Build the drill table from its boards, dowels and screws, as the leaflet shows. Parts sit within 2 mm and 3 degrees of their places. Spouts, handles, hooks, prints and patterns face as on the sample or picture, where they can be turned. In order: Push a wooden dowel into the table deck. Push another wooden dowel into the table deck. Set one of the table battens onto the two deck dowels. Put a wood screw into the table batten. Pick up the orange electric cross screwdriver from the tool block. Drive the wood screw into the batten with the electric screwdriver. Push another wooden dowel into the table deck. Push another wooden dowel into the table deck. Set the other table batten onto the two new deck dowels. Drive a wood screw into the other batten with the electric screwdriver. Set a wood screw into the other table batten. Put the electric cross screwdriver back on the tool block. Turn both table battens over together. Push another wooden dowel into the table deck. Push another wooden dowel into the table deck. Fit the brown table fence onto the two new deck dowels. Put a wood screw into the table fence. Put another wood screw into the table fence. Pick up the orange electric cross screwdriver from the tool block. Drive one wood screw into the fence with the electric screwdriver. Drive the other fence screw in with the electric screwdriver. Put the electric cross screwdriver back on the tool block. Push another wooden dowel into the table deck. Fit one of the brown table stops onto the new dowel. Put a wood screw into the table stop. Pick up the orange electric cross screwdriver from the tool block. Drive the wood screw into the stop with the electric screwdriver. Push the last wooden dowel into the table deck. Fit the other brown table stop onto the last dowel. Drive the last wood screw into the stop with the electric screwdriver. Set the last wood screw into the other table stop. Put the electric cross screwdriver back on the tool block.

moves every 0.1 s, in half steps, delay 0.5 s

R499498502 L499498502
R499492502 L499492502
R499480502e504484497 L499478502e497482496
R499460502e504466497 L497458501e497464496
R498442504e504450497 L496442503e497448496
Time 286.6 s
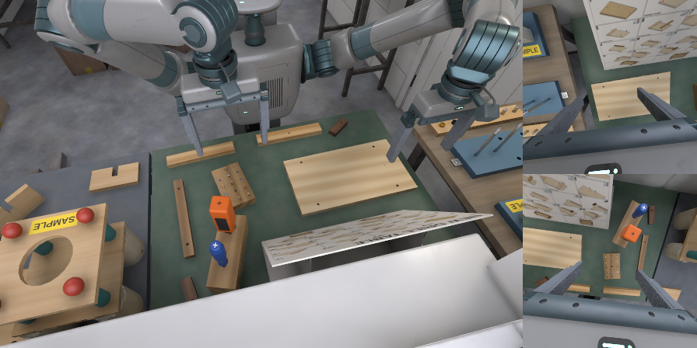C555 R478619353500600500402500478128e404567391 L586638360500600500402500478128e621587436

R496434503e504444497 L496434503e496444494
R496436503e504444497 L499436502e498444495
R497448501e500446496 L499448502e500446496
R499468502e498460495 L499468502e502460496
Le502478496
hold
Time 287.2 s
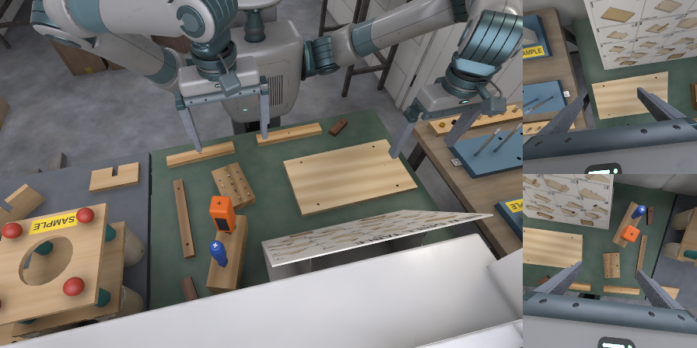C555 R478614353500600500402500478128e404563391 L586633360500600500402500478128e621582436

hold
hold
hold
hold
hold
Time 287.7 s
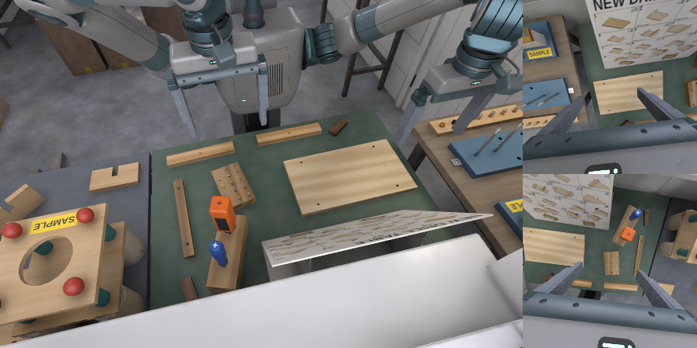C555 R478605353500600500402500478128e404553391 L586624360500600500402500478128e621573436

hold
Re501496494 Le502498496
hold
Re497490492 Le504492496
R499500502e497488492 Le504490496
Re496484491 Le504486496
Re496482491 L499500502e507486495
Re496482491 Le507484495
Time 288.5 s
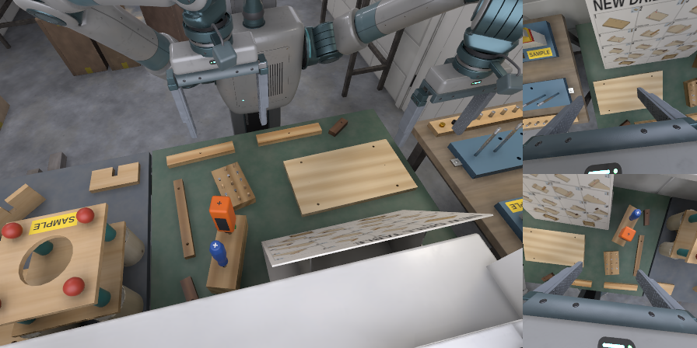C555 R478605353500600500402500478128e404553391 L586624360500600500402500478128e621572436

R497500501e494480490 Le507482495
Re495478488 Le507480495
Re495474488 Le510478494
Re496472487 Le510478494
Re494470486 Le510476494
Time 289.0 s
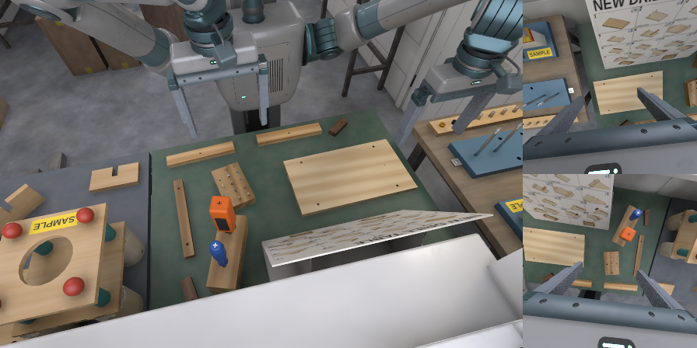C555 R478605353500600500402500478128e403549390 L586624360500600500402500478128e623569436

Re494470486 Le510474494
Re495468484 Le511472492
Re495466484 Le511472492
Re495464484 Le511470492
Re497464483 Le509468491
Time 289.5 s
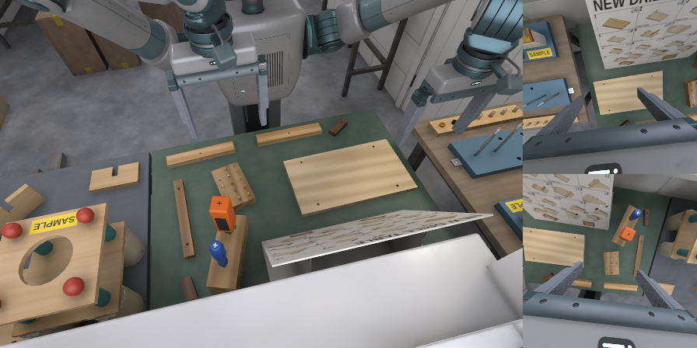C555 R478605352500600500402500478128e401545388 L586624360500600500402500478128e624566435

Re497464483 Le509468491
Re498464481 Le510470489
Re498462481 Le510468489
Re499462479 Le510468489
Re499462479 Le508466488
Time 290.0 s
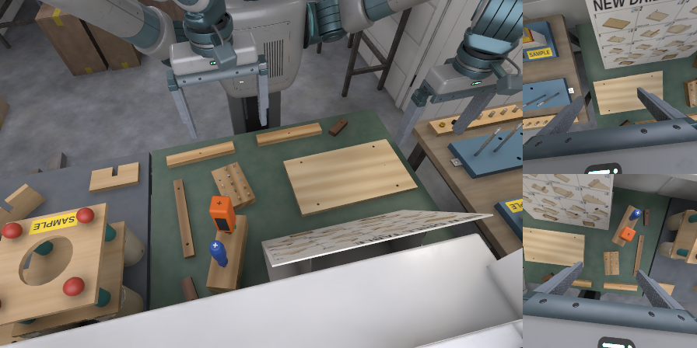C555 R478605352500600500402500478128e400536386 L586624360500600500402500478128e627559434

Re501462480 Le508468488
Re501462480 Le506468488
Re504464479 Le506468488
Re504464479 Le506468488
Re504464479 Le506468488
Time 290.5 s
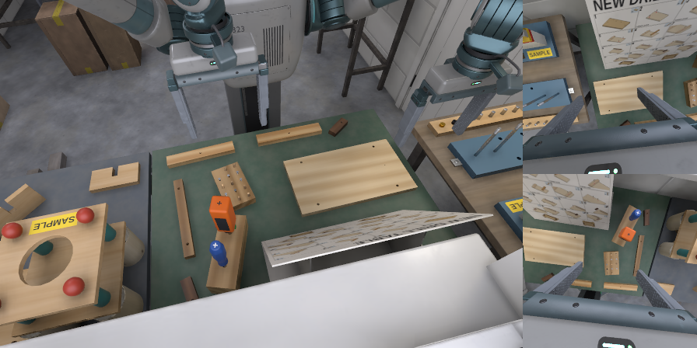C555 R478605353500600500402500478128e399530383 L586624360500600500402500478128e629553433

Re505464478 Le505468487
Re506464479 Le505468487
R499498502e506464479 Le505468487
Re508464479 Le504470484
Re509466478 Le504470484
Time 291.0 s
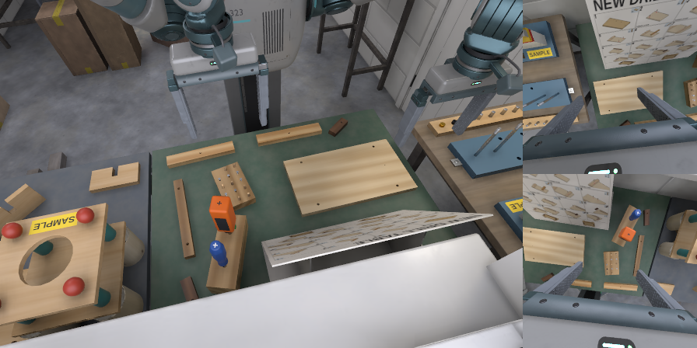C555 R478605353500600500402500478128e399522380 L586624360500600500402500478128e630547432

Re509466478 Le504470484
Re509466478 Le504468484
Re509466478 Le502468483
Re511466479 Le502468483
Re511466479 Le502470483
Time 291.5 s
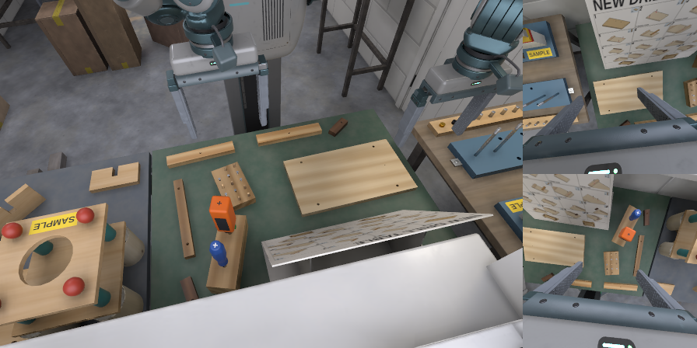C555 R478605352500600500402500478128e400514376 L586624360500600500402500478128e632540430

Re512468477 Le500470482
Re512468477 Le500470482
Re514468478 Le500470482
Re514470478 Le500472482
Re514470478 Le498472481
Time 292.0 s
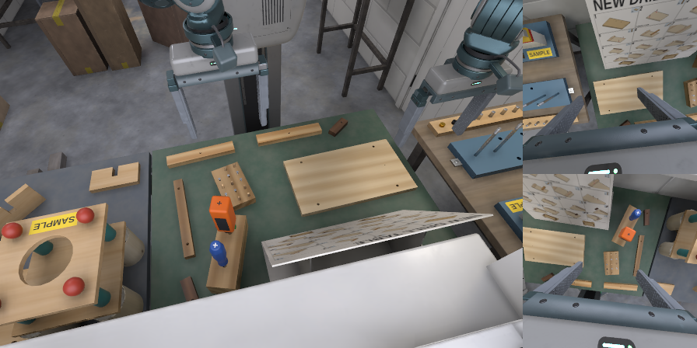C555 R478605352500600500402500478128e401507373 L586624360500600500402500478128e633533427

Re514472478 Le498472481
Re515472479 Le498472481
Re515472479 Le498474481
Re516472477 Le497472480
R499496502e515476479 Le496474482
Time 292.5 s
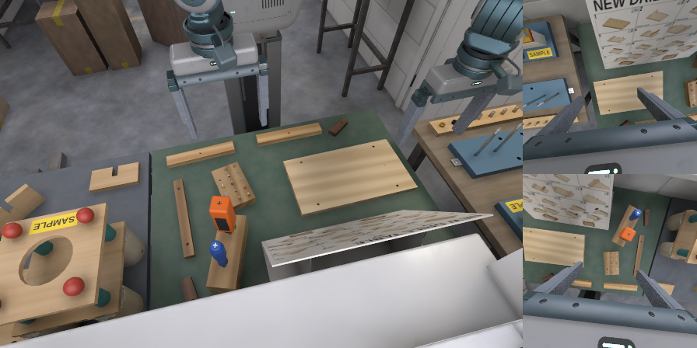C555 R478605352500600500402500478128e403500369 L586624360500600500402500478128e633527425

Re514480482 L498496504e497478485
Re513484484 Le496482487
Re510486485 Le497486487
Re509488487 Le497486487
Re509490487 Le497488487
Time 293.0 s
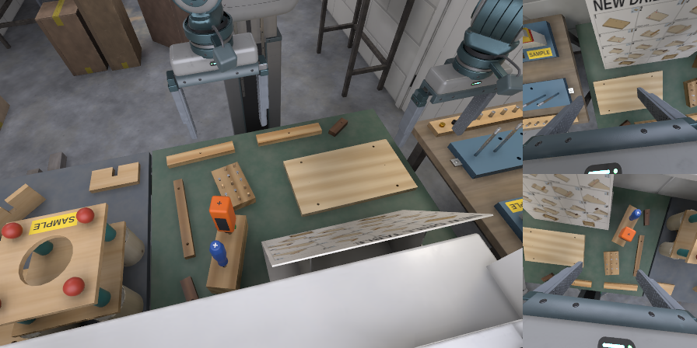C555 R478605353500600500402500478128e406493365 L586624360500600500402500478128e633521422

hold
Re507492490 Le496492489
hold
Re506494492 Le496492491
hold
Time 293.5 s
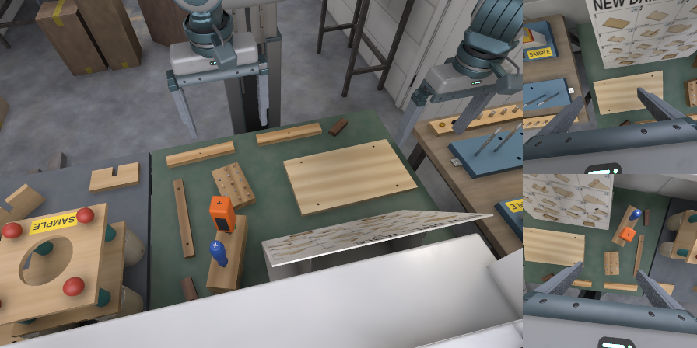C555 R478605353500600500402500478128e408489362 L586624360500600500402500478128e633517419

hold
hold
hold
R479498505e473516495 L479504503500500500460e496516487
R455500509e439532496 L456514502500498500460e492536476
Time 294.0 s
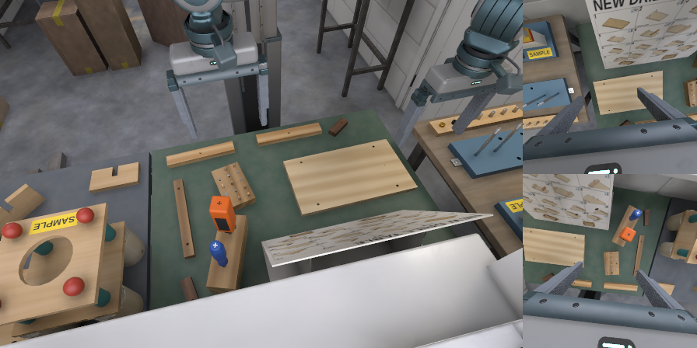C555 R478605352500600500402500478128e410487361 L586624360500600500402500478128e632515418

R419504513e387562501 L422530503500496500460e482560460
R388510513e350588514 L394542502498494499460e466562438
R366512517e324610529 L373550503498494499460
R356512519e316614548 L364552503500494500469
R353512520e331594567 L361554504500492500500
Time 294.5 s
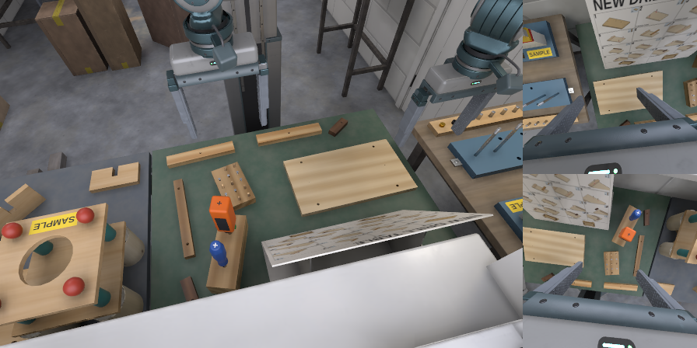C555 R478605353500600500402500478128e409487360 L586624360500600500402500478111e632515418

R355512521e344586582 L362556506499492502500
R358512520e355576595 L362558506499492502500
R367516520 L365558506499492502500
R393524517 L363558505
R427530512 L363558505499492502500
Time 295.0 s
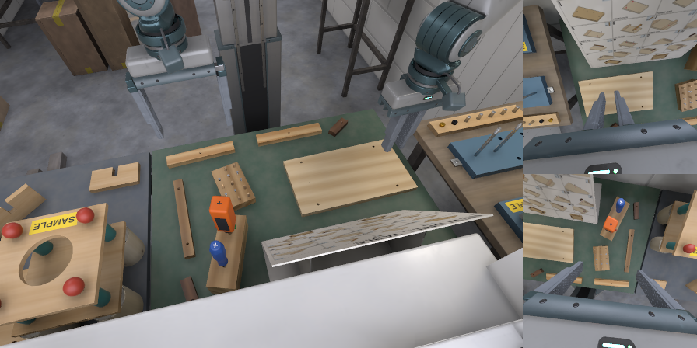C555 R458606355500600500402500478128e381503364 L566633360500600500403500475017e625525406

R460526509 L363558505
L366558504499492502500
L367558506499492502500e377558451
L365556506497492501500e373558458
L362556506497492501500
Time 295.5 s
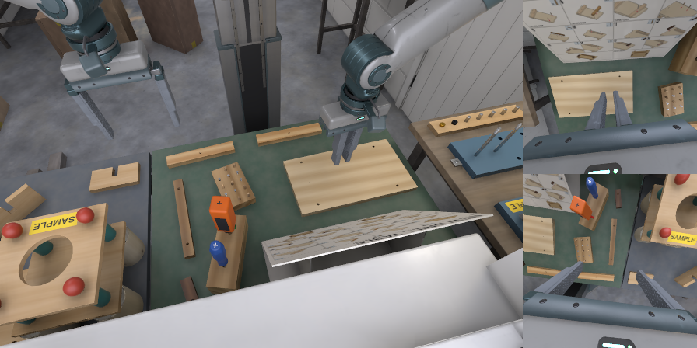C555 R430610358501600500402501478128e351518382 L539645360500600500405501469017e606534389

L363556505
L367560506500494500500
L377562505500494500500
L402558504499494502500
L431550503
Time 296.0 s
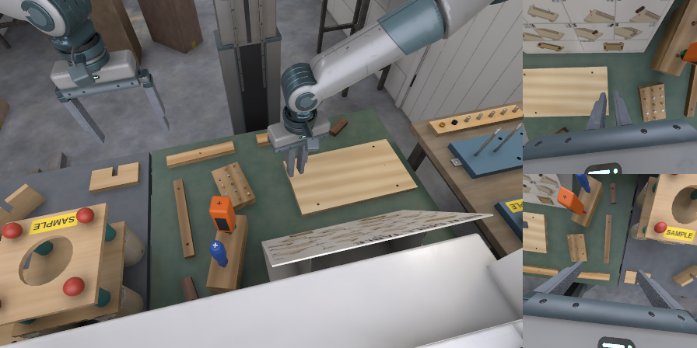C555 R425613359500600500402500478128e348521385 L511657360500600501407500464017e582546378

L462534503497496501500
hold
hold
hold
hold
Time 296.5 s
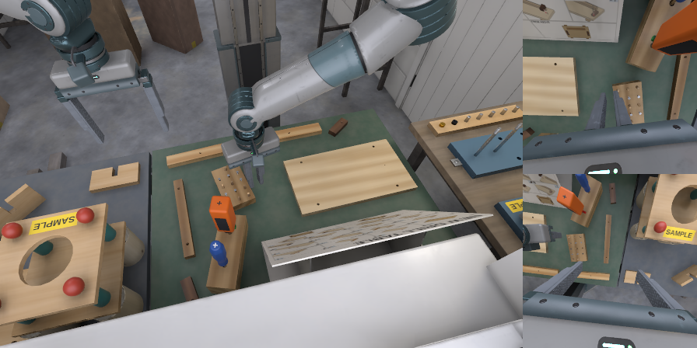C555 R425613359500600500402500478128e348521385 L485669361501600501408501460017e558559374

hold
hold
R503496504
L503496504
hold
R503496504 L503496504
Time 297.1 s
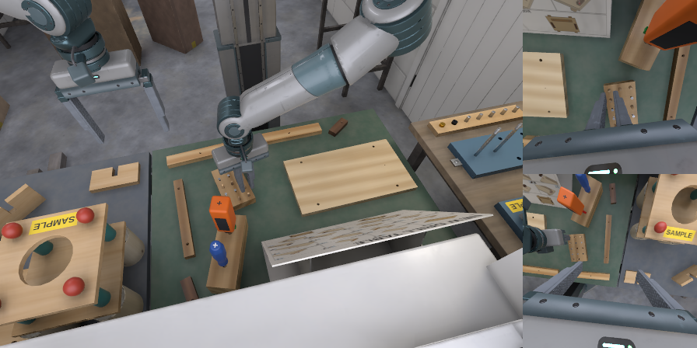C555 R425613359500600500402500478128e348521385 L481674361501600500409500459017e553563375

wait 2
L504514502
L504528502
L504542502
L504542500
L504540500
L502534501
L501522503
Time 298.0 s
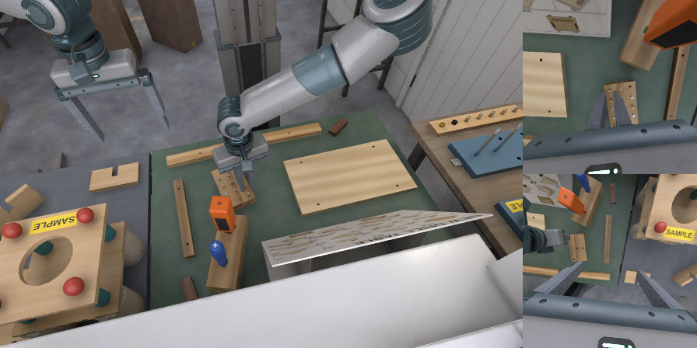C555 R425613359500600500402500478128e348521385 L481674361501600500409500459017e553564375

hold
hold
L502500501499500502483
hold
hold
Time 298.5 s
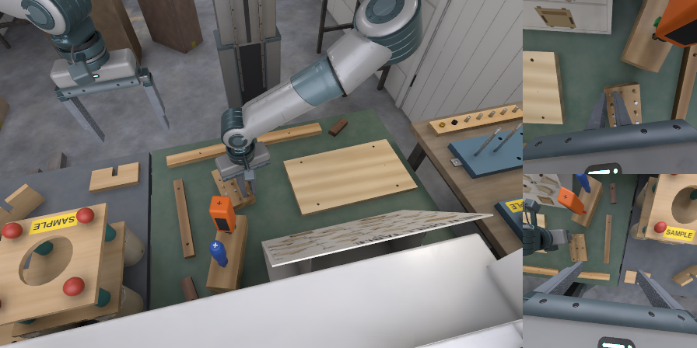C555 R425613359500600500402500478128e348521385 L481682361501600500409501459017e552569377

hold
hold
hold
L501478503
L504456502
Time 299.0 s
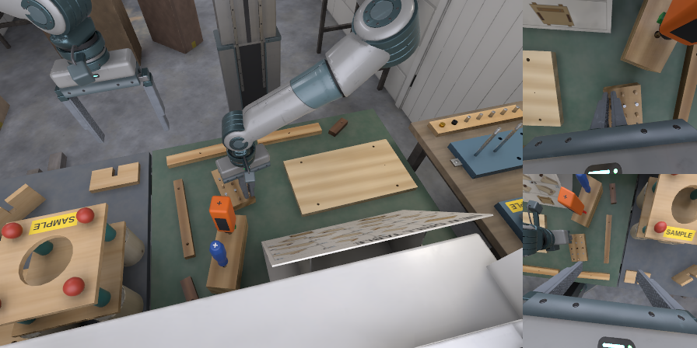C555 R425613359500600500402500478128e348521385 L481683361500600500409500459007e551570377

L519426503500502500500
L539412506
L577424508501506498500e574432491
L609450510e598444501
R503498504 L633476511501508498500e615458511
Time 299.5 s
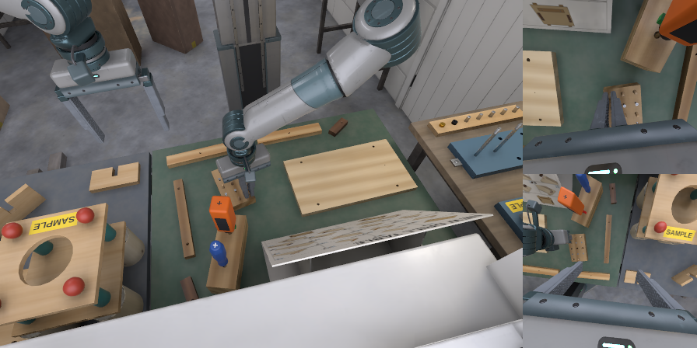C555 R425613359500600500402500478128e348521385 L481682361500600500409500459007e552570377

L642492511502508501500e622472521
L645498511502508501500e622474528
L647500512500508500500
L647502512500508500500
L646502513
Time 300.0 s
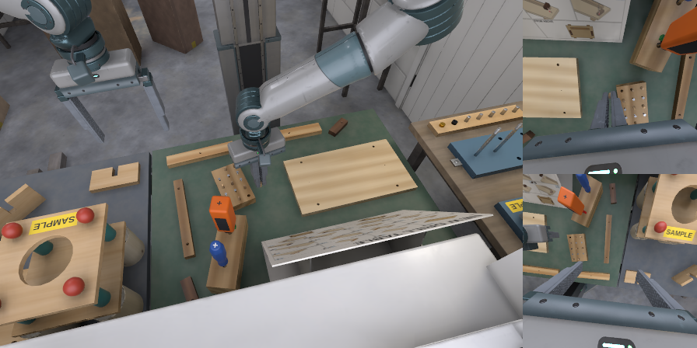C555 R425613359500600500402500478128e348521385 L493669362500600499408500461007e563559375

L647504512501506498500
L647502512501506498500e617500566
L647502512501508498500e614500571
L646504513500508500500e612506579
L645502511500508500500e609508586
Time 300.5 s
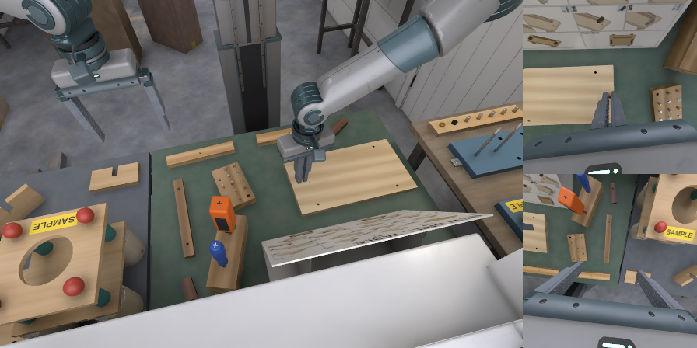C555 R425613359500600500402500478128e348521385 L522669363500600500406499466007e587553381

L645502511500508500500e598506585
L648502510
L647504512500506500500
L644508512498506499500
L636512511498508499500e561508578
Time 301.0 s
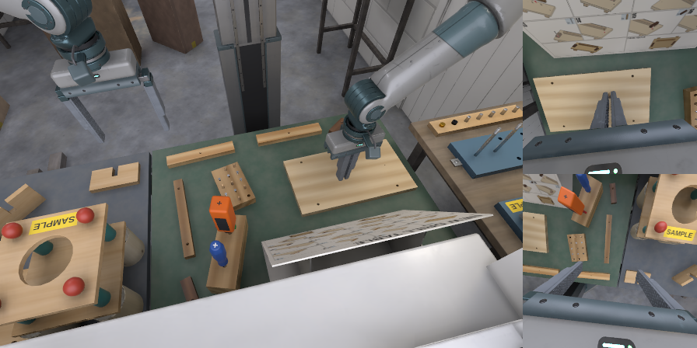C555 R425613359500600500402500478128e348521385 L551670366500600500404500471007e611552394

L612520510499506497500e547518566
L581524508e528522543
L546520506
L521510502500502500500
hold
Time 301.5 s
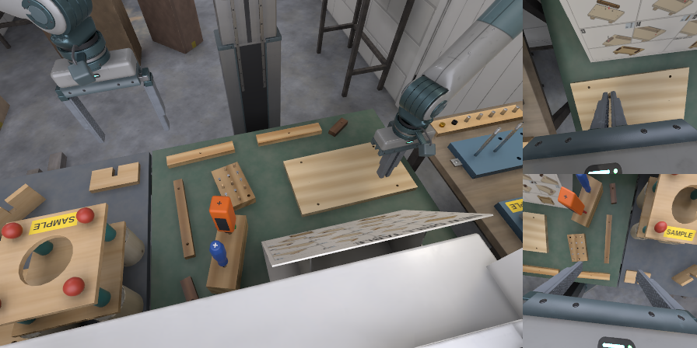C555 R425613359500600500402500478128e348521385 L580671368499600500403499475007e629551411

hold
hold
hold
hold
hold
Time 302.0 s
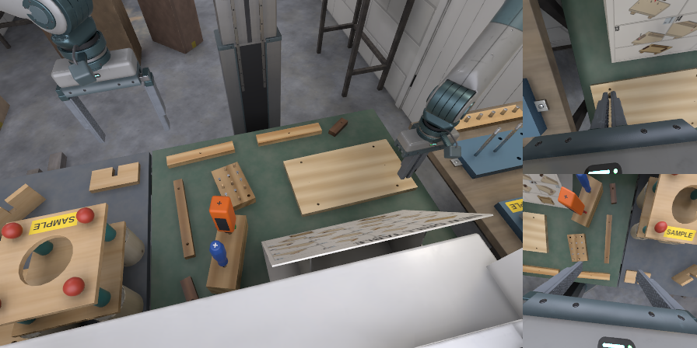C555 R425613359500600500402500478128e348521385 L593675369500600500402500478007e635554420

L497500501
hold
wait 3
L501516503
L501532503
L503544504
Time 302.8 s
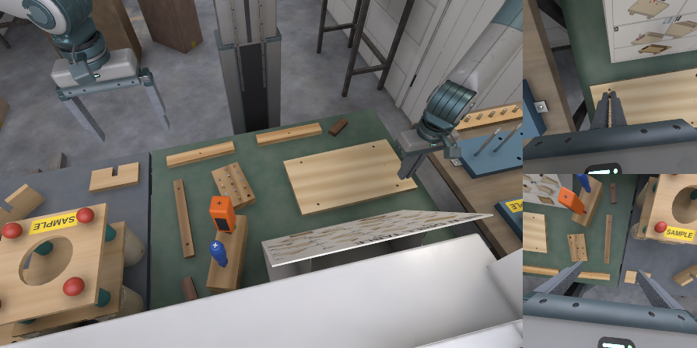C555 R425613359500600500402500478128e348521385 L593675368500600500402500478007e635554420

L501542503
L501536503
L501528503
L501526503
L500522500
L500516500
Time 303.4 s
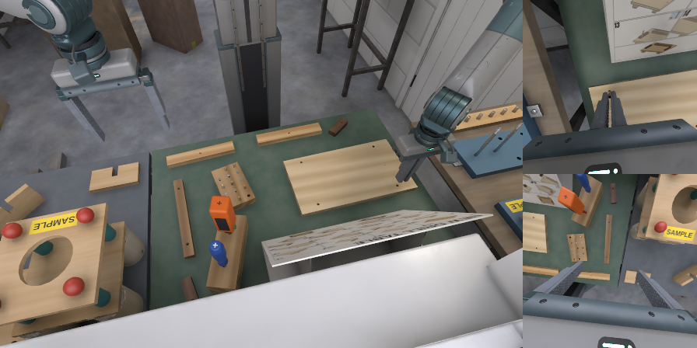C555 R425613359500600500402500478128e348521385 L593680369500600500402500478007e634557420

hold
hold
hold
L501508503500500500510
L501508503500500500508
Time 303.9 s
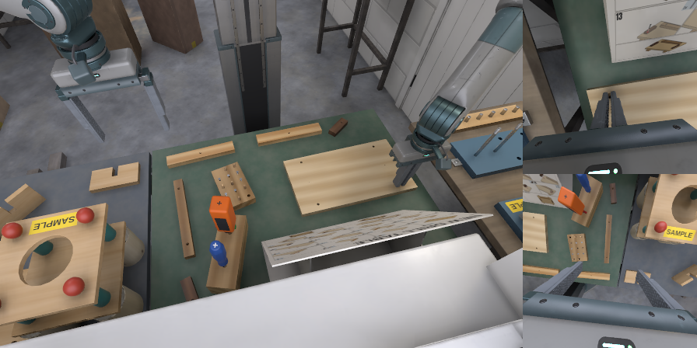C555 R425613359500600500402500478128e348521385 L593685369500600500402500478007e632561419

hold
hold
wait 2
L499494502
L499486502
L499476502
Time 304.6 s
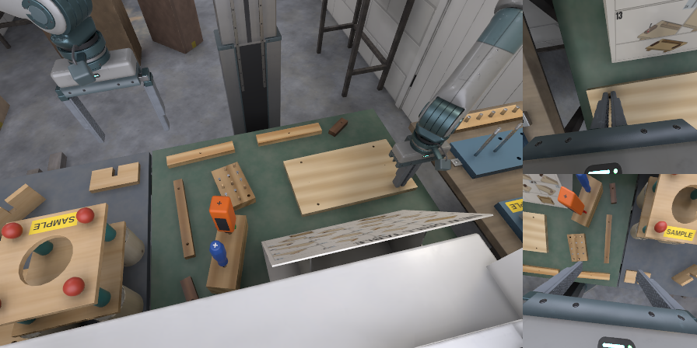C555 R425613359500600500402500478128e348521385 L593685369500600500402500478011e632561418

L502470501
L501468503
L499476502
hold
L499494502
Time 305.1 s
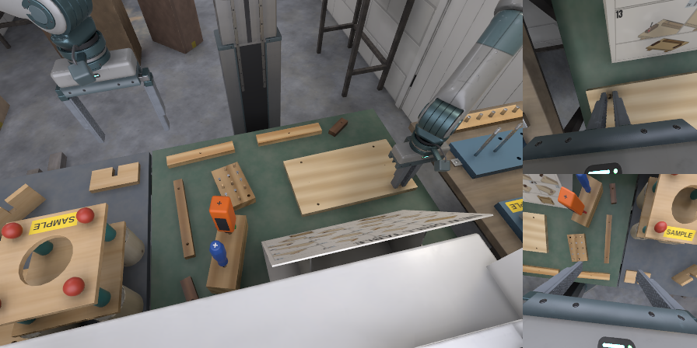C555 R425613359500600500402500478128e348521385 L593685369500600500402500478015e632561418

L499498502500500500486
hold
hold
hold
hold
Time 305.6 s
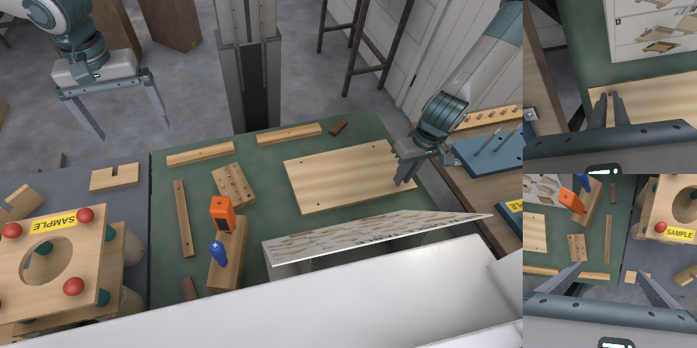C555 R425613359500600500402500478128e348521385 L593681369500600500402500478015e633558419

L501506503
L501516503
L501524503
L500528500
L500530500
L500536500
L500534500
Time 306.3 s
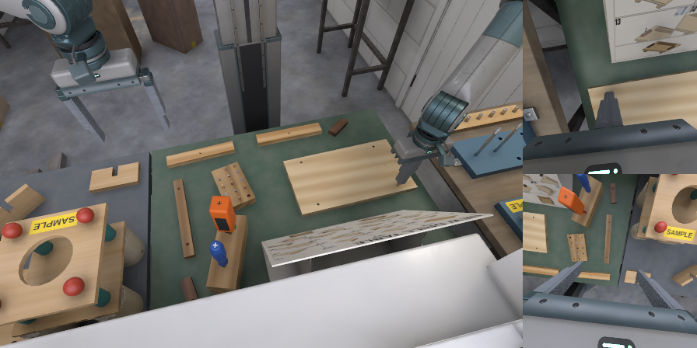C555 R425613359500600500402500478128e348521385 L593682369500600500402500478000e633559419

hold
hold
hold
L500506500
L497482501e504484500
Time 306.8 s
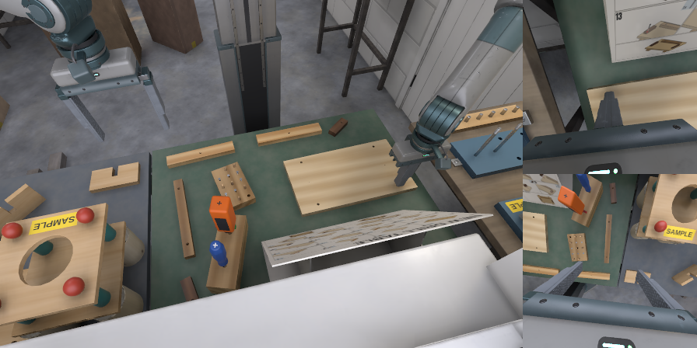C555 R425613359500600500402500478128e348521385 L593685369500600500402500478000e632561418

L479448496499498502500e506466496
L454414493497496501500e504448488
L419410488
R496496507498500499500 L386430485498494499517
L364458481500494500500
L354478478500494500500
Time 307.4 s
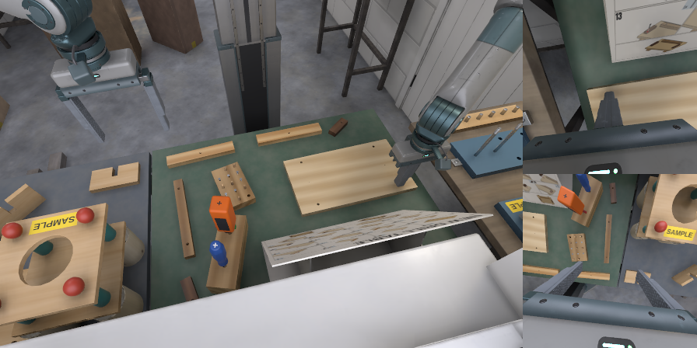C555 R425613359500600500402500478128e348522385 L593685369500600501402500478000e632561418

L352492479502494501500
L349502484500492500500
L349506488500490500500e401528421
L349508493500490500500
L349506493499490502500
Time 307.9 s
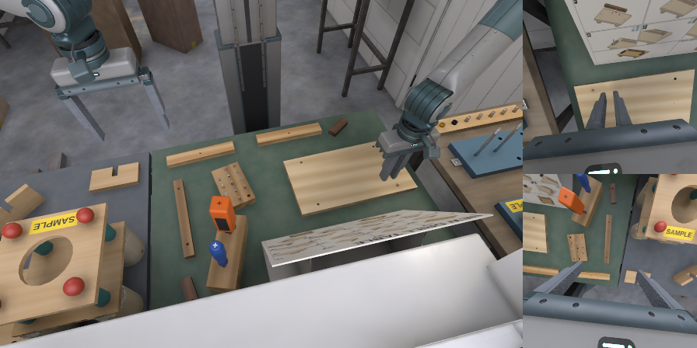C555 R425613359500600500402500478128e347521386 L577671365500600499403500475017e629554412

L349506493499490502500
L348506495499490502500
L347506497500490500500
L350504496500492500500
L349502497500492500500
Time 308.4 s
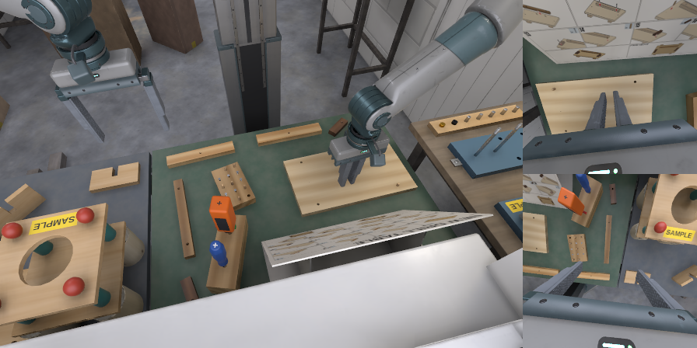C555 R425613359500600500402500478128e348521386 L547671361500600500405500470017e611559396

L349502497
L349502497499494502500
L352502497
L358502497499496502500
L378500497497496501500
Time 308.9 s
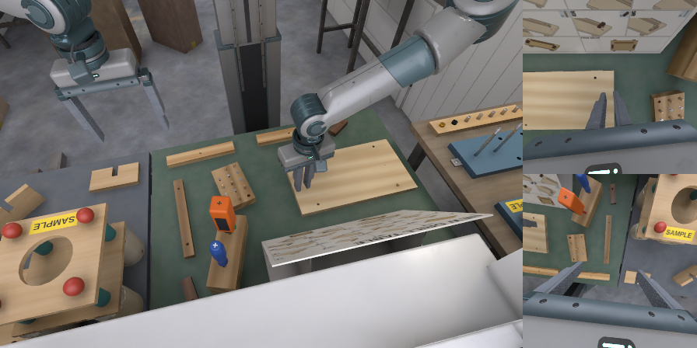C555 R425613359500600500402500478128e348521386 L517673359500600500407501463017e588566384

L406500500
L444500501
L472498502
hold
hold
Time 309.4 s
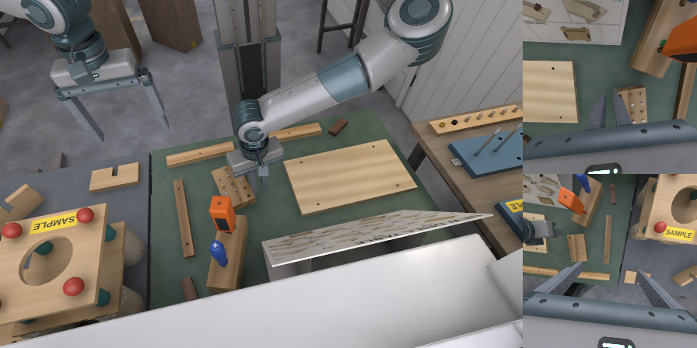C555 R425613359500600500402500478128e348521385 L487673358500600501408501460017e562572378

hold
hold
L501514503
L502528501
L503540504
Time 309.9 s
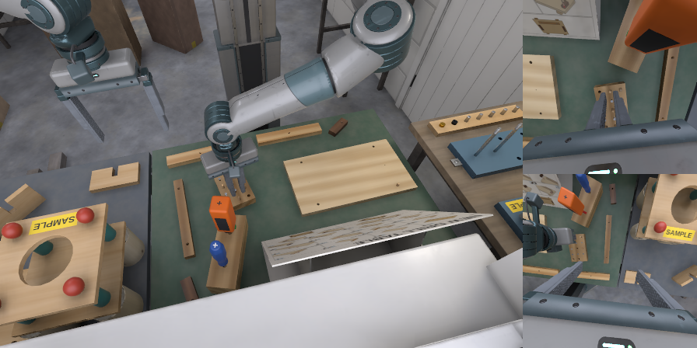C555 R425613359500600500402500478128e348521385 L474674357500600500409500459017e550574378

L504540502
L503538504
L502532501
L501522503
hold
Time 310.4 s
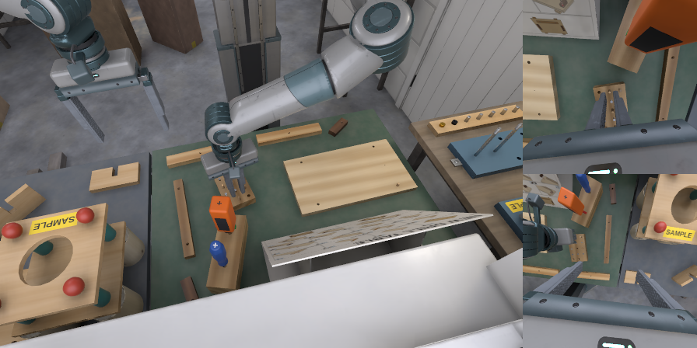C555 R425613359500600500402500478128e348521385 L474675357500600500409500459017e550575378

hold
L502500501500500500483
hold
hold
hold
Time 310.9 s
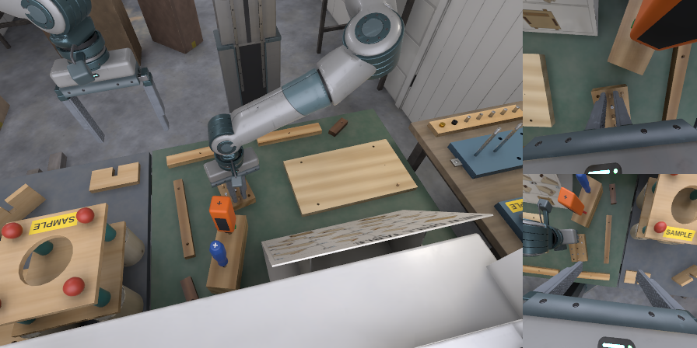C555 R425613359500600500402500478128e348521385 L474683358500600500409500459017e548579380

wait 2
L501478503
L504454504
L521424511
R503498504 L545410523500502500500
L580426536500506500500e594440487
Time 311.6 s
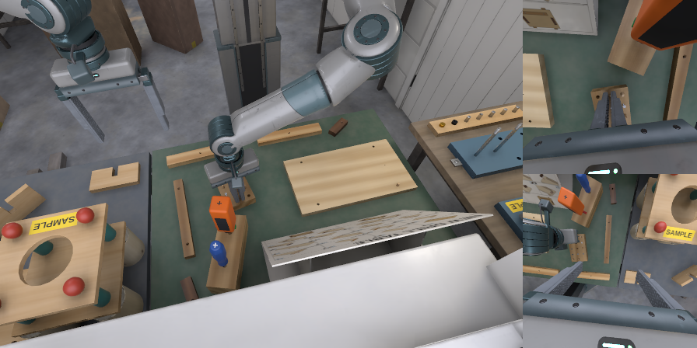C555 R425613359500600500402500478128e348521385 L474684357500600500409500459007e548580380

L611452552
L631480560502508501500
L640494564503508499500
L641500567503508499500
L641502567501508498500
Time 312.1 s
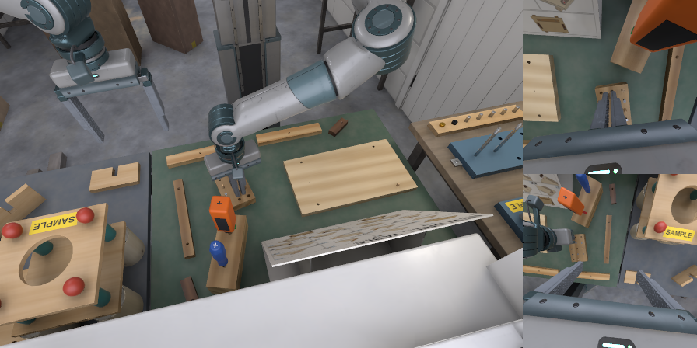C555 R425613359500600500402500478128e348521385 L477674358500600499409500459007e553574378

L641502567
L641502567502506501500
L642502565502506501500
L642502565503508499500e623476567
L642502565501508498500e618474573
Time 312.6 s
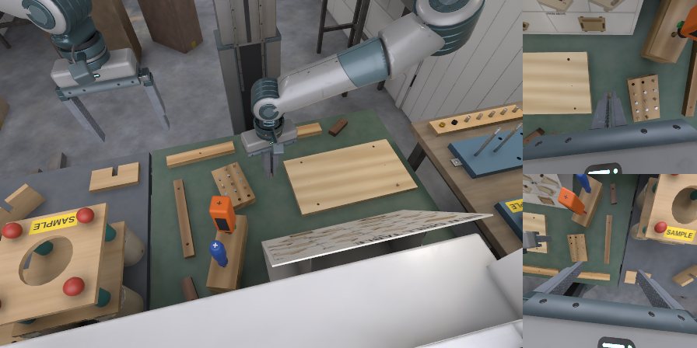C555 R425613359500600500402500478128e348521385 L501669369500600499407500464007e578567381

L640502564501508498500e614472580
L640502564500508500500e613472591
L639504566500508500500e616482608
L641504567500506500500e616488626
L641504567500506500500e608490636
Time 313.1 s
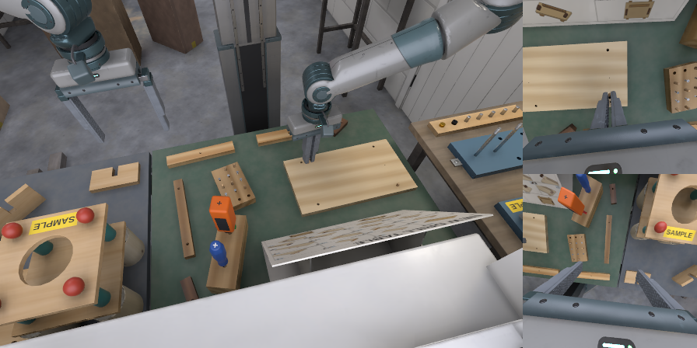C555 R425613359500600500402500478128e348521385 L529670382499600500405499468007e604564392

L640506564500506500500e600494647
L632512562501508498500e586492640
L609518551e562494612
L582524537e536496574
L547520522501502498500
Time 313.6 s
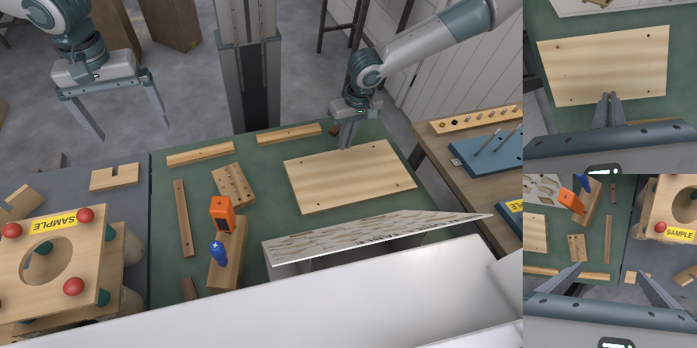C555 R425613359500600500402500478128e348522386 L556670395499600500404499473007e628559412

hold
L507504504500502500500
hold
hold
hold
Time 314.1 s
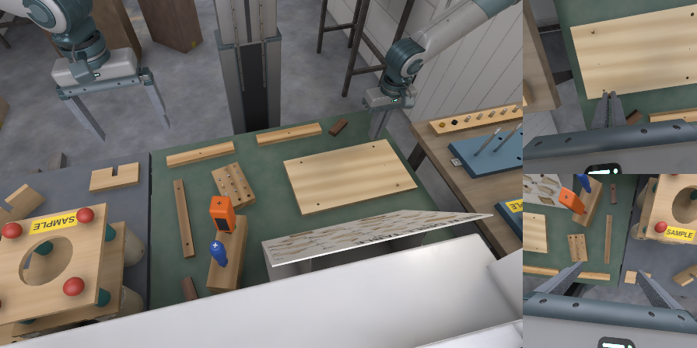C555 R425613359500600500402500478128e348521385 L581673406499600500403500477007e644558438

L499516502
L499534502
L499544502
L499542502
L499534502
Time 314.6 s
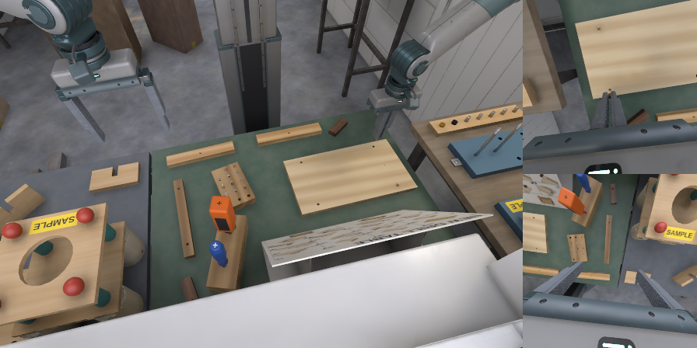C555 R425613359500600500402500478128e348521385 L584675407500600500402500478007e644558440

L499528502
L499524502
L499524502
hold
L501512503
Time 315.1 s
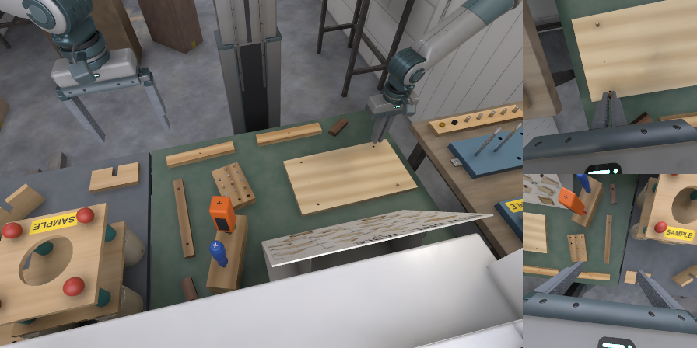C555 R425613359500600500402500478128e348521385 L583681407500600501402500478007e643562438

hold
hold
hold
L501506503500500500510
L501506503500500500508
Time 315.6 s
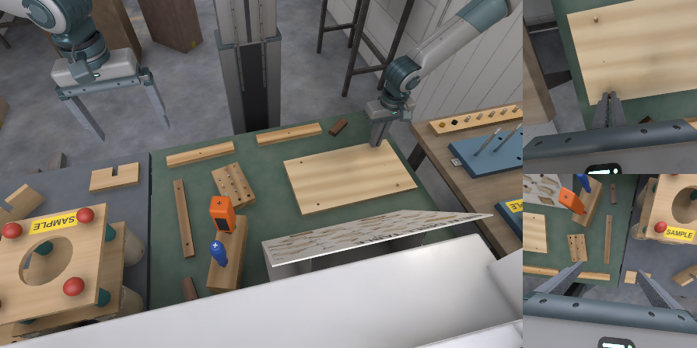C555 R425613359500600500402500478128e348521385 L583685407500600500402500478007e642564438

hold
hold
L499496502
L499488502
L499478502
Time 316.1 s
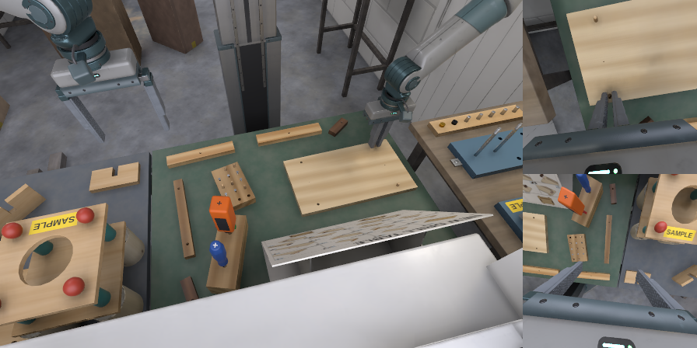C555 R425613359500600500402500478128e348521385 L583686407500600500402500478017e642564438

L499470502e510492516
L501468503e510496521
L501476503
hold
hold
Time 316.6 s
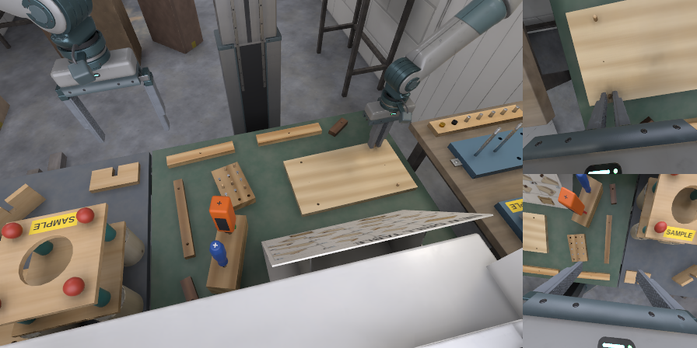C555 R425613359500600500402500478128e348521385 L583686407500600500402500479015e642565438

L499498502500500500486
hold
hold
hold
L499500502
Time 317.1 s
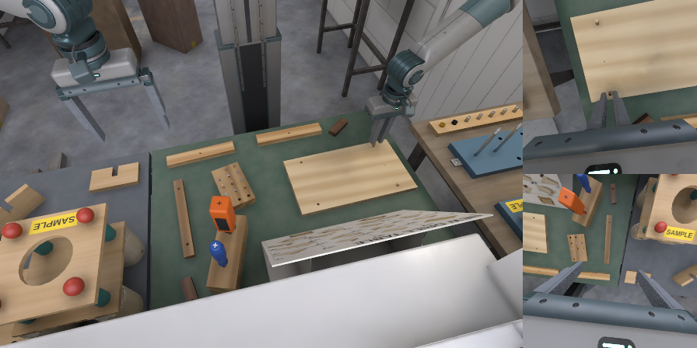C555 R425613359500600500402500478128e348521385 L584681408500600500402500478015e643564441

L500508500
L500516500
L500524500
L499528502
L499530502
L499536502
L499532502
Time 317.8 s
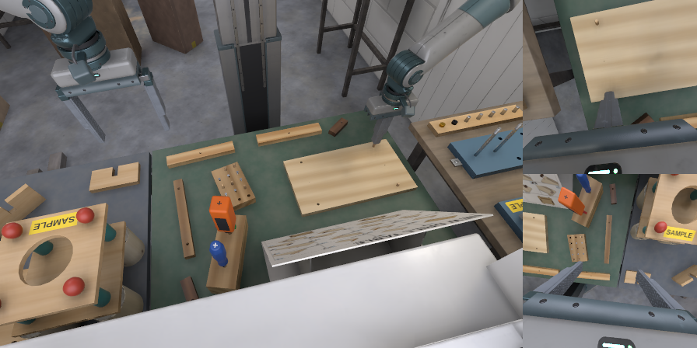C555 R425613359500600500402500478128e348521385 L583681408500600500402500478000e643564441

hold
hold
hold
hold
L500508504
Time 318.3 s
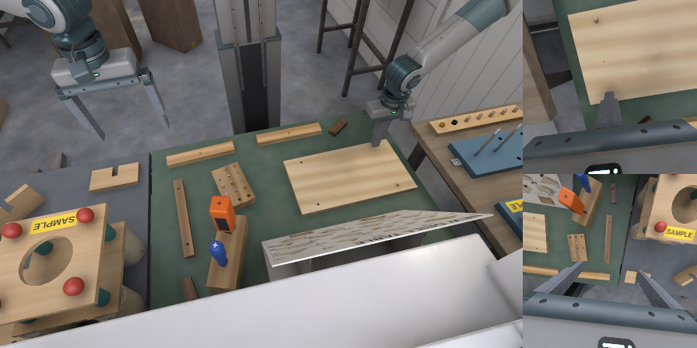C555 R425613359500600500402500478128e348521385 L584685407500600500402500478000e642566440

L496486504499496502500
L472460511499474502500
L439436518499448502500
L403436532500428500500
L377456539500416500540e462554460
L360476541500412500540
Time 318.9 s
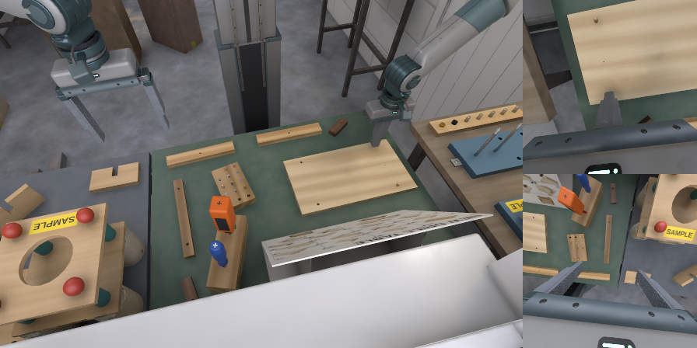C555 R425613359500600500402500478128e348521385 L583685407500600500402500478000e642566440

L356488541500410500540
L354490540500410500521
L353490542500410500500
L352490544499410502500
L354490545499410502500e381622464
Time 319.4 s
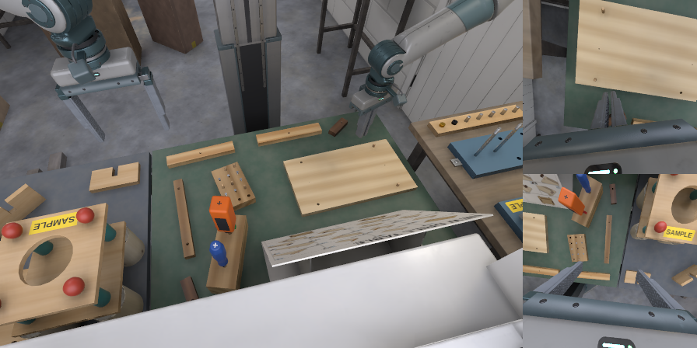C555 R425613359500600500402500478128e348521385 L568676412500600500418500443022e641569439

L355494543499410502500
L364498539500414500500
L387508533500426500500
L418518524500442500500
L454518515500464500500
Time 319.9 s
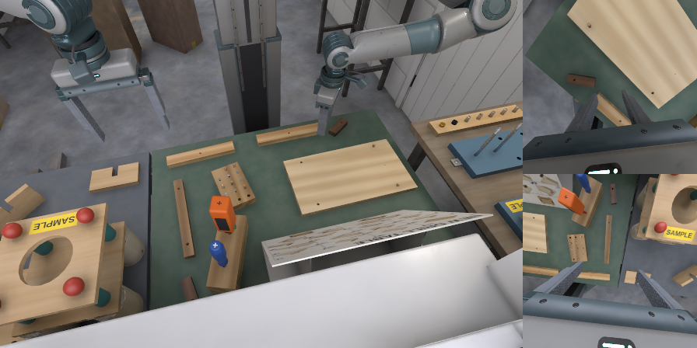C555 R425613359500600500402500478128e348521385 L536674420500600500472500404058e620596427

L480512508
hold
hold
hold
hold
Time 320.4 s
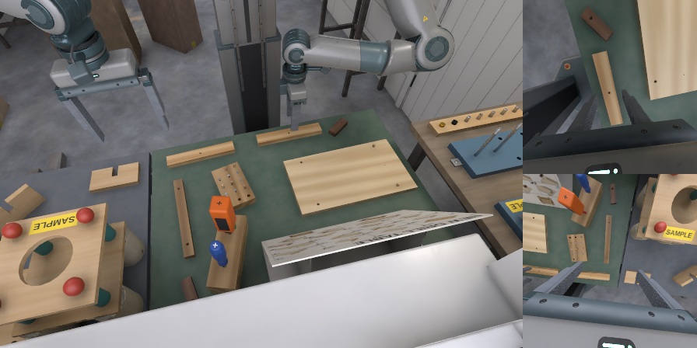C555 R425613359500600500402500478128e348521385 L515675425500600501518500402058e601613426

hold
hold
L503500504
hold
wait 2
L502514501
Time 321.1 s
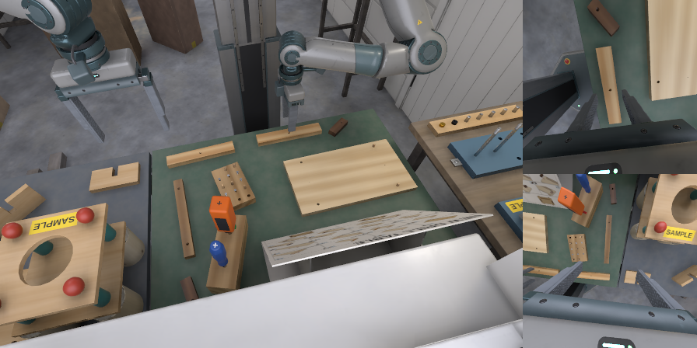C555 R425613359500600500402500478128e348521385 L514676426500600500522500402058e598616427

L502528501498498499500
L504546502
L504554502
L504554502
L503548499499500502500
L502540501
L502534501
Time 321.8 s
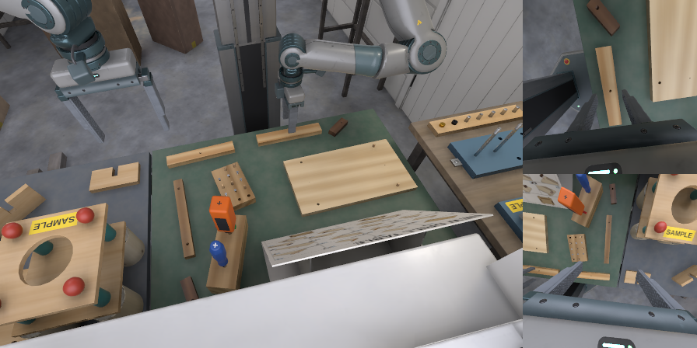C555 R425613359500600500402500478128e348521385 L514679426500600500523500403058e598616428

L501522503
L501512503
hold
L502500501500500500460
L502498501500500500460
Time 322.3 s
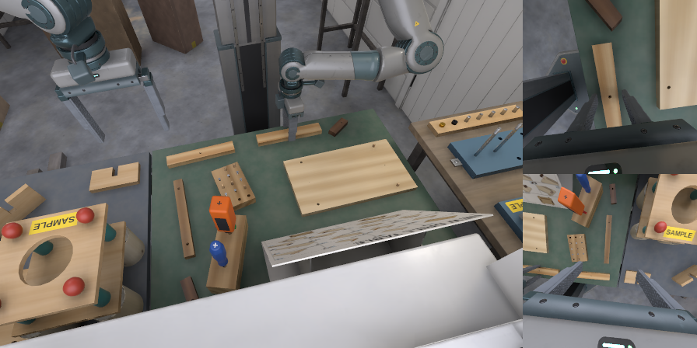C555 R425613359500600500402500478128e348521385 L514689426500600500523500403058e599618431

L502498501500500500460
L502498501500500500490
L501498503500500500490
L501498503500500500490
hold
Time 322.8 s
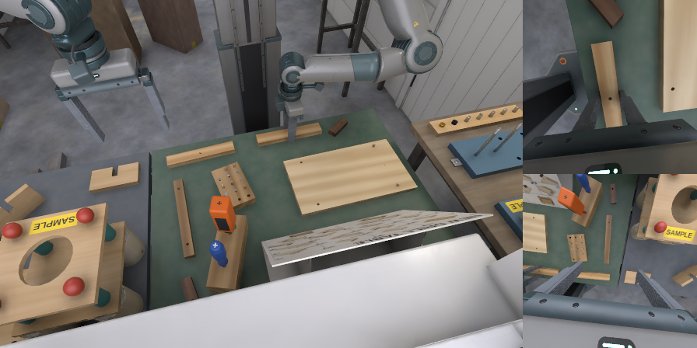C555 R425613359500600500402500478128e348521385 L514691426500600500523500403039e599619432

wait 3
L502478501
L504456500498504499500
L520438492498518499500
L538434483500532500500
L562448471500544500500
L575462462500550500500
L586478458500552500500
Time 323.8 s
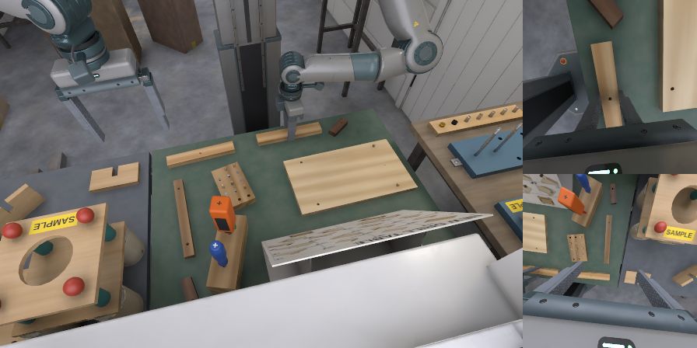C555 R425613359500600500402500478128e348521385 L514690426500600500523500403040e599619432

L590486456500552500500
L592490455500552500500e578408492
L592490455500552500500
L592490455500552500500
L593490453500552500500
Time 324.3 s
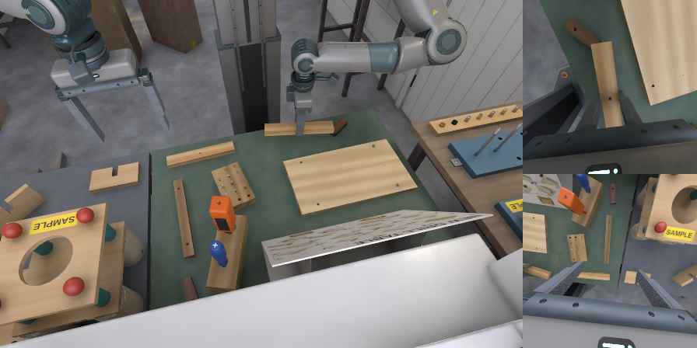C555 R425613359500600500402500478128e348521385 L524679421500600499499499400040e607609427

L593490453500552500500
L593490453501552498500
L592490455499552497500
L592490455498552499500
L592490455498552499500
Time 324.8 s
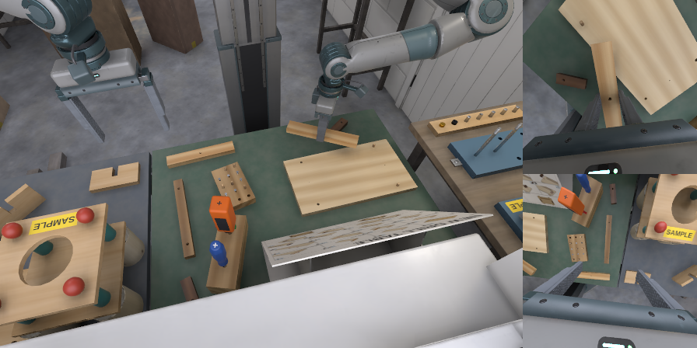C555 R425613359500600500402500478128e348521385 L542677412500600500463499407040e622592426

L593490453500554500500
L592490455500554500500e531436514
L593492453500554500500e528438512
L591494454498552499500
L588498455499550497500
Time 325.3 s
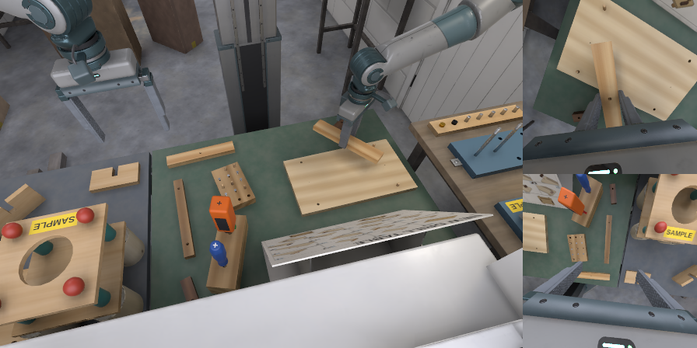C555 R425613359500600500402500478128e348521385 L560676402500600500432500426040e633577429

L575508462499546497500
L561516473501540498500
L538516483500526500500
hold
hold
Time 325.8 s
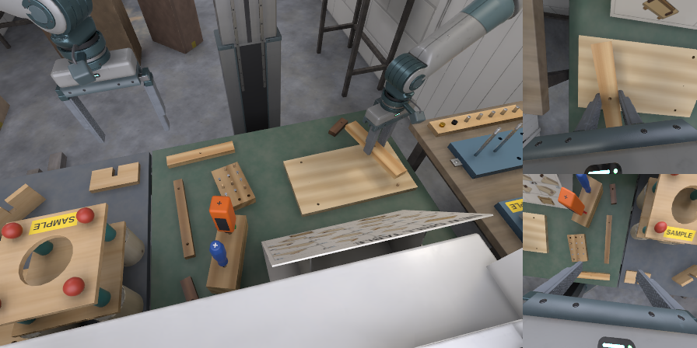C555 R425613359500600500402500478128e348521385 L579675393499600500410499456040e640564433

L502500501498502499500
hold
L499498502
hold
L499504502
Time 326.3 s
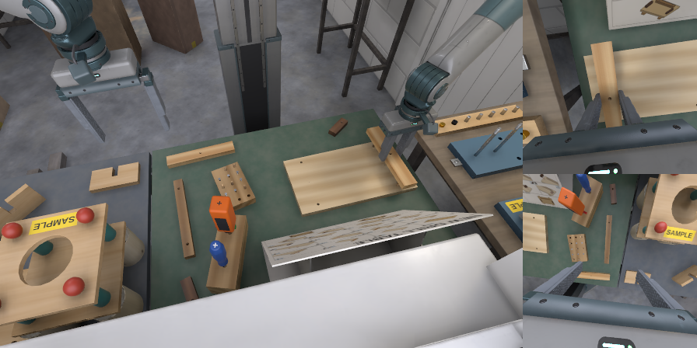C555 R425613359500600500402500478128e348521385 L589677388500600500403500475040e641561434

L497518501
L496528500
L496530498
L498526499
L500522500
L499520502
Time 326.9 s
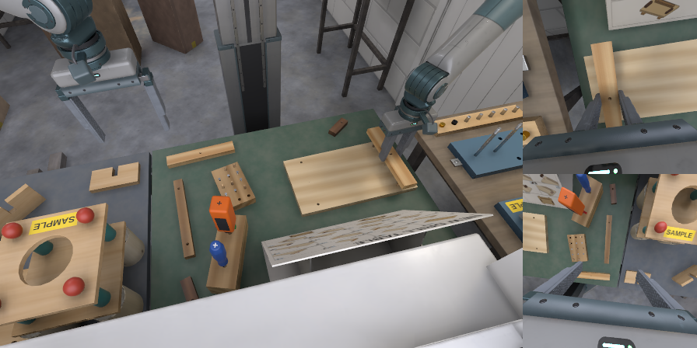C555 R425613359500600500402500478128e348521385 L589678388500600499403500476040e641561434

L499518502
L499514502
hold
L499510502500500500510
L499508502500500500509
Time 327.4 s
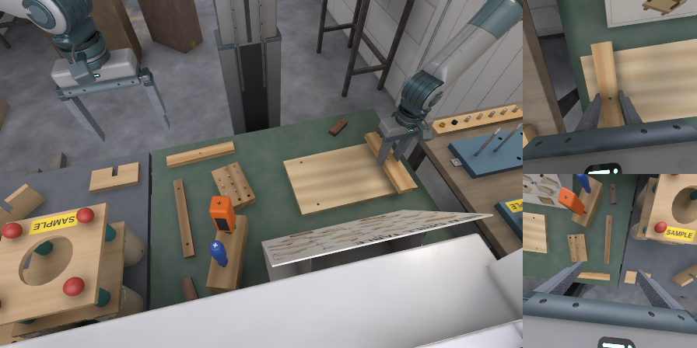C555 R425613359500600500402500478128e348521385 L588683388500600499403500476040e639564432

hold
hold
L500490504
L500476504
L501464503
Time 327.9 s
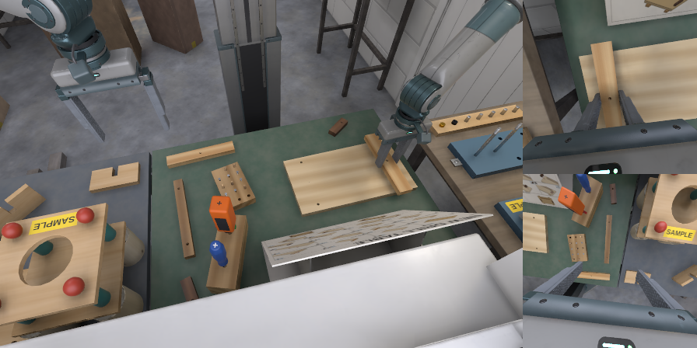C555 R425613359500600500402500478128e348521385 L588686388500600500403500476050e638566431

L502456501
L499462502
L501474503
hold
hold
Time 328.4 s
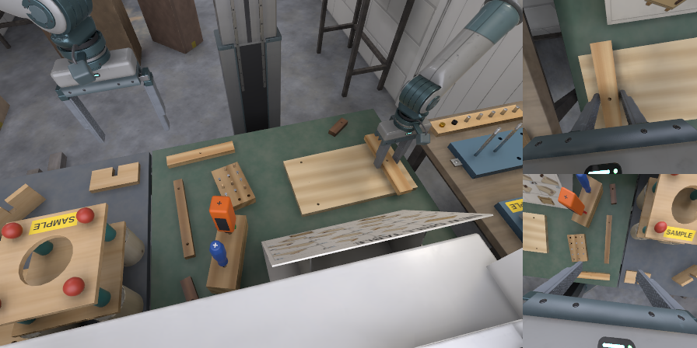C555 R425613359500600500402500478128e348521385 L588685388500600500403500476049e639565432

L499498502502500501460
L499498502500500500460
L499500502500500500460
hold
hold
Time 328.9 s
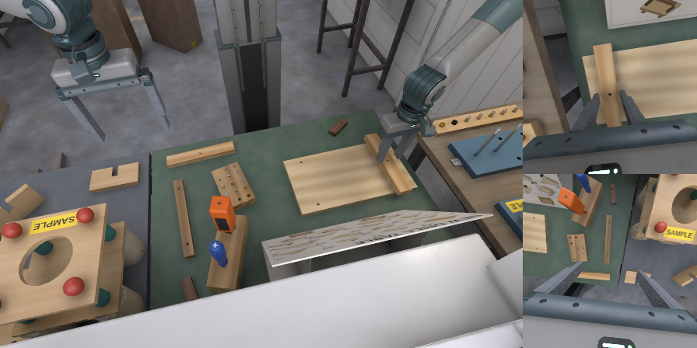C555 R425613359500600500402500478128e348521385 L588679388500600500403500476049e641562433

hold
L499504502
L499516502
L499526502
L499534502e488516485
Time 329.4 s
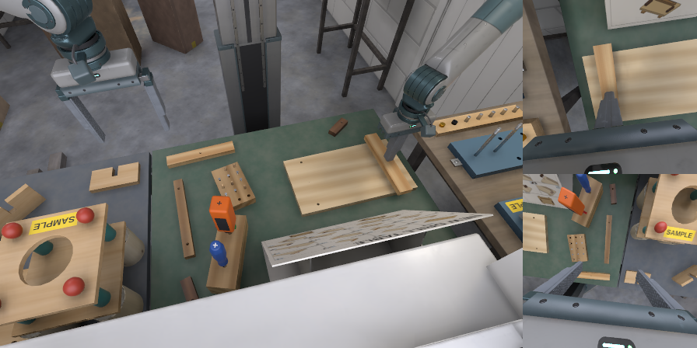C555 R425613359500600500402500478128e348521385 L588679388500600500403500476000e641562433

L500536500
L501544503
L501546503
hold
L501540503
hold
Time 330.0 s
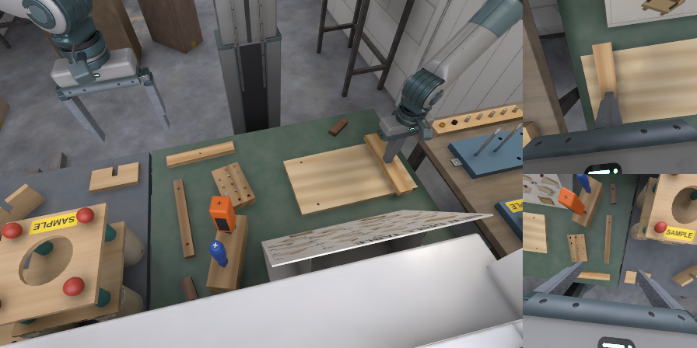C555 R425613359500600500402500478128e348521385 L588682388500600500403500476000e640564433

hold
L501520503
L497498501
L478470500
L450444497499498502500
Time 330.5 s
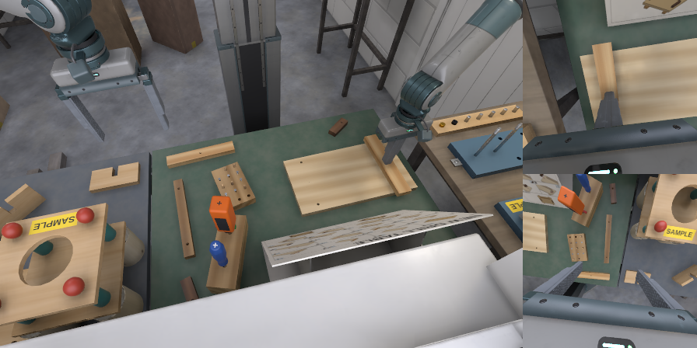C555 R425613359500600500402500478128e348521385 L588683388500600500403500476000e639564431

L413436494499496502500
L385446493500494500500
L364468489500494500500e439518413
L356484488500494500517
L355490485500494500500
L355492485500494500500
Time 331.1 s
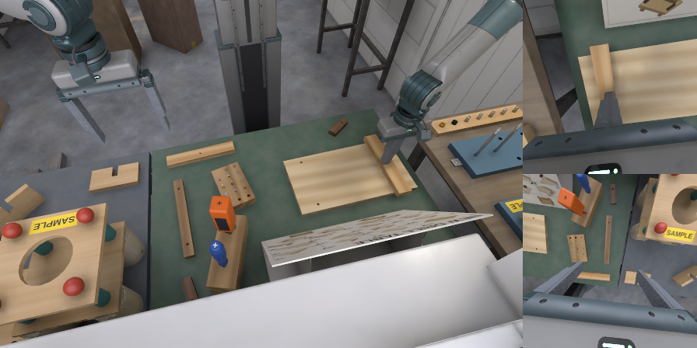C555 R425613358500600500402500478128e348522385 L585680387500600500403500476000e639563431

L356492488500494500500
L356492488500494500500
L356492488499492502500
L354492487e386532424
L355492485499492502500
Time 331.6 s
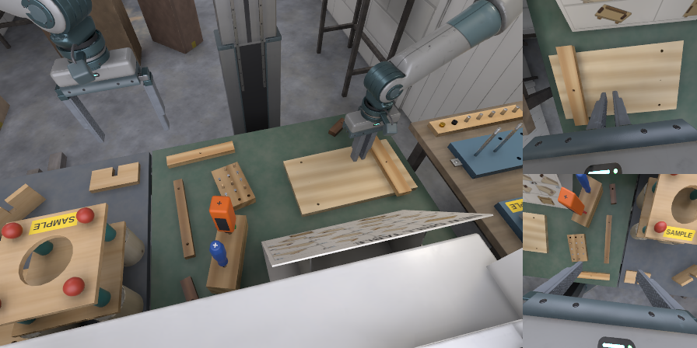C555 R425613359500600500402500478128e348521385 L557673384500600500404500471017e625568412

L356492488
L356492488500494500500
L356492488500494500500
L357492486499492502500
L358494489
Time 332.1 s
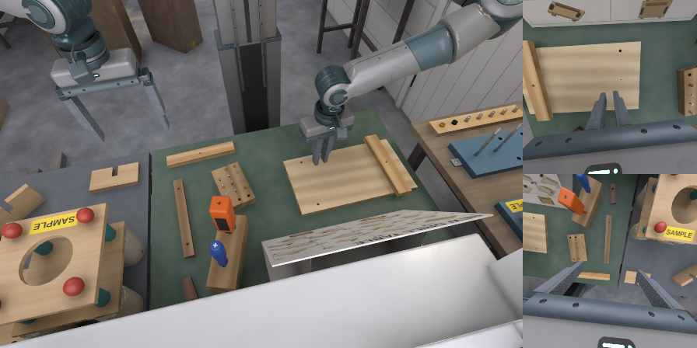C555 R425613359500600500402500478128e348521385 L528672381500600500406500467017e604575396

L359496487499494502500
L367500489499494502500
L390510491
L420518493497496501500
L454516497
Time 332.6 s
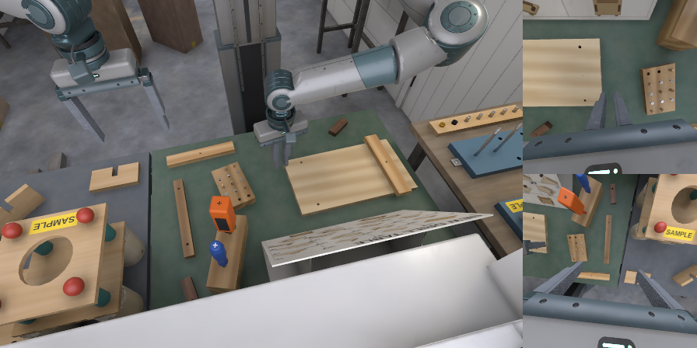C555 R425613359500600500402500478128e348521385 L500671377500600500407500462017e578581386

hold
hold
hold
L501498503500500500500
hold
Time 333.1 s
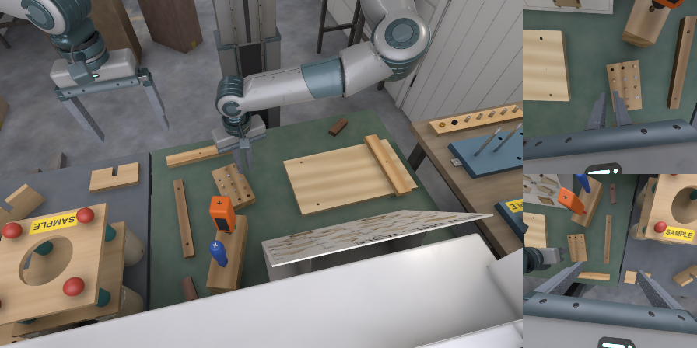C555 R425613359500600500402500478128e348521385 L477672375500600500409500459017e558584383

hold
L502516501
L502532501
L502546501
L502548501
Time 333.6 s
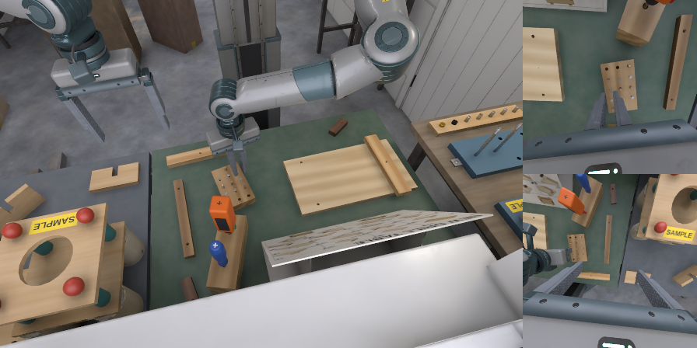C555 R425613359500600500402500478128e348521385 L475673375500600500409500459017e557585383

L501544503
L501538503
L501524503
hold
hold
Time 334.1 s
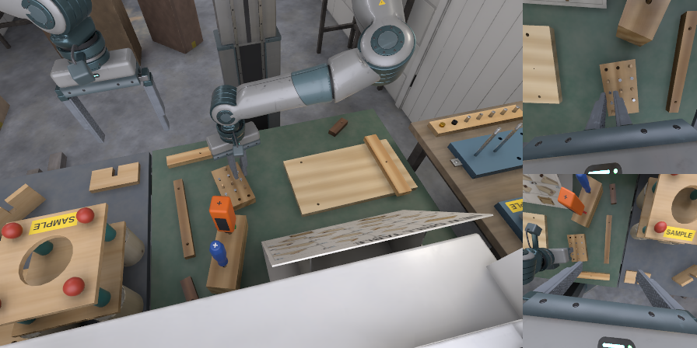C555 R425613359500600500402500478128e348521385 L475678374500600500409500459017e556587384

L502500501500500500483
hold
hold
hold
hold
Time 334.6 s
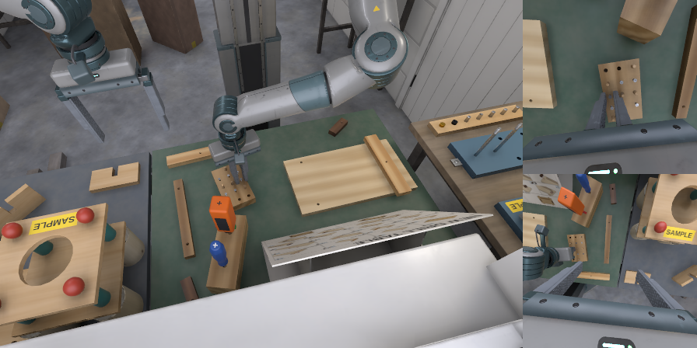C555 R425613359500600500402500478128e348521385 L475684374500600500409500459017e555590386

hold
L501478503
L504454502
L512418504
L527398505500502500500
L563406509500504500500
L601432513500506500500
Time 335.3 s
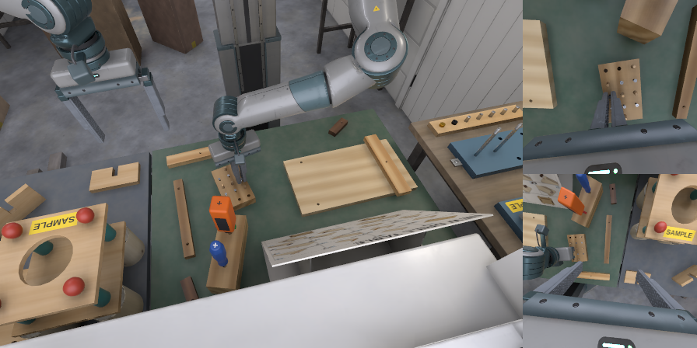C555 R425613359500600500402500478128e348521385 L475684374500600500409500459007e555590386

L632462518502506501500
L647480519502506501500
L651490520503508499500
L649494520501508498500
L649496520501508498500
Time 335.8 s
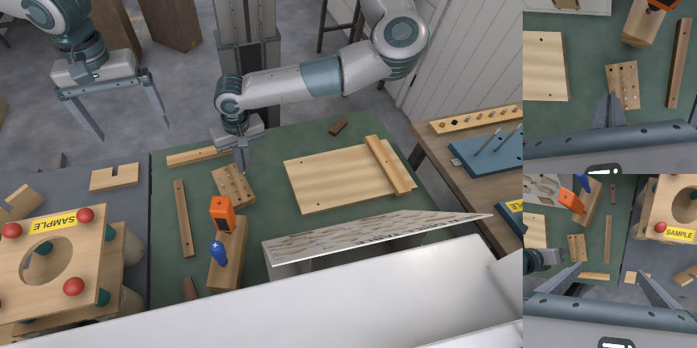C555 R425613359500600500402500478128e348521385 L480669375500600499408500460007e561582383

L649496520501508498500
L650494518500508500500
L651496520500508500500
L651496520500506500500
L651496520500506500500
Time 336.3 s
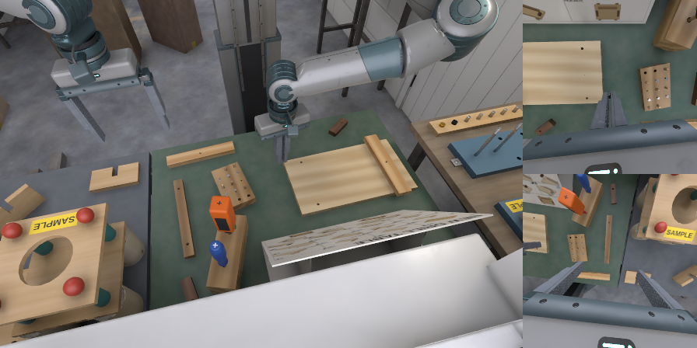C555 R425613359500600500402500478128e348521385 L509665378500600500406500465007e588576388

L649494520501506498500
L649496520501508498500
L649496520500508500500
L650496518500508500500e584454599
L650500518500508500500e576456599
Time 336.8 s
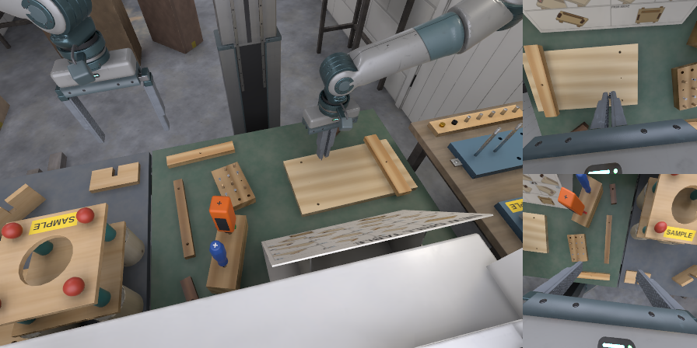C555 R425613359500600500402500478128e348521385 L541665382499600500405499470007e618568405

L641504518e560462589
L616512514501506498500
L586520512
L550518507
hold
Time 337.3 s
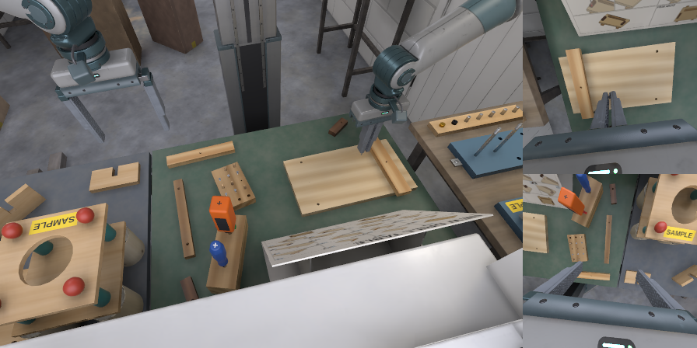C555 R425613359500600500402500478128e348521385 L568664386499600500403499475007e634561421

hold
L501500503
hold
hold
hold
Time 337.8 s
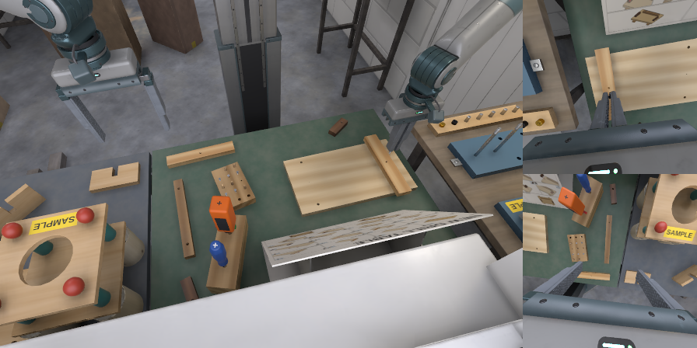C555 R425613359500600500402500478128e348521385 L588667388500600501402500478007e643556435

hold
L497498501
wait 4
L501516503
L501534503
L501548503
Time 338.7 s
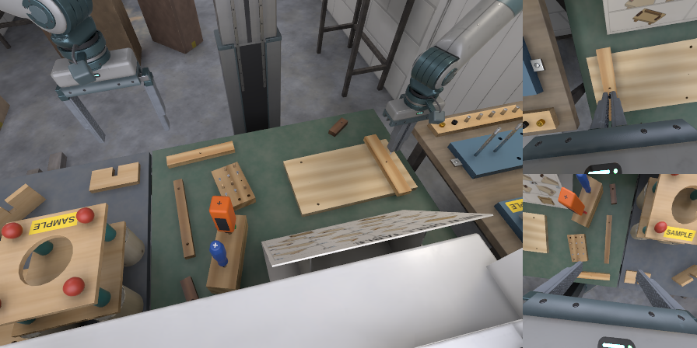C555 R425613359500600500402500478128e348521385 L588667388500600501403500478007e643556436

L502548501
L499542502
L499538502
L498536504
L499534502
L499524502
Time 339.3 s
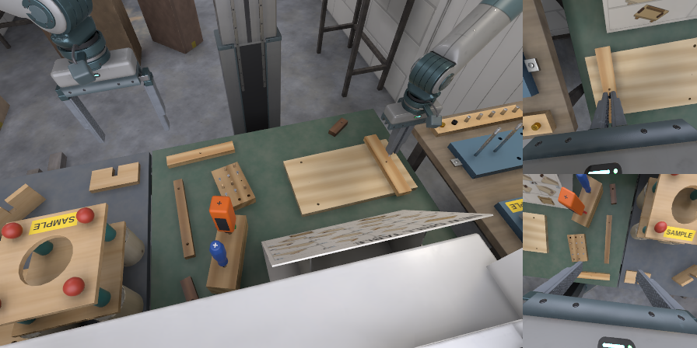C555 R425613359500600500402500478128e348521385 L588672388500600501402500478007e642559435

L499512502497500501510
hold
hold
L502498501500500500500
hold
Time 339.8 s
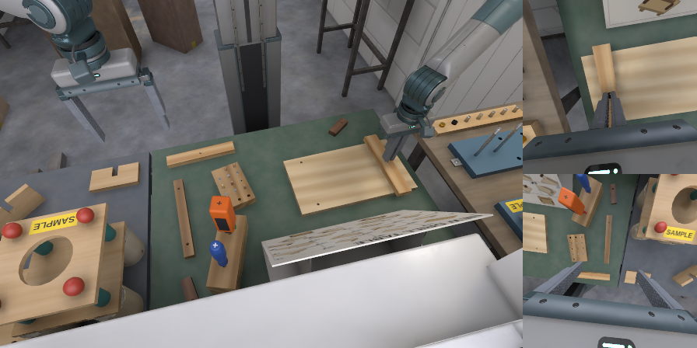C555 R425613359500600500402500478128e348521385 L588680388500600501402500478007e640563433

hold
L499500502
hold
hold
L499478502
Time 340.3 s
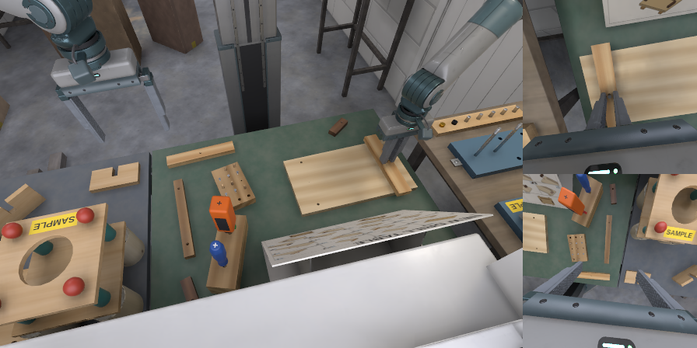C555 R425613359500600500402500478128e348521385 L588682388500600500402500478017e640564434

L494456499500498500500
L475428487500492500500e503464486
L451412477500484500500
L425406462500480500500
L407408453500478500540
L394416448500476500540
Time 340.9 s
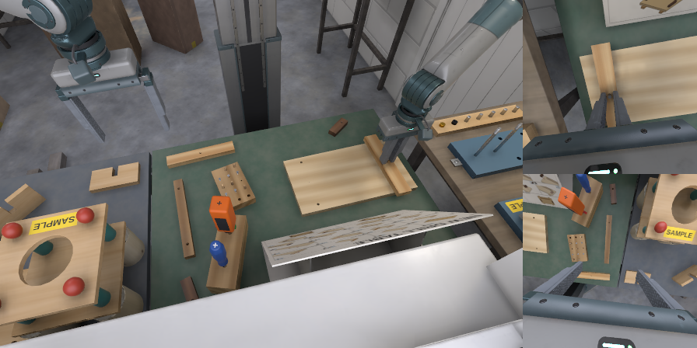C555 R425613359500600500402500478128e348521385 L588681388500600500402500478017e640564433

L388424446500476500532
L384432446500474500500
L381438442500474500500e426490402
L380442441500472500500e415488398
L377446442500468500500
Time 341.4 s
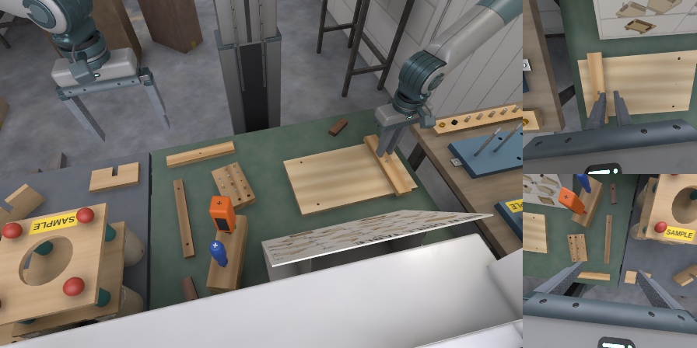C555 R425613359500600500402500478128e348521385 L576664382500600500406500467049e637558424

L377448442500464500500
L375452441499462502500
L375454441499462502500
L374456443499462502500
L375458441499462502500
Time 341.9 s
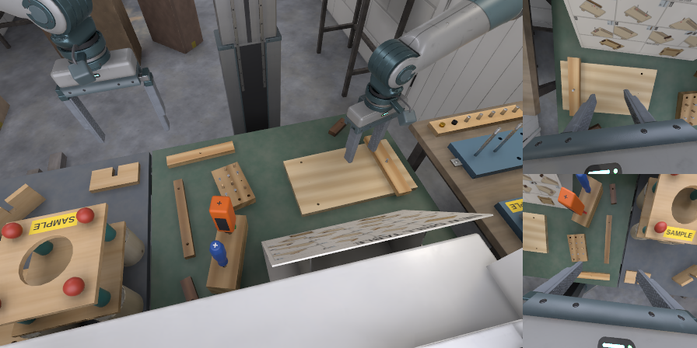C555 R425613359500600500402500478128e348521385 L555652371500600500412500452066e626556409

L375458441499460502500
L375460441500460500500
L373460440500458500500
L374462439498458499500e369488449
L374464439497456501500e371484457
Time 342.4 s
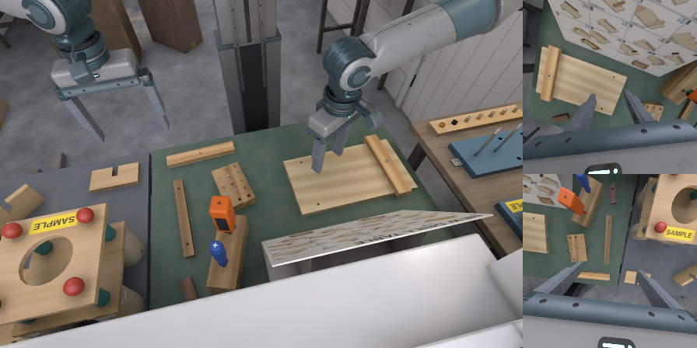C555 R425613359500600500402500478128e348521385 L531643358500600500427500431066e606555392

L375466437497454501500
L376466439497454501500
L377466438497456501500
L381468442497458501500
L400474449497464501500
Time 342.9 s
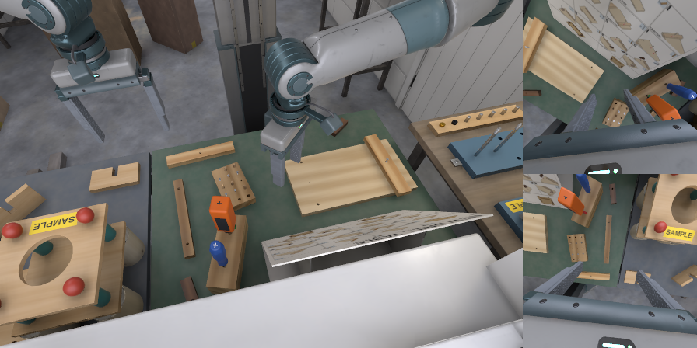C555 R425613359500600500402500478128e348521385 L505635346500600501449501414066e582554379

L425480462497472501500
L457486478
L480492490
L496496498499498502500
hold
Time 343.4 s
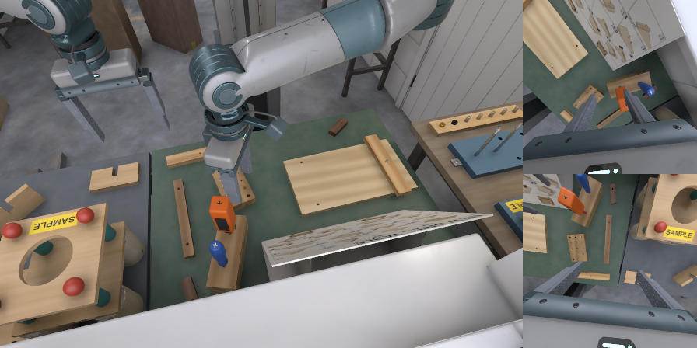C555 R425613359500600500402500478128e348521385 L480629332500600501478501402066e555551373

L501498503
hold
L501508503
L501524503
L504550502
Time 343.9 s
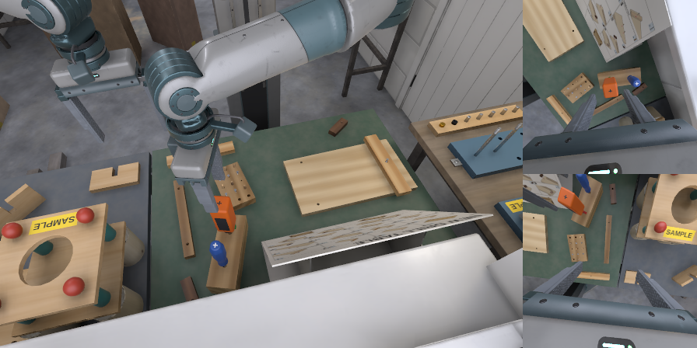C555 R425613359500600500402500478128e348521385 L470626327500600500491500400066e543550372

L502574501499498497500
L502592501
L501604503
L504606502
L504608502
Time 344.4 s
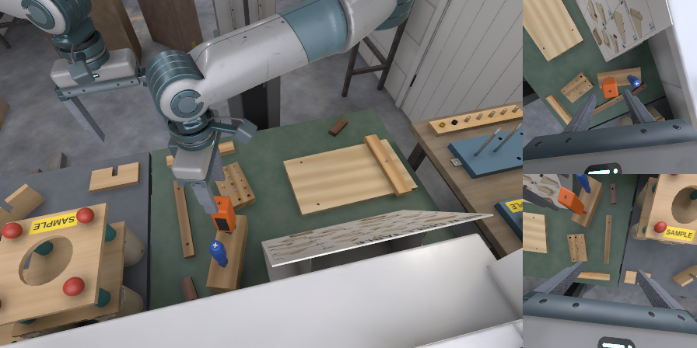C555 R425613359500600500402500478128e348521385 L470628327500600500491500400066e542551372

L504604502
L503596504
L503582504
L501564503
L501542503
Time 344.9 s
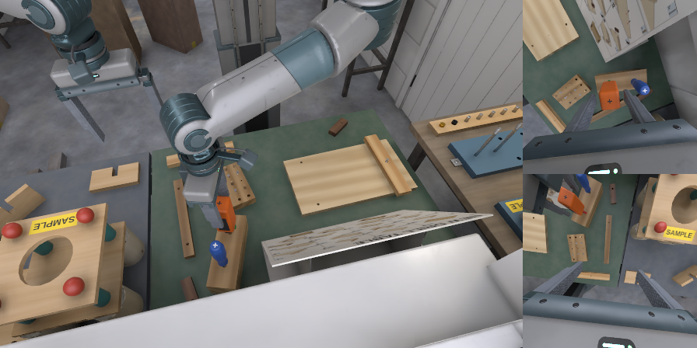C555 R425613359500600500402500478128e348521385 L470645327501600500492500400066e539561375

hold
hold
L504500502
L504498502499500502460
L503498504500500500460
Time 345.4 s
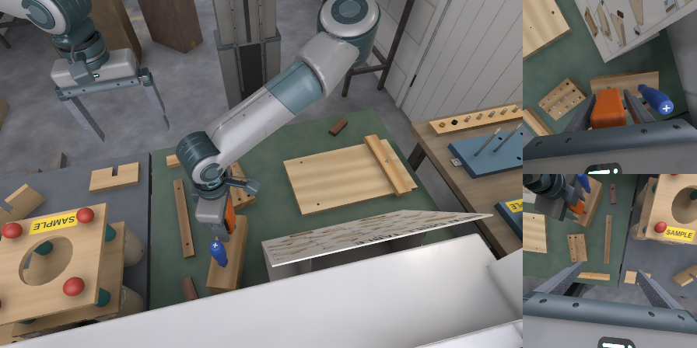C555 R425613359500600500402500478128e348521385 L471664327501600500492500400066e534572378

L501498503500500500460
L501498503500500500490
L501498503500500500490
L501498503500500500490
hold
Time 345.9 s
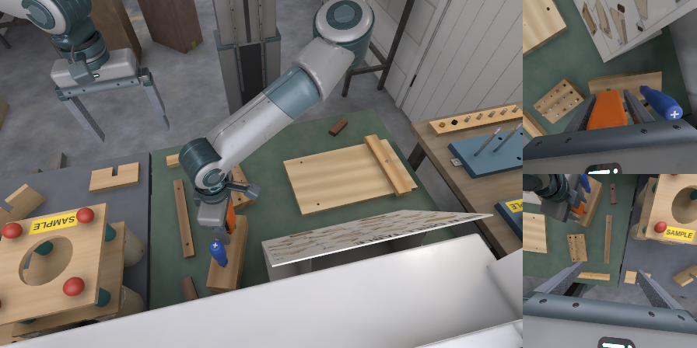C555 R425613359500600500402500478128e348521385 L471667327501600500491500400052e533573379

hold
hold
hold
L503478504
L503454504
L501416503
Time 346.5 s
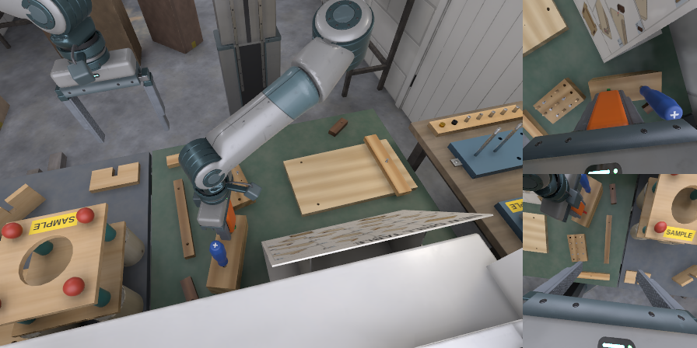C555 R425613359500600500402500478128e348521385 L471667327501600500491500400042e532573379

L503388504
L510368507
L524368514
L558396532
L590432548
L617466561
L629486568502500501500
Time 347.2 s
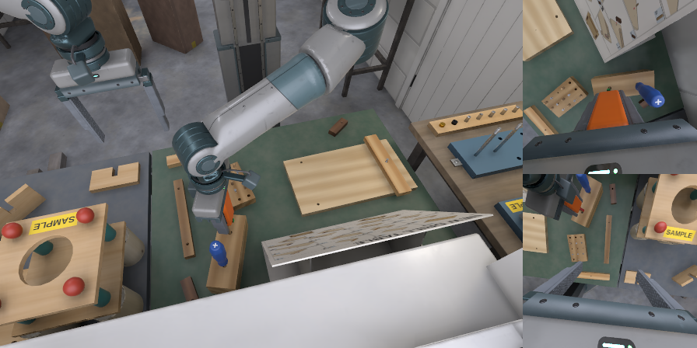C555 R425613359500600500402500478128e348521385 L471655327501600500491500400042e536568377

L633498570
L632504571
L630506570
L630506570
L631506569
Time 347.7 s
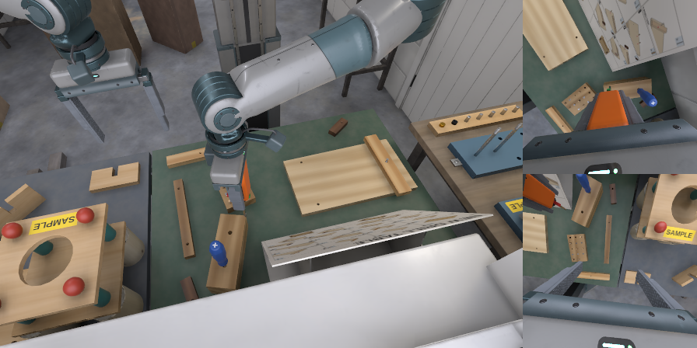C555 R425613359500600500402500478128e348521385 L484639334501600499491499400042e555557374

L633506570
L633508570
L632506571
L631506569
L630506570
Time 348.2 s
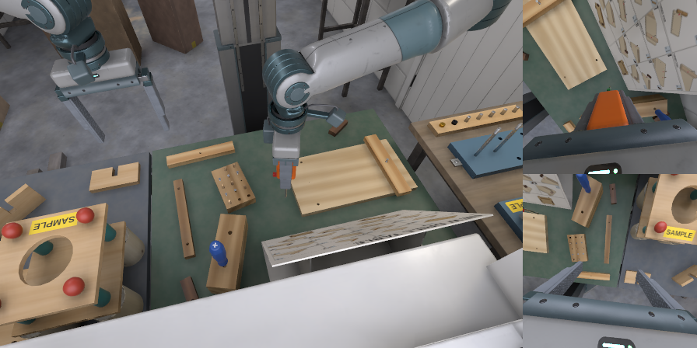C555 R425613359500600500402500478128e348521385 L510640347500600499491499400042e584556380

L629506568
L629506568500500500500
L629506568
L630506570
L630504570
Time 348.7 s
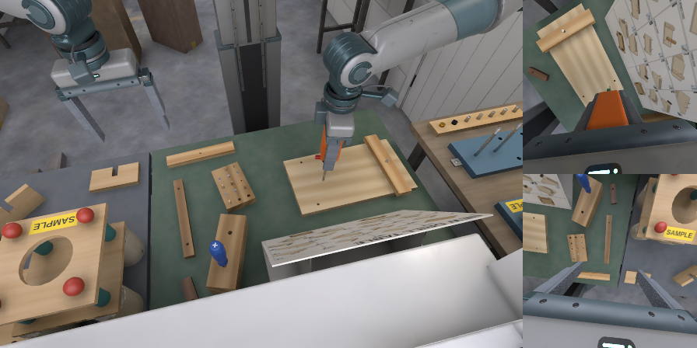C555 R425613359500600500402500478128e348521385 L536642360500600499491499400042e609556393

L628504570e582480618
L626508566e573480618
L619514562e562482612
L597520551
L570524538
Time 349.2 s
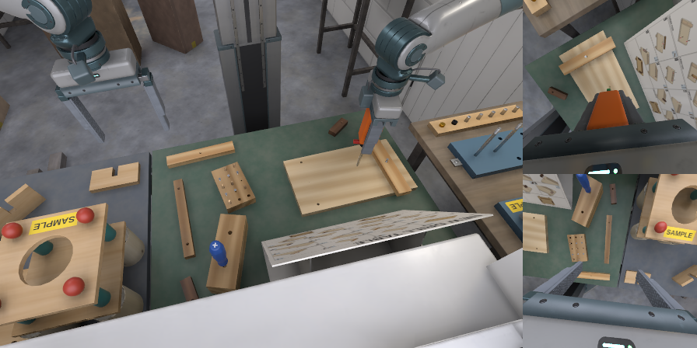C555 R425613359500600500402500478128e347521386 L561644374500600499491499400042e630555414

L540518523
L519510512
L506502505500500500500
L501498503
hold
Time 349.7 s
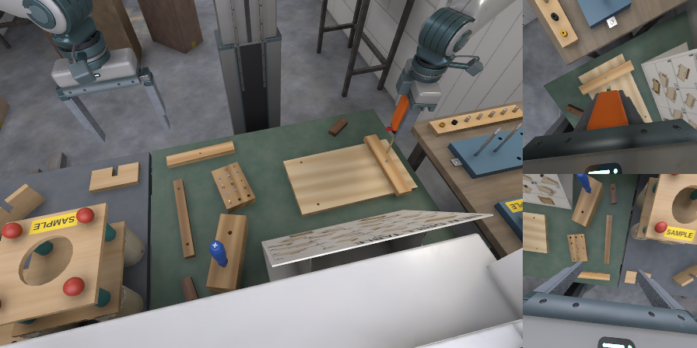C555 R425613359500600500402500478128e348522385 L585647386500600499491499400042e645551437

hold
L499512502
L496528503
L496538503
L496538503
L498532504
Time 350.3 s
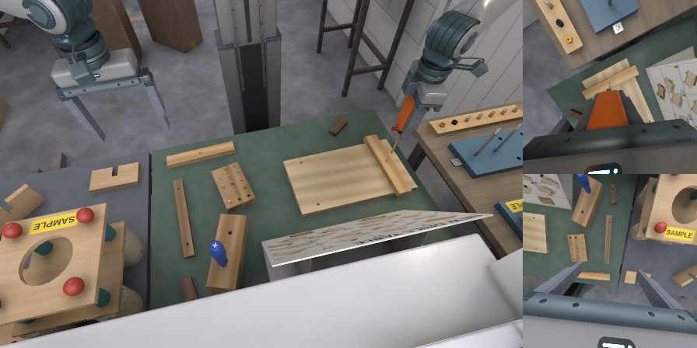C555 R425613359500600500402500478128e348521385 L588649388500600500491500400042e647552443

L498524504
L498520504
L498518504
L499520502
L501524503
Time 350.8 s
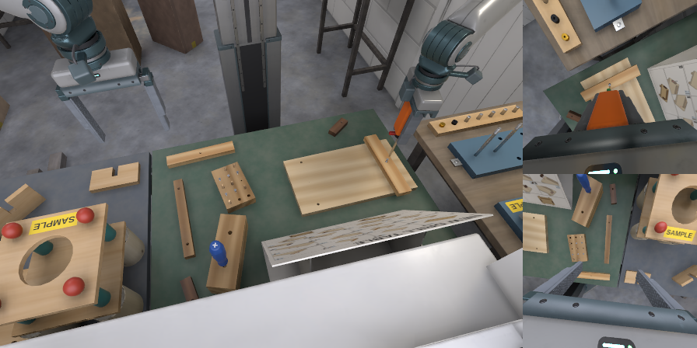C555 R425613359500600500402500478128e348521385 L588654388500600500491500400042e646555442

L501524503
hold
L500520504
hold
hold
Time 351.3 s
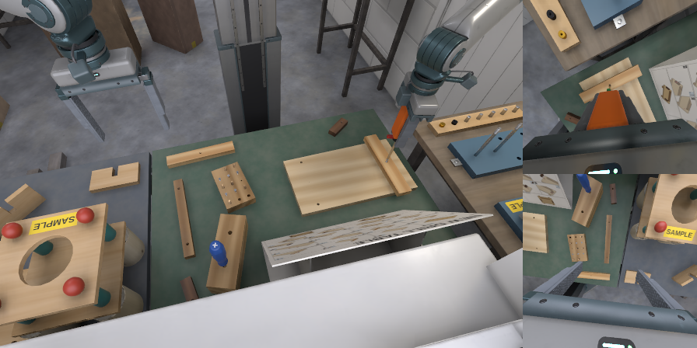C555 R425613359500600500402500478128e348521385 L588657388501600499491499400042e645556441

L500522504
hold
hold
hold
hold
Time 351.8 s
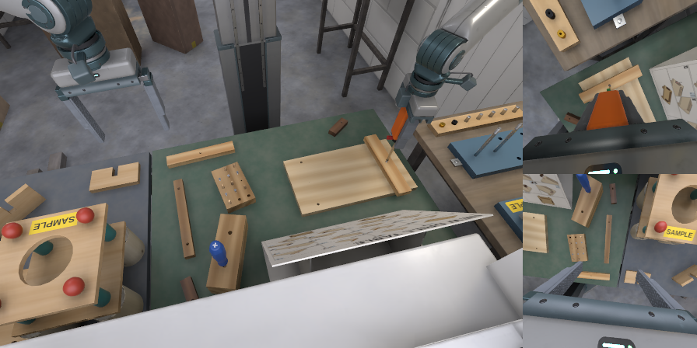C555 R425613359500600500402500478128e348522385 L588658388501600500492500400042e645557440

L500520504
L500520504
L501520503
hold
L499520502
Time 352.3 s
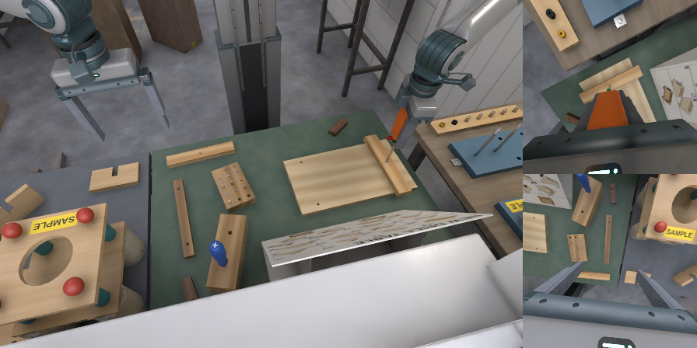C555 R425613359500600500402500478128e348522385 L588658388501600500492500400042e645557440

hold
L498520504
hold
hold
L500520504
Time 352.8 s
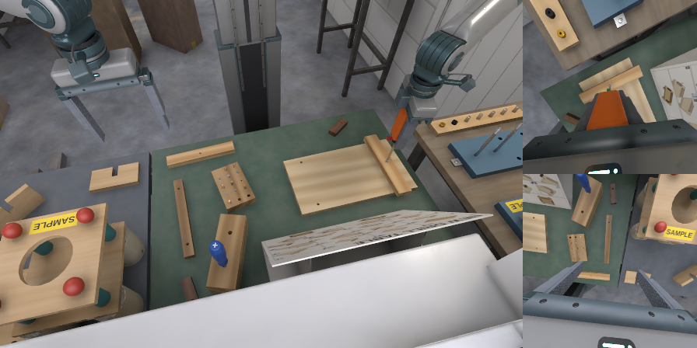C555 R425613359500600500402500478128e348521385 L588659388501600500492500400042e645557440

hold
hold
hold
L499518502
L499518502
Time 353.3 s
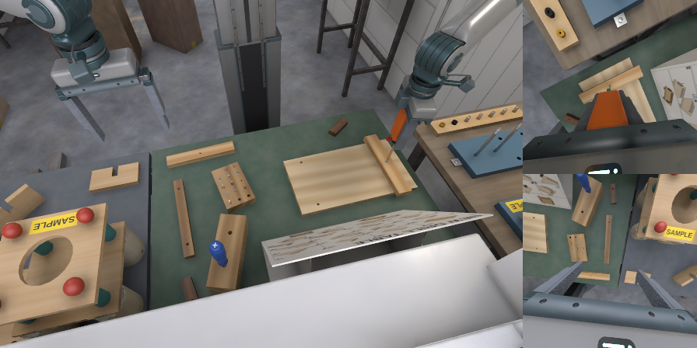C555 R425613359500600500402500478128e348521385 L588659388501600500492500400042e645558440

hold
L498518504
hold
L500518504
hold
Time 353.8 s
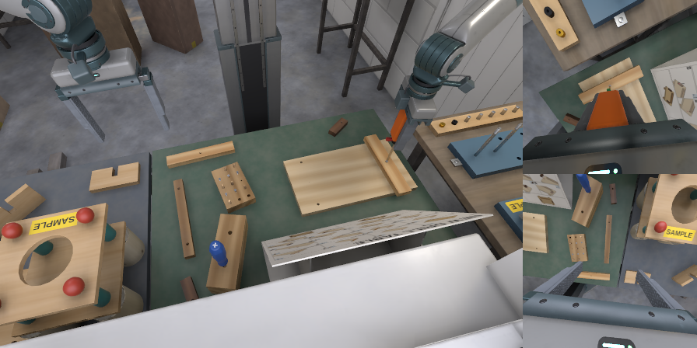C555 R425613359500600500402500478128e348521385 L588660388501600500492500400042e645558440

L501518503
hold
L499518502
L498518504
hold
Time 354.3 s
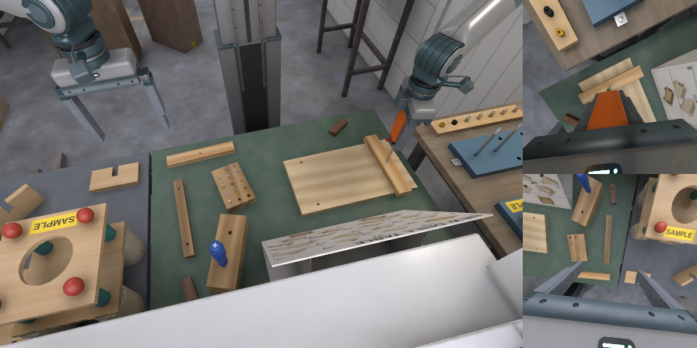C555 R425613359500600500402500478128e348521385 L588660388501600500492500400042e644558440

L498518504
hold
hold
hold
L500520504
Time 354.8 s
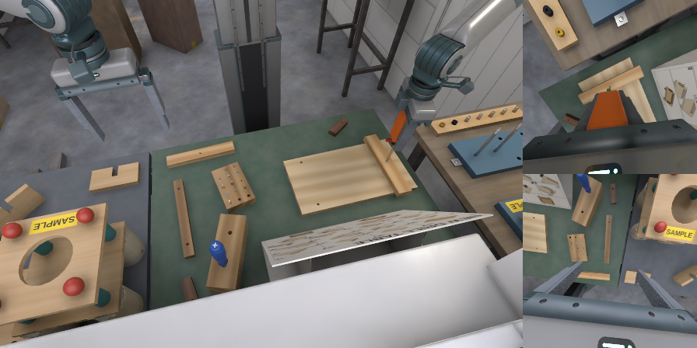C555 R425613359500600500402500478128e348521385 L588661388501600500493500400042e644558440

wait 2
R516514504500498500460 L500504504
R533530506500496500460 L496486503e502490501
R558558509500494500460 L481458506e502480496
R578578515500492500460 L461432510e500468487
R589596518500490500460 L434420516
R597602520500490500469 L420424520
R600606519498490499500 L423440519
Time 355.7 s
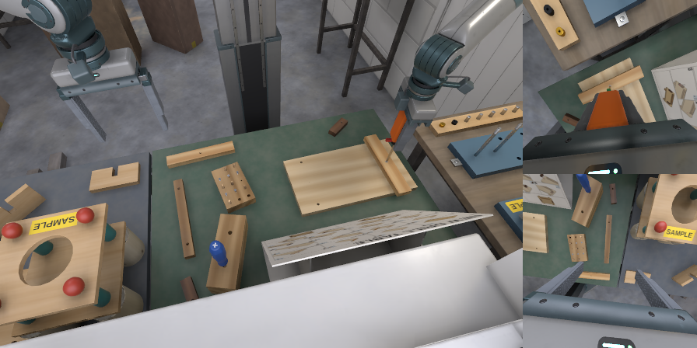C555 R425613359500600500402500478107e348522385 L588661388501600500493500400042e644558440

R603608518499490497500e618566414 L436456517
R603608518499488497500e620572422 L461474510
R603608518499488497500 L478486507
R602606520498488499500
R602606520498490499500 L498496504
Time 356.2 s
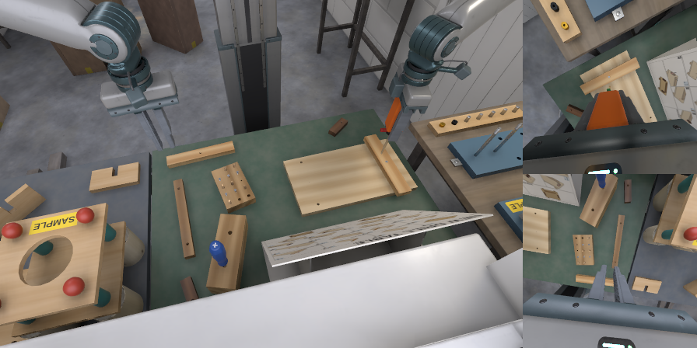C555 R440628361499600500404499473017e363526369 L580650389500600499491499400042e644554437

R598606518498490499500
R592606517499490497500
R571594514499490497500e590572487
R548576511e563558496
R524546505
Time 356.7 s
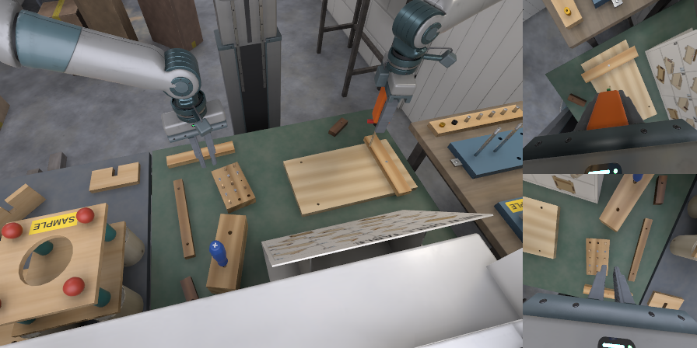C555 R460650365499600500406500465017e387541354 L572645391500600500491500400042e642554433

R509524505
hold
hold
hold
hold
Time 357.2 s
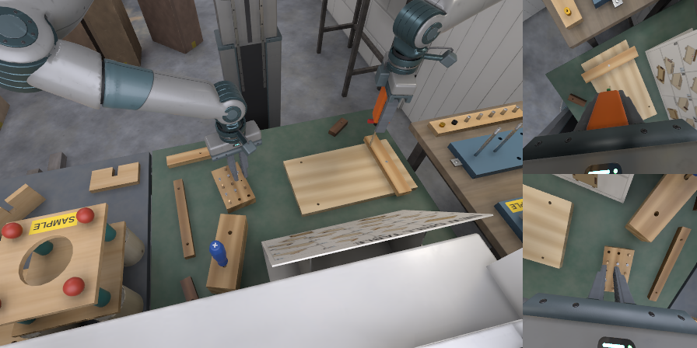C555 R478671368500600500409500459017e409558350 L572645391500600500491500400042e642553433

hold
hold
R496500500 L497496501
L496496500
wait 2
R497498501
hold
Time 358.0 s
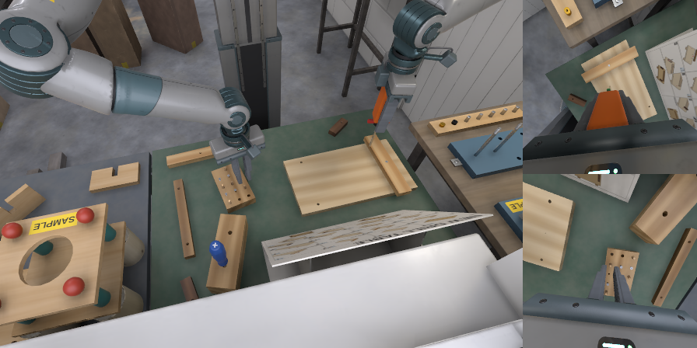C555 R478673368500600500409500459017e409559350 L572645391500600500491500400042e642554433

hold
R498514504
R498528504
R498540504
R499542502500498500500
R497540501
R496534503
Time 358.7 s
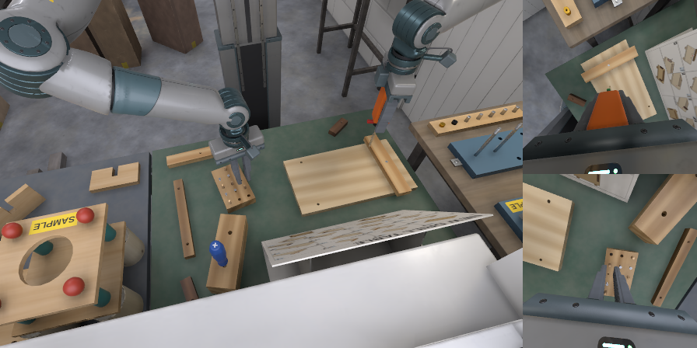C555 R478674368500600500409500459017e409559350 L571645391500600500491500400042e642554432

R496522503
hold
R499504502
R499500502500500500483
hold
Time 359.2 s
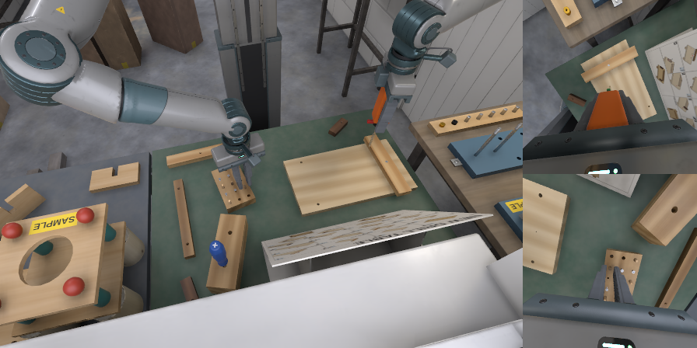C555 R478681368500600500409500458017e410564351 L571645391500600500491500400042e642554432

hold
hold
hold
hold
R499478502
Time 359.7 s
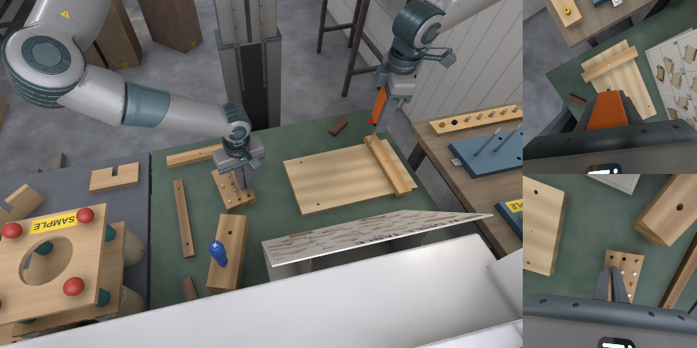C555 R478683368500600500409500458007e411566351 L571645391500600500491500400042e642554432

R502454501
R515424497500504500500
R536408491500506500500
R574424482500510500500
R607456474500512500500e594480483
R631486468500514500500e623502488
R642500464500514500500
R646504464500514500500
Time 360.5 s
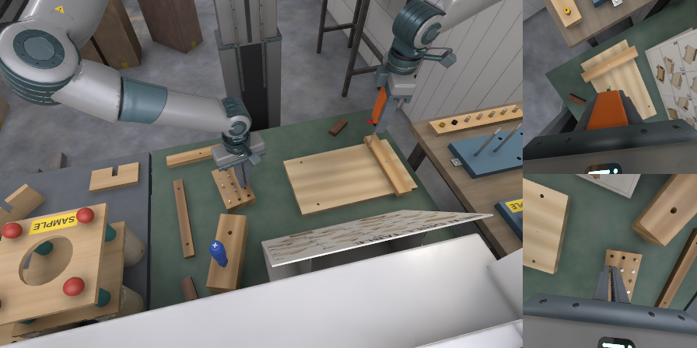C555 R478678368500600500409500459006e410563350 L571645391500600500491500400042e642554432

R646504464498516499500
R643506465499516497500
R636510466499514497500
R608520472499512497500
R577526481498508499500
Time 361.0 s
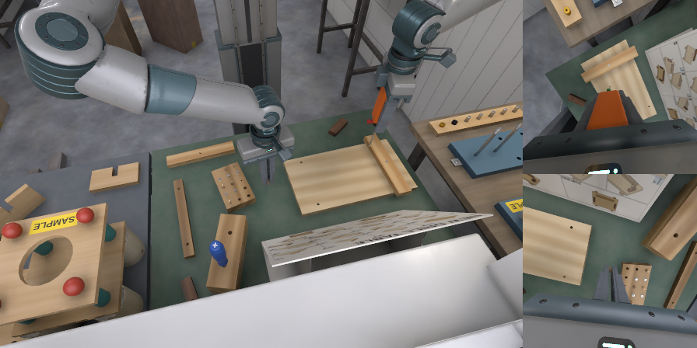C555 R498669362499600500406499466006e427559348 L572645391500600500491500400042e642554432

R540524491498506499500
hold
hold
hold
hold
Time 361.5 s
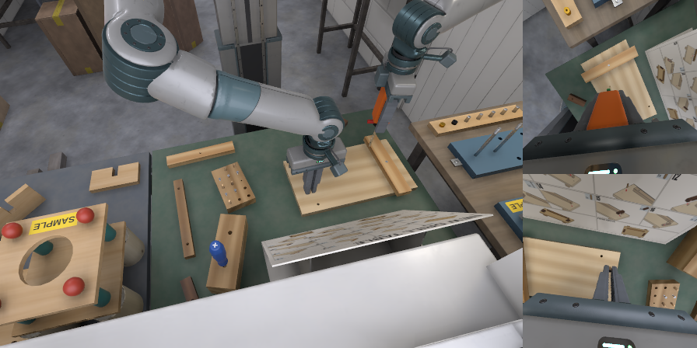C555 R527671355499600501403499476006e452564351 L572645391500600500491500400042e642554432

hold
R498516499
R498532499
R497544501
R497542501
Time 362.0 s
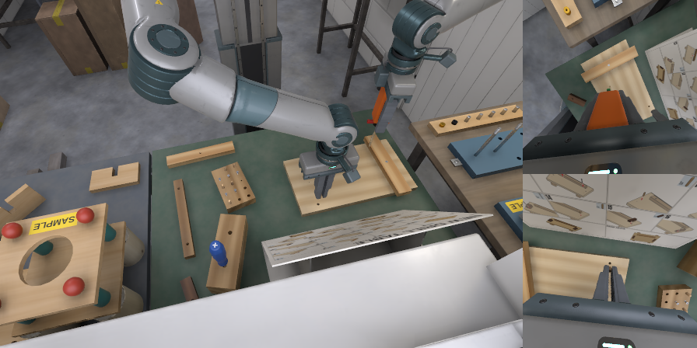C555 R532675354500600500402500478006e457567353 L571645391500600500491500400042e642554432

R497536501
R497528501
R497524501
R496522503
R496516503
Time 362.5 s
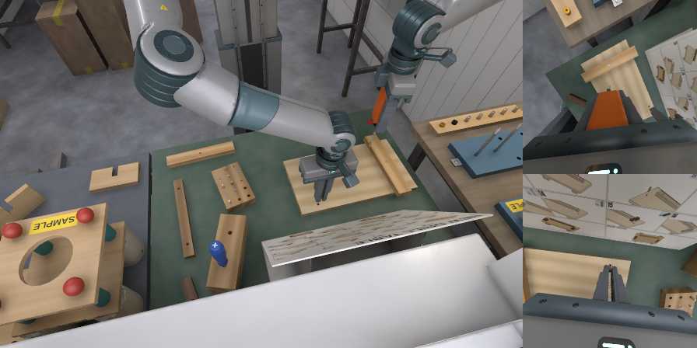C555 R532679354499600500402500478006e458570354 L572645391500600500491500400042e642554432

R497512501
hold
R497508501
hold
hold
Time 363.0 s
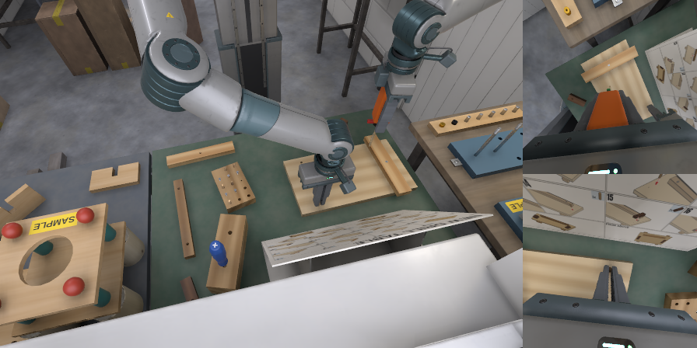C555 R532685354500600500402500478006e459574356 L571645391500600499491499400042e642554432

R497506501500500500510
R497506501500500500508
hold
hold
R498490504
R498480504
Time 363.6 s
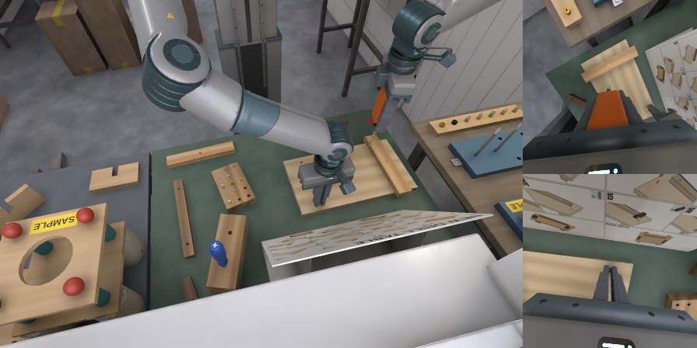C555 R532685354500600500402500478006e459575357 L571645391500600500491500400042e642554432

R496472503
R497466501
R497470501
hold
hold
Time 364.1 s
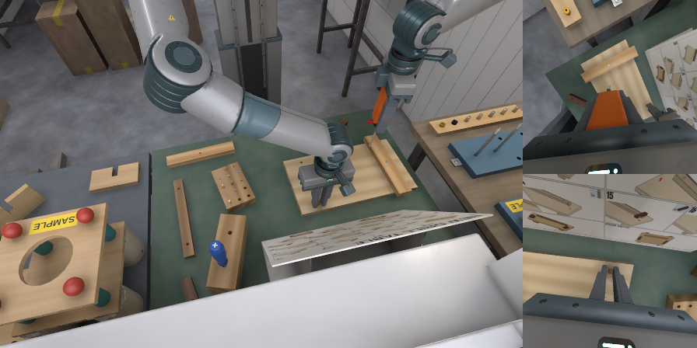C555 R532687354499600500402500478014e459575357 L572645391500600500491500400042e642554432

hold
R497498501500500500486
hold
hold
hold
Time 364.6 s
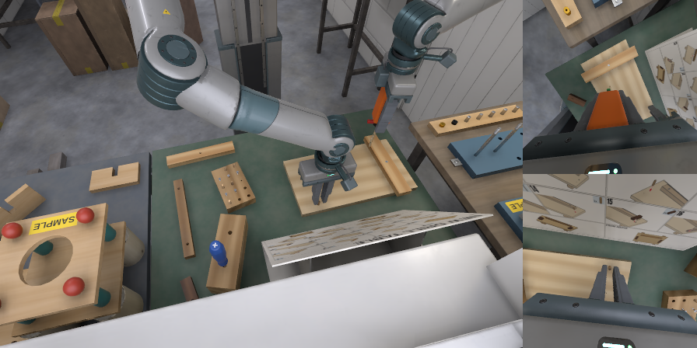C555 R532681354500600500402500478014e458572355 L572645391500600500491500400042e642554432

R499502502
R499510502
R497520501
R497526501
R496530503
R496532503
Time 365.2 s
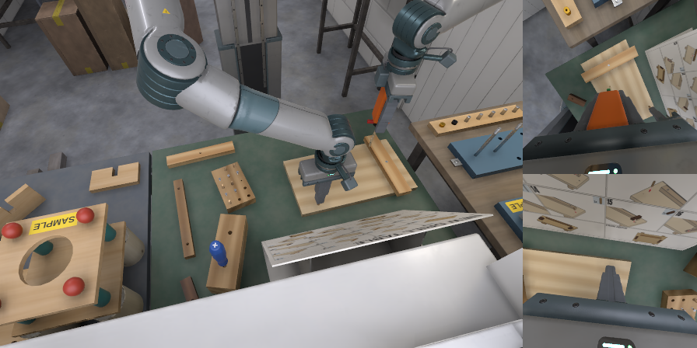C555 R532681354499600500402499478000e458572355 L572645391500600500491500400042e642554432

R496536503
hold
hold
hold
R496510503
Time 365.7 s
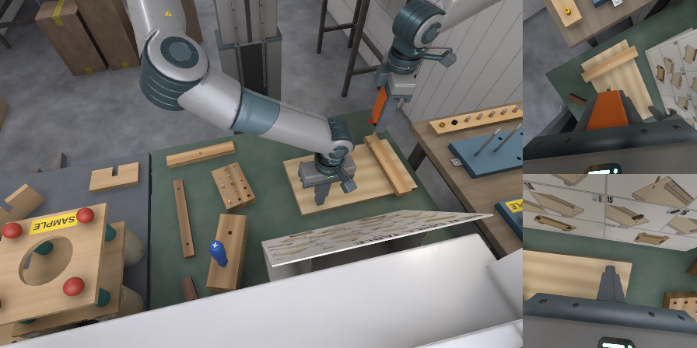C555 R532684354500600500402500478000e459573356 L571645391500600499491499400042e642553432

R494488504
R487454509500498500500
R471418517498496499500
R445402533499494497500
R417416548500492500500
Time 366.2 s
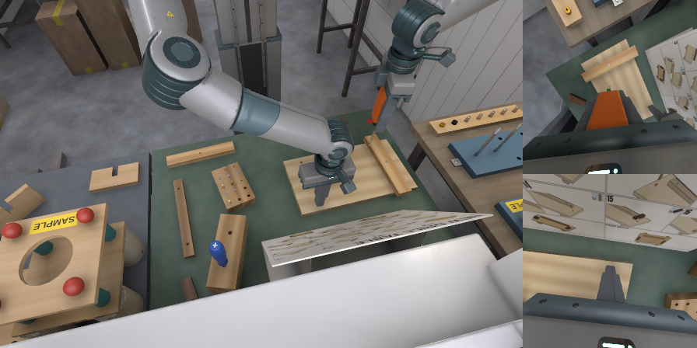C555 R532685354499600500402500478000e459574357 L571645391500600499491499400042e642554432

R395442561500492500500e412448471
R383464566502490501517
R378484568502488501500
R377496570502486501500 L499496502
R376508572502484501500
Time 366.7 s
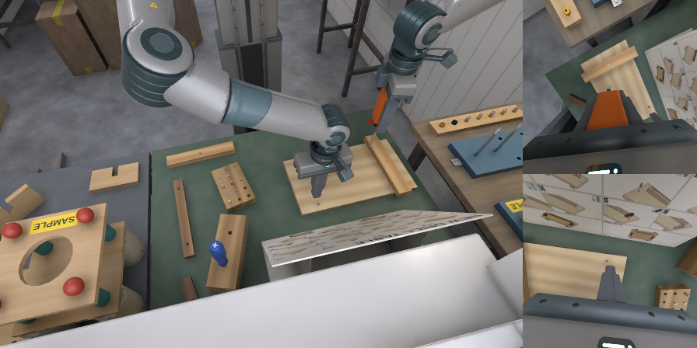C555 R528674356500600500403500476000e454567353 L572645391500600500491500400042e642554432

R376512572502484501500
R377516570502486501500
R375516569500488500500
R379516566500492500500
R384516565500494500500e401526524
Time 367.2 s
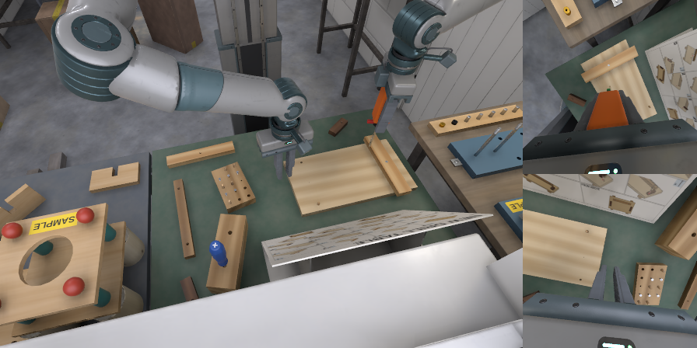C555 R505668369500600499405500468017e435560348 L572645391500600500491500400042e642554432

R403514554502496501500e407534529
R425512543502496501500e423532528
R453506526
hold
R491500504
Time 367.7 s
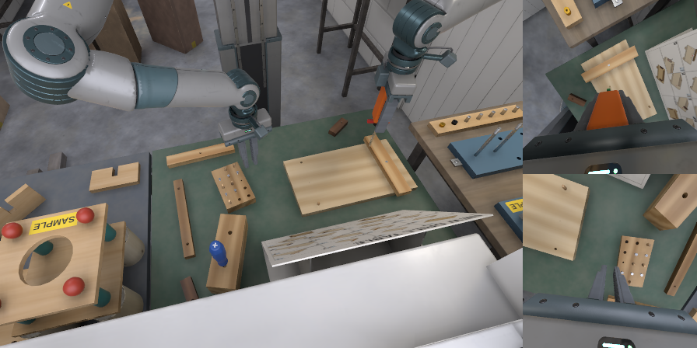C555 R480672382501600499408500460017e415562349 L572645391500600500491500400042e642554432

hold
hold
hold
R499514502
R499530502
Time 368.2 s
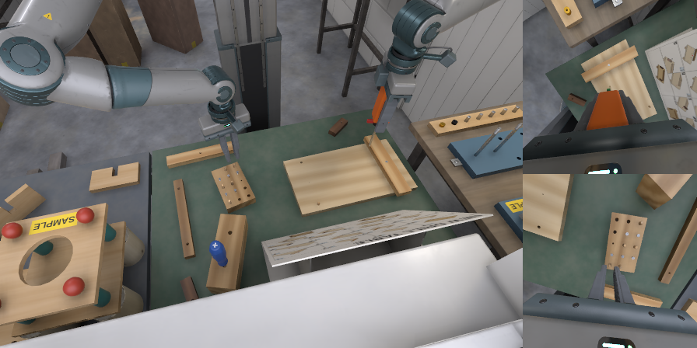C555 R469673388500600500409501458017e401567354 L571645391500600500491500400042e642553432

R499542502
R499542502
R499538502
R498534504
R499524502
hold
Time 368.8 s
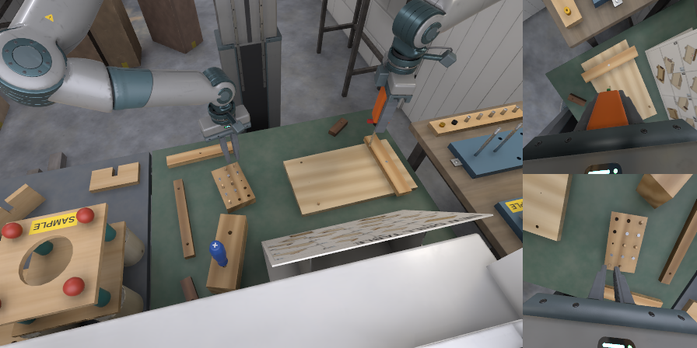C555 R468675388500600500409500458017e401569354 L571645391500600500491500400042e642553432

hold
R499500502498500499483
hold
hold
R497498501
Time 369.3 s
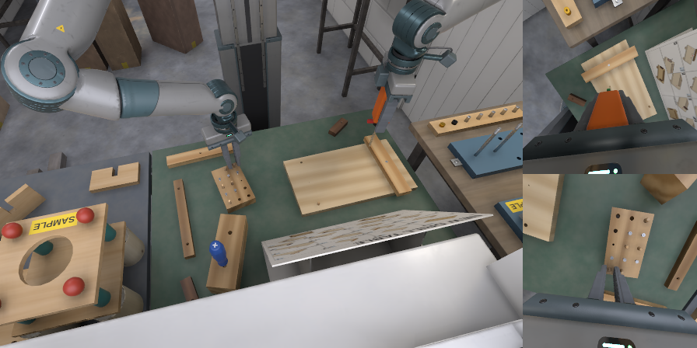C555 R468683388500600500409500458017e402574356 L571645391500600500491500400042e642553432

hold
hold
R499478502
R501456503
R514424503500502500500
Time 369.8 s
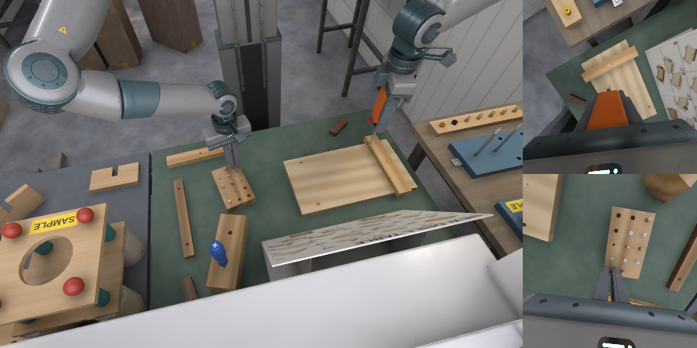C555 R469684388500600500409500458006e402574356 L572645391500600500491500400042e642553432

R533408506500506500500e531448475
R571424507502510501500
R606454511502512501500
R632486513501514503500
R644500512500514500500
R648504512498514499500
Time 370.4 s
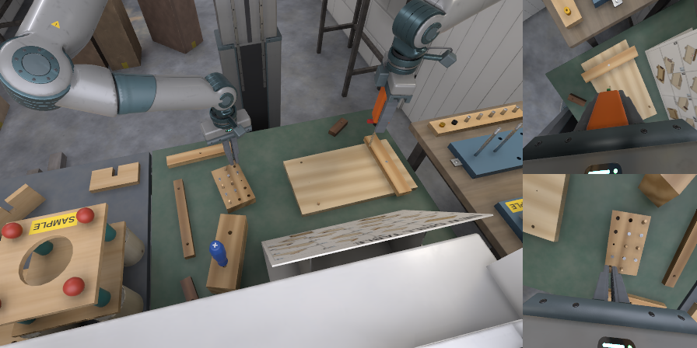C555 R470676388501600500409500459006e402571355 L571645391500600500491500400042e642553432

R646506513499516497500
R643506514499516497500
R637510513499514497500
R609518510499512497500
R577526508498508499500
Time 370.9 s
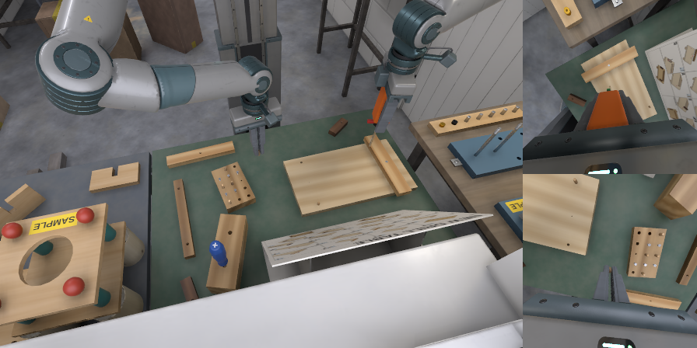C555 R492670390499600500406499467006e421570351 L572645391500600500491500400042e642554432

R540524505
hold
hold
R499500502501502498500
hold
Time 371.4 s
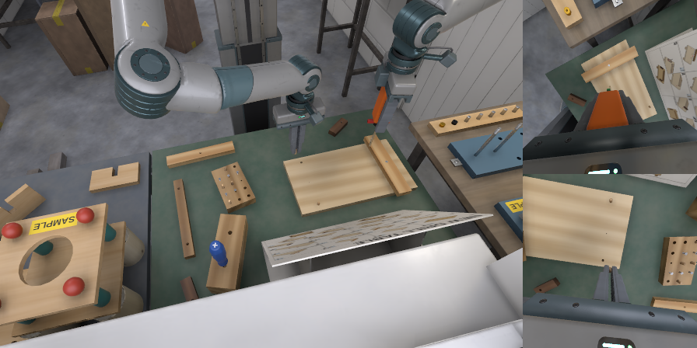C555 R519672392499600500403499476006e447576354 L572645391500600500491500400042e642554432

hold
R499518502500500500500
R496534503
R496546503
R498542504
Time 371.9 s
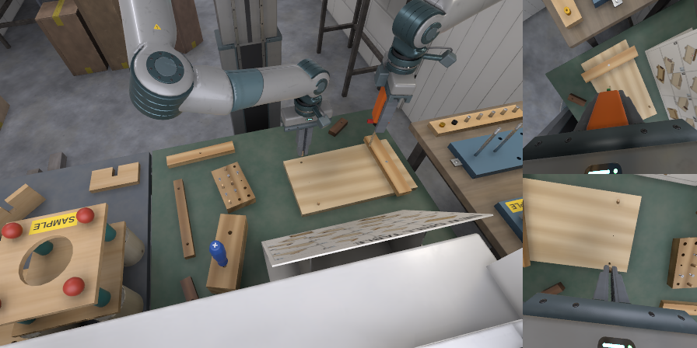C555 R522675393500600500402500478006e451579356 L571645391500600500491500400042e642554432

R499534502
R498528504
R497526501
R497524501
R499516502
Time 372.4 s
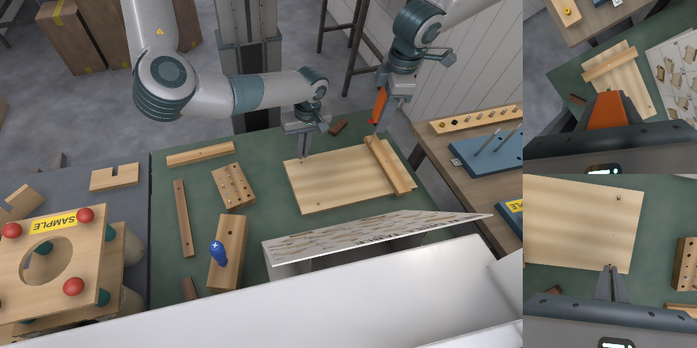C555 R522680393500600500402500478006e451581357 L572645391500600500491500400042e642554432

hold
hold
hold
R497508501500500500510
R496508503500500500508
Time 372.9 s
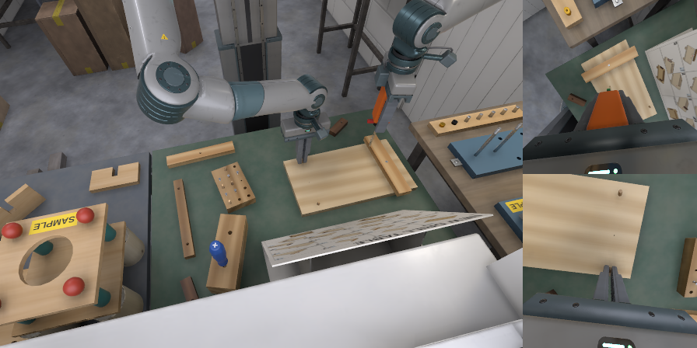C555 R523685393500600500402500478006e452585359 L572645391500600500491499400042e642553432

hold
hold
R499494502
R497486501
R498476499
R498470499
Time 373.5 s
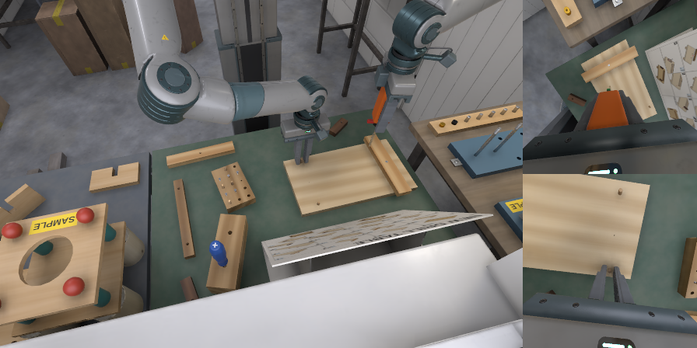C555 R522687393500600500402500478014e452586360 L572645391500600500491500400042e642554432

R499468502
R498476504
hold
R497494501
R497496501500500500486
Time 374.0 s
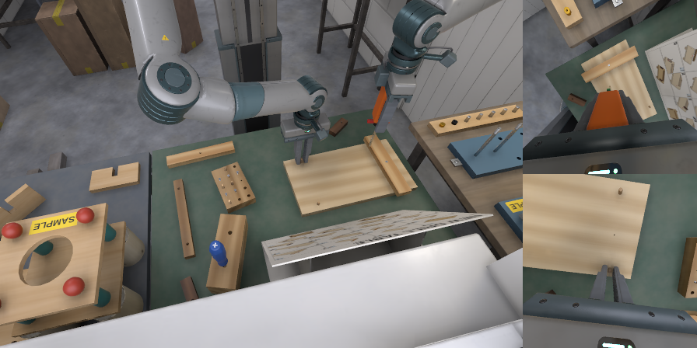C555 R522685393500600500402500478014e452585359 L572645391500600500491500400042e642554432

hold
hold
hold
R499500502
R499508502
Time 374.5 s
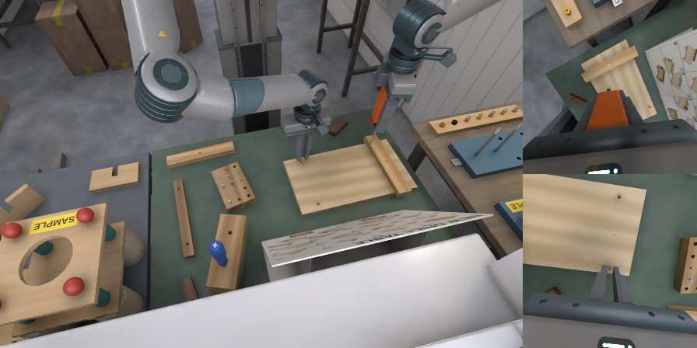C555 R522681393500600500402500478014e451583358 L572645391500600500491500400042e642554432

R499518502
R497526501
R497528501
R496532503
R496536503
R496534503
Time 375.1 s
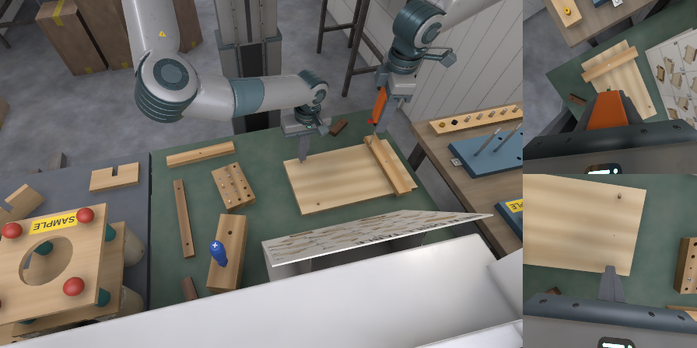C555 R523682393500600500402500478000e452584359 L572645391500600500491500400042e642554432

hold
hold
hold
R496510503
R492486503500502500500
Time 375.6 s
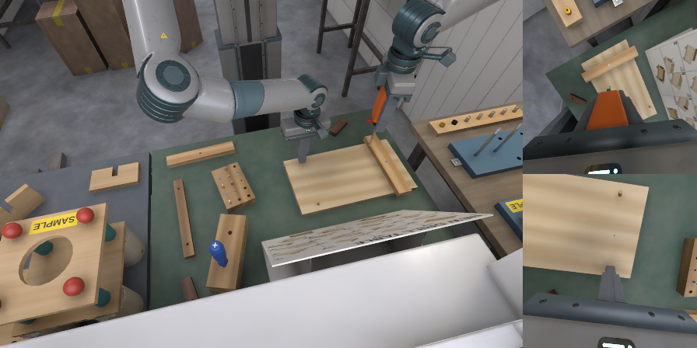C555 R523685393500600500402500478000e452585359 L571645391500600499491499400042e642554432

R482458504500516500500
R468432506500532500500e466468478
R448418510501544498500
R428426513501550498540
R411446516500550500540
R405460515500552500540
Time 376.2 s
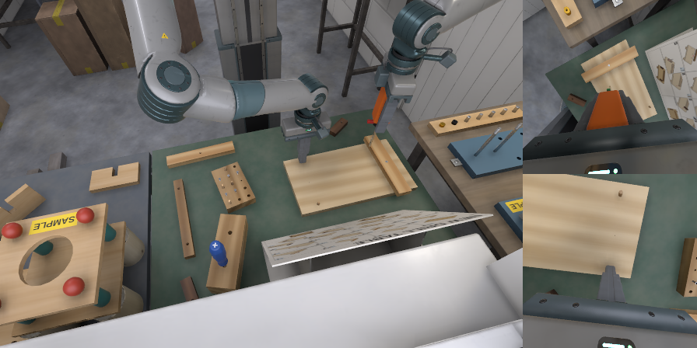C555 R522684393499600500402499478000e452585359 L572645391500600500491500400042e642554432

R401474515500552500519
R396484515500552500500
R393494516500552500500
R393500517500552500500
R395504516501552503500
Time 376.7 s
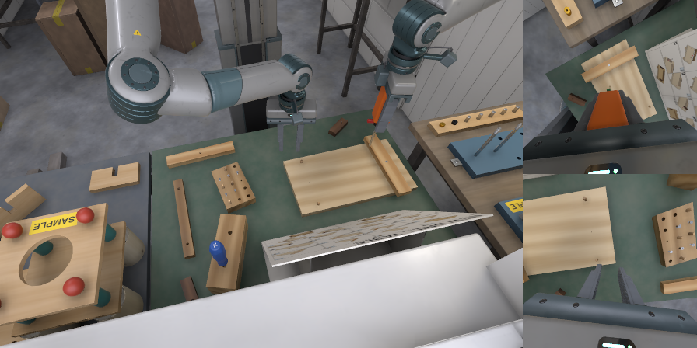C555 R511671394500600500400500508049e441580355 L571645391500600499491499400042e642553432

R395508516501552503500
R396510515500552500500
R393514516500552500500
R393514517500552500500e381508545
R388514517500552500500e380500551
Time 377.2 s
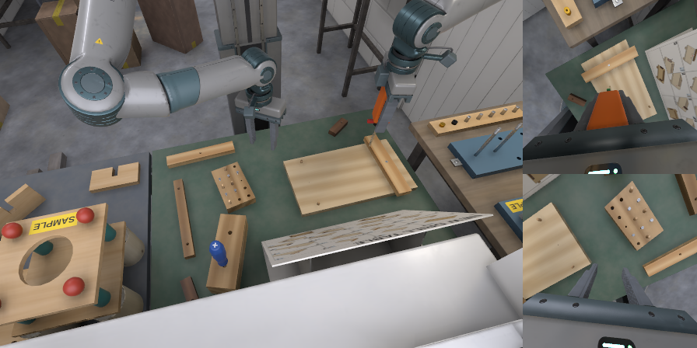C555 R490669397501600500410501543058e420583356 L572645391500600500491500400042e642553432

R385516520500550500500
R381516523500550500500
R379518526500550500500
R384518526499550502500
R396516524499544502500
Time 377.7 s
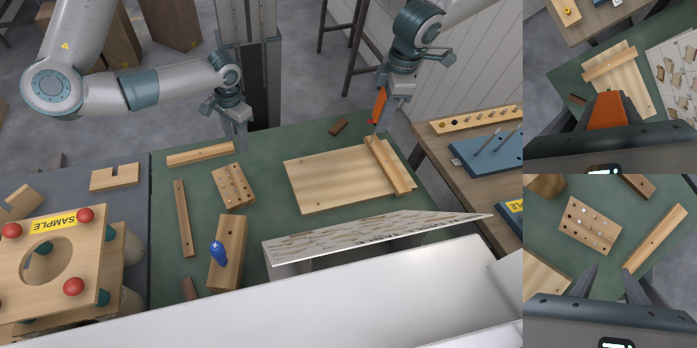C555 R470671400500600500431500573058e397587364 L571645391500600500491500400042e642553432

R418514521500536500500
R445508515500524500500
hold
hold
hold
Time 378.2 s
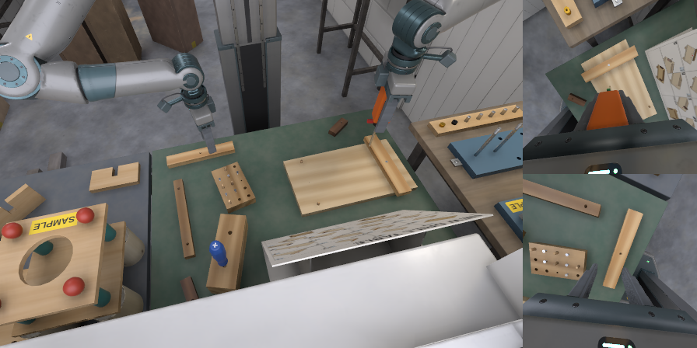C555 R447675404500600500460500592058e371586378 L571645391500600500491500400042e642554432

R499500502
hold
hold
hold
R501500503
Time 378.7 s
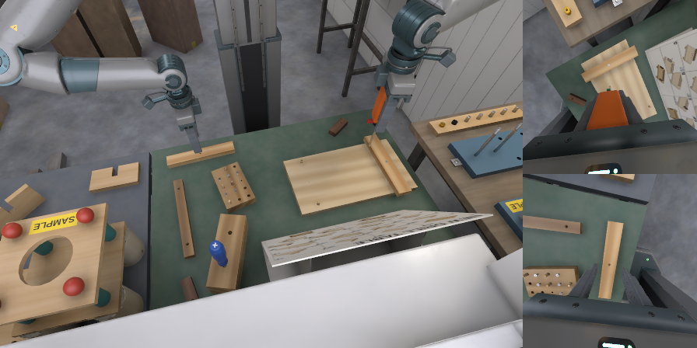C555 R438676405500600500473500596058e359583386 L571645391500600500491500400042e642554432

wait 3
R499512502
R501526503e510508494
R502544501500498500500
R502552501
R502550501
R501544503
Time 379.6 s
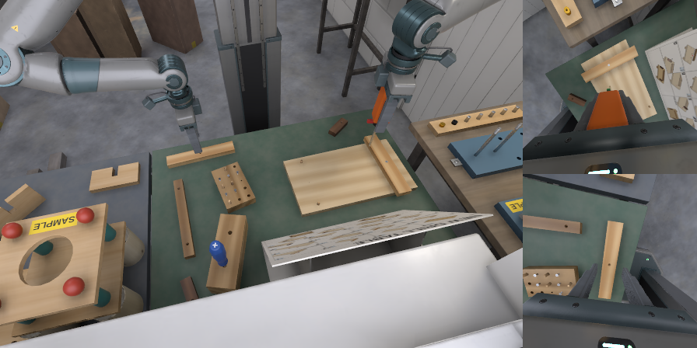C555 R438676406500600500473500596058e359583386 L571645391500600500491500400042e642554432

R499538502
R499534502
hold
R500512500
hold
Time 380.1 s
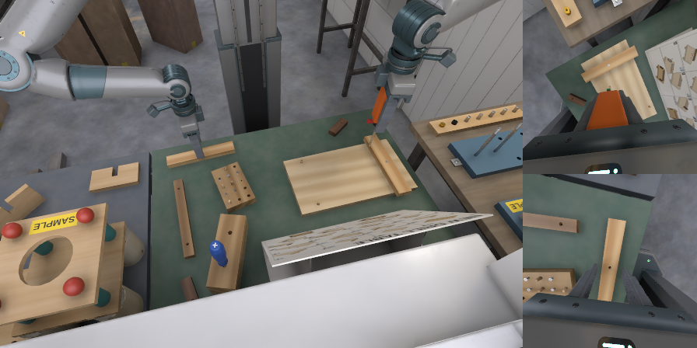C555 R438684406500600500472500596058e362586386 L571645391500600500491500400042e642554432

R499500502500500500460
R499498502500500500460
R499498502500500500460
R499498502500500500490
R499498502500500500490
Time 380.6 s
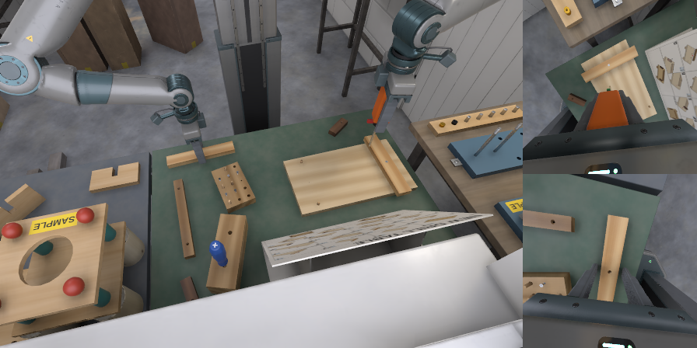C555 R438690406500600500472500596058e363589387 L571645391500600500491500400042e642554432

R501498503500500500490
hold
hold
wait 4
R500498500
hold
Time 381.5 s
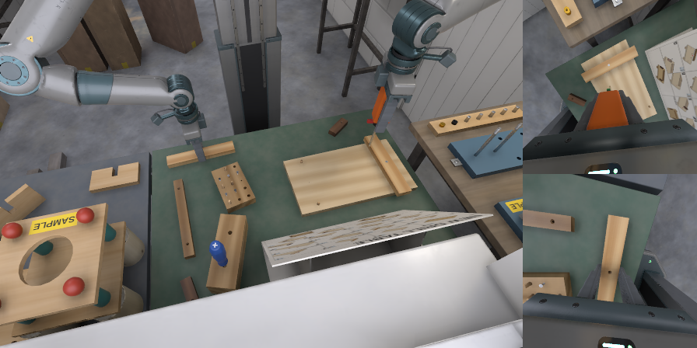C555 R438691406500600500472499596039e363589387 L571645391500600500491500400042e642554432

hold
R500476500
R504454500498496499500
R527430496498484499500
R554420491500468500500e546480445
R581420485499458502500e581488420
R603428478499452502500
R615440477500450500500
R622448476500448500500
R620456476500448500500
R618464475500448500500
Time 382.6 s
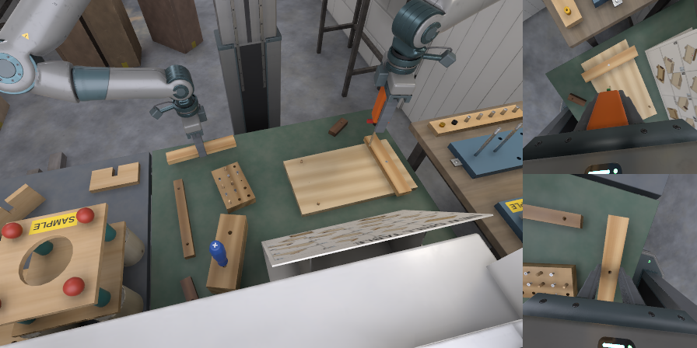C555 R442682405501600500466500594039e364587384 L571645391500600500491500400042e642554432

R614472475500448500500e631476436
R611480476500448500500e627470443
R610488473500448500500e623470452
R609496470501448498500
R608504467501448498500
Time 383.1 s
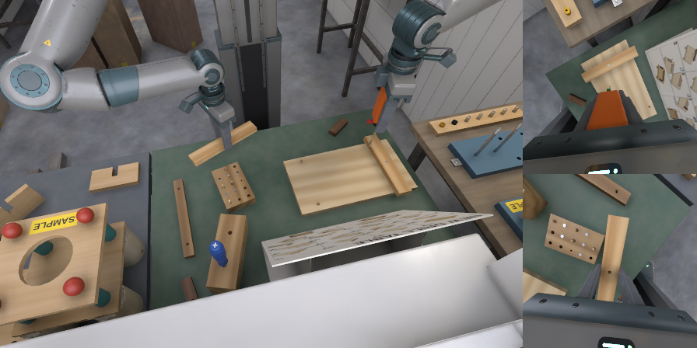C555 R466669400500600500433500574039e393586364 L571645391500600500491500400042e642554432

R606510464499448497500
R604514459498448499500
R600520452498448499500
R599524447498448499500
R596528443501448498500
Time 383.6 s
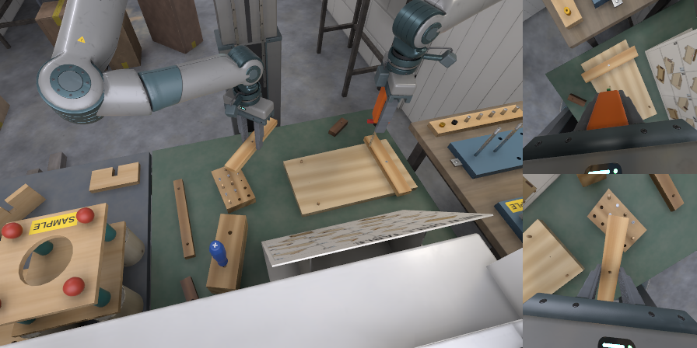C555 R487667395499600500413499549039e414581356 L572645391500600500491500400042e642554432

R592530441501448498500
R588530441499450497500
R575526449499454497500
R561522459498462499500
R539514472498476499500
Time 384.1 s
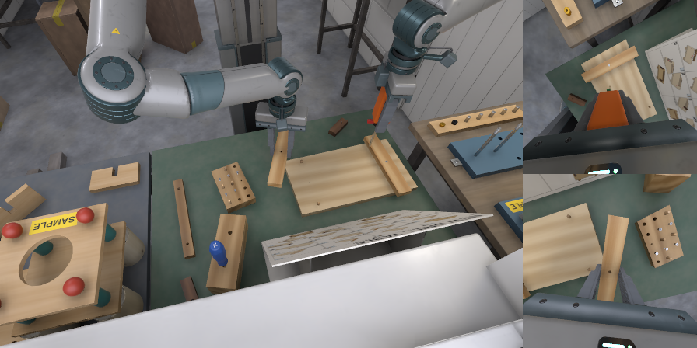C555 R508670386499600500401499515039e434578353 L572645391500600500491500400042e642554432

R518506487498488499500
hold
hold
hold
hold
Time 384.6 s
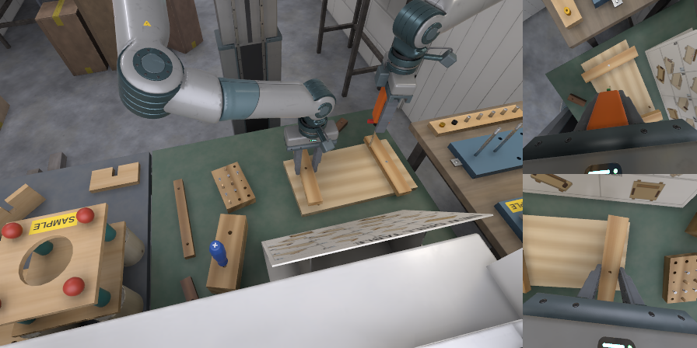C555 R525676375500600501402500482039e449576355 L572645391500600500491500400042e642554432

R499498502
R499500502
R497510501
R496522500
R496528500500498500500
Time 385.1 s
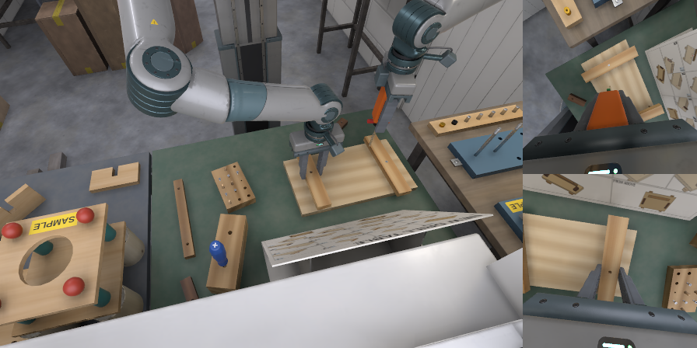C555 R527677373500600500403500476039e451576355 L572645391500600500491500400042e642554432

R497528501
R497524501
R497520501
R496518503
R498516504
R497512501
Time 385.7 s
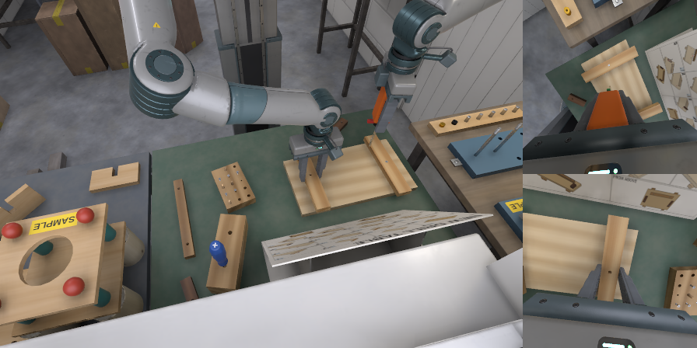C555 R527681373500600500403500476039e452578356 L572645391500600500491500400042e642554432

R497512501500500500510
R497510501500500500509
hold
R499500502
R498494504
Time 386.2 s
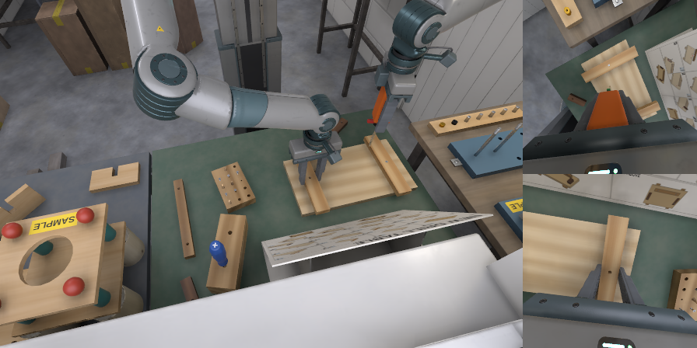C555 R527684373500600500403500476039e452580357 L572645391500600499491499400042e642554432

R496482503
R497470501
R497460501
R497460501
R498470504
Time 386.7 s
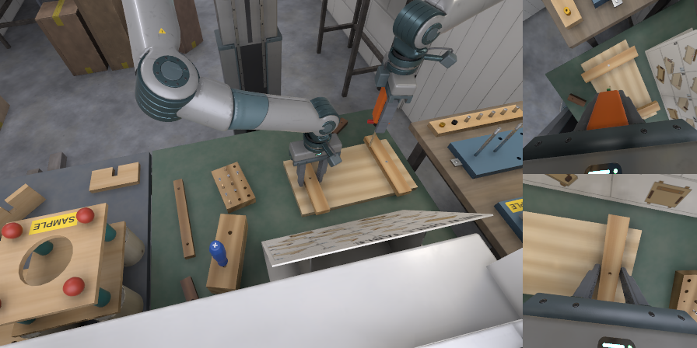C555 R527686373500600500403500476048e453581358 L572645391500600500491500400042e642554432

R497482501
hold
R497496501500500500460
R499498502500500500460
R499498502500500500460
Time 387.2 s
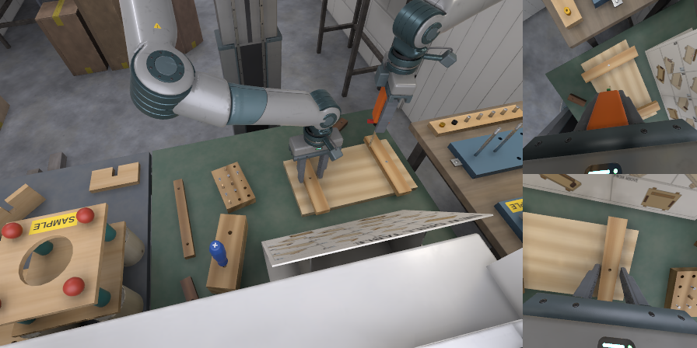C555 R527681373500600500403500476048e452578356 L572645391500600500491500400042e642554432

R499498502500500500485
hold
R497510501
R496522503
R496532503
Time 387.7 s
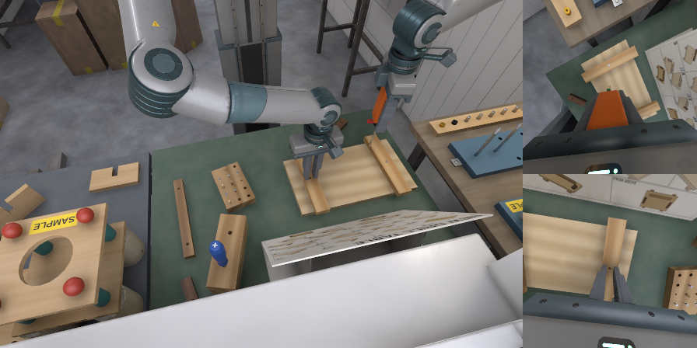C555 R527679373500600500403500476004e452577356 L572645391500600500491500400042e642554432

R497536501
R497540501
R497548501
R497546501
hold
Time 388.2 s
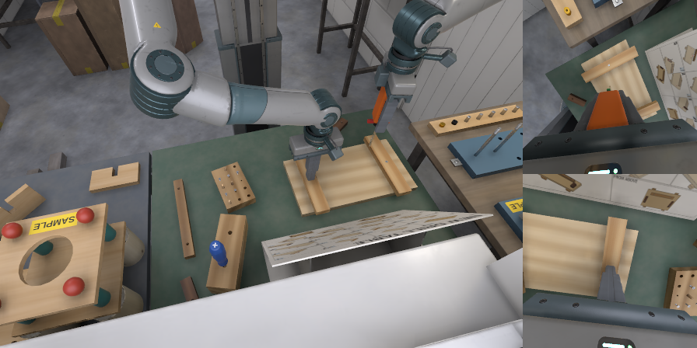C555 R527681373500600500403500476000e452578356 L572645391500600500491500400042e642554432

hold
hold
hold
hold
R497522501
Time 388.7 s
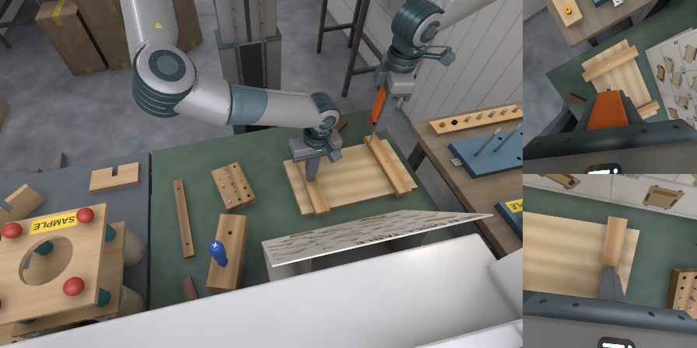C555 R527683373500600500403500476000e452580357 L571645392500600499491499400042e642554432

R495500502
R478468504500498500500
R453440510500494500500
R416430516500490500500
R382446521500488500500
R361470526500488500500
R353482524500488500517
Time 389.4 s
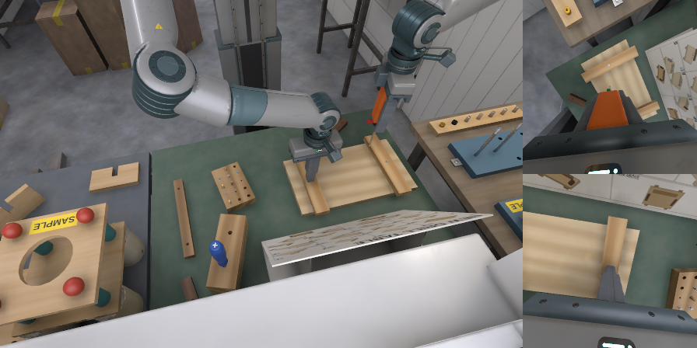C555 R527683373500600500403500476000e452580357 L572645391500600500491500400042e642554432

R352488526500488500500
R353488524502488501500
R355490525502488501500e374472506
R362492524502488501500e380472511
R386502521500490500500e403480514
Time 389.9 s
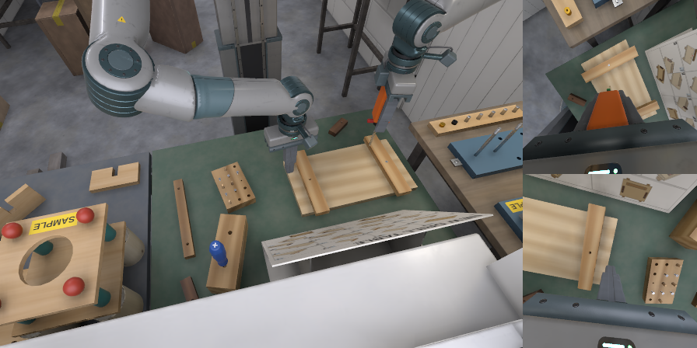C555 R508673376500600499405500469000e437572352 L571645391500600499491499400042e642554432

R415512517500492500500e429494516
R450514510e461500511
Re484502505
R492504503501498503500
hold
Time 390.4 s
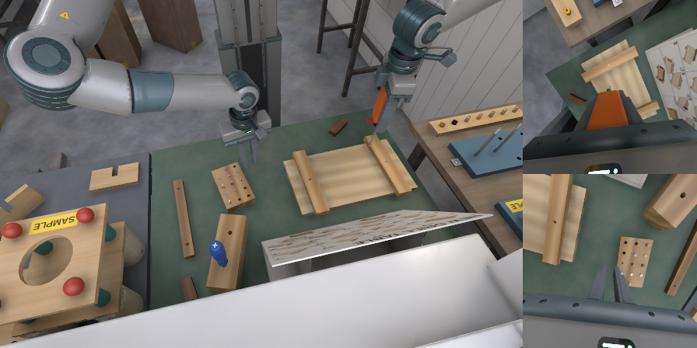C555 R480671380500600500408500461017e411568351 L572645391500600500491500400042e642554432

hold
R499498502500500500500
R497508501
R497524501
R497538501
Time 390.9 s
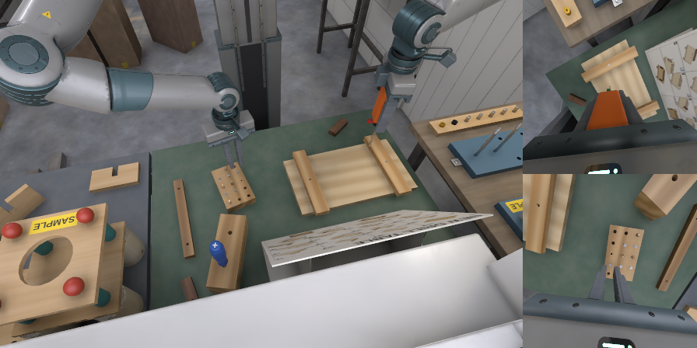C555 R472673382500600500409500459017e402567353 L571645391500600500491500400042e642554432

R499544502
R499542502
R499538502
R497530501
R497518501
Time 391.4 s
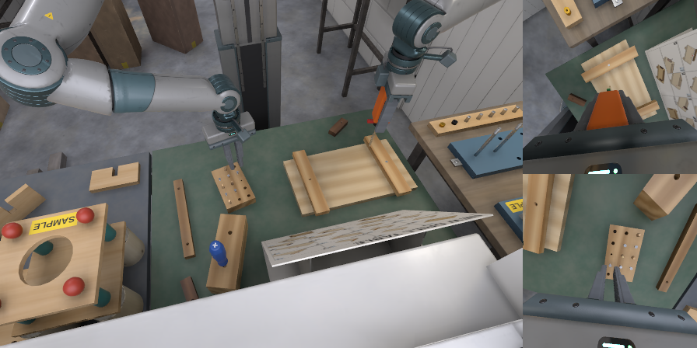C555 R472676381500600500409500459017e403569354 L571645391500600500491500400042e642554432

hold
hold
R499500502500500500483
hold
hold
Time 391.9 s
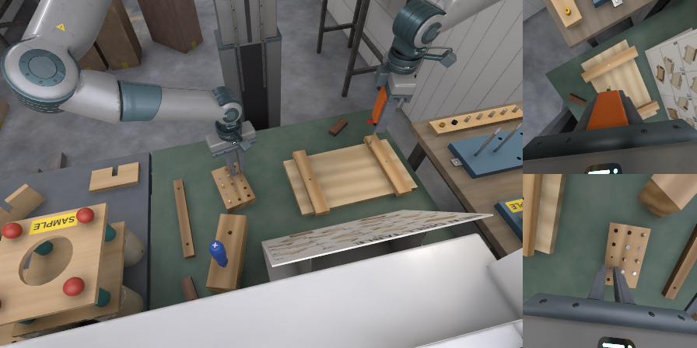C555 R472683381500600500409500459017e403573355 L572645391500600500491500400042e642554432

hold
hold
hold
R499482502
R499460502
R502428501
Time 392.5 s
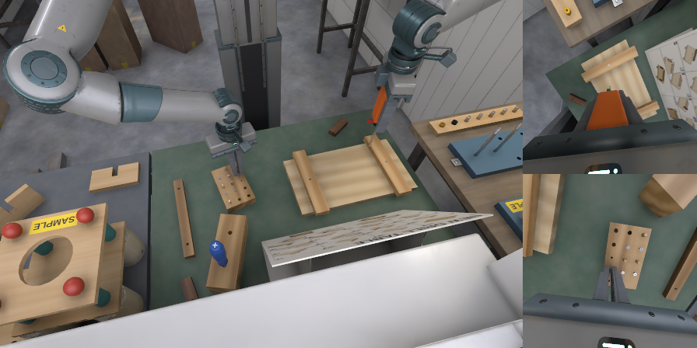C555 R472684381500600500409500458006e404573355 L572645391500600500491500400042e642554432

R509404500500502500500
R538406495500506500500
R573424490500510500500
R606452486500512500500
R623474484500514500500e615498480
R632488482500514500500e620504485
R633492480498514499500e623506491
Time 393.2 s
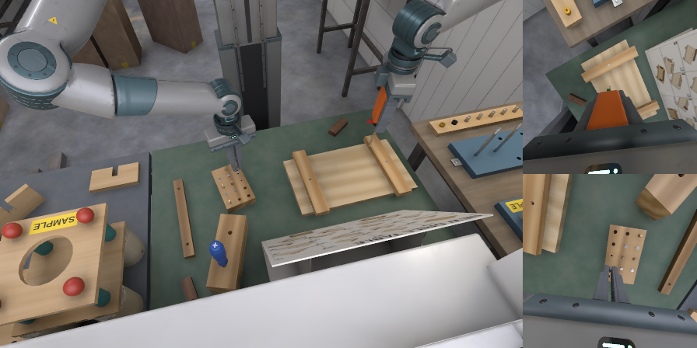C555 R472675381500600500409500459006e402568354 L571645391500600500491500400042e642554432

R633494480499512497500
R632494482499512497500
R631494481499512497500
R623498484498512499500
R598510487498510499500
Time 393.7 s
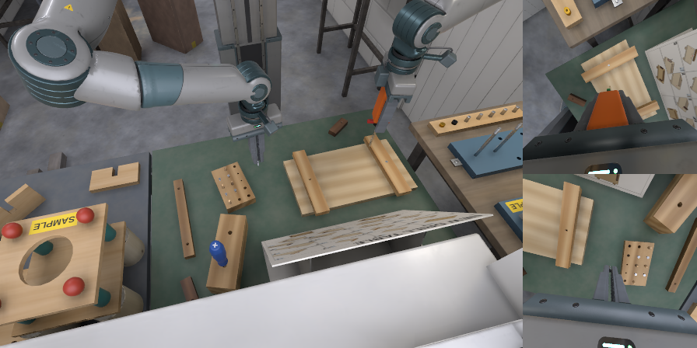C555 R494665378499600500406499467006e424565349 L572645391500600500491500400042e642554432

R569520492498508499500
R536518496
hold
hold
hold
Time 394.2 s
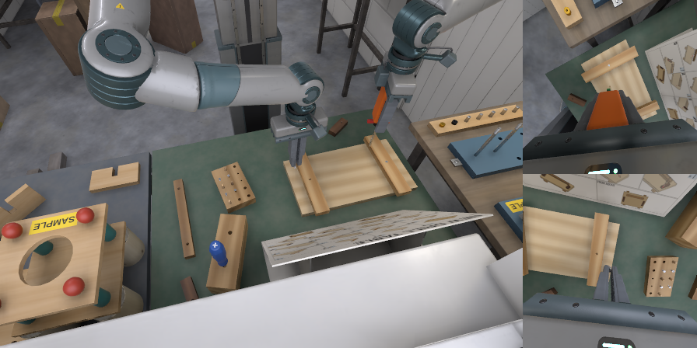C555 R518664374499600500403500474006e443566350 L572645391500600500491500400042e642554432

hold
hold
R499518502
R499536502
R498548504
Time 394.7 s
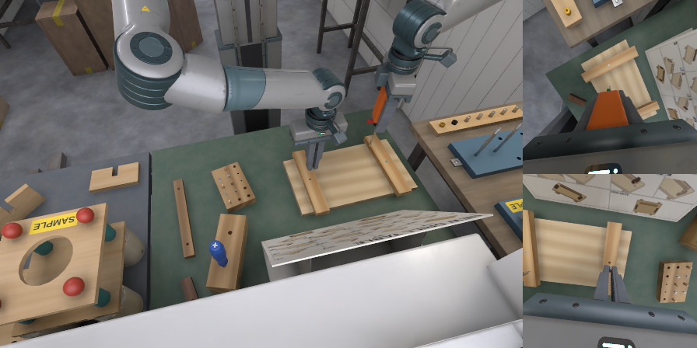C555 R527667373500600500402500478006e451569352 L572645391500600500491500400042e642554432

R499546502
R497542501
R496538503
R499536502
R499534502
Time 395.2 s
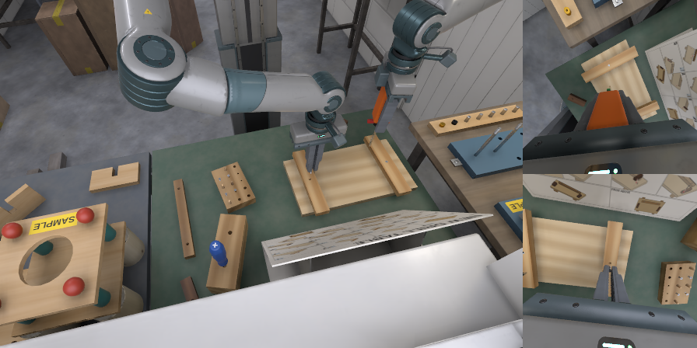C555 R527672373500600500402500478006e451572354 L572645391500600500491500400042e642554432

R497524501
R497514501500500500510
hold
hold
R499498502
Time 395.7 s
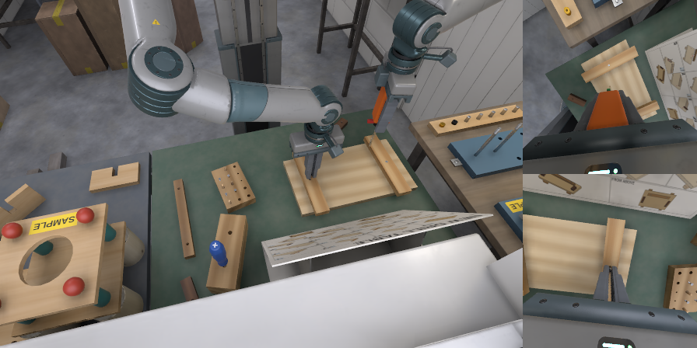C555 R527679373500600500402500478006e452576355 L572645391500600500491500400042e642554432

hold
hold
hold
hold
R497496501
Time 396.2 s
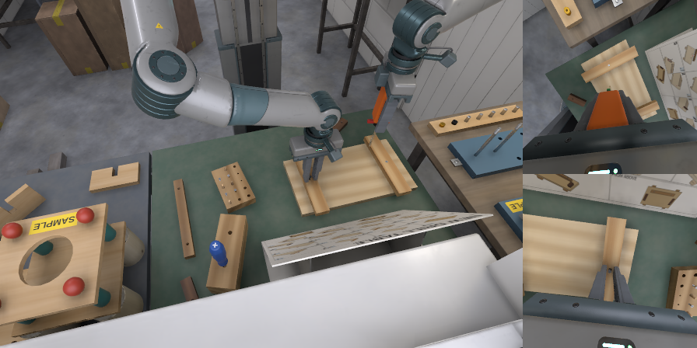C555 R527682373499600500402499478016e452578356 L572645391500600500491500400042e642554432

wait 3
R496480503
R491460504
R469440518
R441434533 L495496502
R409446551 L482496495
R391462561 L462496487
R378476568 L433496477
R374482571 L407496466
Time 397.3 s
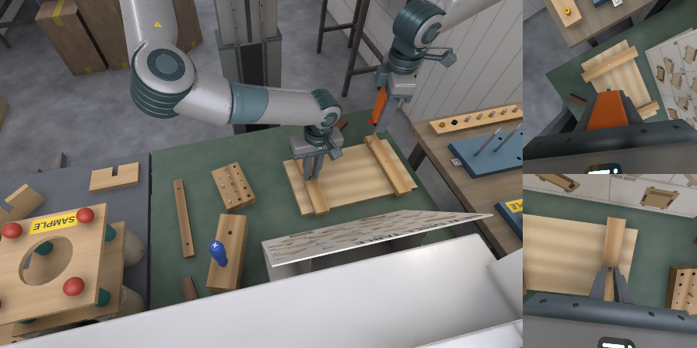C555 R527680373500600500402500478016e452577356 L572645391500600500491500400042e642554432

R374482573 L388498459e424520394
R374484573 L379498455500500500500e413518389
R376484572 L375496455
R382488568 L375496455
R401498558 L377498456
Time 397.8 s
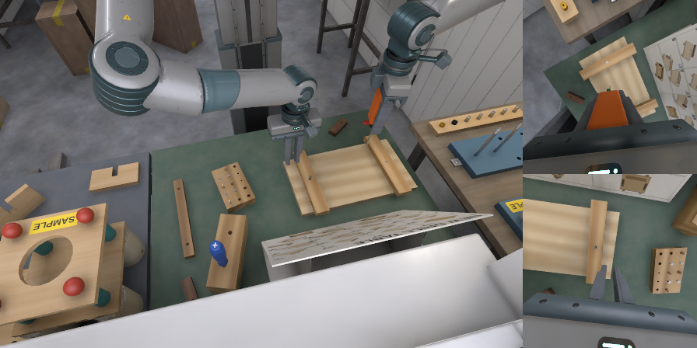C555 R511670382500600499402500478016e438572351 L567645389500600500491500400042e639555428

R426508543 L384502459
R458510526 L409512467
L439522478
R495502506 L469520491
L487512498
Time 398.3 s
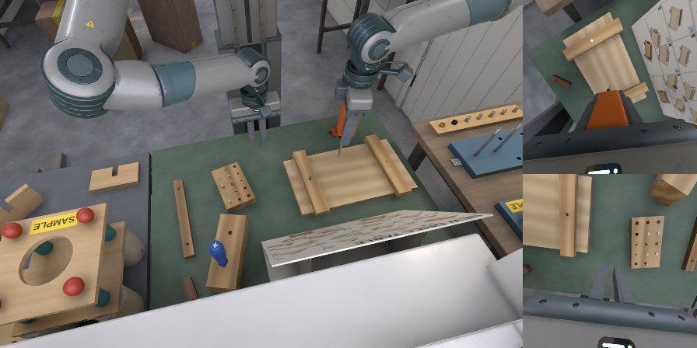C555 R486667396500600500402500478016e419573352 L545645380500600500491500400042e623559406

hold
hold
L499496502
R499498502501500498500
hold
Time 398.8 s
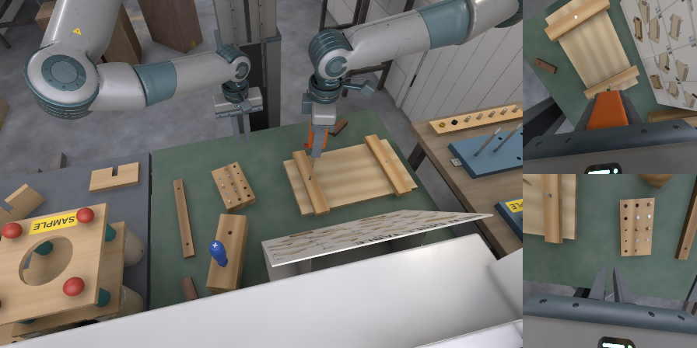C555 R477668401500600500402500478016e412575354 L528648374500600500491500400042e608564395

R499498502
hold
hold
hold
R501500503 L501496503
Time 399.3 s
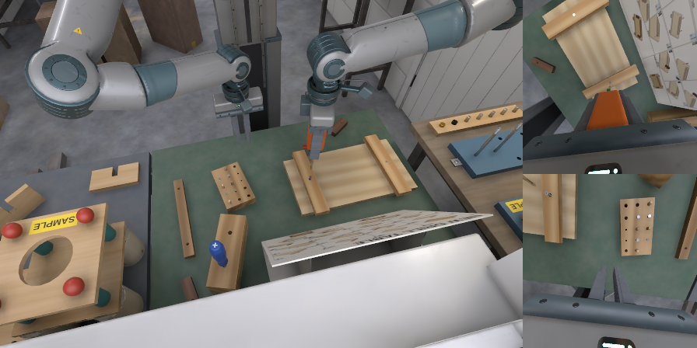C555 R477668401500600500402500478016e412575354 L527649373500600500491500400042e607565395

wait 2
L501512503
L501528503
L501540503
L500540500e494520504
L500532500e495514502
L499524502
R499500502 L501522503
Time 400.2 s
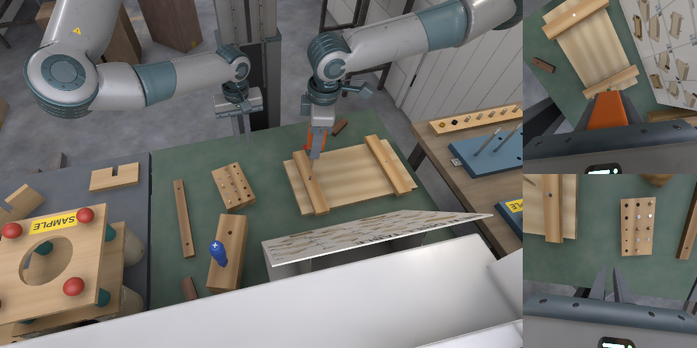C555 R477668401500600500402500478016e412575354 L527650373500600500491500400042e607566395

L499518502
L501520503
L501522503
hold
L501518503
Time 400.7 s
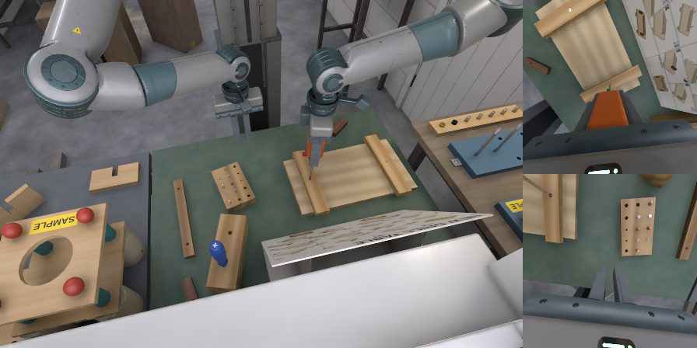C555 R477668401500600500402500478016e412575354 L527657373500600500491500400042e606569396

L502520505
hold
hold
L503520504
hold
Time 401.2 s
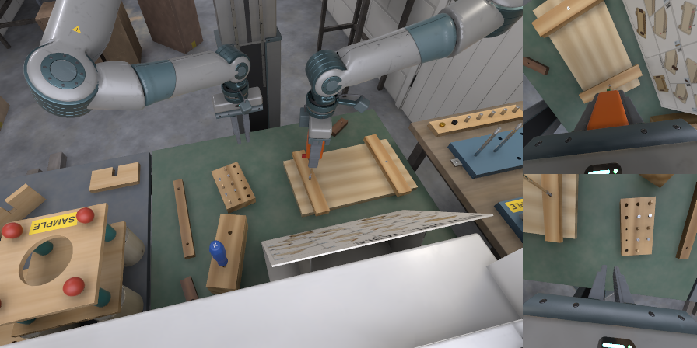C555 R477669401500600500402501478016e411575354 L527658373500600499491499400042e606569396

L503520504
hold
L501520503
hold
L501520503
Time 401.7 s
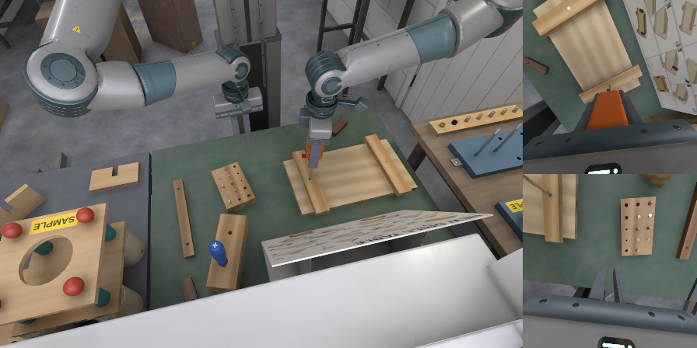C555 R477669401500600500402501478016e411575354 L527658373500600500492500400042e606570396

hold
hold
L503520504
hold
hold
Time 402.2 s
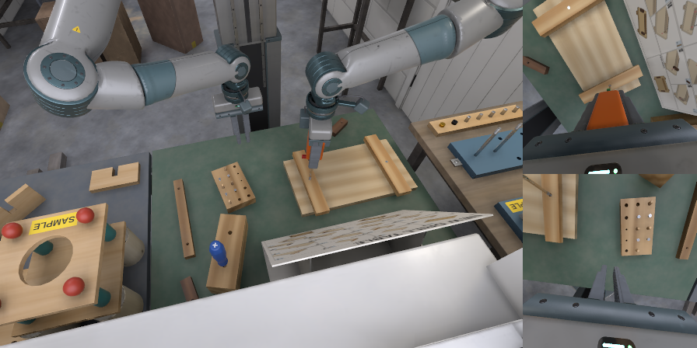C555 R477669401500600500402500478016e411575354 L527659373500600500492500400042e606570396

hold
L501518503
L501518503
hold
L501518503
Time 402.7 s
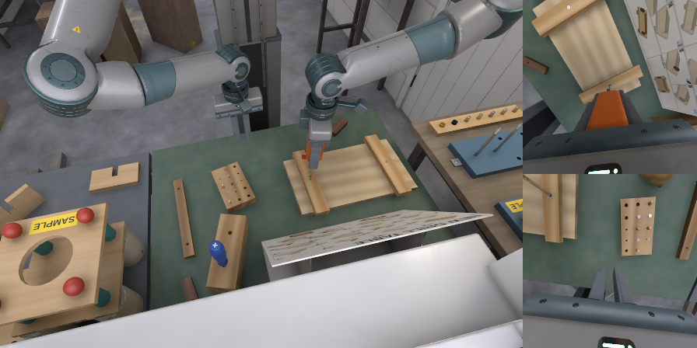C555 R477669401500600500402500478016e411575354 L527659373500600500492500400042e606570396

hold
L501518503
hold
hold
L501518503
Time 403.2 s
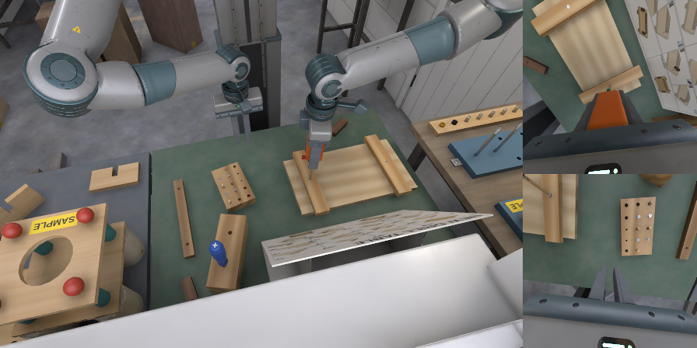C555 R477668401500600500402500478016e411575354 L527660373500600500492500400042e606570396

hold
hold
hold
L501518503
hold
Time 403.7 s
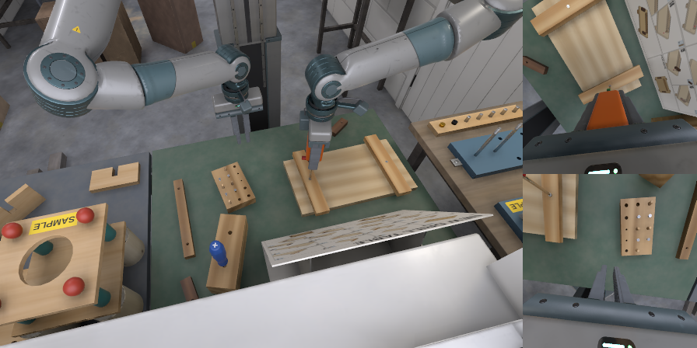C555 R477668401500600500402500478016e411575354 L527660373500600500492500400042e606571396

hold
hold
L503518504
hold
hold
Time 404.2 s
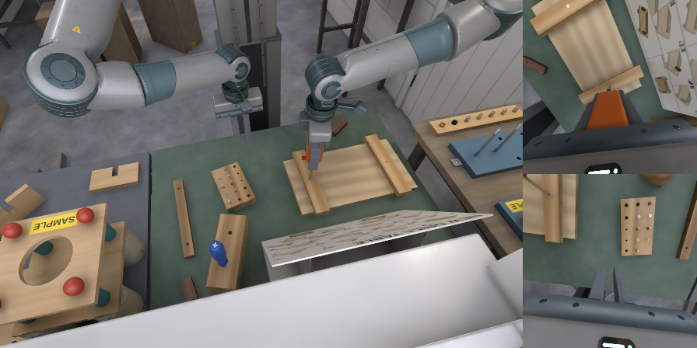C555 R477668401500600500402500478016e411575354 L527660373500600500492500400042e606571396

L501518503
hold
hold
hold
L502502505
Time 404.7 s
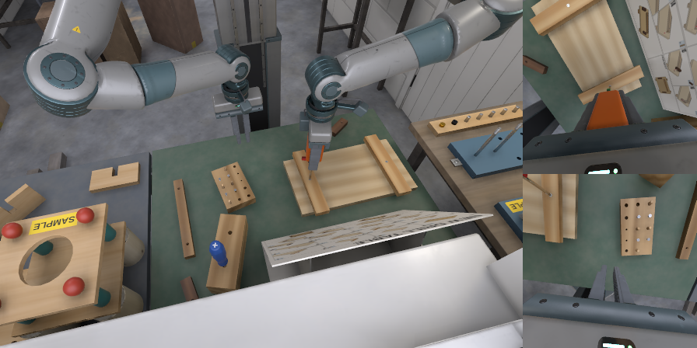C555 R477668401500600500402501478016e411575354 L527661373500600500493500400042e606571396

L499480502
L487452491
L469424477
L439422456
L416440440
L402460423
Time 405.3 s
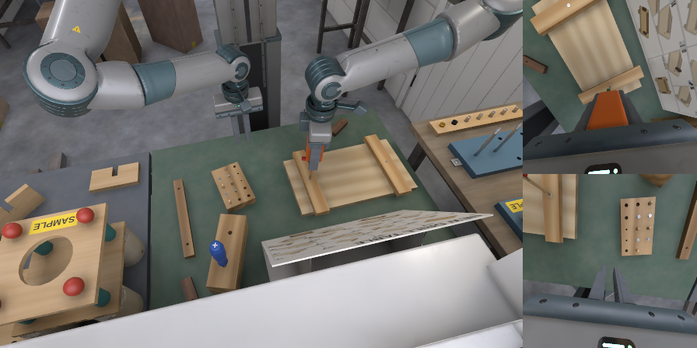C555 R477669401500600500402501478016e411575354 L527661373500600500493500400042e606571396

L396472418
L393476414
L392478416
L392478416
L394478417
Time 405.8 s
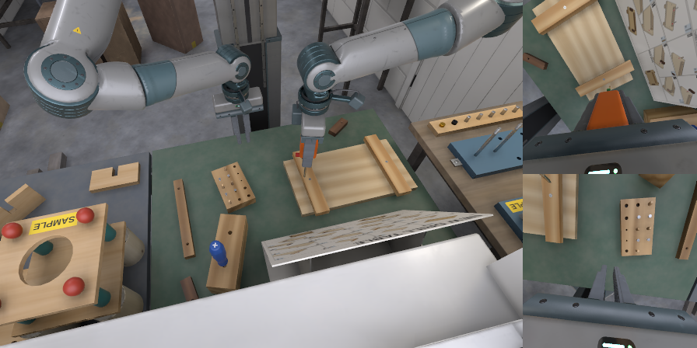C555 R477668401500600500402500478016e411575354 L520650367500600500491500400042e600566390

L394478417
L394480417
L396480418
L402486423
L422496438
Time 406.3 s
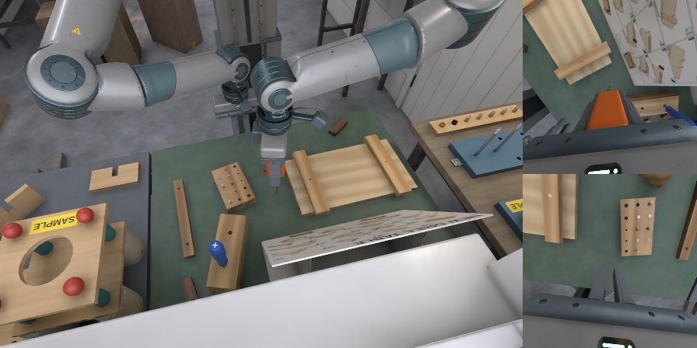C555 R477668401500600500402500478016e412575354 L499646350500600501491501400042e577564380

L445508454
L471510474
hold
hold
hold
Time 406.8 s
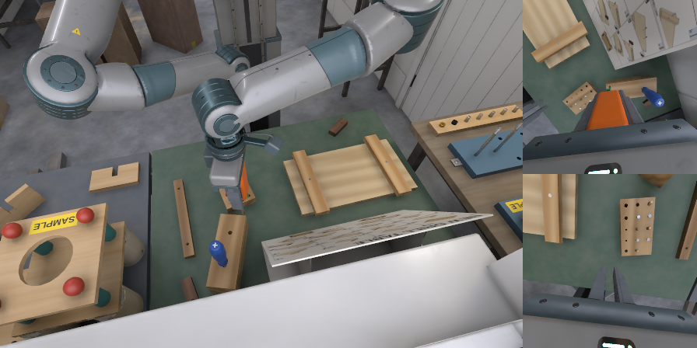C555 R477669401500600500402501478016e412575354 L478643333500600501491501400042e551562374

hold
hold
L500512504
L500528504
L500544504
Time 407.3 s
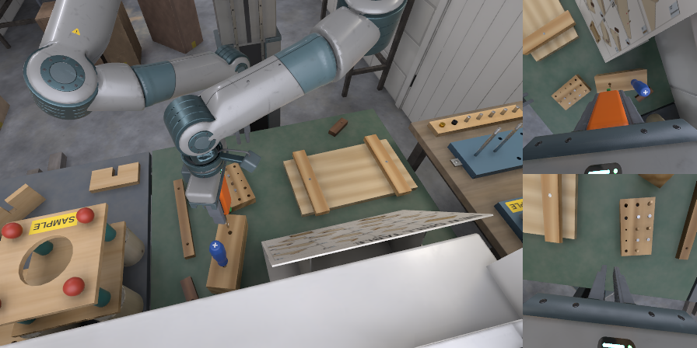C555 R477669401500600500402501478016e412575354 L471644327500600500491500400042e540562375

L501550503
L501556503
L501562503
L503566504
L503566504
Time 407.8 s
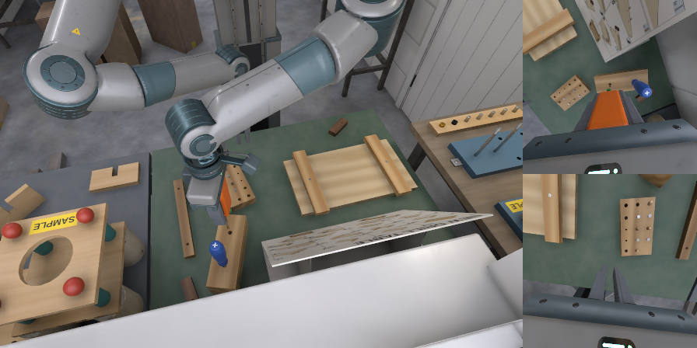C555 R477669401501600500402501478016e412575354 L471647327500600500491500400042e540563375

L503556504
L501542503
L501522503
L501510503500500500516
hold
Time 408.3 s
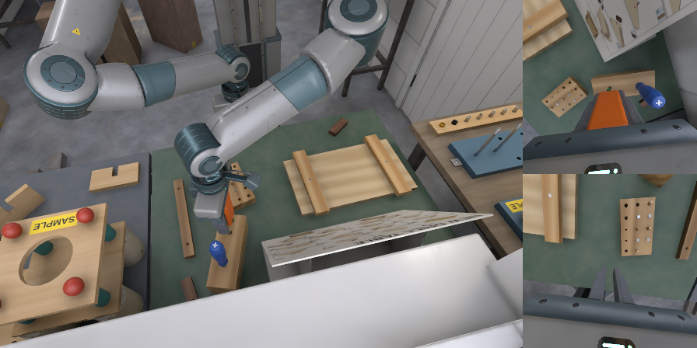C555 R477669401500600500402501478016e412575354 L471660327500600500491500400042e536570377

hold
hold
hold
hold
hold
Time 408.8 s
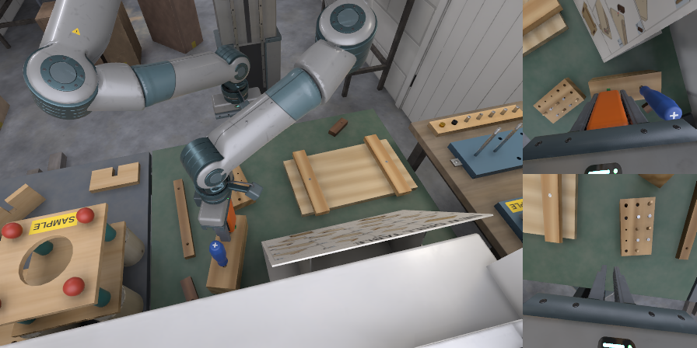C555 R477669401500600500402501478016e412575354 L471667327500600500491500400058e533575379

hold
L503498504
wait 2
L503478504
L503454504
L503416504
L503388504
L504366502
L502356501
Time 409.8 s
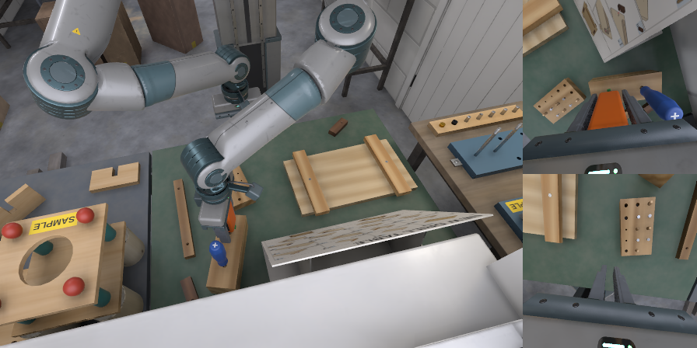C555 R477669401500600500402501478016e412575354 L471667327500600500491500400058e534575379

L503354504500498500500
L509360505500494500500
L537394515500482500500
L570436522502468501500
L599482530502458501500
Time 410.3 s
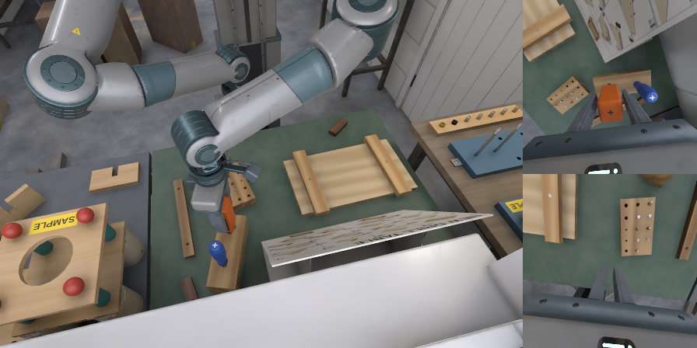C555 R477669401501600500402501478016e412575354 L471649327500600500491500400058e539566376

L613512533502452501500
L619530536501452498500
L618538537501450498500
L618540537503450499500
L618540537502450501500
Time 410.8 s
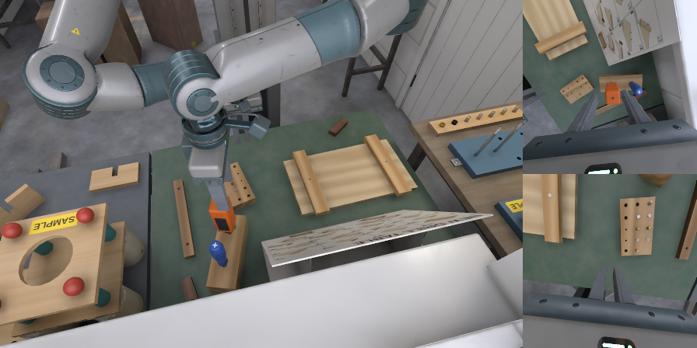C555 R477669401501600500402501478016e412575354 L477628329500600499502499400058e548553373

L619542536502450501500
L621542536500450500500
L619542536500450500500
R503498499499500502540 L619542536500448500500
R514498489 L618542537501448498500
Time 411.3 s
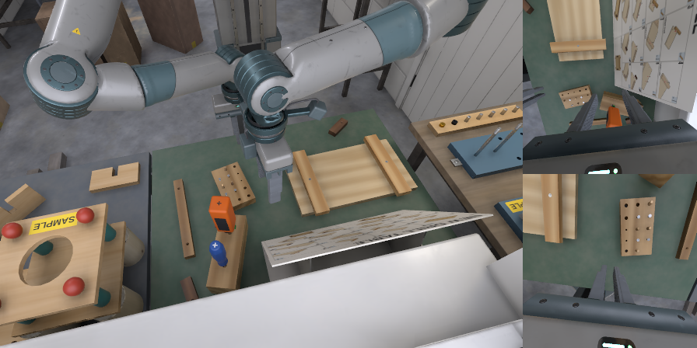C555 R477669401501600500402501478016e411575354 L500634335500600500535500406058e571556376

R532498472 L619542536501450498500
R558498448500500500500e539474484 L619542536501450498500
R577500427e552468481 L620542534500450500500
R594498411e564466481 L619542536500450500500
R602498404e569470483 L619542536500450500500
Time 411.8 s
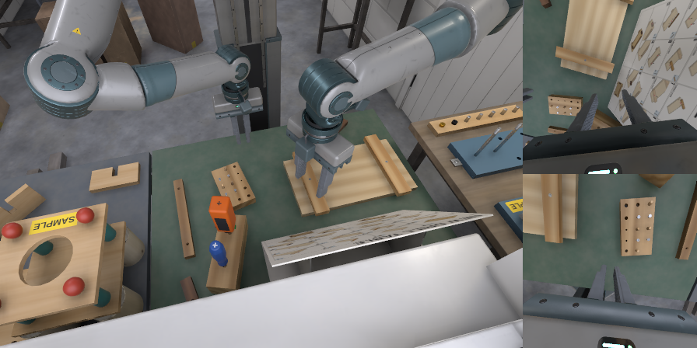C555 R477669401500600500402500478034e412575354 L524642342500600500566500425058e593562385

R606498401e576474487 L616542536500450500500
R604498400498498499500 L616542536500448500500
R604498400 L617540535500448500500
R604498400 L617540535501450498500
R605498399 L615540534501450498500
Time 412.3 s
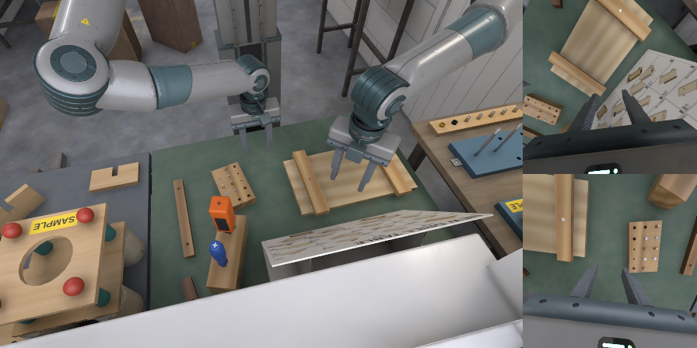C555 R490669389500600501402500478056e420571351 L547651349500600500588500452058e612566399

R604498400499498497500 L614542535501450498500
R602502401 L611546534500450500500
R596504407 L605548531500452500500e536508561
R578516425 L586548525498460499500e526508547
R556522448 L564542519498468499500
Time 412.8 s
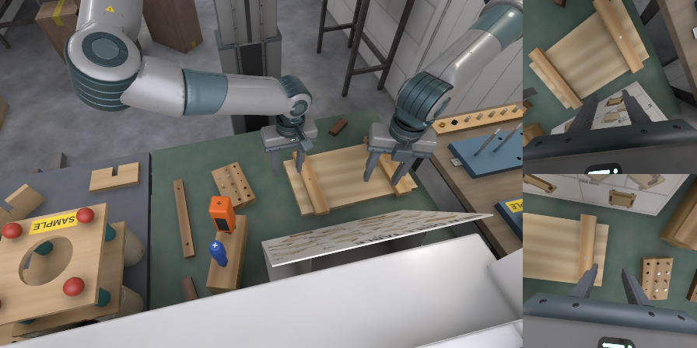C555 R512669369499600500403499477056e435567350 L571660356500600500599500485058e626569414

R529520470 L536530514499480497500
hold
R500504496
hold
L499498502500500500500
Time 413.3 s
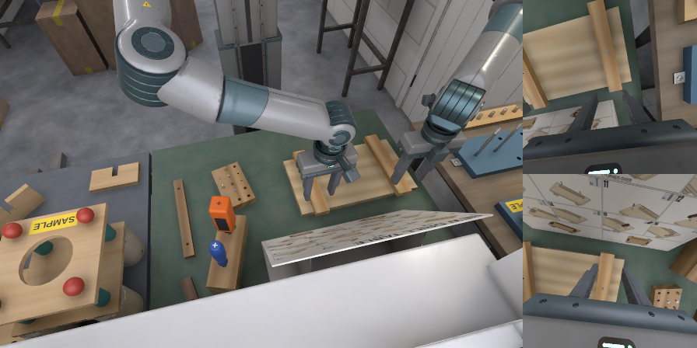C555 R531670350500600501403500476056e452567352 L592669362500600500598500517058e635571428

L499498502
Le496512503
Le493530510
Le491544518
Le486556522
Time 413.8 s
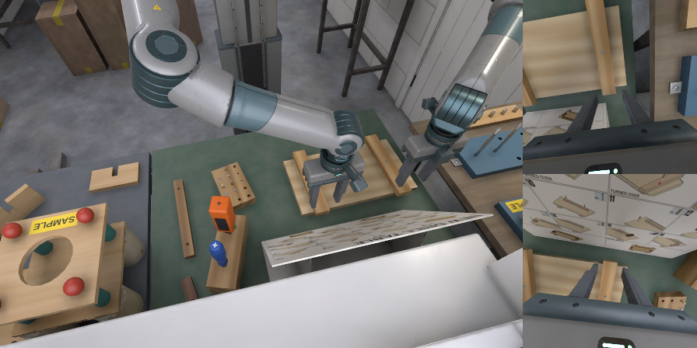C555 R534673348500600500403500476056e456569354 L595673363500600500597500524058e636572430

L497498501e484560523
Le481562524
Le478562522
Le475562523
Le473562522
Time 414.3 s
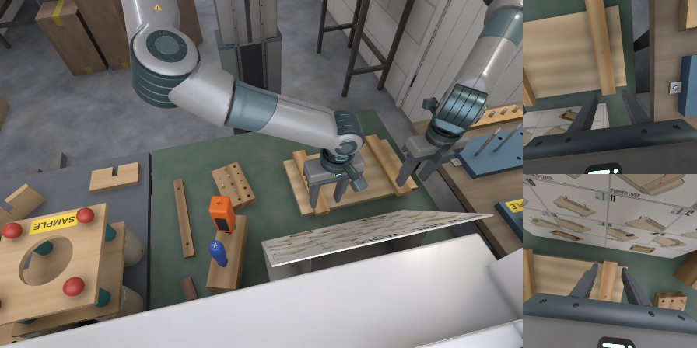C555 R534673348500600500403500476056e456570354 L595673363500600500597500524058e635578433

Le471562521
Le468562520
Le463562519
Le460562518
L498498504
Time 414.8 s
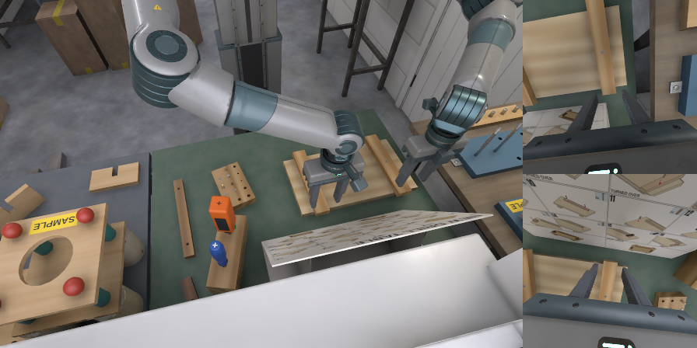C555 R534673348500600500403500476056e456569354 L595673363500600500597500524058e632587437

Le479530505
hold
hold
hold
hold
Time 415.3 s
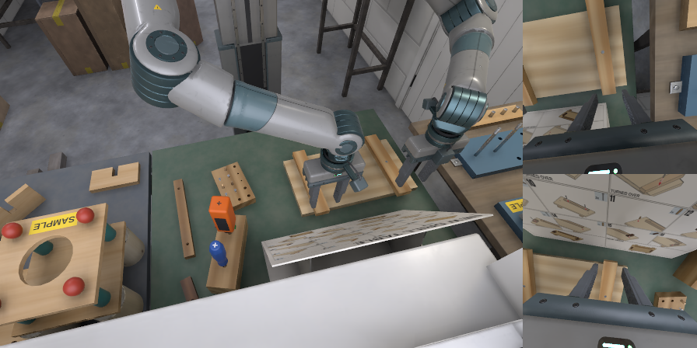C555 R534673348500600500403500476056e456569354 L595673363500600500597500524058e626599442

R496518503 L496518500
R496538503 L494538499
R496554504 L494554499
R496556503 L495558497
R496552503 L495554497
R497546501 L496548500
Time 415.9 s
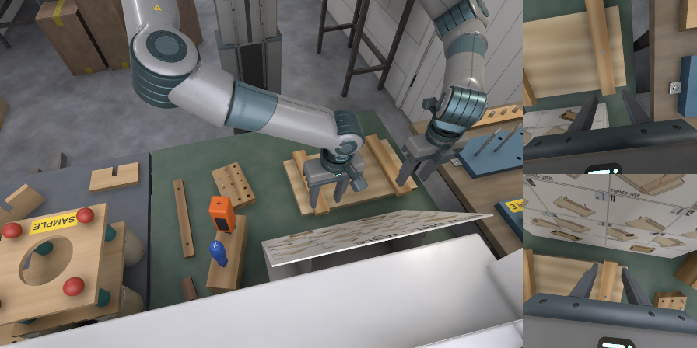C555 R534673348500600500403500476056e456570354 L595673363500600500597500524058e624603443

R497530501 L496532503
hold
R497504501
R497500501500500500494 L499498502500498500494
hold
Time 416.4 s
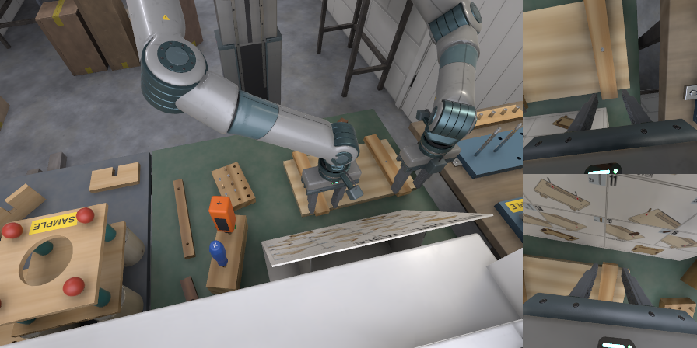C555 R534682348500600500403500476056e458576357 L594682362500600500597500524058e621606443

R499498502500500500494 L499496502500500500494
hold
R498498504500500500494 L497496501500500500494
hold
R496498503500500500494 L497498501500500500494
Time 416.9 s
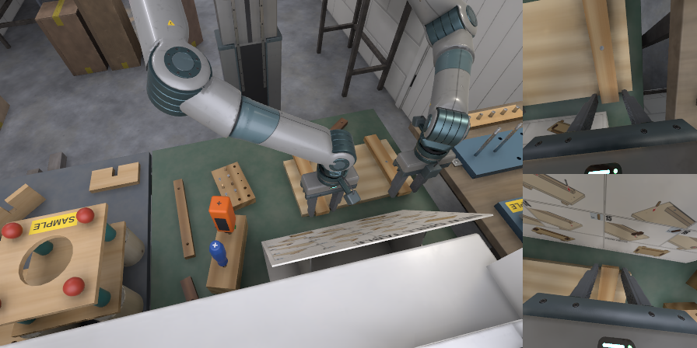C555 R534686348500600500403500476050e459578358 L594686362500600500597500524052e619607443

hold
hold
hold
hold
R499490502 L497490501
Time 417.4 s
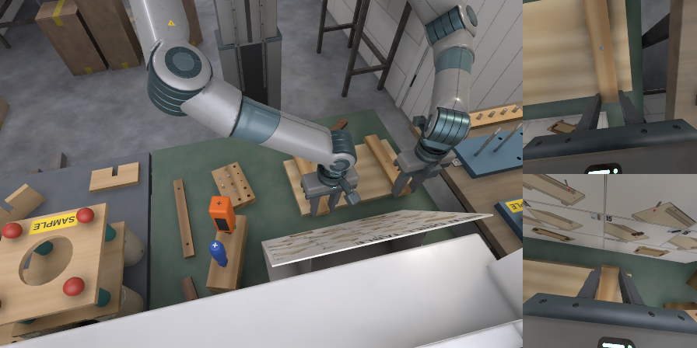C555 R534686348500600500403500476040e459578358 L594686362500600500597500524040e619607443

R499480502502500501500 L497480501502500501500
R499460502504500500500 L499460502504500502500
R499438502508500502500 L498438499508500502500
R498414499513500502500 L498414499512500504500
R498394499516500504500 L498394499516500504500
R499372497521500504500 L500376496518500505500
R500362496521500504500 L498366495520500505500
R502356492518500505500 L500360491518500505500
R501358489 L501362489
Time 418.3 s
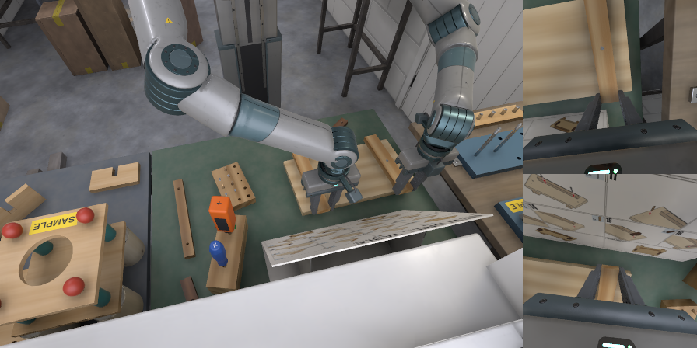C555 R534682348500600501403500476040e458576357 L594682362499600502597500524040e621606442

R501376489495500497500 L501378489495500497500
R500398491477500493500 L502398492477500493500
R501424494462500490500 L501424494462500490500
R501442494456500489500 L501442494456500489500
R499456493456500489500 L501458494454500490500
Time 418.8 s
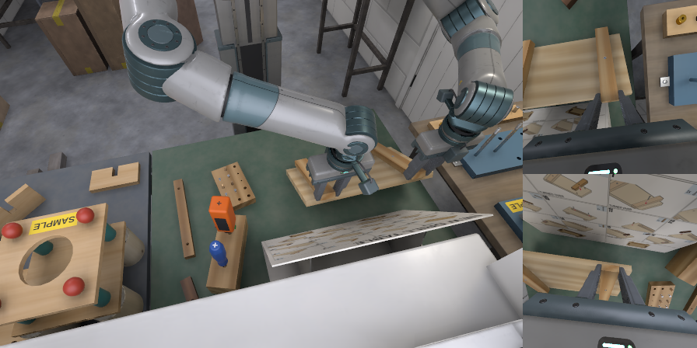C555 R534659347497599513403500476040e457563352 L594660361497599513597500524040e623597434

R499468493454500488500e496460496 L500468491454500490500
R497480496454500488500e501472498 L500480496454500488500
R495490506454500490500e511482501 L496488507454500488500
R490498533454500490500e521496504 L493494532454500488500
R484500557454500490500 L486500558454500488500
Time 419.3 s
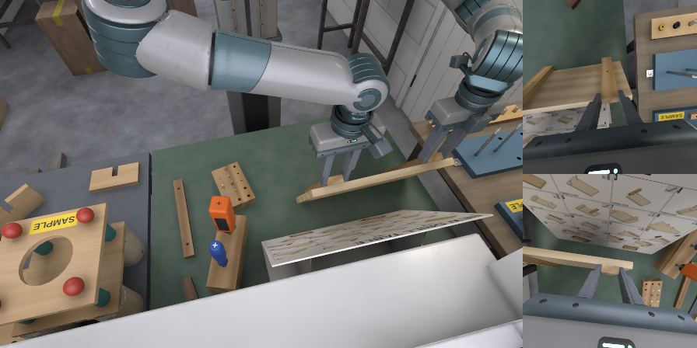C555 R534641344500600497403500476040e452549348 L595641359501600498597500524040e629591437

R480502575455500491500 L483504574456500489500
R480506579460500491500 L480506579458500490500
R482508571466500492500 L482508571466500492500
R485508560472500493500 L482508558472502493500
R488508541482500495500 L477506536482504495500e469550574
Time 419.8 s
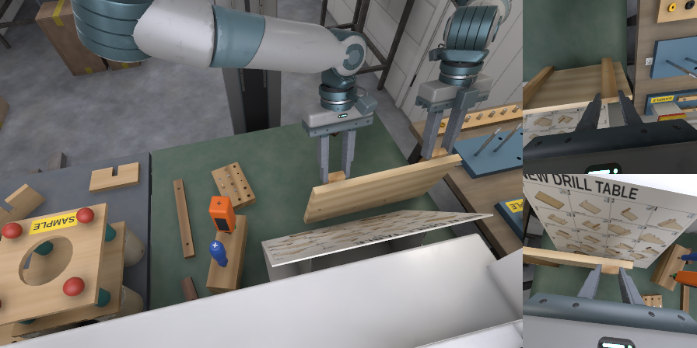C555 R534637344509594466403500476040e452543348 L595638359509594466597500525040e635592451

R492508529488500496500 L486506527488502496500e427600582
L493506519494500499500e419606571
R496504512498498499500 L496506516e441572551
hold
R499502502
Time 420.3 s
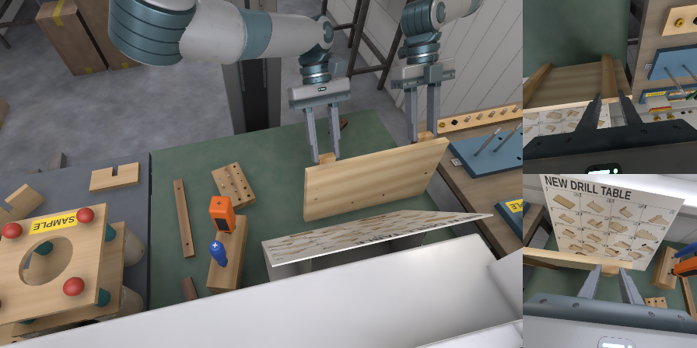C555 R531638358515579440403500476040e461549351 L592638372515579440597500524040e639593475

hold
hold
R497502505 L495500506e459544511
R495502513502500501500 L495502515e423574528
R493504528508500502500 L491506531508500502500e425572529
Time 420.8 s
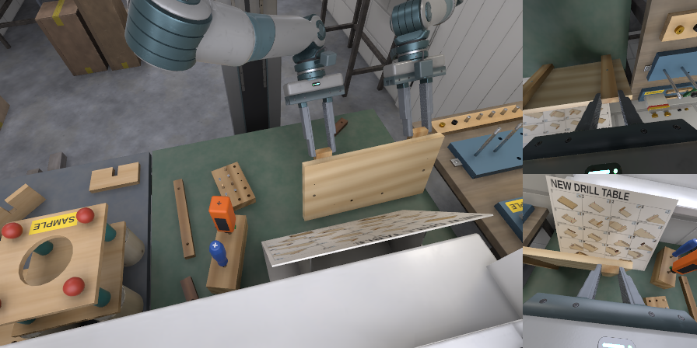C555 R530639362516575436403500476039e464551352 L591639376516575435597500524040e628606487

R489510544516500504500 L488510546516498504500e455544522
R485516560524500505500 L484518562524498505500
R482522571530500506500 L483524574532500507500
R481532582538500508500 L480534584538500508500
R478542592542500510500 L478544592545500509500
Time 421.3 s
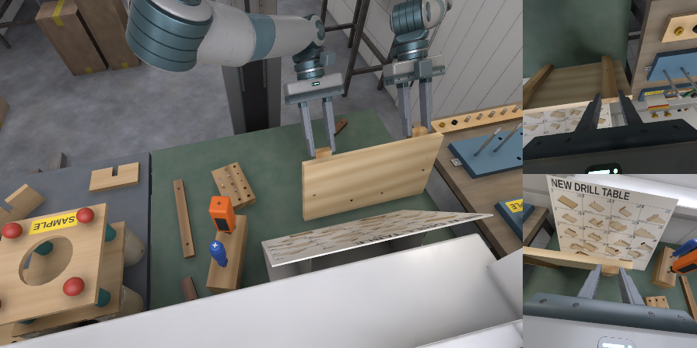C555 R530639362516575436403500476039e464552352 L591639377516575436597500524040e623611489

R477552594546500510500 L477554594548500511500
R478562592548500511500 L476562591548500511500e515486488
R479568586550500512500 L477570585548500511500e531472480
R480576579550500512500 L478576579548500511500e541464472
R482582571548500511500 L480584571550500512500e535470466
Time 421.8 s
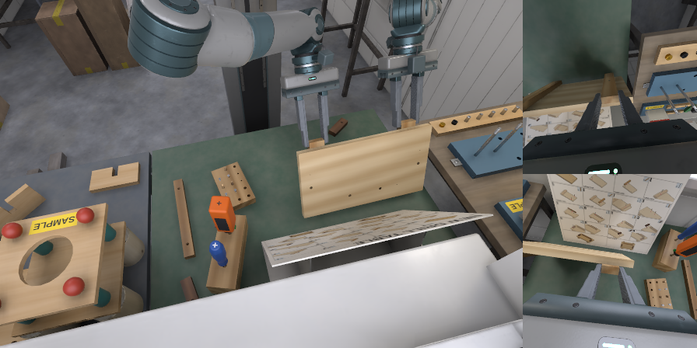C555 R527643375512586450403500476040e463554352 L588643389512586450597500524040e619615492

R484588563546500510500 L482590563548500511500e527476464
R485598555537500507500 L485598555536500509500e510490485
R487608552524500505500 L486608549524500505500e495504509
R490610542 L488610541
R492604534 L490604533
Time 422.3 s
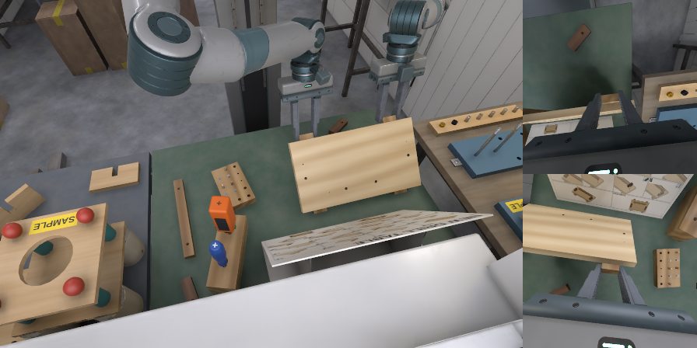C555 R523656392505598480403500476040e459563353 L583656407505598480597500524040e623612490

R494590521 L493590523
R495574513 L495574515
R495552509 L495552509
R497534505 L497532505
L496516503
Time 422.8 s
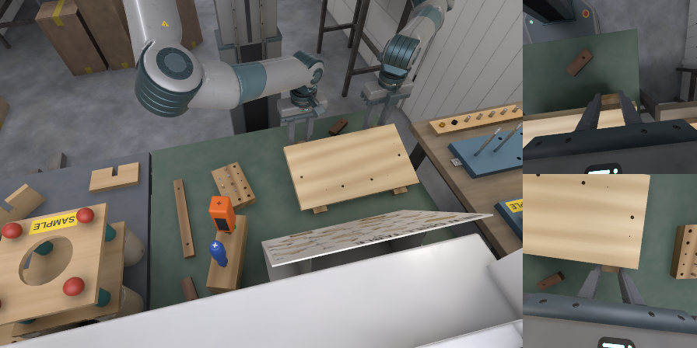C555 R520677402500600500403500476040e455578357 L581677416500600500597500524040e625610489

R498510504500500500512 L497508501500500500512
hold
R497504501
hold
hold
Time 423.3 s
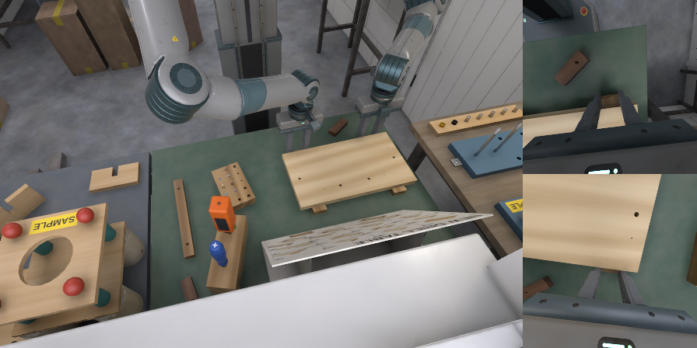C555 R520690404500600500403500476040e455587362 L580690419500600500597500524040e621613493

hold
hold
hold
R497498501 L497498501
L496498500
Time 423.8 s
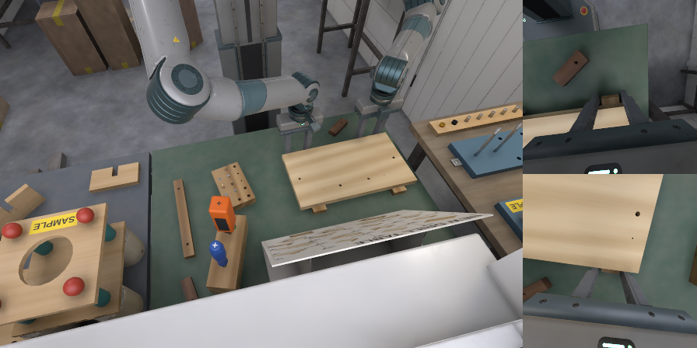C555 R520691404500600500403500476052e455588362 L580691419500600500597500524052e620614493

hold
R497498501
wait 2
R496478503
R496456504 L497494501
R488424501 L498478504
R476404490 L495456506
R453406465 L485428503500506500500
R428420439 L466408496500514500500
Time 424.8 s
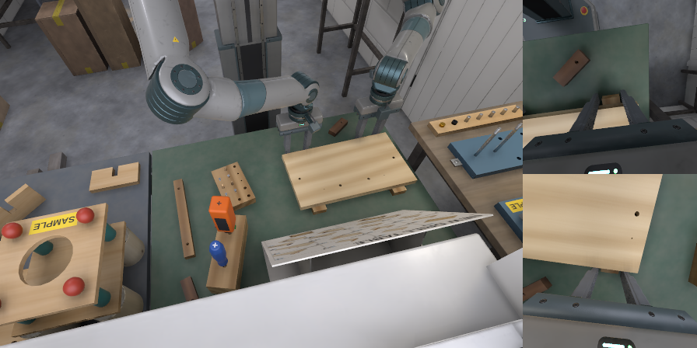C555 R519691404500600500403500476052e455588362 L580691419500600500597500524052e620614493

R408442420 L437416479500526500500
R399454411 L404438463500536500500e475532404
R395462406 L379464452500544500500e469532370
R396466405 L368478447500546500465e470520346
R396466405 L366486446500546500500e471504331
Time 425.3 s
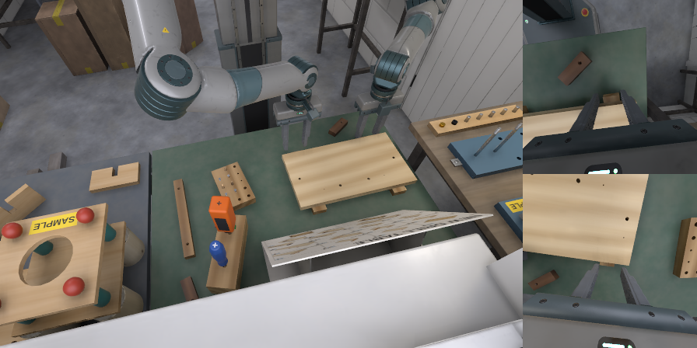C555 R517677403500600500403500476052e452580357 L579686419500600500597500523052e622612492

R396468405 L368490447500546500500e465494325
R395468406 L368492447500546500500e454486324
R395468406 L365492447502546501500e441484329
R395466406500500500500 L366492446502546501500e427484340
R395466406 L366492446502546501500e416480348
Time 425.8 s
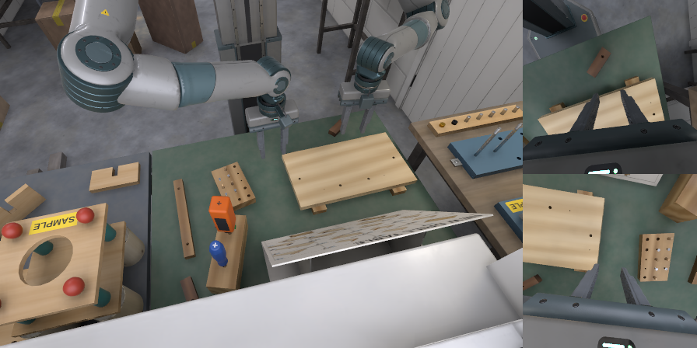C555 R498668385500600500403500476052e429567350 L561674412500600499600500500037e619617474

R395466406 L366490446500546500500e409478357
R395466406 L368490447499546502500e399480372
R398466406 L368490447499544502500
R398466406 L368492447499544502500
R399468408 L366492446499544502500
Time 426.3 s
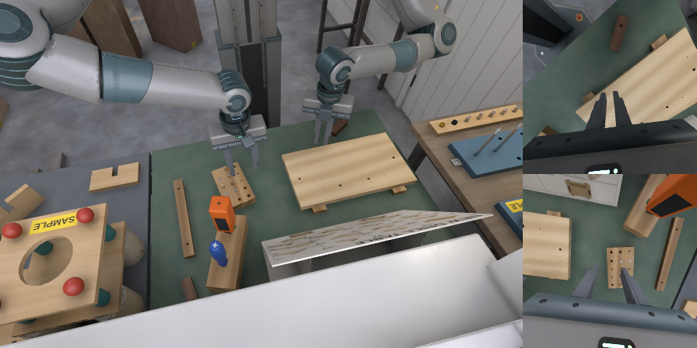C555 R477662366500600500403500476052e404554350 L535673401500600500595500469017e609615440

R403474413 L366492446499546502500
R420486428 L368492447500546500500
R440498445e475492514 L368492447500546500500
R464504469 L370494447499544502500
L377500451499542502500
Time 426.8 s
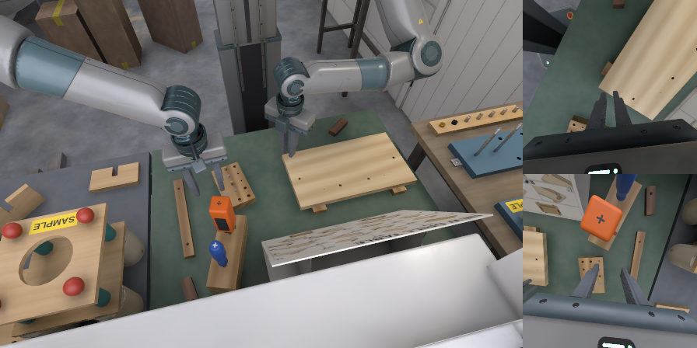C555 R457655346500600500403500476052e384544356 L509672389500600500581500441017e589612415

L402508459499536502500
L428518470499528502500
L459514484499518502500
hold
hold
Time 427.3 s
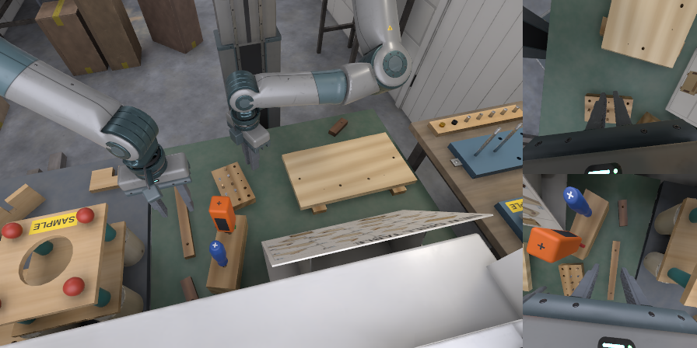C555 R441653332501600500403501476052e375541361 L479671376501600501556500417017e558606398

hold
hold
hold
hold
hold
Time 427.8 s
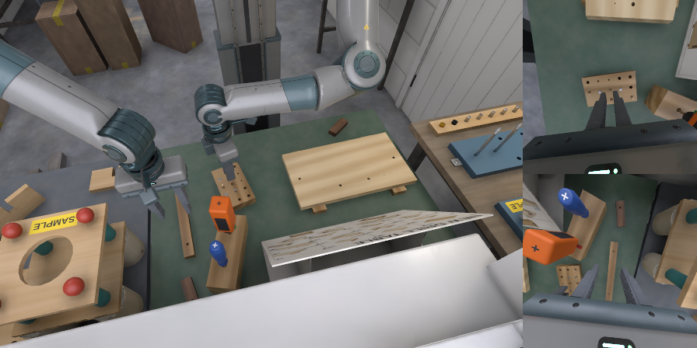C555 R441654331500600500403500476052e375541361 L467673371500600501542500409017e549604395

R505498503 L504500502
L505500503
hold
L503498504
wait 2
L501514503
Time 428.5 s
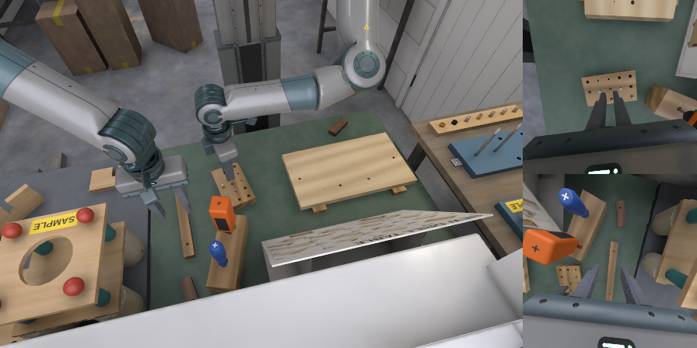C555 R441654331500600500403500476052e375541361 L467673371500600500542500409017e549604395

L504528502
L504540502
L504540502
L502538501
L504534502
L503524504
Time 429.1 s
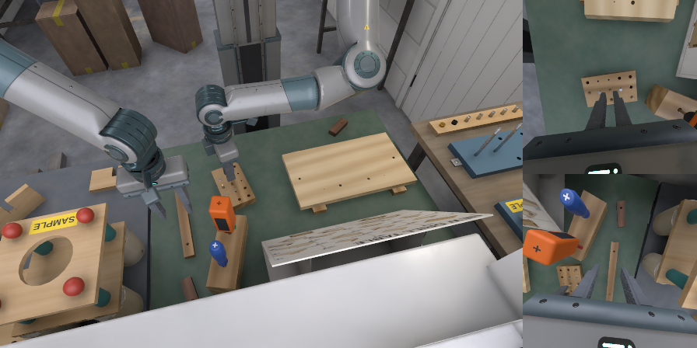C555 R441654331500600500403500476052e375541360 L468675371500600501542500409017e549605396

L501512503
hold
L502498501498500499483
hold
hold
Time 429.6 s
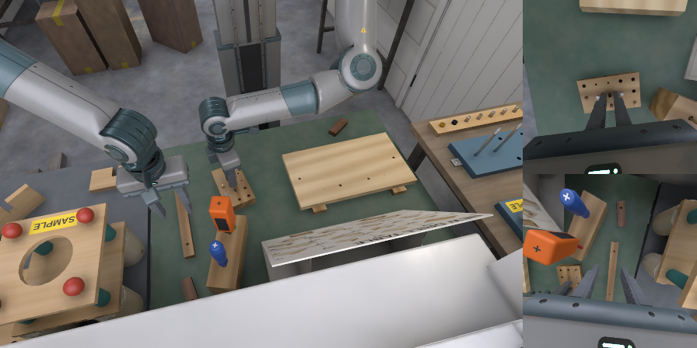C555 R441654331500600500403500476052e375541360 L468683371500600501542500409017e548607397

hold
hold
hold
L501478503
L504456502499502502500
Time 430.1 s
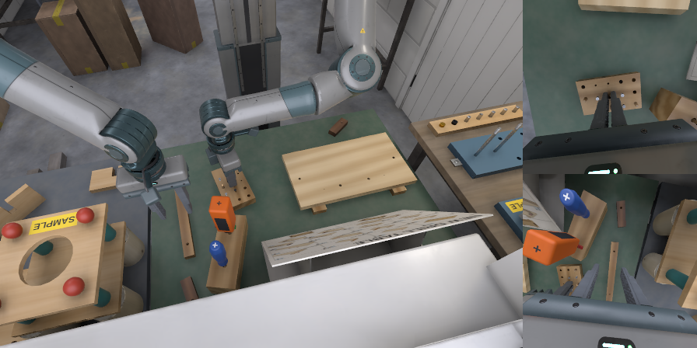C555 R441654331500600500403500476052e375541360 L468684371501600500542500409007e548607398

L513428502499510502500e521478481
L529414504502520501500
L557424502500532500500
L584444502501540498500
L606470502501546498500
L617484503503548499500
L622492503502550501500
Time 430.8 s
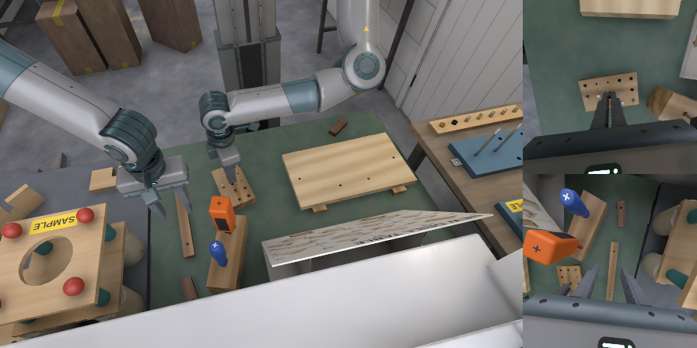C555 R441654331500600500403500476052e375541360 L469677371500600499539500408007e550605396

L622496503502552501500
L622496503500552500500
L622496503500552500500
L623496502500550500500
L624496502501550498500
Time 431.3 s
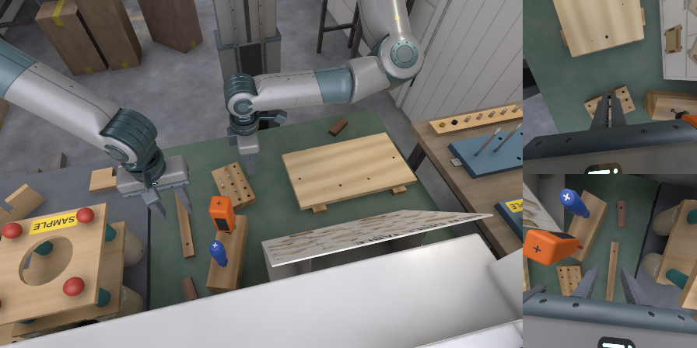C555 R441654331500600500403500476052e375541360 L486668371500600500512500401007e566598393

L623496502501550498500
L623496504501552498500
L622496503500552500500
L622496503500552500500
L622496503500550500500
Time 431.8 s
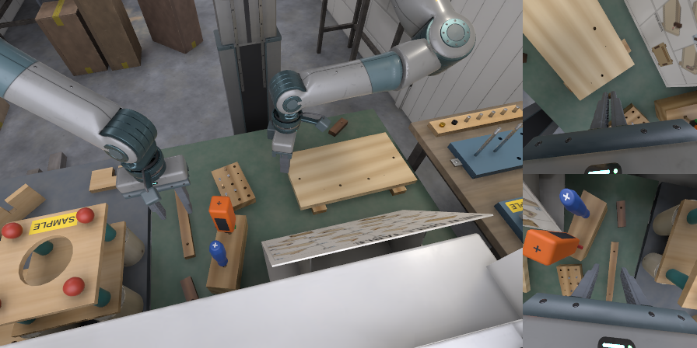C555 R441654331500600500403500476052e375541360 L511667372499600500476499403007e589591396

L623496502500550500500
L622496503501550498500
L622496503500550500500
L620500502500550500500
L615504502500550500500
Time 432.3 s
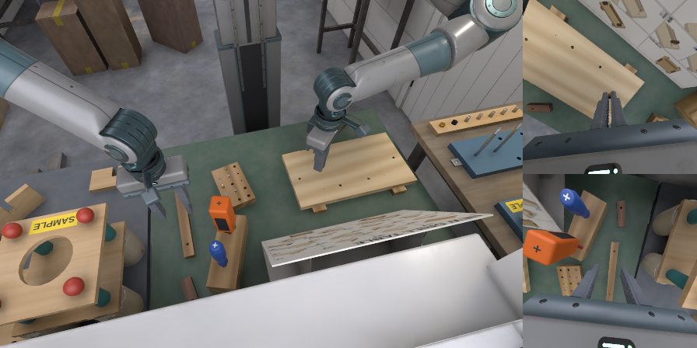C555 R441654331500600500403500476052e375541361 L535667372500600500444500417007e609582404

L597514502500544500500
L575520502498536499500
L546518503498524499500
R499498502 L521510502
hold
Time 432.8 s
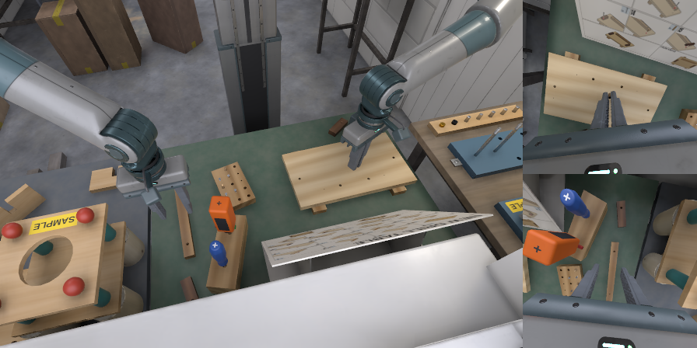C555 R441654331500600500403500476052e375541361 L559667372500600500419500441007e625572415

hold
hold
hold
hold
hold
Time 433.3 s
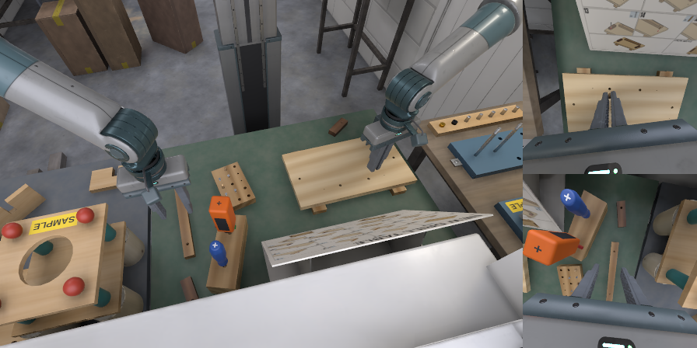C555 R441653331500600500403500476052e375541360 L571670373500600500409499459007e632569422

L497498501
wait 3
L500518500
L501534498
L503546499
L502544501
L502536501
L499528502
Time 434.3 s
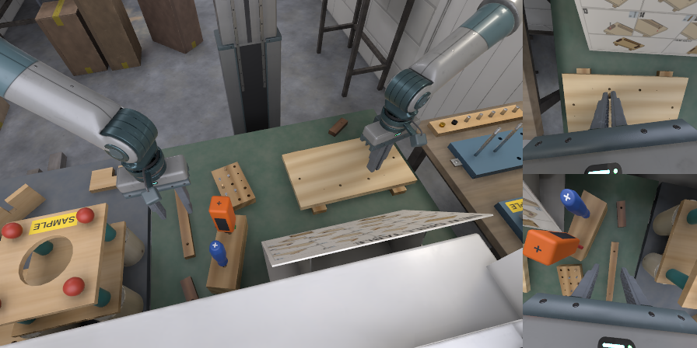C555 R441653331500600500403500476052e375541360 L571670373500600500409500459007e632569422

L501524503
L499522502
L499516502
hold
hold
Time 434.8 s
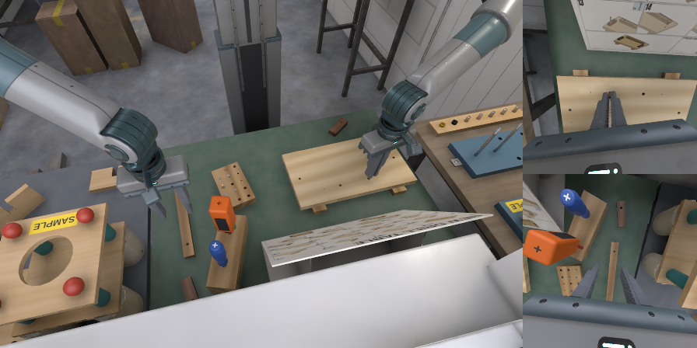C555 R441653331500600500403500476052e375541361 L571677372500600500409500459007e630573422

hold
L499508502500500500510
L499508502500500500508
hold
L499496502
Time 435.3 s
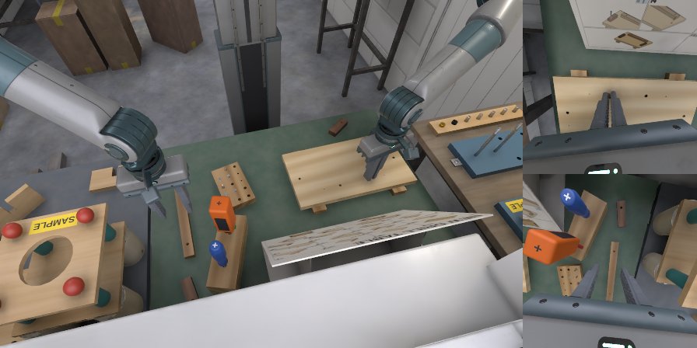C555 R441653332500600500403500476052e375541360 L571681372500600500409500459007e629575422

L501490503
L501482503
L500474500
L499468502
L500470500
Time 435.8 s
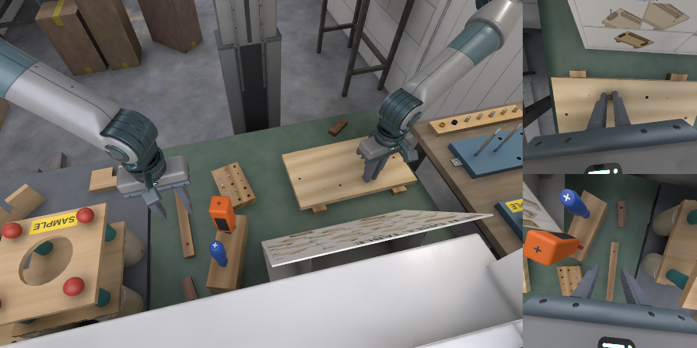C555 R441654331500600500403500476052e375541360 L571682372500600500409500459015e629576421

hold
hold
hold
L501498503500500500486
hold
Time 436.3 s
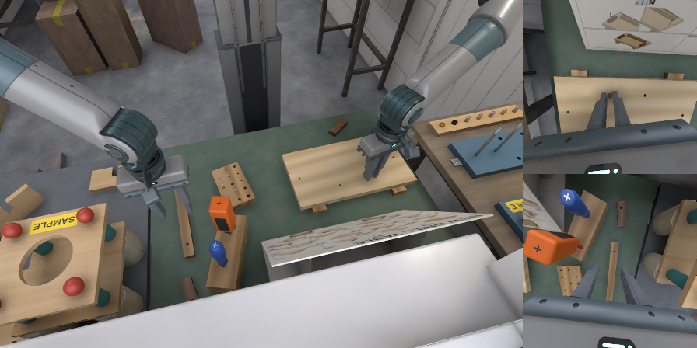C555 R441653331500600500403500476052e375541361 L571678372500600500409500459015e630574422

hold
hold
L499504502
L499512502
L499522502
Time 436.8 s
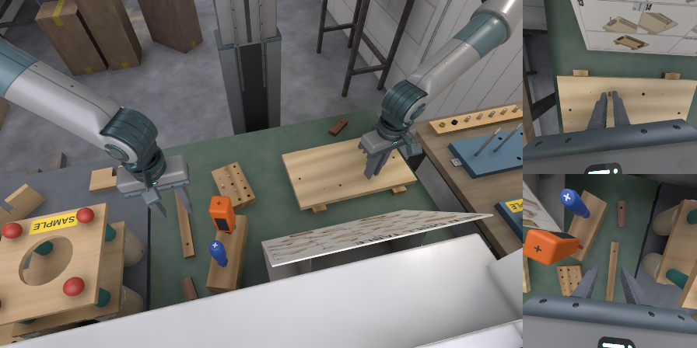C555 R441653331500600500403500476052e375541361 L571677372500600500409500459000e630573422

L499526502
L499528502
L499534502
L499536502
hold
hold
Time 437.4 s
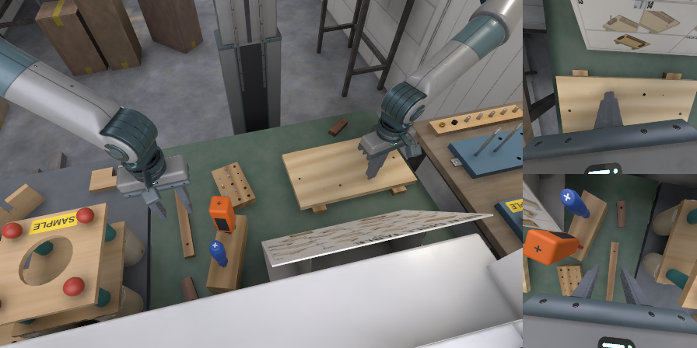C555 R441653331500600500403500476052e375541361 L571678372500600500409500459000e630574422

hold
R515506510500498500466 L501510503
R528516523500494500500 L497490505
R552530544500490500500 L483462516
R570542560500486500500 L463436533
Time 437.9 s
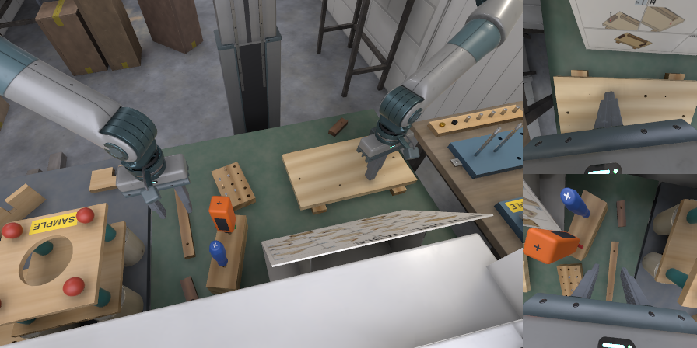C555 R441653332500600500403500476052e375541360 L571680372500600500409500459000e629575421

R583550576500484500500 L436432555
R590556584500484500500e580546466 L416448574e489498486
R590558584500484500500 L403470585e476514477
R586558577500484500500 L397482589
R568556561500486500500 L394486590
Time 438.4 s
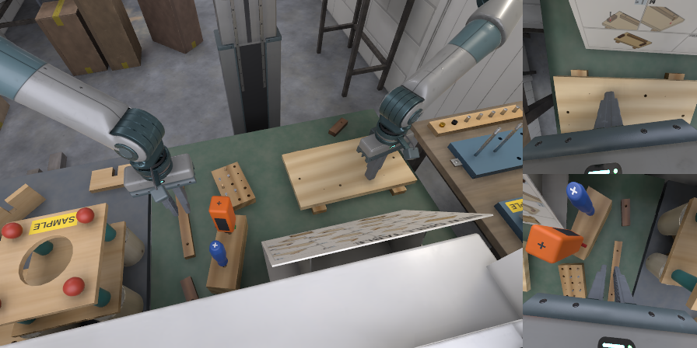C555 R446657335500600500404500473018e379544358 L570678373500600500409500459000e630574422

R548548542501490498500 L394486590
R526532524501494498500 L394484590
R510516512 L393484592
L393484592
R499500502 L393486592
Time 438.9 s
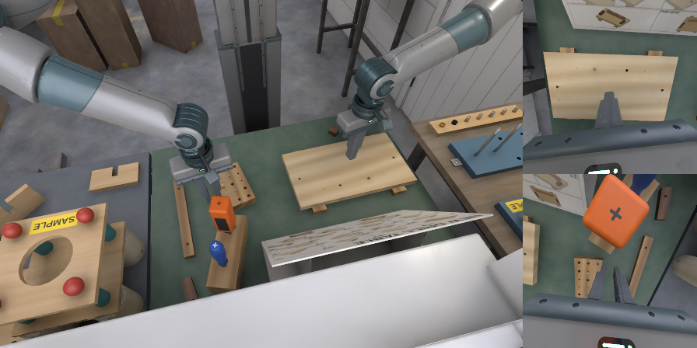C555 R462667349499600500407500463018e392551353 L555670385500600499409500459000e628575419

L397490589
L402494583
L421506568
L443516550
L469516529
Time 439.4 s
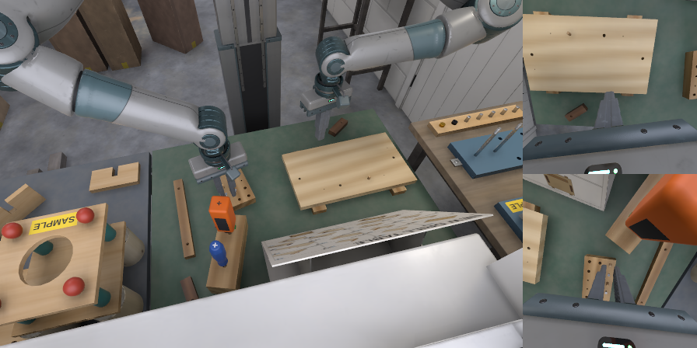C555 R468673355500600501409500459018e398557352 L534667403500600499409500459000e616585413

L486510515
hold
hold
L501500503
hold
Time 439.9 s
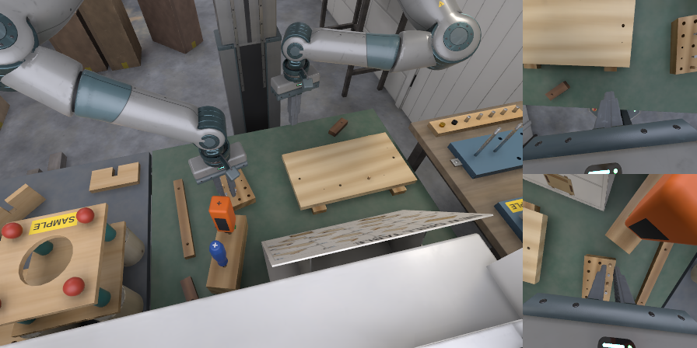C555 R468674355500600501409500459018e398557352 L515667417500600499409500459000e599598407

R499506502
R499522502
R498534504
R498542504
R498540504
R499538502
R501528503
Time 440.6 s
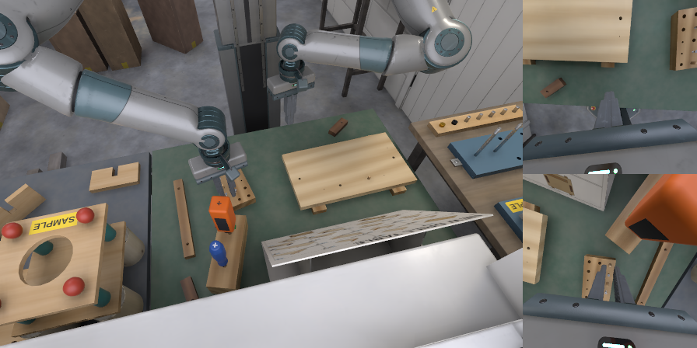C555 R468674355500600501409500459018e398557352 L514668419500600500409500459000e597600408

R501518503
hold
hold
R501498503498500499482
hold
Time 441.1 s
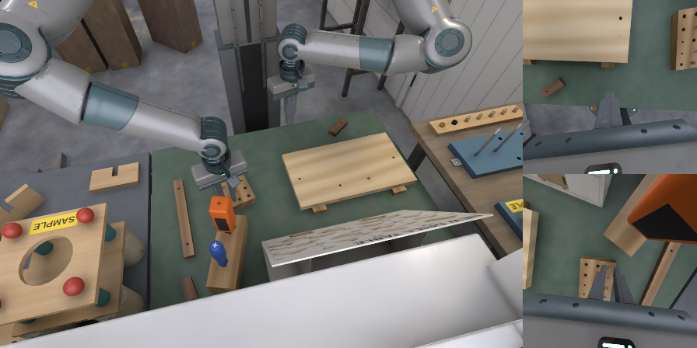C555 R467681355500600501409500459018e399562353 L514668419500600500409500459000e597600408

hold
hold
hold
hold
R499480502
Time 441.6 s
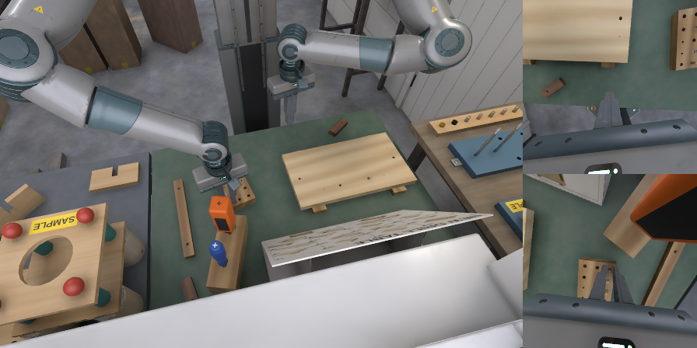C555 R467684355500600501409500459007e400564353 L514668419500600500409500459000e597600408

R501460503
R512428504e502450487
R529410506500502500500e513444484
R563418509501506503500
R596442515502508501500
R622468519502508501500
R633486520500508500500
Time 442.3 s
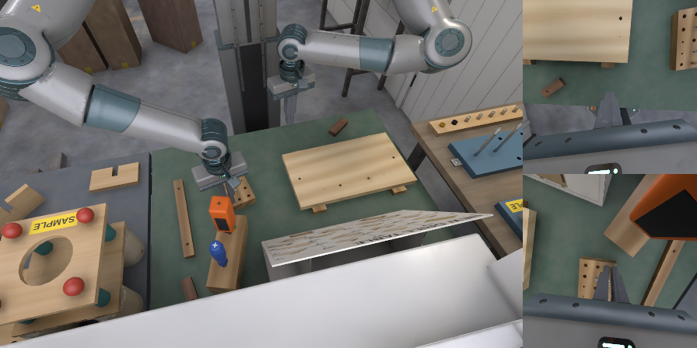C555 R467682355501600500409501459006e399563353 L514668419500600500409500459000e597600408

R639492523500510500500
R639494521498510499500
R639494521498510499500e633518498
R638496520498510499500
R637496522498510499500
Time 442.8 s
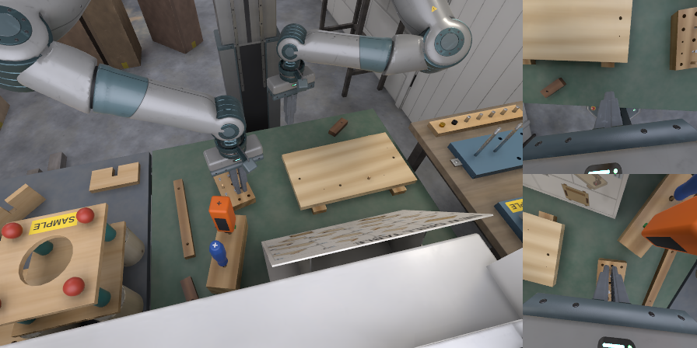C555 R480668356500600500407500462006e408556349 L514668419500600500409500459000e597600408

R637496522498510499500
R637494522498508499500
R637496522499508497500
R635498521499508497500
R627504519501508498500
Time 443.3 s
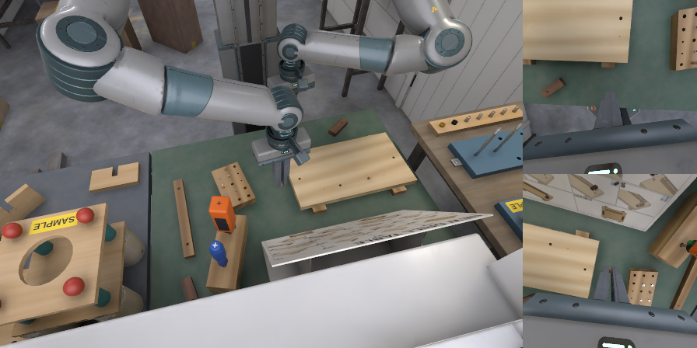C555 R507667360500600500405500468006e434560348 L514668419500600500409500459000e597600408

R602512516498508499500
R572518512
R538518508498504499500
hold
hold
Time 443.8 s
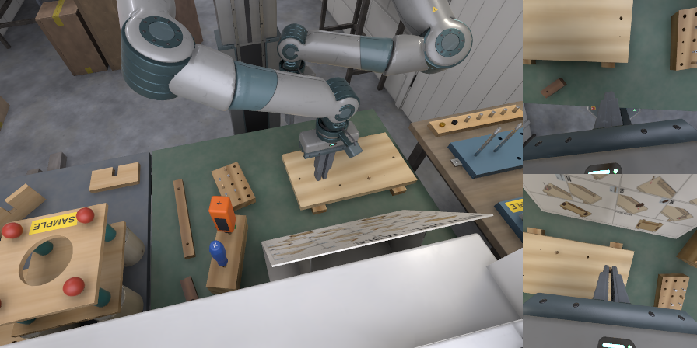C555 R535667365500600500403500474006e459564353 L514668419500600500409500459000e597600408

hold
hold
hold
hold
R497498501
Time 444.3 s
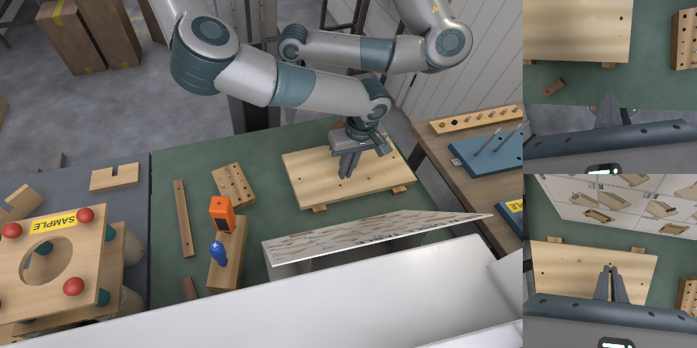C555 R550670367500600500402499478006e472568359 L514668419500600500409500459000e597600408

R496498500
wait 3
R496516503
R494532504
R494544504
R496540504
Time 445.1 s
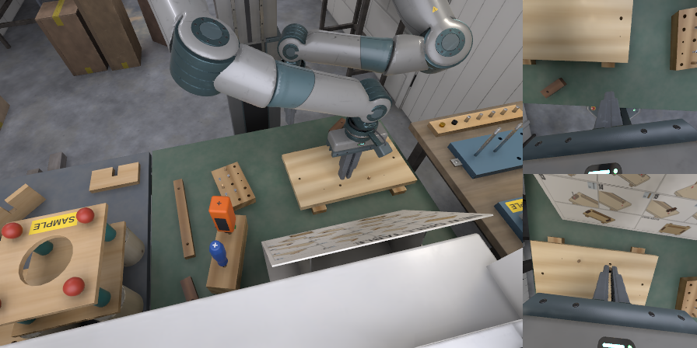C555 R549670367500600500402500478006e472568359 L514668419500600500409500459000e597600408

R496532503
R496528503
R497524501
R497522501
R497516501
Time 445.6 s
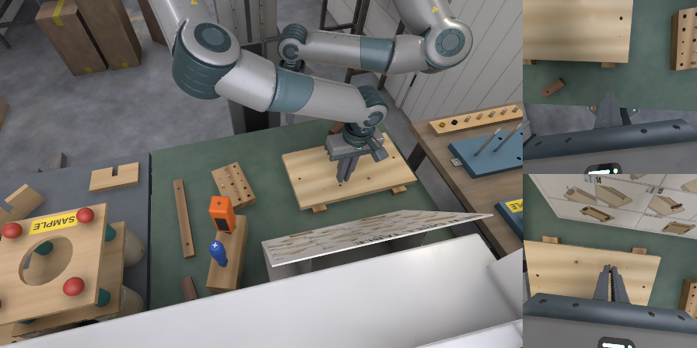C555 R549675367500600500402500478006e472571360 L514668419500600500409500459000e597600408

hold
hold
hold
R496506503500500500510
R496506503500500500508
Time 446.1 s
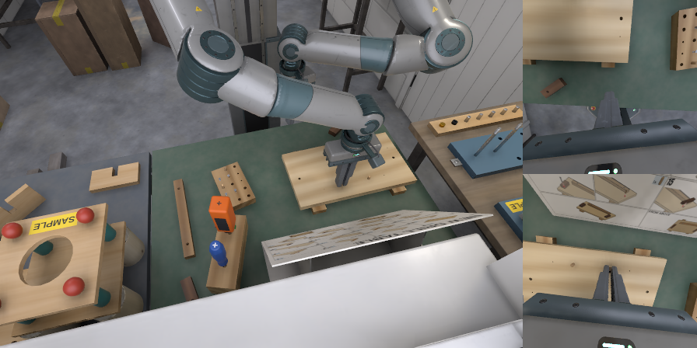C555 R549680367500600500402500478006e473575362 L514668419500600500409500459000e597600408

hold
R497496501
R497490501
R497480501
R497472501
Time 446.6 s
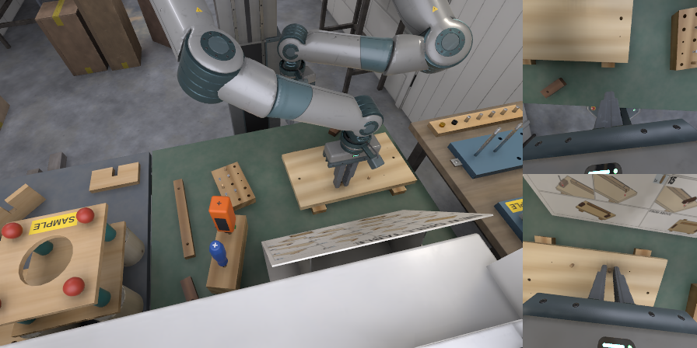C555 R549682367500600500402500478015e473575362 L514669419500600500409500459000e597600408

R496468503
R497472501
R499480502
hold
hold
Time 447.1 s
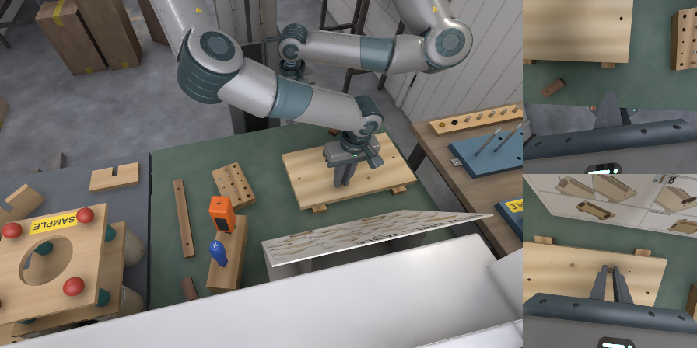C555 R549681367500600500402500478014e473575362 L514668419500600500409500459000e597600408

R499498502500500500486
hold
hold
R496498503
R496502503
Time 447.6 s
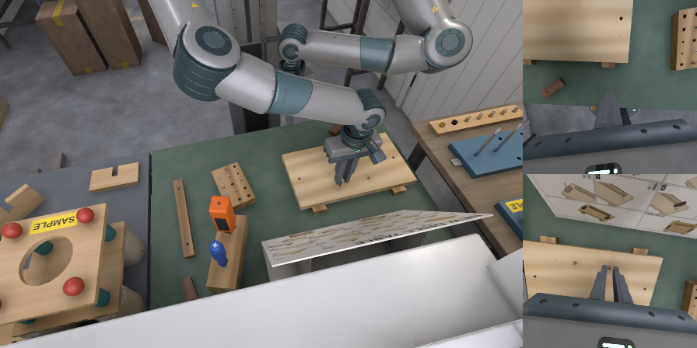C555 R549677367500600500402500478014e472572361 L514668419500600500409500459000e597600408

R497512501
R497520501
R497526501
R499528502
R497534501
R497534501
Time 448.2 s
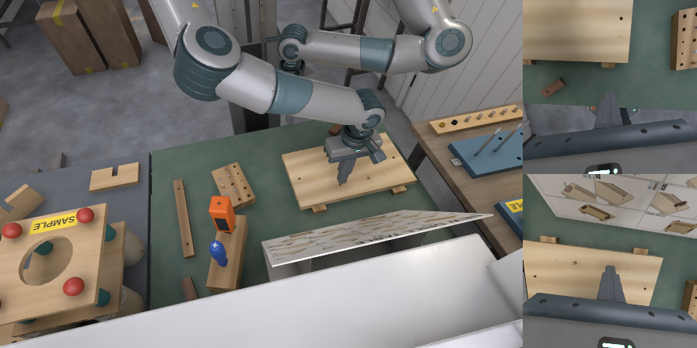C555 R549677367500600500402500478000e472572361 L514668419500600500409500459000e597600408

R497530501
hold
hold
hold
R497506501
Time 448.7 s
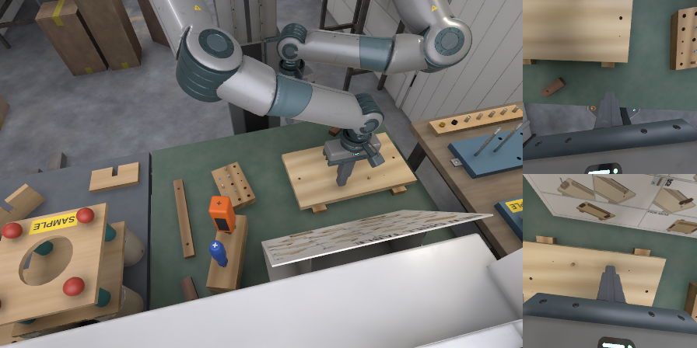C555 R549680367500600500402500478000e473575362 L514668420500600500409500459000e597599408

R493484501
R471454499
R441426497
R404422494
R374440492500498500540
R358464489502498501540
R353478484502498501540
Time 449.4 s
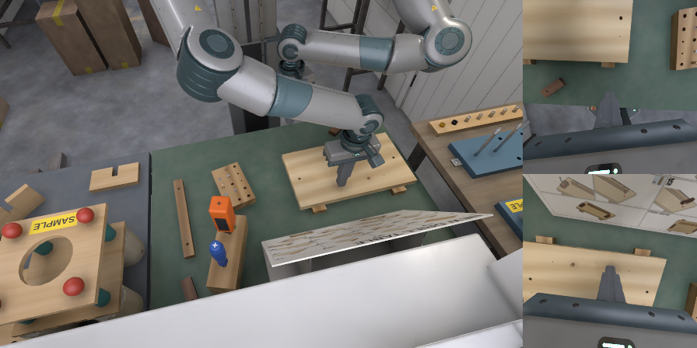C555 R549680367500600500402500478000e473575362 L514669419500600500409500459000e597600408

R352490483502498501512
R351496480e367474480
R351500480
R350504478500498500500
R351506476500496500500
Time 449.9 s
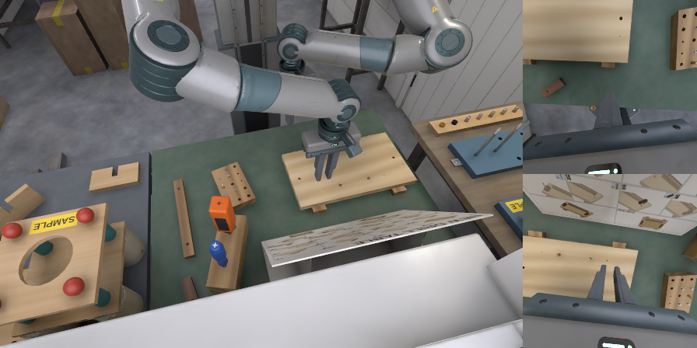C555 R531668365500600499403500478034e455565352 L514668419500600500409500459000e597600408

R353512477
R353514477501496503500
R353514477501496503500e376482523
R353516477e378478528
R353516475500496500500
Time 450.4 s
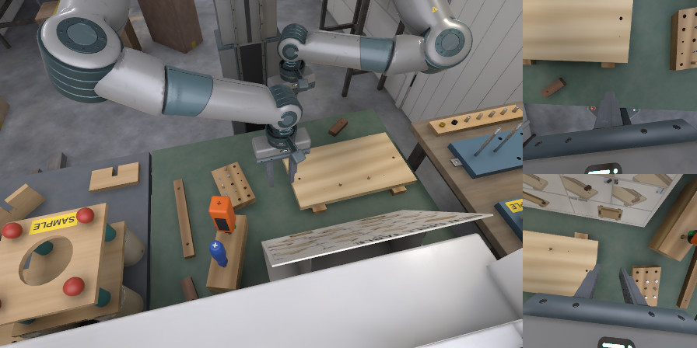C555 R502668360501600500403501476046e428560348 L514668419500600500409500459000e597600408

R355518476500496500500
R355520476e380496551
R358520475e383506559
R361520477499498502500e393506560
R382514481
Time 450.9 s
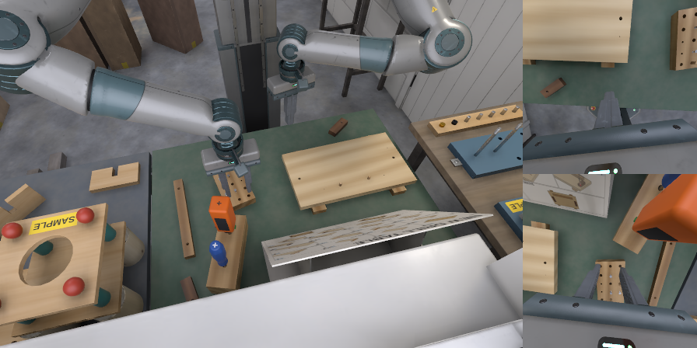C555 R473670355500600500404500474046e401557351 L514668419500600500409500459000e597600408

R411510486499498502500
R446506491
R475502496
hold
R499498502
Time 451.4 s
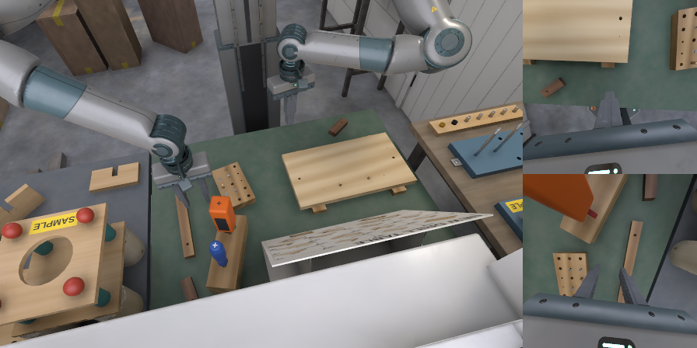C555 R444675349501600500404501472046e377556361 L514668419500600500409500459000e597600408

hold
hold
hold
hold
R505498503
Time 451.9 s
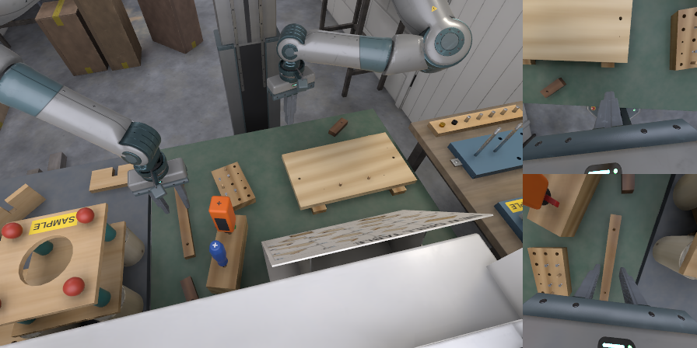C555 R432676347500600500404500471046e369555366 L514668419500600500409500459000e597599408

hold
hold
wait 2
R504510502
R504524502500498500500
R504542502
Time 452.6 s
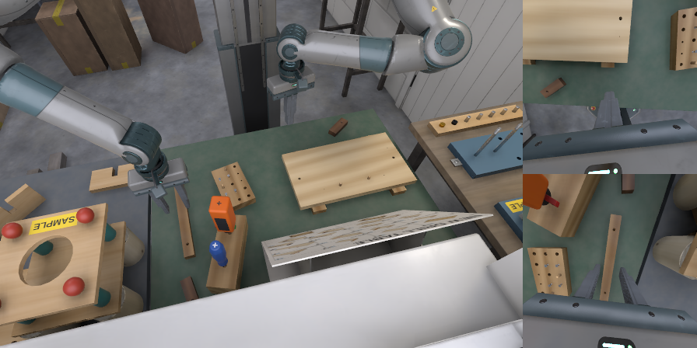C555 R432676347500600500404500471046e369555366 L514668419500600500409500459000e597599408

R504550502
R503550504
R503544504
R503538504
R501532503
R501522503
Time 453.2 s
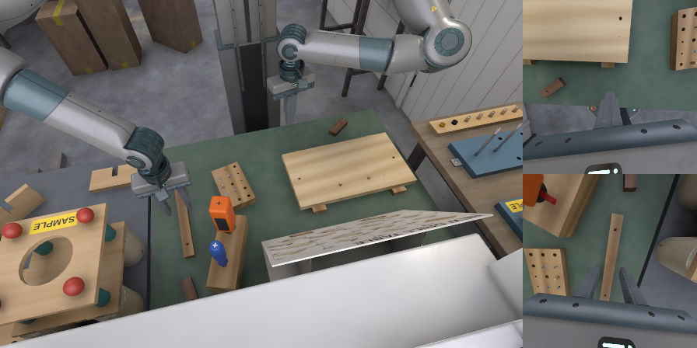C555 R433681347500600500405500470046e370557366 L514668419500600500409500459000e597599408

hold
hold
R502498501500500500460
R502498501500500500460
R502498501500500500460
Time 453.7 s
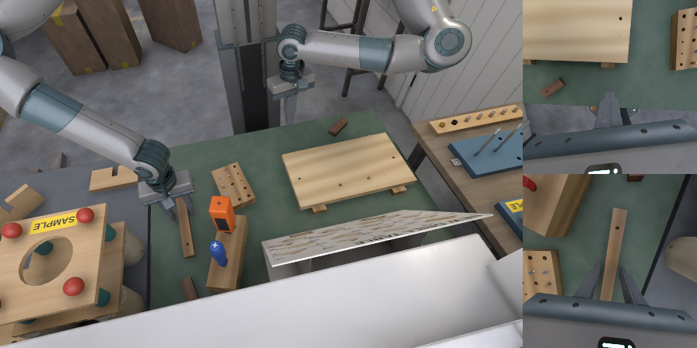C555 R433689347500600500405500470046e374563365 L514668419500600500409500459000e597599408

R501498503500500500490
R501498503500500500490
R501498503500500500490
hold
hold
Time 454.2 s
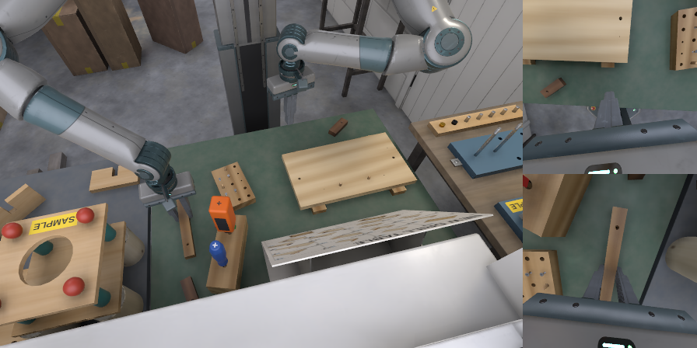C555 R433691347500600500405500470027e374564365 L514668419500600500409500459000e597599408

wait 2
R501478503
R504456504500502500500
R521426515500514500500e488462496
R542408528500528500500e492460494
R566406547500540500500e506470488
R584414560500546500500e522486482
R597426569500548500500e542500474
R607436572500550500500
R613444573500550500500
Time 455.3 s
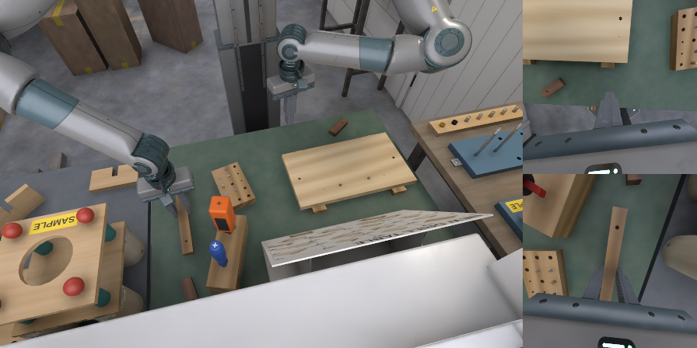C555 R434684348500600500404500474028e372561365 L514668419500600500409500459000e597600408

R619450571502550501500
R627458564501550498500
R633464556501550498500e614534461
R638476545501550498500e626534463
R643482537500550500500
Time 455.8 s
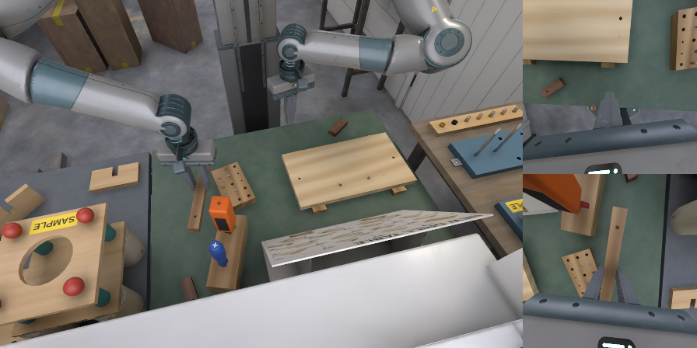C555 R452668360500600499400500505028e377558362 L514668419500600500409500459000e597600408

R644492526500550500500
R646500518500550500500
R646506509499548497500
R646512504499548497500
R646514500499548497500
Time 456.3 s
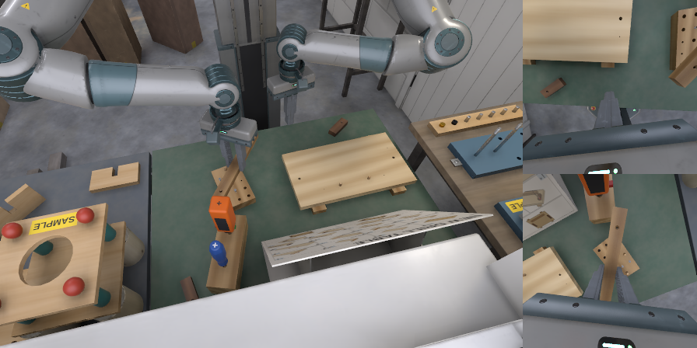C555 R477661371500600500408500539028e396565355 L514668419500600500409500459000e597600408

R645516497498546499500
R644520494498546499500
R644522494498544499500
R643524492499544497500
R640526488499542497500
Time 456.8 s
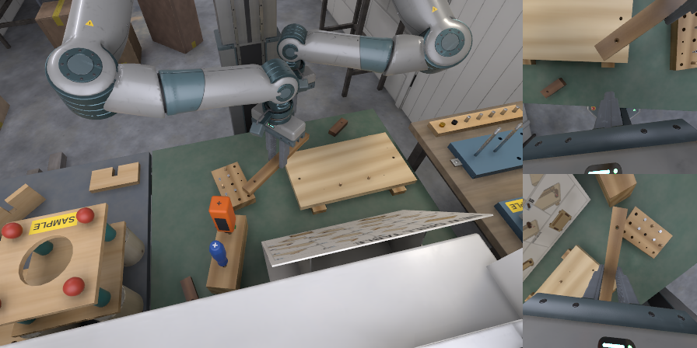C555 R506662374500600500426500567028e424573352 L514668419500600500409500459000e597600408

R638528485499542497500
R632528484498540499500
R610524486498534499500
R584518489496526498500
R549510491496516498500
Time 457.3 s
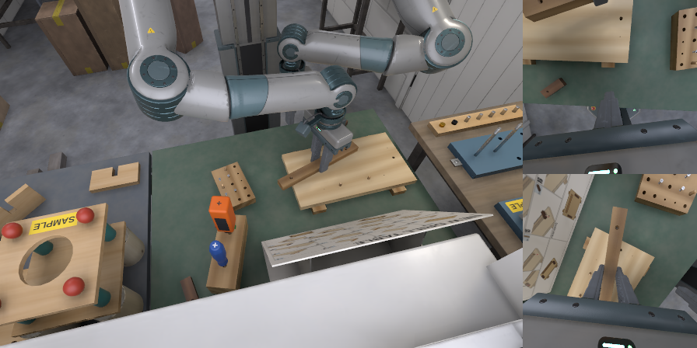C555 R538667373500600501454499589028e456582359 L514668419500600500409500459000e597600408

R522506496
hold
R500498500
hold
hold
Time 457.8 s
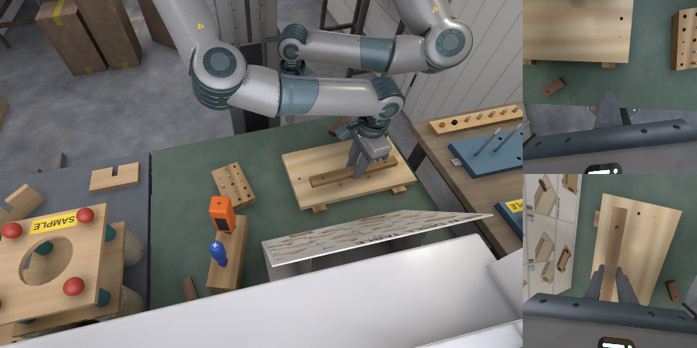C555 R558672371499600501474499596028e474585368 L514668419500600500409500459000e597600408

hold
hold
R494498499
hold
hold
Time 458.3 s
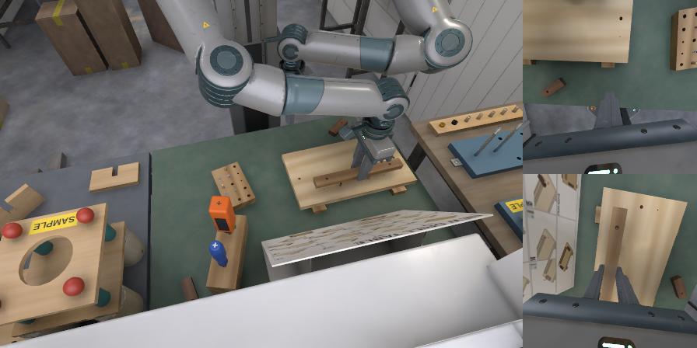C555 R560672370500600500475500597028e478585369 L514668419500600500409500459000e597600408

hold
hold
R499510502
R497524501
R497530501
R498528499
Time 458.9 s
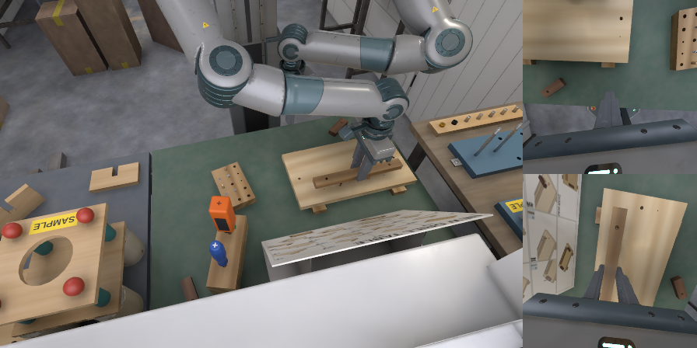C555 R560673370500600500475500597028e477585369 L514668419500600500409500459000e597600408

R499522502
R499520502
R497520501500502500500
R497518501
hold
R497512501500500500510
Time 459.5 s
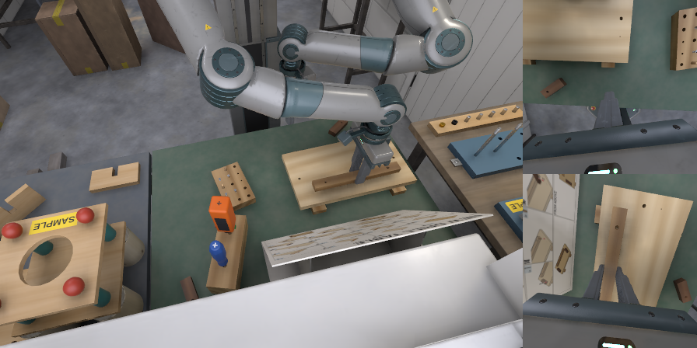C555 R560677370500600500475500597028e478587371 L514668419500600500409500459000e597600408

R497510501500500500508
hold
hold
R496494503
R496482503
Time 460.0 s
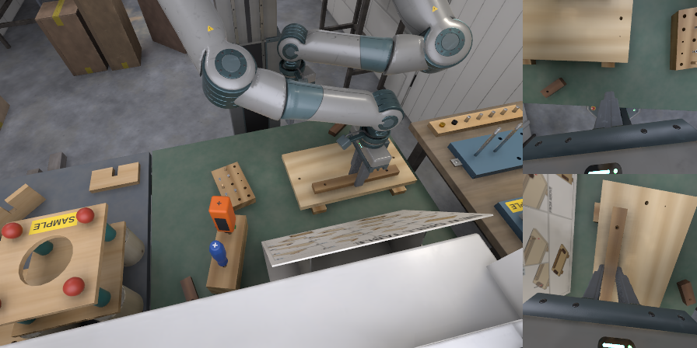C555 R560680370500600500476500597028e479588372 L514668419500600500409500459000e597600408

R497470501
R499458502
R497456501
R498466504
hold
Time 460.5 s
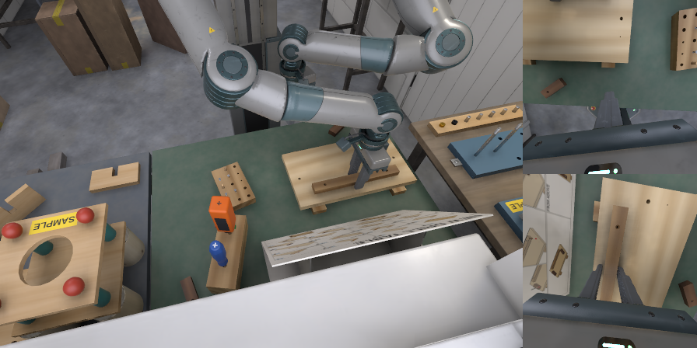C555 R560681370500600500476500597036e479589373 L514668419500600500409500459000e597600408

R499492502
R499496502500500500465
hold
R497498501
hold
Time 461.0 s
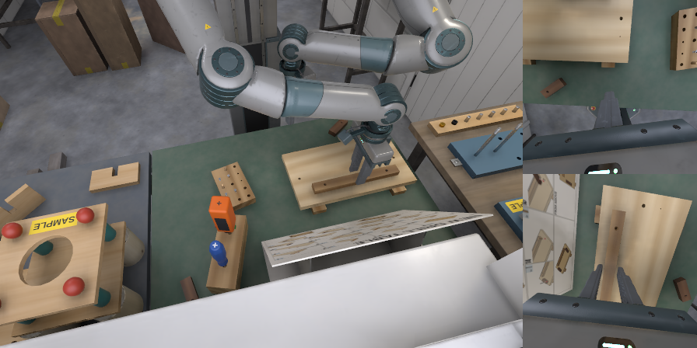C555 R560675370500600500476500597036e477586370 L514668419500600500409500459000e597600408

R497500501
R497510501
R499522502
R499532502
R499536502
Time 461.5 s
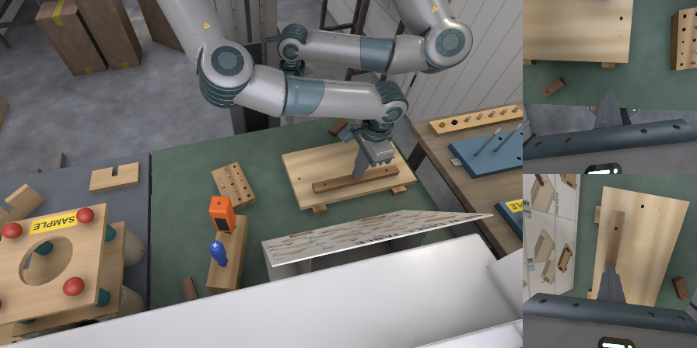C555 R560674370500600500476500597000e478585370 L514668419500600500409500459000e597600408

R497538501
R497546501
R497544501
hold
hold
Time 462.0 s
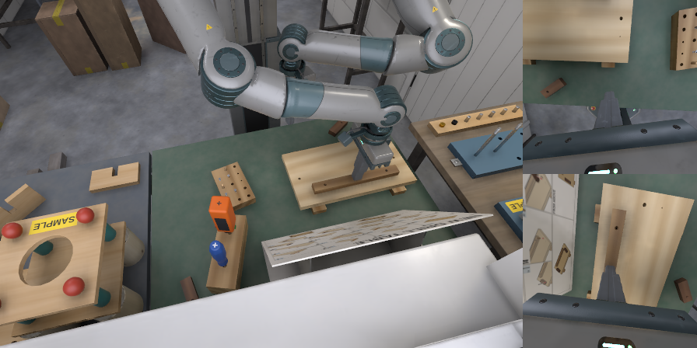C555 R560677370500600500476500597000e478587371 L514668419500600500409500459000e597600408

hold
R496518503
R493498501
R472470502
R445444502
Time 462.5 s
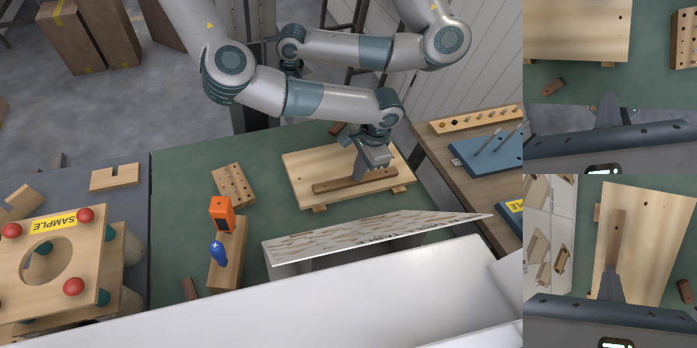C555 R560678370500600500476500597000e479587372 L513668420500600500409500459000e597599408

R407434502
R377446503
R360468503
R353484502
R353490502
R351494503
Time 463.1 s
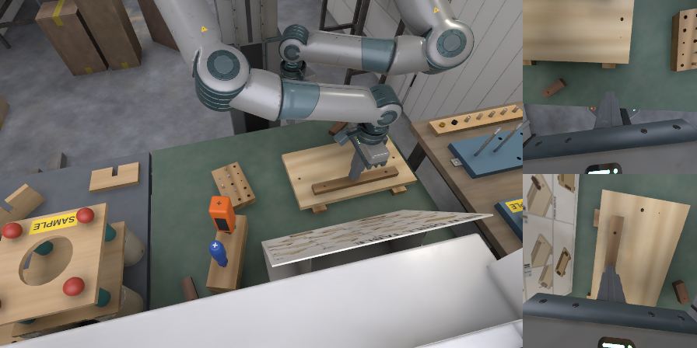C555 R556674369500600500476500597000e475586369 L515669419500600500409500459000e597600408

R351494503
R351494503
R352492504
R353492502
R353494502
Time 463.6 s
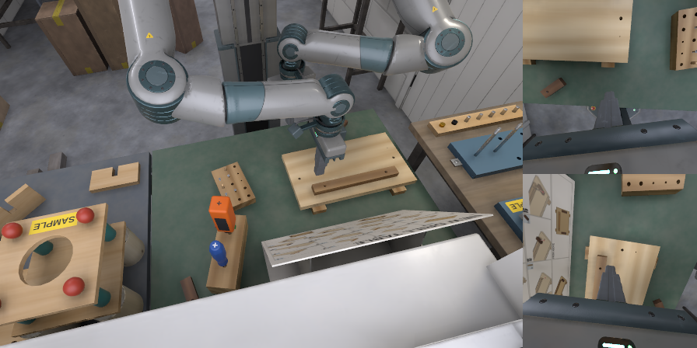C555 R529669369501600499476501597000e449583358 L514668419500600500409500459000e597600408

R353494502
R355494503
R355494503 L496500498500500500517
R355494503 L486500484
R355494503e363460545 L471500465
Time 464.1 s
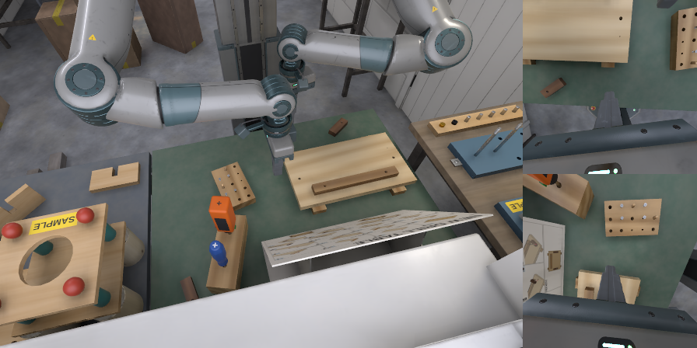C555 R500667369501600500476500597000e421581356 L514668419500600500409500459000e597600408

R353494502e366456553 L449500436
R353492502e369452559 L428502412
R353494502e374452568 L415502394
R356494501 L407502388
R358498502 L405500382
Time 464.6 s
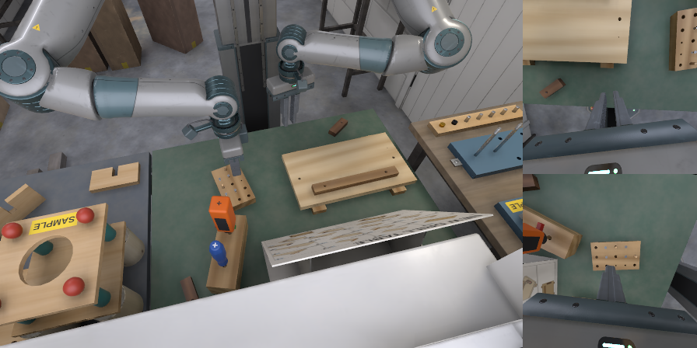C555 R471667369500600500476500597000e392577361 L513668418500600500409500459017e597599407

R366502504 L405500382
R390510505 L407500383
R419516504 L407500383499498502500
R454516502 L408502384
R479510501 L413506389
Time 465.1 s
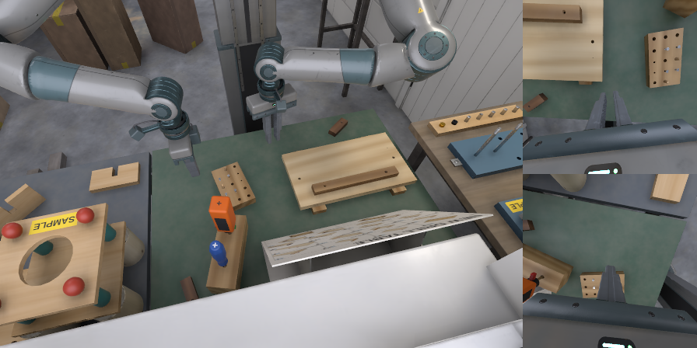C555 R442666368501600500476500597000e365568373 L498669399501600500409501459017e584597398

L427516409
L449526436
L472522466
L489514486
hold
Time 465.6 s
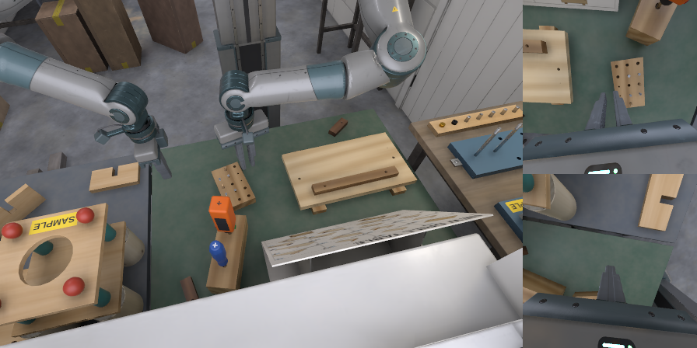C555 R423668368500600500476500597000e350562386 L479670375500600501409501458017e564593389

hold
hold
hold
hold
hold
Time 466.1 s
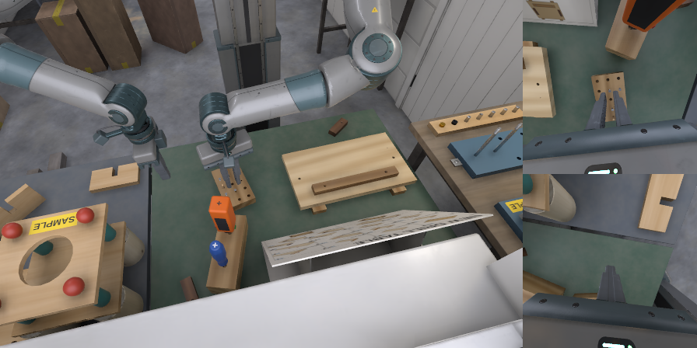C555 R423669368500600500476500597000e349562386 L471674364500600501409500458017e552591387

R503498504 L503498504
R504498504
L503498504
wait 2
L504514502
L504528502
L505542503
L504542502
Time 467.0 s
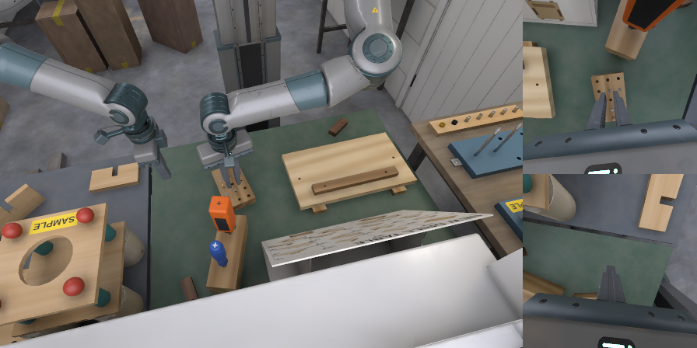C555 R423669368500600500476500597000e350562386 L471674364500600500409500458017e552592387

L504540502
L502534501
L502524501
hold
hold
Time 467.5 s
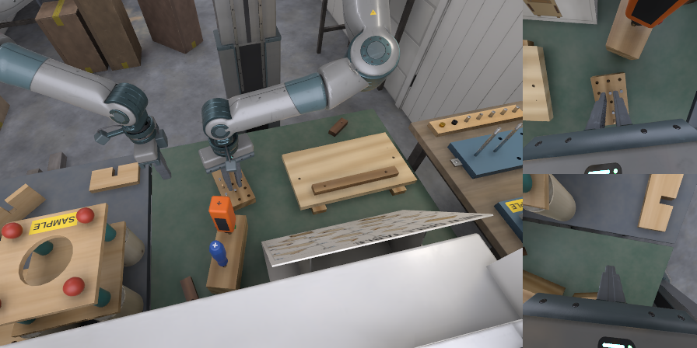C555 R423669369500600500476500597000e350562386 L471678364500600500409500458017e551593388

L503498504500500500483
hold
hold
L501498503
hold
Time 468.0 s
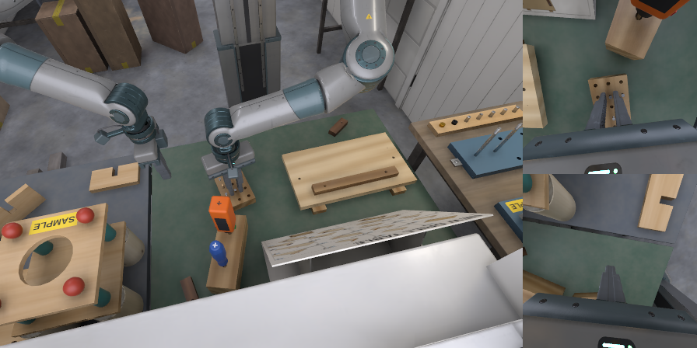C555 R423669369500600500476500597000e350562386 L471684364500600500409500458017e550596389

hold
L501478503
L504454502
L510418503e521470481
R504498502500500500517 L525398504500502500500
R521498506500498500500 L559404507500504500500
R546498512500496500500e531512469 L598426509500506500500
R582500519500490500500e556526448 L630456514500508500500
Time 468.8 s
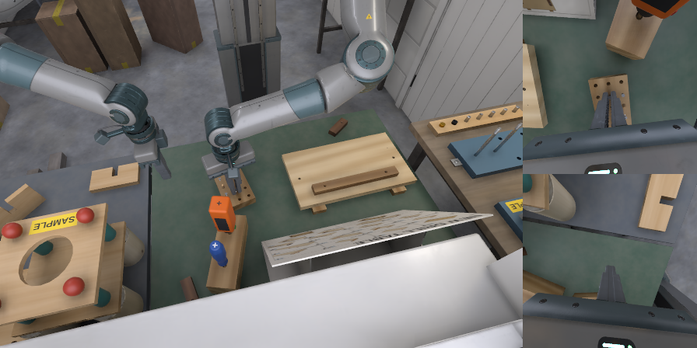C555 R423669368500600500476500597000e350562386 L471683365500600500409500458007e551595389

R613502526500488500500e582540432 L646474513501508498500
R632504531500484500500e601550424 L649484515501508498500
R640504533500484500500 L649488515501508498500
R642504534500482500500 L648490517503508499500
R638506534500484500500 L648490517502508501500
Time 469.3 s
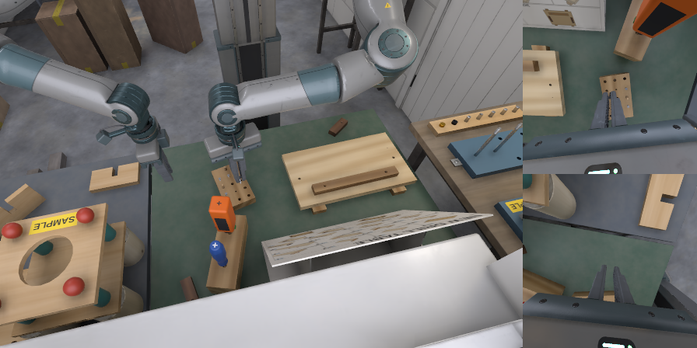C555 R425669369500600500475500597017e351563385 L478667365500600500408500460007e561589386

R612516527498486499500 L649488515500508500500
R581524521498490499500 L649488515500508500500
R545522514 L649490515501508498500
L647490516501508498500
R505504503500498500500 L648490514
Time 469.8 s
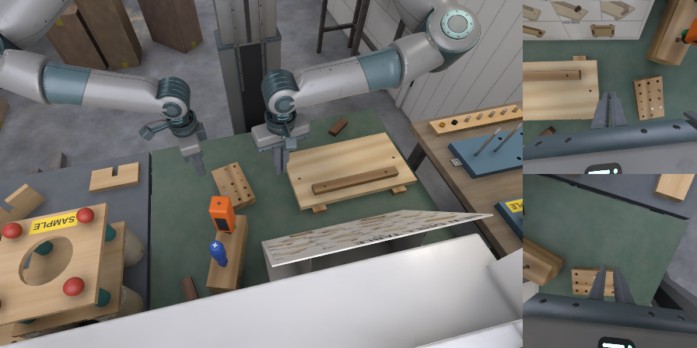C555 R450670374500600501466499594017e370572371 L508664368500600500406500465007e588584392

L648488514500506500500
L649490515500508500500
L649490515500508500500
L647494516501508498500
L639498514501506498500
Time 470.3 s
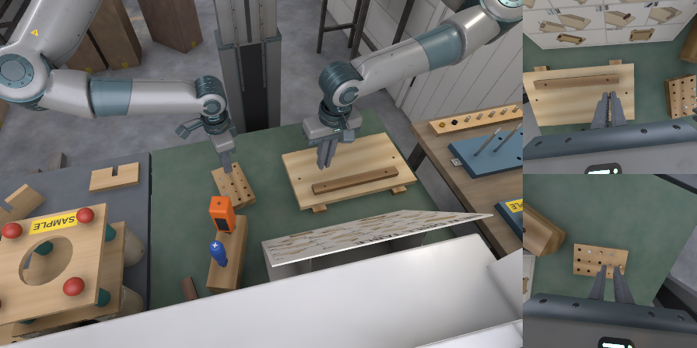C555 R465673378500600500459500591017e386580365 L537662371500600500404500470007e613576404

L613508512499506497500
L583516508
L548516507
hold
L508502502500502500500
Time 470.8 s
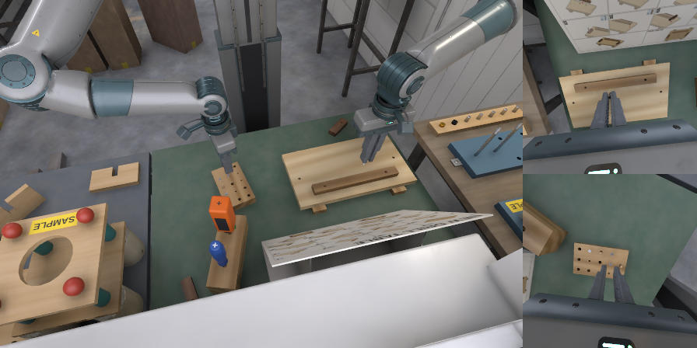C555 R466674378500600500459500591017e386580365 L567660374500600500403500475007e632568422

hold
L499498502
hold
hold
hold
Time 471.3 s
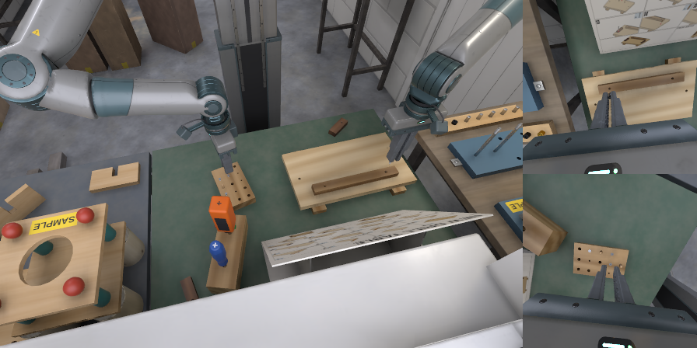C555 R466674378500600500459500591017e386580365 L583663375500600500403500478007e639566432

R496500503 L495498502
hold
hold
L497498501
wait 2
L499516502
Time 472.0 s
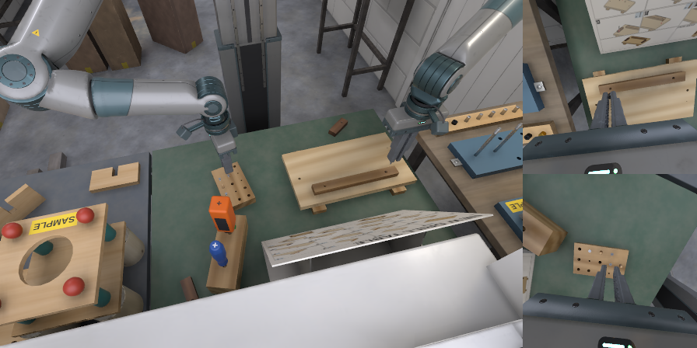C555 R465674378500600500459500591017e386580365 L583663375500600500402500479007e639566432

L501534503
L500548504
L501548503
L502542501
L499538502
L497536501
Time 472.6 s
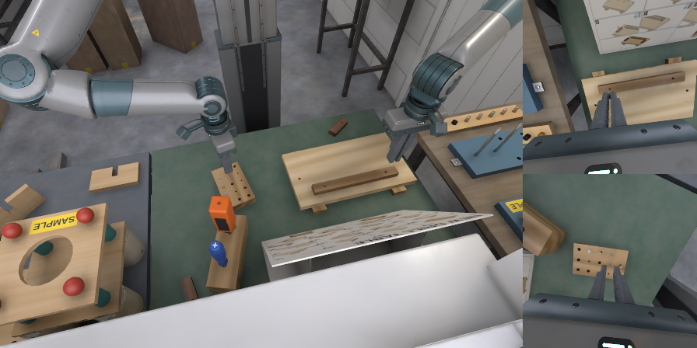C555 R465674378500600500459500591017e386580365 L583664375500600500402500479007e639566432

L496534498
L498524499
L498512499500500500510
hold
hold
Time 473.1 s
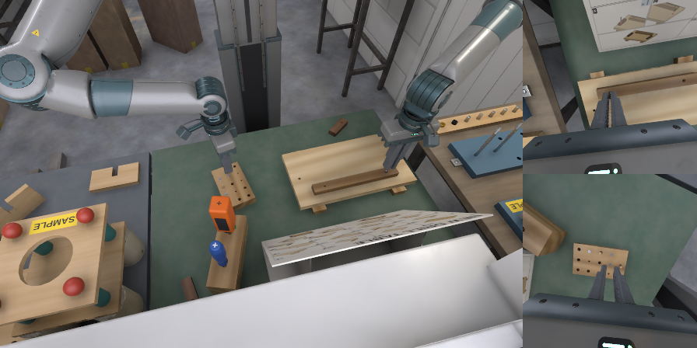C555 R465674378500600500459500591017e386580365 L583673375500600500402500478007e637570431

hold
hold
hold
R499514502
R497530501e505510503
R496542503e509516505
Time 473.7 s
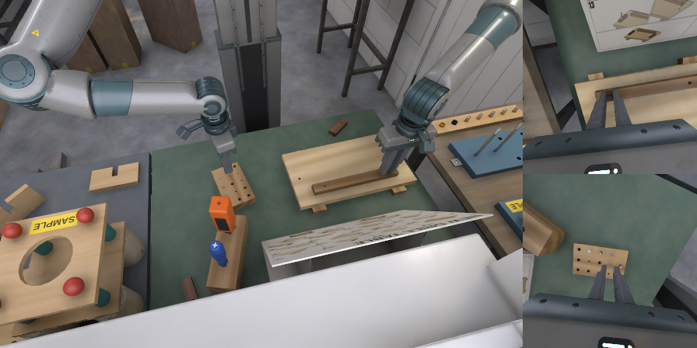C555 R465674378500600500459500591017e386580365 L583677375500600500402500479017e636573431

R497544501
R499540502
R499534502
R499524502
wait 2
R499500502500500500483
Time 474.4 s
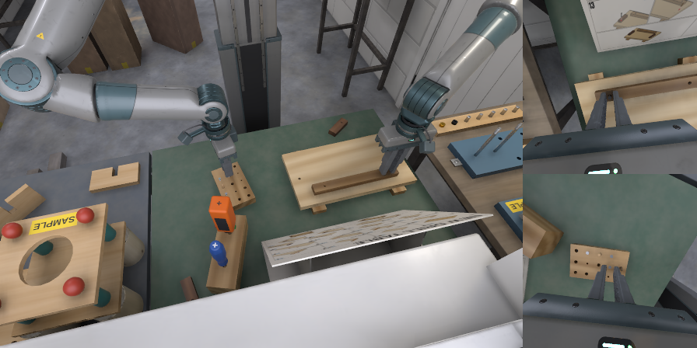C555 R465679378500600500459500591017e387582366 L583677375500600500402500479017e636573431

R499498502
hold
hold
hold
hold
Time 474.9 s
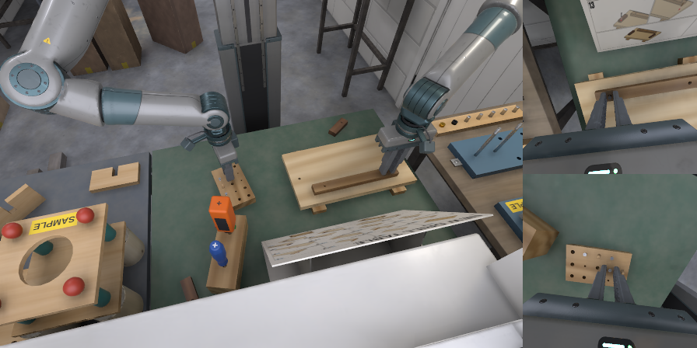C555 R465684378500600500459500591017e387585367 L583677375500600500402500479017e636573431

R499478502 L499484502
R499456502 L500466504
R504420500500496500500 L499438515
R514398498500490500500 L499418529
R549402491500478500500e540448455 L500404540
R587424483500466500500e584458444 L502402544
R619452477500458500500 L502416539
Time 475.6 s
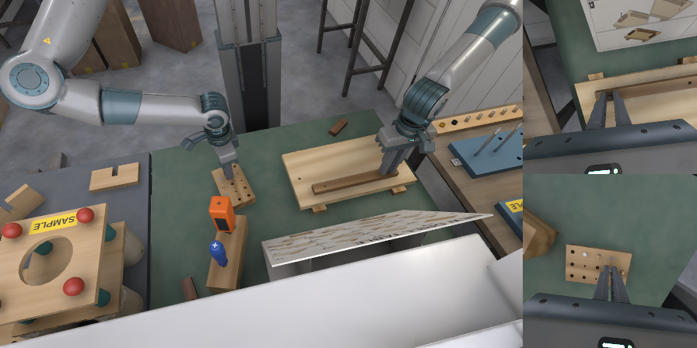C555 R465684379500600500459500591006e387585367 L583677375500600500402500479017e636573431

R635470472500456500500 L503436530e520462519
R641480470500456500500 L502460519
R642482471498456499500 L497478510
R641484473499456497500
R641484473499456497500
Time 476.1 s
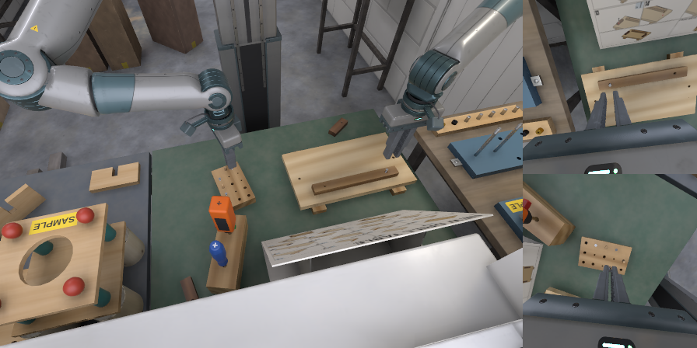C555 R471667377500600500450500587006e391577361 L583662380500600500402500479017e641565435

R640484472499454497500
R640484472498454499500
R638486471498456499500
R633490473498458499500
R607504478499464497500
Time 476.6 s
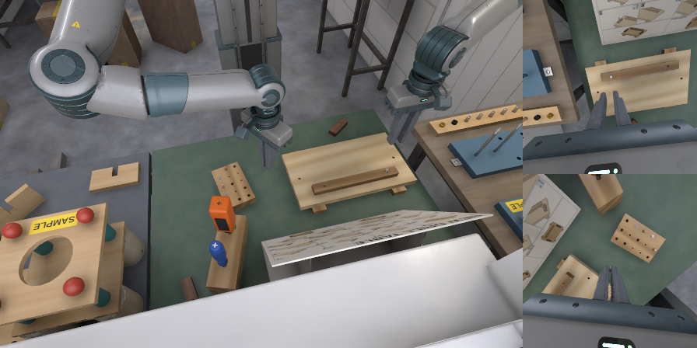C555 R499663371499600500426499568006e419573352 L584654383500600500402500479017e643560438

R575514484499472497500
R540516491
R517510497
hold
hold
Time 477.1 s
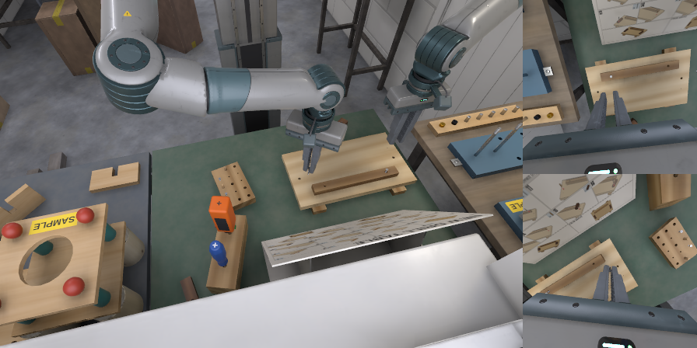C555 R527660366499600500409499542006e446570352 L584653384500600500402500479017e643560438

hold
hold
R498518504
R497534505
R497548505
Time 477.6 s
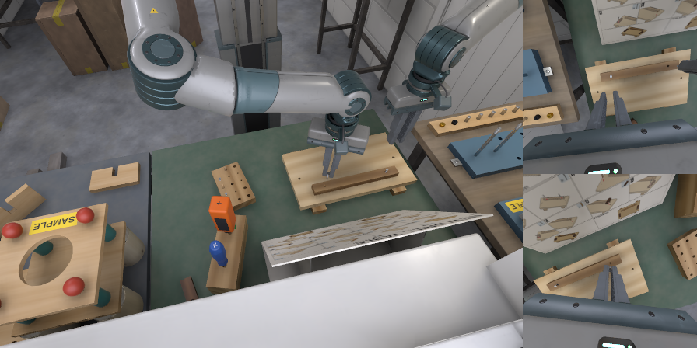C555 R537663364500600500405500530006e455571354 L583653383500600500402500479017e643560438

R498546504
R498542504
R496538503
R496536503
R496534503
R498524504
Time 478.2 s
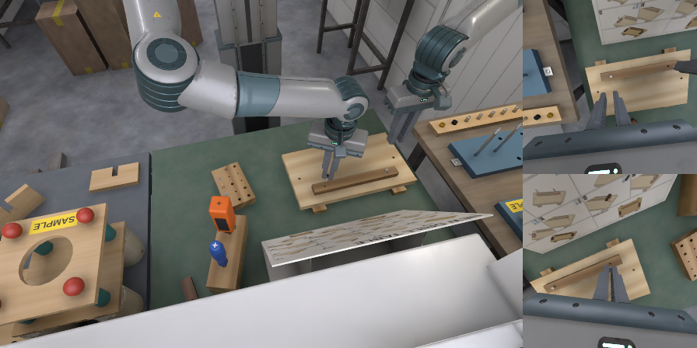C555 R537667364500600500405500530006e456574355 L584653384500600500402500479017e643560438

R498512504500500500510
hold
R497500501
hold
hold
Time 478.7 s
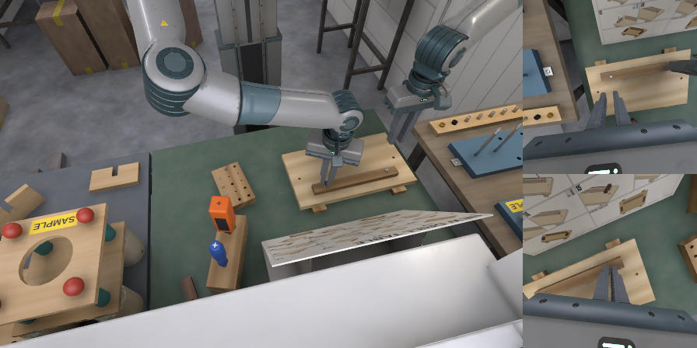C555 R537675364500600500405500530006e457579358 L584653384500600500402500479017e643560438

hold
R496478500
R488458501 L496496500500498500540
R455442500 L479492494500494500540
R418442503 L457486483500488500535
R382456503 L425478467498478499500
R360472501 L398472453498468499500
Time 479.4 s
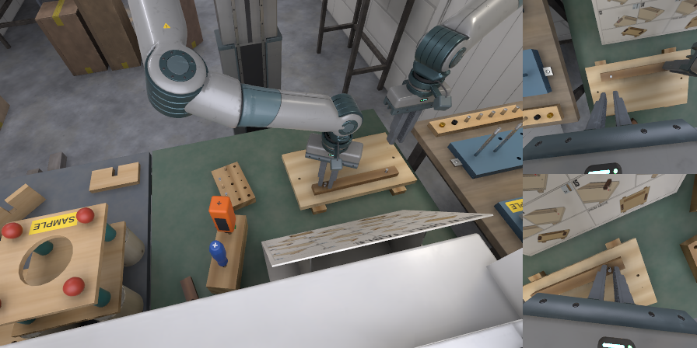C555 R537677365500600500405500530016e457580358 L584653384500600500402500479017e643560438

R351486503 L380466441500462500500
R348492504 L372464439500460500500
R350494505 L368462438500458500500
R350494505e363476505 L367462439500458500500e404510389
R350494505 L366462437500458500500
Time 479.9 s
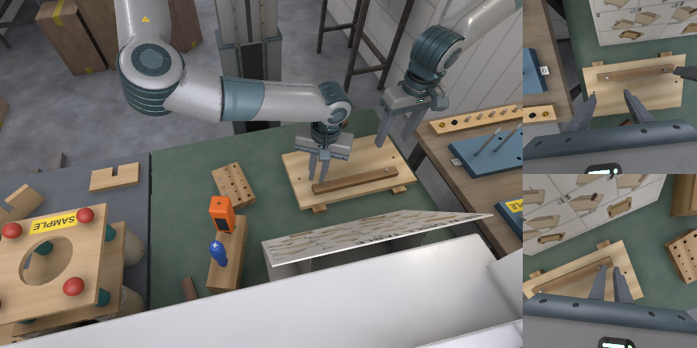C555 R525668364501600500405501530016e441573352 L577652380500600500404500471066e639562430

R348496504 L366462437500458500500
R348496504 L366462437498458499500
R349496502 L366462437497458501500
R351496503 L367462439497458501500
R351496503e366464551 L370462438499458502500
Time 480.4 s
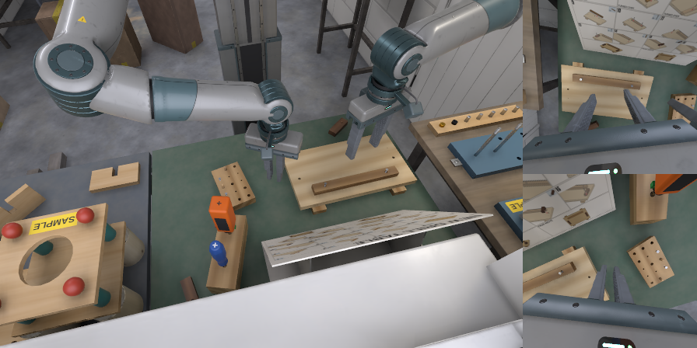C555 R498667364501600500405501530016e418570351 L554645369500600500415500448066e626565412

R351494503 L368462438499458502500
R351494503 L370462438499458502500
R352494504 L368462438497458501500
R350496505 L370462438498460499500
R351496505e390460588 L370462438498460499500
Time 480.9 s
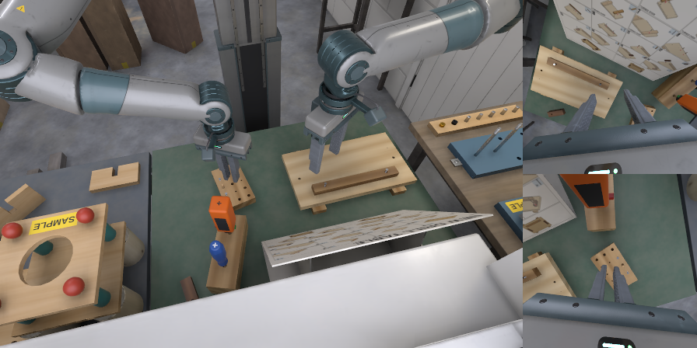C555 R468666364501600500405501530016e389565357 L528638355501600500433501425066e604566393

R352496504 L370462438497458501500
R355498503 L372466439497458501500
R361504504 L377474442497460501500
R384512504 L399488451497466501500
R416518502 L424500464497474501500
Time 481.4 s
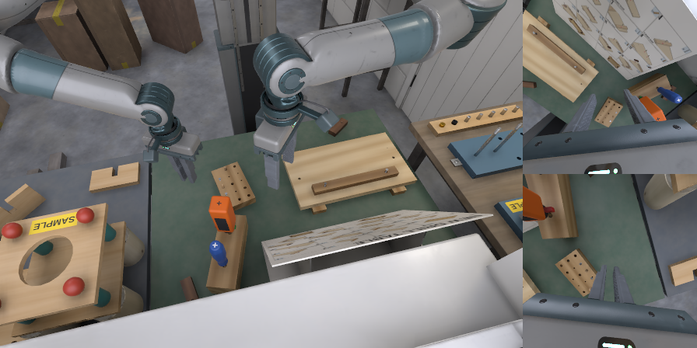C555 R435665364501600500405501530016e358556375 L499631341501600501460501408066e572563378

R452516502 L457506478
hold
hold
L502498501499498502500
hold
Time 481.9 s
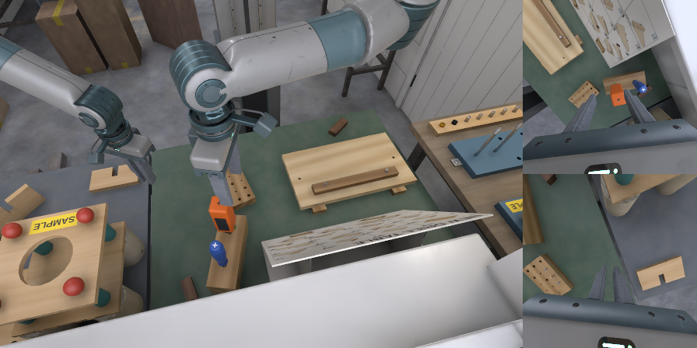C555 R409666364501600500405501530016e344551390 L476626330501600501484501401066e549559374

hold
hold
hold
R504498502 L505498503
R505498503
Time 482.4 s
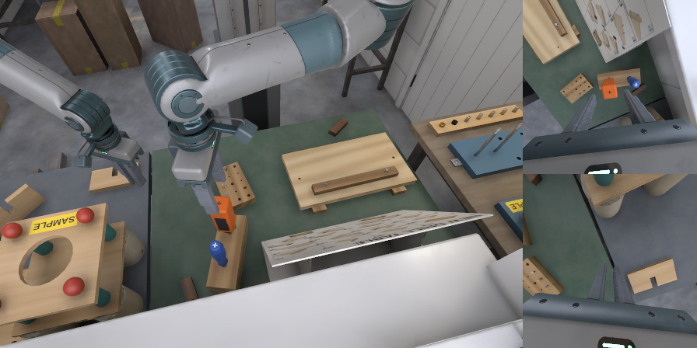C555 R403668364500600500405500530016e341551394 L471627326500600500491500400066e542559374

hold
hold
hold
L500514504
L500534504
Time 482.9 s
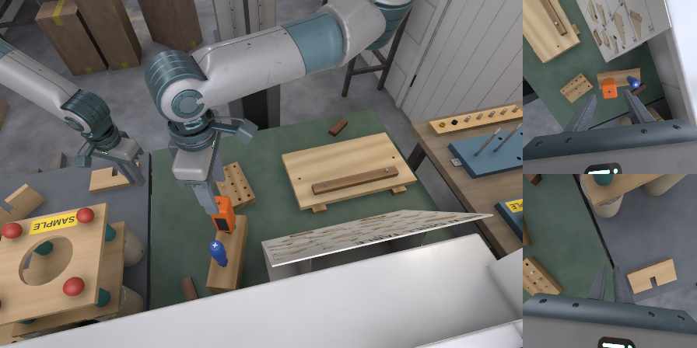C555 R403668364500600500405500531016e341551394 L471627326500600500492500400066e542559374

L499564506499502497500
L499584506
L499600506
L501604503
L504608502
L504606502
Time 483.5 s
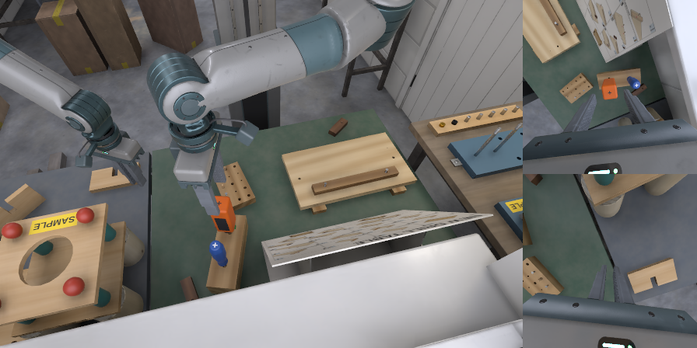C555 R404668364500600500405500530016e341551394 L471628326500600500492500400066e542560374

L504600502
L503590504
L503572504
L503552504
L503530504
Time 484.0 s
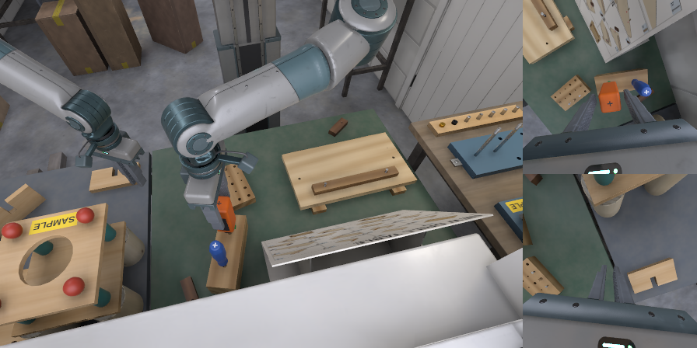C555 R403668364500600500405500530016e341551394 L471648327501600500491500400066e538570377

hold
hold
L501498503500500500460
L501498503500500500460
L501498503500500500460
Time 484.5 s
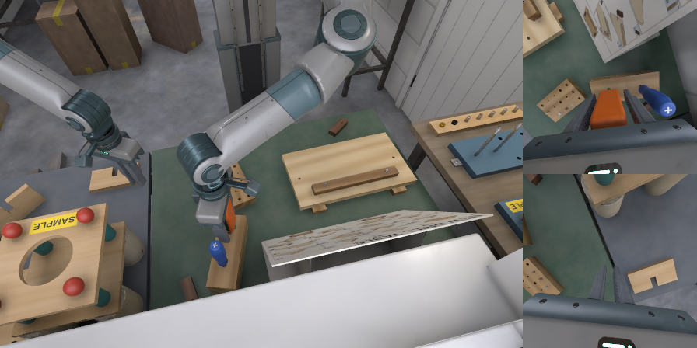C555 R403668364500600500405500530016e341551394 L471665327501600500491500400066e534578381

L501498503500500500490
L501498503500500500490
L501498503500500500490
hold
hold
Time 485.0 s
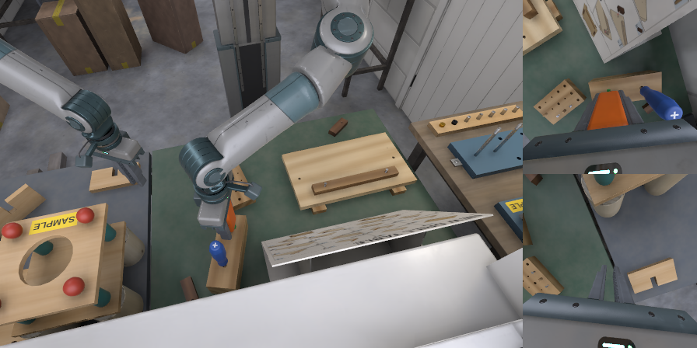C555 R404668364500600500405500530016e341551394 L471667327501600500491500400042e533579381

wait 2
L501478503
L501454503
L501416503
L503386504e526456480
L512366508e539446477
L527366514
L560394528
L595430542
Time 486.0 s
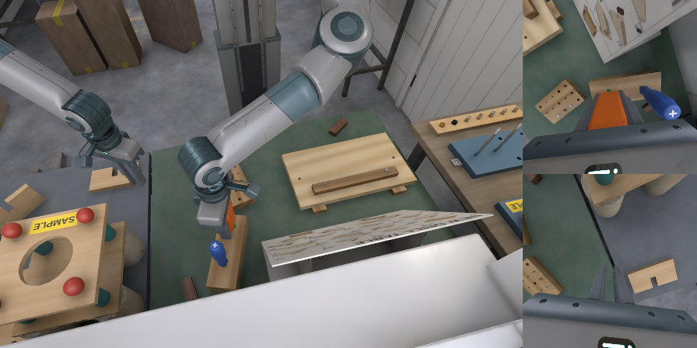C555 R403669364500600500405500530016e341551394 L471665327502600500491500400042e534578381

L621464553
L635484557
L637494561
L639498562
L638500563
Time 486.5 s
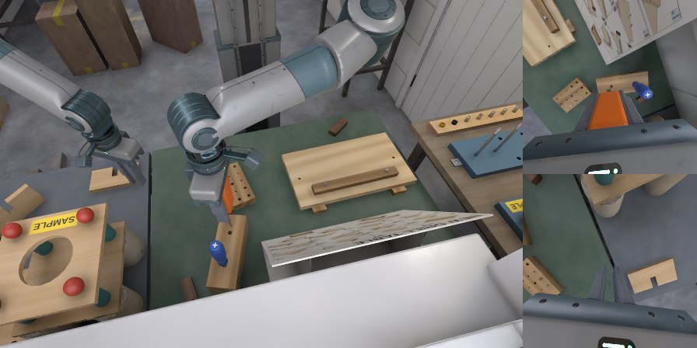C555 R403668364501600500405500530016e341551394 L474642328501600499491499400042e544568376

L639502562502500501500
L639502562
L639502562
L637502561
L637502561
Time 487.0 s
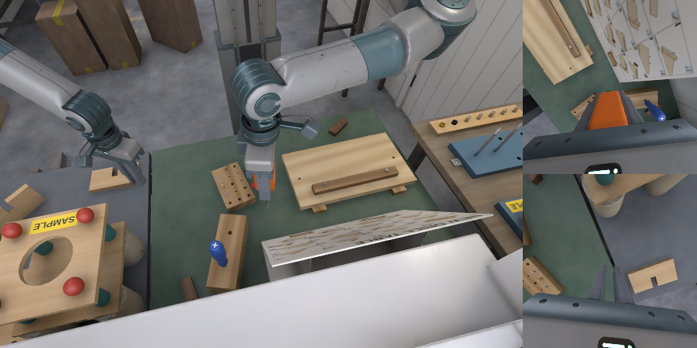C555 R404668364500600500405500530016e341551394 L499638339501600499491499400042e573568380

L637502561
L637502561
L637500562
L637500561
L637500561
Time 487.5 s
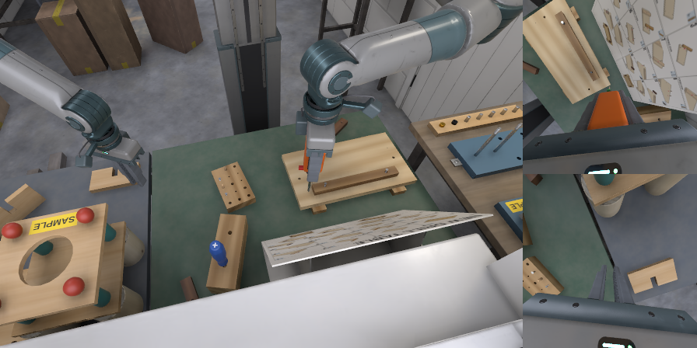C555 R404668364500600500405500530016e341551394 L525639350500600499491499400042e600568391

L636502560
L633504561
L626508557
L604516546
L575522533
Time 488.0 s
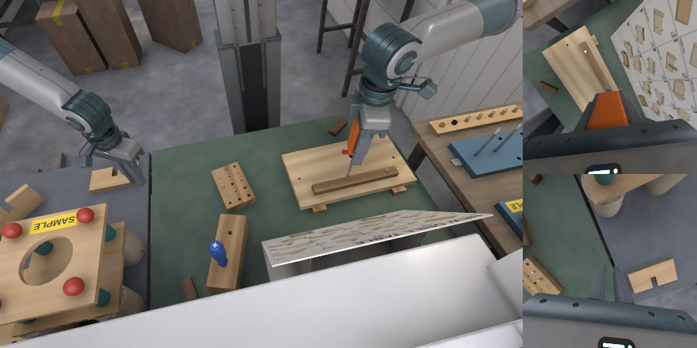C555 R404668364500600500405500530016e341551394 L555640363500600499491500400042e627565414

L544518520500500500500
hold
hold
hold
hold
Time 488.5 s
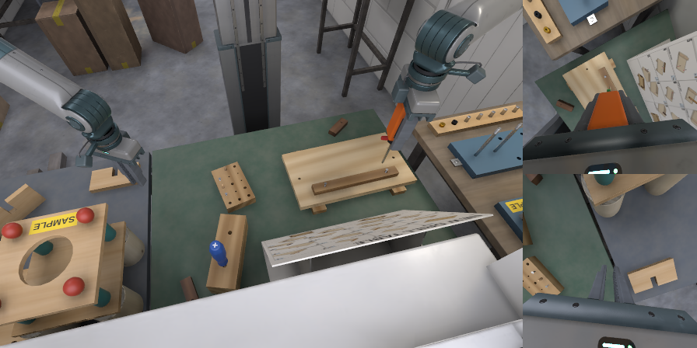C555 R404668364500600500405500530016e341551394 L578641373500600500491500400042e639563431

L501514503
L501530503
L502542501
L500542500
L500532500
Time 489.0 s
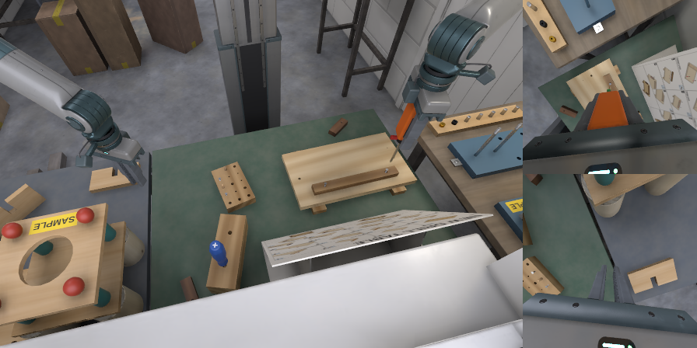C555 R404668364500600500405500530016e341551394 L583644376500600500491500400042e642563436

L499526502
L499520502
L499520502
L501522503
L500526504
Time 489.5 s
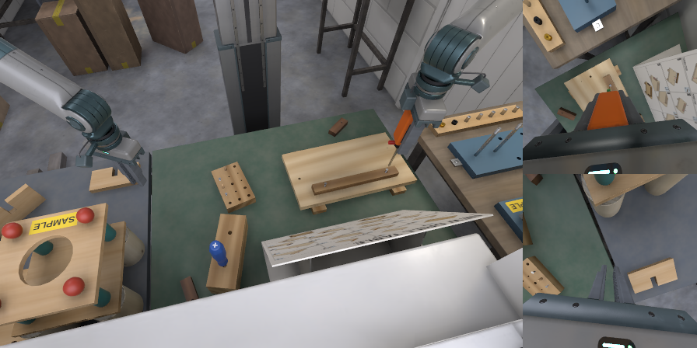C555 R404668364500600500405500530016e341551394 L584650375500600500491500400042e641565436

hold
L502522505
L502522505
hold
L502522505
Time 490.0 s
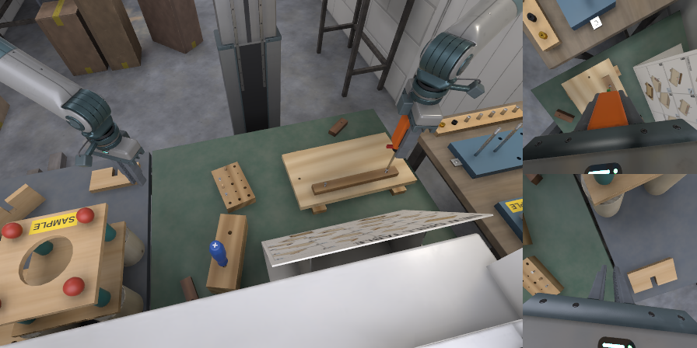C555 R403668364501600500405500530016e341551394 L583653375501600499491499400042e640567436

hold
L500524504
hold
hold
hold
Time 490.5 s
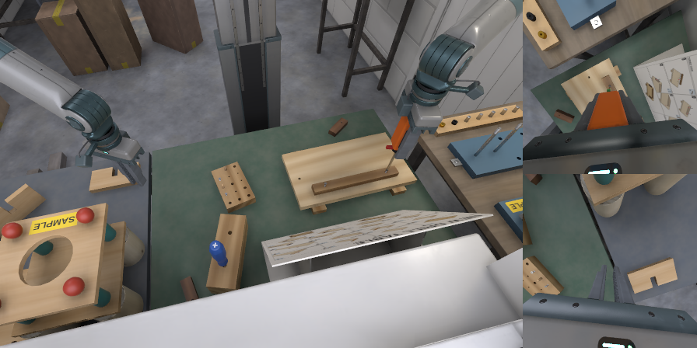C555 R403668364501600500405500530016e341551393 L583653375501600500491500400042e640567435

L502522505
L502522505
hold
L500522504
hold
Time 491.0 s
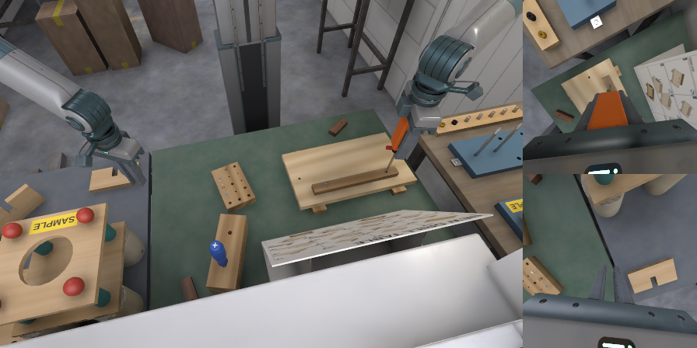C555 R403668364501600500405500530016e341551393 L583654375501600500491500400042e640567435

L500522504
hold
hold
hold
L501520503
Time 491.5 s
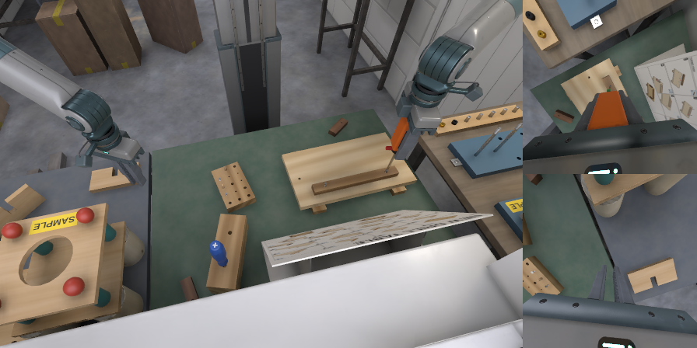C555 R403668364500600500405500530016e341551393 L583654375501600500491500400042e640568435

L501520503
L500520504
L500520504
L500520504
hold
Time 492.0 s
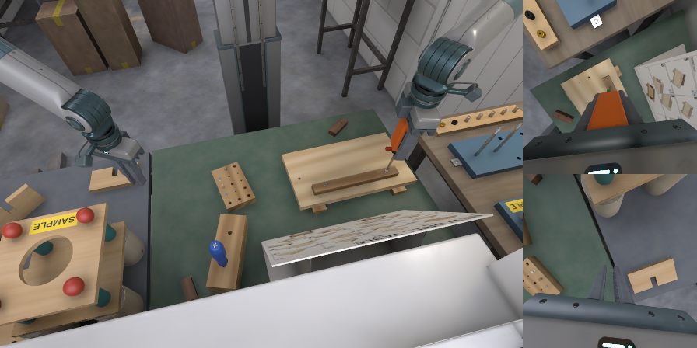C555 R403668364500600500405500530016e341551393 L583655375501600500492500400042e640568435

L500520504
hold
L500520504
hold
hold
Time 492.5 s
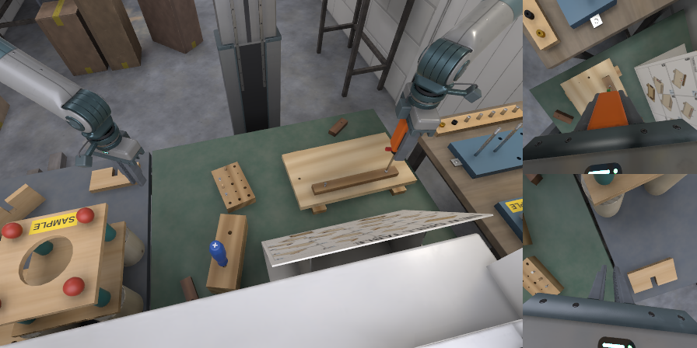C555 R403668364500600500405500530016e341551393 L583655375501600500492500400042e640568435

L501520503
hold
hold
L500520504
hold
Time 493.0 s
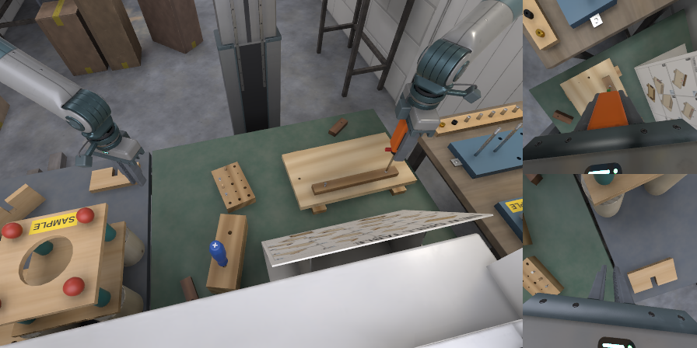C555 R403668364500600500405500530016e341551393 L583656375501600500492500400042e639568435

hold
hold
L500522504
hold
hold
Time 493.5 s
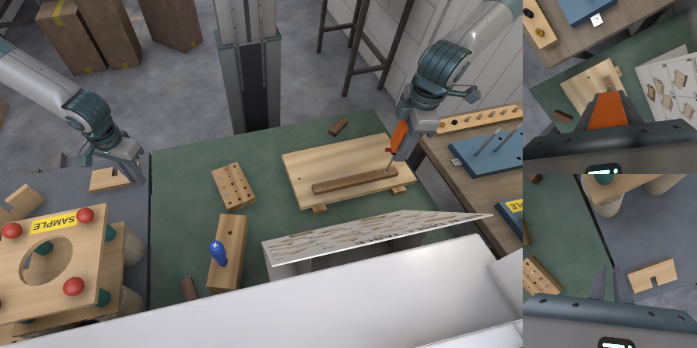C555 R403668364500600500405500530016e341551393 L583656375501600500493500400042e639569435

hold
hold
hold
hold
hold
L502500505
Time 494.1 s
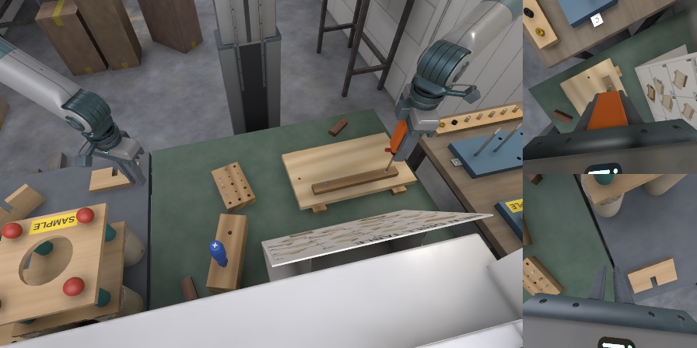C555 R403668364501600500405500530016e341551393 L583656375501600500493500400042e639569435

L496478503
L474450498
L445426490e486476457
L404428481e465488428
L378448476e442506406
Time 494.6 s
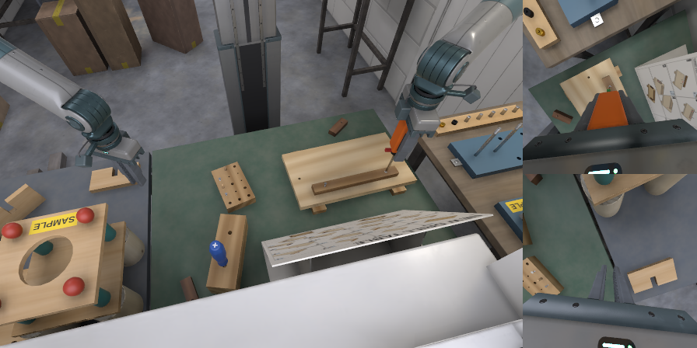C555 R403668364501600500405500530016e341551393 L583656375501600500493500400042e639569435

L358470471e423520391
L353480466e411522388
L355484467e403520390
L361486470
L385494475499500502500
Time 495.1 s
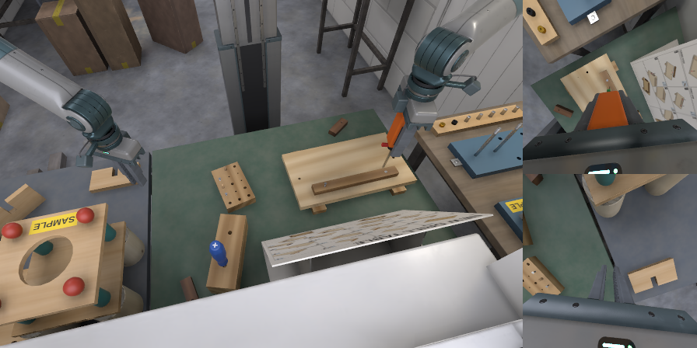C555 R404668364500600500405500531016e341551394 L577648374500600499491500400042e638566431

L412502483
L449506490
hold
hold
hold
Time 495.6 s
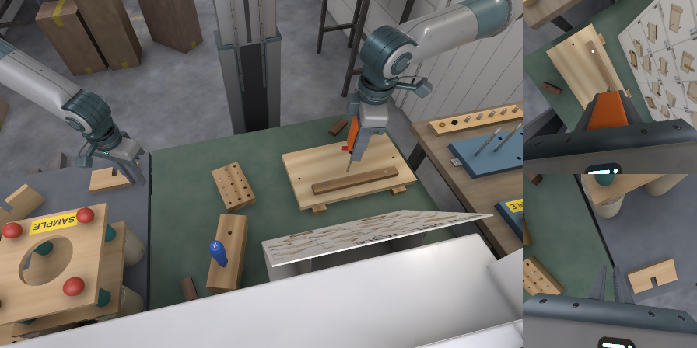C555 R404668364500600500405500530016e341551394 L549643367501600500491500400042e621570409

hold
hold
L501514503
L501528503
L503540504
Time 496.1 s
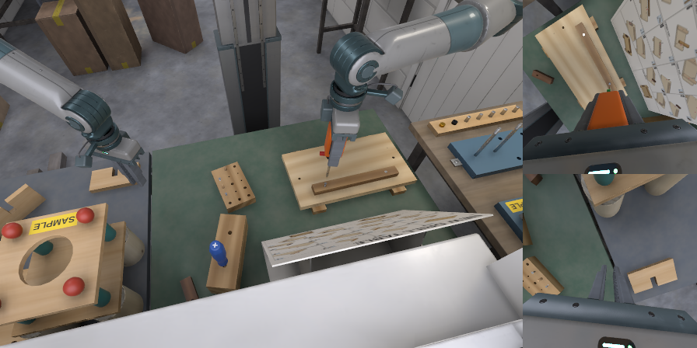C555 R404668364500600500405500530016e341551394 L537644364500600500491500400042e613572402

L503540504
L503534504
L503526504
L501520503
L501518503
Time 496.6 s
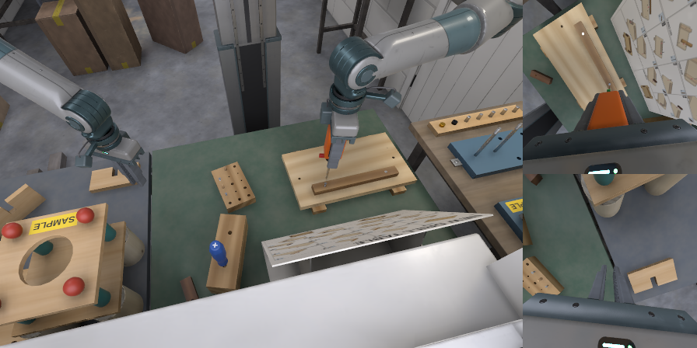C555 R403668364500600500405500530016e341551394 L537647364500600500491500400042e613573402

L501522503
L501520503
L503520504
hold
L502520505
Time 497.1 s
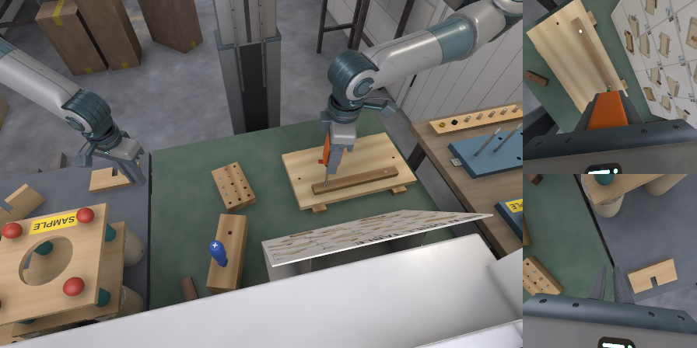C555 R403668364500600500405500530016e341551394 L537653364500600500491500400042e612577404

L502522505
hold
hold
hold
hold
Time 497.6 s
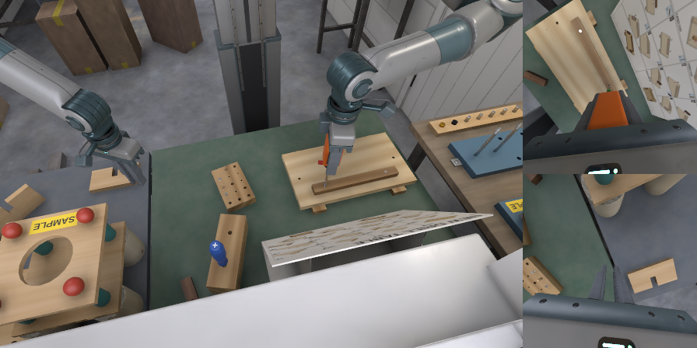C555 R403668364500600500405500530016e341551393 L537653364501600500491500400042e611577403

L501520503
L501520503
L501520503
hold
L500520504
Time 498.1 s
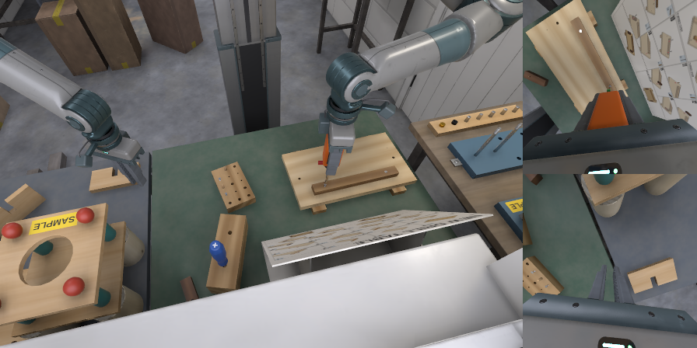C555 R404668364500600500405500530016e341551393 L537654364501600500491500400042e611577403

hold
L500520504
hold
hold
L501520503
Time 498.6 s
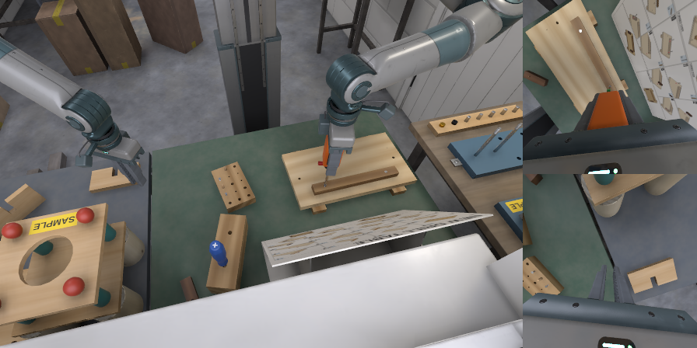C555 R403668364500600500405500530016e341551394 L537654364501600500491500400042e611578403

hold
hold
hold
L500518504
L500518504
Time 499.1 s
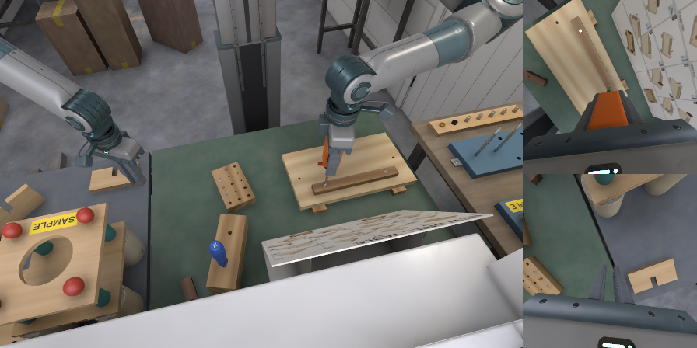C555 R404668364500600500405500530016e341551394 L537655364501600500491500400042e611578403

hold
L501518503
L501518503
hold
L500518504
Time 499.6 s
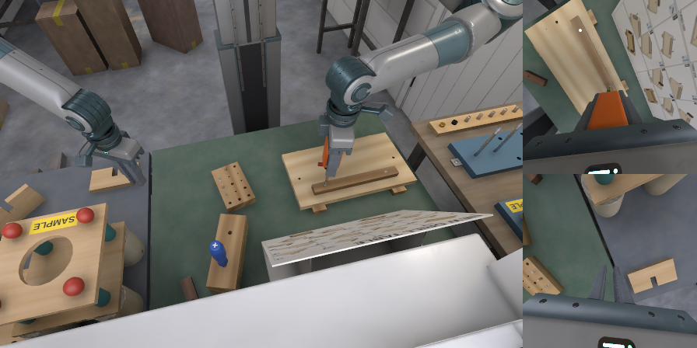C555 R403668364500600500405500530016e341551394 L537655364501600500492500400042e611578403

hold
L500518504
hold
L501518503
hold
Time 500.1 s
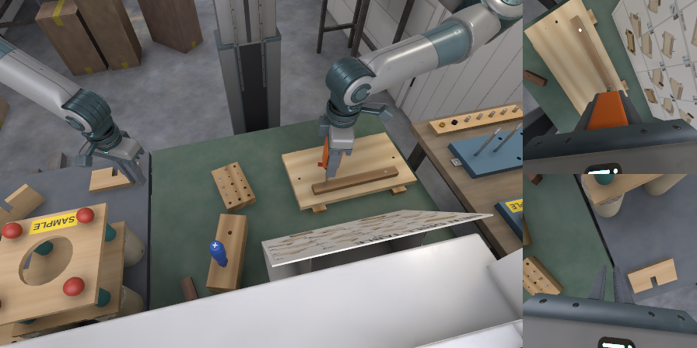C555 R403668364500600500405500530016e341551394 L537656364501600500492500400042e611578404

L501518503
hold
L500520504
hold
hold
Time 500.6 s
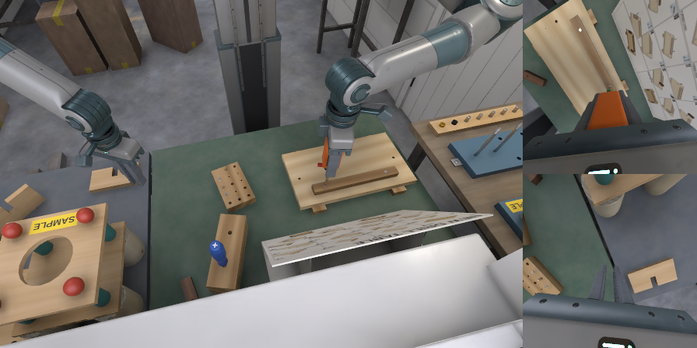C555 R403668364500600500405500530016e341551394 L537656364501600500492500400042e611579404

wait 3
L503502504
L499482502
L483452494
L460426482
L425426462
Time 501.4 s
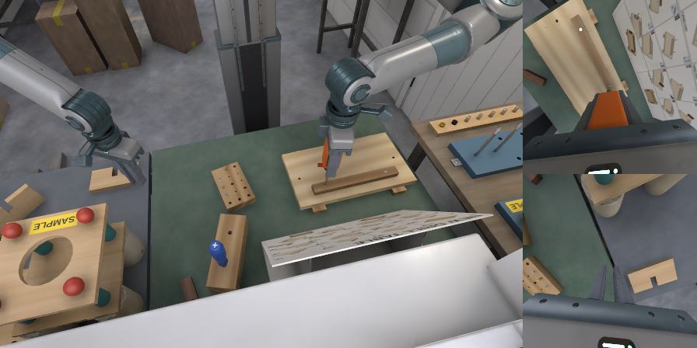C555 R403668364500600500405500530016e341551393 L537656364501600500493500400042e611579404

L402448450
L385468439
L380480435
L379484434
L378486436
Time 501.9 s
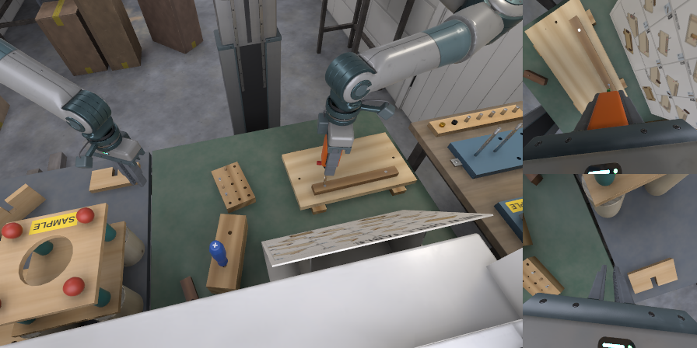C555 R404668364500600500405500530016e341551394 L535651362500600500491500400042e610576402

L378486436
L376486435
L377486433
L376486435
L380488437
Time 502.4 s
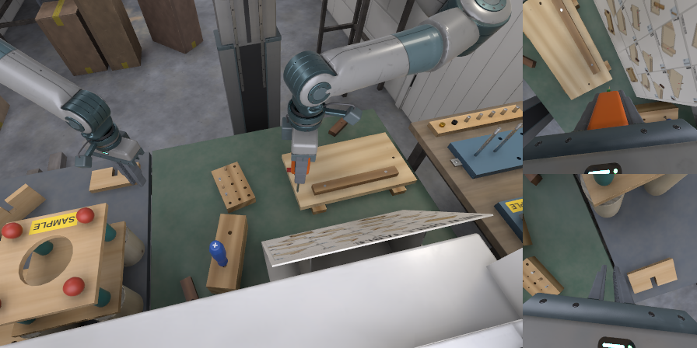C555 R403668364500600500405500531016e341551394 L514644351500600501491501400042e590574388

L387492440
L411504450
L437514466
L465516480
hold
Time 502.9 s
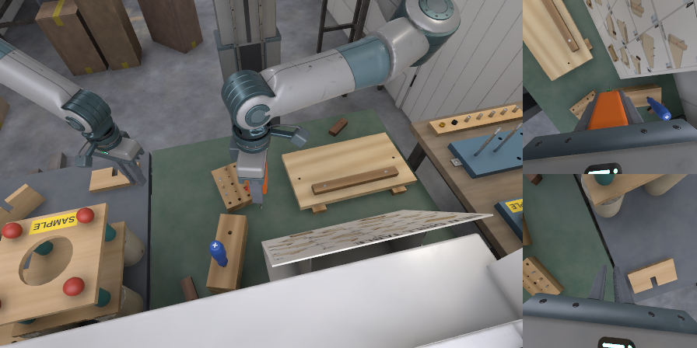C555 R403668364500600500405500530016e341551394 L489642337500600501491501400042e563571378

hold
hold
hold
hold
L503512504
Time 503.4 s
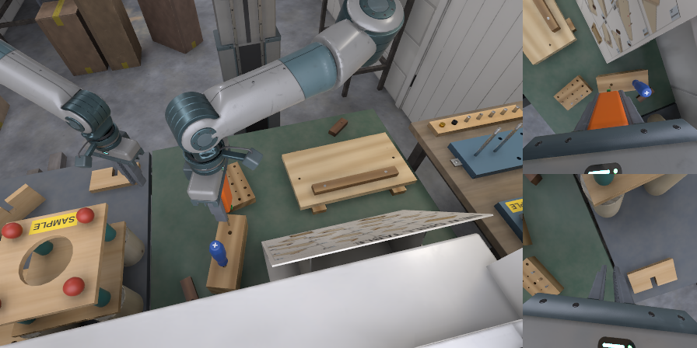C555 R403668364500600500405500530016e341551394 L471644327500600500491500400042e540569377

L503528504
L503542504
L503548504
L503556504
L503562504
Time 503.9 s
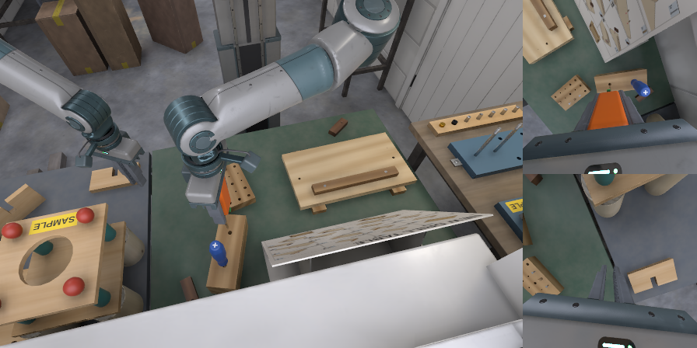C555 R404668364500600500405500530016e341551394 L471644327500600500491500400042e540569377

L503568504
L501566503
L501556503
L501540503
L501522503
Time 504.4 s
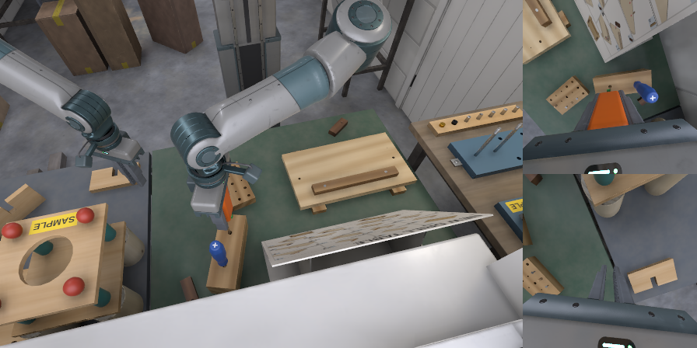C555 R403668364500600500405500530016e341551394 L471654327500600500491500400042e538573378

L501510503500498500516
hold
hold
hold
hold
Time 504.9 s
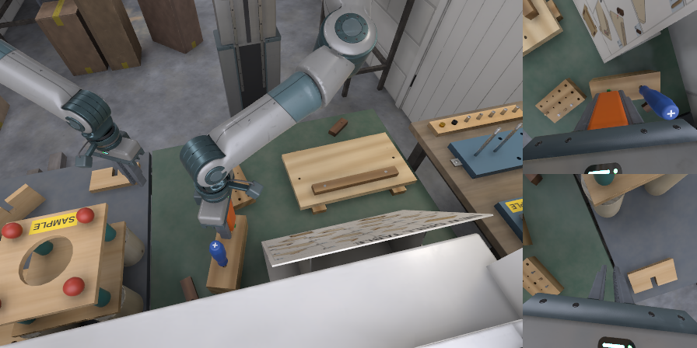C555 R403668364500600500405500530016e341551394 L471666327500600500491500400042e535579381

hold
L503478504
L503454504
L503416504
L504388502
L504366502e523442476
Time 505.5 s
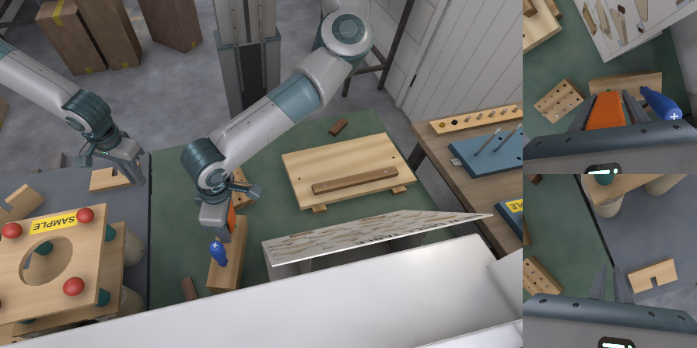C555 R404668364500600500405500530016e341551394 L471667327500600500492500400058e534580381

L501358503500502500500
L500354504
L500356509500506500500
L494368533500520500500
L489390562500534500500
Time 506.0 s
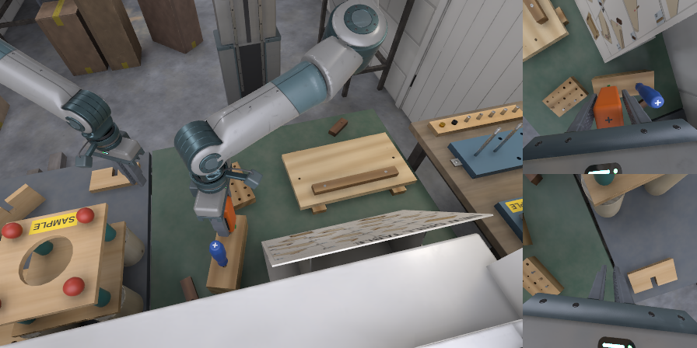C555 R404668364500600500405500530016e341551394 L471655327500600500492500400058e537575379

L482428594500544500500
L477468616503548499460
L475514624503550499460
L477550621503550499468
L481582605503550499500e499560515
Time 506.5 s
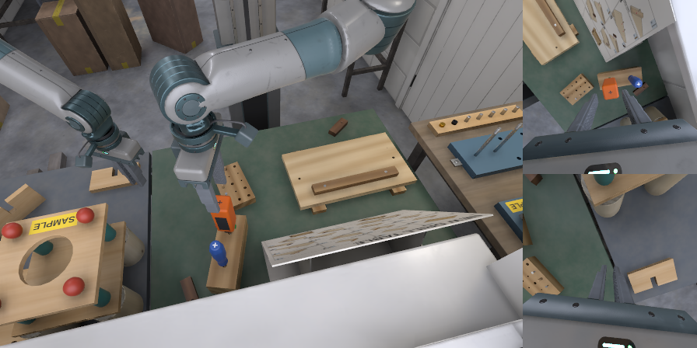C555 R403668364500600500405500530016e341551394 L470627329500600499486499401058e543562374

L484600588502550501500e495568518
L486616571502550501500e492572521
L489622562502550501500e491568522
L490628551500550500500e488564523
L491630545500550500500e485564526
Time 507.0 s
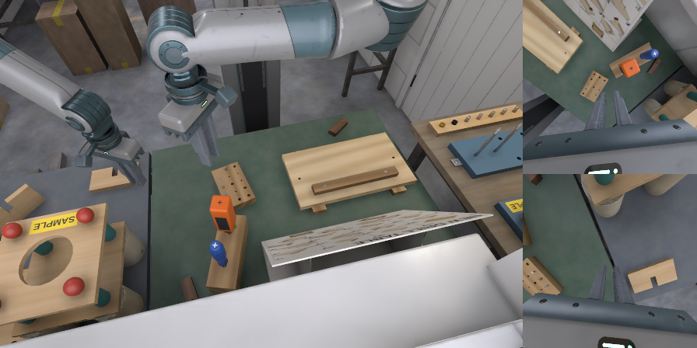C555 R403668364500600500405500530016e341551394 L466625350500600499454500411018e547560374

L494632539500550500500e484564528
L494626535500548500500
L496608525499540502500
L498584517499532502500
L500550509
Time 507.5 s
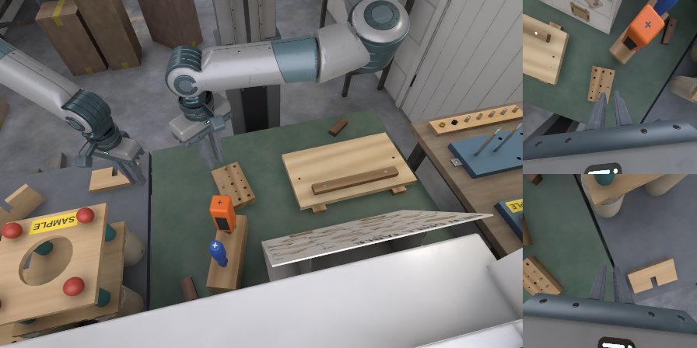C555 R404668364500600500405500530016e341551394 L463649363500600500427500432018e546574378

L500524504
hold
L501500503
hold
hold
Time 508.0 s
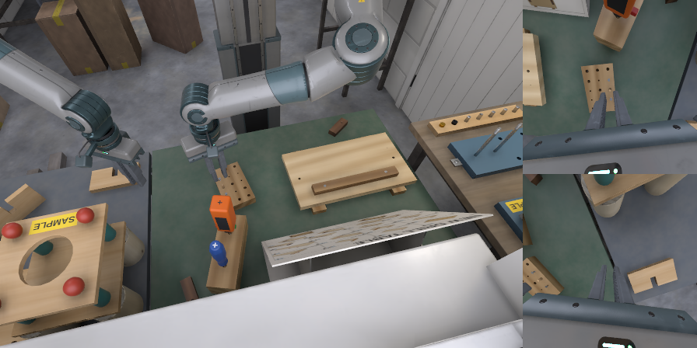C555 R403668364500600500405500530016e341551394 L461671368500600500410500456018e543585383

L502514501
L502528501
L502540501
L502542501
L503540504
L503534504
L501522503
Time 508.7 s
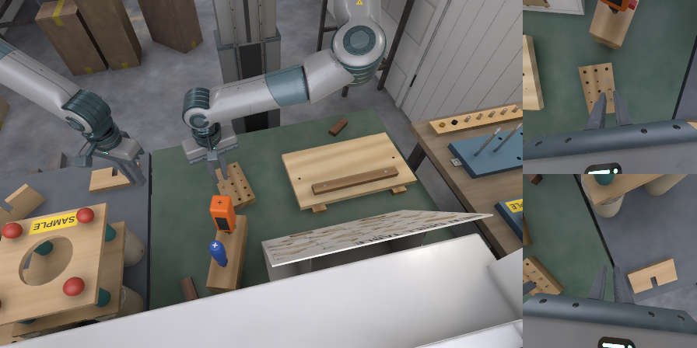C555 R404668364500600500405500530016e341551394 L461674368500600500409500458018e543586384

hold
hold
L502500501500502500483
hold
hold
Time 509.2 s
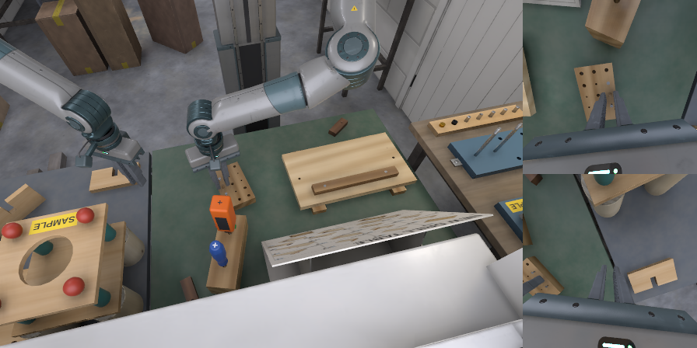C555 R404668364500600500405500530016e341551394 L461683368500600500409500458018e541591386

L503498504
hold
hold
hold
L502478501
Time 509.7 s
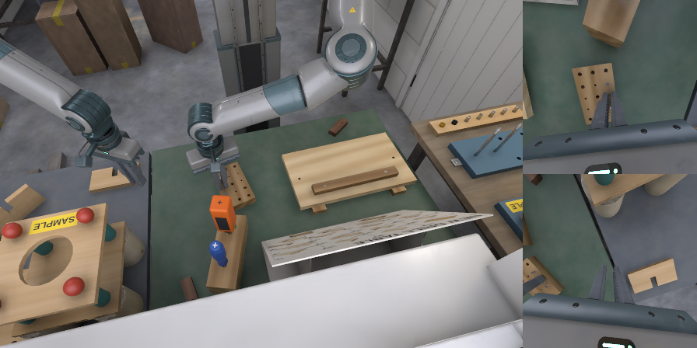C555 R404668364500600500405500530016e341551394 L461684368500600500409500458007e541591386

L504456502
L518428505
L538412508500502500500
L576422514500504500500
L609444519e610472491
L631470524500506500500
L641484527502506501500
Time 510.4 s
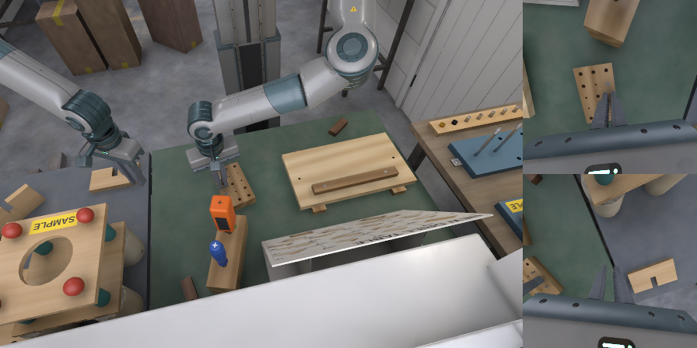C555 R403668364500600500405500530016e341551394 L462680368500600500409500458007e542588385

L643492528501506498500
L643496528501506498500
L644496526501506498500
L644498526501506498500
L646498527503506499500
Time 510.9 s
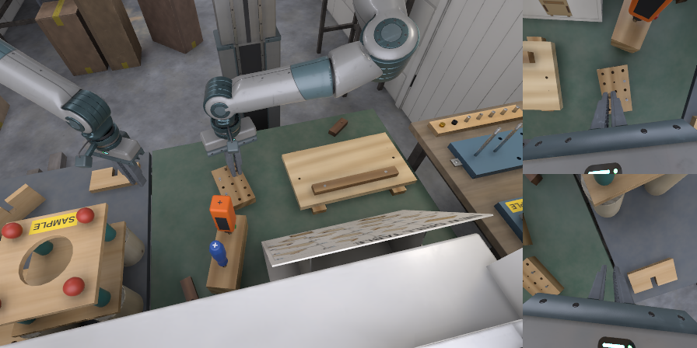C555 R404668364501600500405500530016e341551393 L476668371500600499408499460007e559583383

L644496526500506500500
L644496526500508500500
L643496528
L643498528501506498500
L644496526501506498500
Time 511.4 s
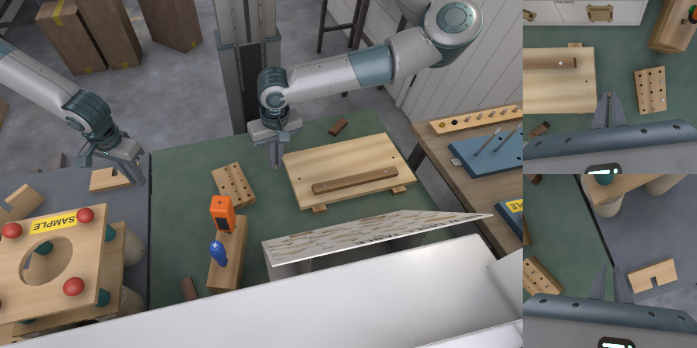C555 R403668364500600500405500531016e341551394 L507667376500600500406500465007e591578390

L644496526500506500500
L646496527500506500500
L646498527500506500500
L643498528501506498500
L643498528501506498500
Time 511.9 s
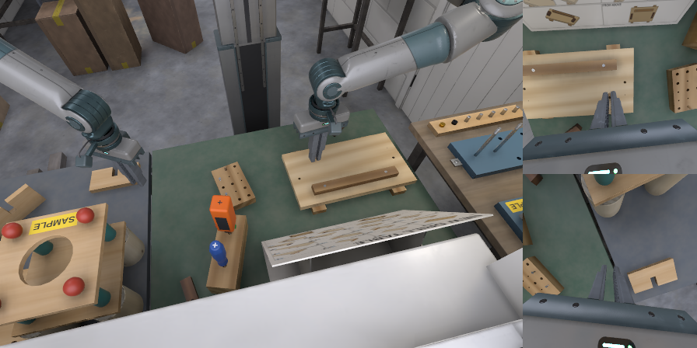C555 R404668364500600500405500530016e341551394 L533667381500600500405500469007e611573401

L642498525501506498500
L642500525500506500500e564456595
L634506523500506500500
L610514522500506500500
L582520515
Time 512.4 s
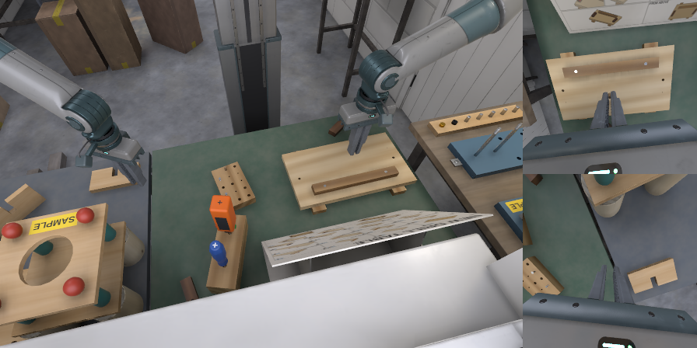C555 R404668364500600500405500530016e341551394 L561667386500600500404500473007e632565420

L546518510
hold
hold
hold
L501498503
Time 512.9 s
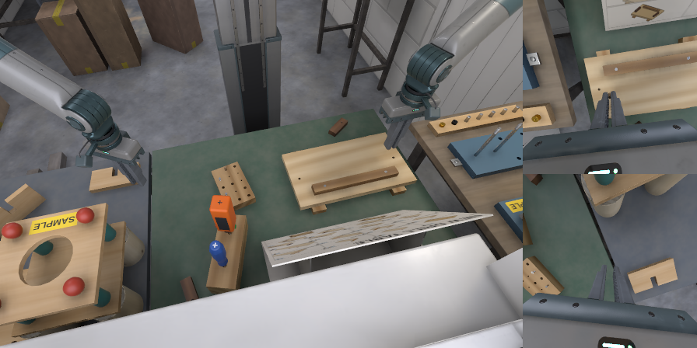C555 R404668364500600500405500530016e341551394 L588668391500600500403500477007e644558439

hold
L501508503
L499526502
L499540502
L499544502
L501538503
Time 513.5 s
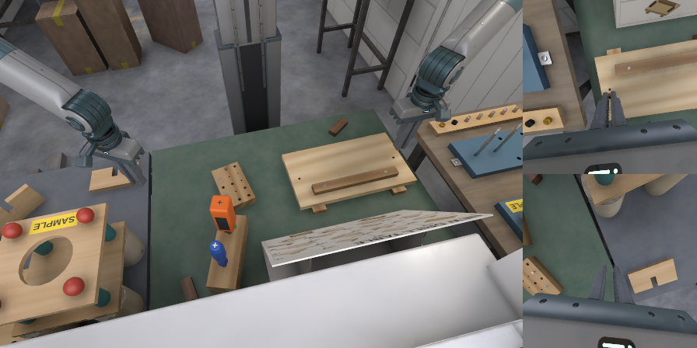C555 R404668364500600500405500530016e341551394 L594670392500600500402500478007e646557442

L502532501
L499526502
L499526502
L499520502
hold
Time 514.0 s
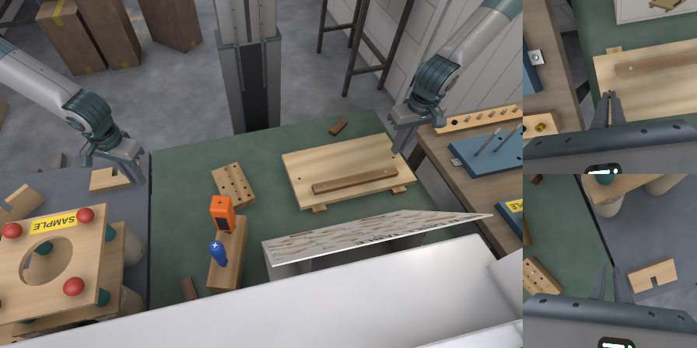C555 R404668364500600500405500530016e341551394 L594676392500600501402500478007e644560441

hold
L501508503
hold
hold
L501508503500500500510
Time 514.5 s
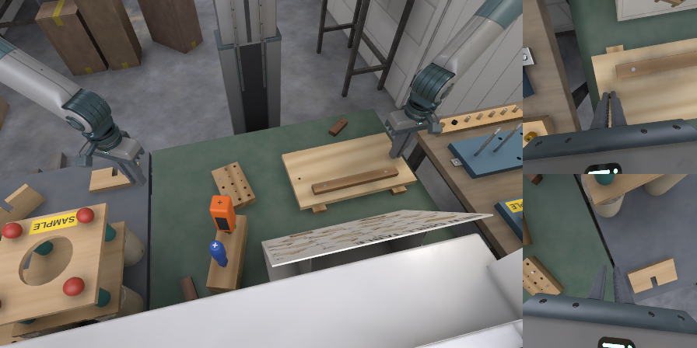C555 R404668364500600500405500530016e341551394 L594681392500600500402500478007e643563440

L501508503500500500508
hold
hold
L499490502
L499480502
L500472500
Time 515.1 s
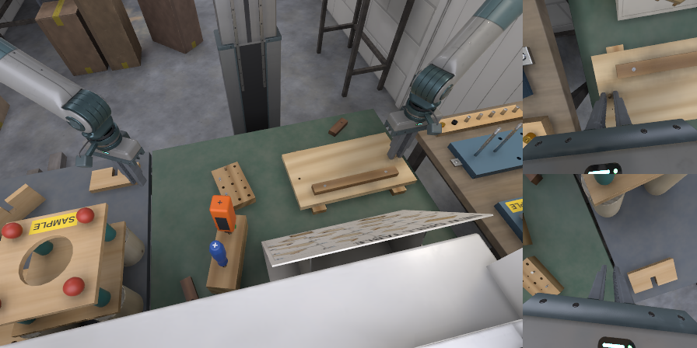C555 R404668364500600500405500530016e341551394 L594682392500600501402500478017e643564440

L501468503
L501472503
hold
hold
hold
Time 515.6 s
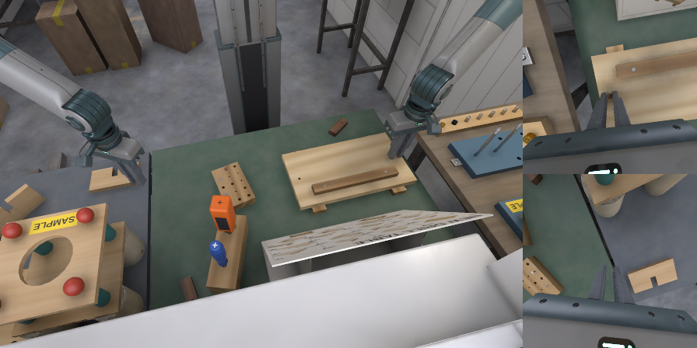C555 R404668364500600500405500530016e341551394 L594681392500600500402500478015e643564440

L499498502500500500486
hold
hold
hold
L499504502
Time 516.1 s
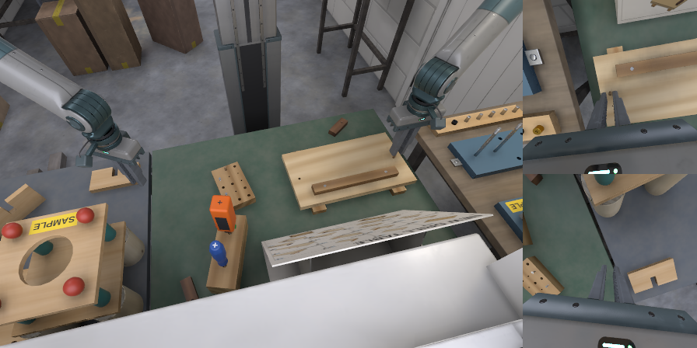C555 R404668364500600500405500530016e341551394 L594677392500600500402500478015e644561441

L499512502
L499522502e494508490
L502528501e493508487
L502530501
L502534501
L502534501
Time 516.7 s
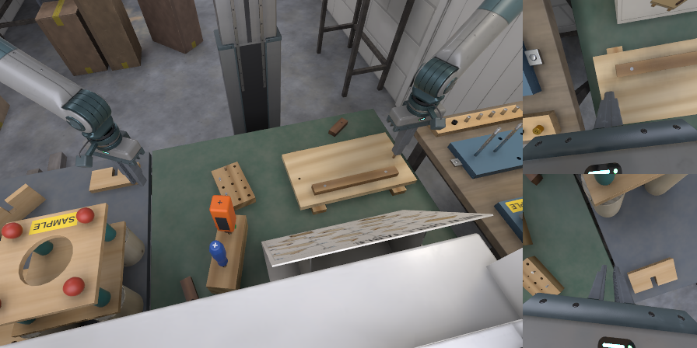C555 R404668364500600500405500530016e341551394 L594677392500600500402500478000e644561441

L502530501
hold
hold
L502506501
L499484502499504502500
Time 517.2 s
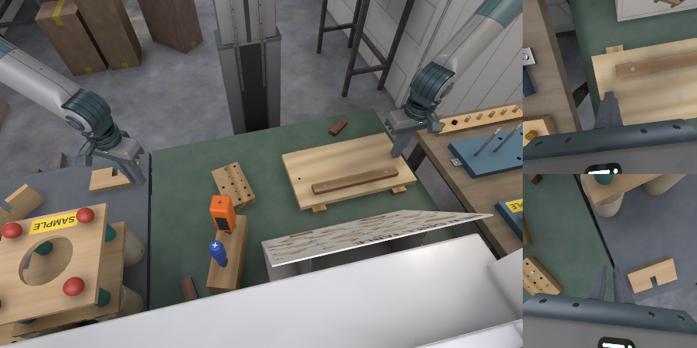C555 R403668364501600500405500530016e341551394 L594680392501600500402501478000e643562440

L483456507499516502500
L463428515497530501500
L434420529497542501500
L413434539500550500540
L401456549500552500540
L400476557500552500534e475508452
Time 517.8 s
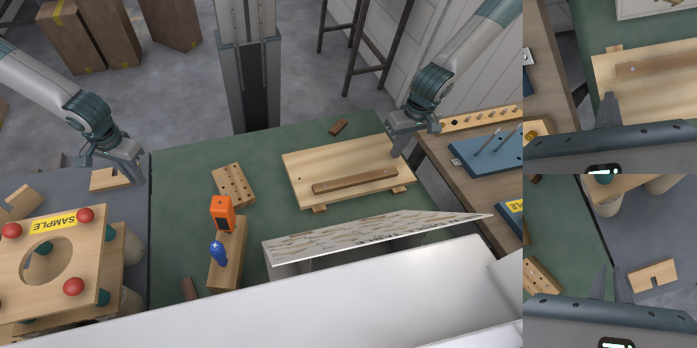C555 R403669364500600500405500530016e341551393 L594680392501600501402501478000e643563439

L407494569500552500500
L415508580500552500500
L424520592502552501500
L431526597502552501500
L440534602502552501500
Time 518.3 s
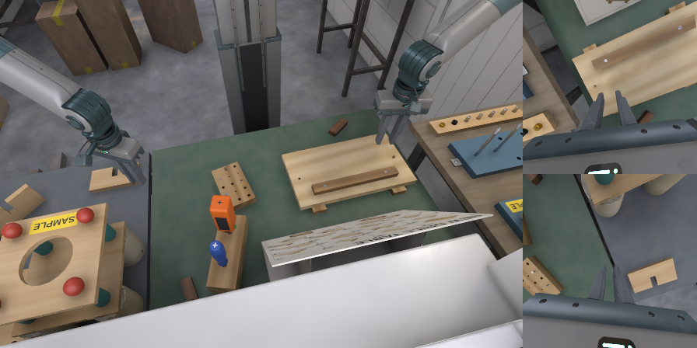C555 R403668364500600500405500531016e341551394 L582668397500600500400500505040e643559438

L444536602500552500500
L454534591499544502500e478560500
L465528574499536502500e482560513
L478518547499522502500e491542518
L489510526500512500500e496524512
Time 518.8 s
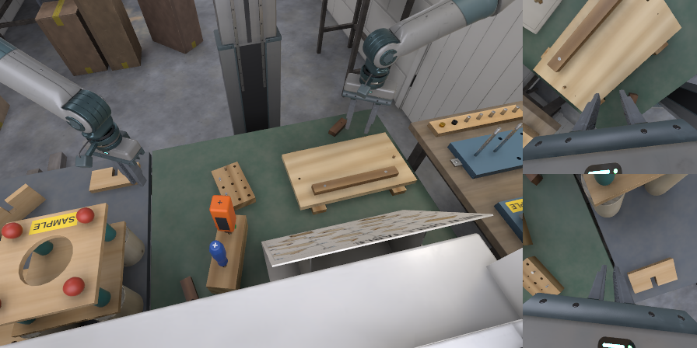C555 R404668364500600500405500530016e341551394 L565669412500600500408500540047e638565431

hold
hold
hold
hold
L501498503
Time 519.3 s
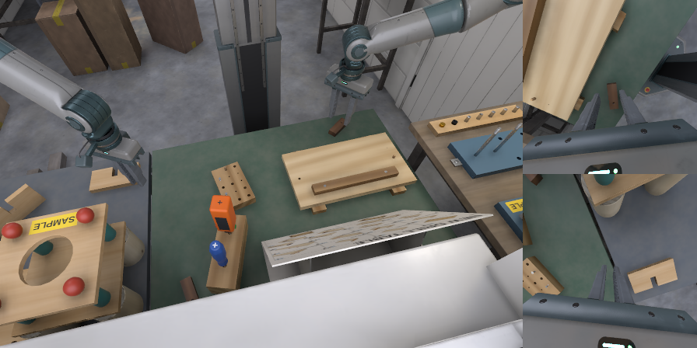C555 R404668364500600500405500530016e341551394 L555676429500600500424500565047e634577431

L501500503
L501512503
L502528501
L502546501
L502556501
L502554501
L502548501
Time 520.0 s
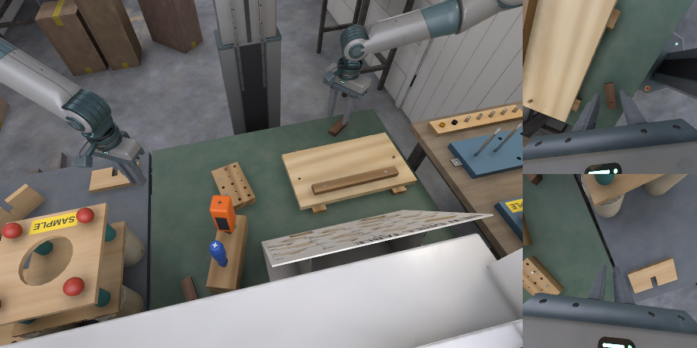C555 R404668364500600500405500530016e341551394 L555676429500600500425500566047e634578431

L502540501
L501534503
L501522503
L501512503
hold
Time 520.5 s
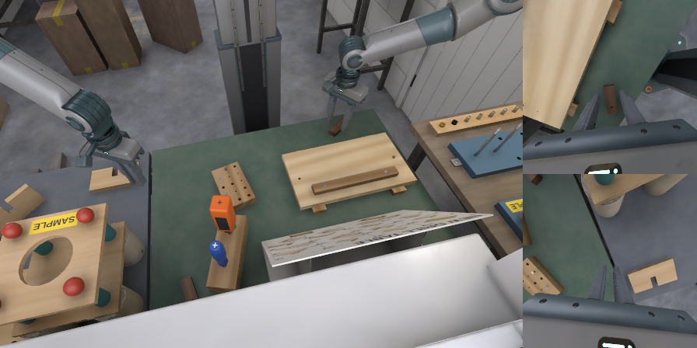C555 R404668364500600500405500530016e341551394 L555685429500600500425500566047e632583432

L501500503500500500460
L499500502500500500460
L499498502500500500465
hold
hold
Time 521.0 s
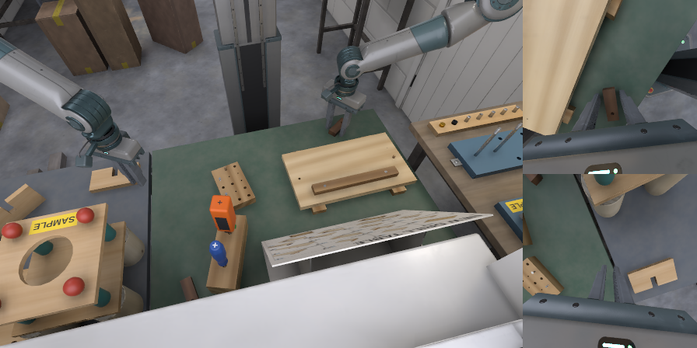C555 R404668364500600500405500530016e341551394 L555691429500600500425500566047e631585432

L502500501
hold
hold
hold
hold
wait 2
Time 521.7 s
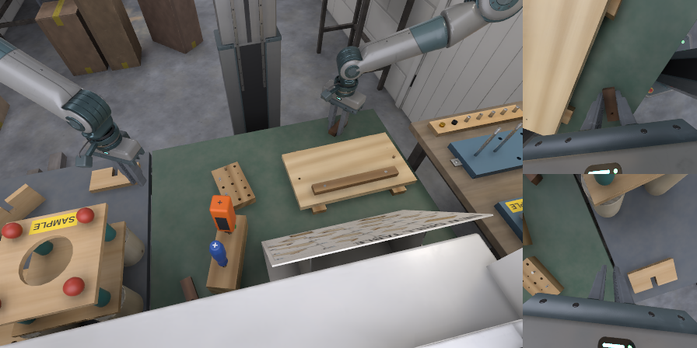C555 R404668364500600500405500530016e341551394 L555691429500600500425500566027e630585432

L500502500
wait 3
L500480500500498500500
L503458499500494500500
L507428490500482500500
L515410479500468500500
L528406458500456500500
L541414445500450500500
L557430428500448500500
L569446416500448500500
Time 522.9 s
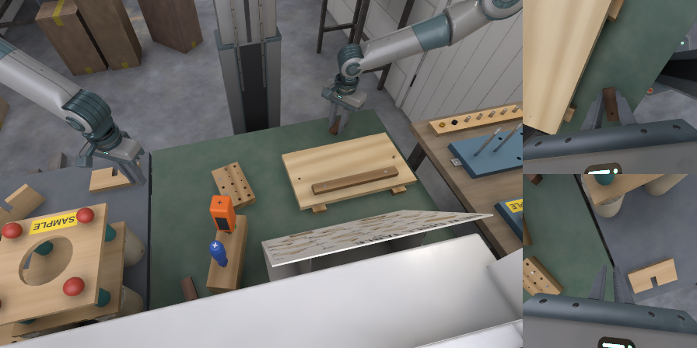C555 R404668364500600500405500530016e341551394 L556688429500600500424500565027e631584432

L582464409500448500500e534438526
L591480409500448500500e531444527
L594496416500448500500
L593508422498448499500
L593518428498448499500
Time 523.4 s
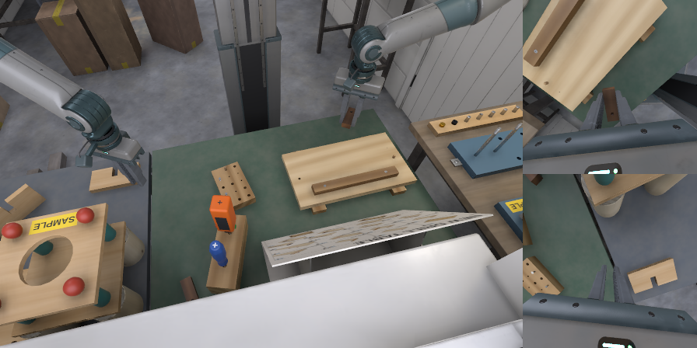C555 R404668364500600500405500530016e341551394 L563671419500600500408500539027e638573436

L589524435498450499500
L579524446498456499500
L566520457498464499500
L542514474498476499500
L522506487
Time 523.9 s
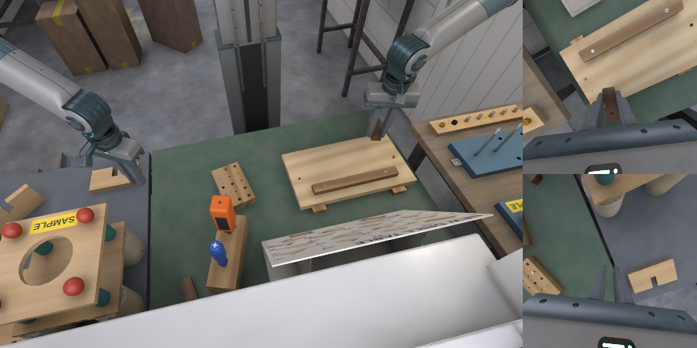C555 R404668364500600500405500530016e341551394 L580669402500600500400500504027e644563441

hold
hold
hold
hold
hold
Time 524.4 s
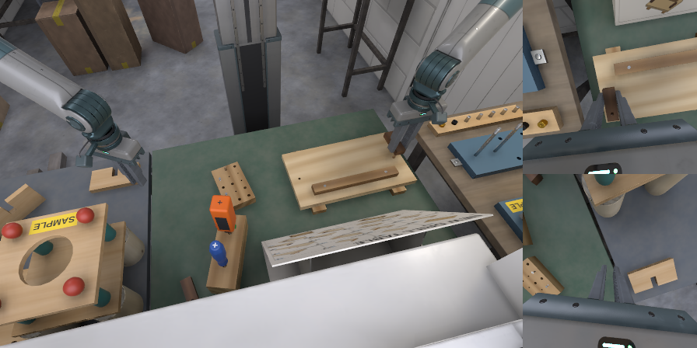C555 R404668364500600500405500530016e341551394 L594673392500600500403500477027e645562444

L499498502
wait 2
L496510503
L496522503
L497530505
L498528504
L501524503
L499520502
L501518503
L501518503
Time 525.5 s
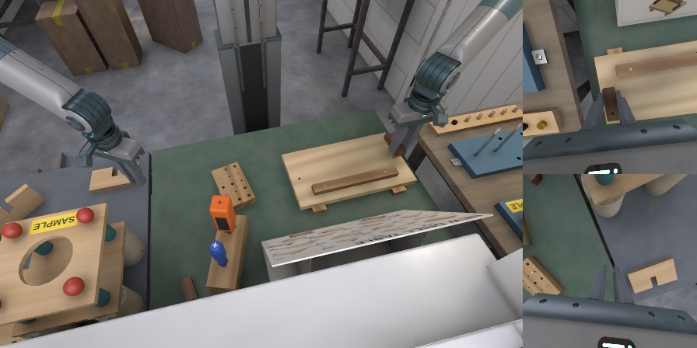C555 R404668364500600500405500530016e341551394 L594674392500600500403500477027e645563444

hold
L499508502501500503510
L499506502502500501509
hold
L499500502500500500500
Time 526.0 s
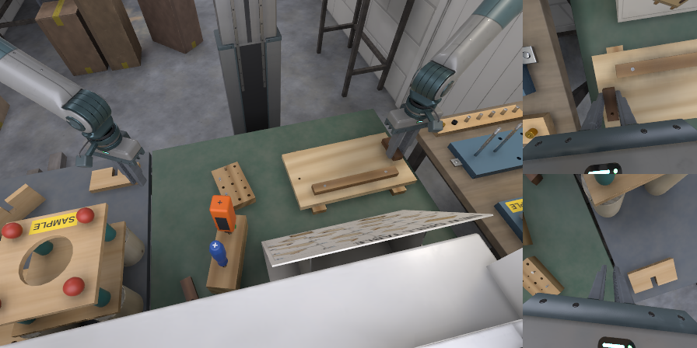C555 R404668364500600500405500530016e341551394 L594680392500600500403500477027e644566443

L499496502
L499484502
L500470500
L500458500e508474502
L502456501
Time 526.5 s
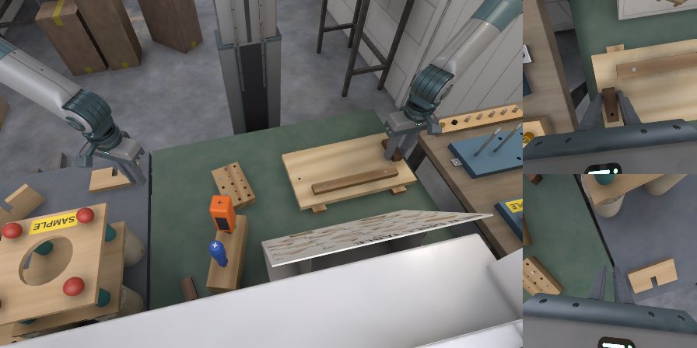C555 R404668364500600500405500530016e341551394 L594682392500600501403500476036e643567443

L502468501
hold
hold
L499496502500500500464
hold
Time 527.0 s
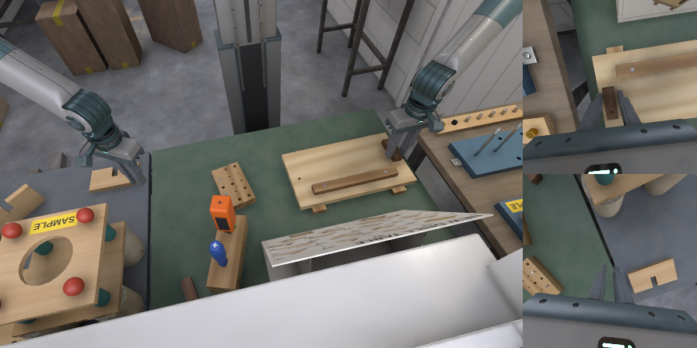C555 R404668364500600500405500530016e341551394 L594677392500600500403500476036e644564443

L499498502
hold
L501500503
L501510503
L501520503
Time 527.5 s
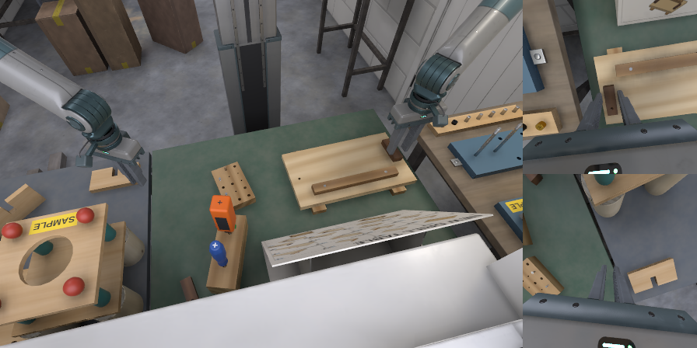C555 R404668364500600500405500530016e341551394 L594674392500600500403500476031e645562444

L499528502
L499532502
L499532502
L499534502
L499532502
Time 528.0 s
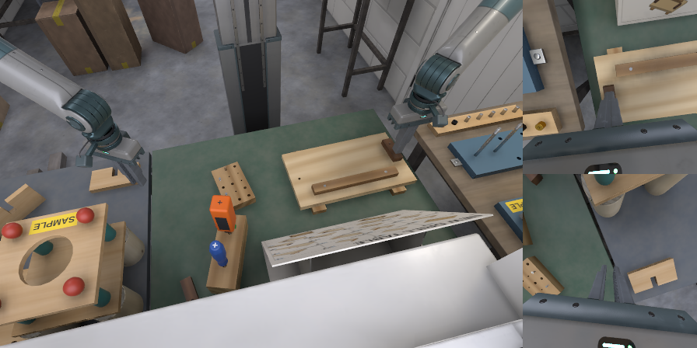C555 R404668364500600500405500530016e341551394 L594675392500600500403500476000e645562444

hold
hold
hold
hold
L501508503
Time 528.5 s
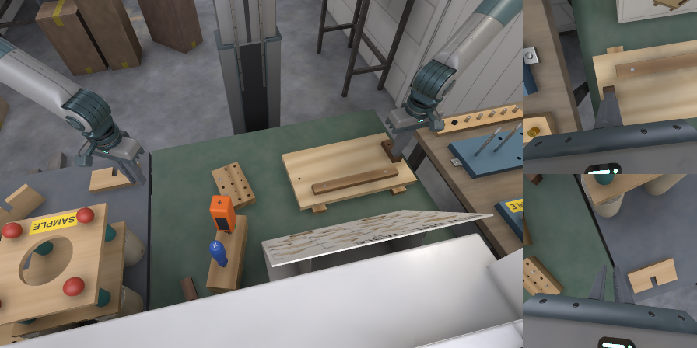C555 R403668364501600500405500530016e341551393 L594678392500600500403500476000e644565443

L495486502
L467462494499498502500
L433442486499496502500
L396442479500494500500e472502436
L372460478500494500517e453516411
L358480471500494500500
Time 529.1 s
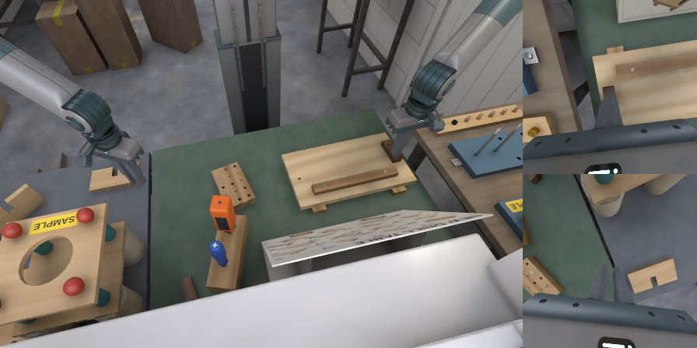C555 R403669364500600500405500530016e342551393 L594678392500600500403500476000e644565442

L354492469500494500500
L353498468500494500500
L352498470500494500500
L352498470
L352498470499494502500
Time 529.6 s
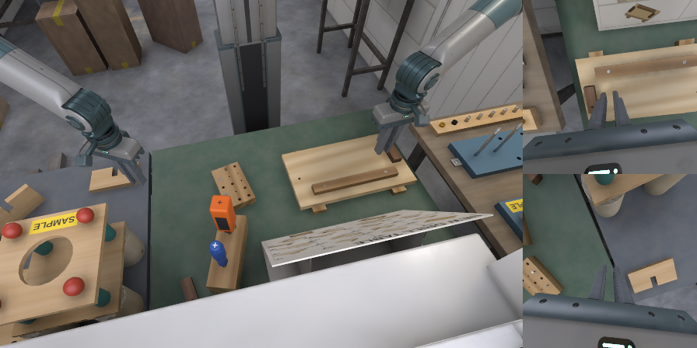C555 R404668364500600500405500531016e341551394 L578670388500600500404500474017e641565435

L352498470499494502500e387536409
L353498471499494502500e382530414
L353498468500494500500e375530419
L354498469500494500500e372528426
L352498470
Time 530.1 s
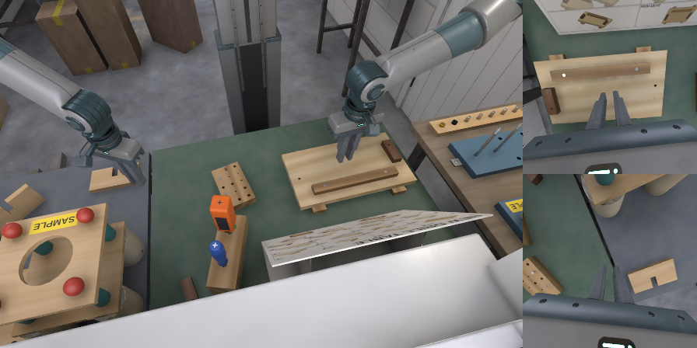C555 R404668364500600500405500530016e341551394 L549670381500600500405500470017e624573414

L353498471499494502500
L353498471499494502500
L354498469497494501500
L354498469497494501500
L353498471497494501500
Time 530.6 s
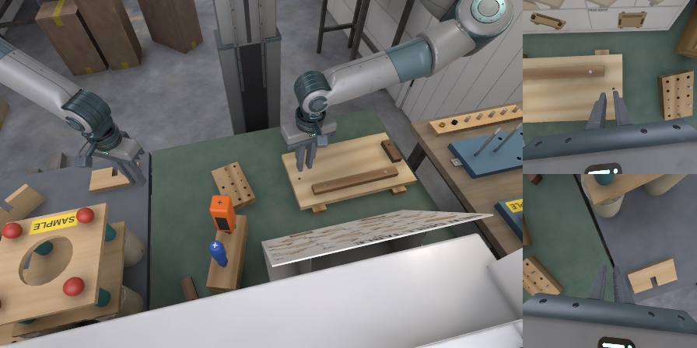C555 R403668364500600500405500530016e341551394 L519670374500600501406501466017e601580397

L355500472499494502500
L362506472
L387514476499496502500
L417520483
L453518492
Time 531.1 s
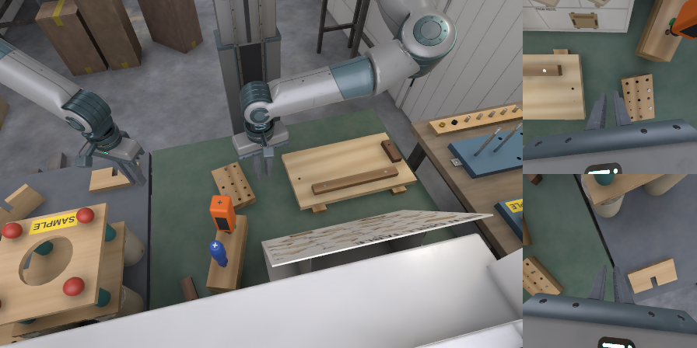C555 R404668364500600500405500530016e341551394 L490670367500600501408500462017e574584386

L479510498497498501500
L494502499
hold
hold
hold
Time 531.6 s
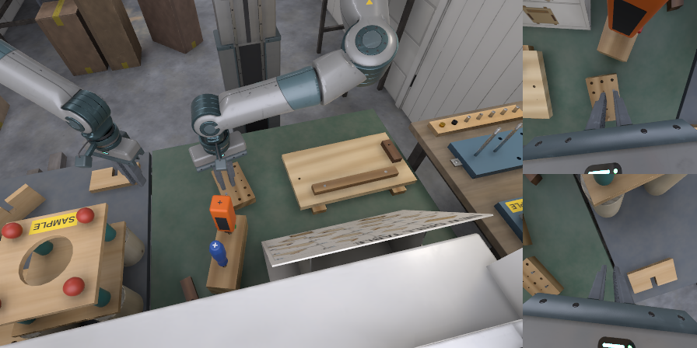C555 R403668364500600500405500530016e341551394 L466672362500600501409500459017e548586383

hold
hold
L504498502
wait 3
L503514504
L503530504
L504542506
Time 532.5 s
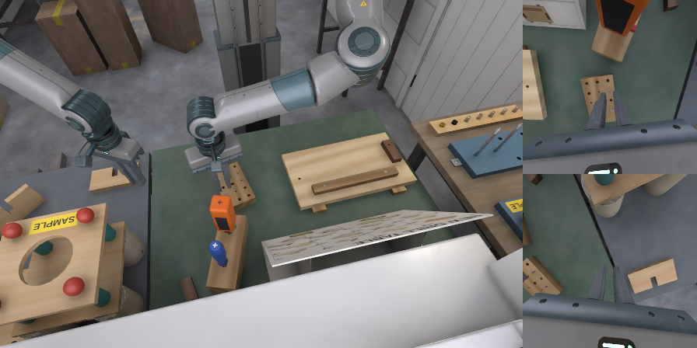C555 R403668364500600500405500530016e341551394 L464673361500600500409500459017e544587384

L502544505
L502542505
L501536503
L502524501
hold
hold
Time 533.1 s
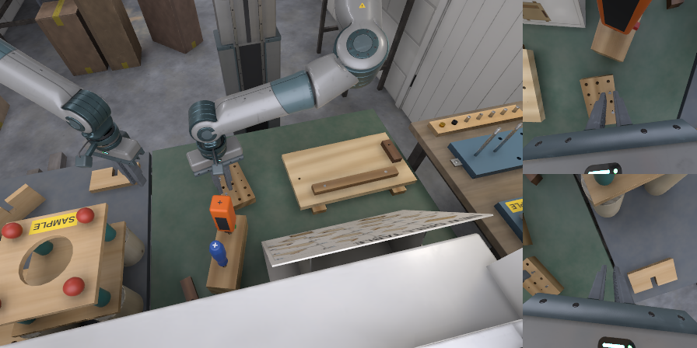C555 R404668364500600500405500530016e341551394 L465678361500600500409500458017e544590385

L501498503500500500483
hold
hold
hold
hold
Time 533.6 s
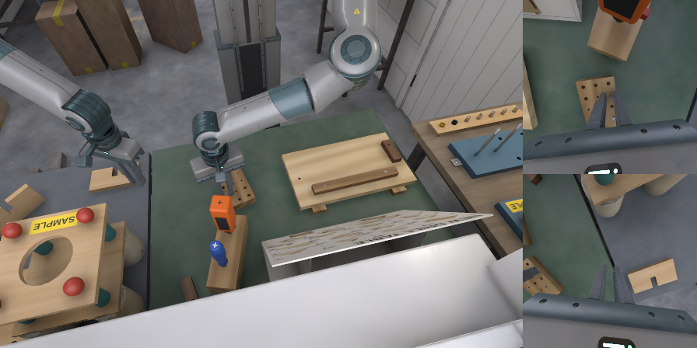C555 R403668364500600500405500530016e341551394 L465684361500600500409500459017e543592387

hold
L502478501
L504456502
L509422505e522470482
L522400509500502500500
L558404518500504500500
L593426529
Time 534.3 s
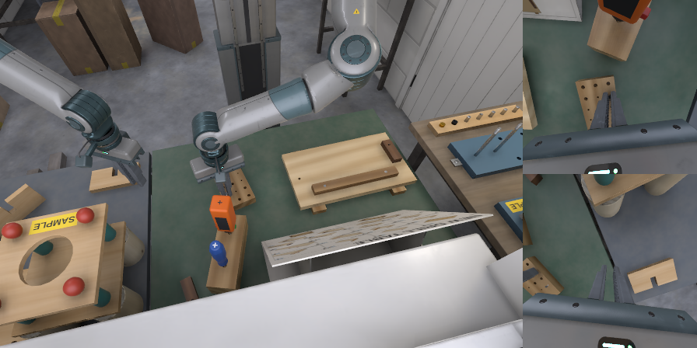C555 R404668364500600500405500530016e341551394 L465684362500600500409500459007e542592387

L622456537503506499500
L635474544503506499500
L641484545503508499500
L642490547
L641492545500506500500
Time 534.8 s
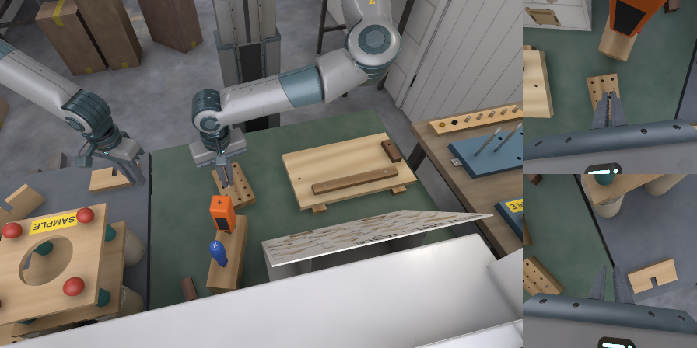C555 R403668364501600500405500530016e341551394 L471668363500600499408499460007e553584383

L640492546500506500500
L641492545501506498500
L643492545501506498500
L641492545501506498500
L640490546500506500500
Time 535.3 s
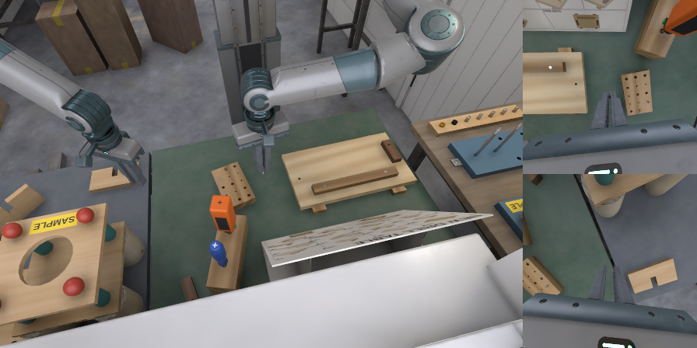C555 R404668364500600500405500530016e341551394 L496664371499600500407499463007e575581385

L640490546500506500500
L641490545501506498500
L641492545501506498500
L641492545503506499500
L640492546502506501500
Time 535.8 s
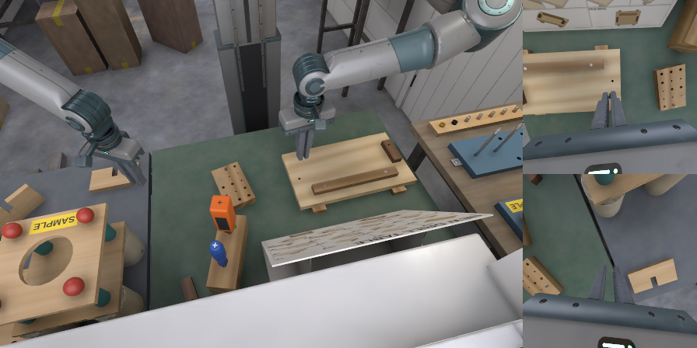C555 R404668364500600500405500530016e341551394 L523663380500600500405500467007e602577396

L640492546500506500500
L641492545500508500500
L641492545
L639496544500506500500
L631500542501506498500
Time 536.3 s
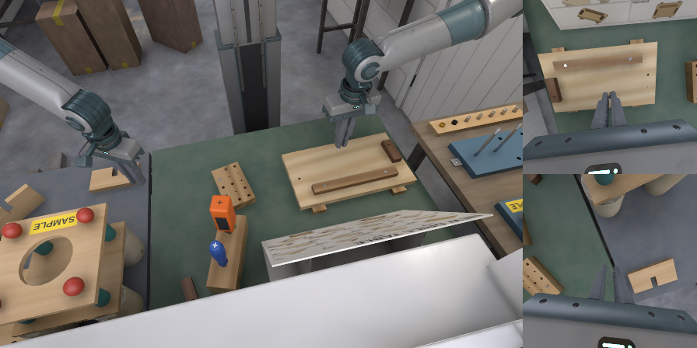C555 R404668364500600500405500530016e341551394 L551661389500600500404500472007e626570414

L608510535
L579518526501504498500
L546516516
L521510508
hold
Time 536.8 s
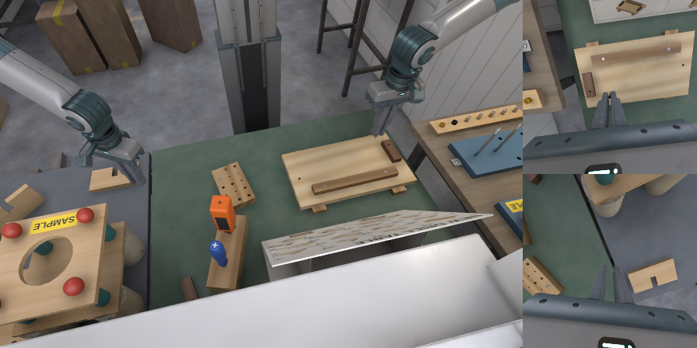C555 R404668364500600500405500530016e341551394 L579660397499600500403499476007e643561439

hold
L501498503
hold
L501508503
L502526501e496510491
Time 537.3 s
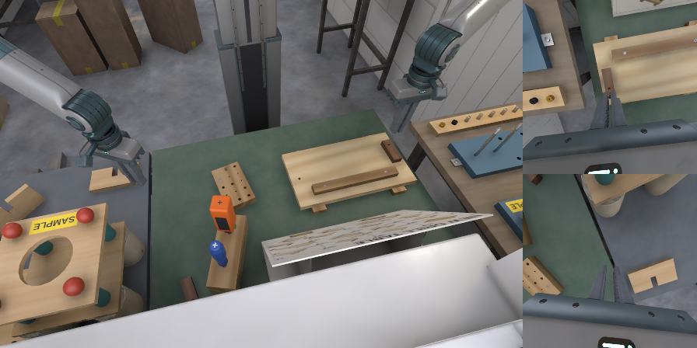C555 R404668364500600500405500530016e341551394 L592663401500600501402500478007e649557452

L502542501e494514486
L502548501
L501546503
L501540503
L499538502
L499536502
L496530503
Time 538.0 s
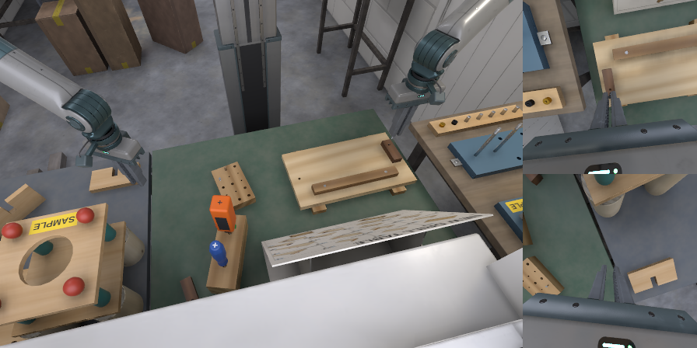C555 R404668364500600500405500530016e341551394 L592667401500600501402500478007e648559451

L497520501
L499508502497500501510
L499502502
hold
L499498502500500500500
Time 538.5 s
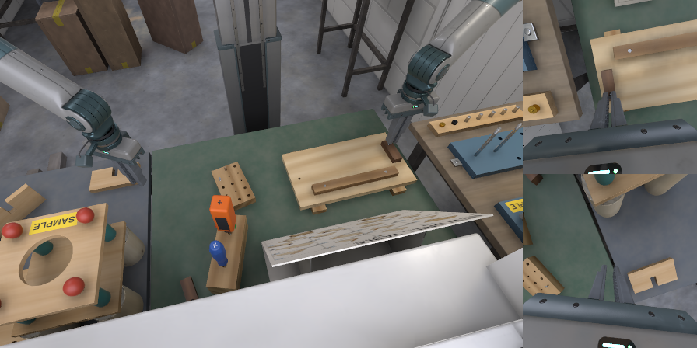C555 R404668364500600500405500530016e341551394 L592675402500600501402500478007e647563449

hold
hold
hold
hold
hold
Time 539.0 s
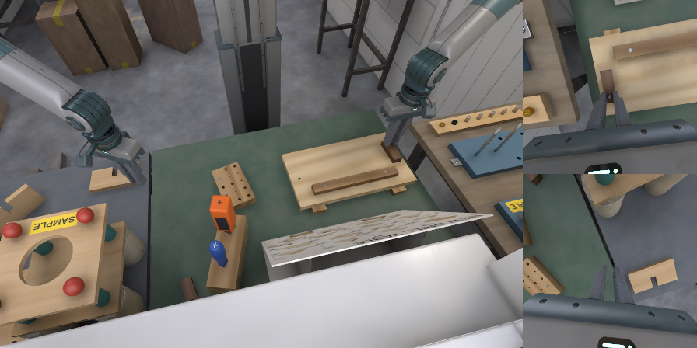C555 R404668364500600500405500530016e341551394 L592677402500600500402500478017e646564449

L497478501
L491456495500496500500
L467434481500486500500
L438424464500476500500
L406428446500468500500e469496415
L389436435500466500540e453508393
L381446429500464500540e442510381
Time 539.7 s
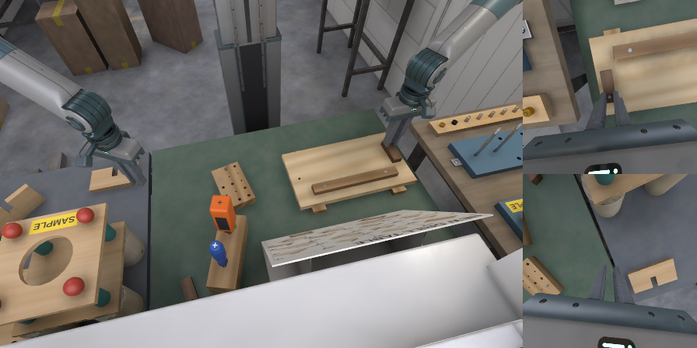C555 R404668364500600500405500530016e341551394 L592677401500600500402500478017e646564449

L377450429500464500540e431518380
L375452428500464500517
L374454430500464500500
L375454428500464500500
L375454428500464500500
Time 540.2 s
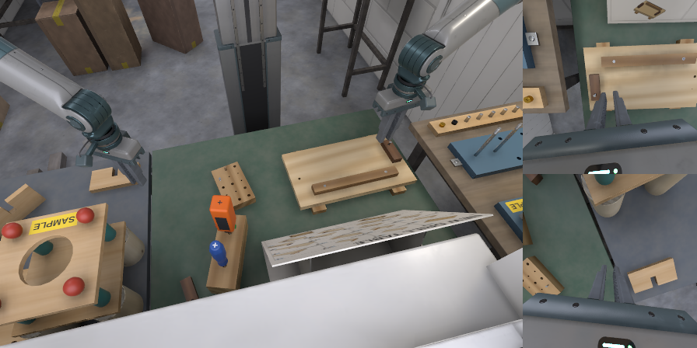C555 R404668364500600500405500531016e341551394 L580663394500600500407500463018e643562439

L376454426499464502500
L377454429499464502500
L377454429499464502500
L377454429497464501500
L377454429498464499500e383488416
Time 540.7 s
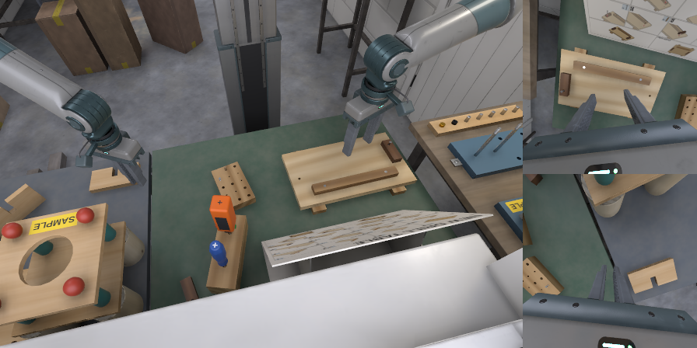C555 R404668364500600500405500530016e341551394 L555654379500600500419500441066e628565415

L375454428498464499500
L375454428500464500500
L375454428499464502500
L377454429499464502500
L377454429497464501500
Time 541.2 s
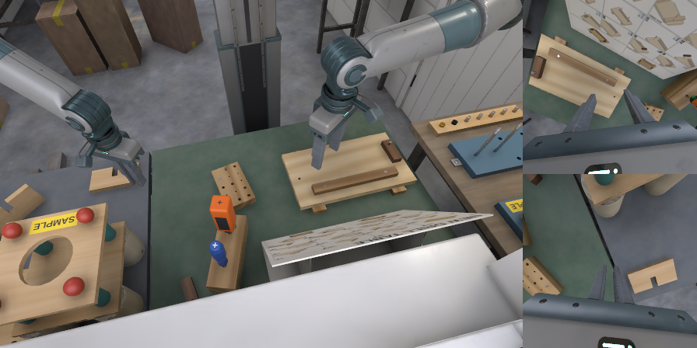C555 R404668364500600500405500530016e341551394 L531645363500600501436500423066e608567396

L377454429497464501500
L377454429497464501500
L379456430497466501500
L382458431497466501500
L401470443497472501500
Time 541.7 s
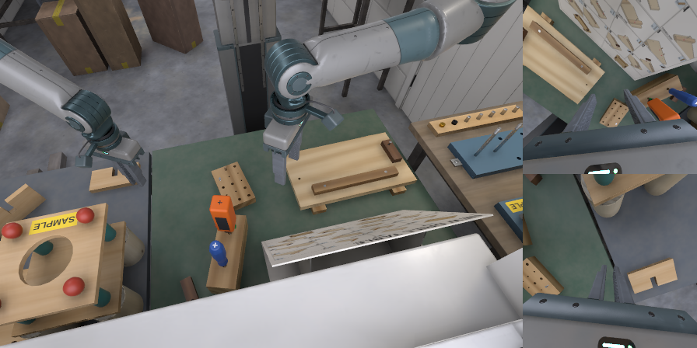C555 R403668364500600500405500530016e341551394 L506637348500600501458501409066e583563382

L423482457497478501500
L455490473497486501500
hold
hold
L502498501
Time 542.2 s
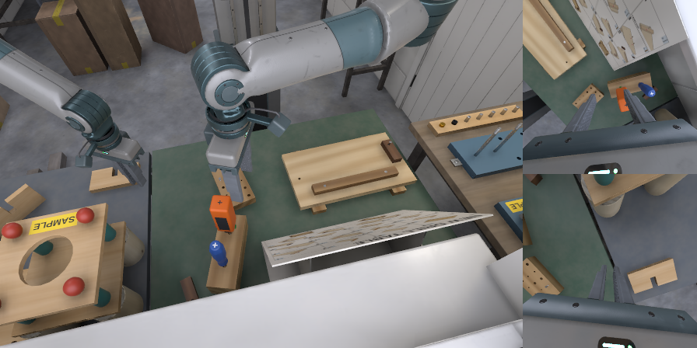C555 R403668364500600500405500530016e341551394 L481628333500600501481501402066e556558374

hold
hold
L501516503
L501536503
L501564503498500499500
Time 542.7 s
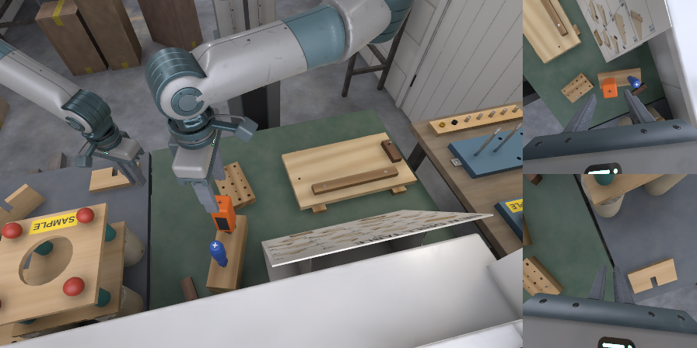C555 R404668364500600500405500530016e341551394 L471626327500600500491500400066e543556373

L501586503
L501600503
L501606503497500501500
L501608503
L502608501
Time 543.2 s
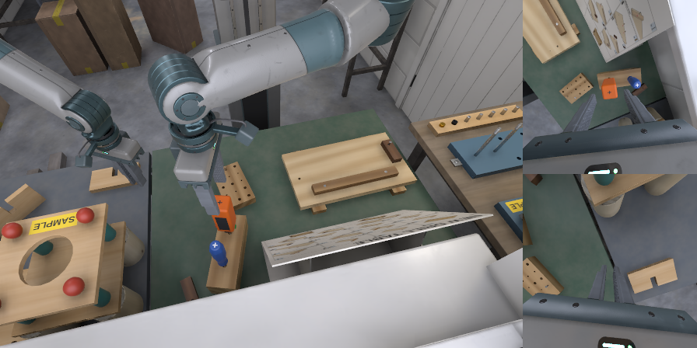C555 R403668364500600500405500530016e341551394 L471629327500600500491500400066e543557374

L502602501
L504592502
L501572503
L501552503
L501530503
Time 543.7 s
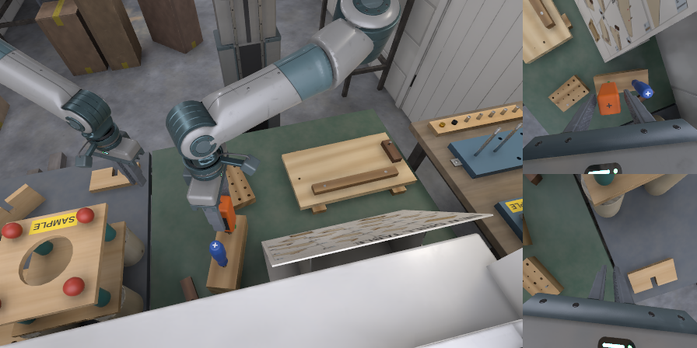C555 R403668364500600500405500530016e341551394 L471650327500600499491499400066e540567376

L504514502
hold
L503500504500500500460
L503498504500500500460
L501498503500500500460
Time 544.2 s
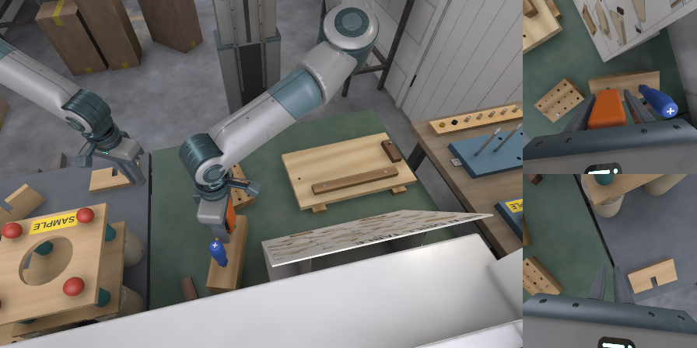C555 R403668364500600500405500530016e341551394 L471666327500600499491499400066e535577380

L501498503500500500490
L501498503500500500490
L501498503498500499490
hold
hold
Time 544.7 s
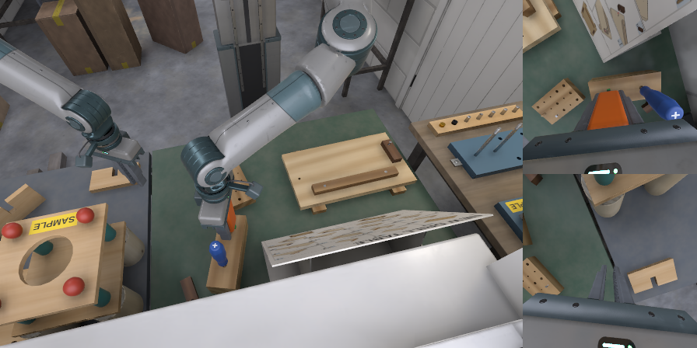C555 R404668364500600500405500530016e341551394 L471667327500600499491499400042e535578380

hold
hold
hold
R518498509499494502500 L502476501
R539498515499486502500e519504471 L502450501
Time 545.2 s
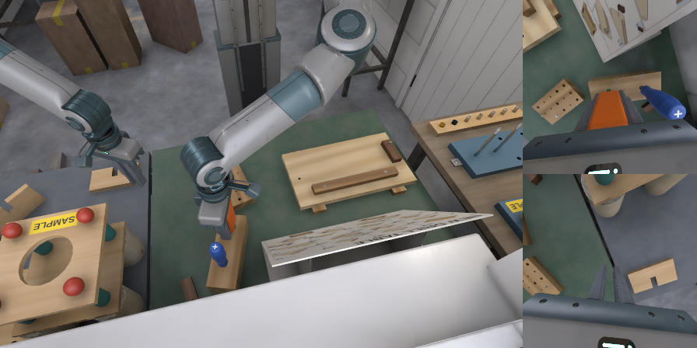C555 R404668364500600500405500530016e341551394 L471667327501600499491499400042e534578380

R571500527500474500500e539512450 L502410501
R598500536500466500500 L505380503499500502500
R620500543500460500500 L517364511e548440475
R630500548500456500500 L534368522
R635500548500454500500 L569398542
R635500548500454500500 L599432561
R636502551500454500500e613542414 L621464575
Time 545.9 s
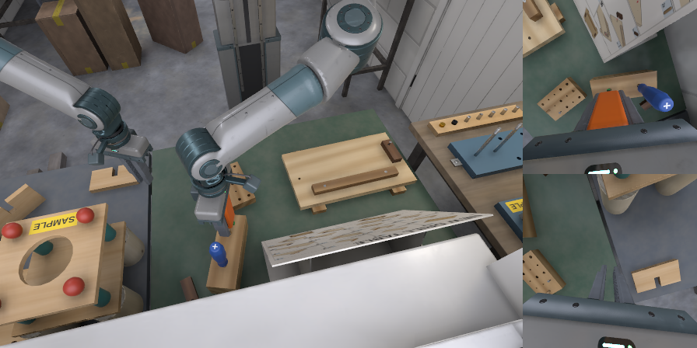C555 R412669367500600500402500520016e346552388 L471657327501600499491499400042e537572378

R634502550500454500500e625542417 L631484582
R632504549500454500500e631540423 L635492584
R622508546500456500500e630538434 L635498584
R597516538501464498500 L635498584
R569524528501472498500 L635500584
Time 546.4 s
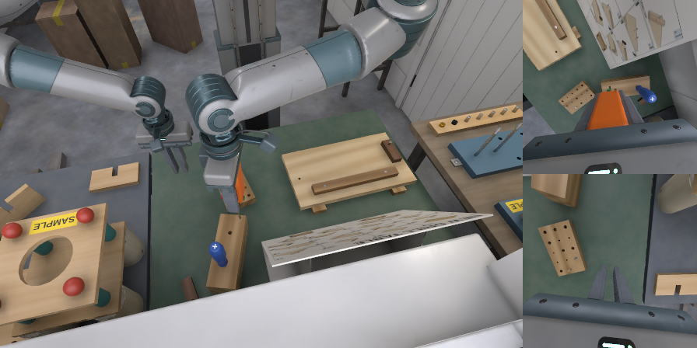C555 R435669375500600500400500492016e360559375 L481640333500600497491497400042e553565375

R538522517 L635500584504500500500
L632500585
L632500585
L632500585
L635500584
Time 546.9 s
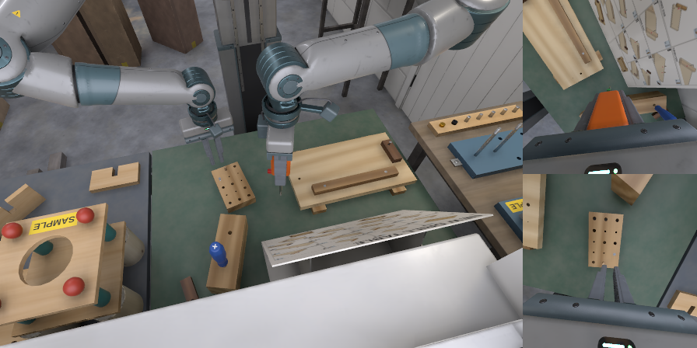C555 R459671384500600500407500463016e385567360 L507639349500600497491497400042e583565382

L635500584
L633500583
L633500583
L631500582
L631500582
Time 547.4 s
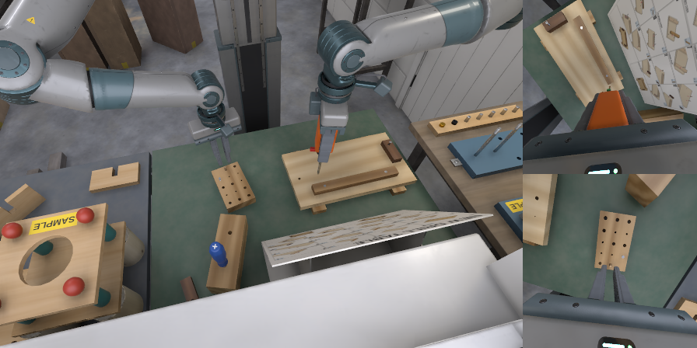C555 R462674385500600501409500459016e390570359 L533639365499600499491499400042e609565396

L629500581e585466633
L629500581
L627504580
L622508578
L602516565
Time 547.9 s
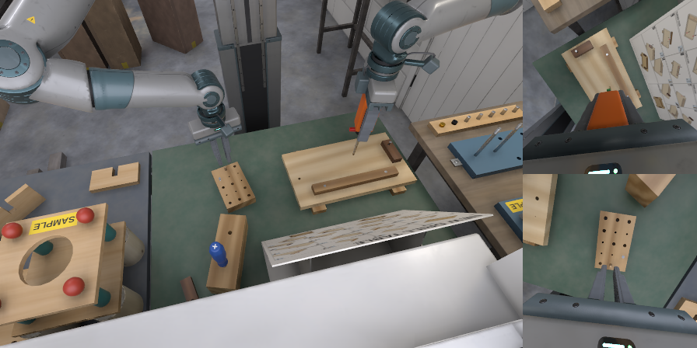C555 R463674385500600501409500459016e390570359 L562640383499600499491499400042e636562424

L574520549
L542516528501500498500
hold
L504502504
hold
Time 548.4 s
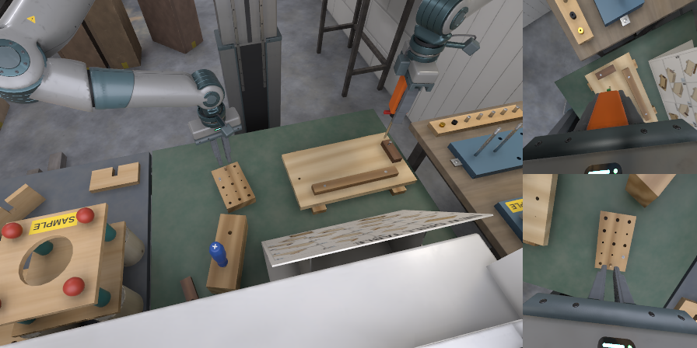C555 R463673385500600501409500459016e390570359 L585641397499600499491499400042e648556448

hold
hold
hold
hold
R496500500 L493494501
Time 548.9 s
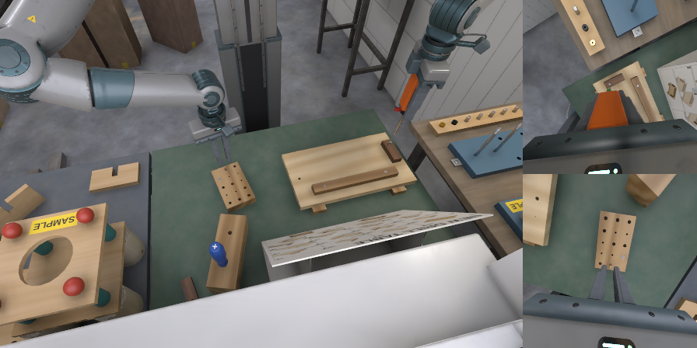C555 R463674385500600501409500459016e390570359 L592645401500600500491500400042e651554459

hold
hold
R496498503
hold
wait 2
R496514503
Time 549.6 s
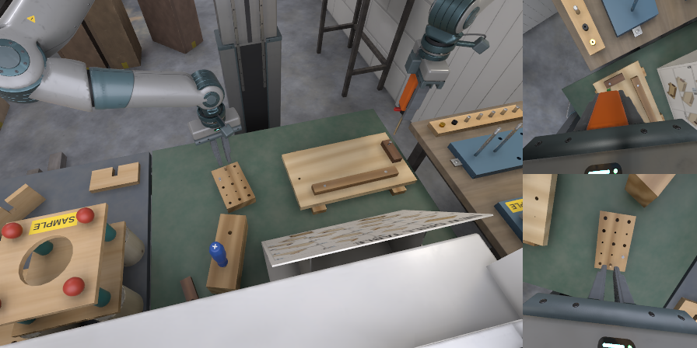C555 R462674385500600501409500459016e390570359 L592644401500600500491500400042e651554459

R496530503
R496540504
R496542503
R496538503
R497534501
R497522501
R497512501
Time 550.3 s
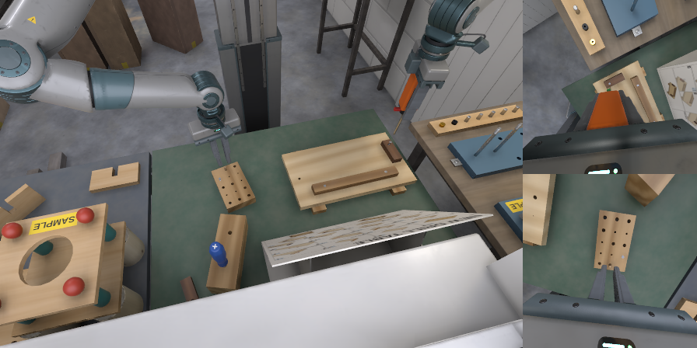C555 R462675385500600501409500459016e390571359 L592644401500600500491500400042e651555459

hold
R498500504498500499484
hold
R499498502
hold
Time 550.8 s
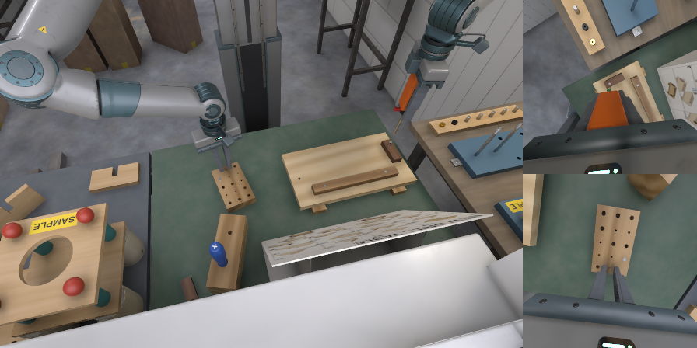C555 R462683385500600501409500459016e391576361 L592644401500600500491500400042e651555459

R499496502
R499480502
R499464502
R497448501
R497446501
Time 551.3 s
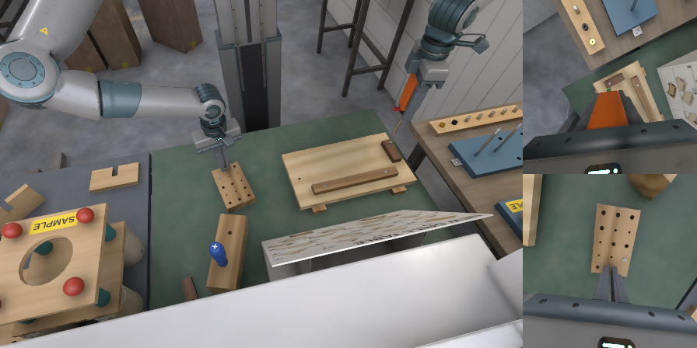C555 R462683385500600500409500459006e391576361 L592644401500600500491500400042e651555459

R497458501
hold
hold
hold
hold
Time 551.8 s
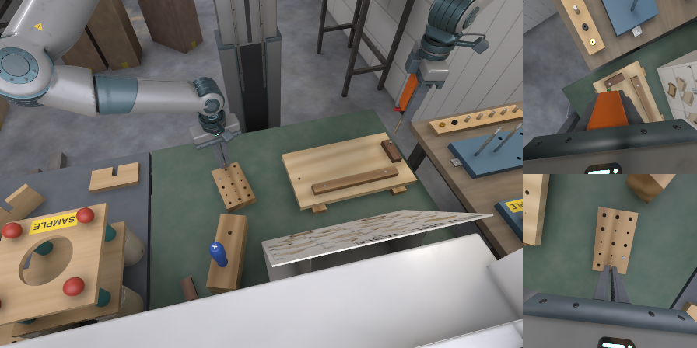C555 R462677385501600500409500459006e389573360 L592644401500600500491500400042e651555459

L499512502
L499528502
L498540504
L498540504
L499532502
L497524501
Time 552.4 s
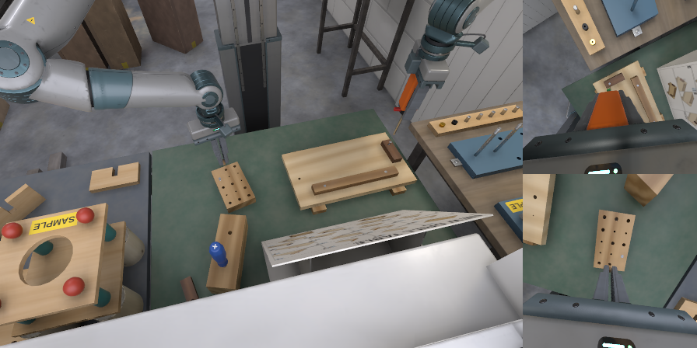C555 R462674385500600500409500459006e389571360 L592644401500600500491500400042e651555459

L496520503
L496518503
L498520504e497504492
L499522502
L501524503
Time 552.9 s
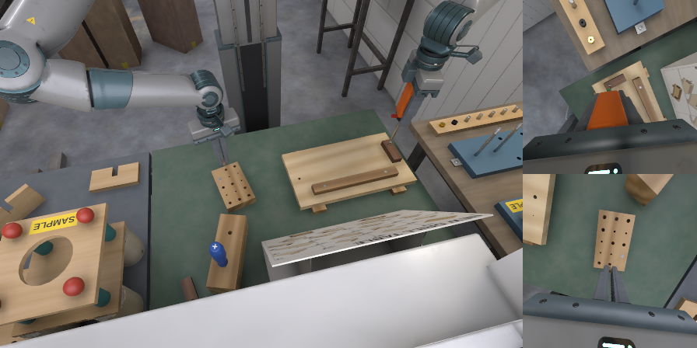C555 R462674385500600500409500459006e389571360 L592651402500600500491500400042e650558458

hold
hold
L500520504
hold
hold
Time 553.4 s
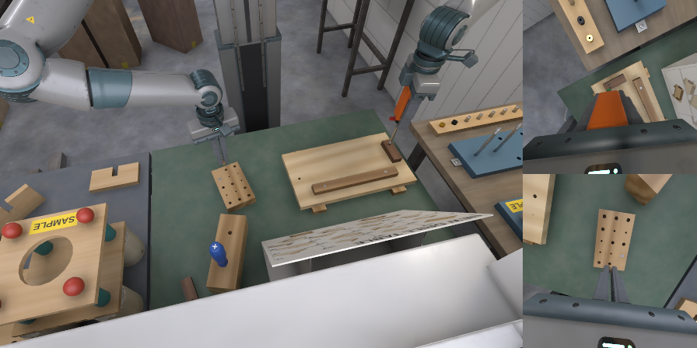C555 R461674386500600500409500459006e389571360 L592653401501600499491499400042e650558457

L499520502
L499520502
L499520502
hold
L499520502
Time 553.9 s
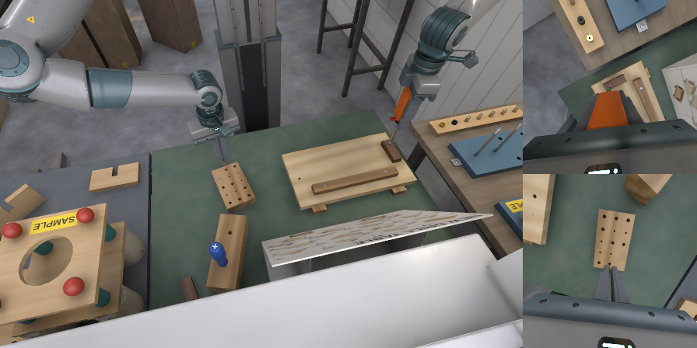C555 R461674386500600500409500459006e389571360 L592654401501600500491500400042e650558457

hold
L499520502
hold
hold
L499520502
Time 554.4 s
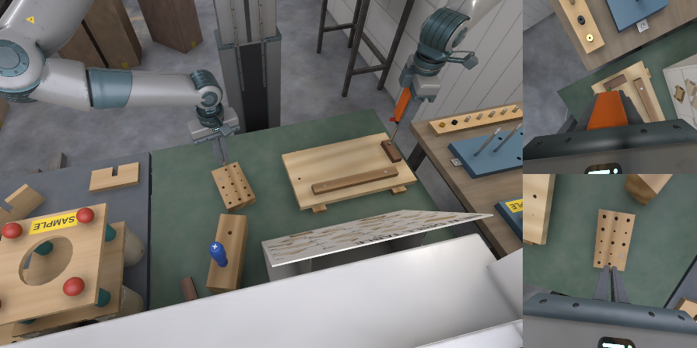C555 R461674385500600500409500459006e389571360 L592654401501600500492500400042e649558456

hold
hold
hold
L499518502
L499518502
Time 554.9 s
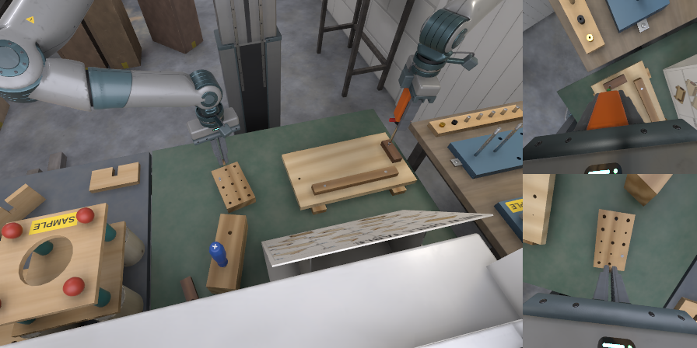C555 R461674385500600500409500459006e389571360 L592655401501600500492501400042e649559456

hold
L499518502
hold
L499518502
hold
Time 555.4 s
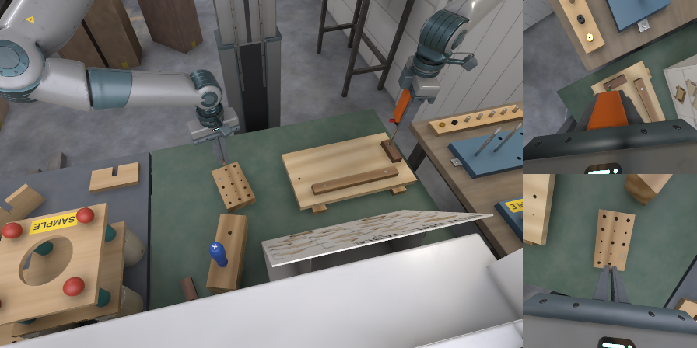C555 R461674385500600500409500459006e389571360 L592655401500600500492500400042e649559456

L499518502
hold
hold
L499518502
hold
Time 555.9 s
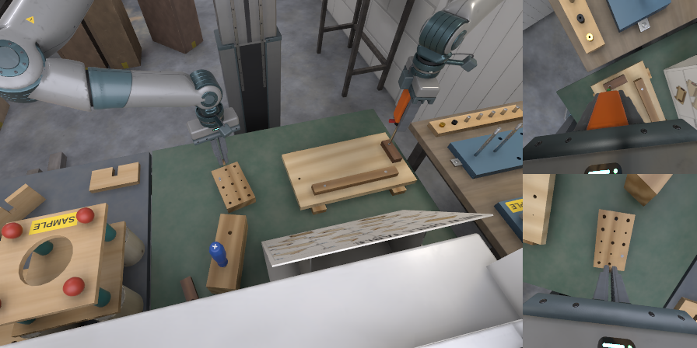C555 R461674385500600500409500459006e389571360 L592655401500600500492500400042e649559456

hold
hold
L499518502
hold
hold
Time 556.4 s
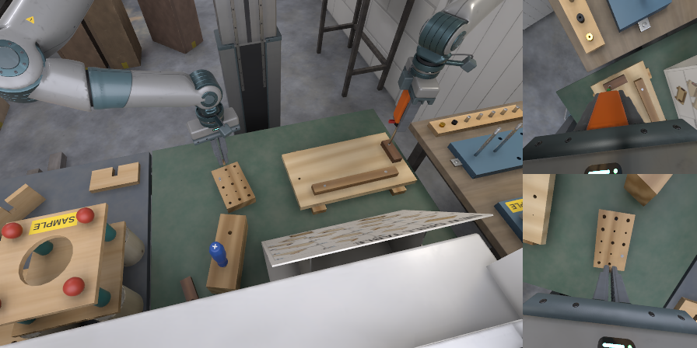C555 R461674385500600500409500459006e389571360 L592656401500600500492500400042e649559456

hold
L499520502
hold
hold
hold
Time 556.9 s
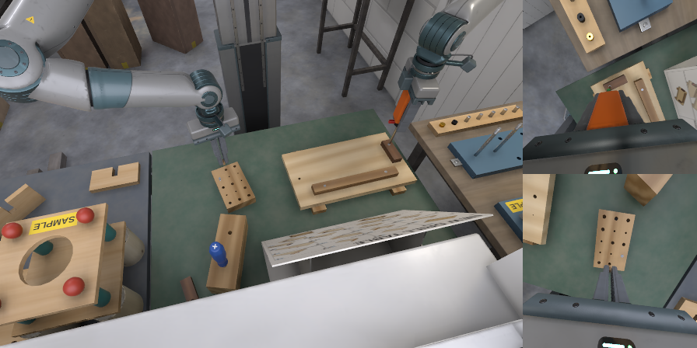C555 R461674385500600500409500459006e389571360 L592656401500600500493500400042e649559456

hold
hold
hold
R517496497e523496489 L499500502
R538494492500504500500 L496480500
R570490486500506500500 L474458489
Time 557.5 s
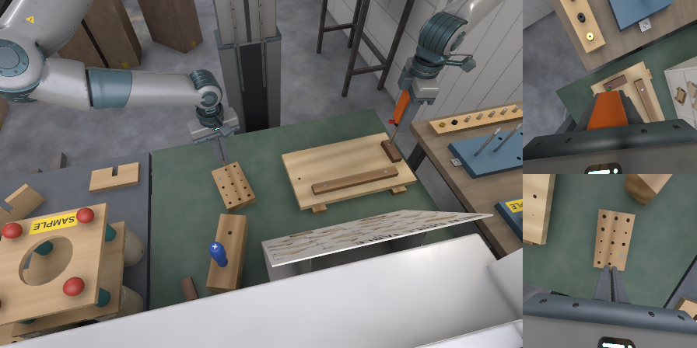C555 R461674386500600500409500459006e389571360 L592656401501600500493500400042e649559456

R595486481500510500500 L446438475
R614482479500510500500 L413436463
R622480476500512500500 L397448455
R625480474498512499500 L402466455e458516393
R628480473498514499500 L420478464e462512411
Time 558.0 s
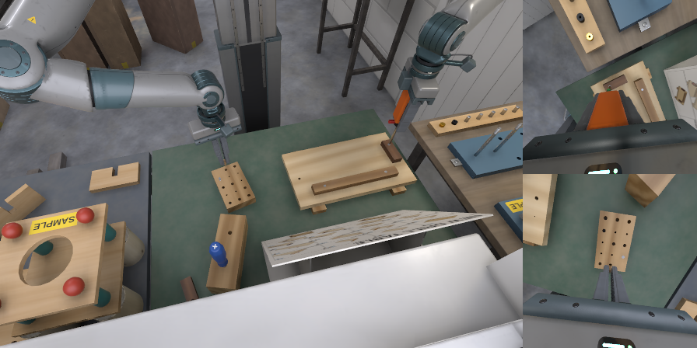C555 R463674385500600500409500459006e391571358 L592656401501600500492500400042e649559456

R630482474498514499500 L450488479
R630480474499514497500
R628482477499512497500
R619488477499512497500
R595502481498510499500 L497496501
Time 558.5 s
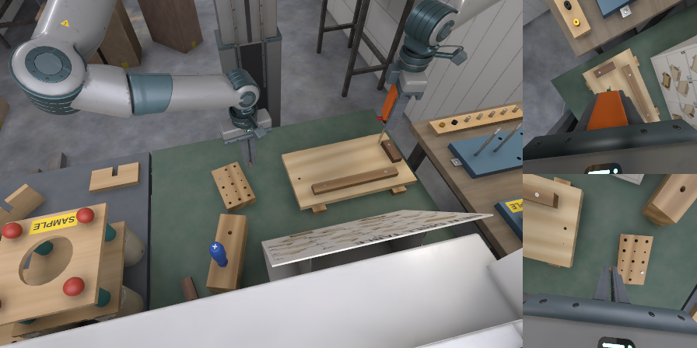C555 R485671381500600500406500466006e411572353 L577646394500600500491500400042e645561442

R565514486500508500500
R535516493
hold
hold
hold
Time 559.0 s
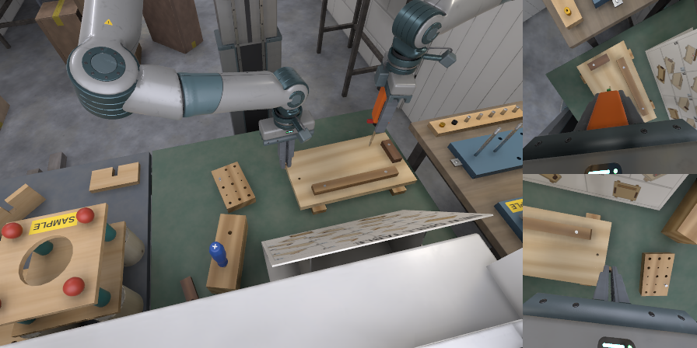C555 R511668375500600500403500474006e434573352 L572645391500600500491500400042e642561436

hold
R496518503
R496534504
R496546504
R496544504
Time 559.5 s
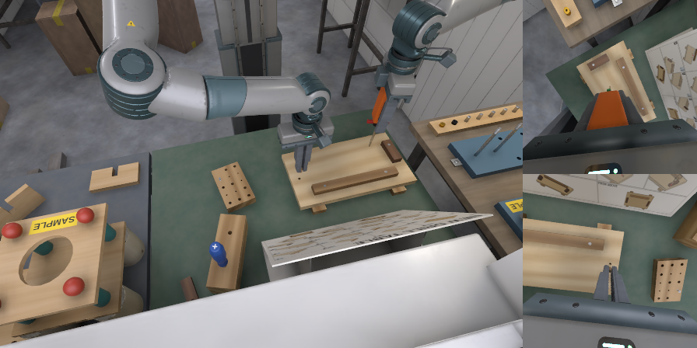C555 R520670373500600500402500478006e442575353 L572645391500600500491500400042e642561436

R496536503
R496530503
R497526501
R499522502
R499516502
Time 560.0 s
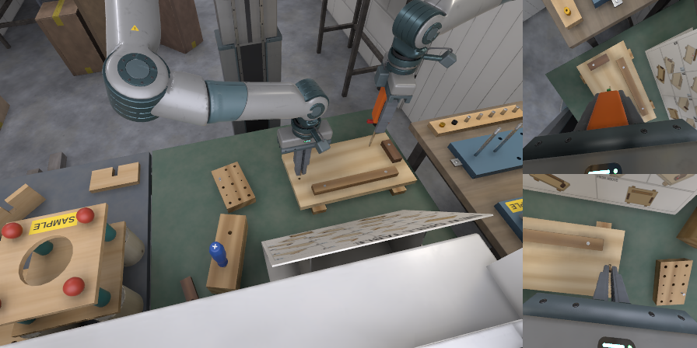C555 R519675374499600500402500478006e442578354 L572645391500600500491500400042e642561436

hold
hold
hold
hold
R496508503500500500510
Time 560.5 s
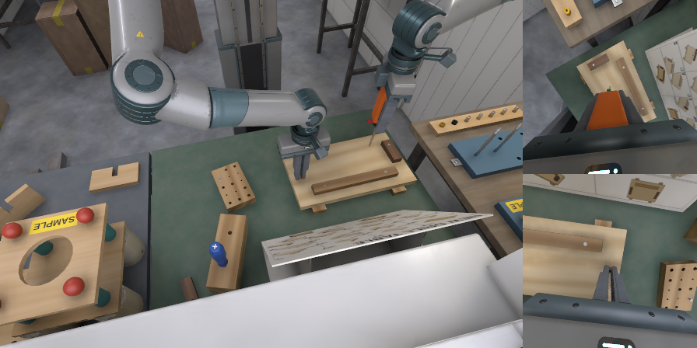C555 R519680374500600500402500478006e443581356 L572645391500600500491500400042e642561436

R496506503500500500508
hold
hold
R499492502
R499482502
R499474502
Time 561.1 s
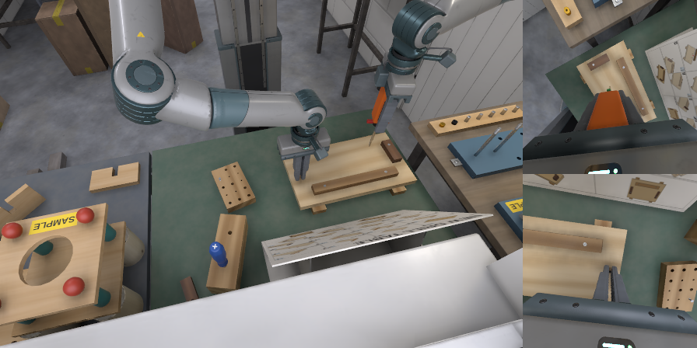C555 R519682374499600500402499478014e443582356 L572645391500600500491500400042e642561436

R497468501
R497472501
R497480501
hold
hold
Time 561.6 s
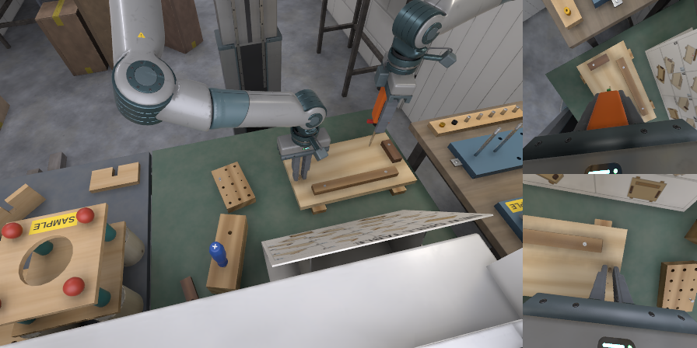C555 R519681374500600500403500478014e443582356 L572645391500600500491500400042e642561436

R497498501500500500486
hold
hold
hold
R499504502
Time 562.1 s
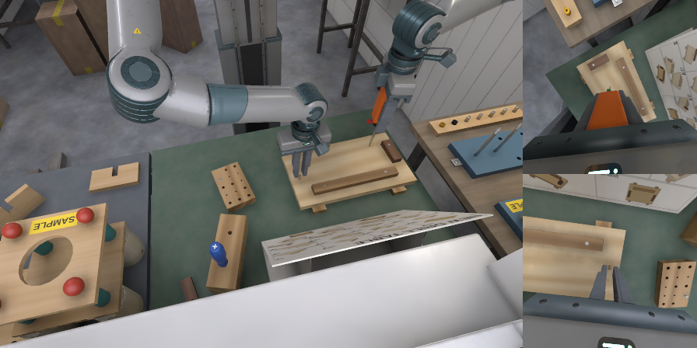C555 R519677374500600500402500478014e442579355 L572645391500600500491500400042e642561436

R499512502
R498520504
R497526501
R497528501
R497536501
R497536501
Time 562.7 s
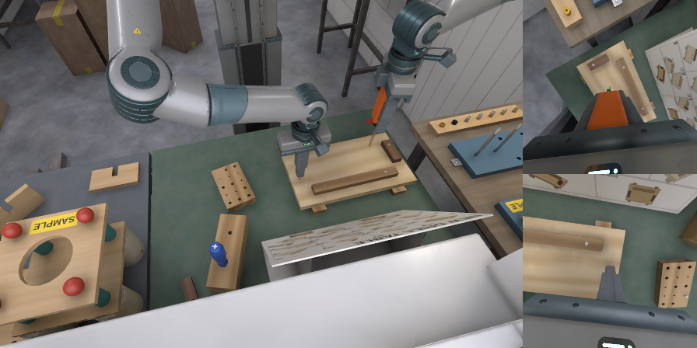C555 R519677374499600500402499478000e442579355 L572645391500600500491500400042e642561436

hold
hold
hold
hold
hold
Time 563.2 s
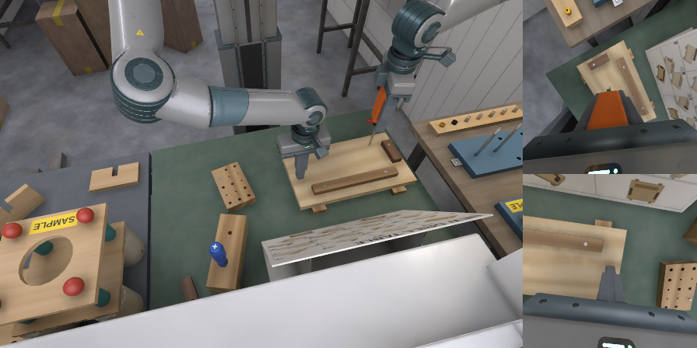C555 R519680374500600500403499478000e443581356 L571645392500600499491499400042e642561436

R496526504
R496508504
R492484503501504498500
R479450494499526497500
R461416480499552497500
R437398461497574496500 L496492504500500500500
R416406449497584496540
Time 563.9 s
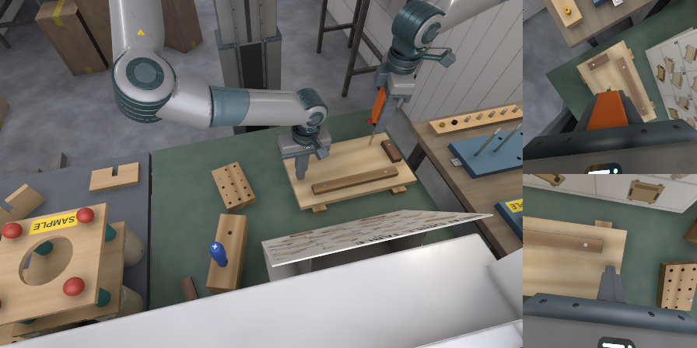C555 R520680374499600500403499478000e443581356 L571645391500600500491500400042e642562436

R400424436497590496540e385460489
R390440429499590497537
R385456426499590497500
R384468428499590497500
R384478428499590497500
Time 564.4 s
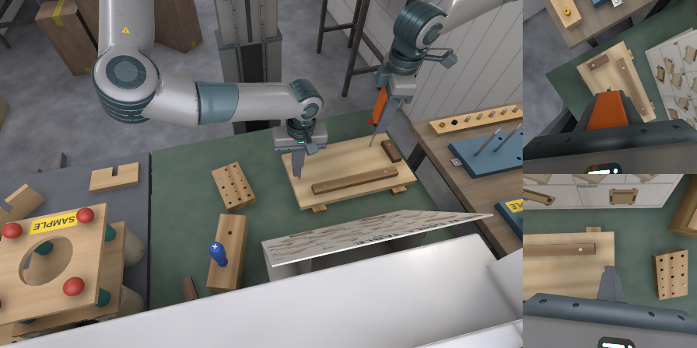C555 R515671371500600499400500499000e436577353 L572645391500600500491500400042e642561436

R388486430499592497500
R388492430498592495500
R390496429498592495500
R389500426498590495500
R393504423498590495500
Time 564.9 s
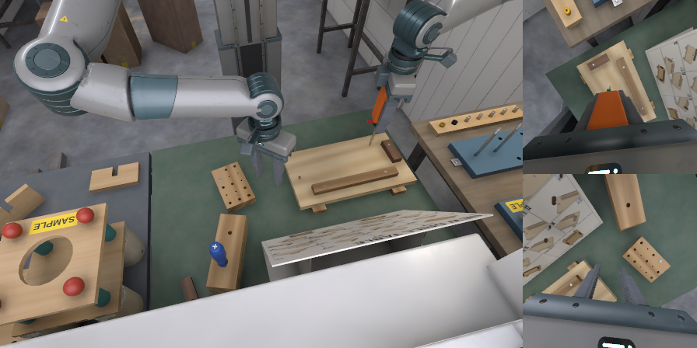C555 R495659357502600497418503557046e411571353 L572645391500600500491500400042e642561436

R397510421498590495500
R403516417498592495500
R410526407499592493500e463506524
R417534402499592493500
R430544395499590493500
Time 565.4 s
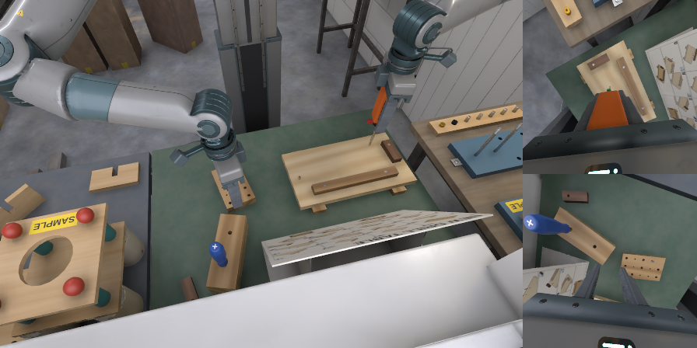C555 R473657342503600496468505595046e389570359 L571645391500600500491500400042e642561436

R444552393499590493500
R456560392499588493500
R466560395499586493500
R474554410499574493500
R480542429498560495500
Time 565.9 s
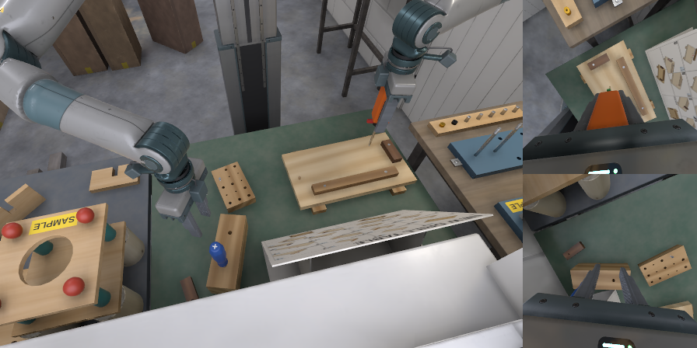C555 R454661324504600494531505595046e378571365 L571645391500600500491500400042e642561436

R489526456497538496500
hold
R499502493
hold
hold
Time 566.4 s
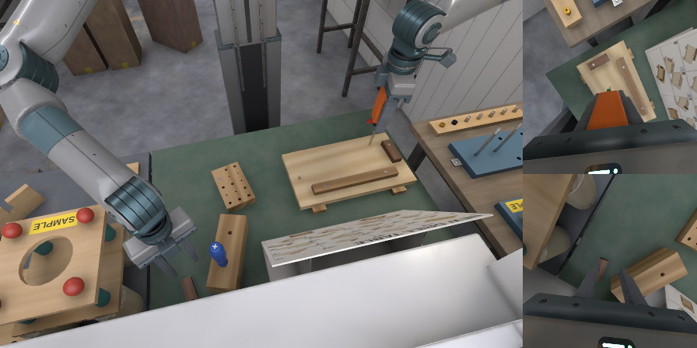C555 R445672303504600493580501560046e384577365 L571645391500600500491500400042e642561436

hold
hold
R501498503
hold
hold
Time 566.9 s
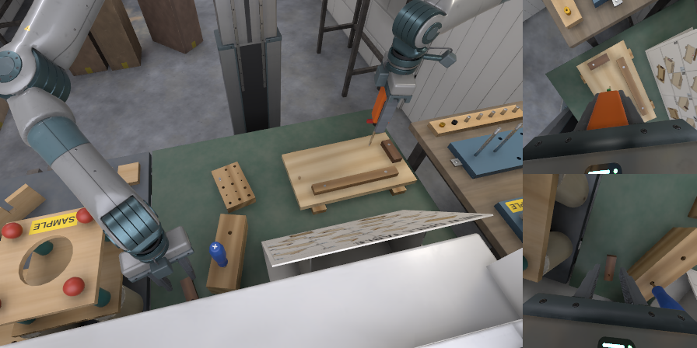C555 R444676297505599491589500546046e387580364 L571645391500600500491500400042e642561436

R502512501
R502526501
R504544502
R504554502
R504554502
R501546503
R501538503
R500532504
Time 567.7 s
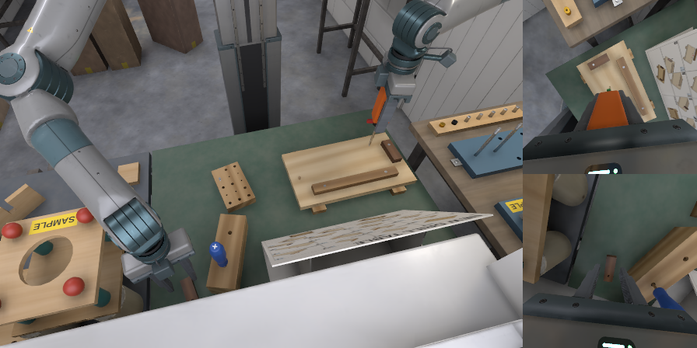C555 R444678297505599491589500546046e388581364 L571645391500600500491500400042e642561436

R499522502
hold
hold
R499498502500498500460
R498498504500498500460
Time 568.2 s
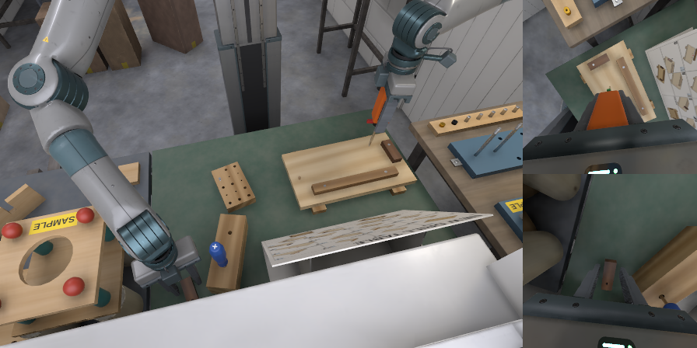C555 R445688297505600491589500546046e393586365 L571645391500600500491500400042e642561436

R498498504500500500462
hold
R499498502
hold
hold
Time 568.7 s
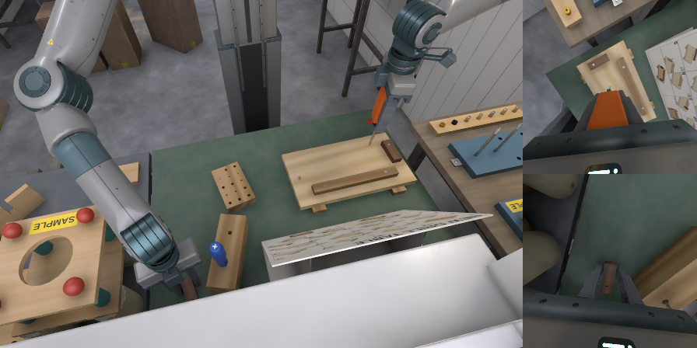C555 R445691297505599491588500547027e394587365 L571645391500600500491500400042e642561436

R499476502500498500500
R499454506500492500500
R497420523501470503500
R497402546502446505500
R496398579503424508500
R497408604503414508500
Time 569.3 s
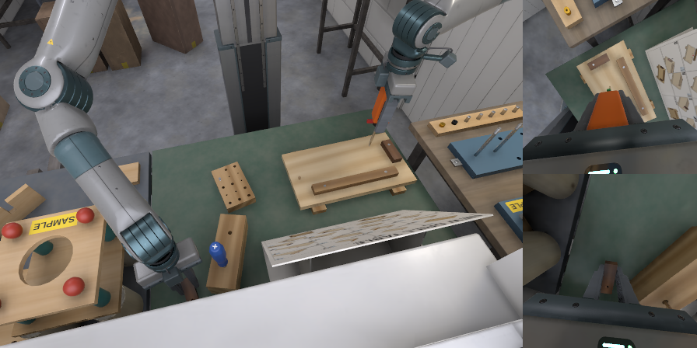C555 R444691297505600491589500546027e394587365 L571645391500600500491500400042e642561436

R503420623503408508500e429446516
R510430631505408507500e442450513
R523438635505408507500
R533444638506408505500
R549452637506406505500
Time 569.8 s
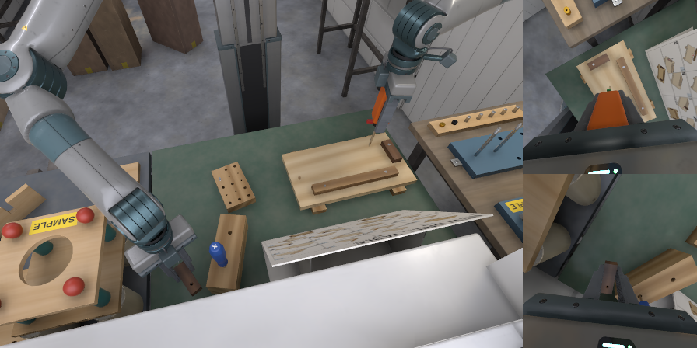C555 R444675304504600492571503570027e385580365 L571645391500600500491500400042e642561436

R561460632506406505500
R581474624507406504500
R599488611507408504500
R612502597508408502500
R623512585506408501500e614518448
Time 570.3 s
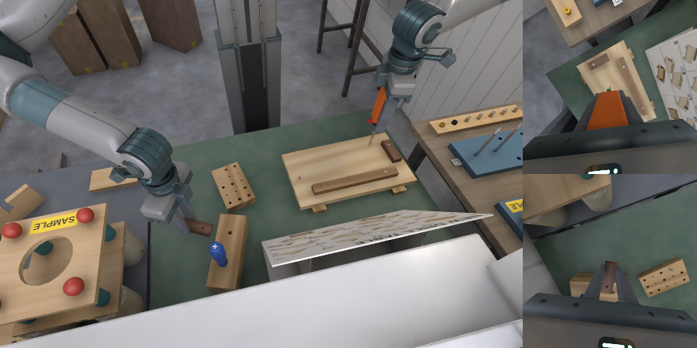C555 R448661332503600496510504599027e372569368 L571645391500600500491500400042e642561436

R627520573506408501500
R629526563505410498500
R630530557505410498500
R631532551506408496500
R630534548506408496500
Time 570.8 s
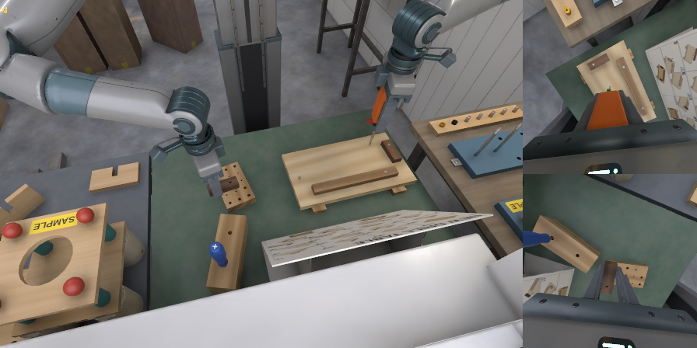C555 R465659352501600501454499589027e380570363 L571645391500600500491500400042e642561436

R629534545506410496500
R626534544505412494500
R621532544505416494500
R603528536505428494500
R581522530504442496500
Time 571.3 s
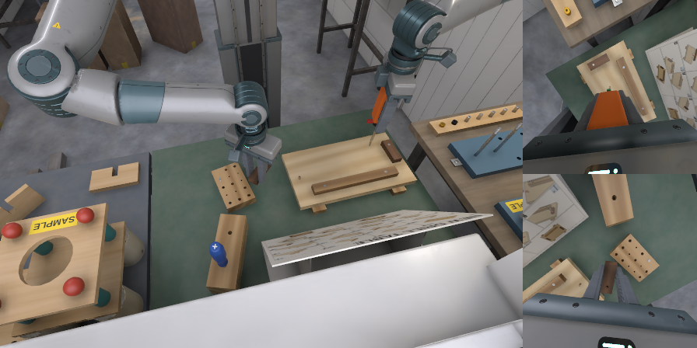C555 R491665364499600505410497544027e407575355 L572645391500600500491500400042e642561436

R549512518502464496500
hold
R507500504
hold
hold
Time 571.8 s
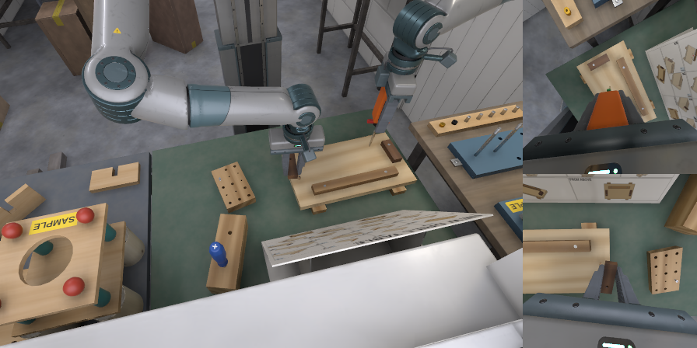C555 R515671372498600509401499488027e434578354 L572645391500600500491500400042e642561436

hold
R496510503500498500500
R495524502
R494530504
R496528503500498500500
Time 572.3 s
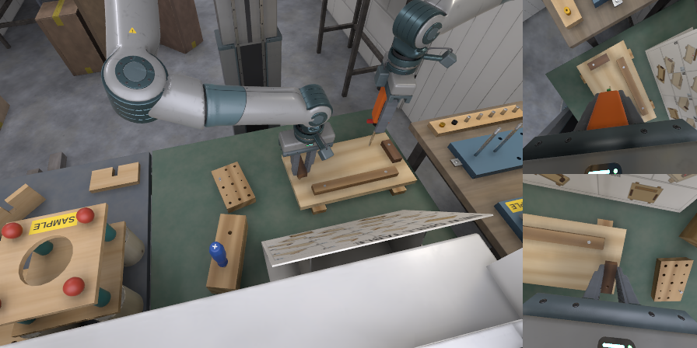C555 R520673374498600509403500476027e441579355 L571645391500600500491500400042e642561436

R496522503
R496520503
R496518503
R497518501
R499512502
R496508503500500500510
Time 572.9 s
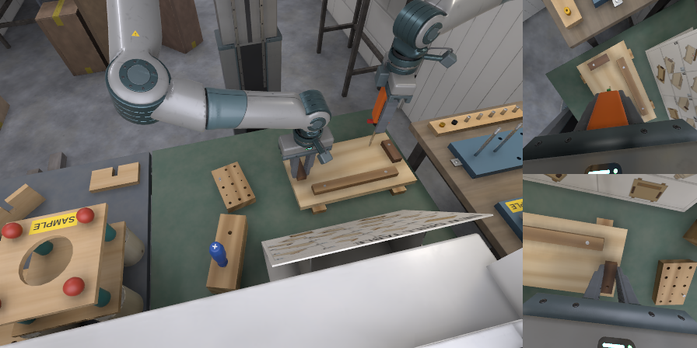C555 R519677374498600509403500475027e441581356 L572645391500600500491500400042e642561436

R496506503500500500509
R499500502498500499500
R500486500495500497500 L497496501
R499472502488500496500
R497460501486500497500
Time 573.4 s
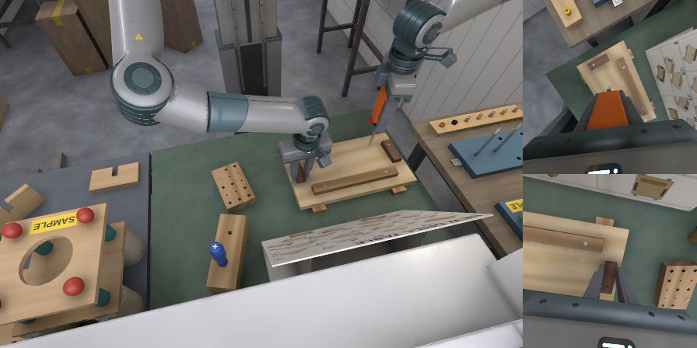C555 R519680374498600510403500475027e442583357 L572645391500600500491500400042e642561436

R498458499484500496500
R498468499
hold
hold
R497496501498500499464
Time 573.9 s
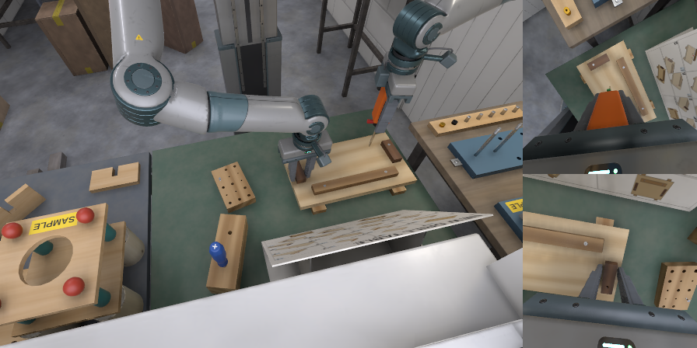C555 R519680374498600507403500475036e442583357 L572645391500600500491500400042e642561436

hold
hold
hold
R497500501
R497508501
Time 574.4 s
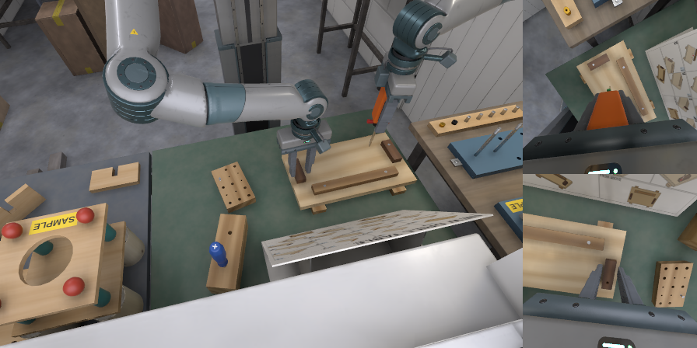C555 R519675374500600500403500475036e441580355 L572645391500600500491500400042e642561436

R497518501
R498528504
R498532504
R496532503
R497536501
hold
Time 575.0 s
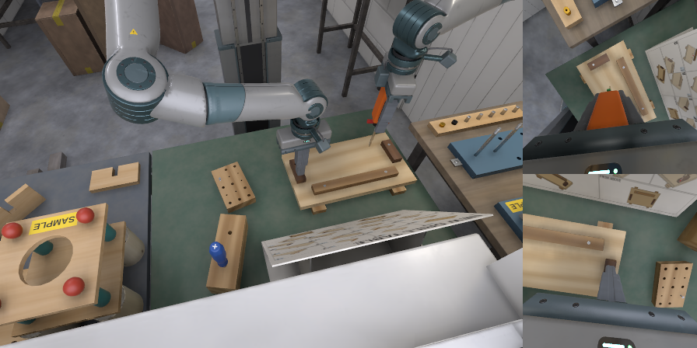C555 R519675374500600500403500475000e441580355 L572645391500600500491500400042e642561436

R496530503
hold
R496530503
hold
hold
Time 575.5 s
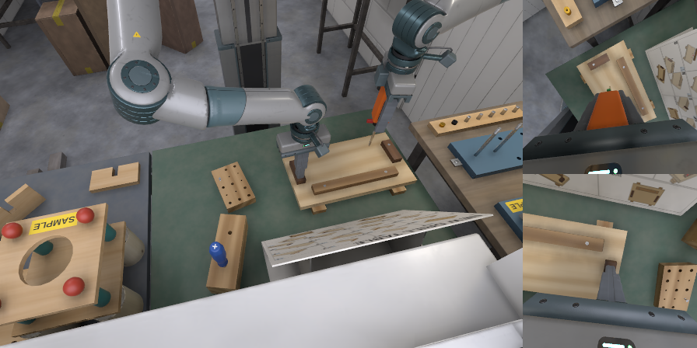C555 R519678374500600500403500475000e441582356 L571645391500600500491500400042e642561436

R496514503
R494494504
R479466503500498500500
R455442504500496500500
R421438505500492500500
R391458507500490500500
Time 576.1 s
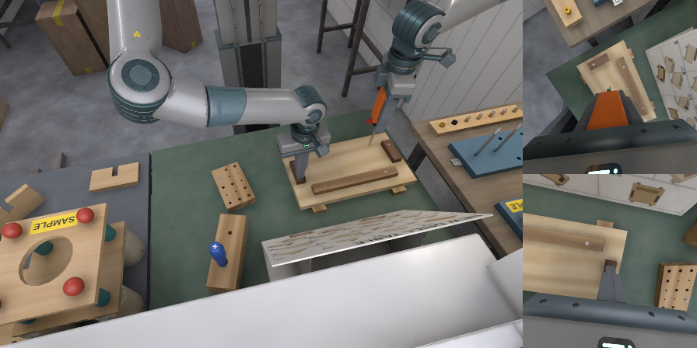C555 R519678374500600500403500475000e441582356 L571645391500600500491500400042e642561436

R370480508500490500500
R364492507500490500517
R363496505500490500500
R365498506500490500500
R362498506502490501500
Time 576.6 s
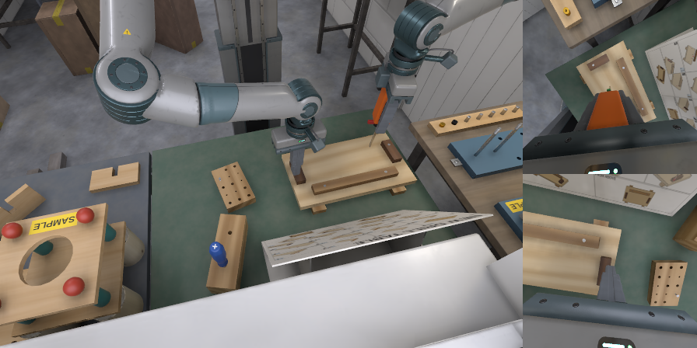C555 R514672374500600500404500473000e436578354 L572645391500600500491500400042e642561436

R363498509502490501500e376466523
R364502507502490501500
R373506507500490500500
R401516506500492500500
R430522505499494502500
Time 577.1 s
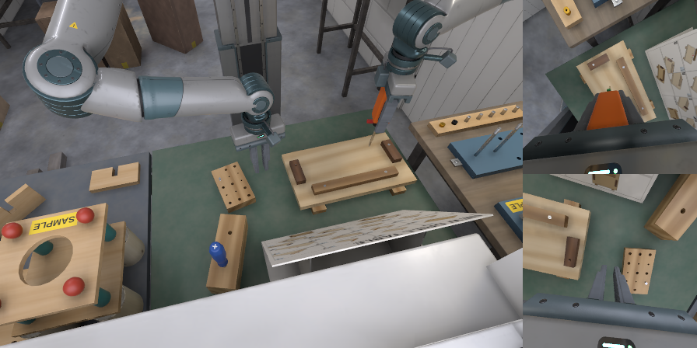C555 R486670374501600500406500465017e406572354 L572645391500600500491500400042e642561436

R462520503499496502500
R481512502
hold
hold
R499500502
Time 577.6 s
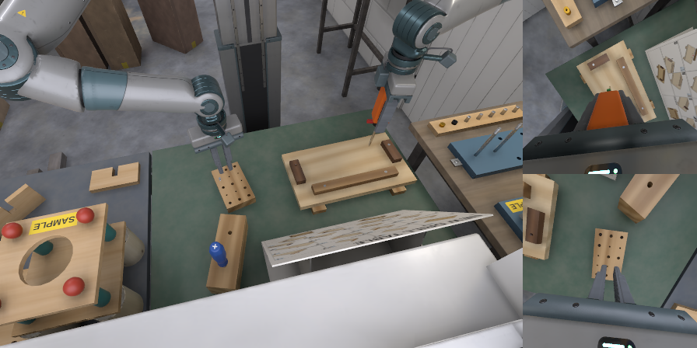C555 R463671375501600500408501460017e387568359 L571645391500600500491500400042e642561436

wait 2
R501516503
R501530503
R501542503
R499544502
R499542502
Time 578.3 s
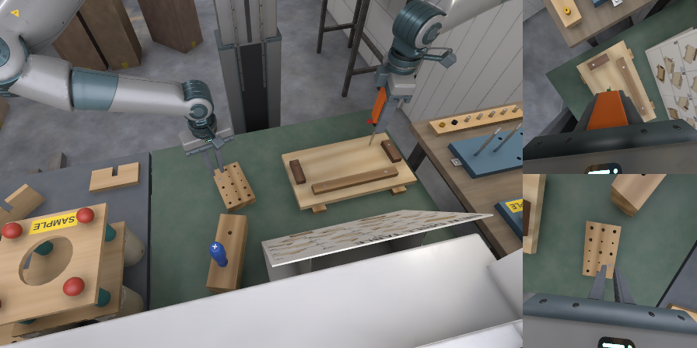C555 R458674375500600500409500458017e383568361 L571645391500600500491500400042e642561436

R498536504
R499524502
R499512502
hold
R499500502500500500483
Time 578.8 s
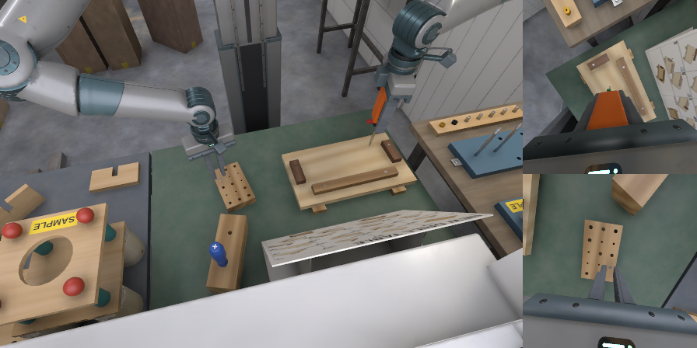C555 R458679375500600500409500458017e385572362 L571645391500600500491500400042e642561436

hold
hold
hold
hold
hold
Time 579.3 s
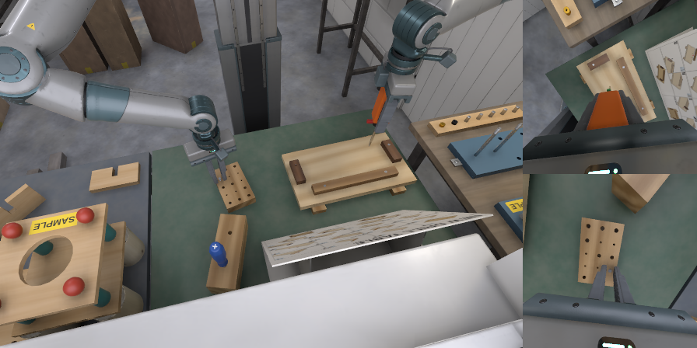C555 R458684376500600500409500458017e385575363 L571645391500600500491500400042e642561436

R499480502
R499458502
R502424501
R512400504500502500500
R543402508500506500500e526454471
R580422514500510500500e570474459
R613448517502512501500
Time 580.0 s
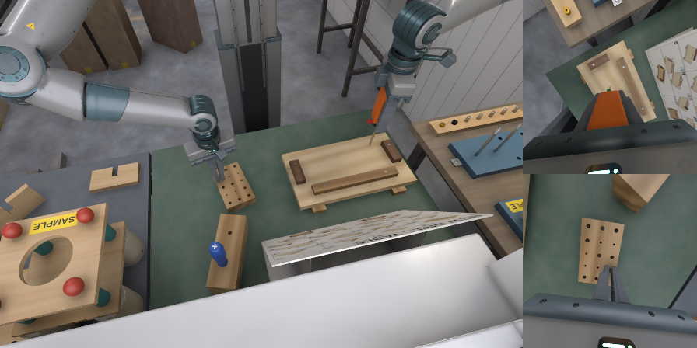C555 R458683375500600500409500458006e385575363 L571645391500600500491500400042e642561436

R630468519502514501500
R638478520500514500500
R639482521501514498500
R639484521499514497500
R638484520499512497500
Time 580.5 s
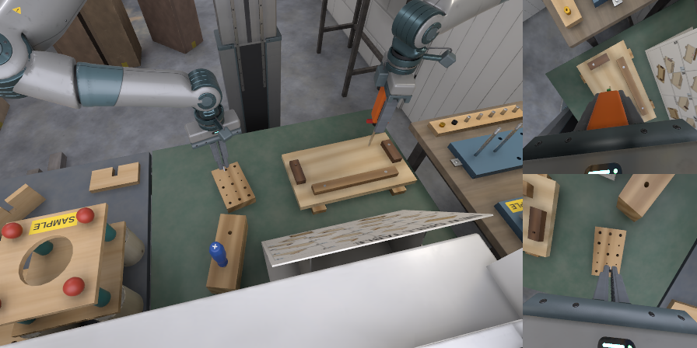C555 R466666376500600500408500461006e387567359 L571645391500600500491500400042e642561436

R635486521499512497500
R630488519498512499500
R606500516500510500500
R577510512500508500500
R543512508
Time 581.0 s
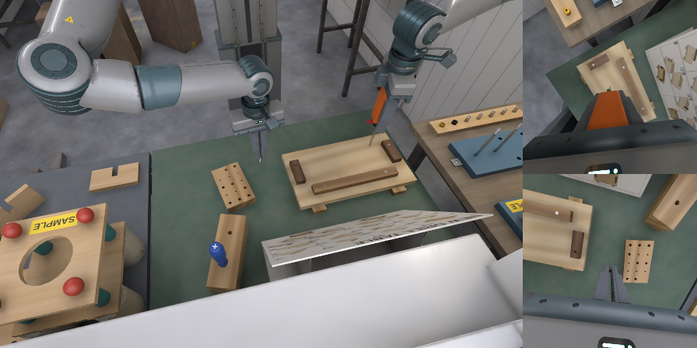C555 R493662380500600500404500470006e414571352 L572645391500600500491500400042e642561436

hold
hold
hold
hold
hold
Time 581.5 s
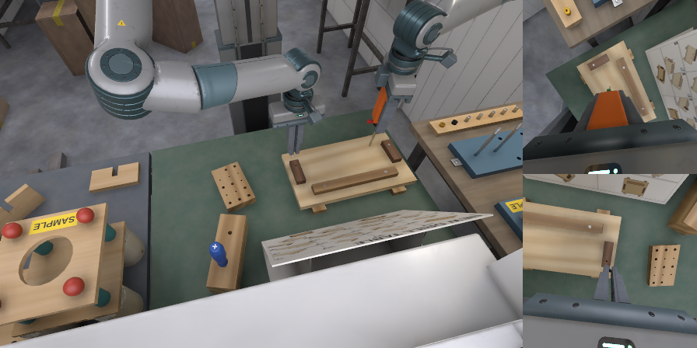C555 R516662383499600500403499478006e439575353 L572645391500600500491500400042e642561436

hold
hold
R495498502
hold
hold
hold
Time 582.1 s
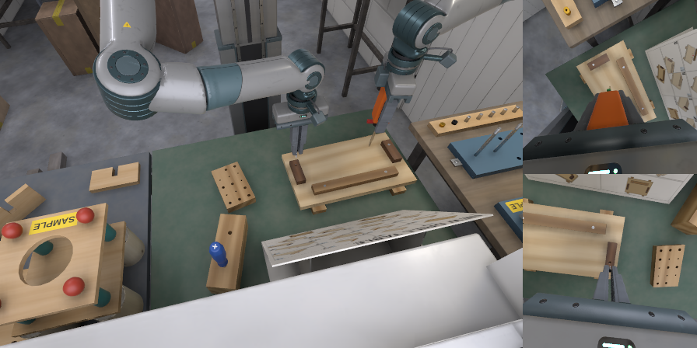C555 R517663384500600500402500478006e440576353 L572645391500600500491500400042e642561436

hold
R497518501
R499536502
R499550502
R499550502
R499544502
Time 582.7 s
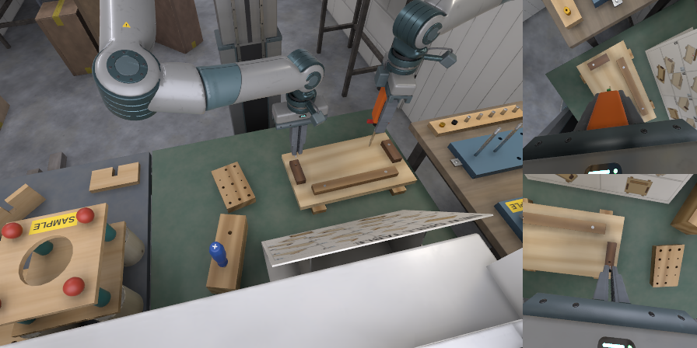C555 R517663384500600500403500478006e440576353 L572645391500600500491500400042e642561436

R499538502
R497536501
R496534503
R497526501
R497514501498500499510
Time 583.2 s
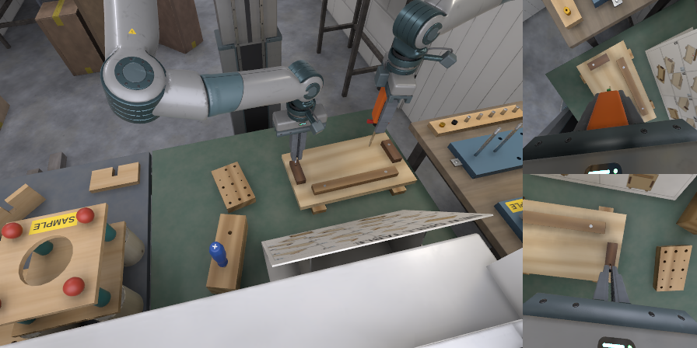C555 R517670384500600500403500478006e440579355 L572645391500600500491500400042e642561436

hold
R497502501500502500500
R497498501
hold
R496498503500500500500
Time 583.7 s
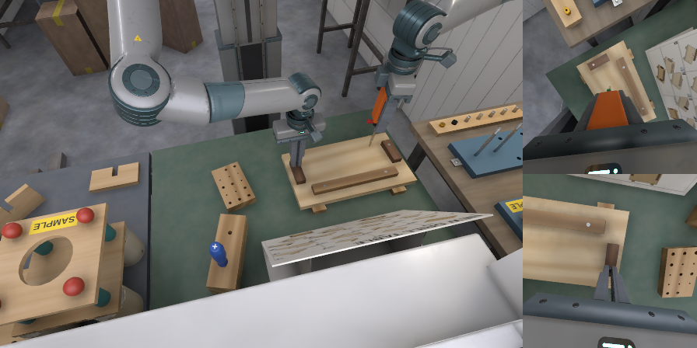C555 R517677384500600500403500478006e440584357 L572645391500600500491500400042e642561436

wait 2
R497480501
R493460501 L495496502
R465442503 L478494500
R432438506 L453492496
R395452508 L417490492
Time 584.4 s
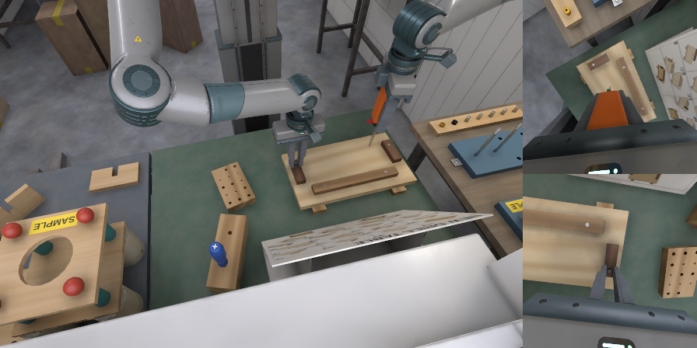C555 R517678384500600500402500478016e440584357 L572645391500600500491500400042e642561436

R372470509 L386488487
R358484511 L364486485
R355490512 L354484482
R355490512e363472514 L352484483e390530381
R356492514e362470520 L352484483e383526387
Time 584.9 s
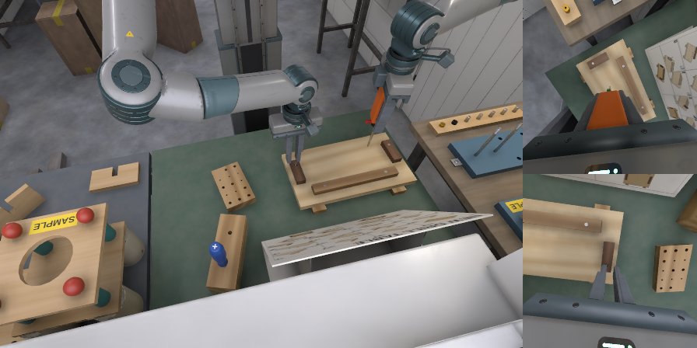C555 R513671384500600500402500478016e436580355 L569645391500600500491500400042e641562434

R359494514 L353486484e377522393
R366498513 L360490485
R392508510 L387502488
R422518508 L420516491
R457518505 L457518496
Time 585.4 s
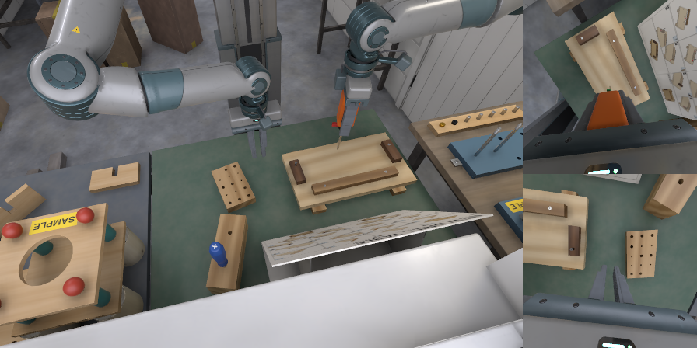C555 R486666385501600500402501478016e411575354 L544643387500600500491500400042e625569413

hold
L496502503
hold
hold
hold
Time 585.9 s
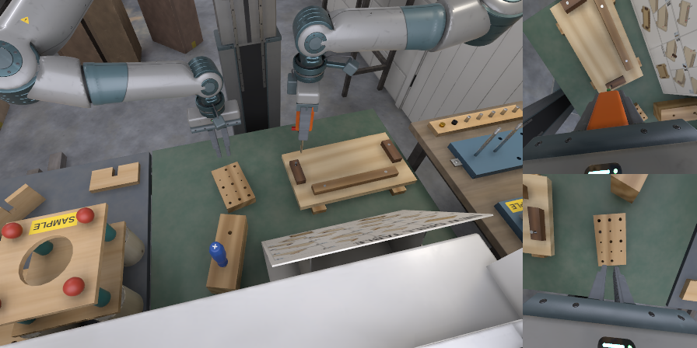C555 R462667387501600500402501478016e386571361 L519643384501600500491500400042e603574395

hold
R501498503
R503498504 L504496502
hold
R503498504
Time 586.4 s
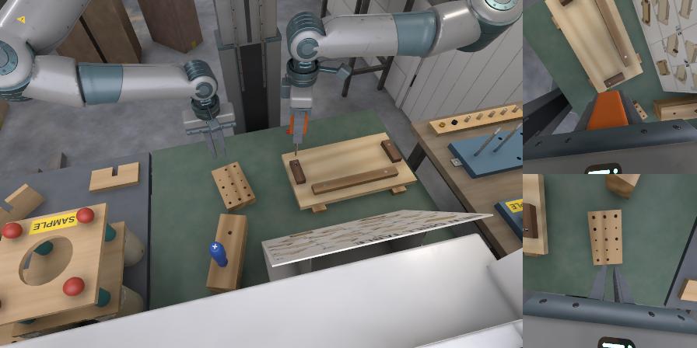C555 R459669387500600500402500478016e384571362 L517645383500600500491500400042e600575394

hold
hold
hold
L503512504
L503528504
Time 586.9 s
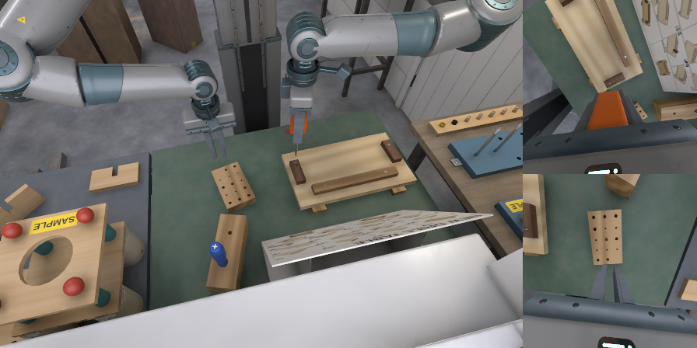C555 R460669387500600500402500478016e384572362 L517645383500600500491500400042e601575394

L503540504
L502540501
L501534503
L502526501
L501520503
L501518503
L500522504
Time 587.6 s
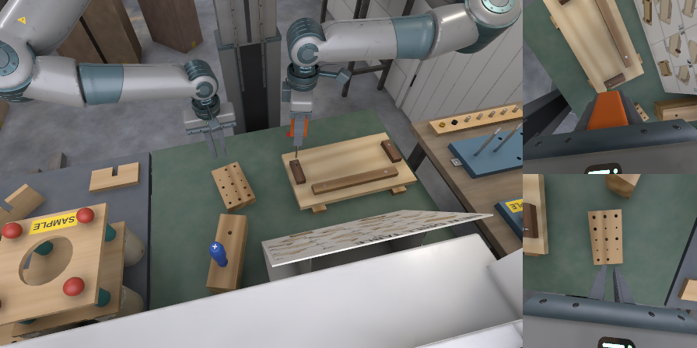C555 R460669387500600500402500478016e384572362 L517648383500600500491500400042e601577395

L500522504
L503520504
L503520504
L503520504
hold
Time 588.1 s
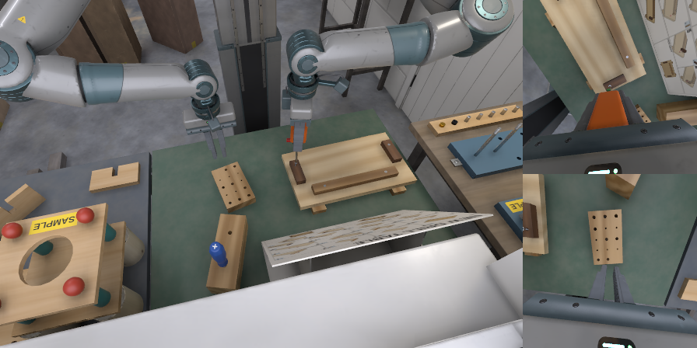C555 R460668387500600500402500478016e384572362 L517653383500600500491500400042e601580397

L503520504
L501520503
L501520503
L501520503
hold
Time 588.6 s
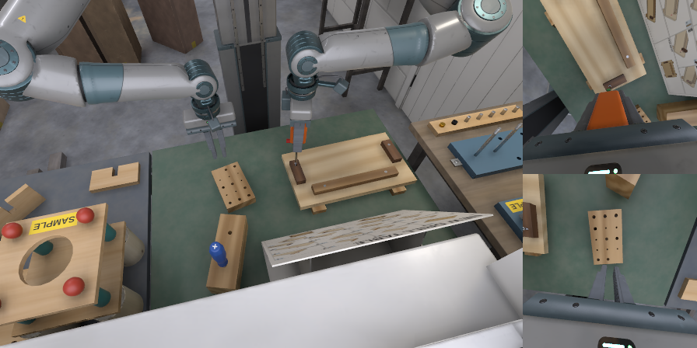C555 R460669387500600500402500478016e385572362 L517654383500600500491500400042e600580397

L503520504
hold
L501520503
hold
L501520503
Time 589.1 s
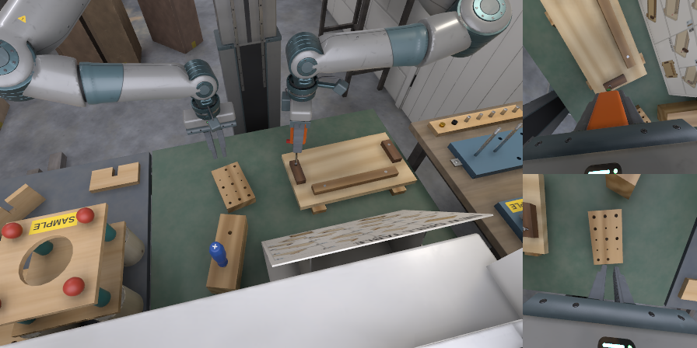C555 R460669387500600500402500478016e385572362 L517654383500600500491500400042e600581397

hold
hold
hold
L501518503
L501518503
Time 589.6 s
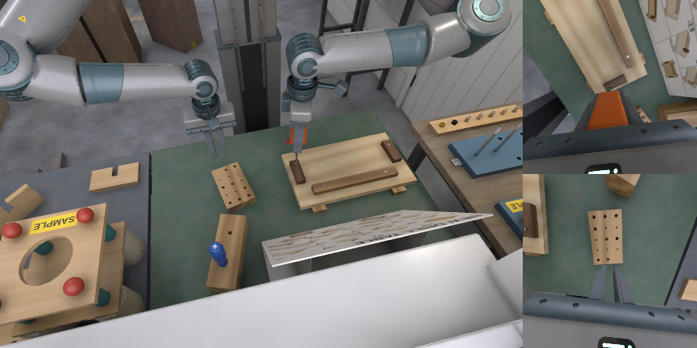C555 R460669387500600500402500478016e384572362 L517655383500600500492500400042e600581397

L501518503
hold
L501518503
hold
L501518503
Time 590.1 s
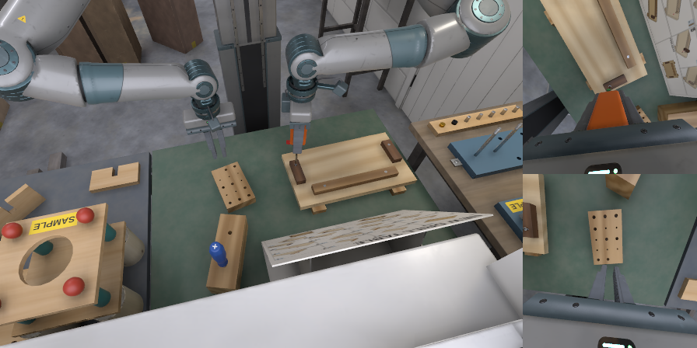C555 R460669387500600500402500478016e384572362 L517655383500600500492500400042e600581397

hold
hold
L501518503
hold
hold
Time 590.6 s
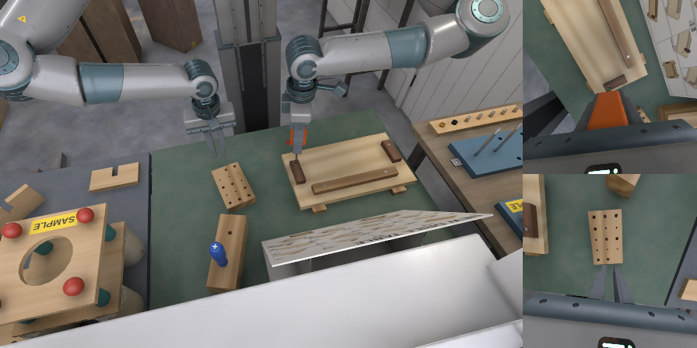C555 R460668387500600500402500478016e384572362 L517655383500600500492500400042e600581397

hold
L501518503
hold
hold
hold
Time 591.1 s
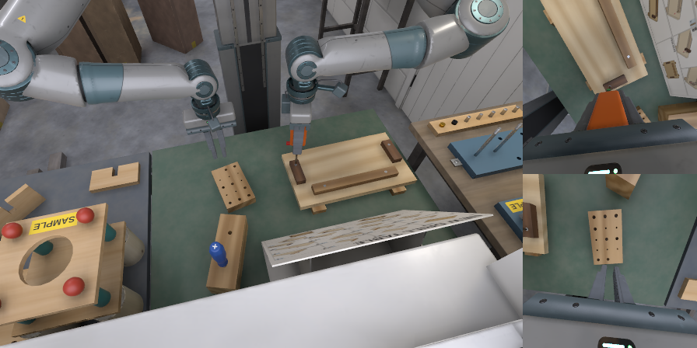C555 R460668387500600500402500478016e384572362 L517656383500600500492500400042e600582397

L503518504
hold
L503520504
hold
hold
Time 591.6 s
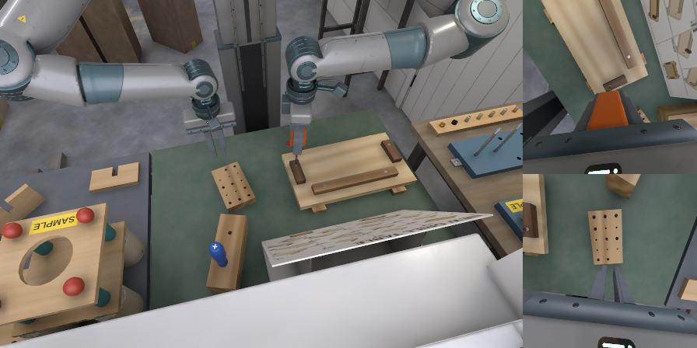C555 R460668387500600500402500478016e384572362 L517656383500600500493500400042e600582397

L501520503
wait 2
L501502503
L499482502
L490454488
L474428471
L450428443
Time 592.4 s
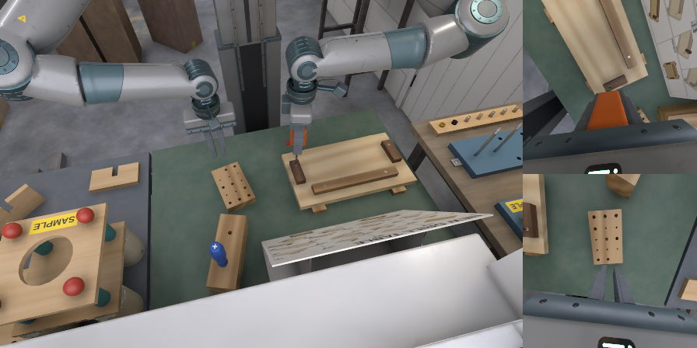C555 R460668387500600500402500478016e384572362 L517656383500600500493500400042e600582397

L432446423
L417468407
L413478398
L411484397
L413486398
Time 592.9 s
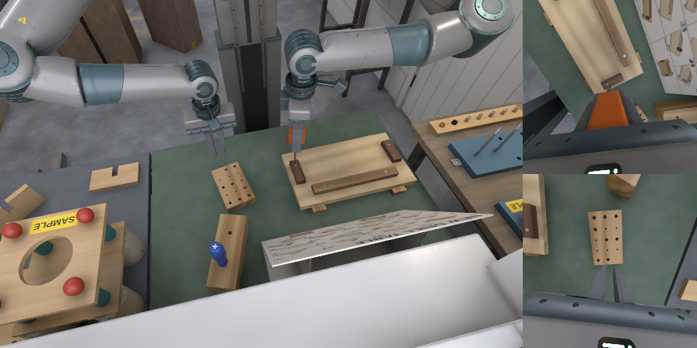C555 R460668387500600500402500478016e384572362 L515650380500600500491500400042e599579395

L413486398
L414486396
L414486396
L414486396
L415488398
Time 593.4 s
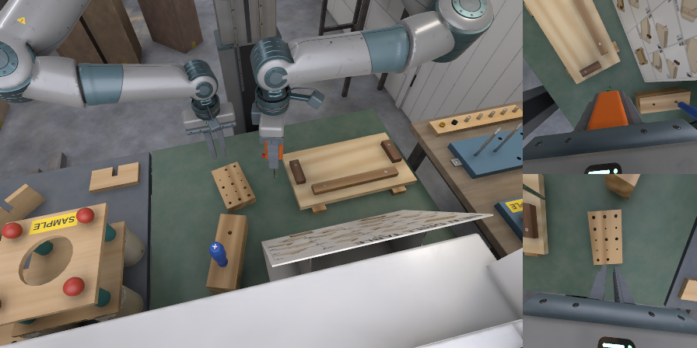C555 R460669387500600500402500478016e384572362 L499644361500600501491501400042e583574385

L420492406
L436504423
L456514446
L477514470
hold
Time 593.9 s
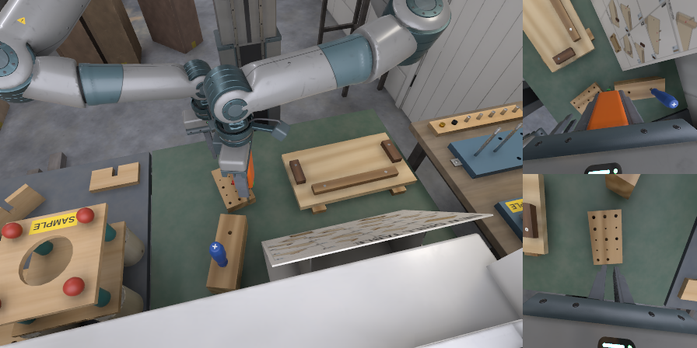C555 R460669387500600500402500478016e385572362 L482642340500600501491501400042e560570378

L499502497
hold
hold
hold
L501512503
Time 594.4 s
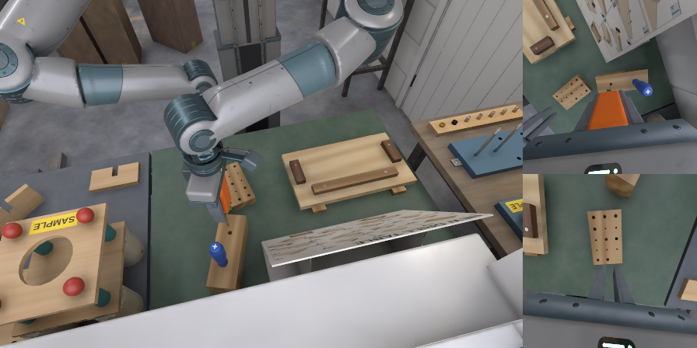C555 R459669387500600500402500478016e385572362 L471644327500600500491500400042e541567376

L501528503
L503542504
L503548504
L503554504500500500500
L501562503
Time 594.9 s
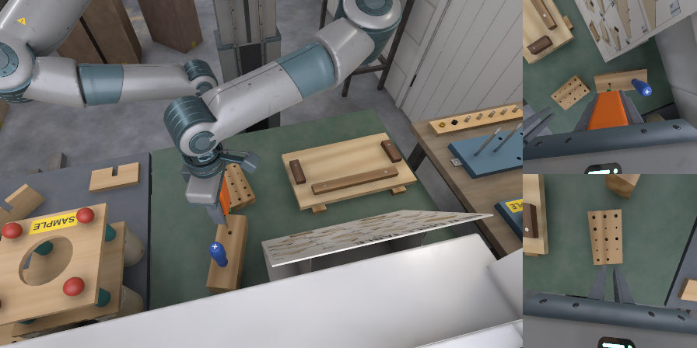C555 R460669387500600500402500478016e385572362 L471645327500600500491500400042e540567376

L501568503
L501566503
L501556503
L503542504
L503522504
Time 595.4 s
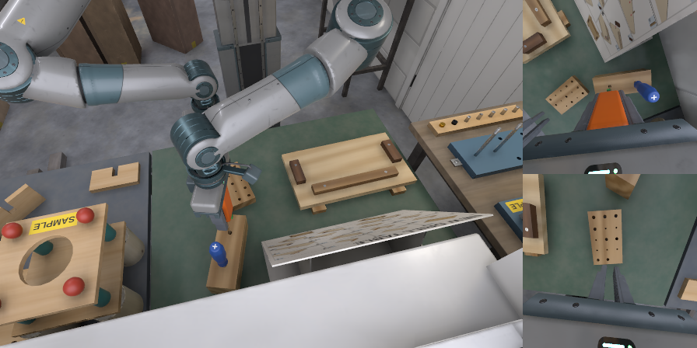C555 R460669387500600500402500478016e385572362 L471654327500600500491500400042e538571378

L503510504500500500516
L501500503
hold
hold
hold
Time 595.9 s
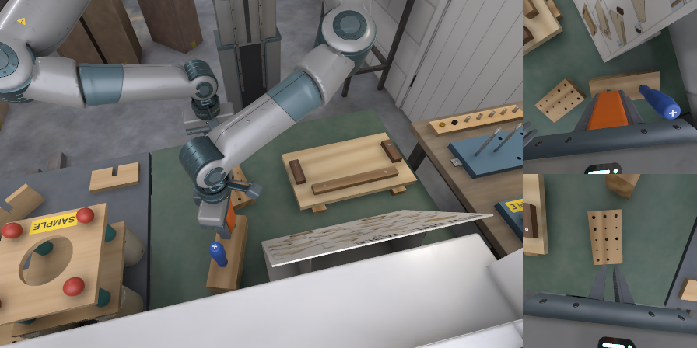C555 R460669387500600500402500478016e385572362 L471666327500600500491500400042e534578380

hold
hold
hold
hold
L503496504
hold
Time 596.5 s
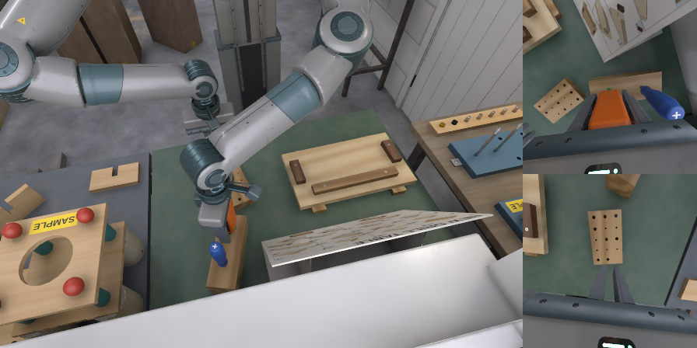C555 R460669387500600500402500478016e385572362 L471667327500600501491501400058e533578381

hold
L503498504
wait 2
R502498501500500500540 L501478503
R502498501500500500540 L501454503
R502498501500500500540 L502416501
R501498503500500500524 L503388504
L503366504
L503356504
L502352501
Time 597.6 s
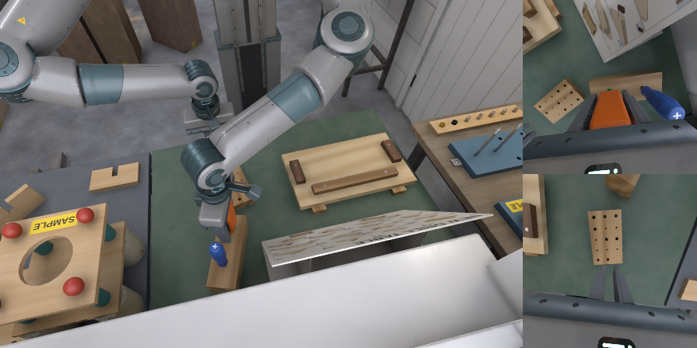C555 R460669387500600500402500478028e385572362 L471667327500600501491501400058e534578381

L506352496
L513360479
L521372463
L524394456
L523420464500500500522
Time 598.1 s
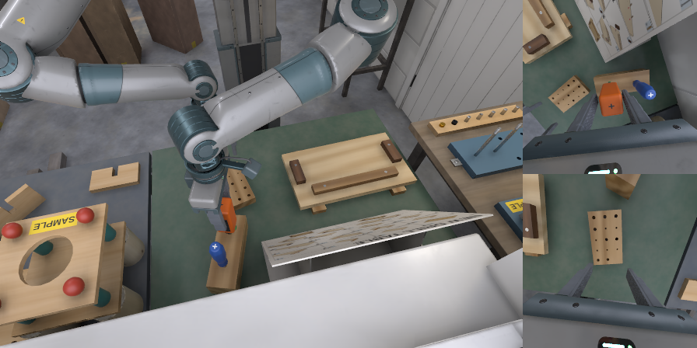C555 R460669387500600500402500478080e384572362 L471646327500600500491500400058e540568376

L515450479
hold
hold
hold
L501498503
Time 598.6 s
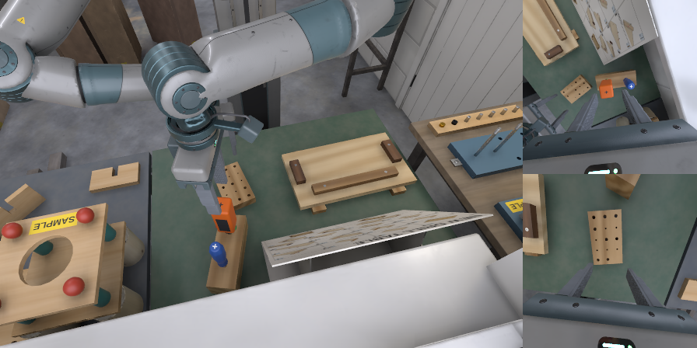C555 R460669387500600500402500478080e384572362 L473620322500600500491500400058e542552373

hold
hold
hold
hold
hold
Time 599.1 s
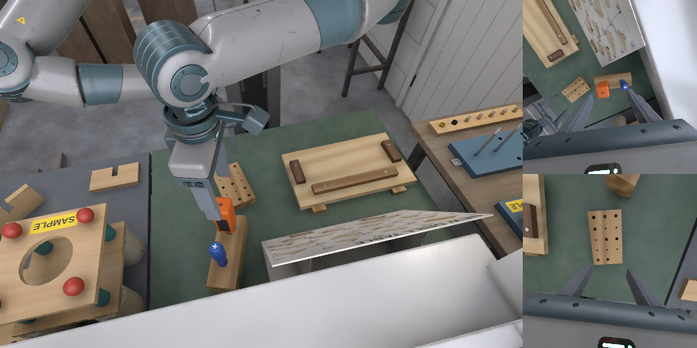C555 R460669387500600500402500478080e384572362 L475613319500600500491500400080e542548372

hold
hold
hold
hold
hold
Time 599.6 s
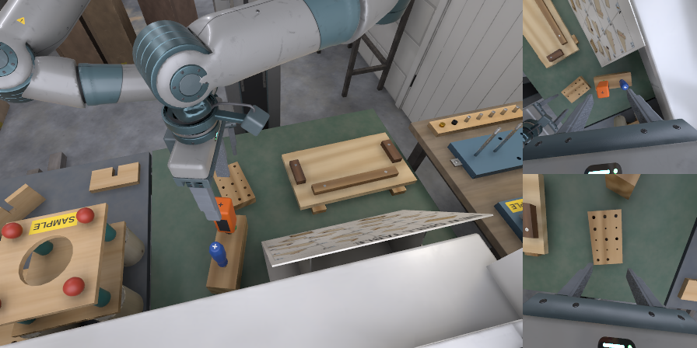C555 R460669387500600500402500478080e384572362 L475614319500600500491500400080e541548372

hold
hold
hold
hold
hold
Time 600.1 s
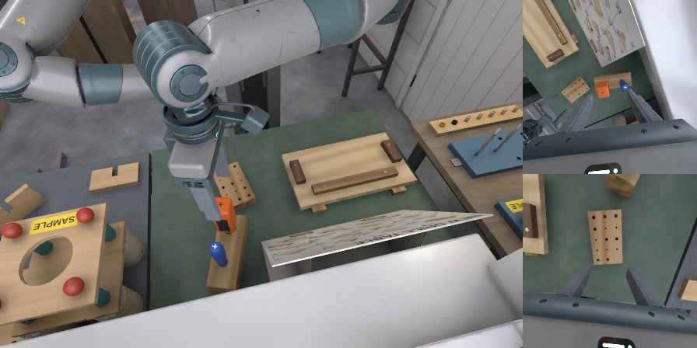C555 R460669387500600500402500478080e384572362 L475614319500600500491500400080e541548372

done
